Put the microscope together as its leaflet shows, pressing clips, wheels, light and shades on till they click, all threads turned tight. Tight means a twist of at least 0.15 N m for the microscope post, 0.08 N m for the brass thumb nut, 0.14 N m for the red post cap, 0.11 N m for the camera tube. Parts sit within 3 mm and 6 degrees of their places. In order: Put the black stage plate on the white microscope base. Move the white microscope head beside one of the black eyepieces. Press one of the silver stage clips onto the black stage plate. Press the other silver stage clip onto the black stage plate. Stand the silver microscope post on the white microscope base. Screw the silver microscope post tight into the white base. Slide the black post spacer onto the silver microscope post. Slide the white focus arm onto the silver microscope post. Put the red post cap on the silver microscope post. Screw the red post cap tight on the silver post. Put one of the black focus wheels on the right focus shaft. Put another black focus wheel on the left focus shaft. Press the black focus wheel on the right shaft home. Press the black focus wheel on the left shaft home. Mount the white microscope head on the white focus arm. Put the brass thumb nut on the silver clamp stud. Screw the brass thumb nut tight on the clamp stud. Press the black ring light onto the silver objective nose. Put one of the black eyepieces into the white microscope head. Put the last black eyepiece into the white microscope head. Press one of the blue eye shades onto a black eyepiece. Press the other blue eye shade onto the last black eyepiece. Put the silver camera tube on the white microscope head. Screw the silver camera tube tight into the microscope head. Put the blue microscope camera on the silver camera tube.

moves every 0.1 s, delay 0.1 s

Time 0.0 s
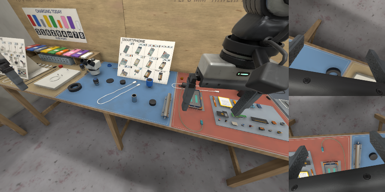C542 R540552294500600500401500513110e608507271 L376561328500600500401500512110e376510256 E507542

hold
R500497500 L500497500
R500490500e500491500 L500490500e500491500
R500484500e500483500 L500483500e500483500
R500482500e500480500 L500482500e500480500
R500486500e500485500 L500487500e500485500
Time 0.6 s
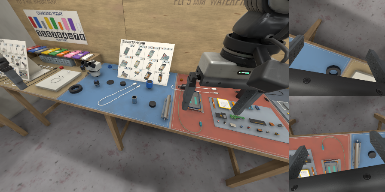C542 R540552294500600500401500513110e608508271 L376560328500600500401500512110e376511256 E507542

R500493500e500492500 L500493500e499493500
Le499500500
L500500500
hold
hold
E494499
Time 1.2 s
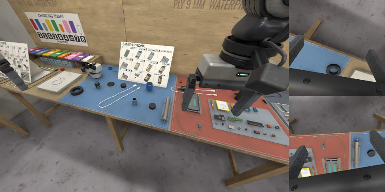C542 R540552294500600500401500513110e608508271 L376561328500600500401500513110e376511256 E507542

E473496
E441492
E408488
E382485
E369483
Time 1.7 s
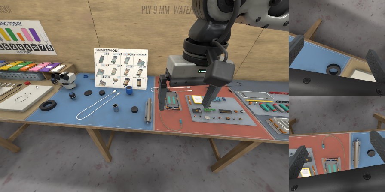C540 R521553302500600500401500486110e593508298 L354561290500600500401500485110e373511221 E492540

E372483
E389485
E420489
hold
hold
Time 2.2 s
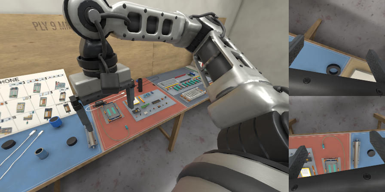C535 R476555300500600500427500432110e537510338 L345563196500600500427500432110e400513150 E457535

hold
hold
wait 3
B500500501
B502500505
B506500512
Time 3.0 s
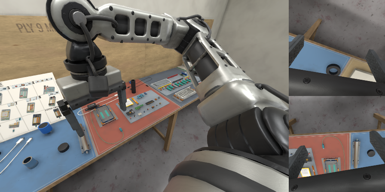C535 R473555299500600500430500429110e532510339 L347563190500600500430500429110e403513146 E455535

B509500520
L499501500 B512500528
L500500499 B515501535
L500500499 B518501541
R499500500 B521501547
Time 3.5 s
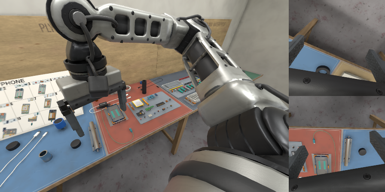C535 R473555299500600500430500429110e532510339 L346563190500600500430500429110e403513146 E455535

R499500500 B524501553
L500500500 B526501558
L500500499 B528501563
B530502568
B531502572
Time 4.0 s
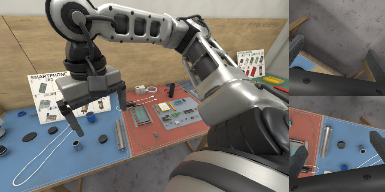C535 R473555299500600500430500429110e536510337 L347563190500600500430500429110e402514147 E455535

B533503575
B534503578
R499500500 B535503580
L500501499 B536502581
B536502582
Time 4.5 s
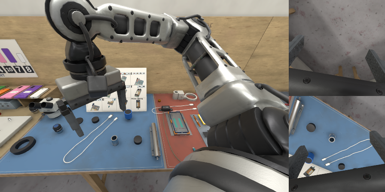C535 R473555299500600500430500429110e537510337 L347563189500600500430500429110e403514147 E455535

B536503582
B536503581
B535503580
B534502579
B533502576
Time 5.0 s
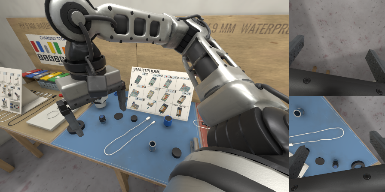C535 R473555299500600500430500429110e537510337 L347563189500600500430500429110e403514147 E455535

B532502573
B531502569
L500500500 B529502564
B526502559
B523501555
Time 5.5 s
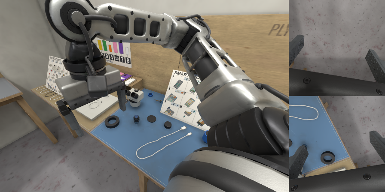C535 R473555299500600500430500429110e536510337 L347563189500600500430500429110e403514146 E455535

L500500500 B521501549
R501500500 B519501542
B516500536
B513500529
L501499501 B510500522
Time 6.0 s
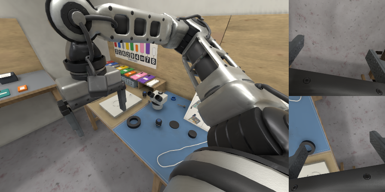C535 R473555299500600500430500429110e534510338 L347564190500600500430500429110e403514146 E455535

B506500515
R501500500 L500500501 B503500507
hold
hold
hold
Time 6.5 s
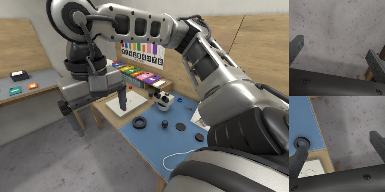C535 R473555299500600500430500429110e532510339 L347563190500600500430500429110e403513146 E455535

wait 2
R500500498498500500500
R499501494495501501500
R498501488490502502500
R498501483485503502500e507508503
R496498478480505503500e510509503
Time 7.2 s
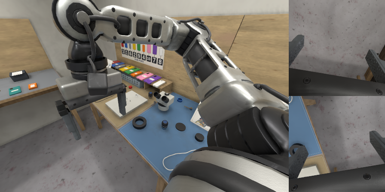C535 R473555295498599489428491431110e533512340 L347563190500600500430500429110e403513146 E455535

R493494474475507504500e513512504
R490488472470509505500e515515504
R487480473467512506500e518517504
R483472477464515507500e520518503
R478463485461519507500e523519502
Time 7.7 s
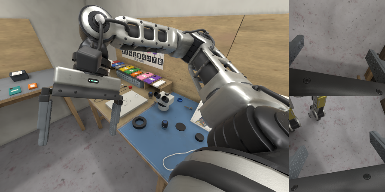C535 R468550282486583446422458455110e540518342 L347563190500600500430500429110e403513146 E455535

R474456497459523507500e524519500
R471451513458527507500e526519498
R469450532458530506500e527520497
R469453553457534504500e528519495
R473462572458537502500e530514492
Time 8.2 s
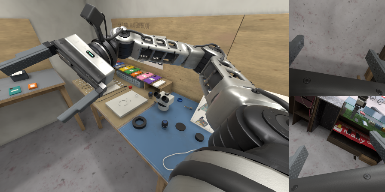C535 R452523288440516422429445543110e554529342 L347563190500600500430500429110e403514146 E455535

R480475589459539500500e529513491
R490490600460540498500e529513489
R502506606462540495500e529510487
R515522606464539492500e528507486
R527536601465538490500
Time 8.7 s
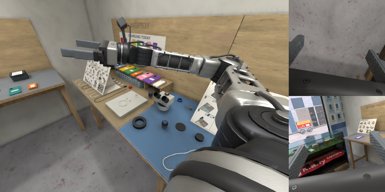C535 R446516334404483480480498598110e570535336 L347563190500600500430500429110e403513146 E455535

R538545590467536489500
R546552576470533488500e522499484
R551554562472530488500
R552554548474527488500
R551549535477523488500
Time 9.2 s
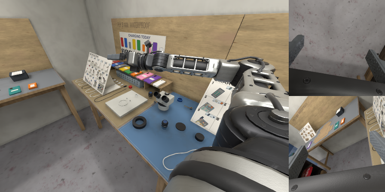C535 R467540380412512546545551573110e582535328 L347563190500600500430500429110e403513146 E455535

R547544523480519489500
R541536514484516491500e510495491
R533528509487513493500e507495493
R525520505490509495500e505496495
R516513502494505496500e503498497
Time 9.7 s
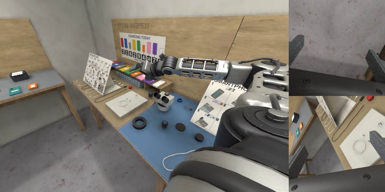C535 R492564392438547563575559530110e589535323 L347564190500600500430500429110e403514146 E455535

R507505501e501499499
R501501500e500499500 Le500500501
R499500500500501500500
hold
R499498500500500500483
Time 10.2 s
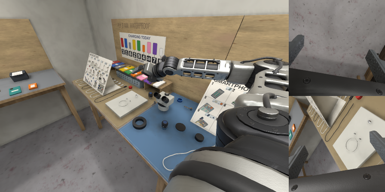C535 R495567393442552563578557525110e590534322 L347564190500600500430500429110e403514146 E455535

R505502497497502501500
R512506493491505503472
R523512486483511505500
R534517479475517506500
R542521473469522507500
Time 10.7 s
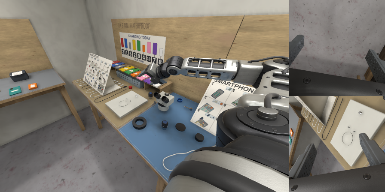C535 R503570388447560560576564503077e593532319 L347564190500600500430500429110e403513146 E455535

R545523470467526507500
R546527470467529505500
R545531471469531503497
R542535473471533502500
R540539474472535500500
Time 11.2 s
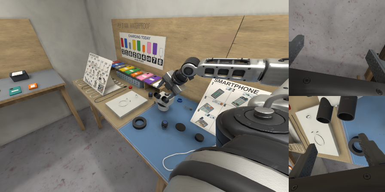C535 R525583374464584541555555437074e601527307 L347564190500600500430500429110e403513146 E455535

R538541475474536497500
R538541476477536495500
R537539476479536494500
R535537477481535492500
R528530481486529492500
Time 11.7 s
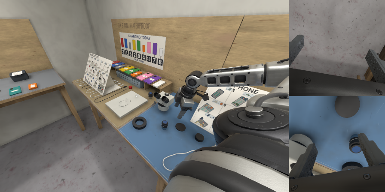C535 R548607359491599512490511401074e601524306 L347564190500600500430500429110e403513146 E455535

R519521487491520494500
R510511493495511497500
R504504497498505499500
hold
hold
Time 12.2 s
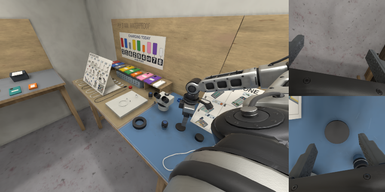C535 R555615354500600500464500407074e600524309 L347564190500600500430500429110e403513146 E455535

R500500501
R499505501
R498512501
R498520502500499500500
R497526502
R497527501
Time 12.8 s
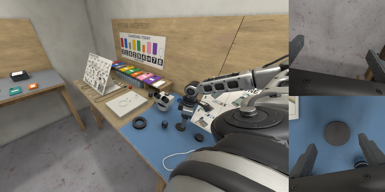C535 R555620354500600500465500406074e598526311 L347564190500600500430500429110e403513146 E455535

R498523501500500499500
R499516501
R499510501
R500507500
R500504500
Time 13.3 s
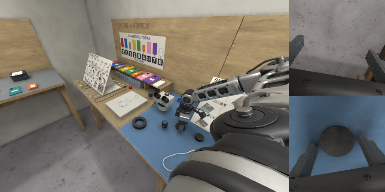C535 R554630355500600500465500406074e594530317 L347564190500600500430500429110e403513146 E455535

hold
R500501500
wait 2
R500499500
R500497500500500500460
R500497500500500500460
R500498500500500500460
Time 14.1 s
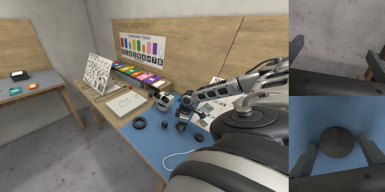C535 R554631355500600500465500406074e594530317 L347564190500600500430500429110e403513146 E455535

R500500500500500500490
R500500500500500500490
R500500500500500500490
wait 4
R500496500
R500491500
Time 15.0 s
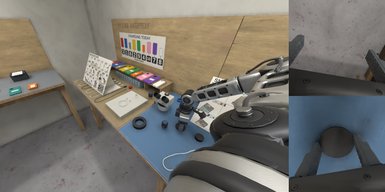C535 R554631355500600500465500406058e594530317 L347564190500600500430500429110e403513146 E455535

R497482500500497500500
R492474501500493500500
R481470502500484500500
R469471503500474500500
R459474505500465500500
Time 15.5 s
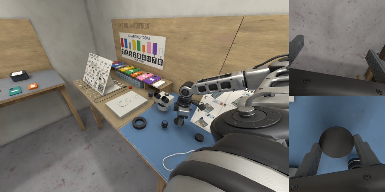C535 R550620355500600500478500403058e596528315 L347564190500600500430500429110e403514146 E455535

R453478505500460500500
R450484505500458500500
R449490506500457500500
R448499506500457500500
R448506506500458500500
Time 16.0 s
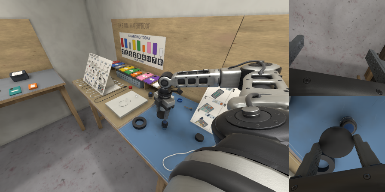C535 R521609358500600500557500418058e586536326 L347564190500600500430500429110e403513146 E455535

R450510506501459500500
R454511505501462500500e462516519
R465509503500472501500e469508514
R477505503500482501500e480505508
R489503501501491500500e491504503
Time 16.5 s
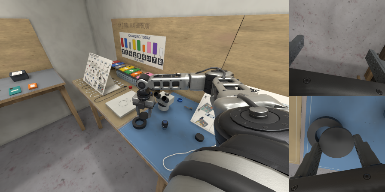C535 R499613360500600500595500468058e566546337 L347564190500600500430500429110e403513146 E455535

R497501500501497500500
hold
hold
hold
hold
B507500500
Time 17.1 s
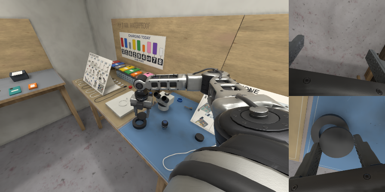C535 R496614361500600501597500476058e563547338 L347563190500600500430500429110e403513146 E455535

B520500500
B534500500
B546500500
B554500500
B559500500
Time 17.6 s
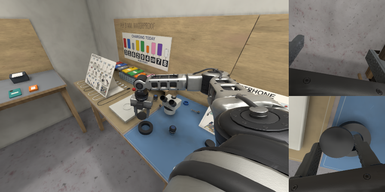C535 R496614361500600501597500476058e563547338 L347563190500600500430500429110e403513146 E455535

B560500500
B558500501
B552500501
B544500500
B532500500
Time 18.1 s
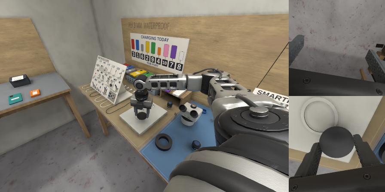C535 R496614361500600501597500476058e566547336 L347564190500600500430500429110e405513144 E455535

B519500500
hold
hold
hold
hold
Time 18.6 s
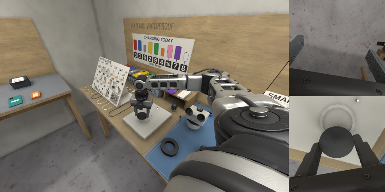C535 R496614361500600501597500476058e563547338 L347563190500600500430500429110e403513146 E455535

hold
hold
hold
R502504504
R505510508
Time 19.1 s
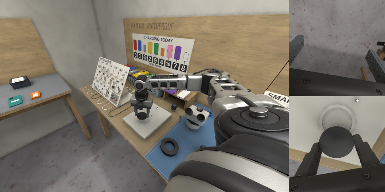C535 R496614361500600501597500476058e563547338 L347563190500600500430500429110e403513146 E455535

R506515511
R506518511
R504515508500500500500
R502509504
R501504501
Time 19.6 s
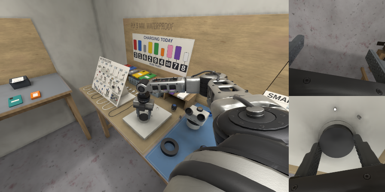C535 R499622366500600500597500475058e563549338 L347563190500600500430500429110e403513146 E455535

hold
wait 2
R500500500
R500502500
R500503499
R500503499
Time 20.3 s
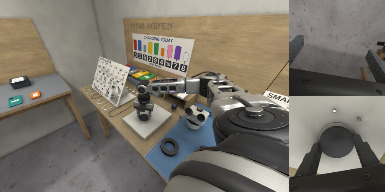C535 R499623366500600501597500475058e563550338 L347563190500600500430500429110e403513146 E455535

R500503500
hold
R500501500
hold
R500501500499500500500
hold
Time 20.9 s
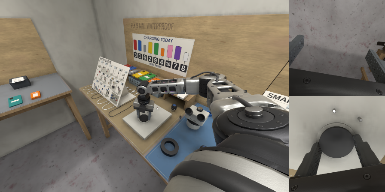C535 R499624366500600501597500475058e563550338 L347563190500600500430500429110e403513146 E455535

hold
R500500500
hold
hold
R500500500500501500514
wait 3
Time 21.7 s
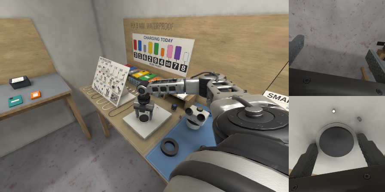C535 R499624366500600500597500475072e562550338 L347563190500600500430500429110e403513146 E455535

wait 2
R500492500
R501482500500501500500
R505472499500508500500
R511467498500518500500
R519469498500531500500
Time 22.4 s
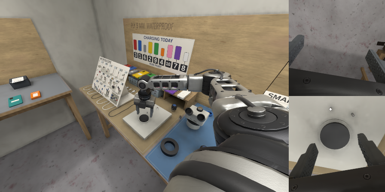C535 R501615365500600500594500466072e565548337 L347563190500600500430500429110e403513146 E455535

R526475497500541500539
R530479496500547500500
R532480496500551500500
R533481496499552500500
R532481496499552500500
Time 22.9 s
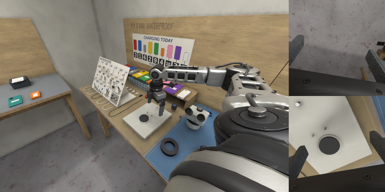C535 R516601364500600501537501407110e578540331 L347563190500600500430500429110e403513146 E455535

R532481497500551500500
R532481497500551500500
R532483496500552500500
R533485496500552500500e520489479
R535489496499551500500e519491477
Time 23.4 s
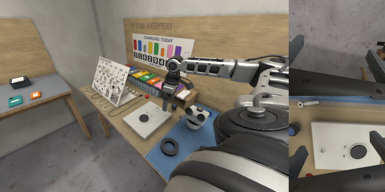C535 R534591362500600501443501418110e591532321 L347563190500600500430500429110e403513146 E455535

R536494495499551500500e519490475
R537497496500551500500e517490475
R537497496500551500500
R537498496500552500500
R537498496500551500500
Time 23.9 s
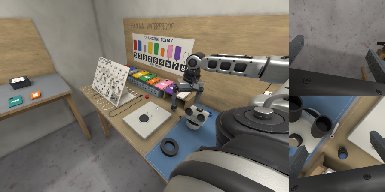C535 R554588360500600500400500502110e601526307 L347564190500600500430500429110e403513146 E455535

R536498496500549501500
R533498496500545500500e508493479
R525498497500534500500e505497486
R516499498500522500500e503499491
R508500499500511500500
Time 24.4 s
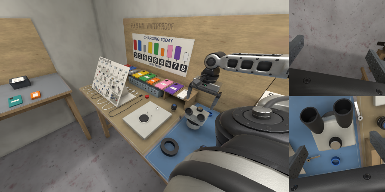C535 R570587358500600501429499570110e606522296 L347563190500600500430500429110e403513146 E455535

hold
hold
hold
R501506501500498500500
R502514501500496499500
R503523502499494499500
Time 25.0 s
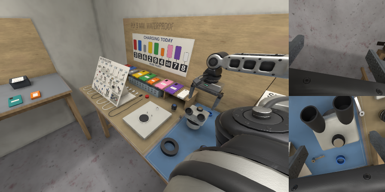C535 R572588358500600501435499576110e606521295 L347563190500600500430500429110e403513146 E455535

R503528502499493500500
R503528501
R501526500
R500523500
R500521500
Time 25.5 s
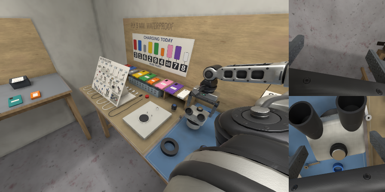C535 R573602358500600499430500571110e605523298 L347563190500600500430500429110e403513146 E455535

R500516500500499500500
R500510500
R500505500
hold
hold
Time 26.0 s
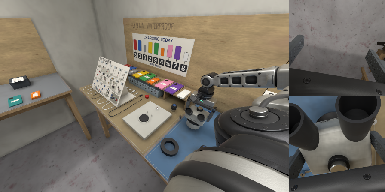C535 R574610358500600500429500570110e604524301 L347563190500600500430500429110e403513146 E455535

R500500500500500500460
R500500500500500500460
R500500500500500500460
R499500501500500500490
R499500501500500500490
R500500501500500500490
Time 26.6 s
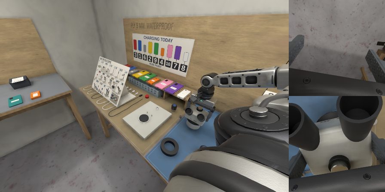C535 R574610358500600499429501571100e604524301 L347563190500600500430500429110e403513146 E455535

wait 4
R499497501
R499493500
R499483499501500500500
R499474495
R497471486e507496482
R495477477
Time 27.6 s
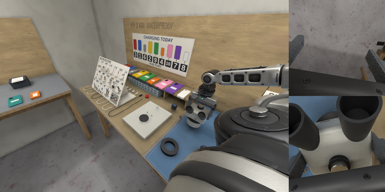C535 R573605357501600500429500571100e605522298 L347563190500600500430500429110e403513145 E455535

R493488468
R492497463500500501500
R493500469
R495499480
R497498490500500500500
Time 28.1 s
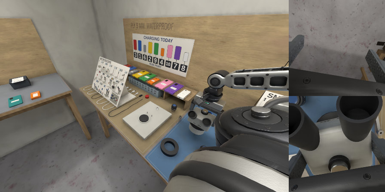C535 R570601341500600501429499571100e608519286 L347564190500600500430500429110e403513146 E455535

hold
hold
R500496500
B498500500
B490500500
B477500500
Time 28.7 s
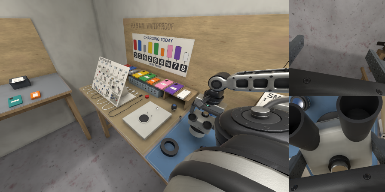C535 R569601339500600501429499571100e608518284 L347564190500600500430500429110e403513145 E455535

B462500500
B451500500
B447500500
B451500500
B461500500
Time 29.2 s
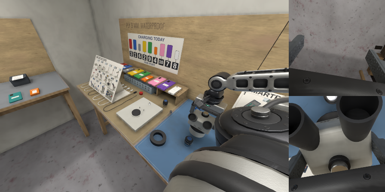C535 R569601339500600501429499571100e608518285 L347563190500600500430500429110e403513146 E455535

B475500500
hold
hold
hold
hold
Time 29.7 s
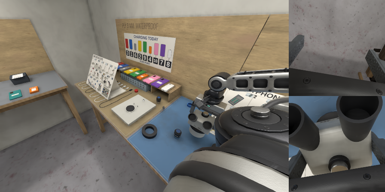C535 R569601339500600501429499571100e608518285 L346563190500600500430500429110e403513146 E455535

hold
hold
hold
R499500499
R499505499
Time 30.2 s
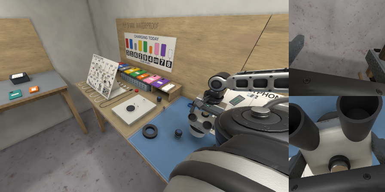C535 R569601339500600501429499571100e608518284 L347564190500600500430500429110e403513145 E455535

R499510499
R499512499
R499510498499500500500
R499506499
R499502500
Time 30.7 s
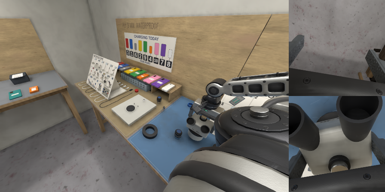C535 R569608338500600500429500571100e608519288 L347564190500600500430500429110e403513145 E455535

R499500499
hold
hold
hold
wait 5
R499499500500501500510
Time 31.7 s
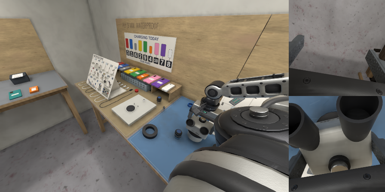C535 R569610338500600500429500571100e607519289 L347564190500600500430500429110e403513145 E455535

hold
hold
hold
hold
hold
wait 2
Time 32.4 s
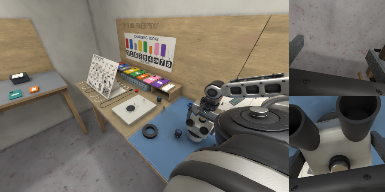C535 R569610339500600500430500571110e607519289 L347564190500600500430500429110e403513146 E455535

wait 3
R500498500
R501493501
R501484501
R501476503501501500500
R506473510500508499500e502500493
R512475520499516498500
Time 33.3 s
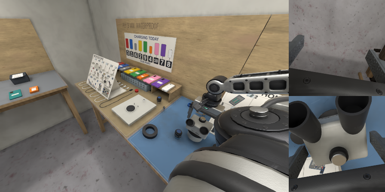C535 R569603339500600501430499572110e608518286 L347564190500600500430500429110e403513146 E455535

R518484532499526497500
R524494540498534496460
R526503543499537496500
R525511543500538495500
R524520540500539494500
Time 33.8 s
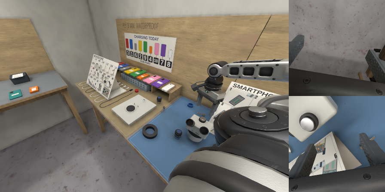C535 R580597357505600497475504597070e605520296 L347564190500600500430500429110e403513146 E455535

R523527538501538493500
R522530536502537493500
R521529533502534493500
R516522525502525495500
R510515516502516496500
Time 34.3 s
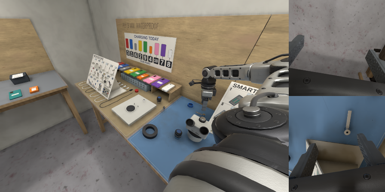C535 R591609376511599492539503592070e595530316 L347564190500600500430500429110e403513146 E455535

R505507508501508497500
hold
R501500500501500500500
hold
hold
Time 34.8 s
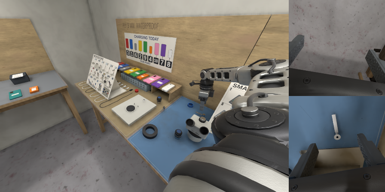C535 R594614382514599490558500581070e592533320 L347564190500600500430500429110e403513146 E455535

R502507498500501500468
R505514496499503500460
R508522494499504500500
R509528493500505500500
R508527494500504499500
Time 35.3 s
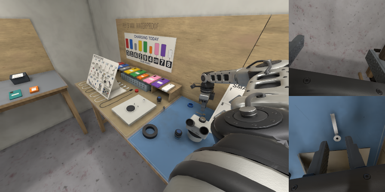C535 R596618381513599490561500580030e591534321 L347564190500600500430500429110e403513146 E455535

R505521496
R502513498500501500500
R502507498
R500503499
R500501500
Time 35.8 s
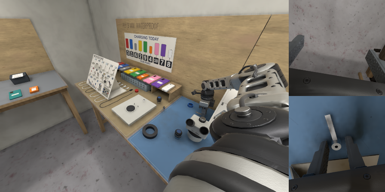C535 R599630378514598489565500576030e588537324 L347564190500600500430500429110e403513146 E455535

hold
R500500500
R500500500500500500470
hold
hold
hold
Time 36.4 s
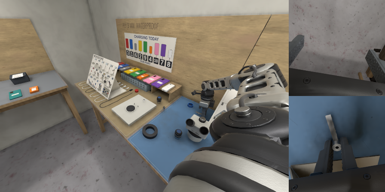C535 R599630378514598489565500576015e588537324 L347564190500600500430500429110e403513146 E455535

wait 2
R500495500
R499490500500499500500
R494482501500498501500
R487476502500495501500
R473477504500490501500
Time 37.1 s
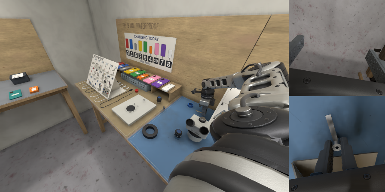C535 R598626378513599489563500577015e590535322 L347564190500600500430500429110e403513146 E455535

R458484506500484501500
R447491508500480501500
R441496509501478502500
R438498509501477502500
R438498509500476502500
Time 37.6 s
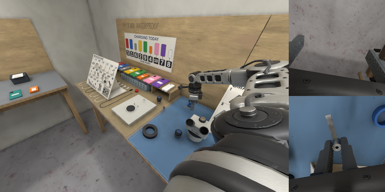C535 R575618382514599494537500593015e589535323 L347564190500600500430500429110e403513146 E455535

R439498509500476501500
R439498509501477501500
R439498509501477500500e472511518
R439498508501477500500e468508519
R439497509501477500500
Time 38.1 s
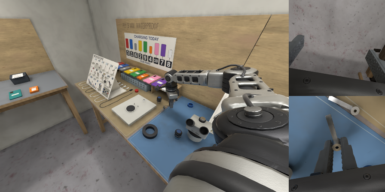C535 R541617386513599501492500600015e577542332 L347564190500600500430500429110e403513146 E455535

R439498509501477499500
R439498509501477499500
R440498509501477499500
R442497509501478499500
R446497508501480498500
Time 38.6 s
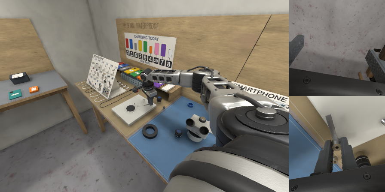C535 R507615391513599508450499586015e554547341 L347563190500600500430500429110e403513146 E455535

R459498506501484499500
R474499504501490500500
R488500502501495500500
hold
hold
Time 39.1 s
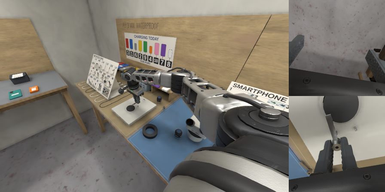C535 R487615394512598513429500571015e536549342 L347563190500600500430500429110e403513146 E455535

hold
R501505500
R502511500
R502514501499500500500
R501512501
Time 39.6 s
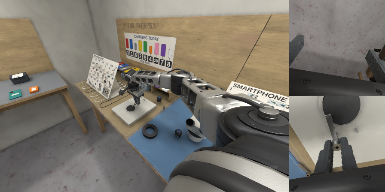C535 R488618394512598513429500571015e536550342 L347563190500600500430500429110e403513146 E455535

R500507500
R501502500
hold
hold
R500501500500501500500
R500502500
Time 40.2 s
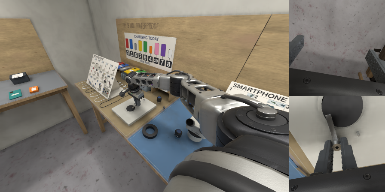C535 R488620394512599512429500571015e535551342 L347563190500600500430500429110e403513146 E455535

R499503500
R499504500
R500503500
R500502500
hold
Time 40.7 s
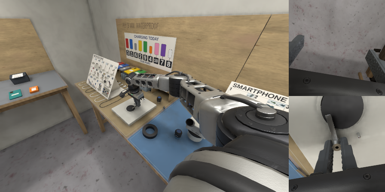C535 R488622395512599512430500571015e535552342 L347563190500600500430500429110e403513146 E455535

hold
R500500500
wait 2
R500501500
R500503500
R500505500
R500506500
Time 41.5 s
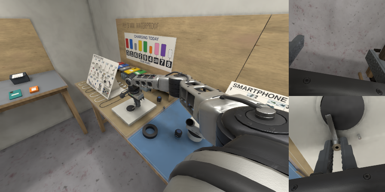C535 R488623395512599512430500571015e534552342 L347563190500600500430500429110e403513146 E455535

R499506500
R499506500
R500507500e498499500
R500508500
hold
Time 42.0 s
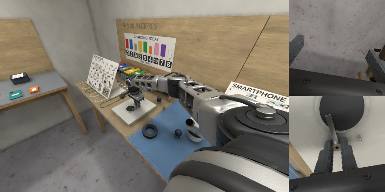C535 R488624395512598512430500571015e533553342 L347564190500600500430500429110e403514146 E455535

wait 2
R500506500
R500503500
R500500500
R500498500
hold
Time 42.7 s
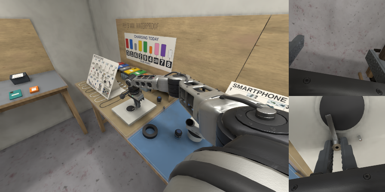C535 R488624395512598512430500571015e534552342 L347564190500600500430500429110e403513146 E455535

R499498500
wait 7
R499500500
R499502500
R499504500
R499506500
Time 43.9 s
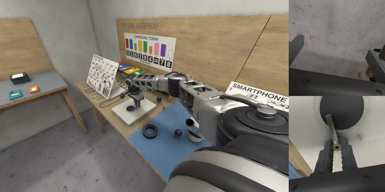C535 R488624395512599512430500571015e534552342 L347564190500600500430500429110e403513146 E455535

R499506500
R499508500
R499509500
R499510500
hold
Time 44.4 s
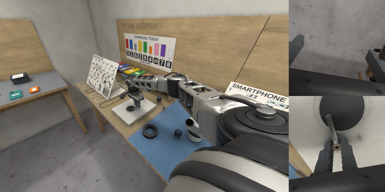C535 R488624395513598512430500572015e533553342 L347564190500600500430500429110e403514146 E455535

hold
hold
R499506500
R499503500
R499500500
R499498500
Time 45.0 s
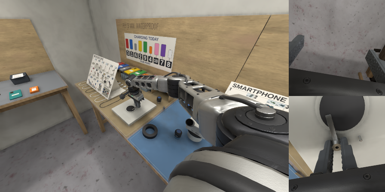C535 R488624395513598512430500572015e533553342 L347564190500600500430500429110e403513146 E455535

R498497500
hold
hold
R498498500
R499499500500499500512
hold
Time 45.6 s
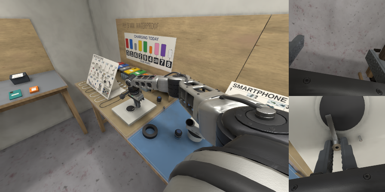C535 R488624395513598512430500571018e534552341 L347564190500600500430500429110e403513146 E455535

R500500500499500500500
hold
hold
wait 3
R501501500
hold
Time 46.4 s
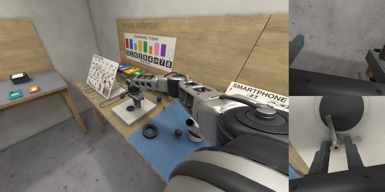C535 R488624395512599511430500571027e533553341 L347564190500600500430500429110e403513146 E455535

hold
R501500500
hold
R500500500
R499496499
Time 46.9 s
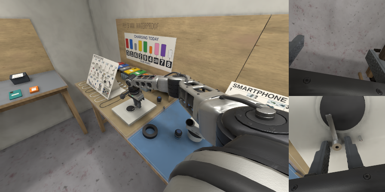C535 R488624395512599512430501571027e534553341 L347564190500600500430500429110e403513146 E455535

R499490498
R501481498
R505476497500499501500
R518479496499497502500
R531485497497496502528
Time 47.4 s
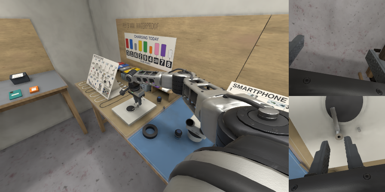C535 R490616393511599512429500570027e538550342 L347564190500600500430500429110e403513146 E455535

R542492497496495503500
R549499497496494503523
R552501498496494503500
R551501498496494504505
R549501497496494504500
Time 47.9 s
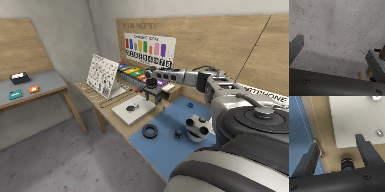C535 R512613392506600507423500563065e560546339 L347564190500600500430500429110e403513146 E455535

R545501497496494503500
R534501498497496502500
R522501500498498501500
R511500500
hold
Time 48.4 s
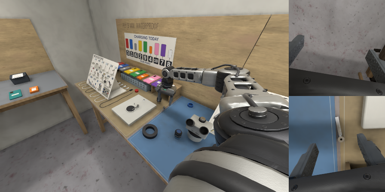C535 R534614391500600501417499556070e574543333 L347564190500600500430500429110e403513146 E455535

hold
R500500500
R500501501500500500470
R501507503
R501514506499501500472
R502523510e486506507
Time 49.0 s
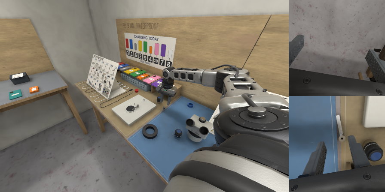C535 R534615392500600501417499556040e574543334 L347564190500600500430500429110e403513146 E455535

R502529512500501500500
R501527511
R501523506500501500500
R501515503
R501508501
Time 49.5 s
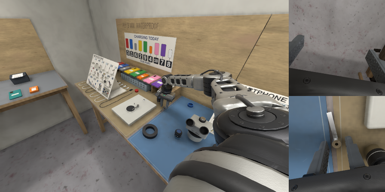C535 R535628397500600500418500558030e566548337 L347564190500600500430500429110e403513146 E455535

R500503500
hold
hold
hold
R500500500500500500470
hold
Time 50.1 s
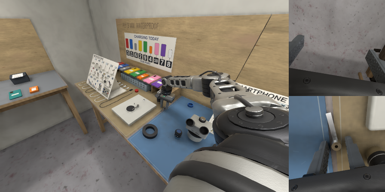C535 R535630397500600500419500558030e565549337 L347564190500600500430500429110e403513146 E455535

R500500500
hold
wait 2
R500495500
R499490500
R495481499500501500500
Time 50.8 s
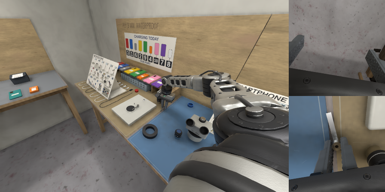C535 R535629397500600500419500558015e566549337 L347564190500600500430500429110e403513146 E455535

R488475498500502500500
R473476496500503500500
R459481494500504500500
R448488492500505500500
R443493491500506500500
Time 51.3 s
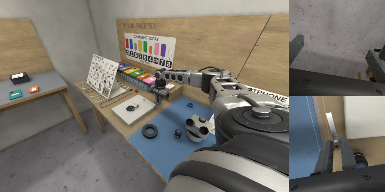C535 R521618395500600500422500562015e564546338 L347564190500600500430500429110e403513146 E455535

R443495491500507500500
R447495492500506500500e467499507
R460496493501504500500e474499505
R474497496501503501500e483501503
R489499498
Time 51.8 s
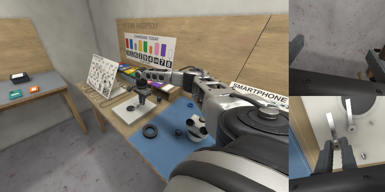C535 R494615390500600501429500570015e548547342 L347564190500600500430500429110e403513146 E455535

R497499500
hold
hold
B505500500
B518500500
B532500500
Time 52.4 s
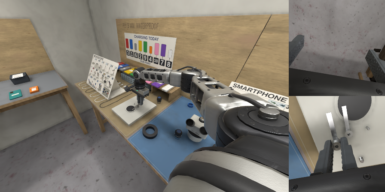C535 R492615390499600501429499571015e546547342 L347564190500600500430500429110e403513146 E455535

R498502502499500499500 B539500500
B535500500
B522500500
hold
hold
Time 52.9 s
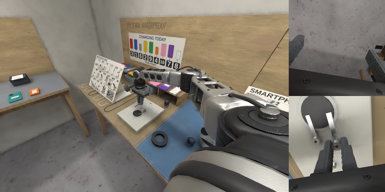C535 R493615390500600500429500571015e546547342 L347564190500600500430500429110e403513146 E455535

hold
hold
hold
hold
R500500499
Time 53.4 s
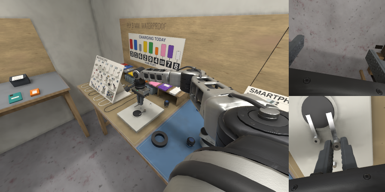C535 R493615390500600500429500571015e546547342 L347564190500600500430500429110e403513146 E455535

hold
hold
hold
R501505500
R502511499
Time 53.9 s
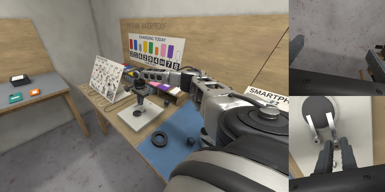C535 R493615390500600500429500571015e546547342 L347564190500600500430500429110e403513146 E455535

R502513499
R501511499
R501507499
hold
hold
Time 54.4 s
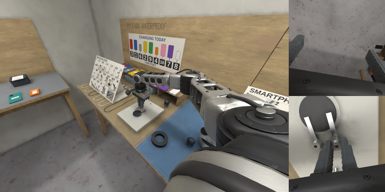C535 R493620389500600500429500571015e546550342 L347564190500600500430500429110e403513146 E455535

hold
R500501500499501500500
R500502501
R499503500
R499504500
R500504500
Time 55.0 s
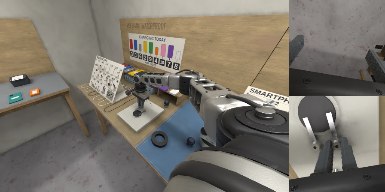C535 R493621389500600499430500571015e545550342 L347564190500600500430500429110e403513146 E455535

R500503500
hold
hold
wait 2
R500501500
R500503500
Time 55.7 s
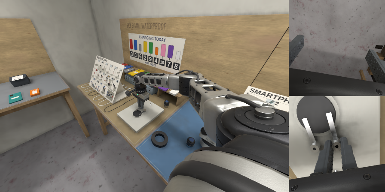C535 R493622389500600499430500571015e544551342 L347564190500600500430500429110e403513146 E455535

R500505500
R500506500
R500506500
R500507500
R500508500
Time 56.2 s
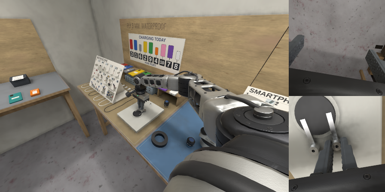C535 R493624390500600500430500571015e544552342 L347564190500600500430500429110e403513146 E455535

R500509500
hold
hold
hold
R500505500
R500503500
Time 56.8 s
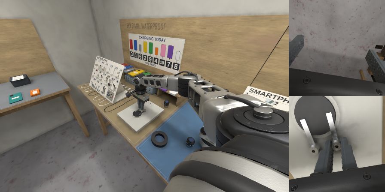C535 R493624390500600500430500571015e544552342 L347564190500600500430500429110e403513146 E455535

R500500500
R500498500
R499497500
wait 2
R500498500
R500499500500500500512
hold
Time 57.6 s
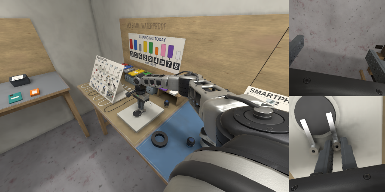C535 R493624389500600499430500571015e544552341 L347563190500600500430500429110e403513145 E455535

hold
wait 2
R500501500
hold
R500496500
R500489499
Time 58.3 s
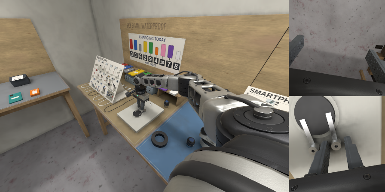C535 R493624390500600500430500571027e544552341 L347564190500600500430500429110e403513146 E455535

R500480495501500498500
R501474488503500496500
R501476474507499493500
R501482462511499490540
R500489452513500487540e508490500
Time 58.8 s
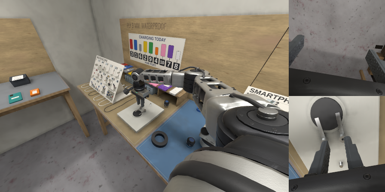C535 R493614383506600505429500571027e550547342 L347564190500600500430500429110e403513146 E455535

R499494447514500486525e498496501
R499495448513500486500e488502502
R500496452512500486500e481504503
R500496463510499489500
R500498476506500493500
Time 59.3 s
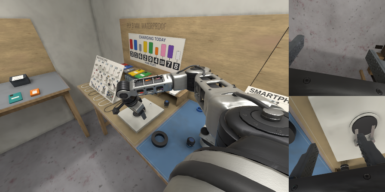C535 R493609357529591530429499570070e548545342 L347564190500600500430500429110e403513146 E455535

R500499488503500497500
hold
hold
hold
B499500500
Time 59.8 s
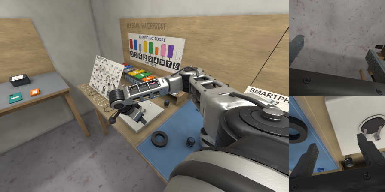C535 R493608350534587536428499570070e544546342 L347563190500600500430500429110e403513146 E455535

B495500500
B489500500
B482500500
B477500500
B472500500
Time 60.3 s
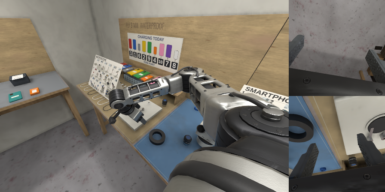C535 R493608350534587536428499570070e544546342 L347564190500600500430500429110e404513145 E455535

B466500501
B461500501
B457500500
B452500500
B448500500
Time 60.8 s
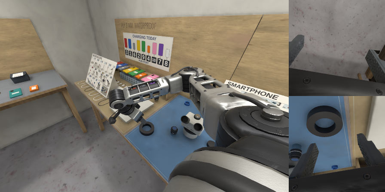C535 R493608350534587536428499570070e542546344 L347564190500600500430500429110e402513147 E455535

B444500501
B441500501
B438500500
B435500500
B432500501
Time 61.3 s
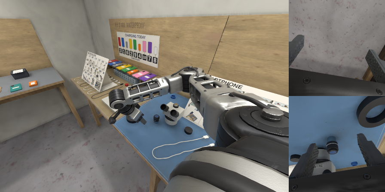C535 R493608350534587536428499570070e542546345 L347564190500600500430500429110e401513148 E455535

B430500501
B429500500
B428500500
B428500501
B428500501
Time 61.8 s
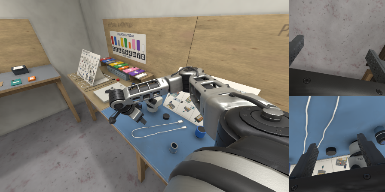C535 R493608350534587536428499570070e541546345 L347563190500600500430500429110e400513148 E455535

B428500501
B429500500
B430500500
B432500500
B435500501
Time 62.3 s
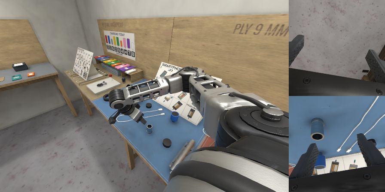C535 R493608350534587536428499570070e541546345 L347563190500600500430500429110e401513148 E455535

B438500501
B440500501
B444500500
B448500500
B452500500
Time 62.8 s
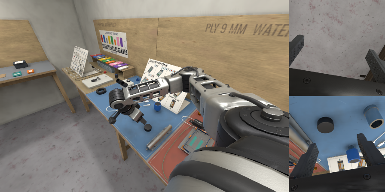C535 R493608350534587536428499570070e542547345 L347563190500600500430500429110e401513148 E455535

B456500501
B461500501
B467500500
B472500500
B477500500
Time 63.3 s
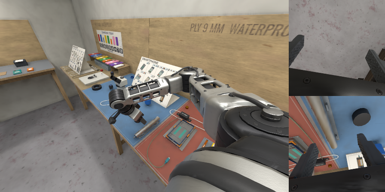C535 R493608350534587536428499570070e543546344 L347563190500600500430500429110e402513147 E455535

B483500500
B489500500
B494500500
hold
hold
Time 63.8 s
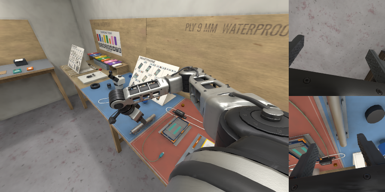C535 R493608350534587536428499570070e544546343 L347563190500600500430500429110e403513146 E455535

R500501500
R499507501500501500500
R497514501
R496517502500501500500
R497516502500502500500
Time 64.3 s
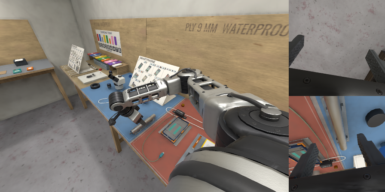C535 R493612350535587536429499571070e543548342 L347563190500600500430500429110e403513146 E455535

R498510501
R500503500
hold
hold
R503503504500500500477
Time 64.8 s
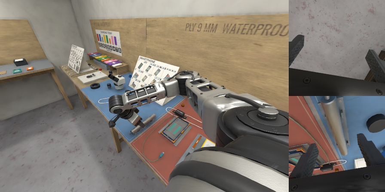C535 R492616351535587535430499572070e542550342 L347563190500600500430500429110e403513146 E455535

R506508507500500500469
R510513511
R512517514
R511517513
R509516511500500499500
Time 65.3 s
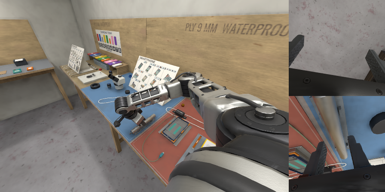C535 R497622356535587535430500572039e545551341 L347563190500600500430500429110e403513146 E455535

R507514507
R505511505
R504508503
R502506502
hold
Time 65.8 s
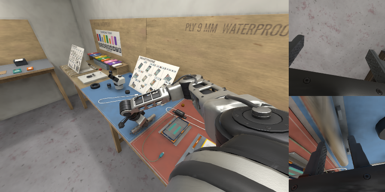C535 R500628359536586535430500572039e546553341 L347563190500600500430500429110e403513146 E455535

hold
R500500500500500501461
hold
R500500500500500500500
hold
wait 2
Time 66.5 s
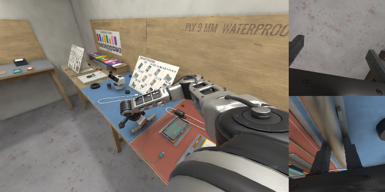C535 R500629359536587535430500572024e547553341 L347563190500600500430500429110e403513146 E455535

R500496500
R500491501
R500480503501501502500e506488502
R500471505502502505500
R501465512503505512500
R502464519504508520500
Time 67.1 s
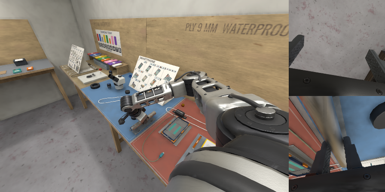C535 R500621361533588535431496573024e550549341 L347563190500600500430500429110e403513146 E455535

R502466526504510526500
R502468530503512530500
R502469531501513532500
R502468531500513532500
R503468531498513531500
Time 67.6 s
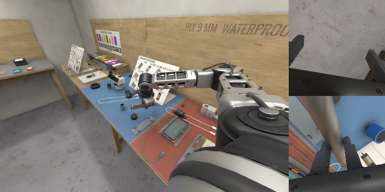C535 R501604375494593537458464583024e572541335 L347563190500600500430500429110e403513146 E455535

R503467531495513532500
R503467531493512532500
R503466531491511531500
R503466530489510531500
R503466530487509530500
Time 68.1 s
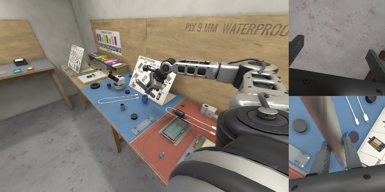C535 R502588390454582534499461592024e585536327 L347563190500600500430500429110e403513146 E455535

R504466529486507529500
R503468526486505527500
R502475519489504520500
R501483512493503513500
R500491505497501507500
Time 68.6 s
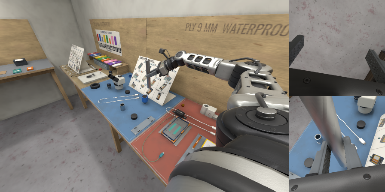C535 R504570406420555525525493596024e582537329 L347563190500600500430500429110e403513145 E455535

hold
hold
hold
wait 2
R500498498
hold
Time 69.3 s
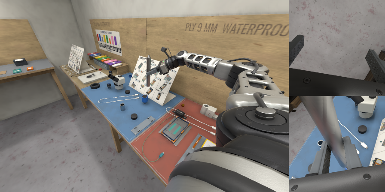C535 R504568408416549524527499596024e581537329 L347563190500600500430500429110e403513145 E455535

hold
R500499500
hold
B501500500
B505500500
B511500500
B518500500
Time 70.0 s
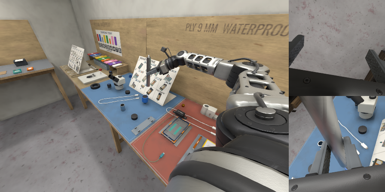C535 R504567408416549524527499596024e581537329 L347563190500600500430500429110e403513145 E455535

B524500500
B530500500
B535500500
B540500500
B544500499
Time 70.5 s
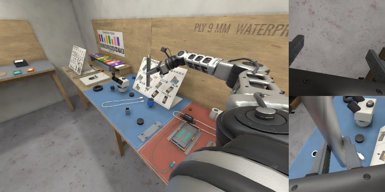C535 R504567408416549524527499596024e583537328 L347563190500600500430500429110e405513144 E455535

B549500499
B554500500
B558500500
B561500500
B564500500
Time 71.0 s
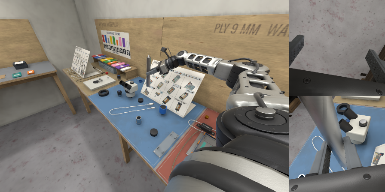C535 R504567408416549524527499596024e583537327 L347563190500600500430500429110e406513143 E455535

B566500500
R500499500 B568500499
B570500499
B572500500
B572500500
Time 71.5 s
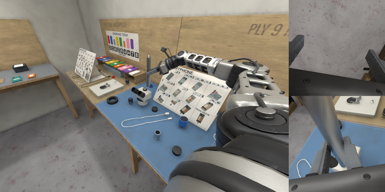C535 R504567408416549524527499596024e584537327 L347563190500600500430500429110e406513143 E455535

B572500500
B572500499
B571500499
B570500500
B568500500
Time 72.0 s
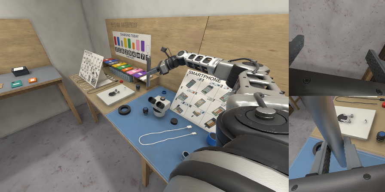C535 R504567408416549524527500596024e584537326 L347563190500600500430500429110e406513143 E455535

B565500500
B562500500
B560500500
B556500499
B552500499
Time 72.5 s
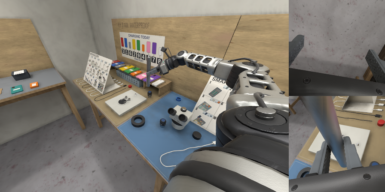C535 R504567408416549524527499596024e583537327 L347563190500600500430500429110e406513143 E455535

B547500500
B542500500
B537500500
B532500500
B527500500
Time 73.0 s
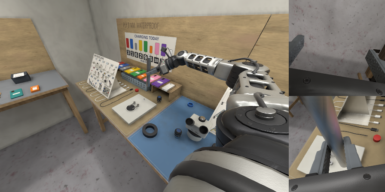C535 R504567408416549524527500596024e582537328 L347564190500600500430500429110e405513144 E455535

B521500500
B515500500
B509500500
hold
hold
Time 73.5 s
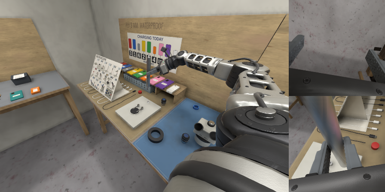C535 R504568408416549524527500596024e581537329 L347564190500600500430500429110e403513145 E455535

R501500499
R500506499
R499514498
R498525497
R498534496
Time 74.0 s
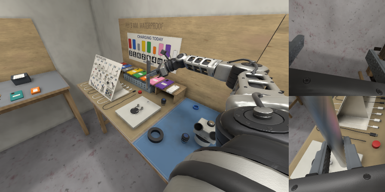C535 R504572407416549524527499596024e581538329 L347563190500600500430500429110e403513145 E455535

R498539495500499500500
R498538496
R498528497
R499518497
R500507498
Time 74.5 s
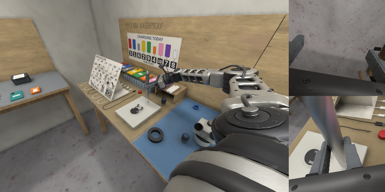C535 R503590405416549523526499597024e579542330 L347563190500600500430500429110e403513145 E455535

R500501499
hold
R500499500
hold
R502502500
R504505501
R505508502500500500500
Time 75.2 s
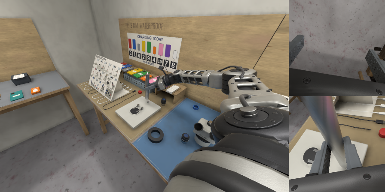C535 R503593405416549523526499597024e578543331 L347563190500600500430500429110e403513146 E455535

R505510502
R503509501
R502505500
R501501499499500500500
R500499500
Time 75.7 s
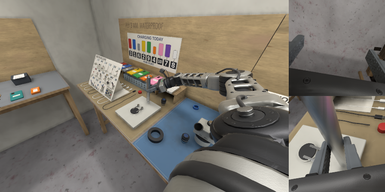C535 R505598406416549523526499597024e577545331 L347563190500600500430500429110e403513145 E455535

R500499500500500500500
hold
hold
R500499500
R500501500
R500503499
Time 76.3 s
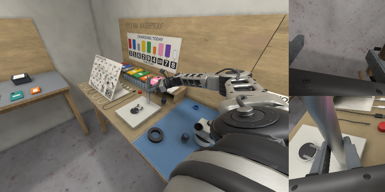C535 R505598406416550523526500597024e577545331 L347563190500600500430500429110e403513146 E455535

R500503499501500500500e501505499
R500502500e501506498
hold
hold
hold
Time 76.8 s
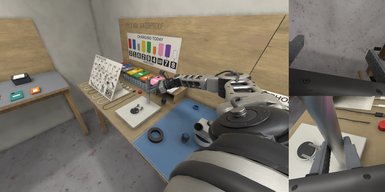C535 R505600406416550523526499597024e577547331 L347563190500600500430500429110e403513145 E455535

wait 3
R500499500
R500499501
hold
hold
R500501500
R500503500
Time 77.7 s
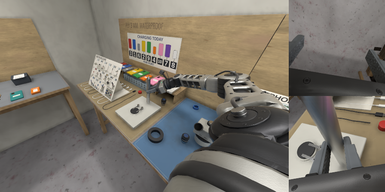C535 R505600406416550523526500597024e577547331 L347564190500600500430500429110e403513146 E455535

hold
hold
hold
R500499500500501500512
hold
hold
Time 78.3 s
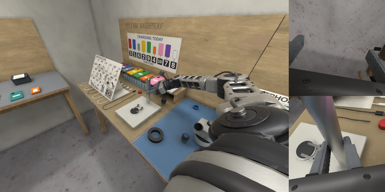C535 R505601406417550523527500596024e576547331 L347564190500600500430500429110e403513146 E455535

hold
hold
hold
R501501499
R504499499
R508494498
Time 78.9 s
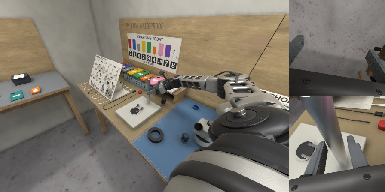C535 R505601406417550523527500596036e577547331 L347564190500600500430500429110e403513146 E455535

R514484496
R517473495
R513460496501499500500
R508451497502498499503
R504455497508494495500
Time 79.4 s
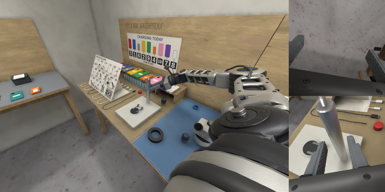C535 R511592405417550523527500596036e583540328 L347564190500600500430500429110e403513146 E455535

R502463497516488491500
R501475496524481486500
R502485496530476483500
R501490496533473482500
R502491496533471481500
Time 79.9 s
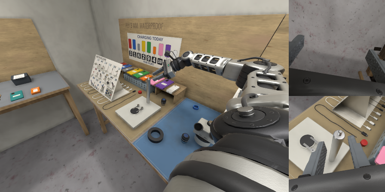C535 R513571402422559521496462593039e586535326 L347564190500600500430500429110e403513146 E455535

R502490495532469481500
R502490495531468482500
R502490495530467482500
R502490496528465482500
R502490496527464483500
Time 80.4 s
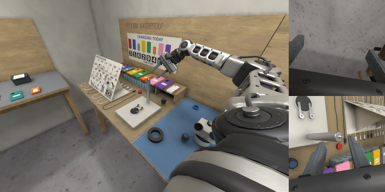C535 R514566400434573518435432535039e584536327 L347564190500600500430500429110e403513146 E455535

R502490496526463483500
R503490495525462483500
R503490495523461484500
R503490495521460484500
R502490495520459484500
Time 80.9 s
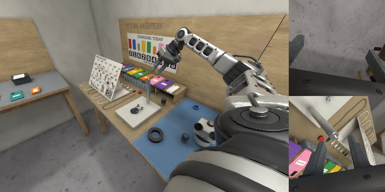C535 R516560398447583514420456459039e579537331 L347564190500600500430500429110e403513146 E455535

R502490495519458485500
R503490495517457485500
R503490495516456486500
R502489495514456486500
R502489495512455486500
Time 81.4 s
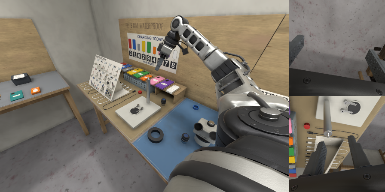C535 R517554395464593509481503402039e571537336 L347564190500600500430500429110e403513146 E455535

R502490496511454487500
R503490496509454488500
R503489495508454488500e491485503 Le500500500
R503489495506453488500e496475500
R504489495504453489500e497473499
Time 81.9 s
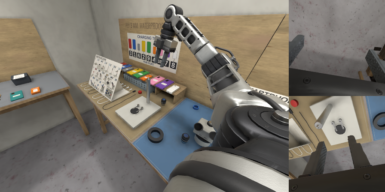C535 R519548392482598505565515425039e563533339 L347564190500600500430500429110e403513146 E455535

R503492495502456490500e497478498
R503500496501460491500e499484498
R502516498501470494500e505497498
R501531499500481496500
R501544500500491498500
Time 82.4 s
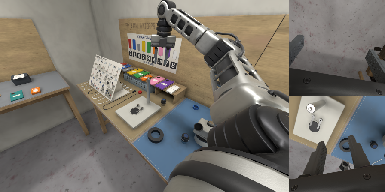C535 R520548390498600501600503492039e563523338 L347564190500600500430500429110e403513146 E455535

R499549500500497500500
R500540500
R500525500
R500512500
hold
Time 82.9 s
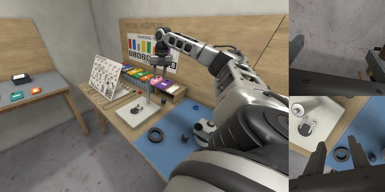C535 R520568390499600501600501501039e568530337 L347564190500600500430500429110e403513146 E455535

R500500500
hold
B502500500
B510500500
B524500499
B538500498
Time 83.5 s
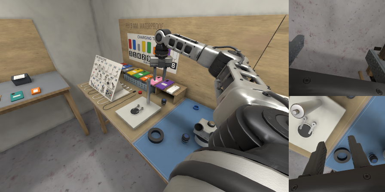C535 R520570390499600501600501501039e567531338 L346564190500600500430500429110e403513146 E455535

B545500497
B542500498
B529500499
B512500499
hold
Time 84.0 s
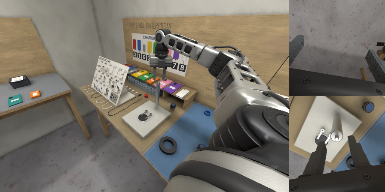C535 R521570390499600501600501501039e568531337 L347564190500600500430500429110e403513146 E455535

hold
hold
hold
hold
hold
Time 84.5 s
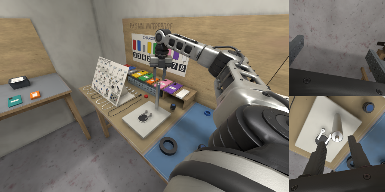C535 R520570390499600501600501501039e568531337 L347564190500600500430500429110e403513146 E455535

R500503500
R500507500
R500512500
R500516501499501499500
R500517501
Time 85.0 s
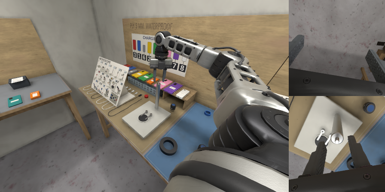C535 R520573390499600501600501501039e568531337 L347564190500600500430500429110e403513146 E455535

R500515500
R501513500
R500511500
R499508500
R500505500
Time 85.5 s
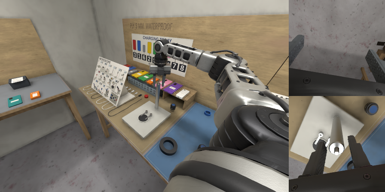C535 R520581390500600500600500500039e568533337 L347564190500600500430500429110e403513146 E455535

hold
R500501500500500500479
hold
hold
hold
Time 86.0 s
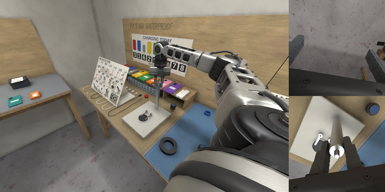C535 R520582390500600500600500500025e569534337 L347564190500600500430500429110e403513146 E455535

R500500500500504500493
R500500500500524500504
R500501500500545500500
R500501500500555500500
R500501500500557500500
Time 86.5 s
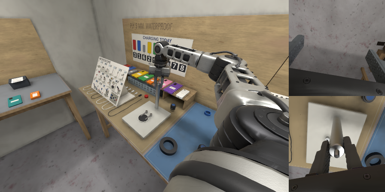C535 R521582390500600500589500455025e569534337 L347564190500600500430500429110e403513146 E455535

R500501500500558500500e500497500 Le500500500
R500501500500558500500
R500501500500557500500
R500501500500557500500
R500501500500557500500
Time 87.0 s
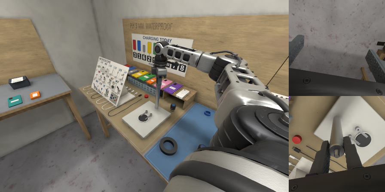C535 R520582390500600500512500401025e569534337 L347564190500600500430500429110e403513146 E455535

R500501500500557500500
R500501500500558500500
R500501500500558500500e500497500 Le500500500
R500501500500557500500
R500501500500557500500
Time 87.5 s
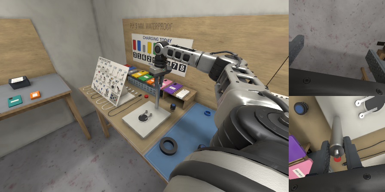C535 R520582390500600500412500453025e569534337 L347564190500600500430500429110e403513146 E455535

R500501500500557500500
R500501500500557500500
R500501500500558500500
R500501499500558500500e499499500
R499501500500557500500
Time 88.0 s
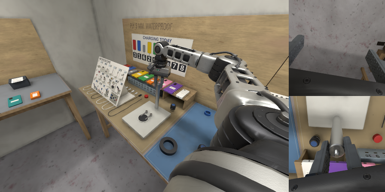C535 R521583390500600500418500557025e569534337 L347564190500600500430500429110e403513146 E455535

R499501500500557500500
R499501500500557500500
R499501500500557500500e501498500 Le501500500
R499501500500558500500
R499501500500554500500
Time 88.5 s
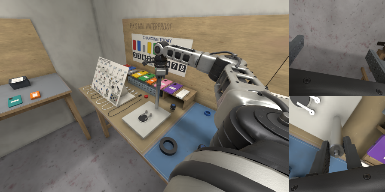C535 R521583390500600500512500599025e569534337 L347564190500600500430500429110e403513146 E455535

R499501500500533500500
R499501500500511500500
hold
hold
R499501500500500500510
R499501500500500500508
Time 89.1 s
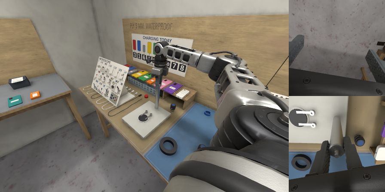C535 R521583390500600500551500586025e568534337 L347564190500600500430500429110e403513146 E455535

hold
hold
R501499500500487500500
R501499500500465500500
R500500500500451500500
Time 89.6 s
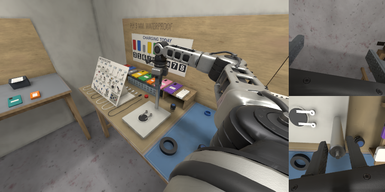C535 R520583390500600500544500590033e569534337 L347564190500600500430500429110e403513146 E455535

R500500500500446500500
R500500500500445500500e500497500 Le500500500
R500500500500446500500
R500500500500446500500
R500500500500446500500
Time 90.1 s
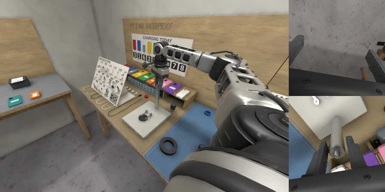C535 R520583390500600500458500591033e569534337 L347564190500600500430500429110e403513146 E455535

R500500501500446500500
R500500500500445500500
R500500500499445500500e499498500
R500500500500446500500
R500500500500446500500
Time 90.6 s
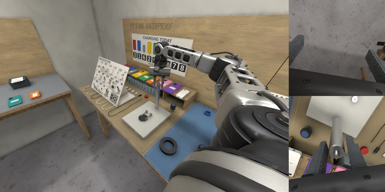C535 R521583390500600500400500499033e569534337 L347564190500600500430500429110e403513146 E455535

R500500500500446500500
R500500500500446500500
R500500500500445500500
R500500500500445500500e500497500 Le500500501
R500500500501446500500
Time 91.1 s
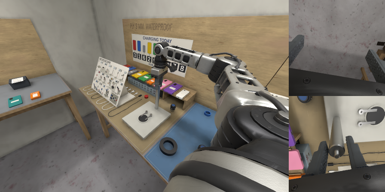C535 R520583390500600500449500414033e569535337 L347565190500600500430500429110e403513146 E455535

R500500500501446500500
R500500500500446499500
R500500500500446500500
R500500500500445500500
R500500500500445500500
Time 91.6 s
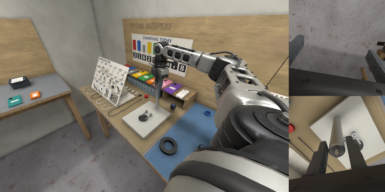C535 R520583390500600500548500412033e569534337 L347564190500600500430500429110e403513146 E455535

R500500500500446500500e500497500 Le500501500
R500500500500446500500
R500500500500446500500
R500501500500446500500
R500500500500445500500
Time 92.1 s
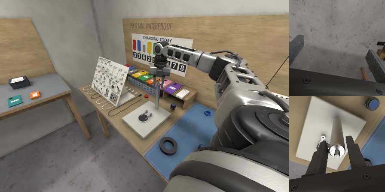C535 R520583390500600500600500497033e569534337 L347564190500600500430500429110e403513146 E455535

R500499500500458500486
R500500500500480500500
hold
hold
R500501500500513500493
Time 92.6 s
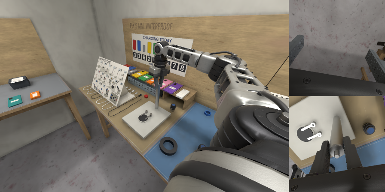C535 R521583390500600500584500554024e569534337 L347564190500600500430500429110e403513146 E455535

R500501500500534500504
R500501500500549500500e500498499
R500501500500554500500
R500501500500554500500
R500501500500554500500
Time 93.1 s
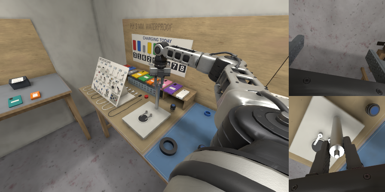C535 R521583390500600500600500502024e569535337 L347564190500600500430500429110e403513146 E455535

R500501500500555500500
R500501500500555500500e500497500 Le500500501
R500501500500554500500
R500501500500554500500
R500501500500554500500
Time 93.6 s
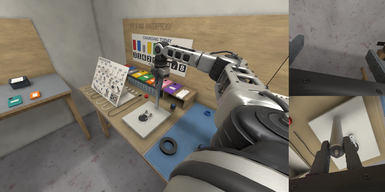C535 R520583390500600500552500415024e569534337 L347564190500600500430500429110e403513146 E455535

R500501500500554500500
R500501500500555500500
R500501500500555500500
R500501500500554500500e500497500 Le500500500
R500501500500554500500
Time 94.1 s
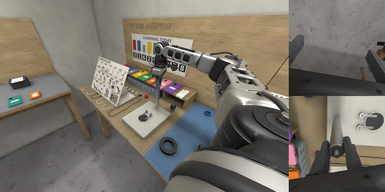C535 R521583390500600500445500417024e569535337 L347564190500600500430500429110e403513146 E455535

R500501500500554500500
R500501500500554500500
R500501500500554500500
R500501500500555500500
R500501500500555500500
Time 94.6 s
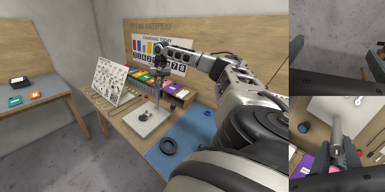C535 R521583390500600500400500494024e569534337 L347564190500600500430500429110e403513146 E455535

R500501500500554500500e500498500 Le500501500
R500501500500554500500
R500501500500554500500
R500501500500554500500
R500501500500555500500
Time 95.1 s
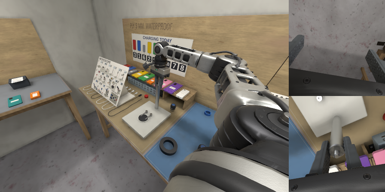C535 R521583390500600500453500588024e569534337 L347564190500600500430500429110e403513146 E455535

R499501500500555500500
R499501500500554500500e501497500 Le500500500
R500501500500542500500
R500501500500520500500
hold
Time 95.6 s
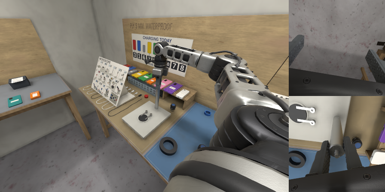C535 R520583390500600500541500591024e568534337 L347564190500600500430500429110e403513146 E455535

hold
R500501500500500500510
R499501500500500500508
hold
R500499500
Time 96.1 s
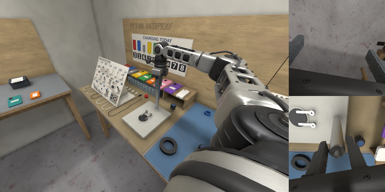C535 R520583390500600500550500587032e569534337 L347564190500600500430500429110e403513146 E455535

R501499500500496500500
R500500500500477501500
R500500500500456500500
R500500500500447500500
R500500500500446500500
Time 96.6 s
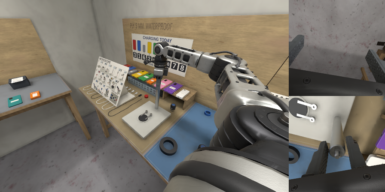C535 R520583390500600500527500596032e569534337 L347564190500600500430500429110e403513146 E455535

R500500500500446500500
R500500500500446500500
R500500500500446500500e500497500 Le500500500
R500500500500446500500
R500499500500446500500
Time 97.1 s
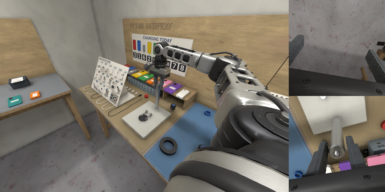C535 R520583390500600500425500566032e569534337 L347564190500600500430500429110e403513146 E455535

R500500500500445500500
R500500501500445500500
R500501500500446500500
R500500500500446500500e499498499
R500500500500446500500
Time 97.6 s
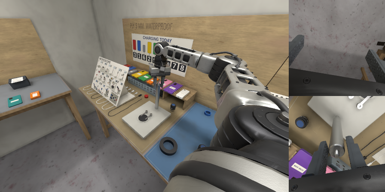C535 R520583390500600500405500468032e569535337 L347564190500600500430500429110e403513146 E455535

R500500500500446500500
R500500500500446500500
R500500500500446500500
R500500500500446500500
R500500500500446500500e500497500 Le500500501
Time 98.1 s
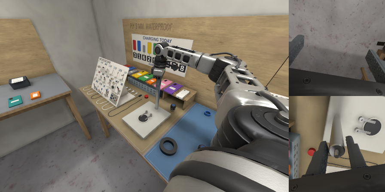C535 R520584390500600500478500402032e569535337 L347564190500600500430500429110e403513146 E455535

R500500500500445500500
R500499500501445500500
R500500500501446500500
R500500500500446500500
R500500500500446499500
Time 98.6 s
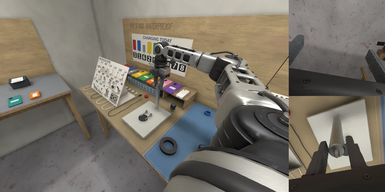C535 R520583390500600500573500432032e569534337 L347564190500600500430500429110e403513146 E455535

R500501500500446500500
R500500500500446500500e501497500 Le500500500
R500500500500446500500
R500500500500449500486
R500501500500469500500
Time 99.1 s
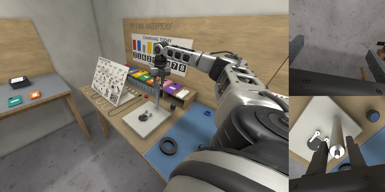C535 R520583390500600500596500528032e569534337 L347564190500600500430500429110e403513146 E455535

R500500500500489500500
hold
R500500500500504500493
R499500500500524500504
R499500500500544500500
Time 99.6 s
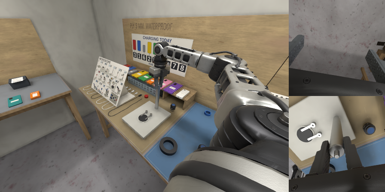C535 R521583390500600500586500552025e569534337 L347564190500600500430500429110e403513146 E455535

R500500500500552500500
R500500500500554500500e501497500 Le500500500
R500500500500554500500
R500500500500554500500
R500500500500554500500
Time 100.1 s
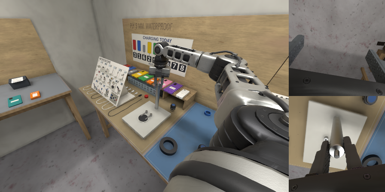C535 R521583390500600500592500461025e569534337 L347564190500600500430500429110e403513146 E455535

R500500500500554500500
R500500500500555500500
R500500500500555500500
R500500500500554500500e500497500 Le500500500
R500500500500554500500
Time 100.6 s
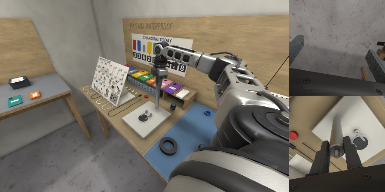C535 R520583390500600500524500403025e569535337 L347564190500600500430500429110e403513146 E455535

R500500500500554500500
R500500500500554500500
R500500500500555500500
R500500500500555500500
R500500500500554500500
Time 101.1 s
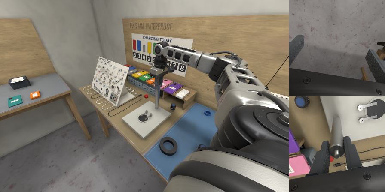C535 R520583390500600500422500438025e569534337 L347564190500600500430500429110e403513146 E455535

R500500500500554500500e500497500 Le500500500
R500500500500554500500
R500500500500554500500
R500500500500555500500
R500500500500555500500
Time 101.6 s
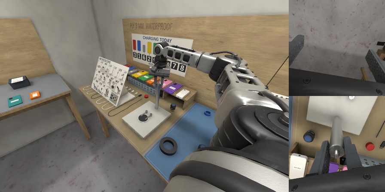C535 R521583390500600500406500535025e569534337 L347564190500600500430500429110e403513146 E455535

R499500500500554500500
R499500500500554500500
R500500500500554500500e500497500 Le500500500
R500500500500554500500
R499500500500555500500
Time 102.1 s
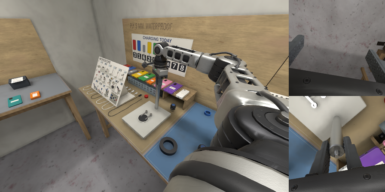C535 R521583390500600500482500598025e569534337 L347564190500600500430500429110e403513146 E455535

R499500500500551500500
R499500500500531500500
R499500500500511500500
hold
hold
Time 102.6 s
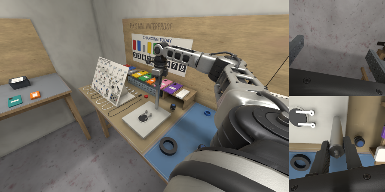C535 R520584390500600500549500587025e568535337 L347564190500600500430500429110e403513146 E455535

R500500500500499500510
R500500500500499500508
R500500500
hold
R500500500500496500500
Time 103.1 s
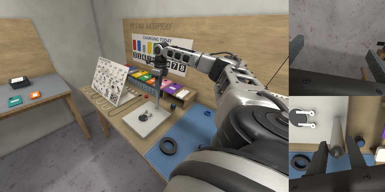C535 R520584390500600500550500587033e569535337 L347564190500600500430500429110e403513146 E455535

R500500500500477500500
R500500500500457500500
R500500500500448500500
R500500500500446500500e501497500 Le500501500
R500500500500445500500
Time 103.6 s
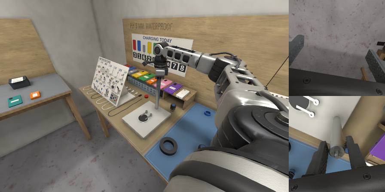C535 R520583390500600500497500600033e569535337 L347564190500600500430500429110e403513146 E455535

R500500500500445500500
R501501500500446500500
R500500500500446500500
R500500500500446500500
R500500500500446500500e498498500
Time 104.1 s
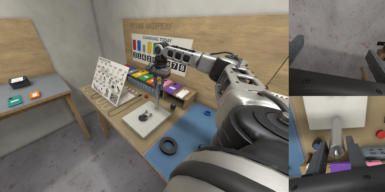C535 R520583390500600500418500557033e569534337 L347564190500600500430500429110e403513146 E455535

R500500500500446500500
R500500500500445500500
R500500500500445500500
R500500500500446500500
R500500500500446499500
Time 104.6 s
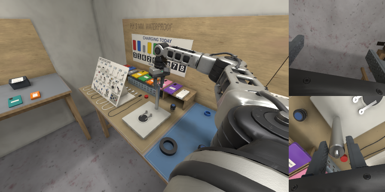C535 R520584390499600500414500449033e569535337 L347564190500600500430500429110e403513146 E455535

R500500500500446500500e500497500 Le500500501
R500500500500446500500
R500499500500446500500
R500500500500445500500
R500500500501445500500
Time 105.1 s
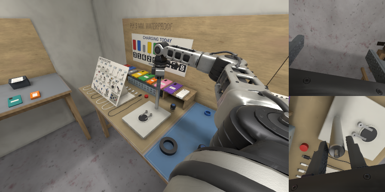C535 R520583390500600500489500401033e569534337 L347564190500600500430500429110e403512146 E455535

R500500500501446500500
R500500500500446500500e500497500 Le500500500
R500500500500446500500
R500500500500446500500
R500500500500446500500
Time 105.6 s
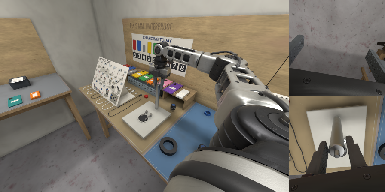C535 R520583390500600500586500449033e569534337 L347564190500600500430500429110e404513146 E455535

R500500500500446500500
R500500500500445500500
R500500500500449500486
R500500500500469500500
R500500500500489500500
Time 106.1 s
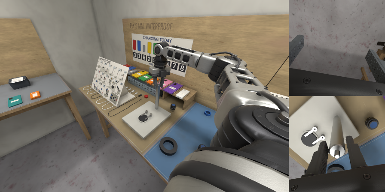C535 R520583390500600500589500546031e569535337 L347564190500600500430500429110e403513146 E455535

hold
R500500500500504500500
R500500500500523500493e501497500
R500500500500544500504 Le500503499
R500500500500553500500e500498500 Le500503500
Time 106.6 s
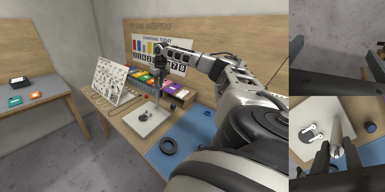C535 R521584390500600500591500541024e569535337 L347564190500600500430500429110e403513146 E455535

R500500500500554500500
R500500500500554500500
R500500500500554500500
R500500500500554500500
R500500500500555500500
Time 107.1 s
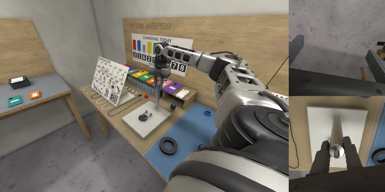C535 R520583390500600500583500444024e569534337 L347564190500600500430500429110e403513146 E455535

R500500500500555500500
R500500500500554500500e499498500
R500500500500554500500
R500500500500554500500
R500500500500554500500
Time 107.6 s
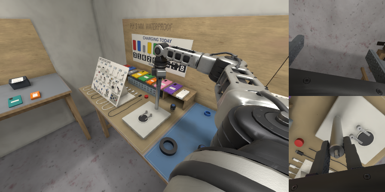C535 R521584390500600500494500400024e569535337 L347564190500600500430500429110e403513146 E455535

R500500500500555500500
R500500500500555500500e499497500 Le500500501
R500500500500554500500
R500500500500554500500
R500500500500554500500
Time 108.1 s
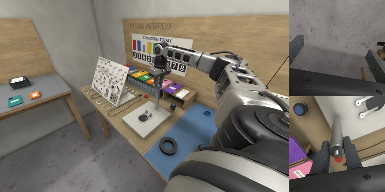C535 R520584390500600500416500446024e569534337 L347564190500600500430500429110e403513146 E455535

R500500500500554500500
R500500500500554500500
R500500500500555500500
R500500500500555500500e500497500 Le500500500
R500500500500554501500
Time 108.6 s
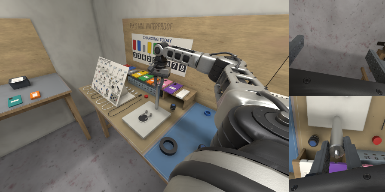C535 R521584390500600500415500553024e569535337 L347564190500600500430500429110e403513146 E455535

R500500500500554501500
R499500500500554500500
R499500500500554500500
R500500500500555500500
R500500500500551500500
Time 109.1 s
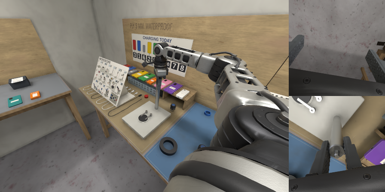C535 R520584390500600500502500600024e568535337 L347564190500600500430500429110e403513146 E455535

R500500500500531500500
R500500500500511500500e501496500 Le500501500
hold
hold
hold
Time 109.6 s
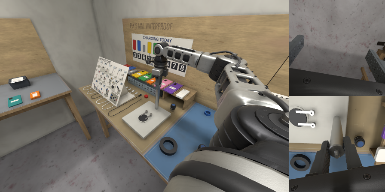C535 R521584390500600500549500587024e569534337 L347564190500600500430500429110e403513146 E455535

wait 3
R500501500
hold
hold
R500501500500500500510
R500501499500500500508
hold
hold
R500499501500487500500
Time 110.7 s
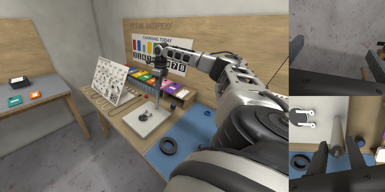C535 R521584390500600500549500587032e569534337 L347564190500600500430500429110e403513146 E455535

R500500501500465500500
R500500500500450500500
R500500500500446500500
R500500500500445500500
R500500500500445500500
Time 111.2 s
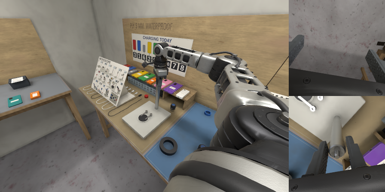C535 R521584390500600500485500599032e569534337 L347564190500600500430500429110e403513146 E455535

R500500500500445500500
R500500500500445500500e501497500
R500500500500445500500 Le500502499
R500500499500445500500
R500500500500445500500e500498500 Le500502500
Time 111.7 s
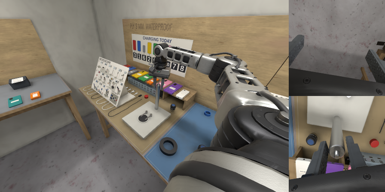C535 R521584390500600500404500527032e569534337 L347564190500600500430500429110e403513146 E455535

R500500500500445500500
R500500500500445500500
R500500500500445500500
R500500500500445500500
R500500500500445499500
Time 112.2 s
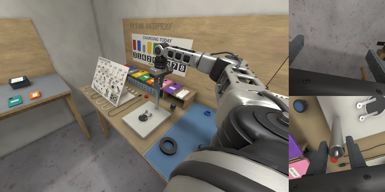C535 R521584390500600500422500438032e569534337 L347564190500600500430500429110e403513146 E455535

R500500500500445499500
R500500500500446500500e500497500 Le500500500
R500500500500446500500
R500499500500445500500
R500500500500445500500
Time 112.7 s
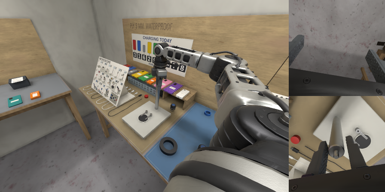C535 R521584390500600500525500403032e569534337 L347564190500600500430500429110e403513146 E455535

R500500501500445500500
R500500500500457500486
R500500500500480500500
R500500500500495500500
hold
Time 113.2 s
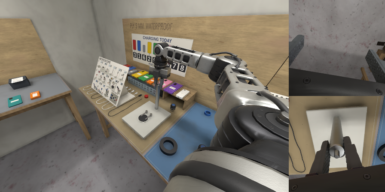C535 R521584390500600500582500442025e569535337 L347564190500600500430500429110e403513146 E455535

R500500500500513500493
R500501500500536500504
R500501500500551500500e501497500 Le500500500
R500501500500555500500
R500501500500556500500
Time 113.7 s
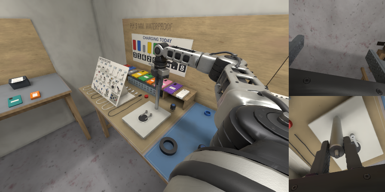C535 R520584390500600500538500408025e569534337 L347564190500600500430500429110e403513146 E455535

R500501500500556500500
R500501500500556500500
R500501499500556500500
R500501499500556500500
R500501499500556500500e501497500 Le500501500
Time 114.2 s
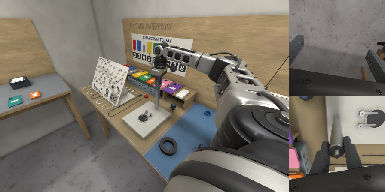C535 R520584390500600500437500422025e569535337 L347564190500600500430500429110e403513146 E455535

R500501499500556500500
R500501499500556500500
R500501499500556500500
R500501499500556500500
R500501499500556500500
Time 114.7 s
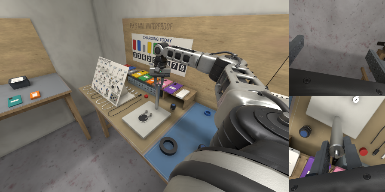C535 R521584390500600500401500517025e569534337 L347564190500600500430500429110e403513146 E455535

R500501499500557500500
R500500500500557500500e501498500
R501500500500558500500
R501500500500558500500
R501501500500557500500
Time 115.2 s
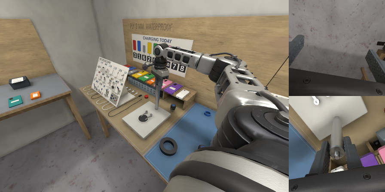C535 R520585390500600500466500594025e569535337 L347564190500600500430500429110e403514145 E455535

R501501500500544500500
R501500500500523500500
hold
hold
R501500499500501500513
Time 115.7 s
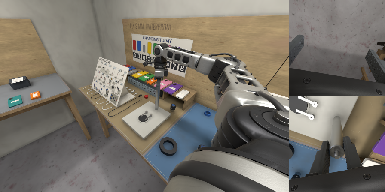C535 R520585390500600500516500599024e569536337 L347564190500600500430500429110e403514145 E455535

hold
hold
hold
hold
R499496500
R500491500
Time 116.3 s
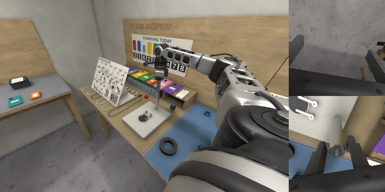C535 R521585390500600500517500598037e569536337 L347564190500600500430500429110e403514145 E455535

R501482500500499500500
R504475498499498500500
R512475490498494501500
R522481482496488501521
R533492474494482502500
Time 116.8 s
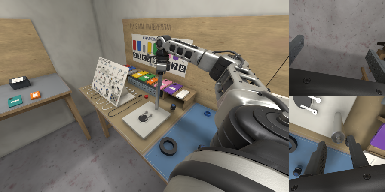C535 R523575388500600499513501599037e571534336 L347565190500600500430500429110e403514145 E455535

R541502468492478503516
R545507465491477503500
R546507464491476504500e535504471
R546507463491476505500e532507469 Le499502501
R546508463491476506500
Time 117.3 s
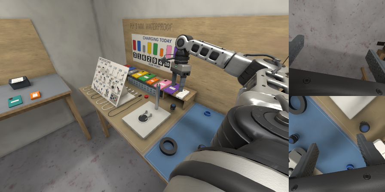C535 R545574371498599484473514595068e589534323 L347564190500600500430500429110e403514146 E455535

R545508463491476507500
R546509463491476507503e524494465 Le500500500
R546508464492476508500e521484463
R546507464492477509500e517475464
R545506464492477510500e512469466
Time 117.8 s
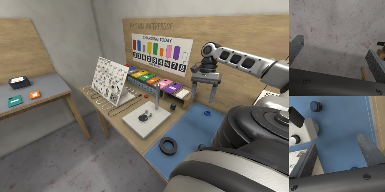C535 R571579351496594468431521570071e604532303 L347564190500600500430500429110e403514145 E455535

R545506465492477510500e506465471
R545506465492478511500e501465476
R545506465493478512500e498469481
R544506466493479512500e499480484
R540506469493481511500e501492487
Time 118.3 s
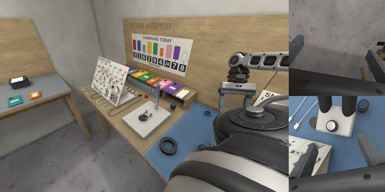C535 R593582333494588453408513536071e607514288 L347564190500600500430500429110e403514146 E455535

R531505477495486509500e500495493
R520503485497490506500e497491498
R509501492
hold
hold
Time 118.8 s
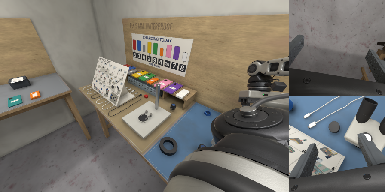C535 R610584320494582444400499509071e606510285 L347564190500600500430500429110e403514146 E455535

R500500501
hold
hold
B498500500
B494500500
B489500500
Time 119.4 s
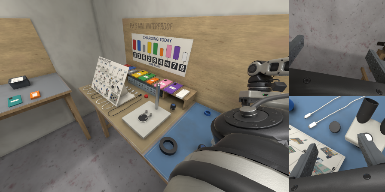C535 R610584320494582444400499509071e606510285 L347564190500600500430500429110e403514146 E455535

B483500500
B476500500
B470500500
B465500501
B461500501
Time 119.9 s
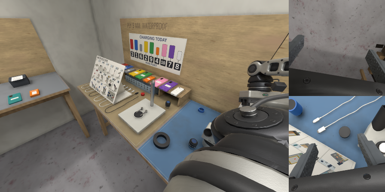C535 R610584320494582444400499509071e605510286 L347564190500600500430500429110e402514147 E455535

B456500500
B451500500
B446500501
B443500501
B440500500
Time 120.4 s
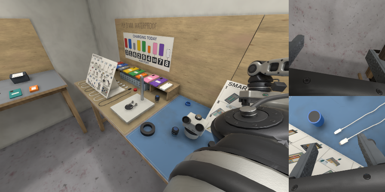C535 R610584320494582444400499509071e604510287 L347564190500600500430500429110e401514148 E455535

B436500500
B433500501
B431500501
B430500501
B429500501
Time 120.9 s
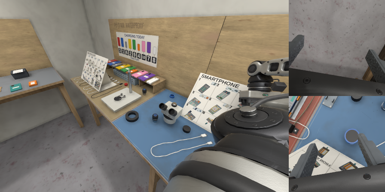C535 R610584320494583444400499509071e606510285 L347564190500600500430500429110e403514146 E455535

B428500501
B428500500
B428500500
B429500501
B430500501
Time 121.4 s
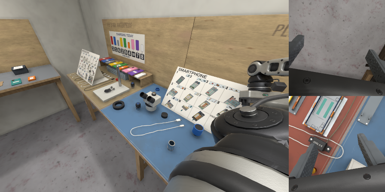C535 R610584320494583444400499509071e603510287 L347564190500600500430500429110e400514148 E455535

B432500501
B435500501
B437500500
B440500500
B444500501
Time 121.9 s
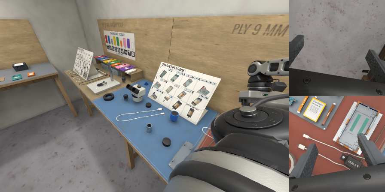C535 R610584320494583444400499509071e606510285 L347564190500600500430500429110e403514146 E455535

B448500501
B452500500
B457500500
B462500500
B467500501
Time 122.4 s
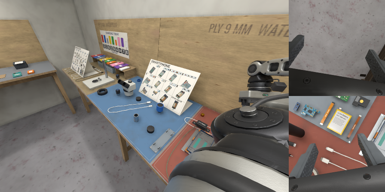C535 R610584320494583444400499509071e606510285 L347564190500600500430500429110e403514146 E455535

B472500501
B478500500
B484500500
B490500500
hold
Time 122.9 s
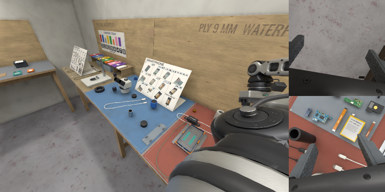C535 R610584320494583444400499509071e605510285 L347564190500600500430500429110e403514146 E455535

hold
hold
hold
hold
hold
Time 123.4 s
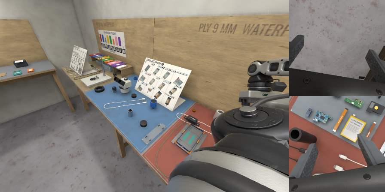C535 R610584320494583444400499509071e606510285 L347564190500600500430500429110e403514146 E455535

hold
R508502497
R519504492
R532506486500501500500
R543509482
R548510480499501499500
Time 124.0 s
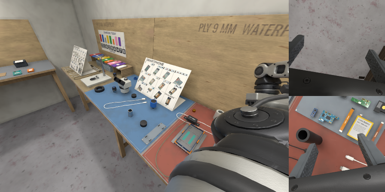C535 R618586316494582444400499510071e607511283 L347564190500600500430500429110e403514146 E455535

R546510481
R535507485
R523505490
R512502495
hold
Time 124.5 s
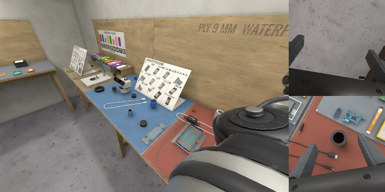C535 R639590308494582443401500511071e608515283 L347564190500600500430500429110e403514146 E455535

hold
hold
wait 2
R499500501
hold
hold
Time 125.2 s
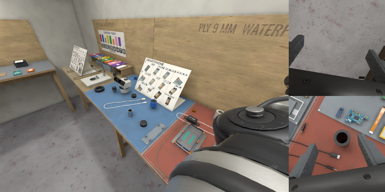C535 R640590307494582443401500510071e608515283 L347564190500600500430500429110e403514146 E455535

hold
R499506500500500500485
R498512500500500500481
R496519499
R495524497
R496523495
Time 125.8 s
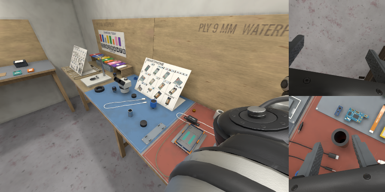C535 R639595307494582443401500511052e608518283 L347564190500600500430500429110e403514146 E455535

R497519494
R498515493
R499512493
R500508494
R500505496
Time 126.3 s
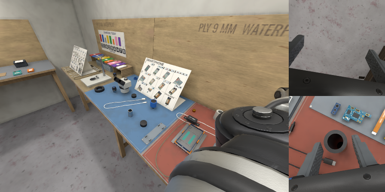C535 R637605304494582443401500510052e609521283 L347564190500600500430500429110e403514146 E455535

hold
hold
R500500500500501500460
R500500500500501500460
R500500500500500500464
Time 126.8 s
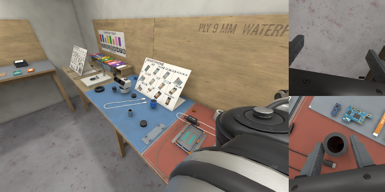C535 R637606303494582443401500511047e610522282 L347564190500600500430500429110e403514146 E455535

hold
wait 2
R500496500
R499490500
R496480502500501500500
R492472506500504500500
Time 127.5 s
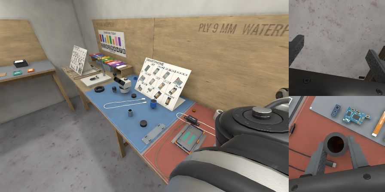C535 R637603303494582443401500511036e609520282 L347564190500600500430500429110e403514146 E455535

R481469514501508499500
R469470522503512499500
R461473528504516498500
R456476532504518498500
R454478533503519499500
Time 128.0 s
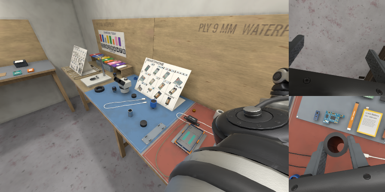C535 R622588314485585450405502532036e608512280 L347564190500600500430500429110e403514146 E455535

R453478533503519499500
R453478534503519499500
R454478534503519500500
R454478534502520500500
R453477534502520501500
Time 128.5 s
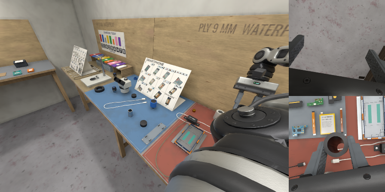C535 R599576331473588461420502560036e605507283 L347564190500600500430500429110e403514146 E455535

R454477534502519501500
R454477534501519502500
R454477534501520502500
R454477535501520502500
R454477535500519503500
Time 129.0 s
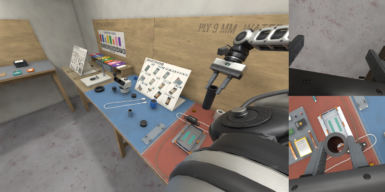C535 R571562351459588477451499587036e602505291 L347564190500600500430500429110e403514145 E455535

R454477534500519504500
R454477534499519504500
R455476534499519505500e493512525
R457477533499518505500
R461479531499517505500
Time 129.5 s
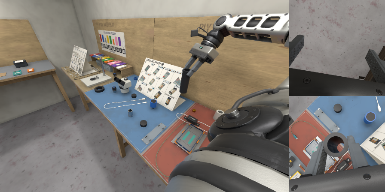C535 R546550369447585492484499599036e597507304 L347564190500600500430500429110e403514146 E455535

R470485524499513504500
R480490516500509503500
R491495508
hold
hold
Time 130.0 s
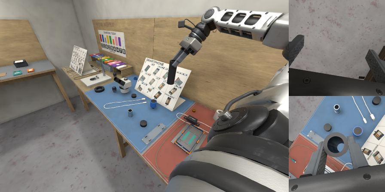C535 R534544378443582500501500600036e593509312 L347564190500600500430500429110e403514146 E455535

hold
R500499500
B503500500
B508500500
B514500500
B519500500
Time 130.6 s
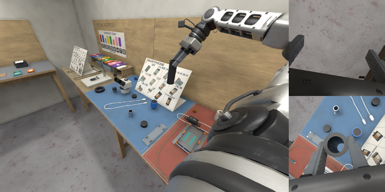C535 R534543378443582501501500600036e592509312 L347564190500600500430500429110e403514146 E455535

B524500500
B529500500
B534500500
B539500499
B544500499
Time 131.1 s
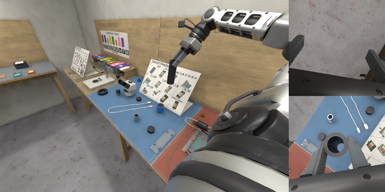C535 R534544378443582501501500600036e594509311 L347564190500600500430500429110e405514144 E455535

B548500500
B551500500
B555500500
B559500500
B562500500
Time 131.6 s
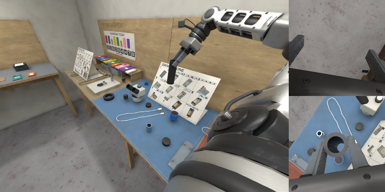C535 R534544378443582501501500600036e595509310 L347564190500600500430500429110e405514143 E455535

B564500499
B567500499
B569500499
B571500500
B572500500
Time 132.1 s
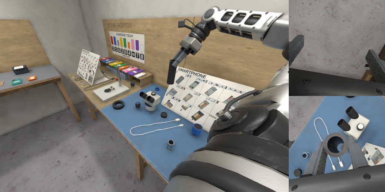C535 R534544378443582501501500600036e595509309 L347564190500600500430500429110e406514143 E455535

B572500500
B573500499
B573500499
B572500500
B571500500
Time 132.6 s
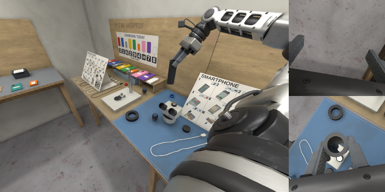C535 R534544378443582500501500600036e593509312 L347564190500600500430500429110e403514145 E455535

B570500499
B569500499
B567500500
B564500500
B561500500
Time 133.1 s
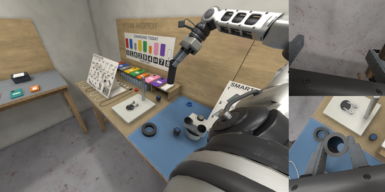C535 R534544378443582500501500600036e595509309 L347564190500600500430500429110e406514143 E455535

B558500499
B554500499
B550500500
B547500500
B543500500
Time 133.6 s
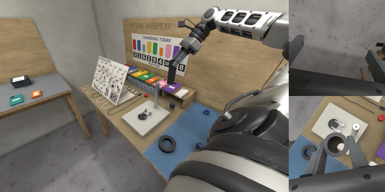C535 R534544378443582500501500600036e594509310 L347564190500600500430500429110e405514144 E455535

B538500500
B532500500
B527500500
B522500500
B518500500
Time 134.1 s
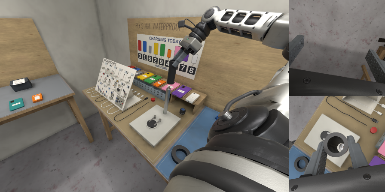C535 R534544378443582500501500600036e593509311 L347564190500600500430500429110e404514145 E455535

B512500499
B506500500
hold
hold
hold
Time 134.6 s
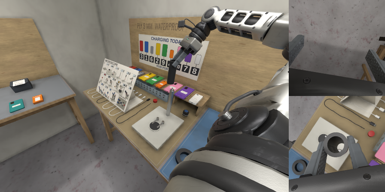C535 R534544378443582500501500600036e592509312 L347564190500600500430500429110e403514146 E455535

hold
R503500495
R507500489
R508500486500499500500
R508499488
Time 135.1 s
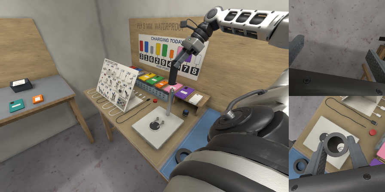C535 R536544375442582501501500600036e594508310 L347564190500600500430500429110e403514146 E455535

R504500493
R501500497
hold
hold
R500504502
R500510504
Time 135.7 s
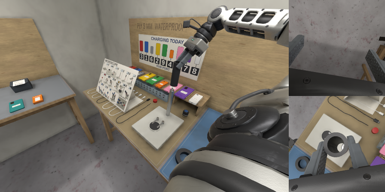C535 R537544373443582500500500600036e596507306 L347564190500600500430500429110e403514146 E455535

R499515505
R499517505
R500513503
R500508501
hold
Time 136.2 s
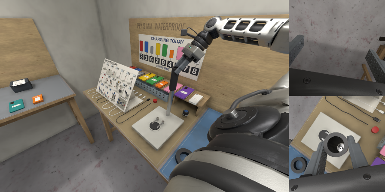C535 R537551375443582500500500600036e596510308 L347564190500600500430500429110e403514145 E455535

hold
hold
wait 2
R501500499
hold
hold
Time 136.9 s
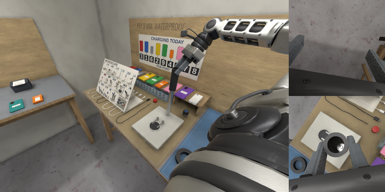C535 R537552375443582500500500600036e596510308 L347564190500600500430500429110e403514145 E455535

hold
R499501500
R499502500
R499503500
R499504500
R500503500
R500502500
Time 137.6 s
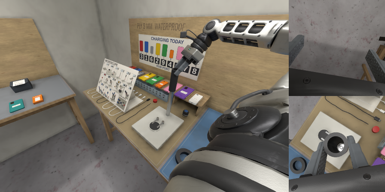C535 R537553375443582500500500600036e596510308 L347564190500600500430500429110e403514146 E455535

hold
hold
hold
R500504500
R500509500
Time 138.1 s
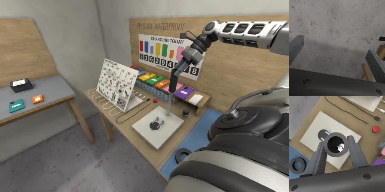C535 R537554375443582500500500600036e596510308 L347564190500600500430500429110e403514146 E455535

R500516500
R500522500
R500526500
R500527500
R500527500
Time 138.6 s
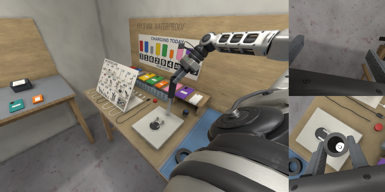C535 R537565375443582500500500600036e596512309 L347564190500600500430500429110e403514146 E455535

R500527500
R499528500
R499528500
R500527499
R500527499
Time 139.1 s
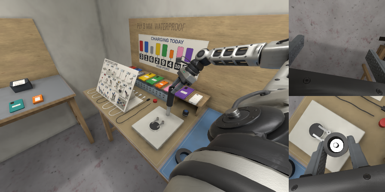C535 R536579375443582500500500600036e596516311 L347564190500600500430500429110e403514146 E455535

R500527500
R499527500
R499526500
R499524500
R500519500
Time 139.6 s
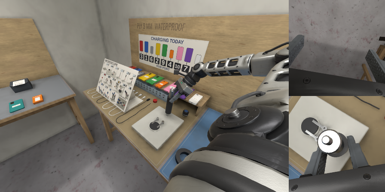C535 R536594375443582500500500600036e595520314 L347564190500600500430500429110e403514146 E455535

R500513500
R499507500
R499503500
hold
hold
R499502500500500500513
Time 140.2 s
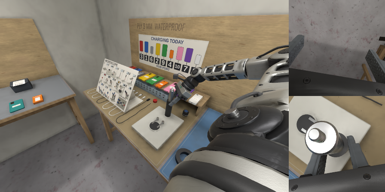C535 R537601375443582500500500600036e594523316 L347564190500600500430500429110e403514146 E455535

hold
hold
hold
R502497499
R505493500
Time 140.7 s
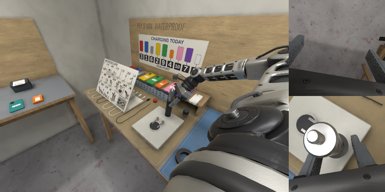C535 R536601375443582500500500600049e594523316 L347564190500600500430500429110e403514146 E455535

R512488499500499499500
R522482497501497497500
R535483492505492492500
R547490486508485486500
R555499481509479481540
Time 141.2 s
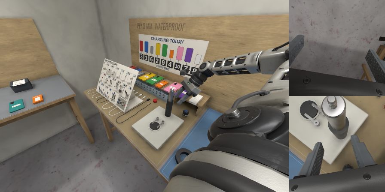C535 R549594372450587500491495599049e596517311 L347564190500600500430500429110e403514146 E455535

R560506477509474478540
R560509477508472477540
R558508478506473477540
R549507482504478481540
R534505487502484487540
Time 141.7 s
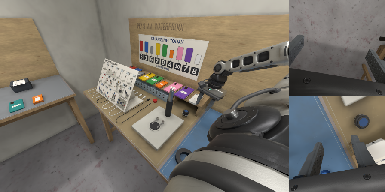C535 R581597360490599499443495582049e598506301 L347564190500600500430500429110e403514146 E455535

R519502492501491492538
R508501497
R502500499500499499500
hold
hold
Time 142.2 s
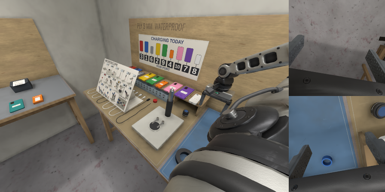C535 R588598357500600500433500574096e598502298 L347564190500600500430500429110e403514146 E455535

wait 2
B498500500
B494500500
R500500500 B489500500
B483500500
B476500500
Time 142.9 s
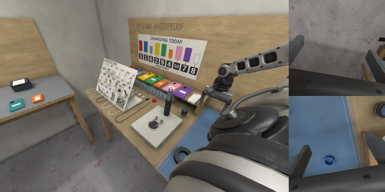C535 R588598357500600500433500574096e598502298 L347564190500600500430500429110e403514145 E455535

B470500500
B465500500
B461500500
B456500500
B451500500
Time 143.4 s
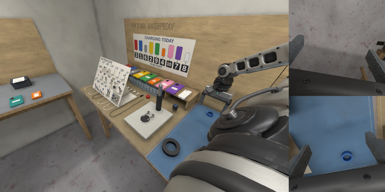C535 R588598357500600500433500574096e596502300 L347564190500600500430500429110e402514147 E455535

B447500500
B443500500
B439500500
B436500500
B434500500
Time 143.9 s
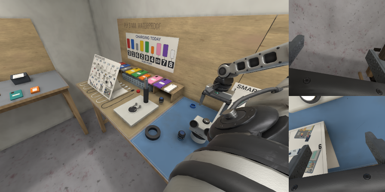C535 R588598357500600500433500574096e595502301 L347564190500600500430500429110e401514148 E455535

B432500501
B430500501
B428500500
B428500500
B428500500
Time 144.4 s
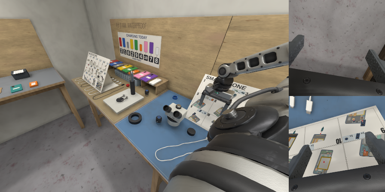C535 R588598358500600500433500574096e595502301 L347564190500600500430500429110e400514148 E455535

B428500500
B428500500
B430500500
B432500500
B434500500
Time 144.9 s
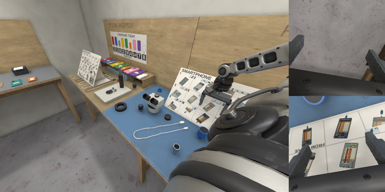C535 R588598358500600500433500574096e595502301 L347564190500600500430500429110e400514148 E455535

B437500500
B440500500
B443500500
B447500500
B452500500
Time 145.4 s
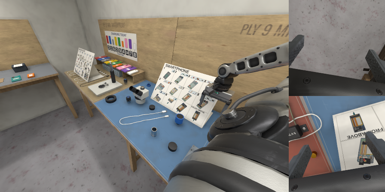C535 R588598358500600500433500574096e596502301 L347564190500600500430500429110e401514148 E455535

B457500500
B462500500
B466500500
B472500500
B478500500
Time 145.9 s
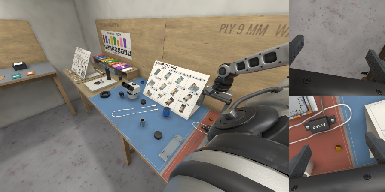C535 R588598358500600500433500574096e598502299 L347564190500600500430500429110e403514146 E455535

B483500500
B489500500
hold
hold
hold
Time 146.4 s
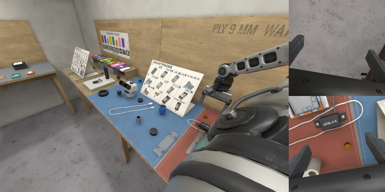C535 R588598358500600500433499574096e598502299 L347564190500600500430500429110e403514146 E455535

hold
hold
R509502499
R520504498
R536505497
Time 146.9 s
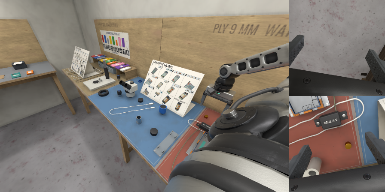C535 R591598357500600500433500574096e598503298 L347564190500600500430500429110e403514146 E455535

R549507496
R556509495
R558510495
R557510495
R552509495
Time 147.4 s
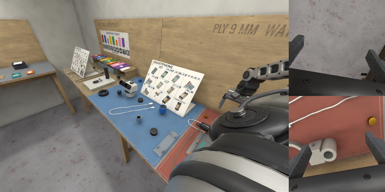C535 R619603355499600500433499574096e602509296 L347564190500600500430500429110e403514146 E455535

R540506496
R526504497
R513502499
hold
R500500500
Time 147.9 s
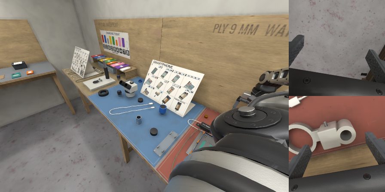C535 R635606354499600500433499574096e604517297 L347564190500600500430500429110e403514146 E455535

hold
R500500500
R501505501
R502511502500499500500
R503518503500498500500
R504522504500497499500
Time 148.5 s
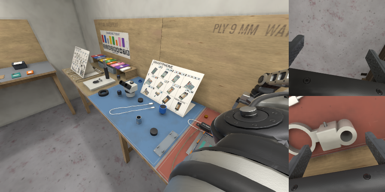C535 R635609354500600500432500574096e604519298 L347564190500600500430500429110e403514146 E455535

R503521503
R502519502500499500500
R501516501
R501513500
R500509500
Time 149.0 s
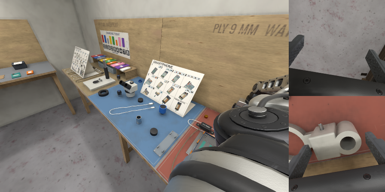C535 R636620355500600500430500572096e603527303 L347564190500600500430500429110e403514146 E455535

R500505500
R500502500
hold
hold
R500500500500500500460
R500500500500500500460
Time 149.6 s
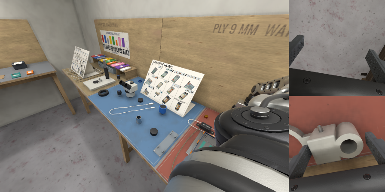C535 R637621355500600500430500572096e603528304 L347564190500600500430500429110e403514146 E455535

R500500500500500500460
R500500500500500500490
R500500500500500500490
R500500500500500500490
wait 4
R500496500
R499490500
R496479500500501499500
R489470503500504499500
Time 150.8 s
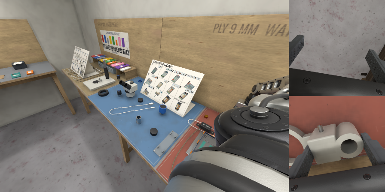C535 R636621355500600500430500572082e603527303 L347564190500600500430500429110e403514145 E455535

R476465507500508500500
R462468511500512500500
R452473514500515500500
R447477516500517500500
R445478516500518500500
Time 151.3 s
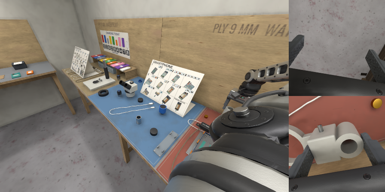C535 R620605360500600500444500583082e602514299 L347564190500600500430500429110e403514145 E455535

R444479516500518501500
R444479516500518501500
R444478516500518500500
R445478516500518500500e487492515
R444478516500518501500e487496517
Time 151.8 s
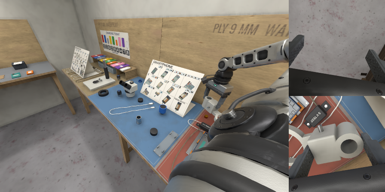C535 R590594368501600500476500597082e596506304 L347564190500600500430500429110e403514145 E455535

R444478516500518501500e487500519
R444478516500518500500
R444479516500518500500
R445478516500518501500
R448479516500517501500e482511524
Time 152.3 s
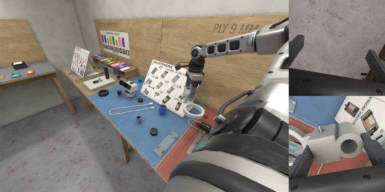C535 R559583377501600500510500599082e589506315 L347564190500600500430500429110e403514145 E455535

R452479515501516501500e476502523
R452479514501516501500e469490520
R450478514501516501500e459480519
R447478515500516501500e452478517
R443477516501517502500e447481516
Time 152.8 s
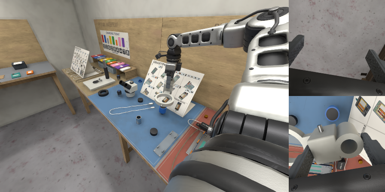C535 R533573385501600500541500591082e573505327 L347564190500600500430500429110e403514145 E455535

R443477516501517502500e445485513
R446477516501516501500
R453479513501513501500
R465484509500509501500
R480489505500506501500
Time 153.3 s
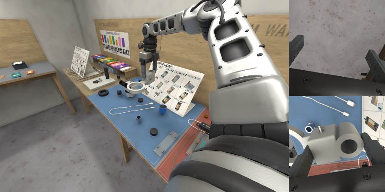C535 R504563393501600500567500574082e544499334 L347564190500600500430500429110e403514145 E455535

R492494502
hold
hold
R500497500500500501500
hold
R500497500
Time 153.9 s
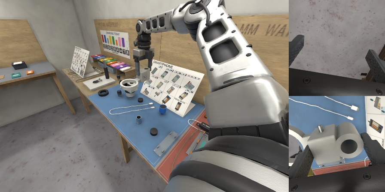C535 R499561395500600500571500570082e538499334 L347564190500600500430500429110e403514145 E455535

R500496500
hold
hold
hold
B502500500
B506500500
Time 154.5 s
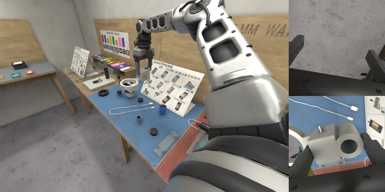C535 R499561395500600500571500570082e538499334 L347564190500600500430500429110e403514145 E455535

B513500500
B520500500
B527500500
B534500500
B540500500
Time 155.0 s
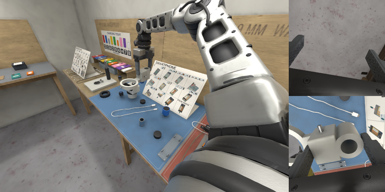C535 R499561395500600500571500570082e538499335 L347564190500600500430500429110e403514145 E455535

B546500500
B551500500
B555500501
B559500501
B563500500
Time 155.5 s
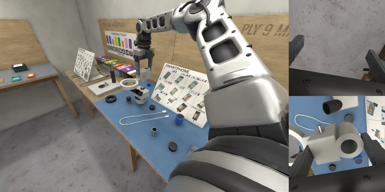C535 R499561395500600500571500570082e538499335 L347564190500600500430500429110e403514145 E455535

B566500500
B569500500
B570500500
B570500500
B570500500
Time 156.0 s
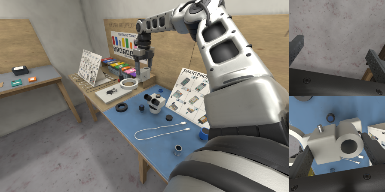C535 R499561395500600500571500570082e538499334 L347564190500600500430500429110e403514145 E455535

B570500500
B569500501
B567500501
B564500500
B560500500
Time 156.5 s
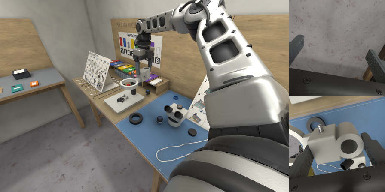C535 R499561395500600500571500570082e539499334 L347564190500600500430500429110e403514145 E455535

B556500500
B551500500
B546500500
B540500500
B534500500
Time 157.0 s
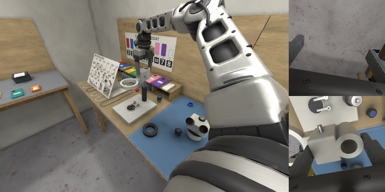C535 R499561395500600500571500570082e539499334 L347564190500600500430500429110e403514145 E455535

B528500500
B521500500
B514500500
B507500500
hold
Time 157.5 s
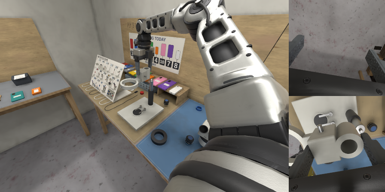C535 R499561395500600500571500570082e539499334 L347564190500600500430500429110e403514145 E455535

hold
hold
hold
R501498500
R506500502
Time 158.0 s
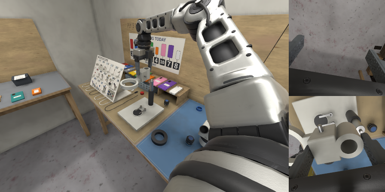C535 R499561395500600500571500570082e538499334 L347564190500600500430500429110e403514145 E455535

R513502505
R518507507
R519509508499501500500
R513508505
R506506502
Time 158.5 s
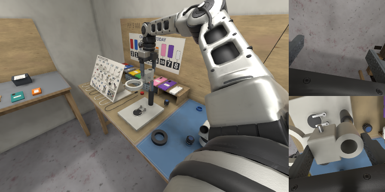C535 R505564398500600500571500570082e541502336 L347564190500600500430500429110e403514145 E455535

R502502500
hold
hold
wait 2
R500498498
hold
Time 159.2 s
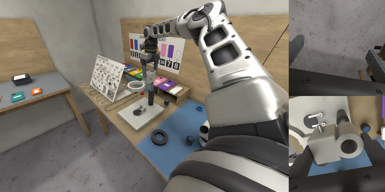C535 R508567399500600500572500570082e542503336 L347564190500600500430500429110e403514145 E455535

R500497498
hold
hold
hold
R500499500
R499501500
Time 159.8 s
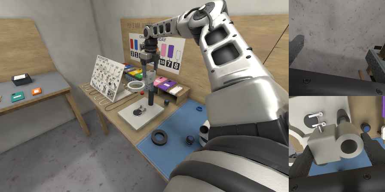C535 R508566398500600500572500570082e543502336 L347564190500600500430500429110e403514145 E455535

R499502499
R499502499
R500501499
hold
hold
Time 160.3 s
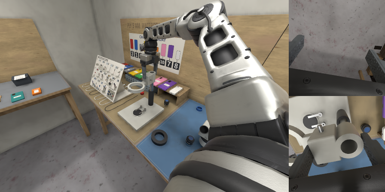C535 R508568399501600500572500570082e542503336 L347564190500600500430500429110e403514145 E455535

hold
R500502499
R499508499
R499516499
R499521500
R500523499
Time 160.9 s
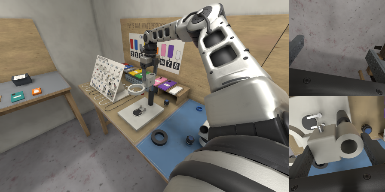C535 R508573399501600500572500570082e542505337 L347564190500600500430500429110e403514145 E455535

R499522499
R499518500
R499512500
R499505499
R499502499
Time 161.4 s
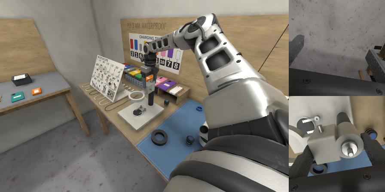C535 R508585399500600500572500570082e542509339 L347564190500600500430500429110e403514145 E455535

hold
hold
R499501500500499500511
hold
R501501499
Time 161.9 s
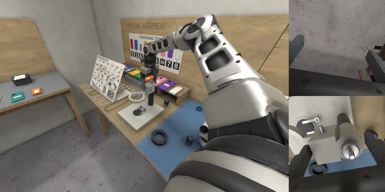C535 R507585399500600501571499570093e542510339 L347564190500600500430500429110e403514146 E455535

hold
R501498500
R500493500
R501485500500498500500
R503478500500495500500
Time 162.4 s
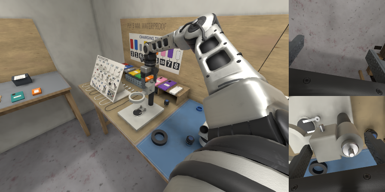C535 R507584399500600500571500570093e542509339 L347564190500600500430500429110e403514145 E455535

R508478500500485500500
R514484501500473500500
R519493502500463500477
R522500503500455500500
R524505503500451500500
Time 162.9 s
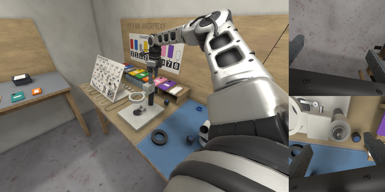C535 R514575400500600501531500595075e548507337 L347564190500600500430500429110e403514146 E455535

R524506502500451500500
R524506502500452500500
R523505503500453500500
R519505502500461499500
R513504501500473499500
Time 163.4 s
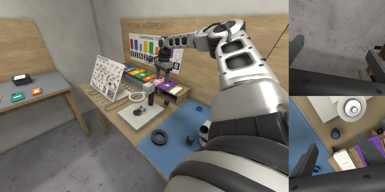C535 R527578401499600500444500583070e559512337 L347564190500600500430500429110e403514146 E455535

R507502501500484500500
hold
R501500500500499500500
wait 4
R500501501
hold
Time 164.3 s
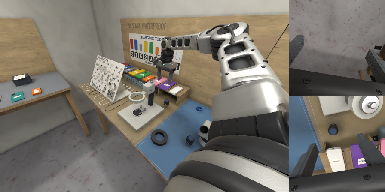C535 R530579401500600500429500570070e561514337 L347564190500600500430500429110e403514146 E455535

hold
hold
B502500500
B509500500
B520500500
B531500499
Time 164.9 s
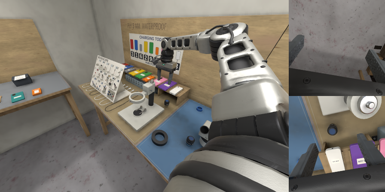C535 R530579401500600500429499570070e560514338 L347564190500600500430500429110e402514146 E455535

B541500499
B549500499
B556500499
B561500499
B564500499
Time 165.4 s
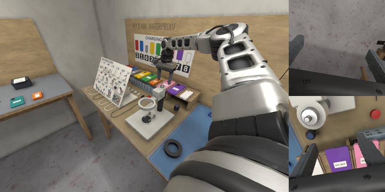C535 R530579401500600500429499570070e561514337 L347564190500600500430500429110e403514146 E455535

B565500498
B565500498
B563500499
B559500499
B554500499
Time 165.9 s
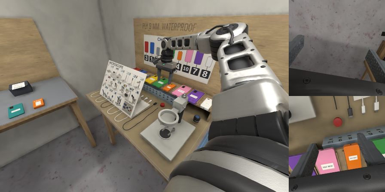C535 R530579401500600500429500570070e561514337 L347564190500600500430500429110e403514145 E455535

B547500499
B538500499
B529500499
B519500500
B509500500
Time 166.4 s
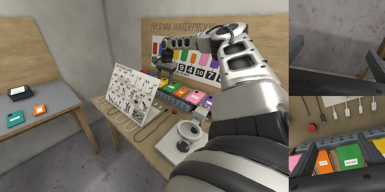C535 R530579401500600500429500570070e561514336 L347564190500600500430500429110e403514145 E455535

hold
hold
hold
hold
R506500494
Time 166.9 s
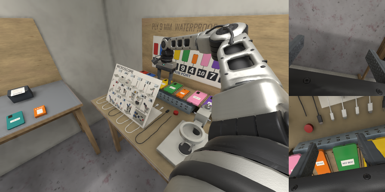C535 R530579401500600500429500570070e561514337 L347564190500600500430500429110e403514146 E455535

R515500485
R526500475
R533503467e554531478
R532513467e551555477
R527524473e535572480
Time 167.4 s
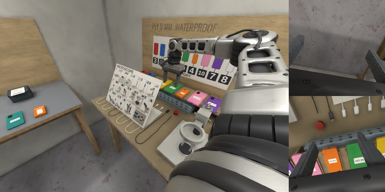C535 R541580391499600501429499570070e578520330 L347564190500600500430500429110e403514146 E455535

R518539481e518563484
R511551488e508541488
R508556492e504529490
R506553494e501526492
R504540496e500517495
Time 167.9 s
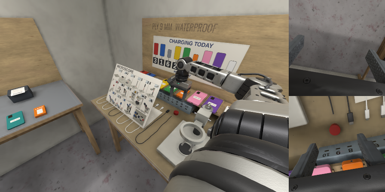C535 R549599382499600500429499570070e589549321 L347564190500600500430500429110e403514146 E455535

R503525498
R502512499
R500504500
hold
hold
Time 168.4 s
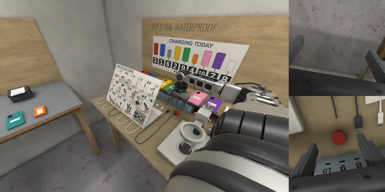C535 R551615381500600500429500570070e589554319 L347564190500600500430500429110e403514146 E455535

R502506501500500500481
R504514503500500500478
R506523506
R506528507
R505526505
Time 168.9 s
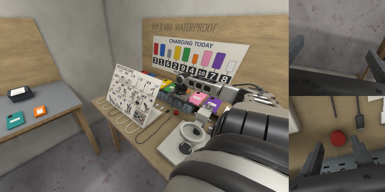C535 R552620382500600500429500570048e588555320 L347564190500600500430500429110e403514146 E455535

R503520503500500499500
R501514501
R500508501
R500504500
hold
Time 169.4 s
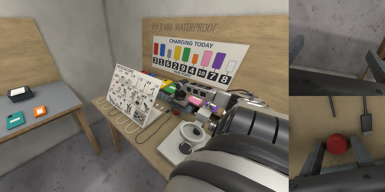C535 R554630384500600500429501570048e585561320 L347564190500600500430500429110e403514146 E455535

hold
hold
R500499500500500500460
R500499500500500500460
R500500500500500500464
hold
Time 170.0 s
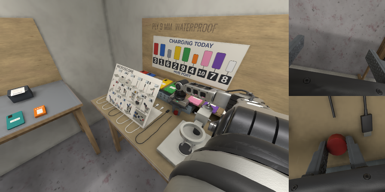C535 R554630384500600500429500570032e585561320 L347564190500600500430500429110e403514146 E455535

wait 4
R500496500
R500489500
R500477500500497500500
R500465500500493500500
R501452500500486500500
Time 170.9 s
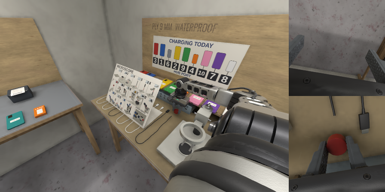C535 R554625384500600500428500569032e586558320 L347564190500600500430500429110e403514145 E455535

R501444499499478500500
R500441499499472500500
R500440500500468500500
R500440500500466500500
R500440500499466500500
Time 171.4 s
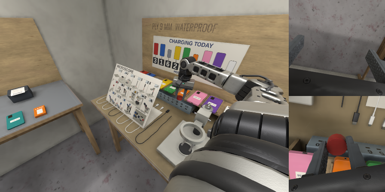C535 R554599384500600500407500538032e589548321 L347564190500600500430500429110e403514146 E455535

R500440500499467500500
R501444500500469500500
R501466499500481499500
R500489500500494499500
hold
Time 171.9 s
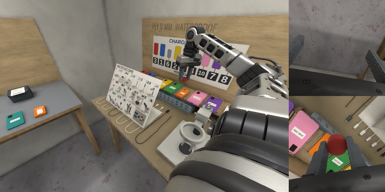C535 R554566384500600500403500477032e587537325 L347564190500600500430500429110e403514146 E455535

hold
hold
hold
R499476499500486500500
R495454498500471500500
R484454495500467500500
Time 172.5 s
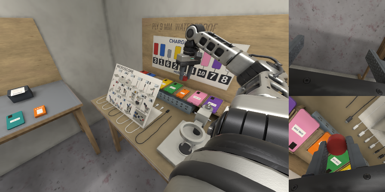C535 R554563383500600500405500469032e587534325 L347564190500600500430500429110e403514145 E455535

R472469492500467500500
R458484489500467500500
R449494486500467500500e485478506
R446501485500467501500e483482507
R448507485500467501500e483485507
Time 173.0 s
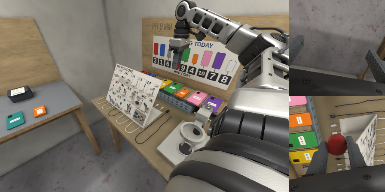C535 R536547379501600501443501418032e580517327 L347564190500600500430500429110e403514146 E455535

R459516489500468501500
R472525493500471501500
R486526497500478501500
R496522499500485501500
R500512500
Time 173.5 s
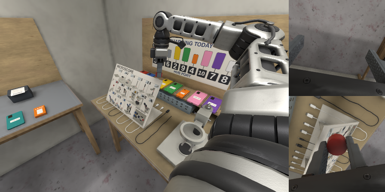C535 R517557373500600500495500400032e574514330 L347564190500600500430500429110e403514146 E455535

R501504500500498500500
hold
hold
R500500500 B498500500
B490500500
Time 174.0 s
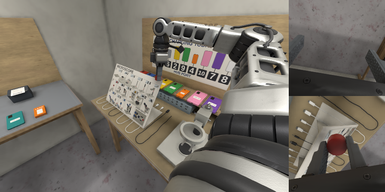C535 R517560373500600500502500400032e575515331 L347564190500600500430500429110e403514146 E455535

B476500500
B462500500
B452500501
B449500501
B453500501
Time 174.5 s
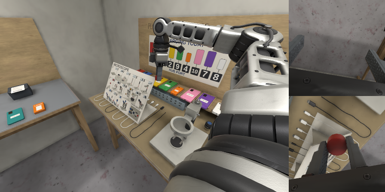C535 R517560373500600500501500400032e575515331 L347564190500600500430500429110e403514146 E455535

B464500500
B480500500
hold
hold
hold
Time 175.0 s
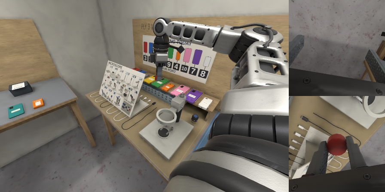C535 R517560373499600501501501400032e574515331 L346564190500600500430500429110e403514146 E455535

hold
hold
hold
hold
R509502497
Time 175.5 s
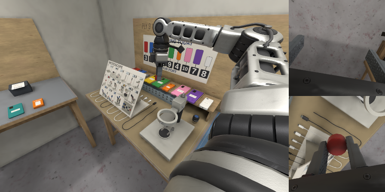C535 R517560373500600500501500400032e575515331 L347564190500600500430500429110e403514145 E455535

R520505493
R534508489
R543510486
R536509488
R524506492
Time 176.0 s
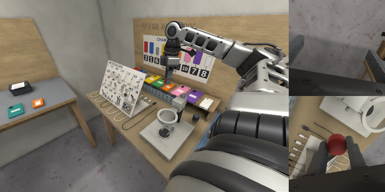C535 R531563369499600501501501400032e585530326 L347564190500600500430500429110e403514146 E455535

R518504494
R518504494e508515491
R519504494e512505488
R519505493e512503487
R519504493e511505487
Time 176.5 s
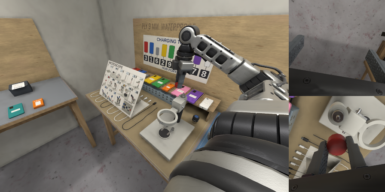C535 R542566365499600500501500400032e591542321 L347564190500600500430500429110e403514146 E455535

R517503495e510504488
R510503497
hold
hold
hold
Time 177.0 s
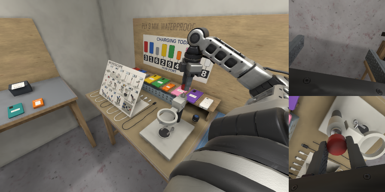C535 R549568363500600500501500400032e595543316 L347564190500600500430500429110e403514146 E455535

hold
hold
R499500501
hold
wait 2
R501509500
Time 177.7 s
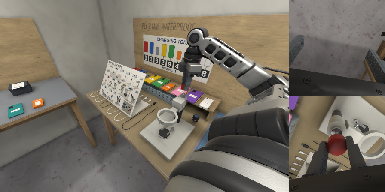C535 R549568363500600500501500400032e595543316 L347564190500600500430500429110e403514146 E455535

R502517500500501500500
R503513500
R501504500
hold
hold
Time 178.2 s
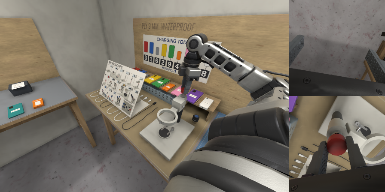C535 R549572363500600500501500400032e596545315 L347564190500600500430500429110e403514146 E455535

R500501500
R500502500
R501504500
R500504500
R500503500
R500502500
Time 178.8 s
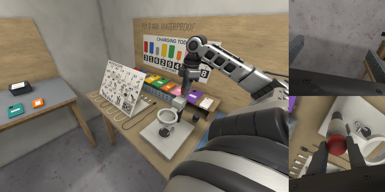C535 R549574363500600500501500400032e596545314 L347564190500600500430500429110e403514146 E455535

hold
hold
hold
R500501500
R500503500
R500504500
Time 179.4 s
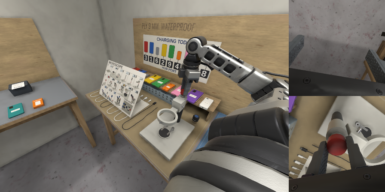C535 R549575363500600500501500400032e596545314 L347564190500600500430500429110e403514146 E455535

R500503500500503499500
R500502500500522499500
R500502500500543500500
R500502500500552500500e500499500
R500502500500553500500
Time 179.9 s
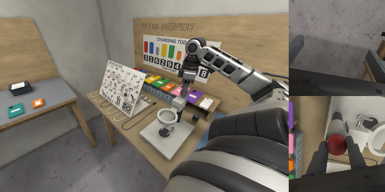C535 R550575363500600500459500409032e596546314 L347564190500600500430500429110e403514146 E455535

R499502500500553500500
R499502500500554500500
R499502500500554500500e500499500
R499502500500554500500
R499502500500554500500
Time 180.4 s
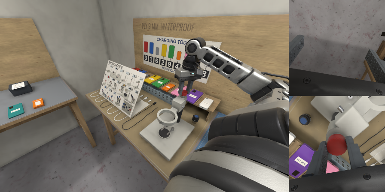C535 R549576363501600500401501486032e596546314 L347564190500600500430500429110e403514146 E455535

R499502500500554500500
R499502500500553500500e500499500
R499502500500553500500
R499502500500554500500
R499502500500554500500
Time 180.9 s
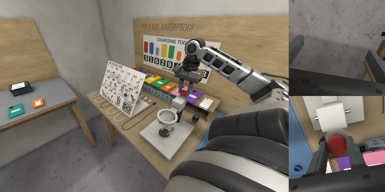C535 R549576363501600500428500570032e596546314 L347564190500600500430500429110e403514146 E455535

R499502500500554500500e501497500
R499502500500554500500
R499502500500553500500
R499502501500550500500
R499502500500531500500
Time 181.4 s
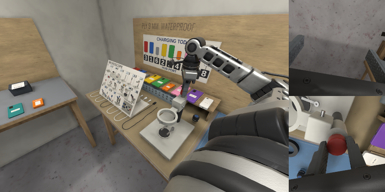C535 R549575363500600500530500595032e596545314 L347563190500600500430500429110e403514146 E455535

R499502500500511500500
hold
hold
R499502500500500500510
R499502500500500500509
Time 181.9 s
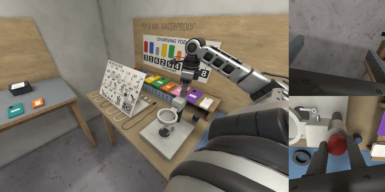C535 R549575363500600500547500588038e596546314 L347563190500600500430500429110e403513146 E455535

R500501501500497500500
R500500500500478500500
R500500500500457500500
R500500500500447500500
R500499500500446500500e501497499
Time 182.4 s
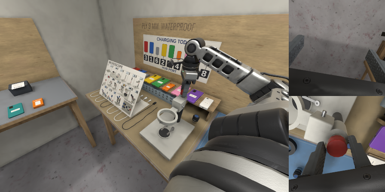C535 R549576363500600500505500600041e596546314 L347563190500600500430500429110e403513146 E455535

R500500500500446500500
R500500500500446500500
R501500500500446500500
R500500500500445500500
R500500500499445500500e501496500
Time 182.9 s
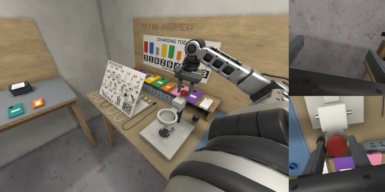C535 R549576363501600500417500555041e596546314 L347564190500600500430500429110e403514146 E455535

R500500500499446500500
R500500500500446500500
R500500500500446500500
R500500500500446500500
R500500500500446500500
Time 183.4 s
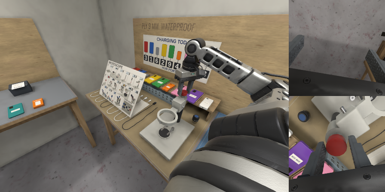C535 R549576363500600500410500457041e596546314 L347564190500600500430500429110e403514146 E455535

R500500500500446500500e501498499
R500500500500446500500
R500500500500446500500
R500500500500446500500
R500500500500445500500e501496500
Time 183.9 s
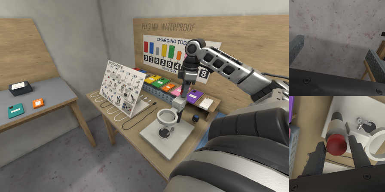C535 R549576363500600500491500400041e596546314 L347564190500600500430500429110e403514146 E455535

R500500500500445500500
R500500500500446500500
R500500500500446500500
R500501500500446500500
R500500500500446500500
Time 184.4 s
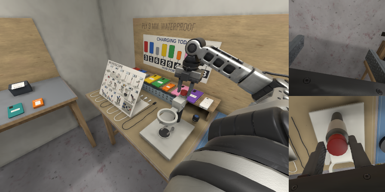C535 R549576363500600500581500442041e596545314 L347563190500600500430500429110e403513146 E455535

R500500500500446500500e500497500
R500500500500446500500
R500500500500446500500
R500500500500450500488
R500500500500469500500
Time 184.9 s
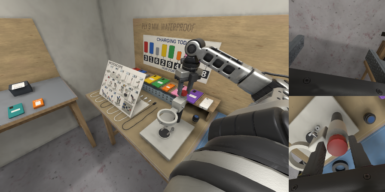C535 R549576363500600500592500539041e596545314 L347564190500600500430500429110e403514146 E455535

R500500500500489500500
hold
R500500500500504500500
R500500500500523500495
R499500500500543500500e501497500
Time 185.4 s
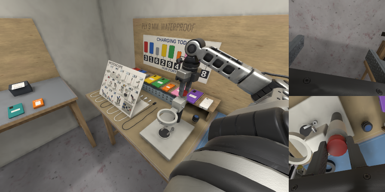C535 R549576363500600500587500549033e596546314 L347564190500600500430500429110e403514145 E455535

R499500500500553500500
R499500500500554500500
R499500500500554500500
R499500500500554500500
R499500500500554500500
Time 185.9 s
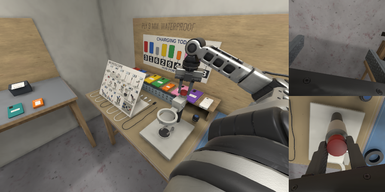C535 R549576363500600500589500454033e596545314 L347563190500600500430500429110e403513146 E455535

R499500500500554500500e501498499
R499500500500555500500
R499500500500555500500
R499500500500554500500
R499500500500554500500
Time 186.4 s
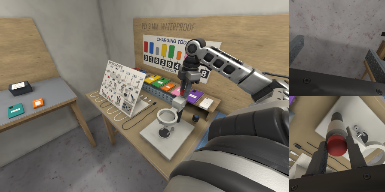C535 R549576363500600500505500400033e596545314 L347564190500600500430500429110e403514146 E455535

R499500500500554500500e500499500
R499500501500554500500
R499500501500554500500
R499500501500555500500
R499500501500555499500e500498501
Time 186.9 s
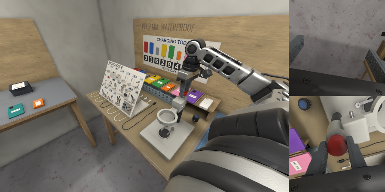C535 R549577363500600500423500436033e596546314 L347564190500600500430500429110e403514146 E455535

R499500501500554499500
R499500501501554500500
R499500501501554499500
R499500501500554499500e500497501
R500500501500554500500
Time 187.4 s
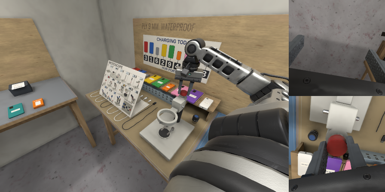C535 R549576363500600500410500543033e596546314 L347564190500600500430500429110e403514146 E455535

R500500501500555500500
R500500501500555500500
R500500500500554500500
R500500500500554499500e500499500
R500500500500554499500
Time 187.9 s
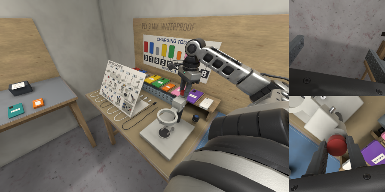C535 R549576363500600500490500600033e596547314 L347564190500600500430500429110e403514146 E455535

R500500500500551500500
R500500500500532500500
R500500500500511500500
hold
hold
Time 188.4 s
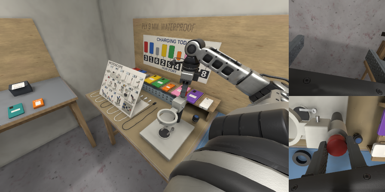C535 R549577363500600500548500588033e595547314 L347564190500600500430500429110e403514145 E455535

R500500500500500500510
R500500500500500500508
hold
hold
R500500500500487500500e501496500
R500500500500465500500
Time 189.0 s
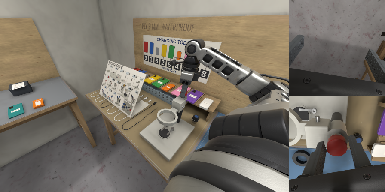C535 R549577363500600500548500588041e595547314 L347564190500600500430500429110e403514145 E455535

R500500500500451500500
R500500500500447500500
R500501500499446500500
R500500500499445500500e501496500
R500500500500446500500
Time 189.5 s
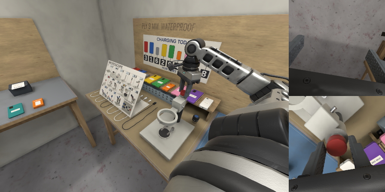C535 R549577363501600499465501594041e596546314 L347564190500600500430500429110e403514146 E455535

R500500500500446500500
R500500500500446500500
R500500500500446500500
R500500500500446500500
R500500500500445500500e501497499
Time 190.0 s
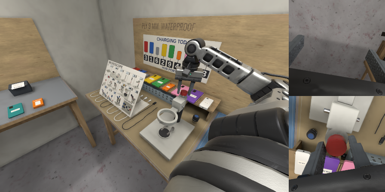C535 R549576363501600500402501518041e596546314 L347563190500600500430500429110e403513146 E455535

R500500500499445500500
R500500500500446500500
R500500500500446500500
R500500500500446500500
R500500500500446500500e501498499
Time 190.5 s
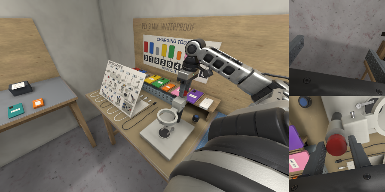C535 R549577363500600500427501431041e596546314 L347564190500600500430500429110e403514146 E455535

R500500500500446500500
R499500500500445500500
R500500500500445500500
R500500500500446500500
R500500500500446500500e501496500
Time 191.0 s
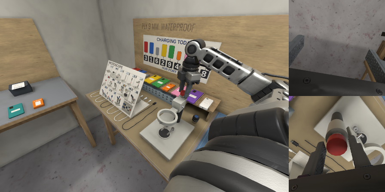C535 R549577363500600500532500405041e596546314 L347564190500600500430500429110e403514145 E455535

R500500500500446500500
R500500500500446500500
R500500500500446500500
R500500500500446500500
R500500500500446500500
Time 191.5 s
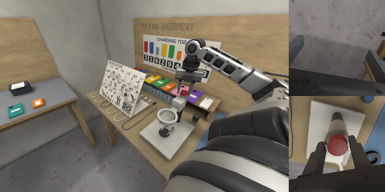C535 R549576363500600500598500479041e596545314 L347564190500600500430500429110e403514146 E455535

R500500500500446500500e501498499
R500500500500458500488
R500500500500480500500
R500500500500495500500
hold
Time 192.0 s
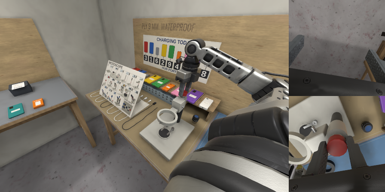C535 R549577363500600500584500554033e596545314 L347564190500600500430500429110e403514146 E455535

R500500500500512500500
R500500500500534500495
R499500500500550500500
R499500500500554500500e501500499
R499500500500554500500
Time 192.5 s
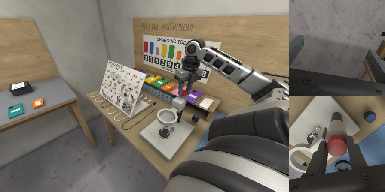C535 R549577363500600500599500514033e596546314 L347564190500600500430500429110e403514146 E455535

R499500500500554500500
R499500500500554500500e501500499
R499500500500554500500
R499500500500554500500
R499500500500555500500
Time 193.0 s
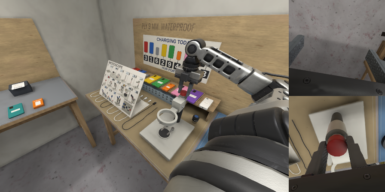C535 R549577363500600500571500429033e596546314 L347564190500600500430500429110e403514146 E455535

R499500500500555500500e500499500
R499500500500554500500
R499500500500554500500
R499500500500554500500
R499500501500554500500e500497501
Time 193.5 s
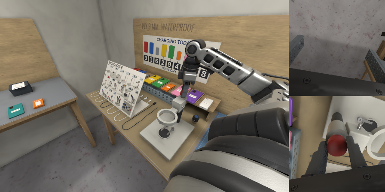C535 R549577363500600500465500406033e596547314 L347564190500600500430500429110e403514146 E455535

R499500501500554500500
R499500501500555499500
R499500501500555500500
R499500501500554500500
R499500501500554499500e500497501
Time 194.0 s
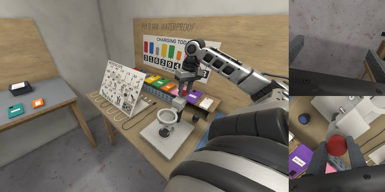C535 R549577363500600500402500482033e596546314 L347564190500600500430500429110e403514146 E455535

R499500501501554500500
R500500501501554500500
R500500501500555499500
R500500501500555499500e500497501
R500500500500554500500
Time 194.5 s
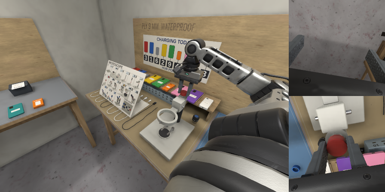C535 R549577363500600500434501575033e596546314 L347564190500600500430500429110e403514146 E455535

R500500500500554500500
R500500500500554499500
R500500500500555499500
R500500500500542500500
R500500500500520500500
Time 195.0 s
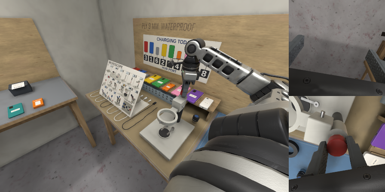C535 R549576363500600500531500595033e596546314 L347563190500600500430500429110e403513146 E455535

hold
hold
R500500500500500500510
R500500500500500500508
R500500500500496500500
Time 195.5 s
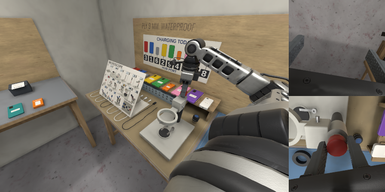C535 R549576363500600499548500588043e596547314 L347563190500600500430500429110e403513146 E455535

R500500500500475500500e501497499
R500501500500454500500
R500501500500445500500
R500500500500443500500
R500499500500443500500e501496500
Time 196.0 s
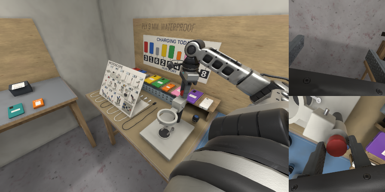C535 R549577363500600500492500600041e596547314 L347564190500600500430500429110e403514146 E455535

R500500500500443500500
R500500500500443500500
R500500500500443500500
R500500500500443500500
R500500500500443500500
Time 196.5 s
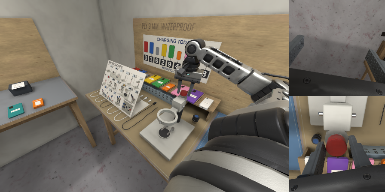C535 R549577363500600500408500539041e596546314 L347564190500600500430500429110e403514146 E455535

R500500500499443500500e501495500
R500500500500443499500
R500500500500443500500
R500500500500443500500
R500500500500443500500
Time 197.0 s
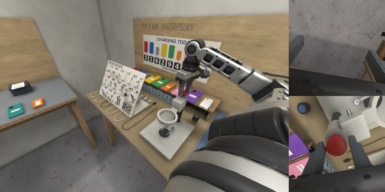C535 R549577363501600500416501445041e596546314 L347564190500600500430500429110e403514146 E455535

R500500500500443500500
R500500500500443500500e501498499
R500500500500443500500
R500500500500442500500
R500500500500443500500
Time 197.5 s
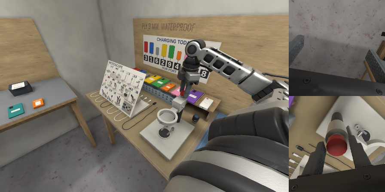C535 R549577363500600500520500402041e596546313 L347564190500600500430500429110e403514146 E455535

R500500500500443500500e500496501
R500500500500443500500
R500500500500443500500
R500500500500443500500
R500500500500443500500
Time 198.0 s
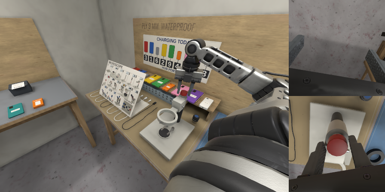C535 R549577363500600500596500473041e596545314 L347564190500600500430500429110e403514146 E455535

R500500500500447500488
R500500500500467500500
R499500500500488500500
hold
R499500500500504500495e501497499
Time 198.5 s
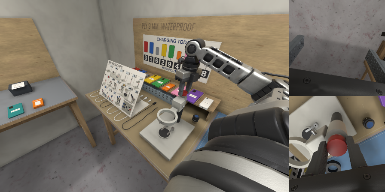C535 R549577363500600500590500544033e596545314 L347563190500600500430500429110e403514146 E455535

R499500500500525500500e501498499
R499500500500547500500
R499500500500557500500
R499500500500559500500e501499499
R499500500500559500500
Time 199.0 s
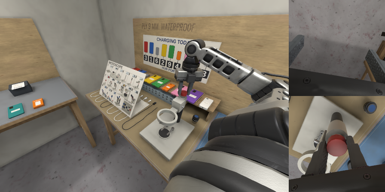C535 R549577363500600500599500488033e596546314 L347564190500600500430500429110e403514146 E455535

R499500500500559500500
R499500500500559500500
R499500500500559500500e501500499
R499500500500559500500
R499500500500559500500
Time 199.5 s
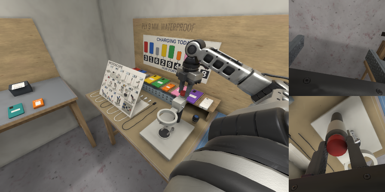C535 R549577363500600500533500406033e596546313 L347564190500600500430500429110e403514146 E455535

R499500500500559500500
R499500500500558500500e500496501
R499500500500558500500
R499500500500558500500
R499500501500558500500
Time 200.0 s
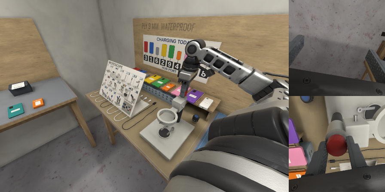C535 R549577363500600500430500428033e596545313 L347564190500600500430500429110e403514146 E455535

R499500501500558500500
R499500500500559500500
R499500500500559500500e500499500
R499500500500558500500
R499500500500559500500
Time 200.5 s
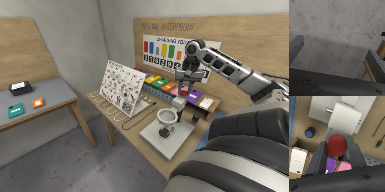C535 R549577363500600500405500530034e596546314 L347564190500600500430500429110e403514146 E455535

R499500501500560500500
R500501501500560500500e501497500
R500501500500560500500
R499501500500556500500
R500500500500536500500
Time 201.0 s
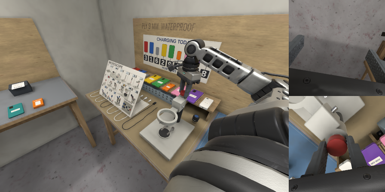C535 R549577363501600499483501599034e596546314 L347564190500600500430500429110e403514146 E455535

hold
R501500500
hold
R501500500500502500513
hold
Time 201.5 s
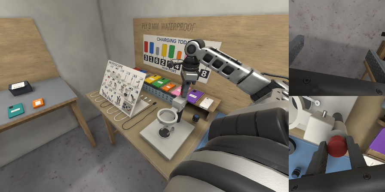C535 R549577363500600499513501599033e596546314 L347564190500600500430500429110e403514146 E455535

hold
hold
hold
R500496500
R500490500500499500500
R501481500501498500500
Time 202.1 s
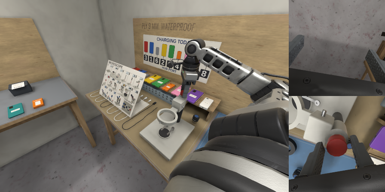C535 R549576363500600499515501599046e596546314 L347564190500600500430500429110e403514146 E455535

R503476500502495500500e499492503
R509480498505487499500e504497495
R516489496508477498524e510506485
R523502495512467498500e515516473
R527513494515460496500e518526461
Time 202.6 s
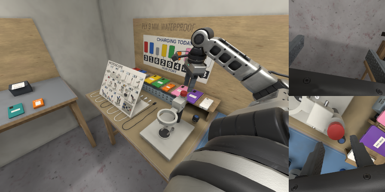C535 R552567362501600505500495600046e597546312 L347564190500600500430500429110e403514145 E455535

R529517494517457493500e517529453
R529518494517457490500e513527450
R530518493517458487500e506531448
R529518493517459484500e500534446
R529518493518460482500e496527443
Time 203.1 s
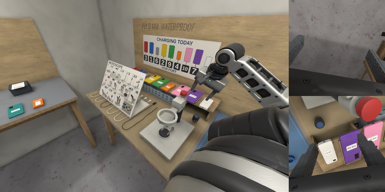C535 R569576359497593537424474560070e605561286 L347564190500600500430500429110e403514146 E455535

R529517493518461480500e494519440
R530516493518463477500e491513440
R529516493519465475500e485513445
R527516493518469474500e476521455
R525514493517472475500e475519464
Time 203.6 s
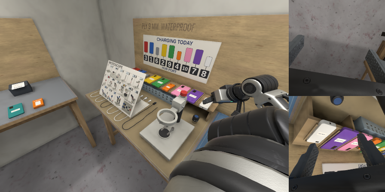C535 R585585355494576565401503488070e600572255 L347564190500600500430500429110e403514146 E455535

R519511495513479480500e480515476
R514507496509487486500e483515488
R507503499505493492500e489510496
Re496503499
hold
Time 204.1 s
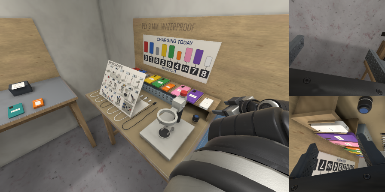C535 R595590353492563578417539460070e590581243 L347564190500600500430500429110e403514146 E455535

hold
hold
B495500500
B485500500
B473500500
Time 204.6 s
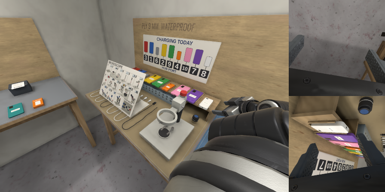C535 R595590353492563577417539460070e590581243 L347564190500600500430500429110e403514146 E455535

B462500500
B453500500
B445500500
B440500500
B437500500
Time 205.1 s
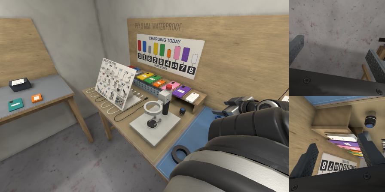C535 R595590353492563577417539460070e588581245 L347564190500600500430500429110e401514148 E455535

B436500500
B437500500
B440500500
B446500500
B453500500
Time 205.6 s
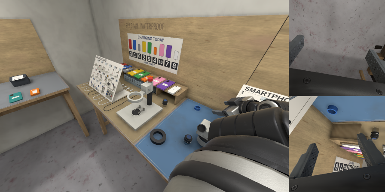C535 R594590353492563578417539460070e588581246 L347564190500600500430500429110e401514148 E455535

B462500500
B473500500
B485500500
hold
hold
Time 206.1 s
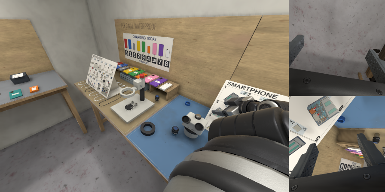C535 R594590353492563578417539460070e589581244 L347564190500600500430500429110e403514146 E455535

hold
hold
hold
hold
R499505494496499500500e497504500
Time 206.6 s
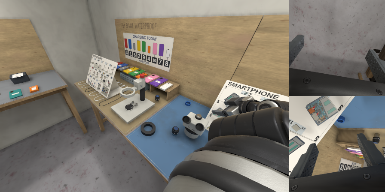C535 R595590353492563577417539460070e590581243 L347564190500600500430500429110e403514146 E455535

R498512485491499500500e495505500
R497520475485498501500e494505498
R496527466480496501500e497501496
R496531461477495501500e498500495
R495532459475496501500e499499496
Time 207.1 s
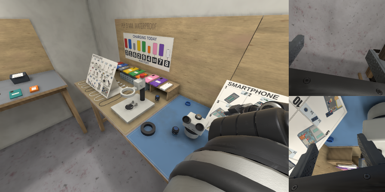C535 R593600340488580559419526448070e588583242 L347564190500600500430500429110e403514145 E455535

R494531460476496501500e503494496
R495529463478496501500
R496522472483497501500
R497513482488498501500
R499506491
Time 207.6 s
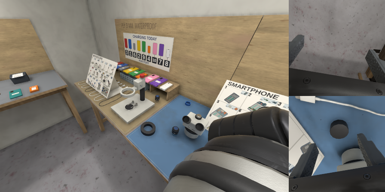C535 R591614322484595525422504437070e589580239 L347564190500600500430500429110e403514146 E455535

R500502498498500500500
hold
hold
R499505502500500500491
R497510505500500500488
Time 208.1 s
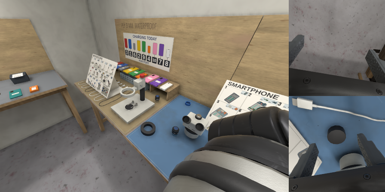C535 R590616320484597520422500437070e590579240 L347564190500600500430500429110e403514145 E455535

R495516509
R494521511
R494521510
R495518507501499500500
R497515505
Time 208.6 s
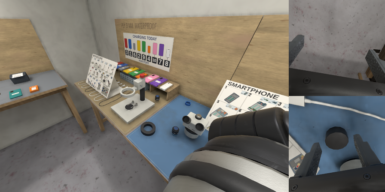C535 R587626325484597520423500437058e588582243 L347564190500600500430500429110e403514145 E455535

R498512503500500500500
R498508502
R499505501
R500503500
hold
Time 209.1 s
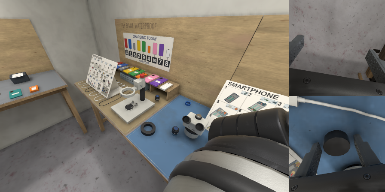C535 R586631326483597520423500436058e587584244 L347564190500600500430500429110e403514146 E455535

hold
R500500500500500500460
R500500500500500500460
R500500500500500500460
R500500500500500500490
R500500500500500500490
R500500500500500500490
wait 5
R500496500
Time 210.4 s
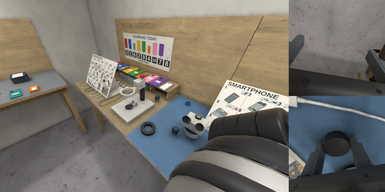C535 R586631326483597520423500436043e587584244 L347564190500600500430500429110e403514146 E455535

R500490500
R500478500501498500500
R500465501503494500500
R499453501506487501500e511488501
R498445501509479501500e513486501
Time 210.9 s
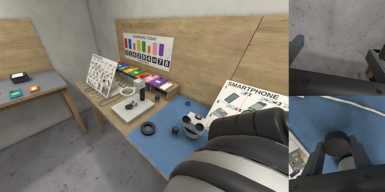C535 R586624326483596521424501434043e590582244 L347564190500600500430500429110e403514145 E455535

R498442502512474500500e514483502
R497442503514471500500e513484504
R494446506516470499500
R489452510518470498500
R478466519519470497500
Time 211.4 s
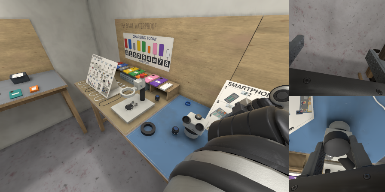C535 R585591328470590532465521409043e597574246 L347564190500600500430500429110e403514146 E455535

R467480528519471497500
R458491535520473496500
R454496538521474495500
R454498539522474495500
R453498539523475494500
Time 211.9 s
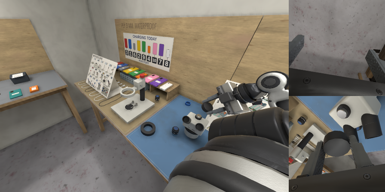C535 R566580343456579543517555418043e598577260 L347564190500600500430500429110e403514145 E455535

R453498539524477493500
R453497539525478493500
R454497540526478492500
R454498540526479492500
R454498539527481491500
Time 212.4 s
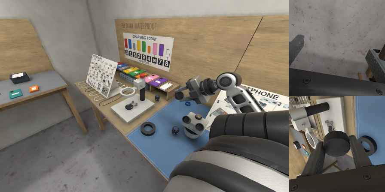C535 R540579365443563553554577466043e595581278 L347564190500600500430500429110e403514146 E455535

R454498539528482491500
R454498539528483490500
R455498539528485490500
R456500537529486490500
R460504534530487489500
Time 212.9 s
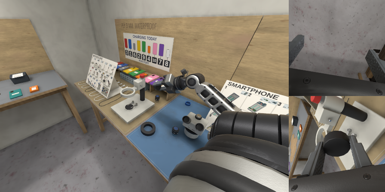C535 R514578386434545559569567527043e591578298 L347564190500600500430500429110e403514145 E455535

R469514527529488489500e494487524
R479523518527490490500e503477519
R490524509521493493500e507474514
R498521503513496495500e506478510
R501513500506498497500e504487505
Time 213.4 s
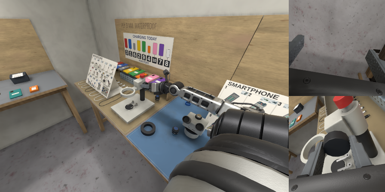C535 R499584398428528563569532565043e589568311 L347564190500600500430500429110e403514145 E455535

R501505500
hold
R500500500500500500500
R499500500
R496501503
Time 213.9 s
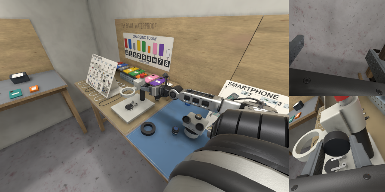C535 R499589398427525563568524569043e590564313 L347564190500600500430500429110e403514146 E455535

R493501507
R491500509e492496511
R492501508501500500500
R495500505
hold
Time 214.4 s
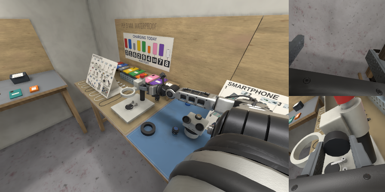C535 R496589401427525563568524569043e587564317 L347564190500600500430500429110e403514145 E455535

hold
hold
hold
R500500501499500501500
hold
hold
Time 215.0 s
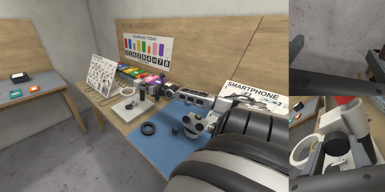C535 R495589402427525563568524569043e586564317 L347564190500600500430500429110e403514145 E455535

hold
hold
Re501494503
R499500501
hold
R499500501
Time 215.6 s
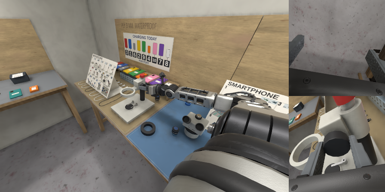C535 R495589402427525563568525569043e586562318 L347564190500600500430500429110e403514146 E455535

R499500501
R499500501
R499500502
hold
R499501501
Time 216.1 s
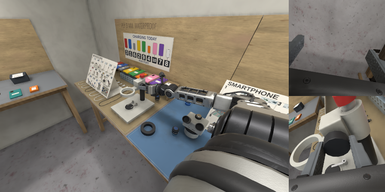C535 R495589403427525563568525569043e586561319 L347564190500600500430500429110e403514146 E455535

hold
hold
hold
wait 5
R500501500e500494503
R499501501e500494503
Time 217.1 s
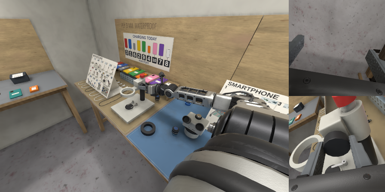C535 R494589403427524563568525569043e586562319 L347564190500600500430500429110e403514146 E455535

hold
hold
hold
R497501503500500499500
R495501505
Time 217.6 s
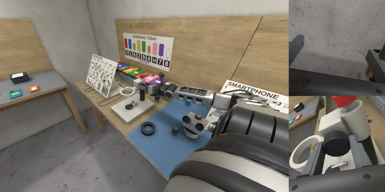C535 R494589403426524563568525569043e586560320 L347564190500600500430500429110e403514146 E455535

R497501504500500499500
R499501501
hold
hold
R499501501500500500512
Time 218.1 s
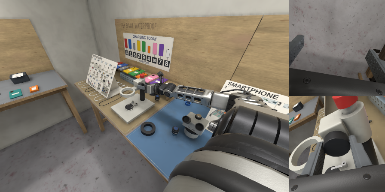C535 R493589405427525563568524569043e584560321 L347564190500600500430500429110e403514146 E455535

hold
hold
hold
R502498498
R505498496
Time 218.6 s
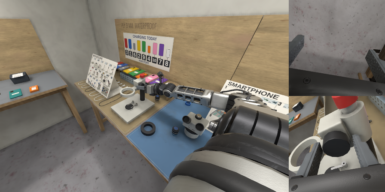C535 R493589405427525563568524569055e584561321 L347564190500600500430500429110e403514146 E455535

R510497491499500499500
R516495484498500499500
R519496479494500497500
R517498476489500494500e518477489
R511499477487500493500e514480491
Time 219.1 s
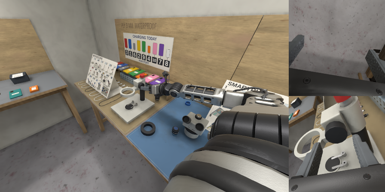C535 R501587397428532562569526567055e591556316 L347564190500600500430500429110e403514146 E455535

R506500486491500496500e507490495
hold
R500500500
hold
R500501497498500498514
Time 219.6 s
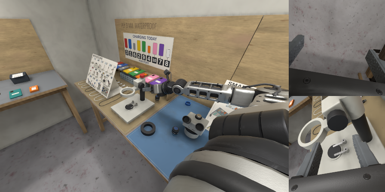C535 R503587392430542558571529565055e595551313 L347564190500600500430500429110e403514145 E455535

R503503487488500493500
R505505476478501488504
R506506470474502485500e497496505
R507505470474502484500
R508504470475503484500
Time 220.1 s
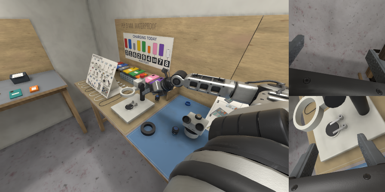C535 R505589381442570541578534553071e595549314 L347564190500600500430500429110e403514146 E455535

R508504469475504483500
R508503469476505482500
R509502470477506481500
R510502469477506481500
R510501469478506480500
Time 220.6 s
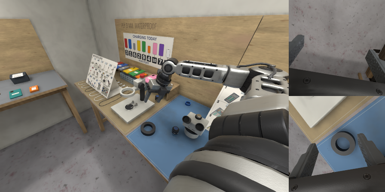C535 R510591364472596507592525531071e589538323 L347564190500600500430500429110e403514146 E455535

R509501471480506480500
R508500474482505481500
R507499480486504486500
R504499487491503491500
R502500494
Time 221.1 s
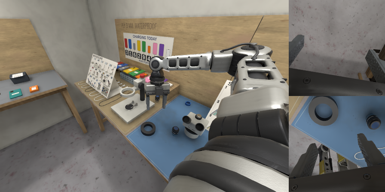C535 R515591351502597476598502517071e577526331 L347564190500600500430500429110e403514146 E455535

hold
hold
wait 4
R500499501
hold
hold
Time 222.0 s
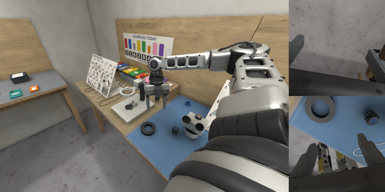C535 R515591350504597475599500517071e576525332 L347564190500600500430500429110e403514146 E455535

hold
B498500500
B491500500
R500500499 B481500500
B470500499
R501500499500500500500 B462500499
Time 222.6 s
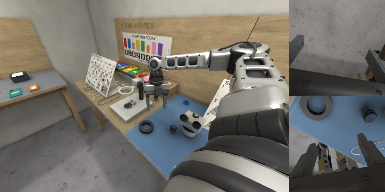C535 R515591350504597474599500517071e576524332 L347564190500600500430500429110e404514145 E455535

R501500499 B454500499
B447500499
B442500498
B438500498
B435500498
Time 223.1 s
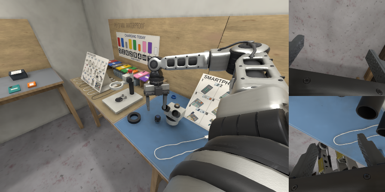C535 R515591350504597474599500517071e573524335 L347564190500600500430500429110e401514148 E455535

B433500499
B433500499
B434500499
B436500498
B440500498
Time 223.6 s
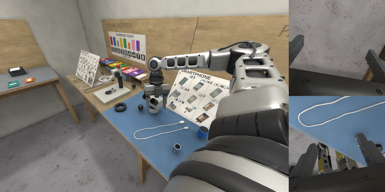C535 R515591350504597474599500517071e573524335 L347564190500600500430500429110e401514148 E455535

B446500499
B453500499
B460501499
B468501499
B477500499
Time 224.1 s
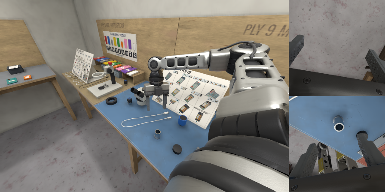C535 R514591350504597475599500517071e574524334 L347564190500600500430500429110e402514147 E455535

B487499500
hold
hold
hold
hold
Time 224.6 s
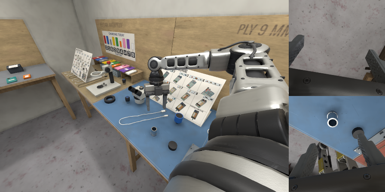C535 R515591350504597474599500517071e576524332 L347564190500600500430500429110e403514145 E455535

hold
hold
hold
R504505496
R509511491
R516519484
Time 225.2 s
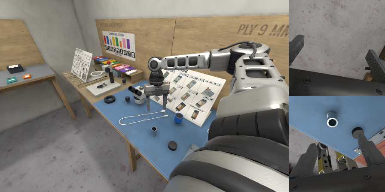C535 R515592349504597474599500517071e577525332 L347564190500600500430500429110e403514146 E455535

R522526478
R526530475500499500500
R527531474
R526531474
R523529476
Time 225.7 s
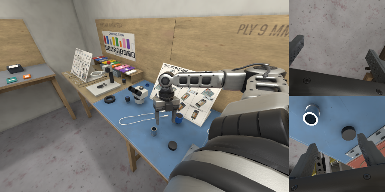C535 R527606338504597475598500518071e590540322 L347564190500600500430500429110e403514145 E455535

R517521482
R512513488
R506507495500499500500
hold
R500500500
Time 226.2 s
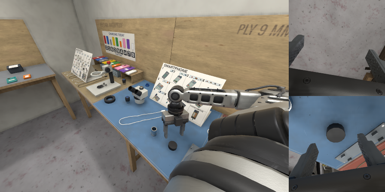C535 R536616329504597475598501518071e597551311 L347564190500600500430500429110e403514146 E455535

hold
hold
hold
R499504499496500499491
R499509497492500498488
R499514495488500498500
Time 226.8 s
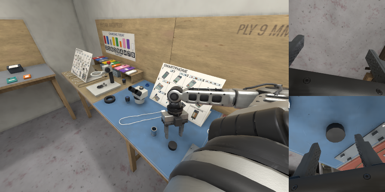C535 R535618329505595471598500519059e596550313 L347564190500600500430500429110e403514146 E455535

R498518493485500497500
R499518493487500497500
R501516495492501498500
R501514494496501500500
R501512493498500500500
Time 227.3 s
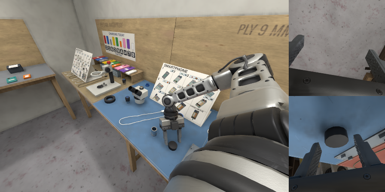C535 R536627325510587451598499518059e581532329 L347564190500600500430500429110e403514145 E455535

R500509494e489495507
R500506497e491495505
R500504499e497497502
Re500499500
hold
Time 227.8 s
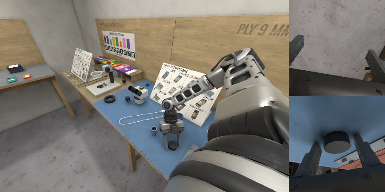C535 R536630323510586450598499518059e576530333 L347564190500600500430500429110e403514146 E455535

hold
hold
R500500500500500500460
R500500500500500500460
R500500500500500500460
R500500500500500500490
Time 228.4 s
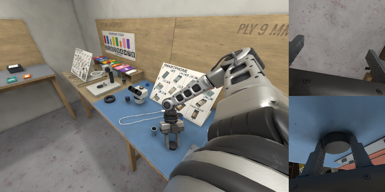C535 R536630323509586450598500518043e576529333 L347564190500600500430500429110e403514146 E455535

R500500500500500500490
R500500500500500500490
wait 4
R501495500
R501490500
R501482499500502498500
R502475498500505495500e531525477
R504472497502511488500e532540473
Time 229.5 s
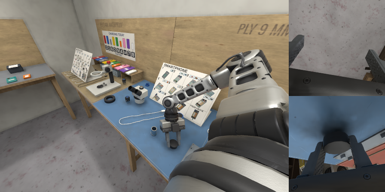C535 R536626323510586451599498517043e581530330 L347564190500600500430500429110e403514146 E455535

R509471495504519479500
R512472494505526471500
R513475493507531467500
R514476493510532465500
R515476493512531465500
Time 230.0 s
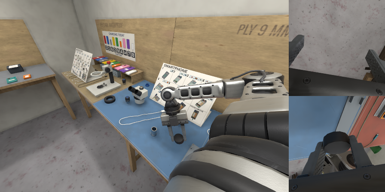C535 R540611321526583451588459477043e590542322 L347564190500600500430500429110e403514145 E455535

R514476493514530465500
R513476493516530465500
R513477493519528466500
R513477493521526467500
R511479495520523470500
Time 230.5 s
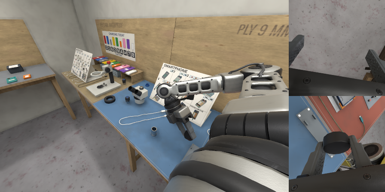C535 R548598317550572453522437426043e587537325 L347564190500600500430500429110e403514145 E455535

R509483496517518476500e492480506 Le500500500
R508486496515514480500e490470507
R507486496516514481500e483457508
R509482495520516477500e469438508
R511478494526519472500e461437505
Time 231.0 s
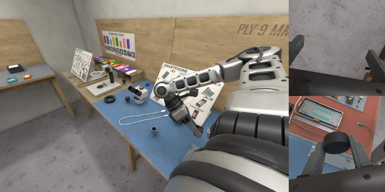C535 R553588314566561456470468410043e581523328 L347564190500600500430500429110e403514146 E455535

R512476494531519470500e466452500
R512475494533517470500e470464498
R512476495533515471500e467466496
R511478495531513473500e467471495
R507483496525510480500
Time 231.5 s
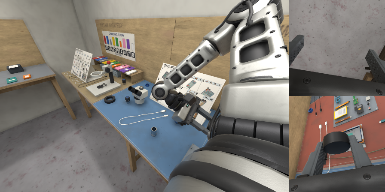C535 R560576311582544463444543429043e562497328 L347564190500600500430500429110e403514145 E455535

R505488498517506487500
R503494499508503493500
hold
hold
hold
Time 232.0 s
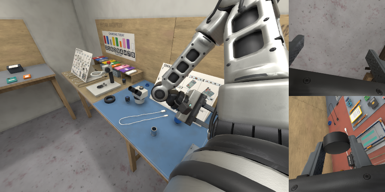C535 R562570310587535465451572451043e554491327 L347564190500600500430500429110e403514145 E455535

B503500500
R500500500501500500500 B507500500
B512500500
B517500501
B522500501
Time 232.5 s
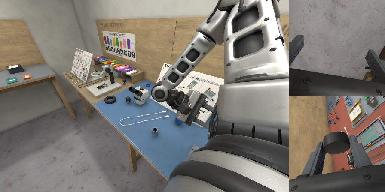C535 R562570310587535465451572451043e554491327 L347564190500600500430500429110e403514146 E455535

B527500501
B532500500
B536500501
B540500501
B544500501
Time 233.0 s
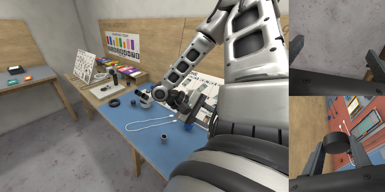C535 R562570310587535465451572451043e554491327 L347564190500600500430500429110e403514146 E455535

B549500501
B553500501
B556500501
B559500502
B561500502
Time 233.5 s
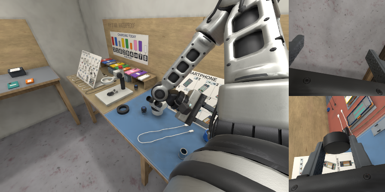C535 R562570310587535465451572451043e552491329 L347564190500600500430500429110e401514148 E455535

B564500502
B567500501
B569500501
B570500502
B571501502
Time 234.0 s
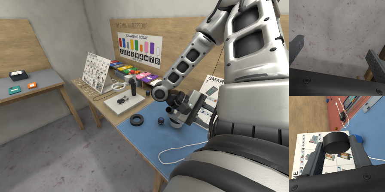C535 R562570310587535465451572451043e555491327 L347564190500600500430500429110e403514145 E455535

B572501502
B573500502
B574500502
B574500501
B573500501
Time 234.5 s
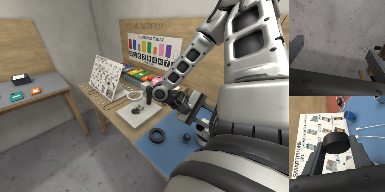C535 R562570310587535465451572451043e554491327 L347564190500600500430500429110e403514145 E455535

B571500502
B570500502
B569500502
B567500502
B565500502
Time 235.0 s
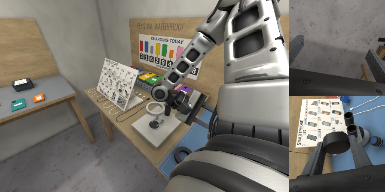C535 R562570310587535465451572451043e554491327 L347564190500600500430500429110e403514146 E455535

B562500501
B559500501
B556500501
B553500502
B549500501
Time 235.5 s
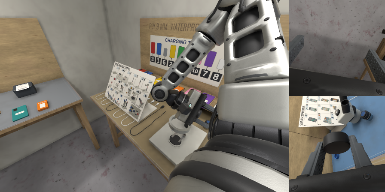C535 R562570310587535465451572451043e555491327 L347564190500600500430500429110e403514145 E455535

B545500501
B541500501
B537500501
B532500501
B527500501
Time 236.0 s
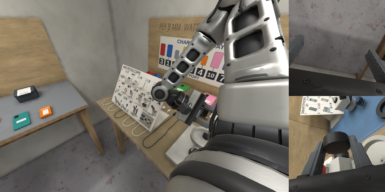C535 R562570310587535465451572451043e555491327 L347564190500600500430500429110e403514145 E455535

B523500500
B518500500
B513500500
B507500501
hold
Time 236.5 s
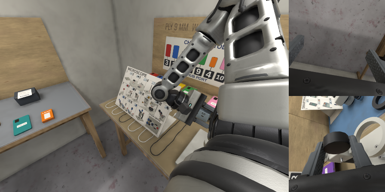C535 R562570310587535465451572451043e555491326 L347564190500600500430500429110e403514145 E455535

hold
hold
hold
R500501502
R504507508
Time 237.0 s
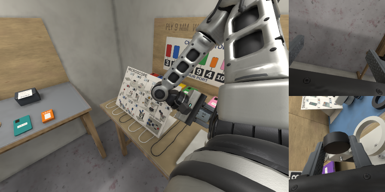C535 R562570310587535465451572451043e554491327 L347564190500600500430500429110e403514146 E455535

R508515516500501500500
R513524527
R516530535500501500500
R515527531
R511519522
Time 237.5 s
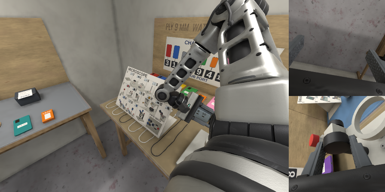C535 R567580321586535463450572452043e555499332 L347564190500600500430500429110e403514146 E455535

R505509511
hold
hold
R500500500
R500500500500501500500
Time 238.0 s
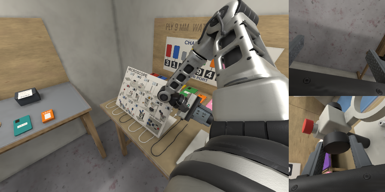C535 R570585327586535463450572452043e556503334 L347564190500600500430500429110e403514146 E455535

hold
R502502500
R506505501500501500500
R511507500
R514508498500502500500
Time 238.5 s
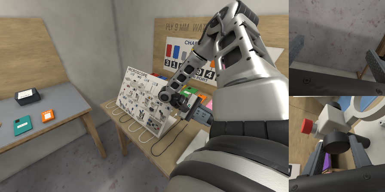C535 R571586327586535463450572453043e556504334 L347564190500600500430500429110e403514146 E455535

R513506496
R508503496
R504501497
hold
hold
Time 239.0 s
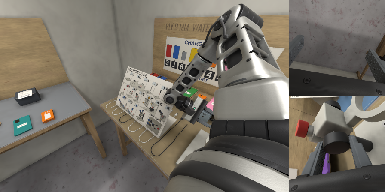C535 R577589326585535461449572454043e559505334 L347564190500600500430500429110e403514146 E455535

hold
hold
hold
R501500499
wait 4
R501500499
hold
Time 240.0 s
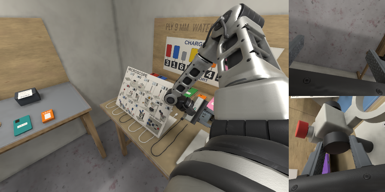C535 R577589325585535461449572454043e560505334 L347564190500600500430500429110e403514146 E455535

R501500498
hold
R501500499
R501500499
R502500498
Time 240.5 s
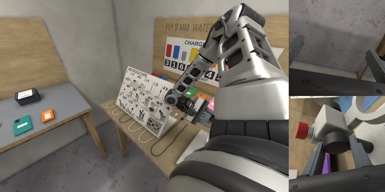C535 R578589325585535461449572454043e560504333 L347564190500600500430500429110e403514145 E455535

hold
R501500499
hold
hold
hold
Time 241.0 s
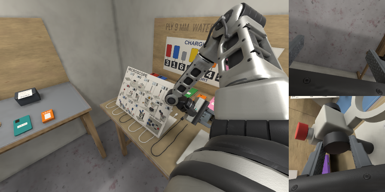C535 R578589324585535461449572454043e560504333 L347564190500600500430500429110e403514145 E455535

hold
hold
hold
hold
R501500499
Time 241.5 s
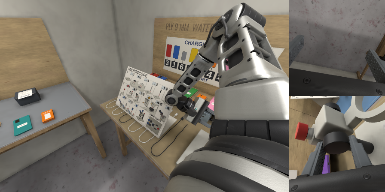C535 R578589324585535461449572454043e560504333 L347564190500600500430500429110e403514145 E455535

R502500499
R502500498
hold
hold
hold
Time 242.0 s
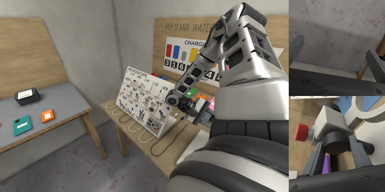C535 R578589324585535461449572454043e560504333 L347564190500600500430500429110e403514145 E455535

R500500499500498500500
R501500498500496500500
R502500498500495500500
R502500497500496500500
hold
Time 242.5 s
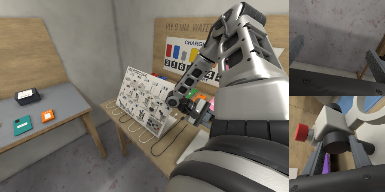C535 R579589323587535465451572451043e560504333 L347564190500600500430500429110e403514145 E455535

hold
hold
R500500500500500500513
hold
hold
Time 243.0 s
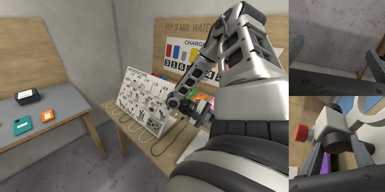C535 R579589323588535467452572450056e560504333 L347564190500600500430500429110e403514146 E455535

R498499501
R494497502
R486493506502500501500
R477489511504500501500e489491499
R471485516511500503500
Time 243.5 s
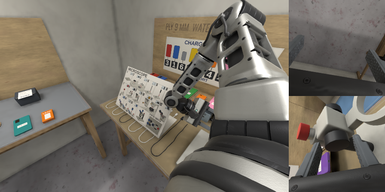C535 R577588323587535467452572450056e559503333 L347564190500600500430500429110e403514146 E455535

R468482520519501505540
R468480522527502507540
R470479524532503509537e509477481
R472478526534505511500e518482480
R472479526534507513500e519486481
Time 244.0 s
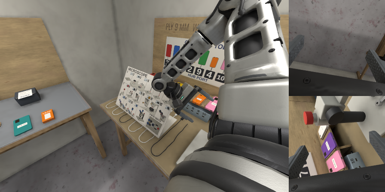C535 R559577335582555484442580484110e557491326 L347564190500600500430500429110e403514146 E455535

R470482527532508515500e521496487
R468486528531509517500e516499491
R466493529530511519500e508498494
R464498530528512520500
R464501530526512521500
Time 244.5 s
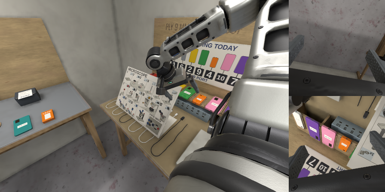C535 R542569350560579514424552539110e566488319 L347564190500600500430500429110e403514146 E455535

R466502529524511522500
R472502523519509519500
R480501516512507513500
R489501509507504508500
R496501503
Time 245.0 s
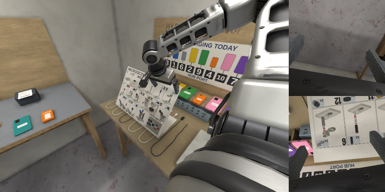C535 R526569363537586536424506564110e565489321 L347564190500600500430500429110e403514146 E455535

hold
R500500500
hold
B496500500
B488500499
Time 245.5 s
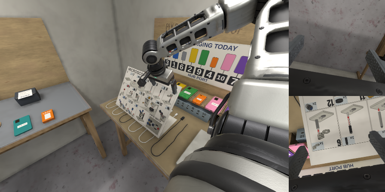C535 R524569364534586539425500566110e566489321 L347564190500600500430500429110e403514146 E455535

B476500499
B464500498
B454500497
B446500497
B441500497
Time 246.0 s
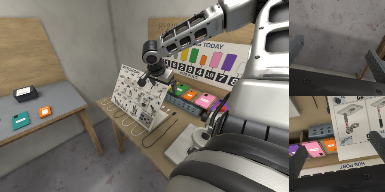C535 R524569364534586539425500566110e564489323 L347564190500600500430500429110e401514147 E455535

B438500497
B437500496
B438501496
B442501497
B448500497
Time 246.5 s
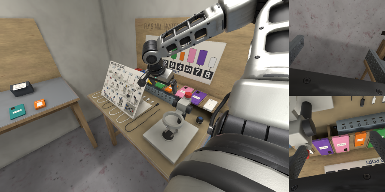C535 R524569364534586539425500566110e563489323 L347564190500600500430500429110e401514148 E455535

B456500498
B465500498
B476500499
B488500499
hold
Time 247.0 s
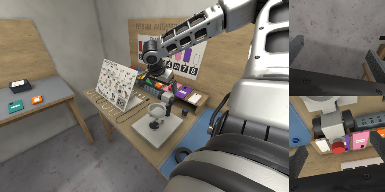C535 R524569365534586539425499566110e565489322 L347564190500600500430500429110e402514146 E455535

hold
hold
hold
hold
hold
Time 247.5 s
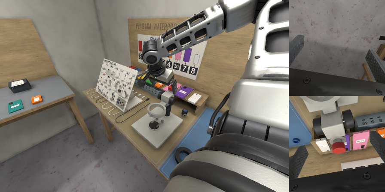C535 R524569364534586539425500566110e566489321 L347564190500600500430500429110e403514146 E455535

R500501500
R501507499
R501514499
R501517499
R501516499
R501510499
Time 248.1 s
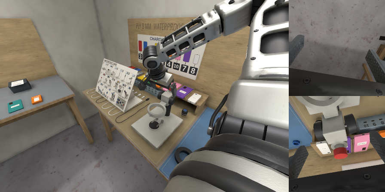C535 R525574364534586539425500566110e565491322 L347564190500600500430500429110e403514145 E455535

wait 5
R500500501
hold
hold
hold
R502505502
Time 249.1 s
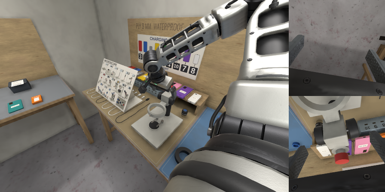C535 R525577364534586539425500566110e565492323 L347564190500600500430500429110e403514145 E455535

R505512505
R509518508500499500500
R511522509
R509522508
R507519508
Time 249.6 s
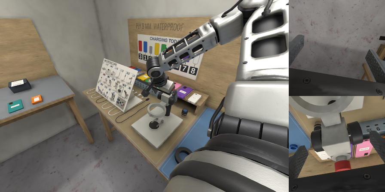C535 R528582367534586539425500566110e566496326 L347564190500600500430500429110e403514146 E455535

R505513506
R504508504
R502504502
hold
hold
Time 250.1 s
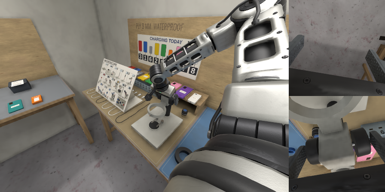C535 R531590370534586539424500566110e566499328 L347564190500600500430500429110e403514146 E455535

R500500500500500500460
hold
hold
hold
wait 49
R499500500500502500500
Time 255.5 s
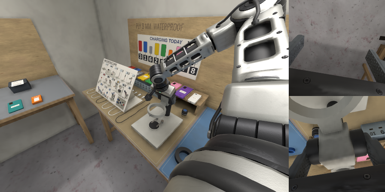C535 R531590370534586539425500566084e566499328 L347564190500600500430500429110e403514146 E455535

R499500501500504500500
R498500501500505500500
R498500501500505500500
hold
hold
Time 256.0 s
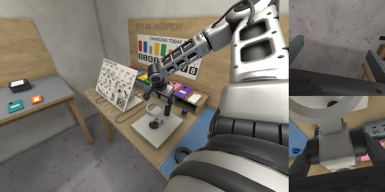C535 R530590370537586536430500571084e563499329 L347564190500600500430500429110e403514146 E455535

hold
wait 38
R499500500500500500520
hold
hold
hold
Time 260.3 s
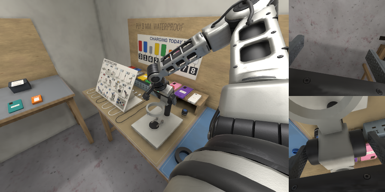C535 R530590370537586536430500571104e563499329 L347564190500600500430500429110e403514146 E455535

R500499500
R497492497
R493483493
R489472488500499500500
R487465484498496499500e501481486
R492470484494489497500e506485486
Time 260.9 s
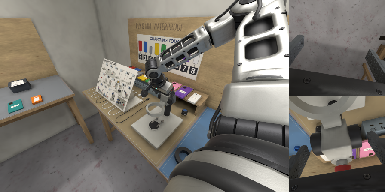C535 R527583367536586536429500571104e564496327 L347564190500600500430500429110e403514145 E455535

R501481486490481495506e515494488
R511495489485471493500e525504489
R518504491481463492500e530511489
R521508492481460492500e531513488
R521508492482459492500e528510486
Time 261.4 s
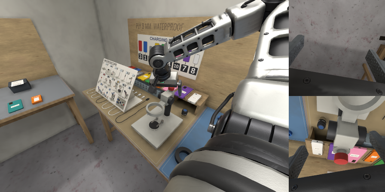C535 R530575360530590531407520531110e574494320 L347564190500600500430500429110e403514146 E455535

R521508492483457492500e523506484
R521508492483457493500e520503482
R521508492484457495500e517500481
R521508492485456496500e515498480
R521508492486455496500
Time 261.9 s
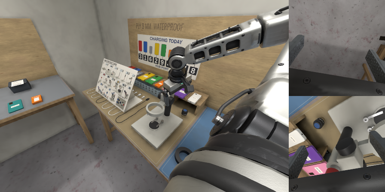C535 R541580356520596521419528448110e587497310 L347564190500600500430500429110e403514145 E455535

R522508492488455497500
R522508492489455499500
R521508492489455500500
R521508492490455500500
R521507492492455501500
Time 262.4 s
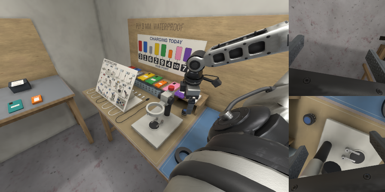C535 R553584351509599511489512401110e594498300 L347564190500600500430500429110e403514146 E455535

R520507493493456502500
R518506493494460502500
R514505495495470502500
R509503496497481502500
R504501498499491501500
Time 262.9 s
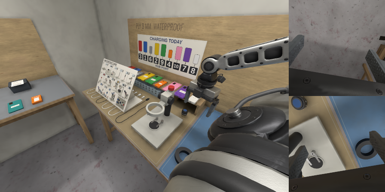C535 R563588348500600501560501420110e599501293 L347564190500600500430500429110e403514146 E455535

R501500500500497500500
hold
hold
hold
B493500500
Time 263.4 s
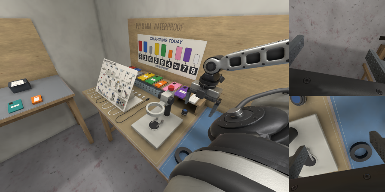C535 R564588347499600500566501425110e600502292 L347564190500600500430500429110e403514145 E455535

B480500500
B466500500
B454500500
B446500500
B441500500
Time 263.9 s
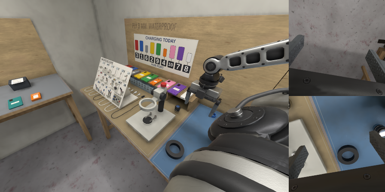C535 R564588347499600500566501425110e598502295 L347564190500600500430500429110e401514148 E455535

B439500500
B440500500
B443500499
B450500499
B460500500
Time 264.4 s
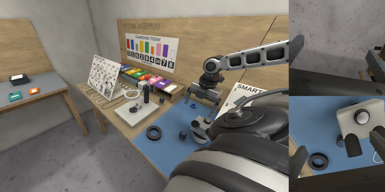C535 R564588347499600501566501425110e598502295 L347564190500600500430500429110e401514148 E455535

B472500500
B484500500
hold
hold
hold
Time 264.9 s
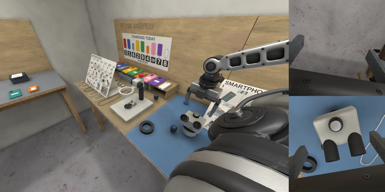C535 R564588347499600501566501425110e600502293 L347564190500600500430500429110e403514145 E455535

hold
hold
hold
hold
R501507499500498500500
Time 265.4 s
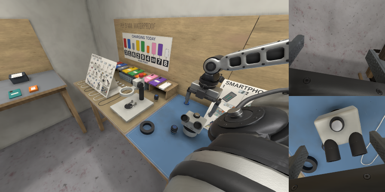C535 R564588347499600500566501425110e600502293 L347564190500600500430500429110e403514146 E455535

R501514498500497500500
R501522498500496500500
R502527498500496499500
R501528499
R500526500500499500500
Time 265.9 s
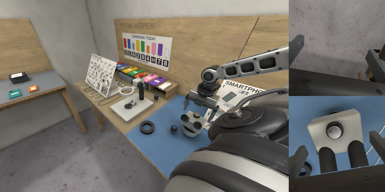C535 R565599346500600500570500429110e600504296 L347564190500600500430500429110e403514146 E455535

R500523500
R500521500
R500516500
R500510500
R500505500
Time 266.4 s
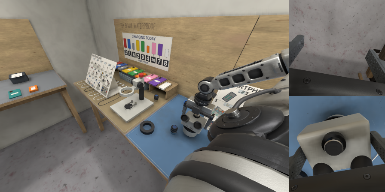C535 R565610346500600500571500429110e599508302 L347564190500600500430500429110e403514145 E455535

hold
hold
R500499500500500500460
R500499500500500500460
R500500500500500500460
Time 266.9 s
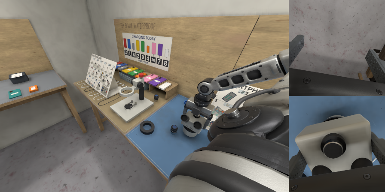C535 R565611346500600500571500429100e599509303 L347564190500600500430500429110e403514145 E455535

R500500500500500500490
R500500500500500500490
R500500500500500500490
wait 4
R500495500
R499489500
R496476501
R490464500
R479454500
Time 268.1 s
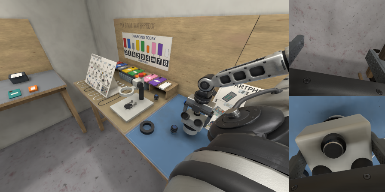C535 R563605346500600500571500429100e599507301 L347564190500600500430500429110e403514145 E455535

R467453500
R459457501501500500500
R454460501
R452460500
R452460500501500501500
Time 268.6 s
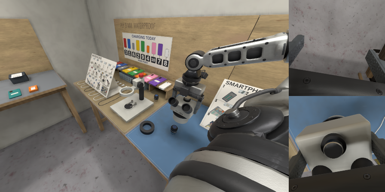C535 R546584346501600500571499429100e598506302 L347564190500600500430500429110e403514145 E455535

R457464501
R462468501501500501500
R469474501
R478480501501500501500e487525523
R485485500e490509513
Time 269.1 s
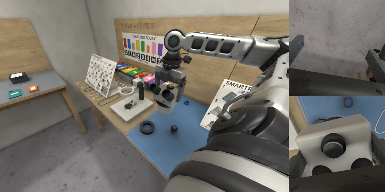C535 R523567346501600501571500429100e591520319 L347564190500600500430500429110e403514145 E455535

R492489499
hold
R499495500
hold
hold
hold
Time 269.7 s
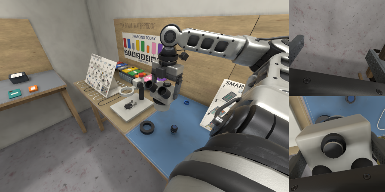C535 R521565347501600501571501429100e587521322 L347564190500600500430500429110e403514145 E455535

hold
hold
R501496498
hold
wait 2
B504500500
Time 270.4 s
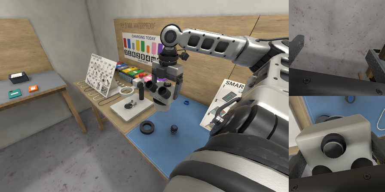C535 R521564346501600502571501429100e588522322 L347564190500600500430500429110e403514145 E455535

B515500500
R499496500 B528500501
B541500501
B551500501
B557500501
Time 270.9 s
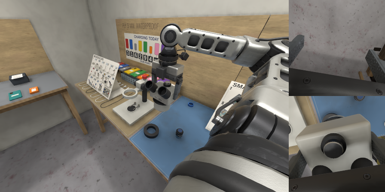C535 R521564346501600502571501429100e587522323 L347564190500600500430500429110e403514145 E455535

B559500501
B559500501
B555500501
B547500501
B537500501
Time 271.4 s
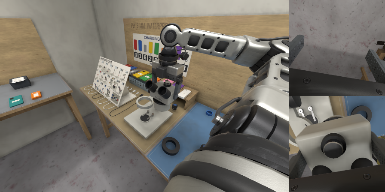C535 R521564346501600501571501429100e588522322 L347564190500600500430500429110e403514145 E455535

B525500500
B511500500
hold
hold
hold
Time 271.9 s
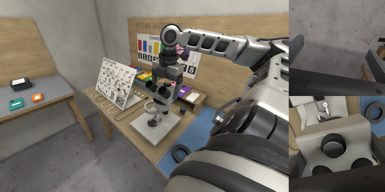C535 R521564346501600501571500429100e588522322 L347564190500600500430500429110e403514145 E455535

hold
hold
hold
R497498503
R492501509
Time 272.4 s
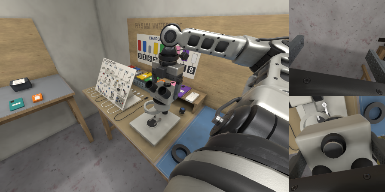C535 R521564346501600502571501429100e588522322 L347564190500600500430500429110e403514145 E455535

R486504517
R481506522
R481509520
R486509515500499500500
R493506508
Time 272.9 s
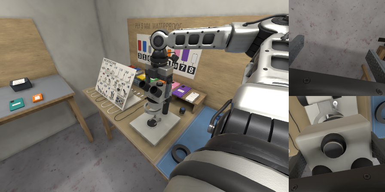C535 R513569355501600501571500429100e579509325 L347564190500600500430500429110e403514145 E455535

R497502503
R499499500
hold
hold
hold
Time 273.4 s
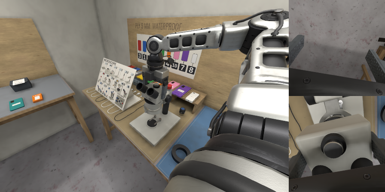C535 R511573358501600501571500430100e575507327 L347564190500600500430500429110e403514145 E455535

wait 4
R501497499
R501498499500501500500
R501499499
R500500499
R500500499
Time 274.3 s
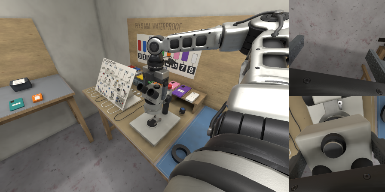C535 R511574358501600501571500429100e576508327 L347564190500600500430500429110e403514145 E455535

hold
hold
R500496499
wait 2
R500498499
R500502499
R500507500
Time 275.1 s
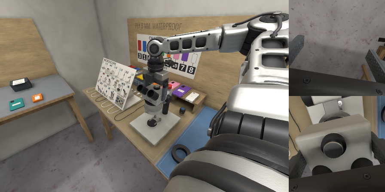C535 R511575357501600501571500429100e576508327 L347564190500600500430500429110e403514145 E455535

R500509500
R500510499
R500509499
R500507499
R500504499
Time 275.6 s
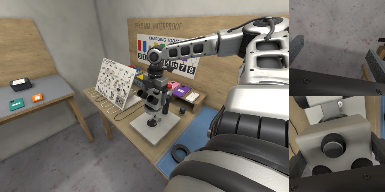C535 R512582358501600501571500429100e575510328 L347564190500600500430500429110e403514145 E455535

R500500499
R500498499
hold
hold
R500500499500500500510
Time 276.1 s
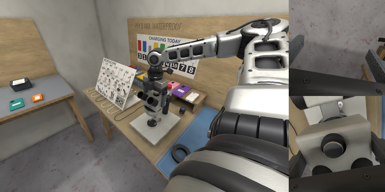C535 R512584358501600501571500429100e575511329 L347564190500600500430500429110e403514145 E455535

hold
R500500499
R500497500
R501491500
R502479499500501500500
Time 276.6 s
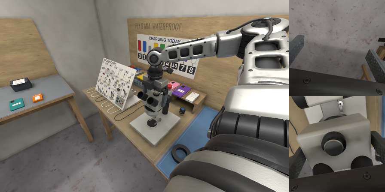C535 R511583358501600501571500429110e575511329 L347564190500600500430500429110e403514145 E455535

R504470498500503500500
R513471495500511500500
R523478492500519500469
R524490492500519500500e524531492
R519499493499515500500e517534496
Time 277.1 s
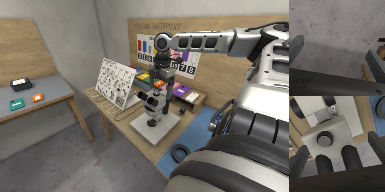C535 R518570355500600502555501417089e582513325 L347564190500600500430500429110e403514146 E455535

R515503494499513499500e514522494
R515504494500513499500e512501489
R517504494500513499500e512482483
R517503494500513500500
R525504491500520500491
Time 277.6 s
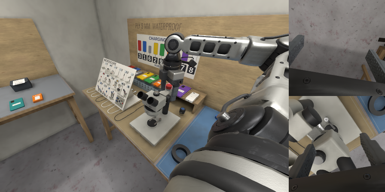C535 R527571352501600501532501405079e590519319 L347564190500600500430500429110e403514146 E455535

R540507486500533500500
R551510482500542501500
R554511481500544501500
R553513481500543500500
R552516482499543500500
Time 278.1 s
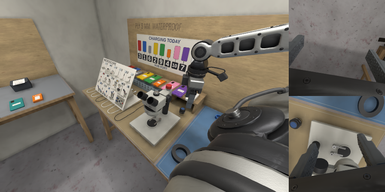C535 R551576344500600501465501406070e598501296 L347564190500600500430500429110e403514146 E455535

R550520482499544500500
R549524483500544500500
R548527483500543500500
R547528484500543500500
R547528484499544500500
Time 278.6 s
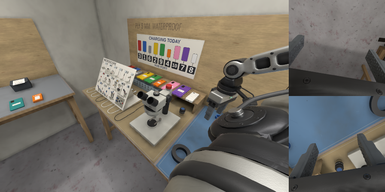C535 R579589334500600501407500464070e599494278 L347564190500600500430500429110e403514146 E455535

R547528483499544500500
R546527483500542499500
R544526484500540499500
R537522487500534500500
R526515491500524500500
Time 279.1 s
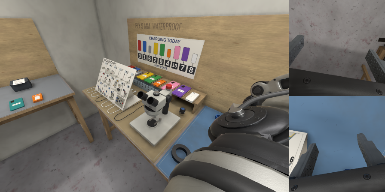C535 R602603326500600500407500537070e600496276 L347564190500600500430500429110e403514146 E455535

R514508495500513499500
R505503498500505499500
hold
R500500500
hold
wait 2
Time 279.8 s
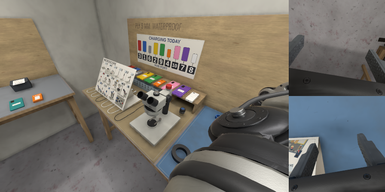C535 R609607324500600500418500558070e602498277 L347564190500600500430500429110e403514146 E455535

R500500501
R500501501
hold
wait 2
B497500500
B491500500
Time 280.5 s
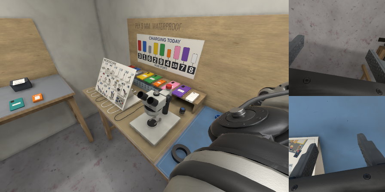C535 R609607324500600500418500558070e602498277 L347564190500600500430500429110e403514146 E455535

R500500500 B483500500
B474500499
B465500499
B457500499
B451500500
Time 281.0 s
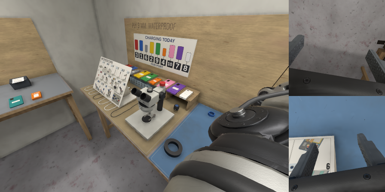C535 R609607324500600500418500558070e600498279 L347564190500600500430500429110e402514147 E455535

B445500499
B440500499
B436500499
B434500499
B432500499
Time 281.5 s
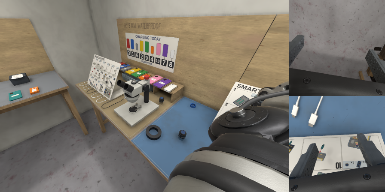C535 R609607324500600500418500558070e602498277 L347564190500600500430500429110e403514146 E455535

B432500499
B433500499
B435500499
B438500499
B443500499
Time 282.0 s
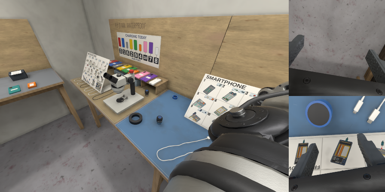C535 R609607324500600500418500558070e599498280 L347564190500600500430500429110e401514148 E455535

B449500499
B455500499
B462501499
B470501499
B479500500
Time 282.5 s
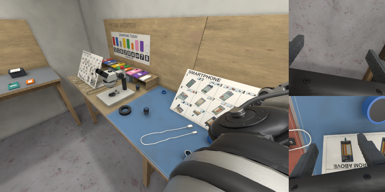C535 R609607324500600501418500558070e600498279 L347564190500600500430500429110e402514147 E455535

B488499500
hold
hold
hold
hold
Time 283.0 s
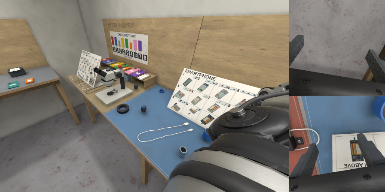C535 R609607324500600500418500558070e602498277 L347564190500600500430500429110e403514145 E455535

hold
R501491500500500500520
R503481499500500500513
R512474498
R523473498500500500492e497495484
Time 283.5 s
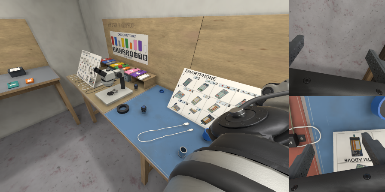C535 R610602324500600500418500558083e601496275 L347564190500600500430500429110e403514146 E455535

R538481500e503504489
R551491500500500500494e510516495
R559498500e513524500
R560502500e514528506
R552509500
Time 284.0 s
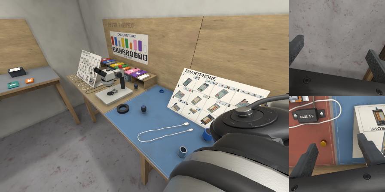C535 R636595324500600501418500558071e604501270 L347564190500600500430500429110e403514146 E455535

R542519500
R527532500
R513541501
R505537501
R501526500
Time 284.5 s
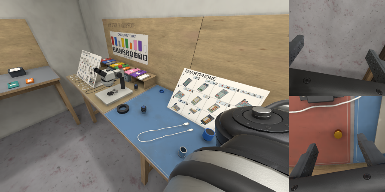C535 R652608323500600501418499558071e610519276 L347564190500600500430500429110e403514146 E455535

R500512500
hold
R500500500
hold
R500501500500500500471
R501507502
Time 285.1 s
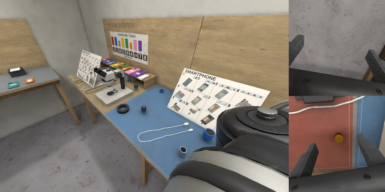C535 R652615324500600501418500558071e611523277 L347564190500600500430500429110e403514146 E455535

R503514505500500500477
R505522508
R506528509
R505526508499500500500
R503521504
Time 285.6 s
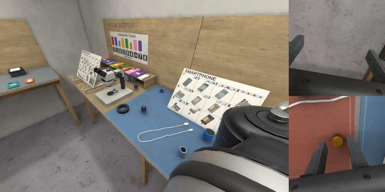C535 R654626327500600500418500558036e611532282 L347564190500600500430500429110e403514146 E455535

R501514501500500500500
R500508500
hold
Re501504497
R500500500500500500464
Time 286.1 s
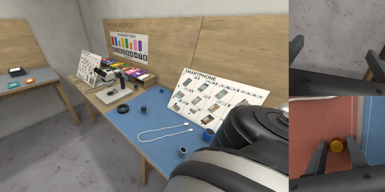C535 R655631328500600500418500558036e610539285 L347564190500600500430500429110e403514146 E455535

hold
hold
hold
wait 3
Re500505494
Re501511491
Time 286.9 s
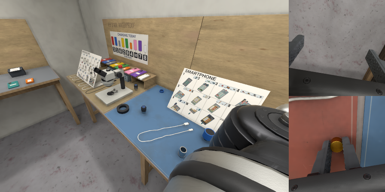C535 R655631328500600500418500558021e610540284 L347564190500600500430500429110e403514146 E455535

Re500512490
R500499500e500510492
R500495500e501504495
R500489500e501493496
R500476500500498500500e502483493
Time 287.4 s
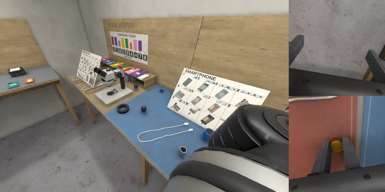C535 R655629328500600500418500558021e611544279 L347564190500600500430500429110e403514146 E455535

R500462500501496500500e503475488
R500451500502492499500
R500444500502488498500
R500440501503484498500
R500439501503482498500
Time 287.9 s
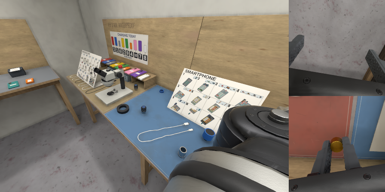C535 R655605328502600503411501545021e612530272 L347564190500600500430500429110e403514146 E455535

R500439500503482498500
R499441501503482498500
R493447503503482498500
R485458504503482498500e497492486
R479475505502485498500e503523483
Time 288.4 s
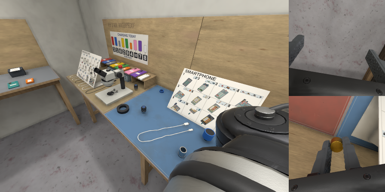C535 R652573329505599510401504512021e609516265 L347564190500600500430500429110e403514146 E455535

R476488506502489498500e507543488
R475494507502491498500e505542493
R466496509502489497500e503537498
R453498512502485496500e501534500 Le500501500
R444500513502483496500e500524502
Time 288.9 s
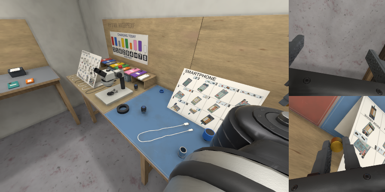C535 R636567333508599515401509489021e611533259 L347564190500600500430500429110e403513146 E455535

R441500514502483496500e500512504
R440500515502482496500e500506507
R440500515502482496500e501494511
R440501515501482495500e502490516
R439501514501482495500e502493523
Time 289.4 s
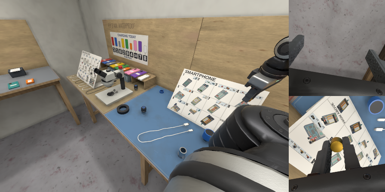C535 R604567340511597522411520458021e611539261 L347564190500600500430500429110e403513145 E455535

R439500515501482495500e502494529
R440501515501483495500e500494537
R441501515501483494500e497492544
R441500514501483494500e493492549
R441500514501483494500e487493555
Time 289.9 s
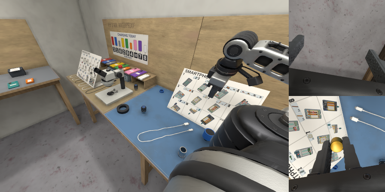C535 R574567348514595528430530435021e611535279 L347564190500600500430500429110e403514146 E455535

R441500514501483493500
R441500515501483493500
R440500515501483493500
R441500514501483492500
R441500514501483492500
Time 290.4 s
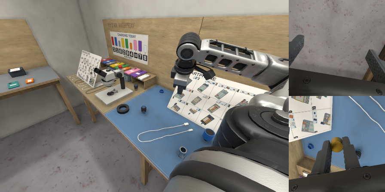C535 R538567356517592536463539416021e598532312 L347564190500600500430500429110e403514145 E455535

R441499514501484492500
R441499514500484492500
R440500514500484491500e440503534 Le500501500
R440500514501484491500e441494526 Le500501500
R440499514501483491500e444484518
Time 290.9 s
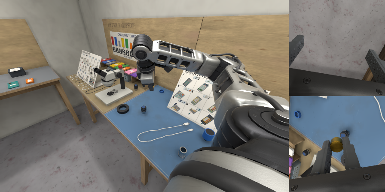C535 R505567364520589541497543410021e568535337 L347564190500600500430500429110e403514145 E455535

R441499514500483491500e444476512
R441499514500484491500e444469505
R441499514500485491500e442474500
R442498515501485490500e441487496
R441499515500484490500e440493491
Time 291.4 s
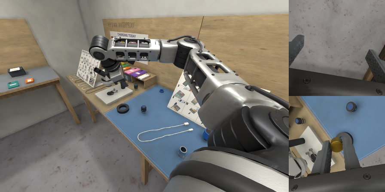C535 R473566372524585548531540414021e535523343 L347564190500600500430500429110e403514146 E455535

R443502514500484490500
R445504513500484490500
R455514512499485490500
R469528509499485490500
R483542507500485489500
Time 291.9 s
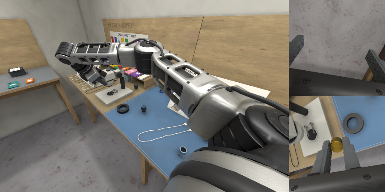C535 R445570378526580554562529427021e503523334 L347564190500600500430500429110e403514146 E455535

R494550504500486490500
R499546502499489492500
R501534501499492494500
R501520501500495496500
hold
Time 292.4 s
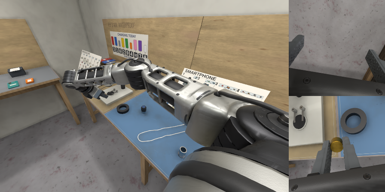C535 R442592379527576559579517442021e496535331 L347564190500600500430500429110e403514145 E455535

hold
R500500500
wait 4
R499500500
hold
R500500500
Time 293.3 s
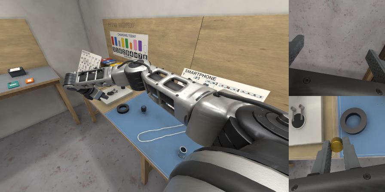C535 R442593380527576559580517442021e496536331 L347564190500600500430500429110e403514146 E455535

hold
B501500500
B507500500
B516500500
B528500500
B539500501
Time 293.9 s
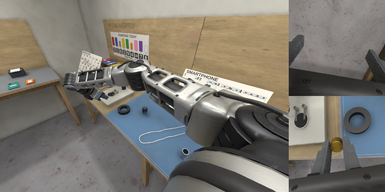C535 R442593380527576559580517442021e496537330 L347563190500600500430500429110e404514145 E455535

B548500501
B554500501
B560500500
B563500501
B564500501
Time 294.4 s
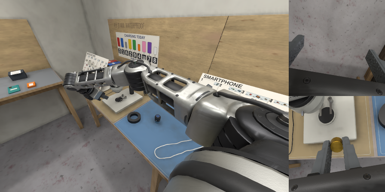C535 R442593380527576559580517442021e496536331 L347564190500600500430500429110e403514146 E455535

B563500501
B560500500
B555500501
B548500501
B539500501
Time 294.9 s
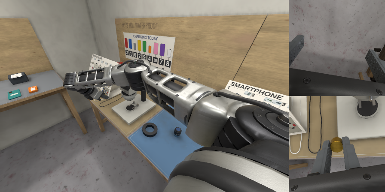C535 R442593379527576559580516442021e498536329 L347564190500600500430500429110e405514143 E455535

B529500500
B518500500
B507500500
hold
hold
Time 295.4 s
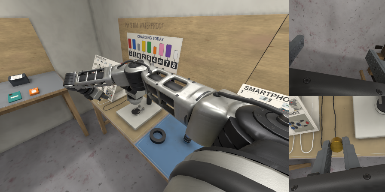C535 R442593379527576559580516442021e496536331 L347564190500600500430500429110e404514145 E455535

hold
hold
hold
hold
hold
R499500500
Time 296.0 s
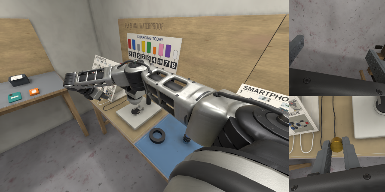C535 R442593380527576559580517442021e496536331 L347564190500600500430500429110e403514146 E455535

R497499500500498499500
R494498499501496498500e496505498
R491497499501495497500e494507495
R488495498501494496500e491507493
R485494498502492496500e490506492
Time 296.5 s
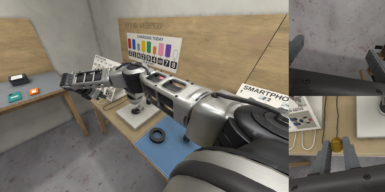C535 R439592379526575561583515446021e494538330 L347563190500600500430500429110e403514145 E455535

R483494498503490494500e490511491
R482490498503490493500e487511488
R483490498503490493500e486512487
R484488498505491492500e485510485
R485489498506491491500e485508485
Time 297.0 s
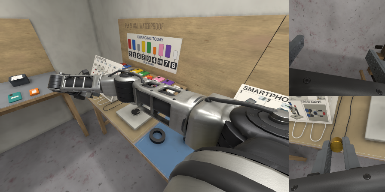C535 R430588378523570568592507462021e488544324 L347564190500600500430500429110e403514145 E455535

R487487498506492491500e486510485
R491486499506493490500e488510485
R495488500507494490500e492510488
R498488501508496490500e494511488
R503488502508497489500e494512491
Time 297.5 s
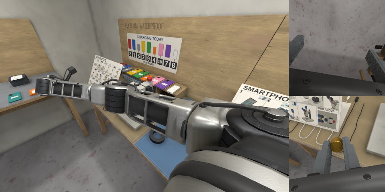C535 R424580378524555580597491476021e481548316 L347564190500600500430500429110e403514146 E455535

R507491502508499489500e498514492
R511492502508500490500e500517495
R514494502508502489500e502518493
R518496502508503489500e503520493
R521498501508504489500e504523493
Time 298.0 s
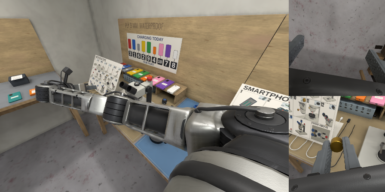C535 R430576379534538586593475474021e480556312 L347564190500600500430500429110e403514146 E455535

R523499500508506490500e505521493
R524502499507507490500e506520492
R525504498506507491500e505521490
R526505497505508491500e506520489
R526506496505508491500e505519489
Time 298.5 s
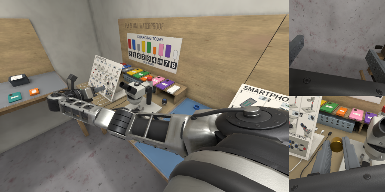C535 R443577378549520585584462460021e483569307 L347564190500600500430500429110e403514146 E455535

R525507494505508492500e505518488
R524507493504508492500e504516488
R523507493503508493500e504514489
R521507492502508493500e503512489
R518507492502507494500e502509490
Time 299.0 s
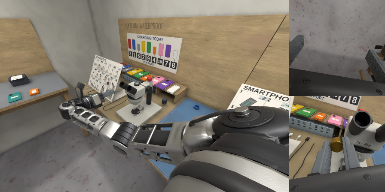C535 R456581375564506577570454446021e486578301 L347564190500600500430500429110e403514146 E455535

R516506493502506495500e502507491
R513505494502505496500e502506493
R510505494501504497500e501505494
R507503496500503498500e500503496
R505502498500502499500e500501498
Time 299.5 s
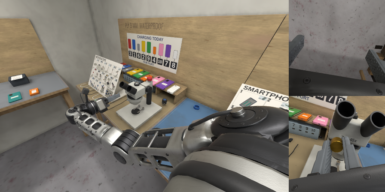C535 R464584371571499570561450438021e487582296 L347564190500600500430500429110e403514146 E455535

R502501499
hold
hold
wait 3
R501500499
hold
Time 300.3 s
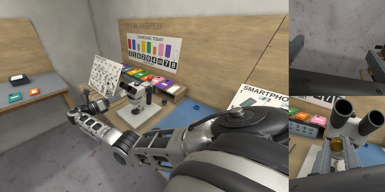C535 R465585371572498570560450437021e487583296 L347564190500600500430500429110e403514146 E455535

hold
hold
R503503499
R506508498
R510515497500499500500
R513519496
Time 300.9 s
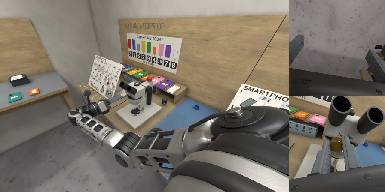C535 R466586370572498570560450437021e488585295 L347564190500600500430500429110e403514146 E455535

R514517497
R513512500
R509507502
R505503503
hold
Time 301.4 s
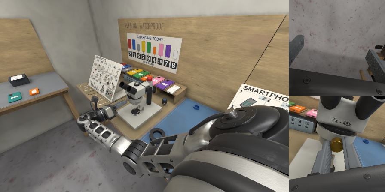C535 R472594370571498570560450438021e494591293 L347564190500600500430500429110e403514146 E455535

hold
hold
R501500501500499499500
R502500502
R503500502
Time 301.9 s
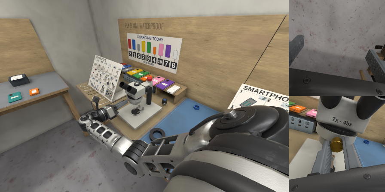C535 R473594371571498571560450438021e495591293 L347564190500600500430500429110e403514146 E455535

R503500502
R503500502
R502500502
hold
hold
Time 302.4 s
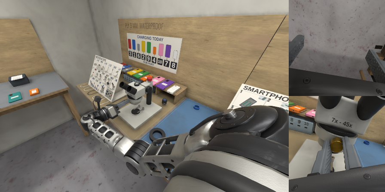C535 R475594372571498571560450438021e496592293 L347564190500600500430500429110e403514146 E455535

hold
R501500501
R503500503503500503500
R503500502517499517500
R501500501531499531500
R500500501537499537500
R500500501539499539500
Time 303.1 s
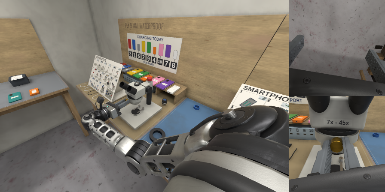C535 R475594372571498571570482430021e497592293 L347564190500600500430500429110e403514146 E455535

R501500500539499539500
R501500500539499539500
R501500500539499539500
R501500501539499539500
R501500501539499539500
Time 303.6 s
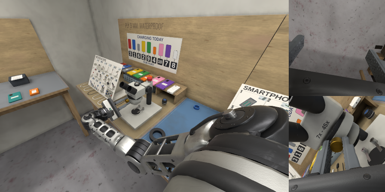C535 R476594372571498571547576455021e497592294 L347564190500600500430500429110e403514146 E455535

R501500501539499539500
R501500501539499539500
R501500501539499538500
R501500501539499538500
R501500501539499539500
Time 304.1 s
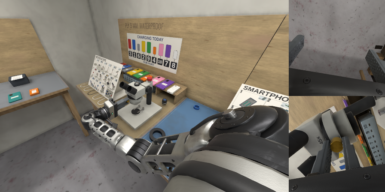C535 R476594372570498571477594525021e498593295 L347564190500600500430500429110e403514146 E455535

R501500501539499539500
R501501501539499539500
R501501501539499539500
R501501501538499538500
R501501501538499538500
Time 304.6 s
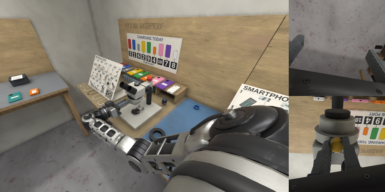C535 R476594373570498571430517569021e498593295 L347564190500600500430500429110e403514146 E455535

R501501501539499539500
R501501501539499539500
R501501501539499539500
R501501501539499539500
R501500501536499536500
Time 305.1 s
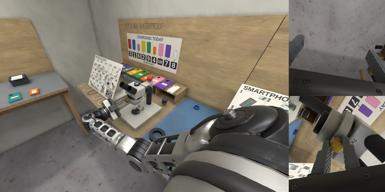C535 R476594372570498571448431550021e498593295 L347564190500600500430500429110e403514146 E455535

R501500501522499522500
hold
R500500501501500501500
hold
hold
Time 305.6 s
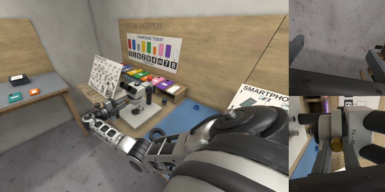C535 R476594372570498571484402513021e498593295 L347564190500600500430500429110e403514146 E455535

R501500501500500500510
R501500501500500500508
hold
hold
R499501500497500497500
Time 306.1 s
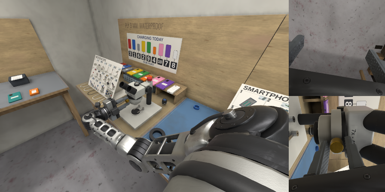C535 R476594373570498571484402513029e498593295 L347564190500600500430500429110e403514145 E455535

R500501500484500483500
R500500500470500469500
R500499500463501463500
R500500499462501462500e497500497
R500500499461501462500
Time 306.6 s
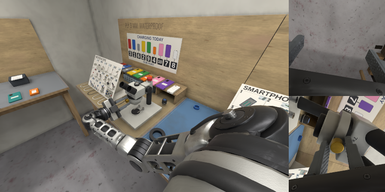C535 R476594373570498571450427547029e498593295 L347564190500600500430500429110e403514146 E455535

R500500500461501461500
R500500500462501461500
R500500500462501462500
R500500500462501462500
R500500500462501462500
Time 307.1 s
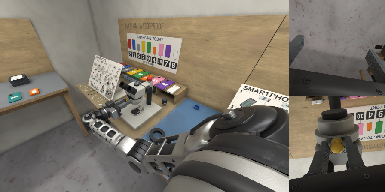C535 R476594373570498571431522569029e498593294 L347564190500600500430500429110e403514146 E455535

R500500500462501461500
R500500500462501461500
R500500500462501462500
R500500500462502462500
R500500500462502461500
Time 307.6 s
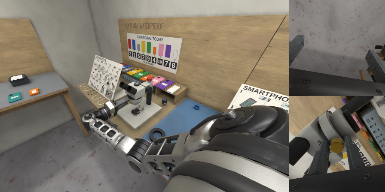C535 R476594373570498571479595523029e498593294 L347564190500600500430500429110e403514145 E455535

R500500500462501461500
R500500500462501462500
R500500500461501462500e498501496
R500500500461501462500
R500500499462501462500
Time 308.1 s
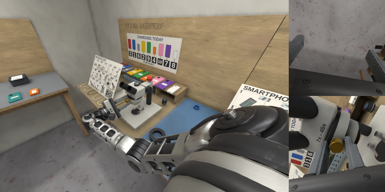C535 R476594373571498571542582461029e497592294 L347564190500600500430500429110e403514146 E455535

R500500500462501461500
R500500500462501461500
R500500500462501462500
R500500500462501462500
R500500500461501462500
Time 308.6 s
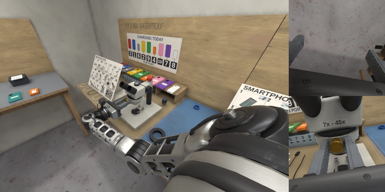C535 R476594373571498571569482430029e497592294 L347564190500600500430500429110e403514146 E455535

R500500500461501462500
R500500500462500462500
R500500500465500464487
R500500500478501477500
hold
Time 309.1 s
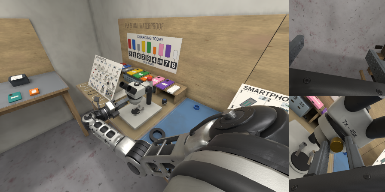C535 R476594373570498571525407472021e497593293 L347564190500600500430500429110e403514146 E455535

R500500500499500499500
R500500500503500503493
R500500500516500516504
R500500500531499531500
R500500500537499537500
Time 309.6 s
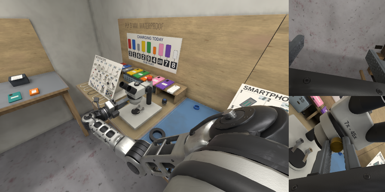C535 R476594373570498571528409469021e497593293 L347564190500600500430500429110e403514146 E455535

R500500500538499538500
R500500500538499539500
R500500500538499539500
R500500500539499538500
R500500500539499538500
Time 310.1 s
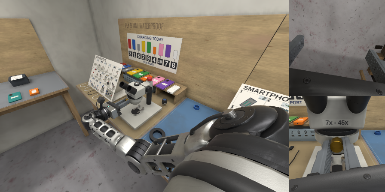C535 R476594373570498571570488430021e497593294 L347564190500600500430500429110e403514146 E455535

R501500500538499539500
R501500500538499539500
R500500500538499538500
R500500500538499538500
R501500500538499539500
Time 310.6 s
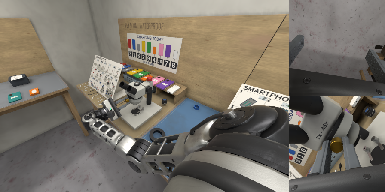C535 R476594373570498571550573453021e498593294 L347564190500600500430500429110e403514146 E455535

R501500500538499539500
R500500501538499538500
R500500501538499538500
R501500501539499539500
R501501500539499539500
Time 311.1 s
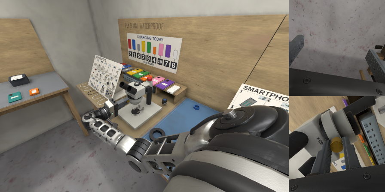C535 R476594373570498571482596520021e498593295 L347564190500600500430500429110e403514146 E455535

R501501500538499538500
R501501501538499538500
R500501501538499538500
R500501501538499538500
R501501501538499539500
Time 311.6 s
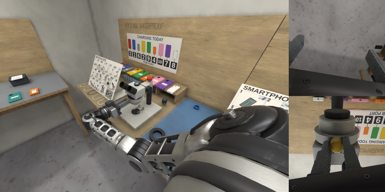C535 R476594373570498571431526568021e498593295 L347564190500600500430500429110e403514146 E455535

R501501501538499539500
R500501501538499538500
R500501501538499538500
R500501501539499539500
R500501501536499536500
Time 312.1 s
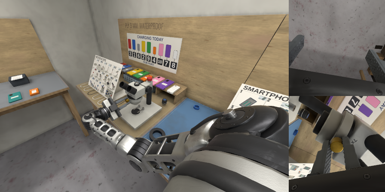C535 R476594373570498571454423544021e498593295 L347564190500600500430500429110e403514146 E455535

R500500501522499522500
hold
hold
hold
R501500501500500500510
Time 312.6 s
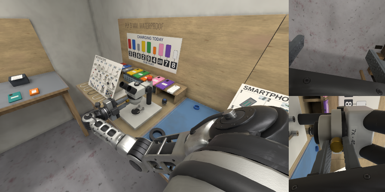C535 R476594373570498571484402513021e498593295 L347564190500600500430500429110e403514146 E455535

R501500501500500500508
hold
hold
R499500499492500491500
R499500499476500476500
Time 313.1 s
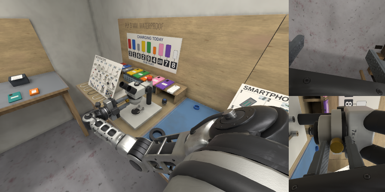C535 R476594373570498571482403515029e498593296 L347564190500600500430500429110e403514146 E455535

R500500500465501465500e498501496
R500500500462501462500
R500501500462501462500
R500500500462501462500
R500500500462501462500
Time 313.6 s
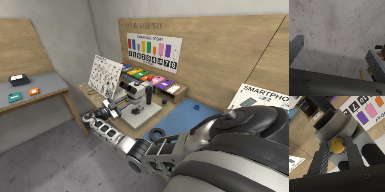C535 R476594373570498571434460564029e498593294 L347563190500600500430500429110e403514146 E455535

R500500500462501462500
R500500500461501461500
R500500500461501461500
R500500500462501462500
R500500500462501462500
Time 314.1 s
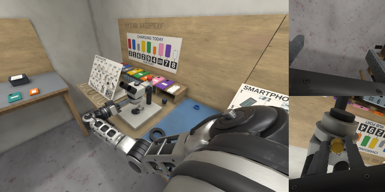C535 R476594373570498571443559557029e498593294 L347563190500600500430500429110e403514146 E455535

R500500500462501462500
R500500500462501462500
R500500500462501461500
R500500500462501461500
R500500500462501461500
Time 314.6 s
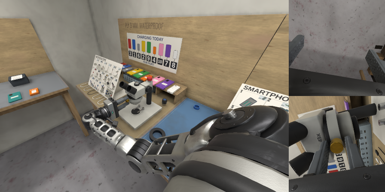C535 R476594373570498571500600502029e498593294 L347563190500600500430500429110e403514146 E455535

R500500500462501462500
R500500500462502462500
R500500500462501461500
R500500500461501461500
R500500500462501462500e498499496
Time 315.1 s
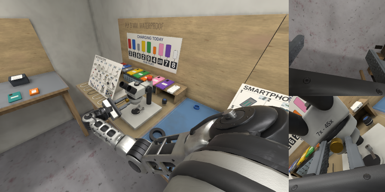C535 R476594373570498571565543437029e498593295 L347563190500600500430500429110e403514146 E455535

R500500500462501462500
R500500499462501461500
R500500500462501461500
R500500500462501462500
R500500500462501462500
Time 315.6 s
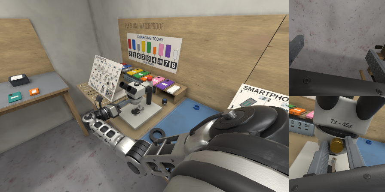C535 R476594373570498571558445441029e497593293 L347564190500600500430500429110e403514146 E455535

R500500500461501462500
R500500500470501470486
R500500500486500486500
hold
hold
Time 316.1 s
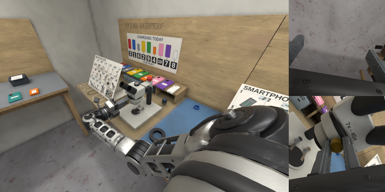C535 R476594373570498571519404479021e497593293 L347564190500600500430500429110e403514146 E455535

R500500500509500508494
R500500500524500524500
R500500500535499535500
R500500500538499538500
R500500500538499538500
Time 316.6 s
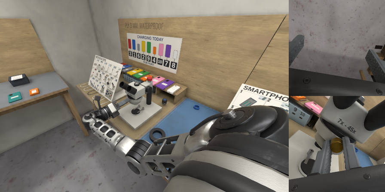C535 R476594373570498571552433447021e497593293 L347564190500600500430500429110e403514146 E455535

R500500500539499538500
R500500500539499539500
R500500500538499539500
R500500500538499538500
R500500500538499538500
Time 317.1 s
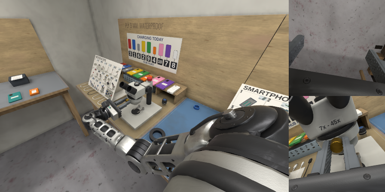C535 R476594373570498571570520431021e497593294 L347564190500600500430500429110e403514146 E455535

R500500500538499539500
R500500500539499539500
R500500500538499539500
R500500500538499538500
R501500500538499538500
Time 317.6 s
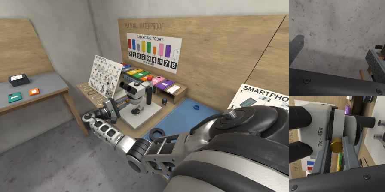C535 R476594373571498571518597485021e498592295 L347564190500600500430500429110e403514146 E455535

R501500500538499539500
R500500500539499539500
R500500500539499538500
R500501500538499538500
R500501500538499538500
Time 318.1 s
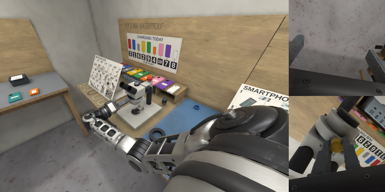C535 R476594373570498571455577546021e498593295 L347564190500600500430500429110e403514146 E455535

R500501500538499538500
R500501501538499538500
R500501501539499539500
R500501500539499539500
R500501500538499538500
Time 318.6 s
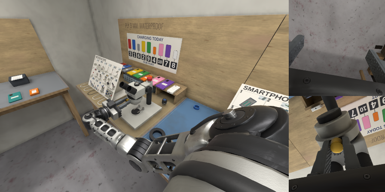C535 R476594373570498571431473568021e498593295 L347564190500600500430500429110e403514146 E455535

R500501500538499538500
R500500501538499538500
R500500501538499538500
R500500500530499530500
R501500500515499514500
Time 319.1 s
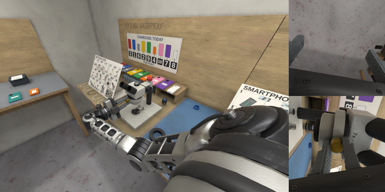C535 R476594373570498571478404520021e498593296 L347564190500600500430500429110e403514146 E455535

hold
R500500501500500500500
hold
hold
R500500500500500500510
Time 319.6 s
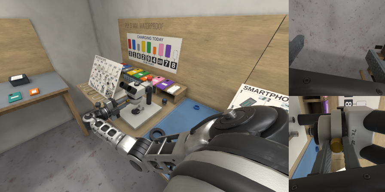C535 R476594373570498571485402513021e498593296 L347564190500600500430500429110e403514146 E455535

R500500500500500500508
hold
R500500500
R500500500491500491500
R500500500475500475500
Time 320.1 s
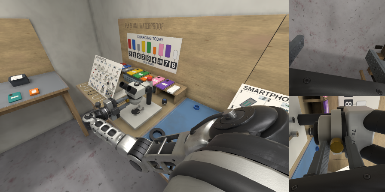C535 R476594373570498571483403514029e498593295 L347564190500600500430500429110e403514146 E455535

R500500500464501464500
R500500500461501461500e498500497
R500500500461501460500
R500501500460501460500
R501500500460501460500
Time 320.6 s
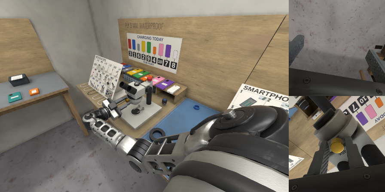C535 R476594373570498571433463565029e498593295 L347564190500600500430500429110e403514146 E455535

R500500500460501461500
R500500500461501460500
R500500500461501460500
R500500500461501460500
R500500500460501460500
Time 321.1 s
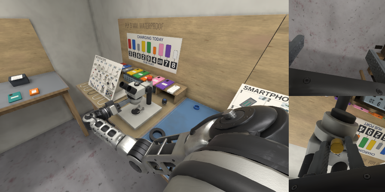C535 R476594373570498571441555559029e498593295 L347564190500600500430500429110e403514146 E455535

R500500500460502460500
R500500500461502461500
R500500500461501461500
R500500500460501460500
R500500500460501460500e498500497
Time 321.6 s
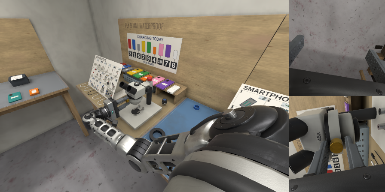C535 R476594373571498571514598488029e498593295 L347564190500600500430500429110e403514146 E455535

R500499500461501460500
R500500500461501461500
R500500500460501461500
R500500500469501469487
R500500500486500485500
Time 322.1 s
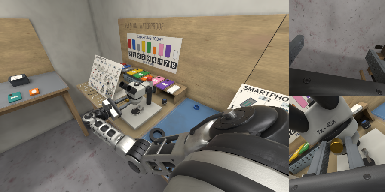C535 R476594373571498571567533434024e497592294 L347564190500600500430500429110e403514146 E455535

hold
hold
R500500500509500509494
R500500500525499525500
R500500500537499537500
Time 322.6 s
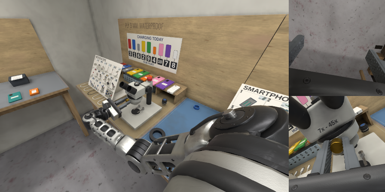C535 R476594373571498571568531433021e497592294 L347564190500600500430500429110e403514146 E455535

R500500500540499540500
R500500500540499540500
R500500500541499541500
R500500500541499541500
R500500500540499540500
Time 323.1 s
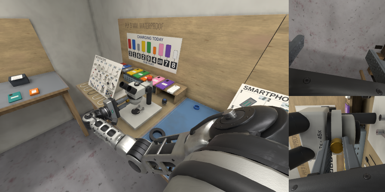C535 R476594373571498571508600494021e498593295 L347564190500600500430500429110e403514146 E455535

R500500500540499540500
R500500500541499540500
R500500500541499541500
R500500500541499541500
R500500500541499540500
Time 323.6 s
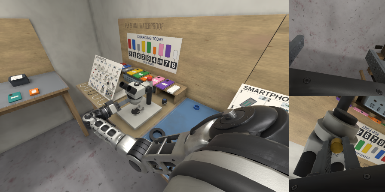C535 R476594373571499571446564555021e498593295 L347564190500600500430500429110e403514146 E455535

R500500500540499540500
R500500500541499541500
R500500500542499542500
R500500500541498541500
R500500500541498541500
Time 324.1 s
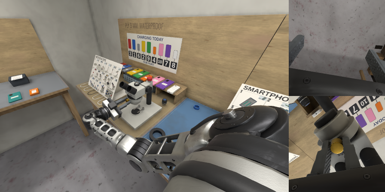C535 R476594373570498571437452561022e498593295 L347564190500600500430500429110e403514146 E455535

R500500500532499532500
R500500500516500516500
hold
hold
R500500500500500500513
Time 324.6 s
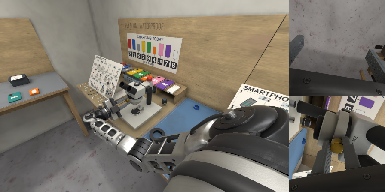C535 R476594373570498571462415535021e499593295 L347564190500600500430500429110e403514146 E455535

hold
hold
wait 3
R497500496
R492500492
R485500486
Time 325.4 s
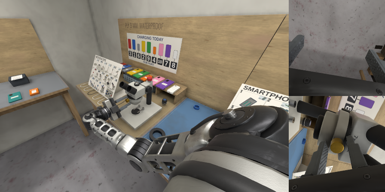C535 R476594373570498571462415535034e498593295 L347564190500600500430500429110e403514145 E455535

R480500481
R481500481
R485500485
R492501492
hold
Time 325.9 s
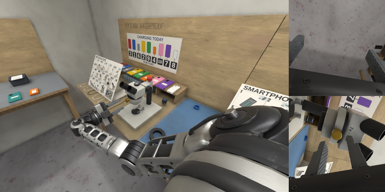C535 R468594365570498571462415535034e492590292 L347564190500600500430500429110e403514146 E455535

R500500500
hold
hold
R499498501500499500500
R496495505499498500500
R493490509499496500500
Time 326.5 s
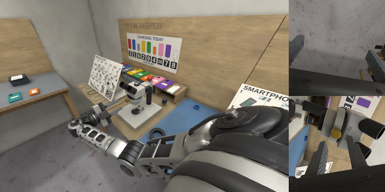C535 R466594364569498572461415535034e492589291 L347564190500600500430500429110e403514146 E455535

R488485513499493499500e502496512
R483481516498491498500e504494519
R479476518498489497500e504492522
R476474519498487495500e505491523
R473473519497485492500e506489525
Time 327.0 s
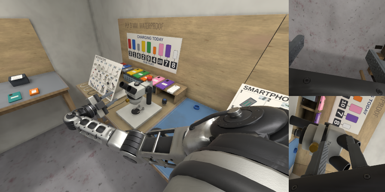C535 R457583372557498582453417531034e492586299 L347564190500600500430500429110e403514146 E455535

R472474517496483490500e508487527
R471477515496483487500e510485528
R472482513496483484500e510484528
R475488511496484481500e512483527
R479494510496485479500e513483526
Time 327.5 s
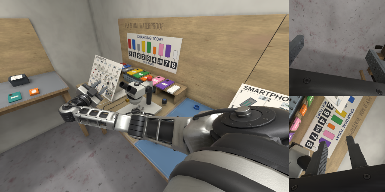C535 R443572379531494595430432519034e496579313 L347564190500600500430500429110e403514146 E455535

R485501510495487479500e514483524
R489506509495489479500e513483521
R494509509496491479500e513484519
R499512509496493481500e512487516
R502512508496495484500e510489512
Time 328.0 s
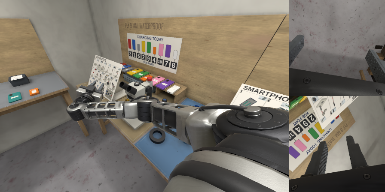C535 R435573385505495600405470503034e504569326 L347564190500600500430500429110e403514146 E455535

R503510506496497488500e508490509
R503508504497498491500e505493507
R501504502
R500501501
R500500500500500500500
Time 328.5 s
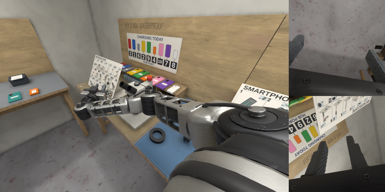C535 R436577387500500600401487500034e507565330 L347564190500600500430500429110e403514146 E455535

R500500500
hold
R500498500
R499490500498498503500
R499480500496495506500
R498466500494491510500
R497454500491488514500e522481516
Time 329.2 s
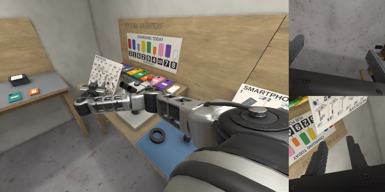C535 R436571387494504600402481495034e510564332 L347564190500600500430500429110e403514146 E455535

R497447500489487516500e522479515
R497445499489487517500e518480512
R499447498488488517500e518481510
R504452496486488516500e520483509
R517465491485488516500e531489508
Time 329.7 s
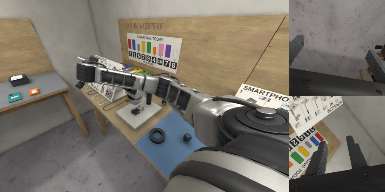C535 R435543387467519593416449481034e521553339 L347564190500600500430500429110e403514146 E455535

R530479486485489515500
R542492482484490514500
R549500480483490514500
R552503478482491514500
R551503478481491512500e575484483
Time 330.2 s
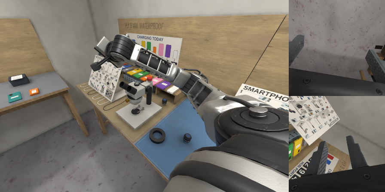C535 R455535377442532575438423485034e547551341 L347564190500600500430500429110e403514146 E455535

R545503480482492510500
R540503482484494508500
R537504483485494507500
R536503483485494506500
R536502483485494505500e544451450
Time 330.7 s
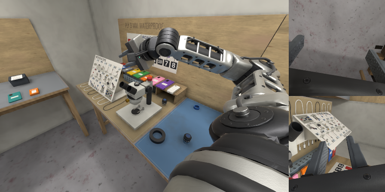C535 R477536367428540557452412502034e584536327 L347564190500600500430500429110e403514145 E455535

R538502484484495505500e535471451
R541501485483496506500e529493455
R543501484482495506500e524506459
R546502481480494505500e521514461
R550503478478493504500e517517463
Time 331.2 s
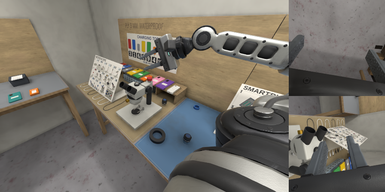C535 R501536357418546534462412528034e604523301 L347564190500600500430500429110e403514146 E455535

R546510479477492504500e512517471
R538520481476492503500
R524534487475493501500
R512548492475493500500
R505557494476492499500
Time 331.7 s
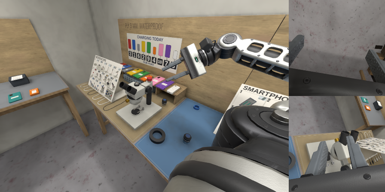C535 R519544347413548505462426555034e609530288 L347564190500600500430500429110e403514146 E455535

R502559495477492498512
R501559496477493496500
R501559496476493495540
R502559495477493494537
R502557495478493493527
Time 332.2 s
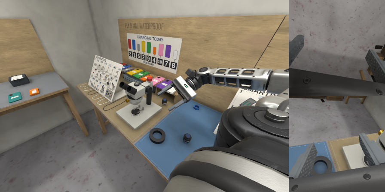C535 R521579344417546467449462577083e604531302 L347564190500600500430500429110e403514146 E455535

R502545496483494494500
R501530498489496495500
R501523498492497496500
R500521498493498497500
R500520499493498497500e487510513
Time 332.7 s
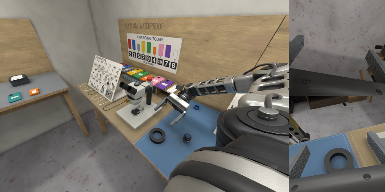C535 R522599343425542448439489579103e593535319 L347564190500600500430500429110e403514146 E455535

R501515499494498497500e490508510
R501509499496498498500e493504506
R501505499498499498500e497503502
Re499502500
hold
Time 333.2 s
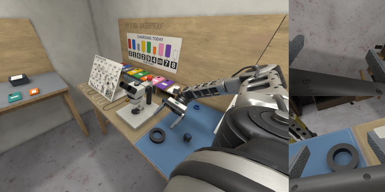C535 R522604342428540443437497578103e588538323 L347563190500600500430500429110e403514146 E455535

hold
hold
R500490500500496499500
R500480501499492499500
R500477504498487500500
R499481506498484500500
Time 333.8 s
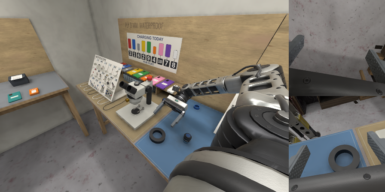C535 R522600342432541439433499574103e588538323 L347563190500600500430500429110e403513146 E455535

R498502506499486500500
R499523504499490500500
R500529502
R500525501500499500500e487513507
R500514499
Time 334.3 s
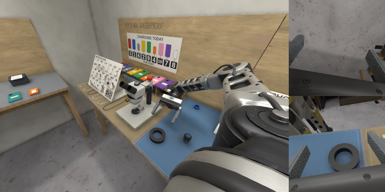C535 R522602345447539425419500558103e576540333 L347563190500600500430500429110e403513146 E455535

hold
hold
R500500501
hold
R500501500
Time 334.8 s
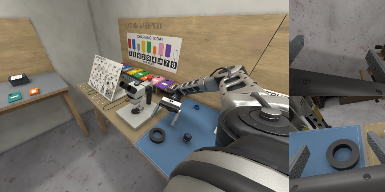C535 R522607345447539425419500558103e575542333 L347563190500600500430500429110e403513146 E455535

R498506498
R497512495
R494521492e495510501
R492528490e493517501
R492530489e492517501
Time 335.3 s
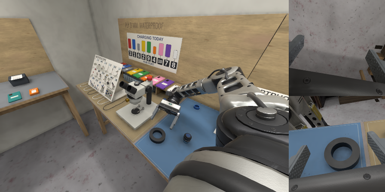C535 R520612343447539425418500558103e573545334 L347563190500600500430500429110e403513146 E455535

R492528489e493517500
R493523490e495515499
R495518492e498514498
R496512494
R497508496
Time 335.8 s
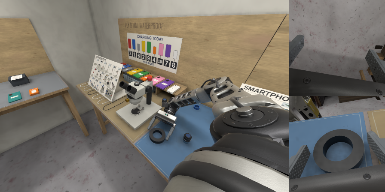C535 R516626337447539425418500558103e570554334 L347563190500600500430500429110e403513146 E455535

R498503498
hold
hold
R500500500500500500460
R500500500500500500460
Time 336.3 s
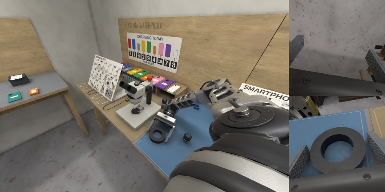C535 R515628336447539425419500558103e569555333 L347563190500600500430500429110e403513146 E455535

R500500500500500500460
R500500500500500500490
R500500500500500500490
R500500500500500500490
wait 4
R500496500
R500490500
R500482500503498501500e513490495
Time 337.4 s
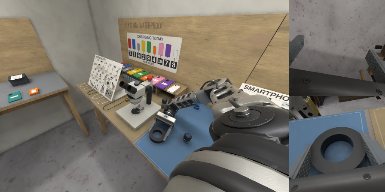C535 R515627336447539425419500558081e570554333 L347563190500600500430500429110e403513146 E455535

R500475500507496501500
R500476500514493503500
R500480501521488505500
R500487501527483505500
R500491502531480505500
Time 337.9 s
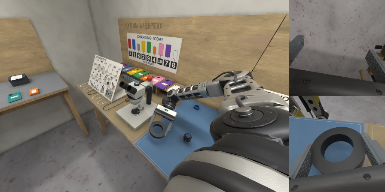C535 R515616336455556430411482543081e579545330 L347563190500600500430500429110e403514146 E455535

R500492502530477505500
R500493502529475504500
R500493503528474502500
R501493503526472499500
R501497503524471497500
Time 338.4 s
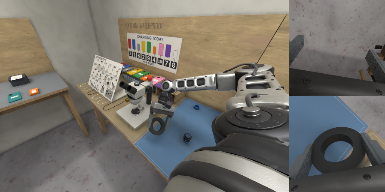C535 R515612337475584452406466489081e585538327 L347563190500600500430500429110e403514146 E455535

R501502503522470496500
R501506503521468494500
R501509503520468491500
R500511504518468489500
R500511504516467487500
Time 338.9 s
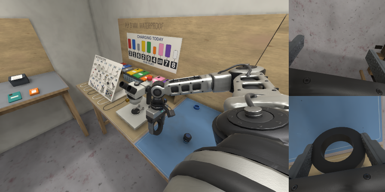C535 R516614339506599490435496425081e581540329 L347563190500600500430500429110e403514146 E455535

R500510505514467486500
R498507507513467488500e479510510
R495504510510464492500
R491501515508462497500
R488499518507461500500
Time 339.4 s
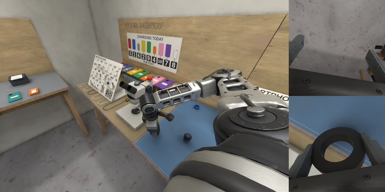C535 R515618342522595522490524404081e572545334 L347563190500600500430500429110e403513146 E455535

R486497520508459502500
R486495520509458501500
R486495521511459499500
R485495521513460498500
R485494520515461497500
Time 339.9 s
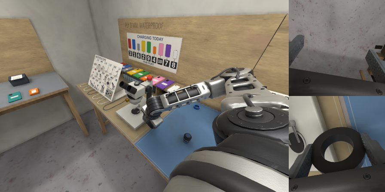C535 R506616354492588546564540435081e578543331 L347563190500600500430500429110e403513146 E455535

R486494520518462496500
R486494520521463495500
R487493520523465493500
R486493519525467492500
R486493519527469492500
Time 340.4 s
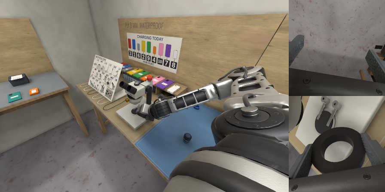C535 R498613365462570560590542509081e583541328 L347563190500600500430500429110e403513146 E455535

R487493519528471492500
R488493518529474491500
R488493516528477492500
R490494512522483494500
R494496507514489496500
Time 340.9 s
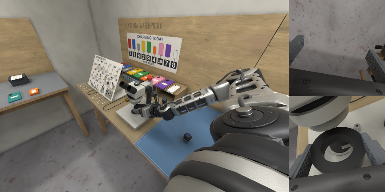C535 R491610375439544565575507566081e583542328 L347563190500600500430500429110e403513146 E455535

R497498503507495498500
R499499501
hold
hold
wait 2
R498499503501499500500
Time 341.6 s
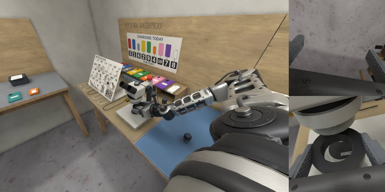C535 R490609376435540565570498571081e582543328 L347563190500600500430500429110e403513146 E455535

R494499506
R490498510500500501500
R487498513e489501508
R487498513e488501508
R489498512e492503505
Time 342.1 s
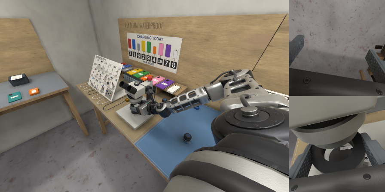C535 R485608381434539565570499572081e579544330 L347563190500600500430500429110e403513146 E455535

R494499508
R496499504
R498499501
hold
hold
hold
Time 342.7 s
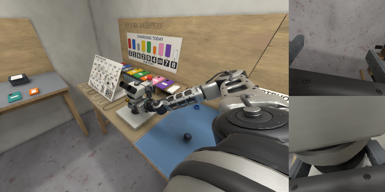C535 R483607384434539565570499572081e576545332 L347563190500600500430500429110e403513146 E455535

R500499500
R500498500
R500497500
R500496500
R500496500
R500497500
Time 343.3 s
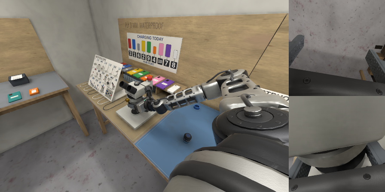C535 R483606384434539565570499572081e576545332 L347563190500600500430500429110e403513146 E455535

R500497501501500500500
hold
hold
R500496500
R500494500
hold
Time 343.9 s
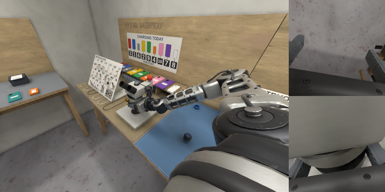C535 R483606384434539564570498572081e577544332 L347563190500600500430500429110e403513146 E455535

hold
hold
R501496501501500500500
hold
R502495502502500499500
R503493503503500499500
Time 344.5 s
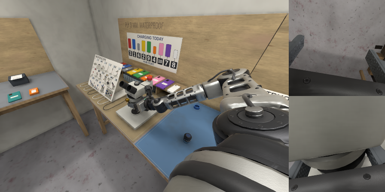C535 R483605384435540564569498572081e577544331 L347563190500600500430500429110e403513145 E455535

R503492503
R503492503502501499500
R503491502
R503492502
R502493502
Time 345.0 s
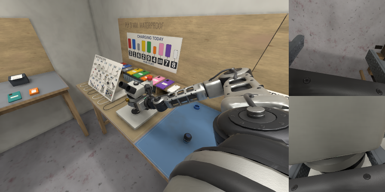C535 R483603384435540565569495572081e578543331 L347563190500600500430500429110e403513145 E455535

R502492502
hold
hold
hold
R501497502501501502500
R501500501500501503500
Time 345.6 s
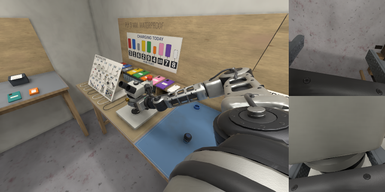C535 R483603384435541565569495572081e578543331 L347563190500600500430500429110e403513145 E455535

R501503499
R500505499499500502500
R501505499
hold
hold
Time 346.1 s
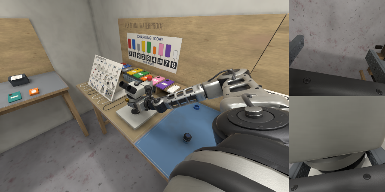C535 R482604384434538565569498572081e577544332 L347563190500600500430500429110e403513146 E455535

R501502500
R501501500499500500518
R501500500
hold
hold
hold
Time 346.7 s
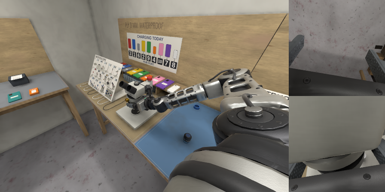C535 R483604384434539565569498572099e577544331 L347563190500600500430500429110e403513146 E455535

hold
R503500496
R508500491
R517500483
R523500475499501501500
R520501468493504504500
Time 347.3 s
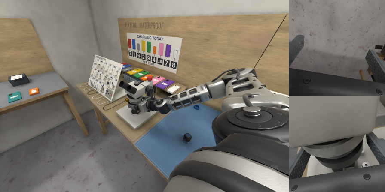C535 R487604380434539564569498572099e581542329 L347563190500600500430500429110e403513146 E455535

R511501465487508507500
R496502466478515512500
R482503467471520517471
R473503468468523519500
R470502469468526520500
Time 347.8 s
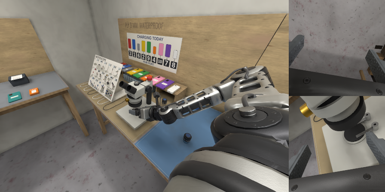C535 R489604362440548564580532550097e584541327 L347563190500600500430500429110e403513146 E455535

R471500470468528520500e467517518
R475496472469529519500e466514516
R482486479471531518500e471507513
R490476487472533518500
R497467495474534517500
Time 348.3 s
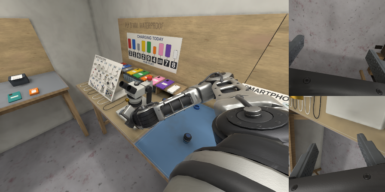C535 R475602347453566559567570475070e567549336 L347563190500600500430500429110e403513146 E455535

R502461499475535516500
R503458500476536516500
R503457500477538516500
R504457501479539515500
R504459502480540513500
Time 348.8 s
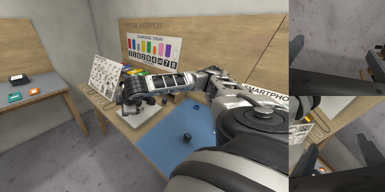C535 R475581345469580551505555417070e561545339 L347563190500600500430500429110e403513146 E455535

R508464505482541512500e484489506
R513471509484542511500e491488503
R521481517486544511500
R527492524487544510500
R532499528488544508500e517493496
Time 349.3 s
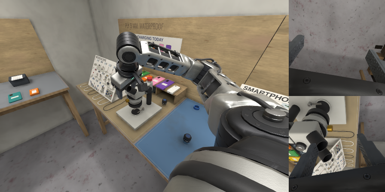C535 R482564350486590541430520431070e556540341 L347564190500600500430500429110e403514146 E455535

R533500530490545507500e518492495
R534499530492544506500e516496495
R535500530494541505500
R537501533496532503500
R538500536498522502500
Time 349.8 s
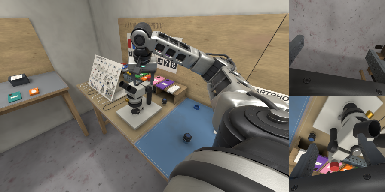C535 R500563366503596528400502505070e564537339 L347563190500600500430500429110e403513146 E455535

R540500538499512501500
R541500540
R541500541
R540501541
R536508536
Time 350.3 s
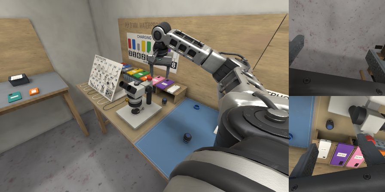C535 R522563387507597524403500526070e573536335 L347563190500600500430500429110e403513146 E455535

R529518529
R518533518
R508546509
R502554504
R500557501
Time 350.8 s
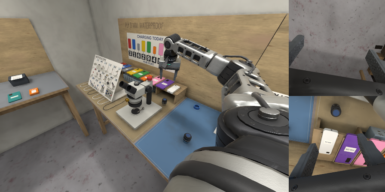C535 R535574400507597524403500526070e577538332 L347563190500600500430500429110e403513146 E455535

R500556499
R500551499
R500539500
R500525500
R500512500
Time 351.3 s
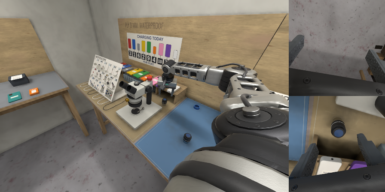C535 R536605401507597525403500526070e577542332 L347563190500600500430500429110e403513146 E455535

hold
hold
hold
R500502500504500499491
R500506501509500497482
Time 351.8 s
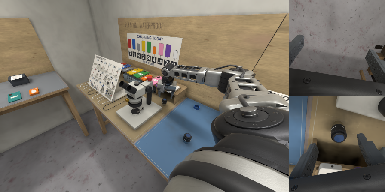C535 R536608401507596526403500526070e577543332 L347563190500600500430500429110e403513146 E455535

R500511503516500495500
R500515504521500494500
R500516504521500495500
R500515505518500496500
R501514507512500497500
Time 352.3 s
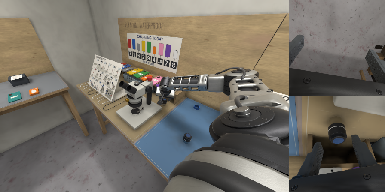C535 R536615403515582555403500526052e580543330 L347563190500600500430500429110e403513146 E455535

R502514509506500499500
R503513510503500499500
R503512509
R502509506
R501505505e497498502
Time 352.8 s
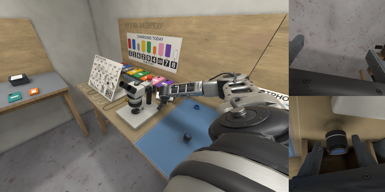C535 R537622407517576562403501526052e577548331 L347563190500600500430500429110e403513146 E455535

Re497498502
R500500501500500501460
R500501499500500500460
R500500500500500500463
hold
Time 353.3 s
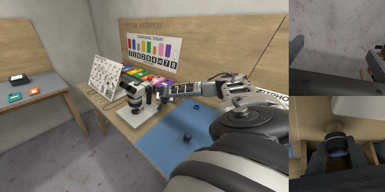C535 R537623408517576562403500526036e576548332 L347563190500600500430500429110e403514146 E455535

hold
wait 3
R500496500
R500490500
R500477500
R500464500
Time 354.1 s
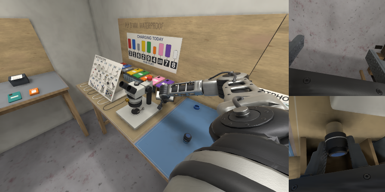C535 R537620408517577562403500526036e576547331 L347563190500600500430500429110e403514146 E455535

R500453500
R499446500500499500500
R494445496498495497500
R488448491496490494500
R479454483494482489500
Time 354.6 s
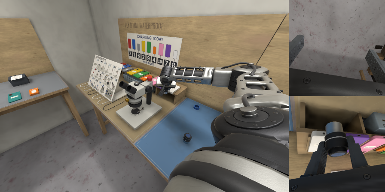C535 R535593407515577562402503520036e582539329 L347563190500600500430500429110e403514146 E455535

R471460477492475485500
R465463473491470484500
R462464471490467483500
R461465470491466483500
R461465470492465483500
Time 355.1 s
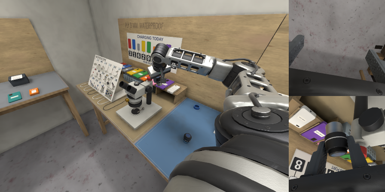C535 R518571393507583555411530467036e579538331 L347563190500600500430500429110e403514146 E455535

R462464469492465484500e473496516
R462464469493464485500e471493515
R461464470494464486500e467491515
R461465470494464487500e465485513 Le500499500
R461465470495463487500e469474509
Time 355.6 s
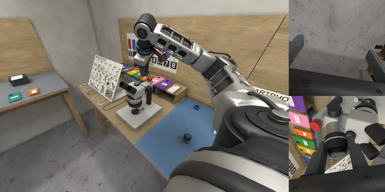C535 R500553378499588547456541420036e564536339 L347563190500600500430500429110e403514146 E455535

R463465470497463488500e472467505
R465469471497465490500e476465501
R469479474497469492500e481468498
R477500482499477494500e491482498
R486522489500486496500e499499500
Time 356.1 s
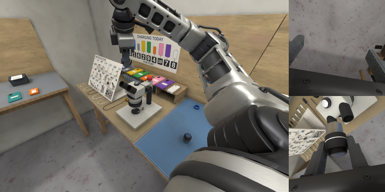C535 R480536362490593536524538411036e549519341 L347563190500600500430500429110e403513146 E455535

R494539495499493499500e507511501
R499547499e511516501
R500539500
R500525499500500500500
R500512499
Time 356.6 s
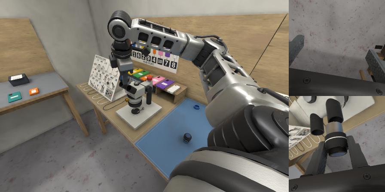C535 R476556359488593534537536414036e552523341 L347563190500600500430500429110e403513146 E455535

hold
hold
hold
R497504502
R495508503
R494512504
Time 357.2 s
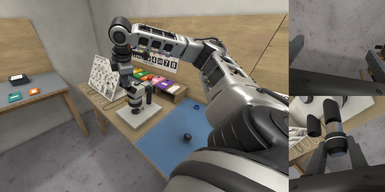C535 R476558359489593534537536414036e552524341 L347563190500600500430500429110e403513146 E455535

R495514506
R498511505
R500506503
R501503502
hold
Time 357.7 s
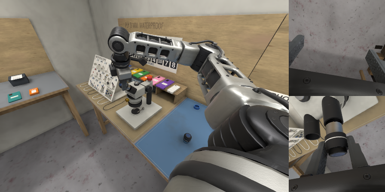C535 R474564361489593534537536414036e551527342 L347563190500600500430500429110e403513146 E455535

hold
hold
R501500500
R501501500
R502502501
R502502501500501500500
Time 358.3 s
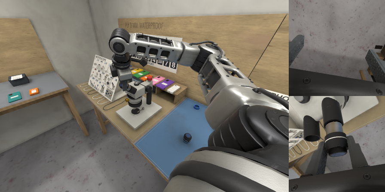C535 R474565362489593534537536414036e552527342 L347563190500600500430500429110e403513146 E455535

R502502501
R501501501
hold
hold
R500500500
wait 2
R501501501
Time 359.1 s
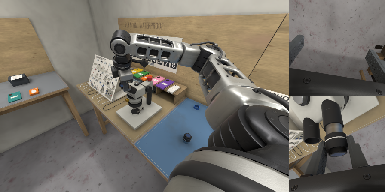C535 R475566362489593534537536414036e552527342 L347563190500600500430500429110e403513146 E455535

R502502502
R503504503
R504505504
R504505504
R503504503
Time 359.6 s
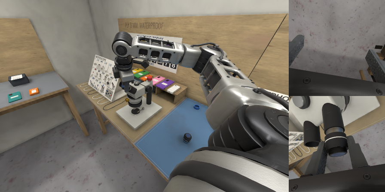C535 R476567363489593534537536414036e554528342 L347563190500600500430500429110e403513146 E455535

R502503502
hold
R501500500
hold
hold
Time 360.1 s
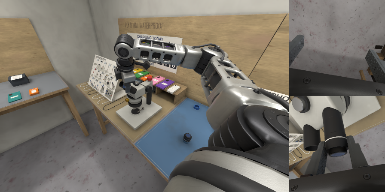C535 R477569364489593534537536414036e555529341 L347563190500600500430500429110e403513146 E455535

hold
R500500500500500500513
hold
hold
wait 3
R501496499
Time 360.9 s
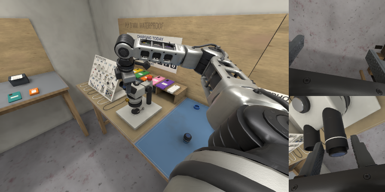C535 R477569364489593534537536414049e555529341 L347563190500600500430500429110e403513146 E455535

R502490496
R506482492500499500500
R514477488499498500500
R527479485497496500500
R540486483495495499509
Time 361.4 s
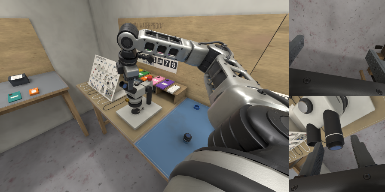C535 R482561360488594533539535415049e558527340 L347563190500600500430500429110e403513146 E455535

R550493483494494498500
R555498482493492498508
R557501482492492498500
R558501482492492498505
R558500482493492499500
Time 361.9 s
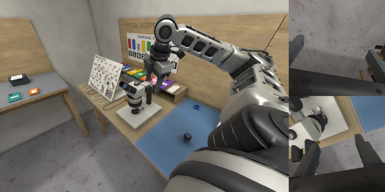C535 R508558352487597521549525417062e581531329 L347563190500600500430500429110e403513146 E455535

R558501482493491499503e537517460
R556503483492491499500e532519460
R553506484492492499500e529513458
R545517486492492500500e526501455
R536530488493492500500e522492455
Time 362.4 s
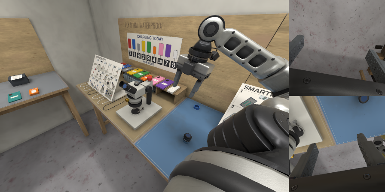C535 R541560342485599504563513424070e601539307 L347563190500600500430500429110e403513146 E455535

R525542491493492500500e514494466
R518551493493492500500e508499476
R515556495494492501500e505501483
R514557495494492501500e503500489
R513554494494492501500e501502496
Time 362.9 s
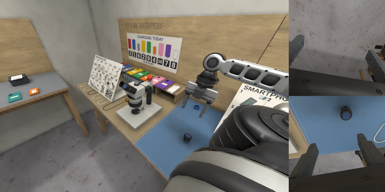C535 R553587337485598489575504434070e609537290 L347563190500600500430500429110e403513146 E455535

R512549495494493501500
R510537496496495500500
R506523498498497500500
R503511499499498500500
hold
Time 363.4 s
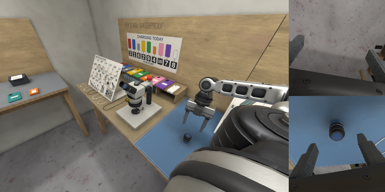C535 R558607335485597479581500441070e609537291 L347563190500600500430500429110e403513146 E455535

R500500500
hold
R500500500500500500491
R499503500497500503500
R499507499493500506490
R499511500487500509500
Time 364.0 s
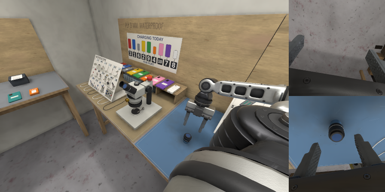C535 R558609335482595476581500442052e608537291 L347563190500600500430500429110e403513146 E455535

R498515499482500512500e492507521
R497516498482500513500e490509523
R496516497485500511500
R496515495491500507500
R495514493496500504500
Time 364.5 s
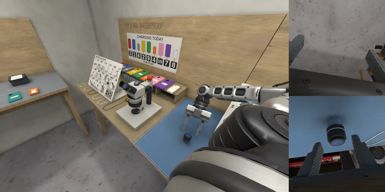C535 R557616334465580451582500442052e604540302 L347563190500600500430500429110e403513146 E455535

R494513491498500501500
R494511492
R496509494
R498506496
R499503498
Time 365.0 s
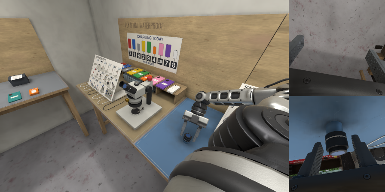C535 R554623330463577447582500442052e602541305 L347563190500600500430500429110e403513146 E455535

R499500500500500500460
R500500500500500500460
R500500500500500500460
hold
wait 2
R500496500
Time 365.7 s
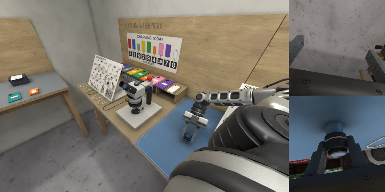C535 R553623330463577448582500442036e602541306 L347563190500600500430500429110e403513146 E455535

R500490500
R497480501501501500500
R492469502502502499500
R482462504505503496500
R473460507508504493500e503498494
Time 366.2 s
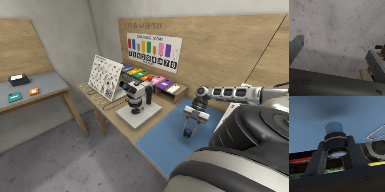C535 R551612330463579451580500440036e604540301 L347563190500600500430500429110e403513146 E455535

R465460509509505492500e498500504
R460461511511506492500e494500512
R458462511511507492500
R458462511512507492500
R459462511512507492500
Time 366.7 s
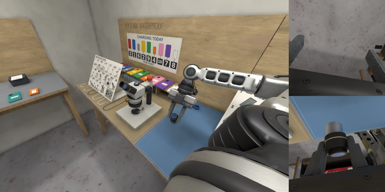C535 R530591336473592471573501432036e603539305 L347563190500600500430500429110e403513146 E455535

R459462511512507492500
R459462511512508492500
R459461511512508493500
R459461511512508493500
R460461512513507493500
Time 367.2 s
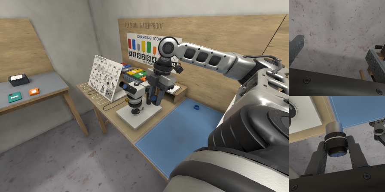C535 R510572341484599495565507424036e587534325 L347563190500600500430500429110e403513146 E455535

R461462511513507494500
R464465510511507495500e452475520
R473473507508505496500
R483482505506503497500
R492492502
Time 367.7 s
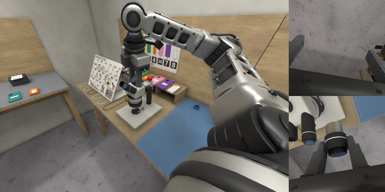C535 R490551347497598518556517419036e561522339 L347563190500600500430500429110e403513146 E455535

R498498501501500500500
hold
hold
hold
B509500500
B523500500
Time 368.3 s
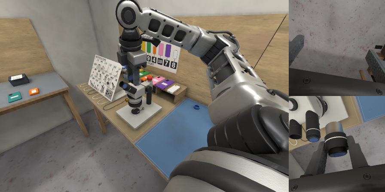C535 R488550347497598520556518419036e558520339 L347563190500600500430500429110e403513146 E455535

B539500501
B549500501
B553500501
B549500500
B540500500
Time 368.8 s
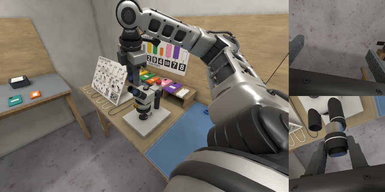C535 R488550347497598520556518419036e558520339 L347563190500600500430500429110e403513145 E455535

B527500500
B511500501
hold
hold
hold
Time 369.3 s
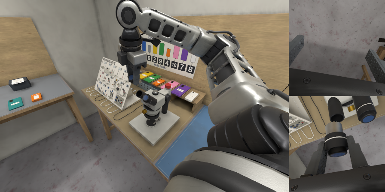C535 R488550347497598520556518419036e558520339 L347563190500600500430500429110e403513146 E455535

hold
hold
hold
R500507501
R500514502
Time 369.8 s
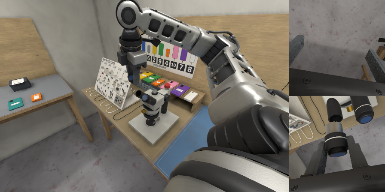C535 R488550347497598520556518419036e558520339 L347563190500600500430500429110e403513146 E455535

R500517502
R500515502
R500509501
R500503500
hold
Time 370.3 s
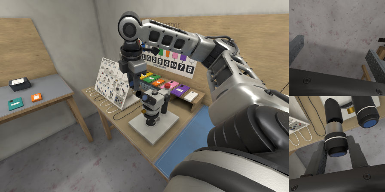C535 R488557348497598520556518419036e559523339 L347563190500600500430500429110e403513146 E455535

hold
R499504499500501500500
R497509499
R496514500
R496515501
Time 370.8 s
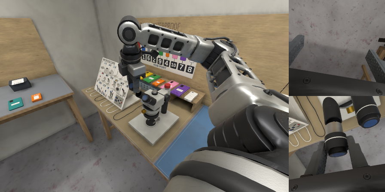C535 R488560348497598520555518418036e559524340 L347563190500600500430500429110e403513146 E455535

R499512502
R501506502
R501502501
hold
hold
R501501501
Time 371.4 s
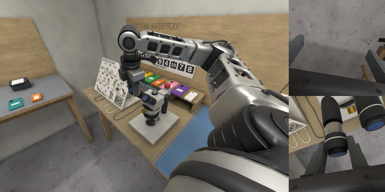C535 R487565349497598520555518418036e559526340 L347563190500600500430500429110e403513146 E455535

R502502502
R502503502
R502503502
R502502502
hold
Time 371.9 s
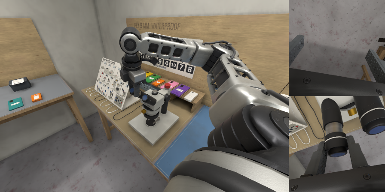C535 R488566350497598520555518418036e560526340 L347563190500600500430500429110e403513146 E455535

hold
R500500500
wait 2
R501501501
R502502502
R503504503
R504505504
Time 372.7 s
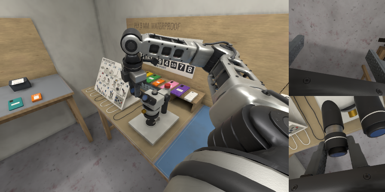C535 R489567350497598520555518418036e561527339 L347563190500600500430500429110e403513146 E455535

R504505504
R504504503
R502503502
R501502501
hold
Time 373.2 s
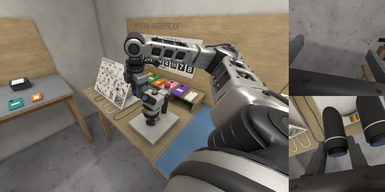C535 R490569352497598520555518418036e563528339 L347563190500600500430500429110e403513146 E455535

hold
R501501500500500500513
hold
hold
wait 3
R500495499
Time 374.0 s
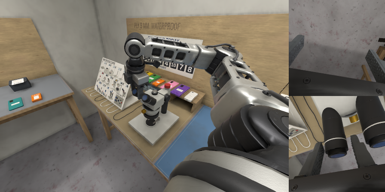C535 R491570352497598520555518419049e563528339 L347563190500600500430500429110e403513146 E455535

R500488498
R501477496
R503468495500502500500
R512468498500508500500
R523476501499515501522e513494494
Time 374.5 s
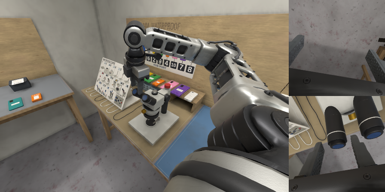C535 R491560351497598520554519418049e563526339 L347563190500600500430500429110e403513146 E455535

R537493505499525503500e528502488
R548508508499533504500
R554517509499537504500
R555520509500538504500
R555520510501538504500
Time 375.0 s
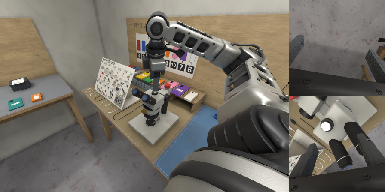C535 R512558353501598519506519402071e578529331 L347563190500600500430500429110e403513146 E455535

R556520510501538504500
R556520509501539504500
R556520509501539503500e526517467
R554522509502538503500e522515468
R552525509502538504500e519512468
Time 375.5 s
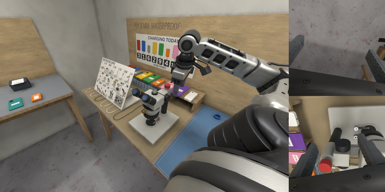C535 R540568358507598518443518420071e597539313 L347563190500600500430500429110e403513146 E455535

R552529509503538503500
R550532509504538503500
R549533508504538503500
R549532508505538503500e507508480
R549533509505538502500e505510484
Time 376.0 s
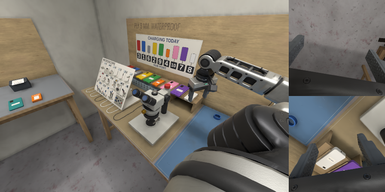C535 R572586364513598515402515488071e606544297 L347564190500600500430500429110e403514146 E455535

R549533509505538502500e503509488
R549533509506538502500e501508493
R549532508507538502500e500509495
R547531508507537502500e499508498
R542529508507533502500e497510503
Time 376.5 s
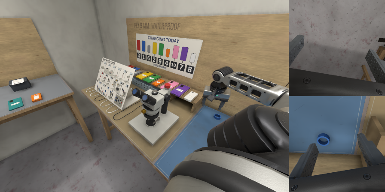C535 R597603368519597514415509552071e607548291 L347563190500600500430500429110e403513146 E455535

R532521506505525501500
R520513504504516501500
R509506503502508500500
hold
hold
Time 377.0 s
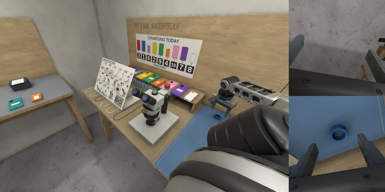C535 R615615371523597512450501587071e606552293 L347563190500600500430500429110e403513146 E455535

hold
R501503501503499497490
R502509502505499492484
R504515503508500486500
R506519505510500483500
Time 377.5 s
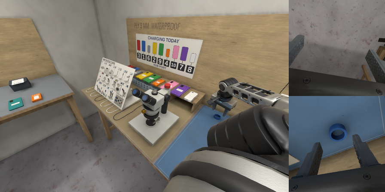C535 R615617372528595516450500586055e606552292 L347563190500600500430500429110e403513146 E455535

R507520505510500485500
R507518505508500489500
R506514504504499494500
R506511504e497506504
R505509503
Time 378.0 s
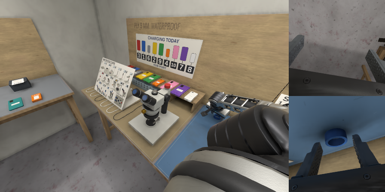C535 R618626374549582529450499586055e606553293 L347563190500600500430500429110e403513146 E455535

R504506501
hold
R500500500500500500460
R500500500500500500460
R500500500500500500460
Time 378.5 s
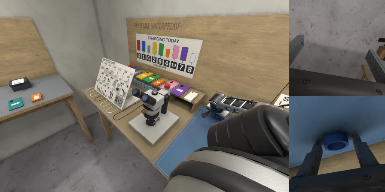C535 R620629375549582529449500586043e605554294 L347563190500600500430500429110e403513146 E455535

R500500500500500500490
R500500500500500500490
R500500500500500500490
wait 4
R500496500
R500490500
R500478500499499500500
R500465500497496499500
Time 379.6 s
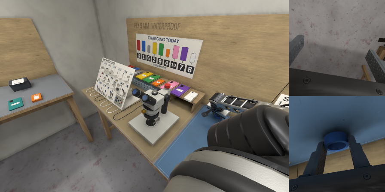C535 R620627375549582530449499586039e605554293 L347563190500600500430500429110e403513146 E455535

R500454500494490498500
R500446500490485496500e506485491
R499442500488481495500e505484493
R499442500486478495500e503483498
R499442500486477495500e502484499
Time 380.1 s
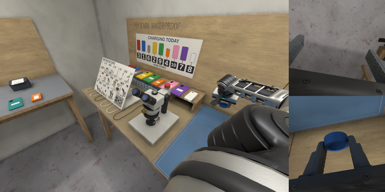C535 R620604375547583529435511575039e609545289 L347563190500600500430500429110e403513146 E455535

R500441501486477496500e501483502
R500441501486476496500e499485508
R499441500486476495500e498485510
R499443500487477495500e497485513
R496446499487476496500e495486515 Le500500500
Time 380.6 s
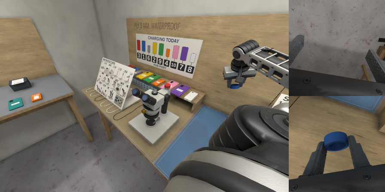C535 R620568375541587526410534529039e609537291 L347563190500600500430500429110e403513146 E455535

R486455496488476496500e496483511 Le500501500
R475467492488476496500e497475504
R461482488488476496500e499470494
R450494484489475496500e499468489
R444499482489475497500e496466491
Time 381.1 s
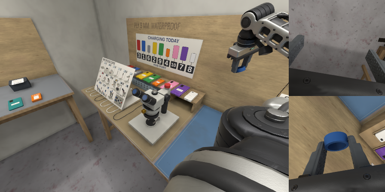C535 R611547372537590524410541483039e607525294 L347563190500600500430500429110e403513146 E455535

R443500481489476498500e492464495
R443501481489475498500e490468499
R442502482489475498500e489474504
R442501482490475499500e487477509
R442501482490475499500e486480512
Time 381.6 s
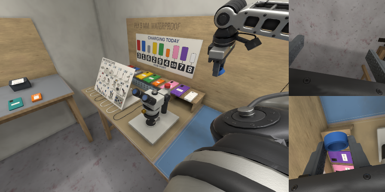C535 R577547361532592521437537432039e603507292 L347563190500600500430500429110e403513146 E455535

R443501481491475499500e485485517
R443501482491474499500e483486520
R442501482491474499500e479486524
R442501482491474499500e476490528
R442501482492474499500e472489528
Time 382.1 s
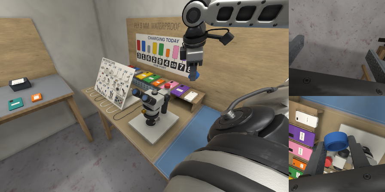C535 R549547351527594519474526407039e593498302 L347563190500600500430500429110e403513146 E455535

R442500482492474500500e467484524
R442500482492474500500e462479519
R442500482493474500500e459481518
R444502483493474501500e459485517
R448506484493474501500
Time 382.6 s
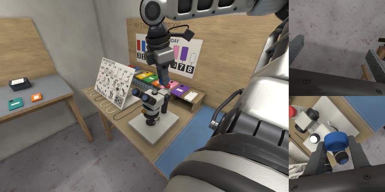C535 R514547340521596516529509405039e573488315 L347563190500600500430500429110e403513146 E455535

R459516488494475501500
R472525493495477501500
R486525497496483501500
R495520500498489501500
R499511501499494501500
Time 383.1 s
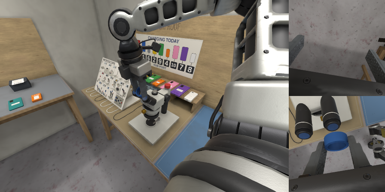C535 R496557334516598512567499426039e557486322 L347563190500600500430500429110e403513146 E455535

R500504501
hold
hold
R505506505501501500500
R509512509
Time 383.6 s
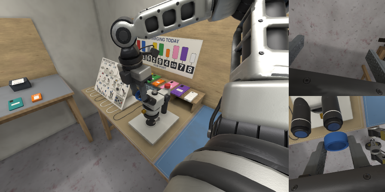C535 R495560334514598512571499429039e557487323 L347563190500600500430500429110e403514146 E455535

R507509507
hold
hold
hold
R500501501
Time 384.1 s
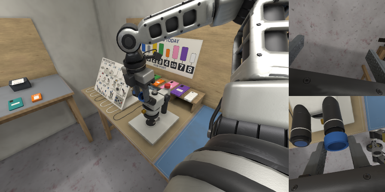C535 R498563336514598513570499429039e559490324 L347563190500600500430500429110e403514146 E455535

R501502501
R501503501
R502503502
R502503502
hold
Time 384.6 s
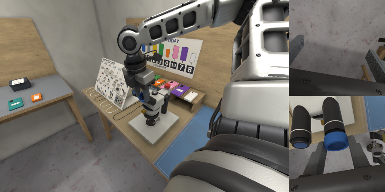C535 R498565337514598513570499429039e559490325 L347563190500600500430500429110e403514146 E455535

hold
R500500500
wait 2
R501502502
R502503503
hold
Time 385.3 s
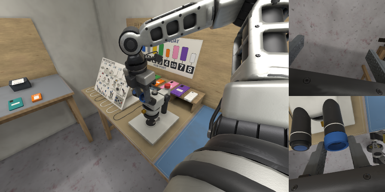C535 R499565337514598513570499429039e560491325 L347563190500600500430500429110e403514146 E455535

hold
R502502501501500500500
hold
R501502501500500500500
hold
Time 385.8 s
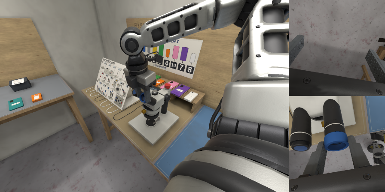C535 R499566338514598514570500429039e561491325 L347563190500600500430500429110e403514146 E455535

hold
R503503503
R504505504
R505507505
R506508506
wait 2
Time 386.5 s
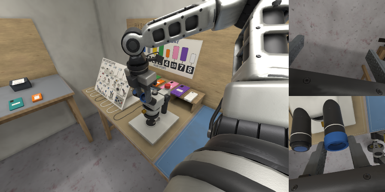C535 R499566338513598513570500429039e562492326 L347564190500600500430500429110e404514146 E455535

hold
R502504503
R500501501500500499512
R500501500
hold
hold
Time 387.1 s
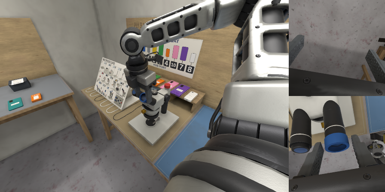C535 R499566338514598513570500429051e560491325 L347563190500600500430500429110e403513145 E455535

R499498500
R499495500
R499489499
R502481497501504501500
R508477497502511501500
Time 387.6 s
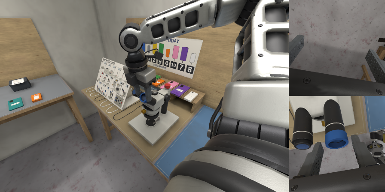C535 R499562337514598514570500428051e561490324 L347563190500600500430500429110e403513146 E455535

R522483499503523502500
R536492502505534504519
R545501504507542505500
R550507505507546505500
R548508504507544505500e543529482
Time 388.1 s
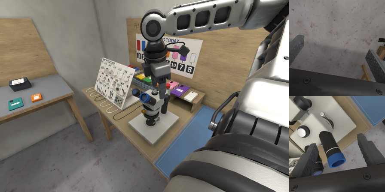C535 R513556338514598514527510404070e576494318 L347563190500600500430500429110e403514146 E455535

R544508504507541505500e535520476
R544509504507541504500e529505467
R547511504508544504500e523491457
R549515505508547505500
R549520505509548506500
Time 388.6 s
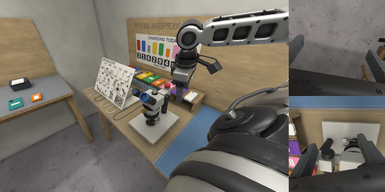C535 R541562341516598515440522423070e595501302 L347563190500600500430500429110e403513146 E455535

R549524505509549506500
R548526504509550506500
R547527504510550506500
R547528504511550507500
R547527504510549507500
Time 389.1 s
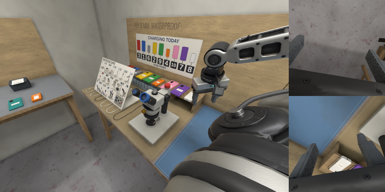C535 R568576343518597516402517509070e600496283 L347563190500600500430500429110e403513146 E455535

R545526505509546506500
R539524504509541505500
R529517502507531504500
R518510501504519503500
R508504501502509501500
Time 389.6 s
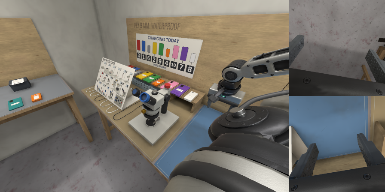C535 R588589345520597516433501574070e601497280 L347563190500600500430500429110e403513146 E455535

R502501501
hold
hold
B499500500
B496500500
B492500500
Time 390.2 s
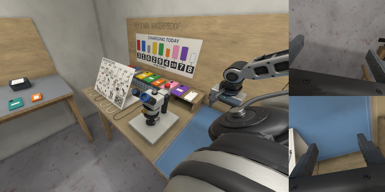C535 R590589345520597516437500577070e601497280 L347563190500600500430500429110e403513146 E455535

B487500500
B481500500
B476500500
B471500500
B467500500
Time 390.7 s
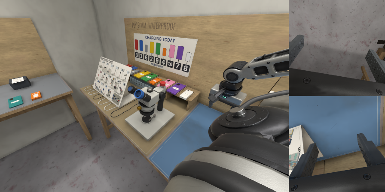C535 R590589345520597516437500577070e600497281 L347563190500600500430500429110e402513147 E455535

B463500501
B458500501
B454500500
B450500500
B447500500
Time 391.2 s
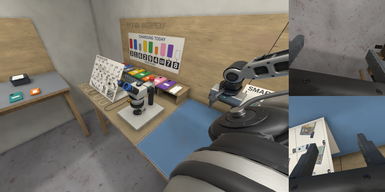C535 R589589345520597516437500577070e599497282 L347563190500600500430500429110e401513148 E455535

B443500500
B440500500
B437500501
B435500501
B433500500
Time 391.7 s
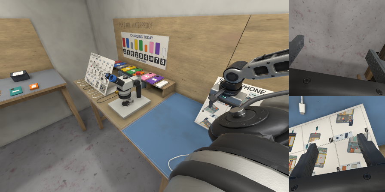C535 R589589345520597516437500577070e598497282 L347563190500600500430500429110e401513148 E455535

B431500500
B429500501
B428500501
B427500500
B427500500
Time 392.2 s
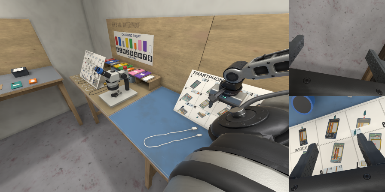C535 R589589345520597516437500577070e598497283 L347563190500600500430500429110e400513149 E455535

B427500500
B427500501
B428500501
B429500500
B430500500
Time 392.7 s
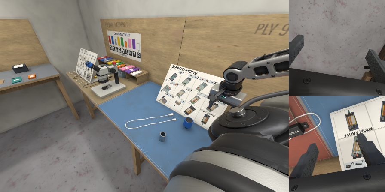C535 R589589345520597516437500577070e598497283 L347563190500600500430500429110e400513149 E455535

B431500501
B433500501
B436500500
B439500500
B442500500
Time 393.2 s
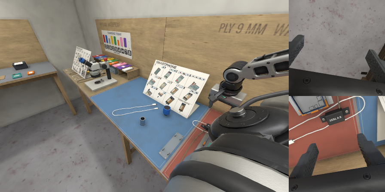C535 R589589345520597517437500577070e598497282 L347563190500600500430500429110e401513148 E455535

B445500500
B449500500
B453500501
B456500501
B460500500
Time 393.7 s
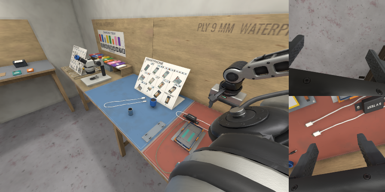C535 R589589345520597516437500577070e599497281 L347563190500600500430500429110e401513147 E455535

B465500500
B470500500
B475500500
B479500500
B484500500
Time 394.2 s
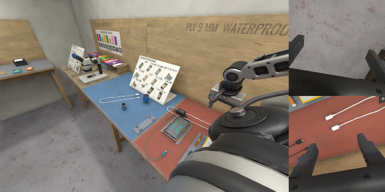C535 R589589345520597517437500577070e601497280 L347563190500600500430500429110e403513146 E455535

B489500500
B495500500
hold
hold
hold
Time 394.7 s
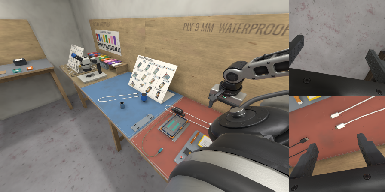C535 R589589345520597516437500577070e601497280 L347563190500600500430500429110e403513146 E455535

hold
R508503499
R517506498
R528510496
R538514495
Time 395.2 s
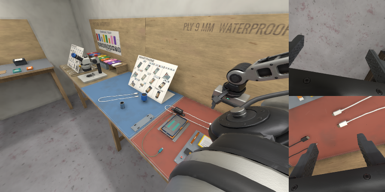C535 R595591345520597516437500577070e601498279 L347563190500600500430500429110e403513146 E455535

R545516493
R548517493
R549517493
R548518493
R548518493
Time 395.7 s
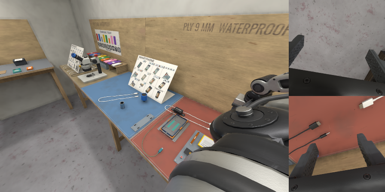C535 R617599341520597516437500577070e604503275 L347563190500600500430500429110e403513146 E455535

R548517493
R548517493
R548517494
R546516494500501500500
R542515494
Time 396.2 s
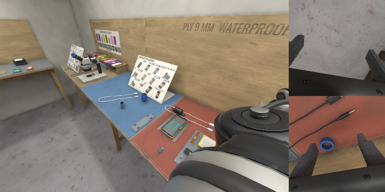C535 R647610338520597516437500577070e609516274 L347563190500600500430500429110e403513146 E455535

R532511496
R521507497
R510503498
hold
R500500500
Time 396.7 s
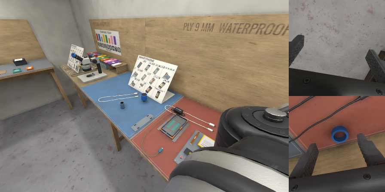C535 R659615336519597516437500578070e611527275 L347563190500600500430500429110e403513146 E455535

hold
hold
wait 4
R501504502502500496490
R503509504505500492484
R506515506510500487500
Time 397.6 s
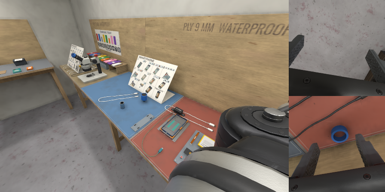C535 R660616336524595518437501578054e611527275 L347563190500600500430500429110e403513146 E455535

R508519508513500484500e498494507
R505518508511499487500e498497515
R504516507508499491500e500508508
R505514507505500494500
R506513506
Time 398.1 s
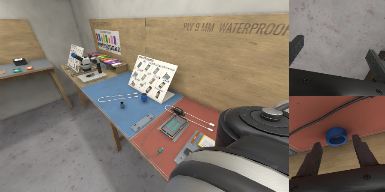C535 R663624340543584534437501577054e611527279 L347563190500600500430500429110e403513146 E455535

R506510504501500499500
R504506503
hold
R500501501500500500460
R500500500500500500460
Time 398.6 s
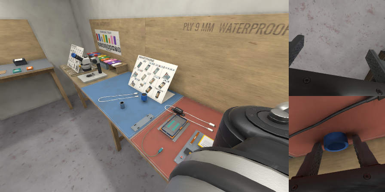C535 R665629342545582536437500577053e611533280 L347563190500600500430500429110e403513146 E455535

R500500500500500500490
R501500499500500500490
R501500500500500500490
R500500500
hold
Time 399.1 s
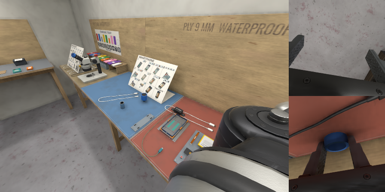C535 R665629342545582536437500577039e611533281 L347563190500600500430500429110e403513146 E455535

hold
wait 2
R500496500
R499490500
R495481500499499500500
R489473500497496499500
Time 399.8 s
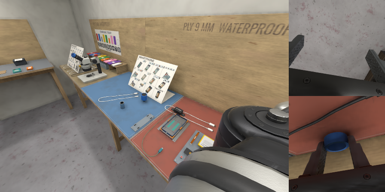C535 R665627342545582536437500577039e611531280 L347563190500600500430500429110e403513146 E455535

R476470500494490498500
R463471501492484496500
R453475501489479495500e493467489
R446478501488477495500
R443480501488476495500
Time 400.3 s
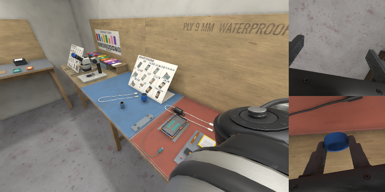C535 R652613342542583536424511564039e609514275 L347563190500600500430500429110e403513146 E455535

R443481500488475494500
R443481500488475494500
R443480500488475495500
R444480500489475495500
R444480501490475495500e482475508
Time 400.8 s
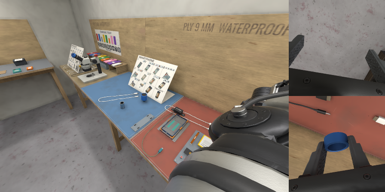C535 R618600342535587534406532513039e601497277 L347563190500600500430500429110e403513146 E455535

R443480501490475496500e482477509
R443480500490475496500e480478510
R444480500491474495500e481480509
R443480501491474495500e493494503
R444480501491474496500e510512499
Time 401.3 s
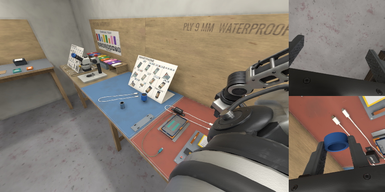C535 R590590342528590532414539468039e591484282 L347563190500600500430500429110e403513146 E455535

R444481500491474496500e522527503
R444480501492474496500e524536516
R444479502493474496500e514531529
R443479501494474496500e501521539
R444480501494474496500e490512543
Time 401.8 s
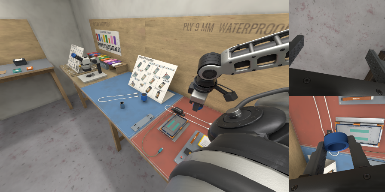C535 R556577342520593530449536422039e598496288 L347563190500600500430500429110e403513146 E455535

R446481501494475497500e484511545
R449482501494476497500e482517547
R455484501496479498500e482518542
R462487501497482499500e480516535
R466488502497484498500
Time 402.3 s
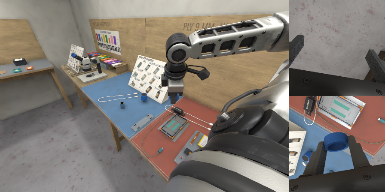C535 R528567342514595528493529405039e590504312 L347563190500600500430500429110e403513146 E455535

R463486502497483498500
R453482501497478498500
R446480500496475498500
R445480501496475498500
R452482501497477499500
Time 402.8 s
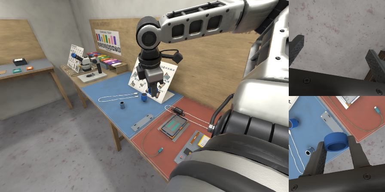C535 R507560342510596526526523406039e570493321 L347563190500600500430500429110e403513146 E455535

R465487500498483500500
R478491501500490500500
hold
R498499501500499501500
hold
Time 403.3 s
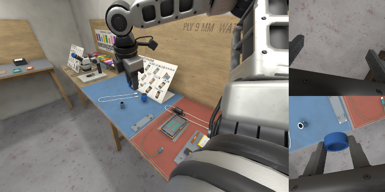C535 R488552342505597525555518419039e556486323 L347563190500600500430500429110e403513146 E455535

hold
B501500500
B504500500
B509500500
B514500500
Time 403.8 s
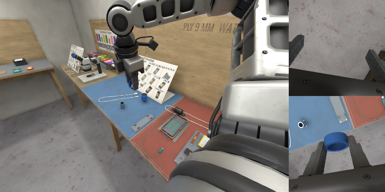C535 R488552342503597524555518419039e557487323 L347563190500600500430500429110e403513146 E455535

B519500500
R499500500 B523500500
B528500501
B533500501
B538500501
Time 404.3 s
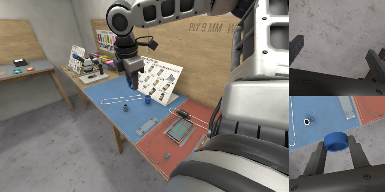C535 R488552342503597524555519419039e557487323 L347563190500600500430500429110e403513146 E455535

B542500500
B546500500
B549500501
B553500501
B556500501
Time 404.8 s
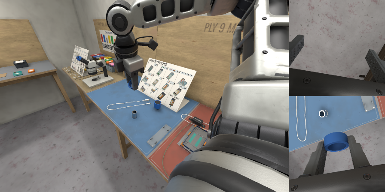C535 R488552342504597524555518419039e557487323 L347563190500600500430500429110e403513146 E455535

B559500501
B562500501
B565500501
B568500501
B569500501
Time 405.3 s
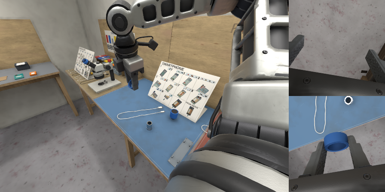C535 R488552342504597524555518419039e557487323 L347563190500600500430500429110e403513146 E455535

B571500501
B572500501
B573500501
B573500501
B573500501
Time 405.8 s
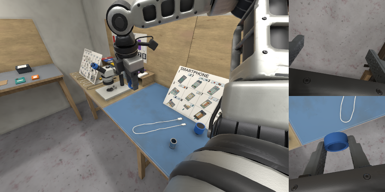C535 R488552342504597524555518419039e554487326 L347563190500600500430500429110e400513148 E455535

B573500501
B573500501
B572500501
B571500500
B569500500
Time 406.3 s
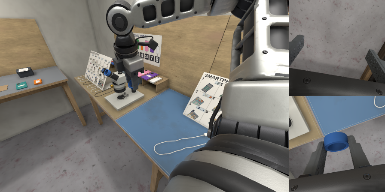C535 R488552342504597524555518419039e554487325 L347563190500600500430500429110e401513148 E455535

B567500501
B565500501
B563500501
B560500501
B557500501
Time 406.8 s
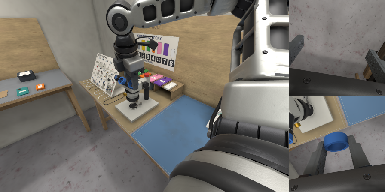C535 R488552342504597524555518419039e557487323 L347563190500600500430500429110e403513146 E455535

B554500501
B550500501
B546500501
B542500500
B538500500
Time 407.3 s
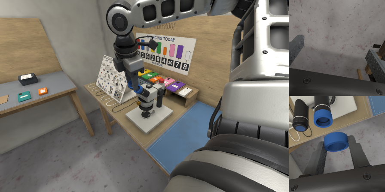C535 R488552342504597524555518419039e557487322 L347563190500600500430500429110e403513145 E455535

B534500500
B529500501
B524500501
B519500500
B514500500
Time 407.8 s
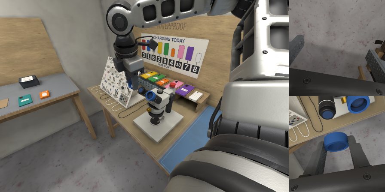C535 R488552342504597524555518419039e557487322 L347563190500600500430500429110e403513146 E455535

B510500500
hold
hold
hold
hold
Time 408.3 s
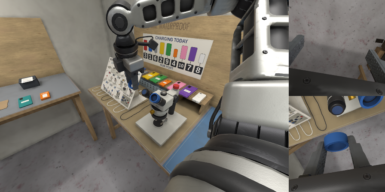C535 R488552342504597524555518419039e557487322 L347563190500600500430500429110e403513146 E455535

hold
hold
hold
R505507503
R509515507500501500500
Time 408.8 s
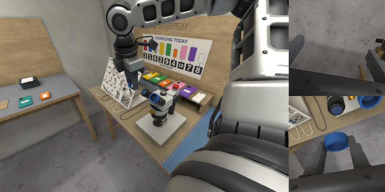C535 R488552342504597524555518419039e557487323 L347563190500600500430500429110e403513146 E455535

R511518509500502500500
R511516508
R507509504
hold
R500500500
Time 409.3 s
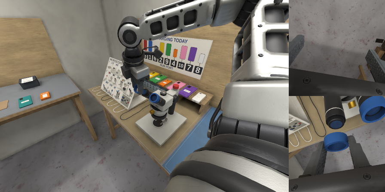C535 R493560346504597524554518418039e561491325 L347563190500600500430500429110e403513146 E455535

hold
hold
R504504502
R507507503500501500500
R509508504
R508508504
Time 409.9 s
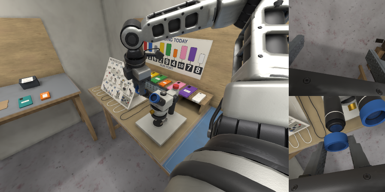C535 R494562346504597524553519417039e562492325 L347563190500600500430500429110e403513146 E455535

R505505502
hold
R500500500
hold
hold
R501501501
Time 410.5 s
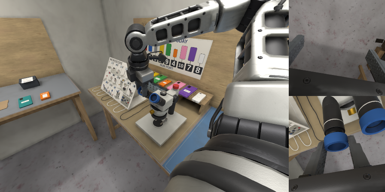C535 R497564347504597524553519417039e564494325 L347563190500600500430500429110e403513146 E455535

R501502502
R502502502
R503503502
hold
R501502501
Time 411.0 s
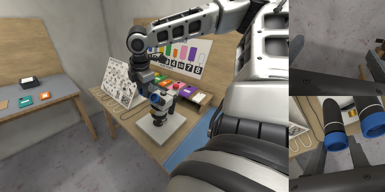C535 R498565348504597524553518417039e565495326 L347563190500600500430500429110e403513146 E455535

hold
hold
hold
R501501501
R502503502
R502502502
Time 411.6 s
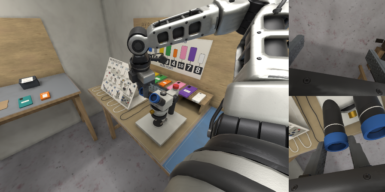C535 R498565349504597524553519417039e565495326 L347563190500600500430500429110e403513146 E455535

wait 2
R503504503500500499500
R504506504
R506507505
R507509506
hold
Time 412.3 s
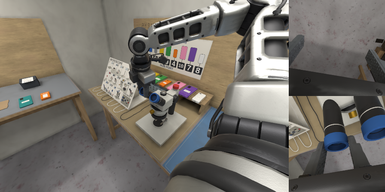C535 R498566350504597525553519418039e566496327 L347564190500600500430500429110e404513146 E455535

hold
hold
R504505502
R502502500499500499513
R501501500
hold
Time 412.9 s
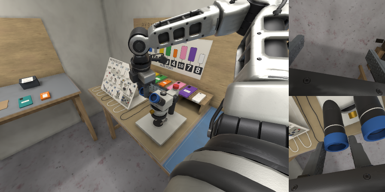C535 R498566349504597524553519418041e566496326 L347563190500600500430500429110e403513146 E455535

hold
R500499499
R500497499
R500493498
R500484496
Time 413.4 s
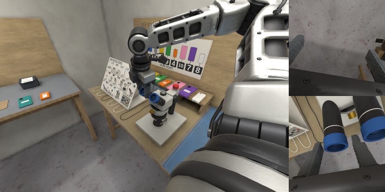C535 R498565349504597524554518417052e565495326 L347563190500600500430500429110e403513146 E455535

R501477492499498500500
R505477487495492499500
R510481482491487499519
R515488478488482500500
R519495476487479500500
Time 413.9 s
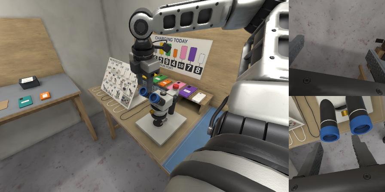C535 R500555343503598517562512423052e570495323 L347563190500600500430500429110e403513146 E455535

R516499481489483500500
R510500487492488500500
R505500494
R501500498
R500501500499500500500
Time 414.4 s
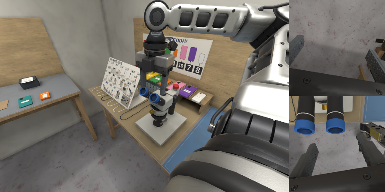C535 R507553334499600501581501441071e579505323 L347563190500600500430500429110e403513146 E455535

hold
hold
hold
B496500500
B490500500
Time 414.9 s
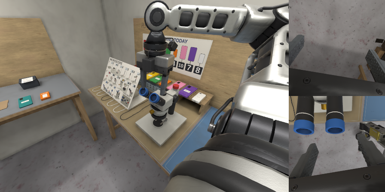C535 R507554334499600500581500441071e579505324 L347563190500600500430500429110e403513146 E455535

B483500500
B476500500
B470500499
B464500499
B458500499
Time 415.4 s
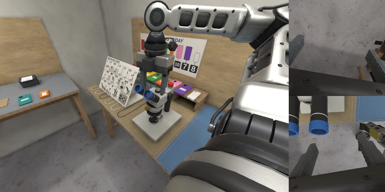C535 R507554334500600500581500441071e579505323 L347563190500600500430500429110e403513146 E455535

B452500500
B447500499
B443500499
B440500499
B436500499
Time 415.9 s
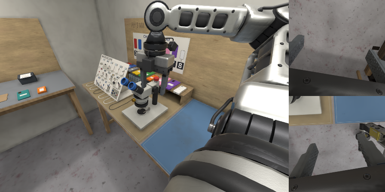C535 R507554334500600500581500441071e581505321 L347563190500600500430500429110e406513143 E455535

B433500499
B431500499
B430500499
B429500499
B429500499
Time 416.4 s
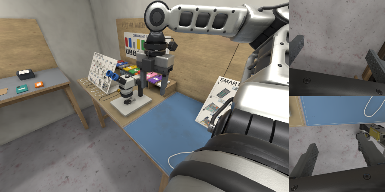C535 R507554334499600500581500441071e581505321 L347563190500600500430500429110e406513143 E455535

B430500499
B431500499
B433500499
B435500499
B439500499
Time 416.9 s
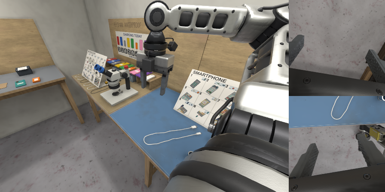C535 R507554334499600500581500441071e579505324 L347563190500600500430500429110e403513146 E455535

R500500500 B443500499
B447500499
B452500499
B457500500
B463500500
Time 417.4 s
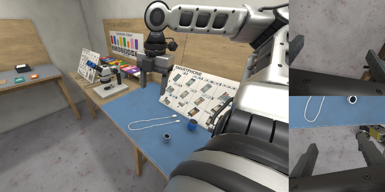C535 R507553334499600500581500441071e579505324 L347563190500600500430500429110e403513146 E455535

B469500499
B476500499
B482500500
B489500500
hold
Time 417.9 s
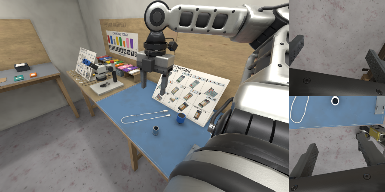C535 R507553334499600500581500441071e579505324 L347563190500600500430500429110e403513146 E455535

hold
hold
hold
hold
hold
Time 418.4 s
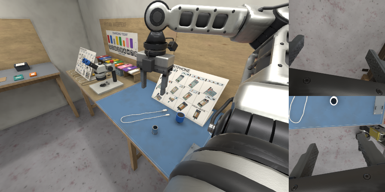C535 R507553334499600500581500441071e579505323 L347563190500600500430500429110e403513146 E455535

hold
R501509502
R503519504
R505533507
R507544510
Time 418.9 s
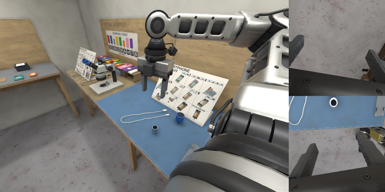C535 R508559336499600500581500441071e579507324 L347563190500600500430500429110e403513146 E455535

R508551511
R509555511
R509555512
R508554512
R508552511500501500500
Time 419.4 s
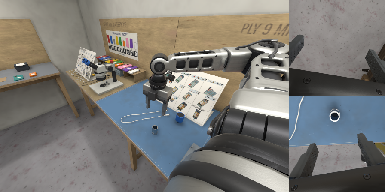C535 R513589342499600499581500441071e583523327 L347563190500600500430500429110e403513146 E455535

R508548510
R506536508
R503524506
R501511503
hold
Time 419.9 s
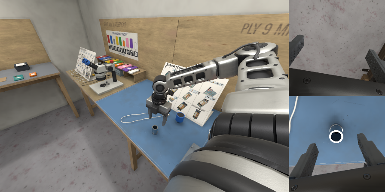C535 R516609346500600499580500441071e580524329 L347563190500600500430500429110e403513146 E455535

hold
R500500500
hold
R499503500500500500478
R498507499
R497514498501500500489
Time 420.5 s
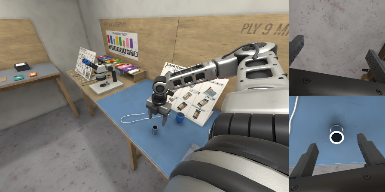C535 R516610346499600499580500441056e579524330 L347563190500600500430500429110e403513146 E455535

R496520497
R496522497
R497520498
R498517499
R500514499
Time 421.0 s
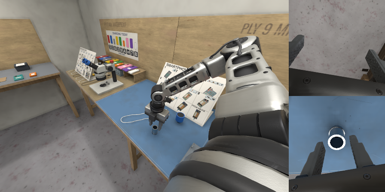C535 R514620345500600500580500441045e571521334 L347563190500600500430500429110e403513146 E455535

R500511500
R500508501
R500504500
hold
R500500500
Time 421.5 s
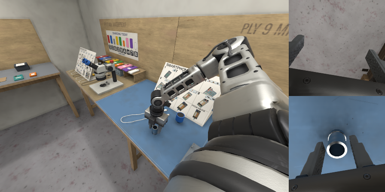C535 R514625345500600500580500441045e567522336 L347563190500600500430500429110e403513146 E455535

R500500500500500500460
R500501500500500500460
R500500500500500500460
R500500500500500500490
R500500500500500500490
R500500500500500500490
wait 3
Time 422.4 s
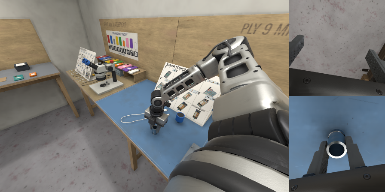C535 R514625345499600500580501441030e567522336 L347563190500600500430500429110e403513146 E455535

hold
R501497500
R500491500500499500500
R499480501500498500500
R498469504500496499500
R496460509500489499500
R494455515500482500500e511495492
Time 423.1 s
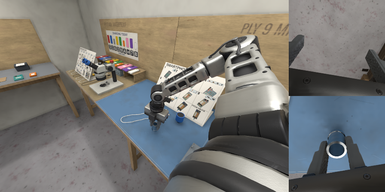C535 R514617345500600500582500443030e572521334 L347563190500600500430500429110e403513146 E455535

R491452520500476500500e505492495
R490452523500472500500
R489452524500470499500
R488453524500470499500
R488452524500470500500
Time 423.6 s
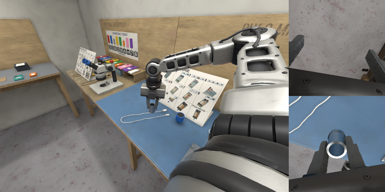C535 R510593355500600500598500480030e573514331 L347563190500600500430500429110e403513146 E455535

R489453524500471500500
R490455523500472500500
R490459521500474500500
R492468516500480500500
R495479510501487500500
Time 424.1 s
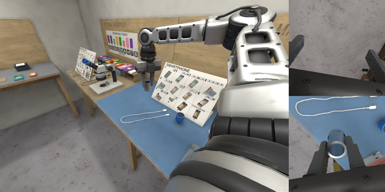C535 R503566369500600500592500539030e564504332 L347563190500600500430500429110e403513146 E455535

R498491505501493500500
R500497502
hold
R500500500
hold
B504500500
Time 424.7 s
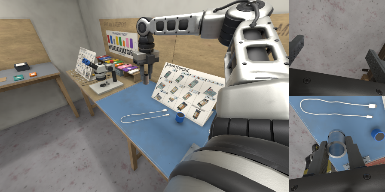C535 R502560372500600500586500550030e562503332 L347563190500600500430500429110e403513146 E455535

B511500500
B519500500
B526500500
B533500500
B539500499
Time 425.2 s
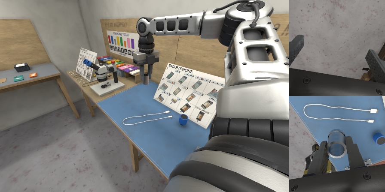C535 R501560372500600500586500550030e560503333 L347563190500600500430500429110e402513147 E455535

B545500499
B551500500
B556500500
B560500500
B564500499
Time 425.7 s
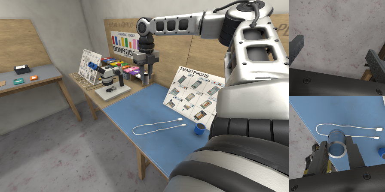C535 R501560372500600500586500550030e562503332 L347563190500600500430500429110e403513146 E455535

B567500499
B569500499
B570500500
B570500500
B570500500
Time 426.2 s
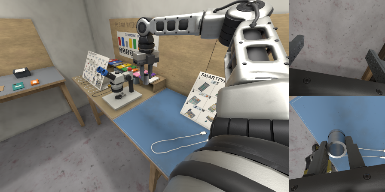C535 R502560372500600500586500550030e562503332 L347563190500600500430500429110e403513146 E455535

B569500499
B566500499
B563500499
B560500500
B556500500
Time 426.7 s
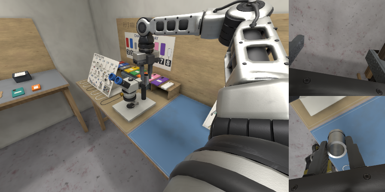C535 R502560372500600500586500550030e562503332 L347563190500600500430500429110e403513146 E455535

B551500500
B546500499
B540500499
B533500500
B526500500
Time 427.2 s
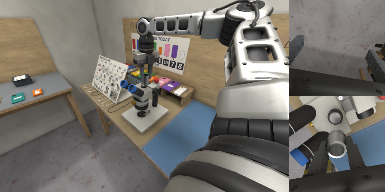C535 R502560372500600500586500550030e562502332 L347563190500600500430500429110e403513145 E455535

B518500500
B511500500
hold
hold
hold
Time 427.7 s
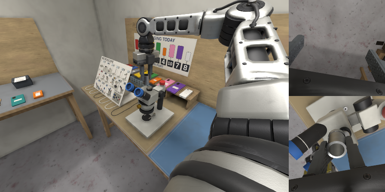C535 R502560372500600500586500550030e562502332 L347563190500600500430500429110e403513145 E455535

R504502499
R507505499
R510508499
R511509499
R507508499
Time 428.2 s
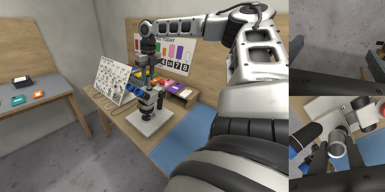C535 R504562371500600500586500550030e565504331 L347563190500600500430500429110e403513146 E455535

R503506499
R501503500501500499500
hold
R500499500500500500500
hold
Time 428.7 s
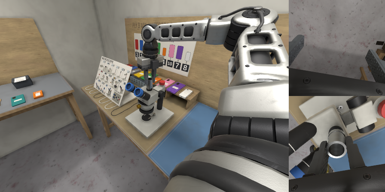C535 R506565371501600501587499550030e566506331 L347563190500600500430500429110e403513146 E455535

R499500500
R499501500
R499502500
R499503501
R499504501
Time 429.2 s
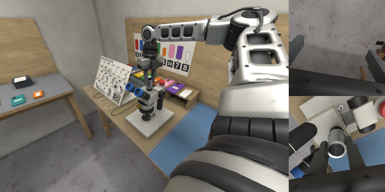C535 R506565371501600501587499550030e566506332 L347563190500600500430500429110e403513146 E455535

R500503500
R500502500
hold
hold
R500501499
R501502498500504501500
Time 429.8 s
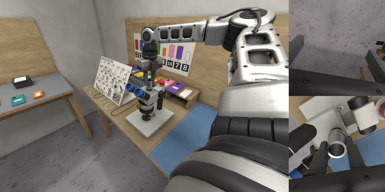C535 R506567371501600501587499550030e566506332 L347563190500600500430500429110e403513146 E455535

R501502498500523501500
R500502498500544501500
R500503499500554501500
R500503499500556501500
R500503499500556501500
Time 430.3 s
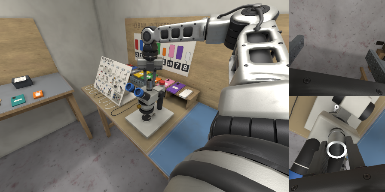C535 R506567371501600501600500497030e566505331 L347563190500600500430500429110e403513146 E455535

R500503499500556501500
R501503499500556501500
R501503499500557501500
R501503499500557501500
R501503499500556501500e494488496
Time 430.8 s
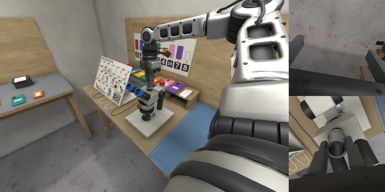C535 R506567371501600502537502407030e564500330 L347563190500600500430500429110e403513146 E455535

R501503499500556501500
R501503499500556501500
R501503499500556501500
R501503499500556501500e490487494
R501503499500557501500
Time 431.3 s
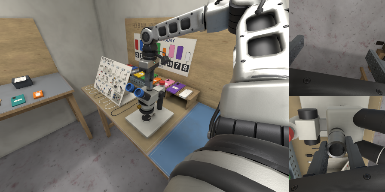C535 R506567372501600502438502422030e560494327 L347563190500600500430500429110e403513146 E455535

R501503499500557501500e495494497
R501503498500556501500e499500500
R501503498500556501500e500500501
R500503498500556501500e501501501
R500503498500556501500e500502501
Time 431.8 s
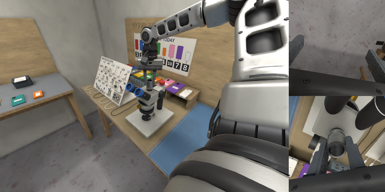C535 R506567372501600502400501506030e557490326 L347563190500600500430500429110e403513146 E455535

R500503498500556501500e501502501
R500503498500557501500e501501501
R500503498500557501500e500500500
R500503498500556501500e501502501
R500503498500556501500
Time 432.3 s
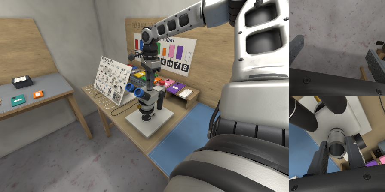C535 R506567372502600501456500590030e557490326 L347563190500600500430500429110e403513146 E455535

R500503498500552501500
R500503499500533501500
hold
R500503499
hold
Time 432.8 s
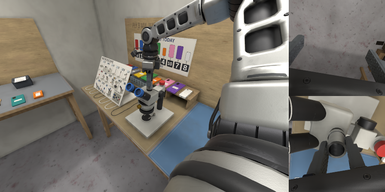C535 R506567371501600501525499597030e555488324 L347563190500600500430500429110e403513146 E455535

R500503499499501501510
R500503499499501501508
R500503499500500500500
hold
R500500500500496500500
R500500500499476500500
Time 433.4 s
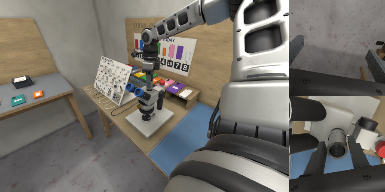C535 R506568371501600501526499597038e556488324 L347563190500600500430500429110e403513146 E455535

R500500500499455500500
R500500501500446500500
R500500500500444499500
R500500500499443499500
R499500500499443499500
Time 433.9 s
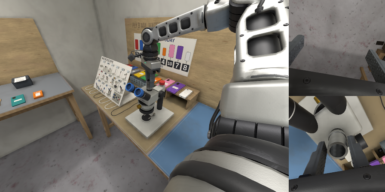C535 R506568371501600501450500587038e560494327 L347563190500600500430500429110e403513146 E455535

R500501500500444500500
R500501500499444500500
R500500500499444499500
R500500500500444499500
R500500500500443499500
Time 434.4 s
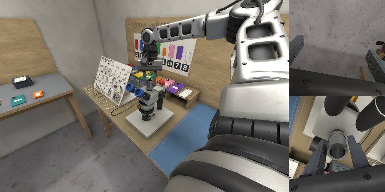C535 R506568371501600501400501497038e564501330 L347563190500600500430500429110e403513146 E455535

R500500500499443500500
R500500500499444500500
R500500500500444499500
R500500500500443499500
R500500500499443499500
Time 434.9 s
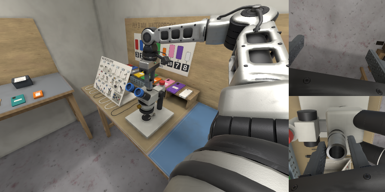C535 R506568371501600501455502411038e566505331 L347563190500600500430500429110e403513146 E455535

R500500500499444499500
R500500500500444500500
R500501500500444500500
R500500500500444499500
R499500500499443499500
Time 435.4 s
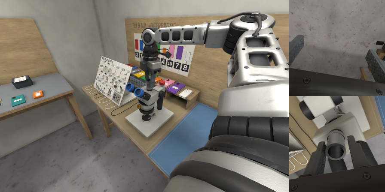C535 R506568371500600502557501418038e567509332 L347563190500600500430500429110e403513146 E455535

R500500500499443499500
R500500500499444500500
R500500500500444500500
R500500500500443500500
R500500500500447499500
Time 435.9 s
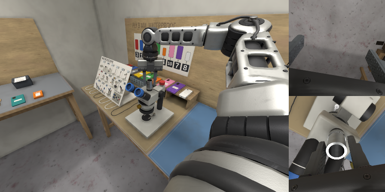C535 R506568371500600501600500501038e567511333 L347563190500600500430500429110e403513146 E455535

R500500500500468499500
R500500500500489500487
hold
hold
hold
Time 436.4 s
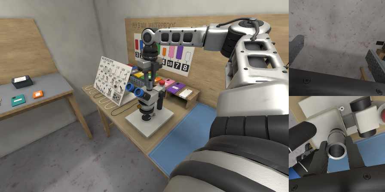C535 R506568371501600501581499559030e568511333 L347563190500600500430500429110e403513146 E455535

R500500500500504500494
R500500500500523500500
R500500500500543501500
R500500500500552501500
R500500500500554501500e500499500
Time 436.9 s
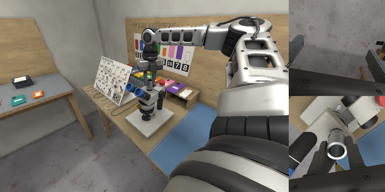C535 R506568371501600501598499518030e568510333 L347563190500600500430500429110e403513146 E455535

R500500500500555501500
R500500500500555501500
R501500500500554501500
R501500500500554501500
R501500500500554501500
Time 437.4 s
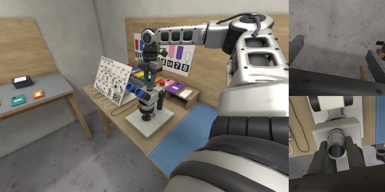C535 R506568371501600502566501425030e567509332 L347563190500600500430500429110e403514146 E455535

R501500500500554501500
R501500500500555501500
R501500499500555501500
R501500499500554501500
R501500499500554500500
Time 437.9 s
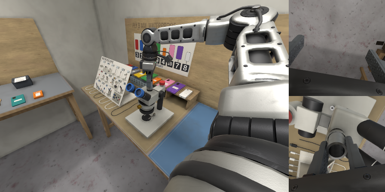C535 R506568371501600502469502405030e566505331 L347563190500600500430500429110e403514145 E455535

R501501499500554500500e497496499
R501501499500554501500
R500501499500554501500
R500501498500555500500
R500501498500555501500
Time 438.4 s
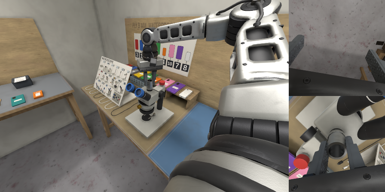C535 R506568371501600502402502478030e564502330 L347563190500600500430500429110e403513146 E455535

R500501498500554501500
R499501498500554501500
R499501498500554501500
R499501498500554501500
R499501498500554501500
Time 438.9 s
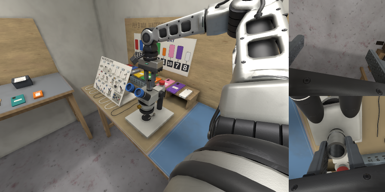C535 R506568371501600501431500573030e562497328 L347563190500600500430500429110e403513146 E455535

R499501499500554501500
R499501499500554501500e489486494
R498501499500554501500
R499501499500551501500
R499501499500531501500
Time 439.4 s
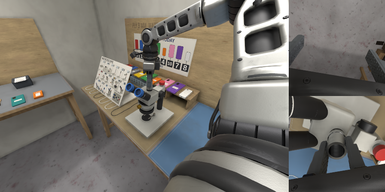C535 R506568371501600501527499596030e557490325 L347563190500600500430500429110e403513146 E455535

R499501499500511500500
hold
hold
R499501500499499500510
R499501500499499500508
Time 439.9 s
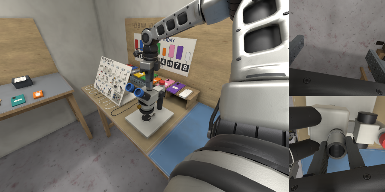C535 R506568371501600501545499589030e555488324 L347563190500600500430500429110e403513146 E455535

hold
hold
R500499500500496500500
R500500500500477500500
R500500500500456500500
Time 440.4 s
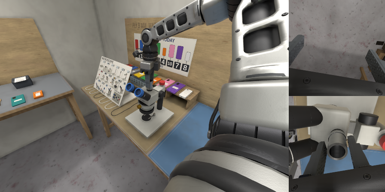C535 R506568371501600500542499591038e555488325 L347563190500600500430500429110e403513146 E455535

R501500500499447500500
R500500500499446500500
R500501500500446499500e507510504
R500500500500446499500
R500500500499446499500
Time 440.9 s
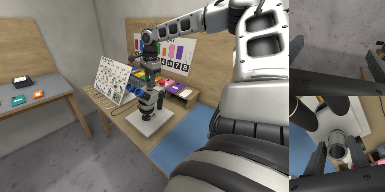C535 R506568371501600501442500582038e560495328 L347563190500600500430500429110e403513146 E455535

R500500500499446500500
R500500500499446500500
R500500500500445499500
R500500500500445499500
R500500500499446499500
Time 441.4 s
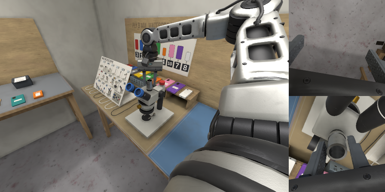C535 R506568371502600501400502492038e564501330 L347563190500600500430500429110e403513146 E455535

R500500500499446500500
R500500500499446500500
R500501500500446499500
R500500500500446499500
R500500500499446499500
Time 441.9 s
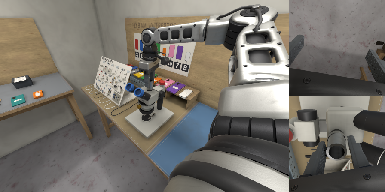C535 R506568371501600502447502415038e566505331 L347563190500600500430500429110e403513146 E455535

R500500500499446500500
R500500500500445500500
R500500500500445499500
R500500500500446499500
R499500500499446500500
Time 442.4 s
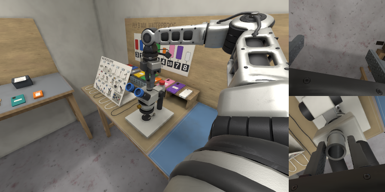C535 R506568371501600502555501417038e567508332 L347563190500600500430500429110e403513146 E455535

R500500500499446500500
R500500500500446499500
R500500500500446499500
R500500500499445500500
R500500500499445500500
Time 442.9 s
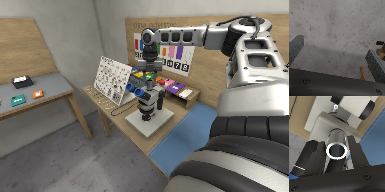C535 R506568371501600501600499505038e567510333 L347563190500600500430500429110e403513146 E455535

R500501500500450499500
R500500500500469500500
R500500500500489500487
hold
hold
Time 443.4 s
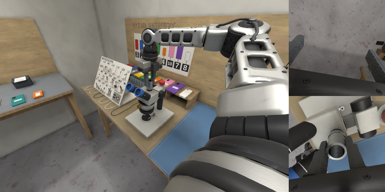C535 R506568371501600501580499560030e567511333 L347563190500600500430500429110e403513146 E455535

hold
R500500500500504500494
R500500500500523500500
R500500500500543501500
R500500500500552501500e501500500
R500500500500554501500
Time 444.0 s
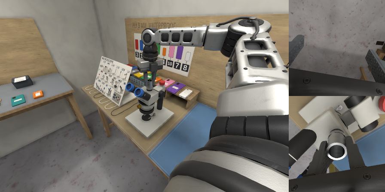C535 R506568371501600501596499529030e567511333 L347563190500600500430500429110e403513146 E455535

R500500500500555501500
R500500500500555501500
R500500500500554501500
R500500500500554501500
R500500500500554501500
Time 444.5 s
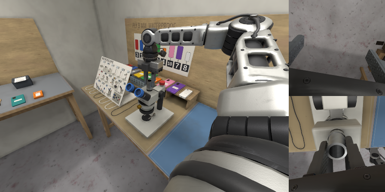C535 R506568371501600501581500441030e567509332 L347563190500600500430500429110e403514146 E455535

R501500500500554501500
R501500499500555500500
R501500499500555500500
R501500499500554500500e498497499
R500500499500554500500
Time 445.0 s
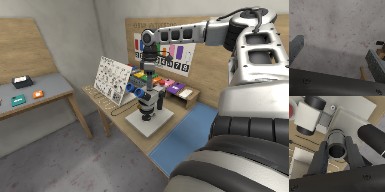C535 R506568371501600502480502402030e566506331 L347563190500600500430500429110e403514146 E455535

R500500499500554500500
R500500499500554501500
R500500499500554501500
R500500499500554500500
R500500499500555500500
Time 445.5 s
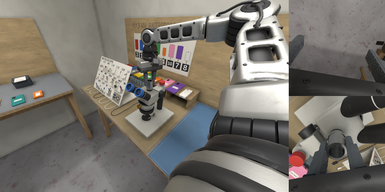C535 R506568371501600501406502467030e565502330 L347563190500600500430500429110e403513146 E455535

R500500499500555501500
R500500499500554501500
R500500499500554500500
R500500499500554501500
R499501499500554501500
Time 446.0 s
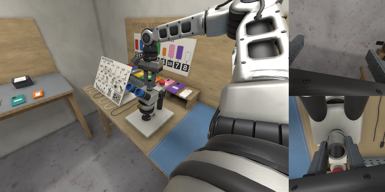C535 R506568371501600501423500564030e562497329 L347563190500600500430500429110e403513146 E455535

R499501499500554500500
R499501499500554501500
R499501499500554501500
R499501499500550500500e488486494
R500500499500531500500
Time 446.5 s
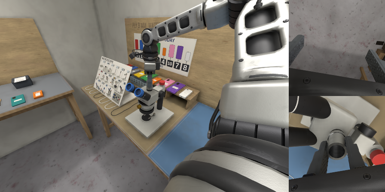C535 R506568371501600501506499600030e558491326 L347563190500600500430500429110e403513146 E455535

R500500499499511500500
R500500499499502500500
hold
R499500499499500500510
R499500499499500500508
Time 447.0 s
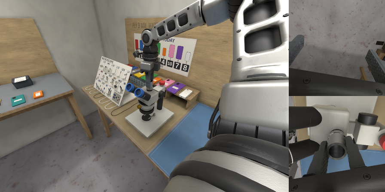C535 R506568371501600501543499590030e556489325 L347563190500600500430500429110e403514146 E455535

R500500500
hold
R500501500500496500500
R500500500500478500500
R500500500500458500500
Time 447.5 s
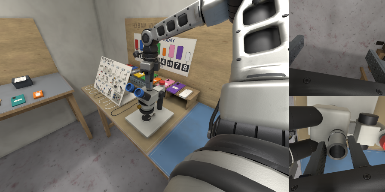C535 R506569371501600500542499591038e556489325 L347563190500600500430500429110e403513146 E455535

R500500500499450499500
R501500500499449499500
R500500501500448500500
R500500500500448500500
R500500500500448499500
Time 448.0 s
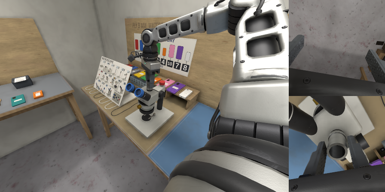C535 R506568371501600501454500589038e561496328 L347563190500600500430500429110e403513146 E455535

R500501500499448499500
R500501500499448499500
R500500500499449500500
R500500500500449500500
R500500500500452499500
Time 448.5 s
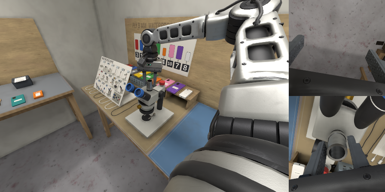C535 R506569371501600501401501510038e564501330 L347563190500600500430500429110e403513146 E455535

R500500500500470499500
R500500500500490500487
hold
R500500500500500500500
hold
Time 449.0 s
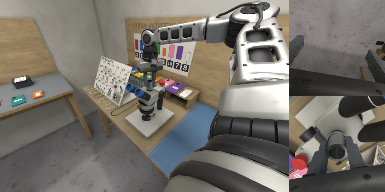C535 R506569371501600501406502465031e565503331 L347563190500600500430500429110e403513146 E455535

R500500500500504500500
R500500500500523500493
R500501500500544500504
R500502500500553501500
R500503500500554501500
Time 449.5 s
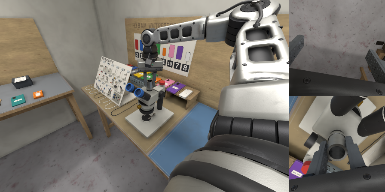C535 R506569371501600501401502488031e564502330 L347563190500600500430500429110e403514146 E455535

R500503500500555501500e493488496
R501504500500555501500
R501505500500555501500
R501505500500551501500
R501505500499532500500
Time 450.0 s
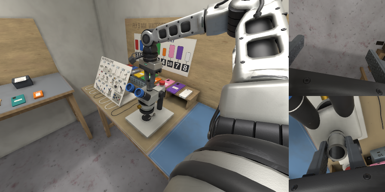C535 R506569371501600501448499585031e561496328 L347564190500600500430500429110e403514146 E455535

hold
R501505499499502500500
hold
hold
R501505499499504500500
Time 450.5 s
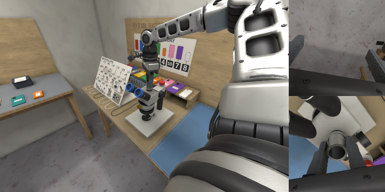C535 R506569371501600501474499597031e560494328 L347563190500600500430500429110e403514146 E455535

R501505499499507500500
R501505499499506500500
hold
hold
R501505499499504500500
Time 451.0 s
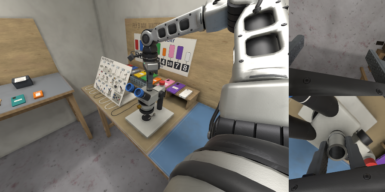C535 R506569371501600501481499598031e559494327 L347563190500600500430500429110e403514146 E455535

R501505499499507500500
R501505499499505500500
hold
hold
R501505499499501500512
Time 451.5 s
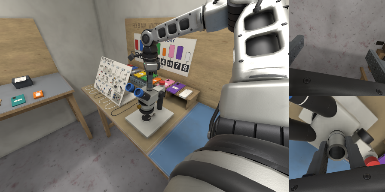C535 R506569371501600501487499599031e559493327 L347563190500600500430500429110e403514146 E455535

hold
hold
hold
R500497500
R500494501
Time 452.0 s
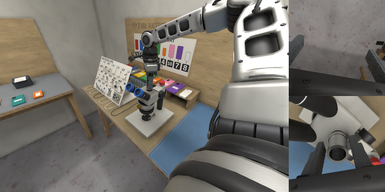C535 R506570371501600500488500599043e559494327 L347563190500600500430500429110e403513146 E455535

R500487500
R501478499
R507478497501499499500
R516486494501497498500
R528500491501496496514
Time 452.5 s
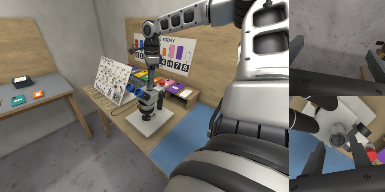C535 R508561370502600501487499599043e561491325 L347563190500600500430500429110e403513146 E455535

R538515488501495495500
R543527486501494495513e532511488
R542533486502493495500e530511487
R539537487502493495500e524511489
R536541488501493494500
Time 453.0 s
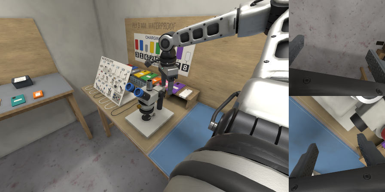C535 R529573363510599505476497597070e577495319 L347563190500600500430500429110e403513146 E455535

R534544488501493494500
R532545489501494494500
R530545490501494494500
R529543490501494494500
R524535492501495496500
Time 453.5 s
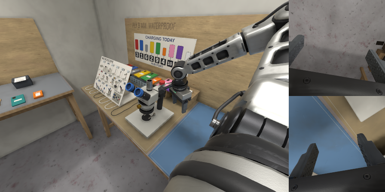C535 R547597357519598509464499593070e583500317 L347563190500600500430500429110e403513146 E455535

R517524494500496497500
R510514496500498498500
hold
R501501500
hold
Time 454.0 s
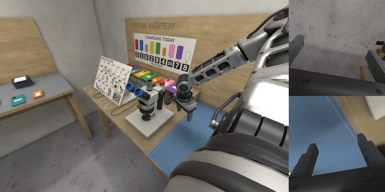C535 R554607355523597510459500591070e583503319 L347563190500600500430500429110e403513146 E455535

hold
B499500500
B493500500
B485500500
B476500500
B469500500
B462500500
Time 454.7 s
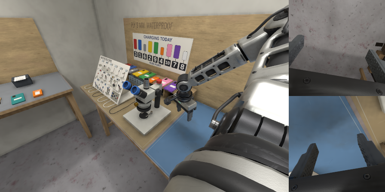C535 R554607355523597510459500591070e582503320 L347563190500600500430500429110e402513147 E455535

B455500500
B449500499
B444500499
B440500500
B436500500
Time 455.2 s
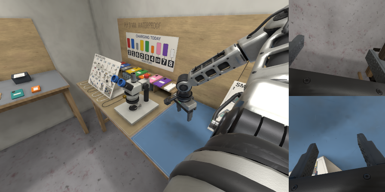C535 R554607355523597510459500591070e580503321 L347563190500600500430500429110e401513148 E455535

B433500500
B431500499
B431500499
B431500500
B431500500
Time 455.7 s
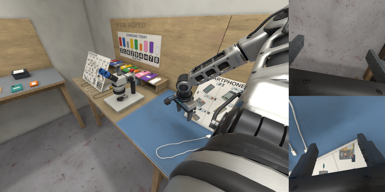C535 R554607355523597510459500591070e580503322 L347563190500600500430500429110e401513148 E455535

B433500500
B436500499
B440500499
B444500500
B449500500
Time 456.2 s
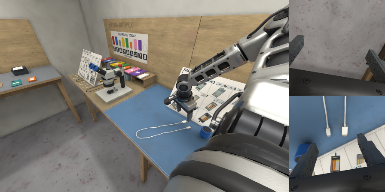C535 R554607355523597510459500591070e580503321 L347563190500600500430500429110e401513148 E455535

B455500500
B462500500
B469500500
B477500500
B484500500
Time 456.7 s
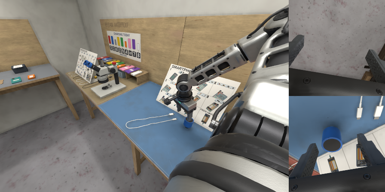C535 R554607355523597510459500591070e582503319 L347563190500600500430500429110e403513146 E455535

B492500500
hold
hold
R502505501501500496492
R506510502503500493500
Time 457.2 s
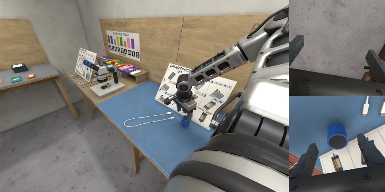C535 R554607355524597511459500591070e583503319 L347563190500600500430500429110e403513145 E455535

R509516504504500491500
R510520505505499490500
R510520504504499492500
R508517504502500496500
R506514503
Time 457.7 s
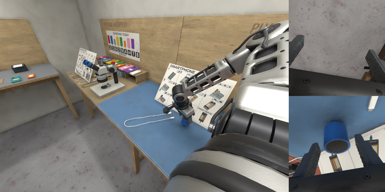C535 R559616357538591517459500591062e582513325 L347563190500600500430500429110e403513146 E455535

R505512502
R504509502
R503506501
hold
R500501500
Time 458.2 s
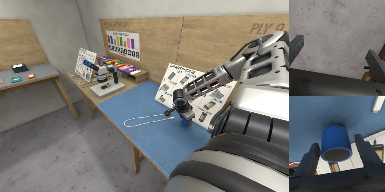C535 R561621358538591517459500591062e583518326 L347563190500600500430500429110e403513146 E455535

R500500500500500500460
R500500500500500500460
R500500500500500500460
R500500500500500500490
R500500500500500500490
R500500500500500500490
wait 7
R501500499
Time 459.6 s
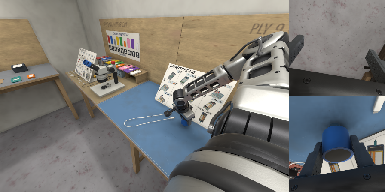C535 R561622358538591517459500591047e583519326 L347563190500600500430500429110e403513146 E455535

hold
R500500500
hold
hold
R500496500
R500491500
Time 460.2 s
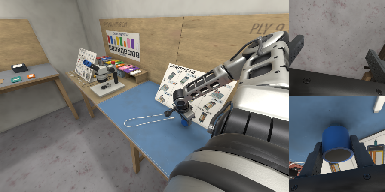C535 R562622358538591517459500591047e583518326 L347563190500600500430500429110e403513146 E455535

R497480501500498500500
R492470504499495501500
R482464508497488502500e492471493
R472462513495481503500
R463462516494475503500
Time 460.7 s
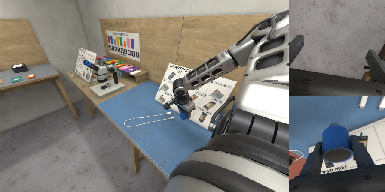C535 R556607361534592519447502585047e581507323 L347563190500600500430500429110e403513146 E455535

R458464519494471504500
R457466519495469504500
R456466520497469504500e496499502
R456465519498469504500e493500505
R456465519498469503500e491500507
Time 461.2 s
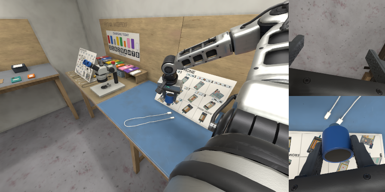C535 R532587371515596525410503543047e579503322 L347563190500600500430500429110e403513146 E455535

R456465520500469503500e487498508
R456465520501469503500e484495508
R456464519503468502500e482492507
R456464519504468502500
R456464519505469502500
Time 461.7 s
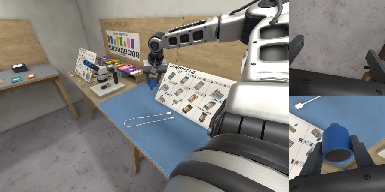C535 R508568381494596529401499485047e571501326 L347563190500600500430500429110e403513146 E455535

R457464519506470502500
R459465518507471502500
R462468517507473502500
R471476513506479502500
R481485508505487501500
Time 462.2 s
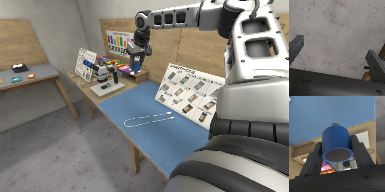C535 R486549391475592530423500436047e558497330 L347563190500600500430500429110e403513146 E455535

R491492504503494500500
R497497501501498500500
hold
hold
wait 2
B502500500
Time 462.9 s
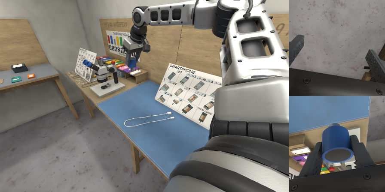C535 R482547393472591531429502430047e554497331 L347563190500600500430500429110e403513146 E455535

B508500500
R500500500 B517500500
B527500500
B537500500
B545500500
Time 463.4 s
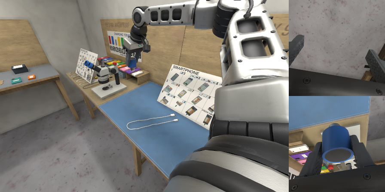C535 R482547393472591531429502430047e554497331 L347563190500600500430500429110e403513146 E455535

B551500500
B556500500
B561500500
B565500500
B567500500
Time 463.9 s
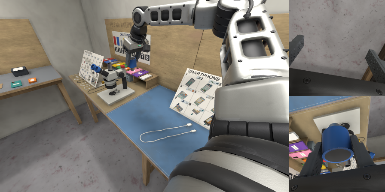C535 R482547393472591531429502430047e557497329 L347563190500600500430500429110e406513143 E455535

B568500500
B567500500
B565500500
B561500500
B557500500
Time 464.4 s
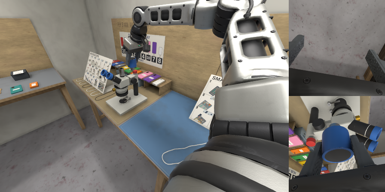C535 R482547392472591531429502430047e557497328 L347563190500600500430500429110e406513143 E455535

B551500500
B544500500
B537500500
B529500500
B520500500
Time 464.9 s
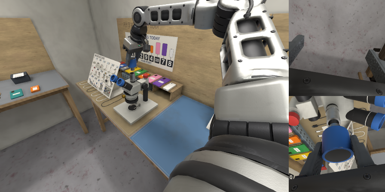C535 R482547392472591531429502430047e555497331 L347563190500600500430500429110e403513145 E455535

B510500500
hold
hold
hold
hold
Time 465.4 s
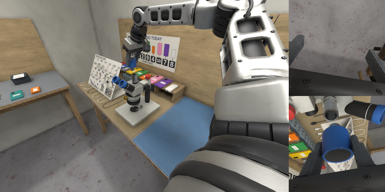C535 R482547393472591531429502430047e554497331 L347563190500600500430500429110e403513146 E455535

hold
hold
hold
R502502499
R504505497
R506508496
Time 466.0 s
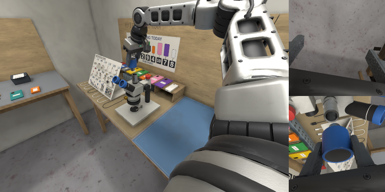C535 R482547392472591531429502430047e555497331 L347563190500600500430500429110e403513146 E455535

R506509496
R503508498
R501505500
hold
hold
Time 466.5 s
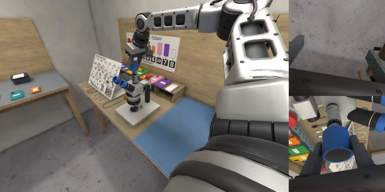C535 R485551391472591531429502430047e558499331 L347563190500600500430500429110e403513146 E455535

hold
R500501499499500500500
R500502499
R500503500
R501504500
R501504500
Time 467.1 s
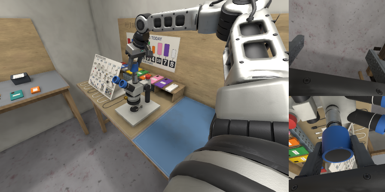C535 R485552391472591530429502430047e558499331 L347563190500600500430500429110e403513146 E455535

hold
hold
hold
hold
R500502500
R500504500
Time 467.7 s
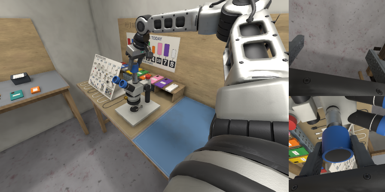C535 R485553391472591531429502430047e558499331 L347563190500600500430500429110e403513146 E455535

R500506499
R500507499
R500507500
R500506500
R500503500
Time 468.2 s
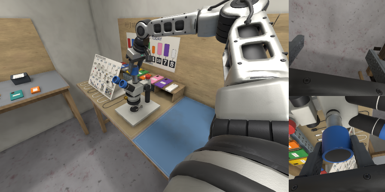C535 R485557391472591531429502430047e558500332 L347563190500600500430500429110e403513146 E455535

R500502499
hold
hold
R500500500499500500512
hold
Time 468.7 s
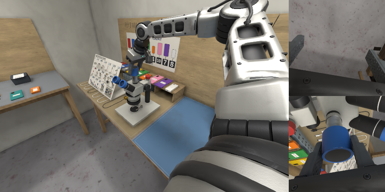C535 R485558391472591531429502430047e558501332 L347563190500600500430500429110e403513146 E455535

hold
hold
hold
R501496499
R503491497
R504481492
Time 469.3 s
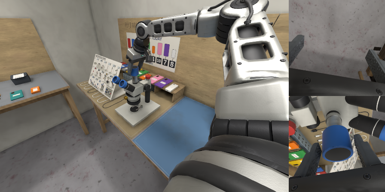C535 R485557391472591530429501430059e558501332 L347563190500600500430500429110e403513146 E455535

R502472488
R496467483
R490467480
R488475483
R490484488
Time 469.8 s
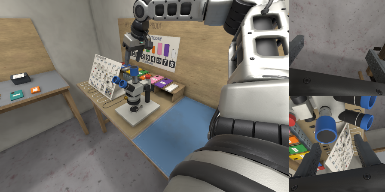C535 R483541383472591530429501430059e560495328 L347563190500600500430500429110e403513146 E455535

R494493494
R498498499
hold
hold
hold
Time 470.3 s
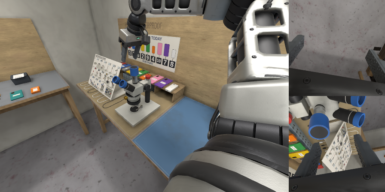C535 R481538380472591530429501430059e558493327 L347563190500600500430500429110e403513146 E455535

hold
hold
hold
hold
hold
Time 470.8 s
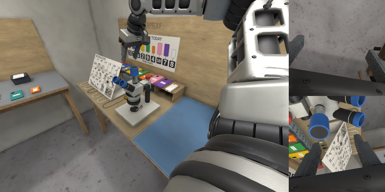C535 R481538380472591530429501430059e558493327 L347563190500600500430500429110e403513146 E455535

hold
hold
hold
hold
hold
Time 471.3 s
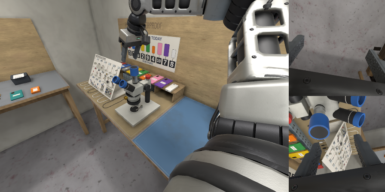C535 R481538380472591530429501430059e558493327 L347563190500600500430500429110e403513146 E455535

done
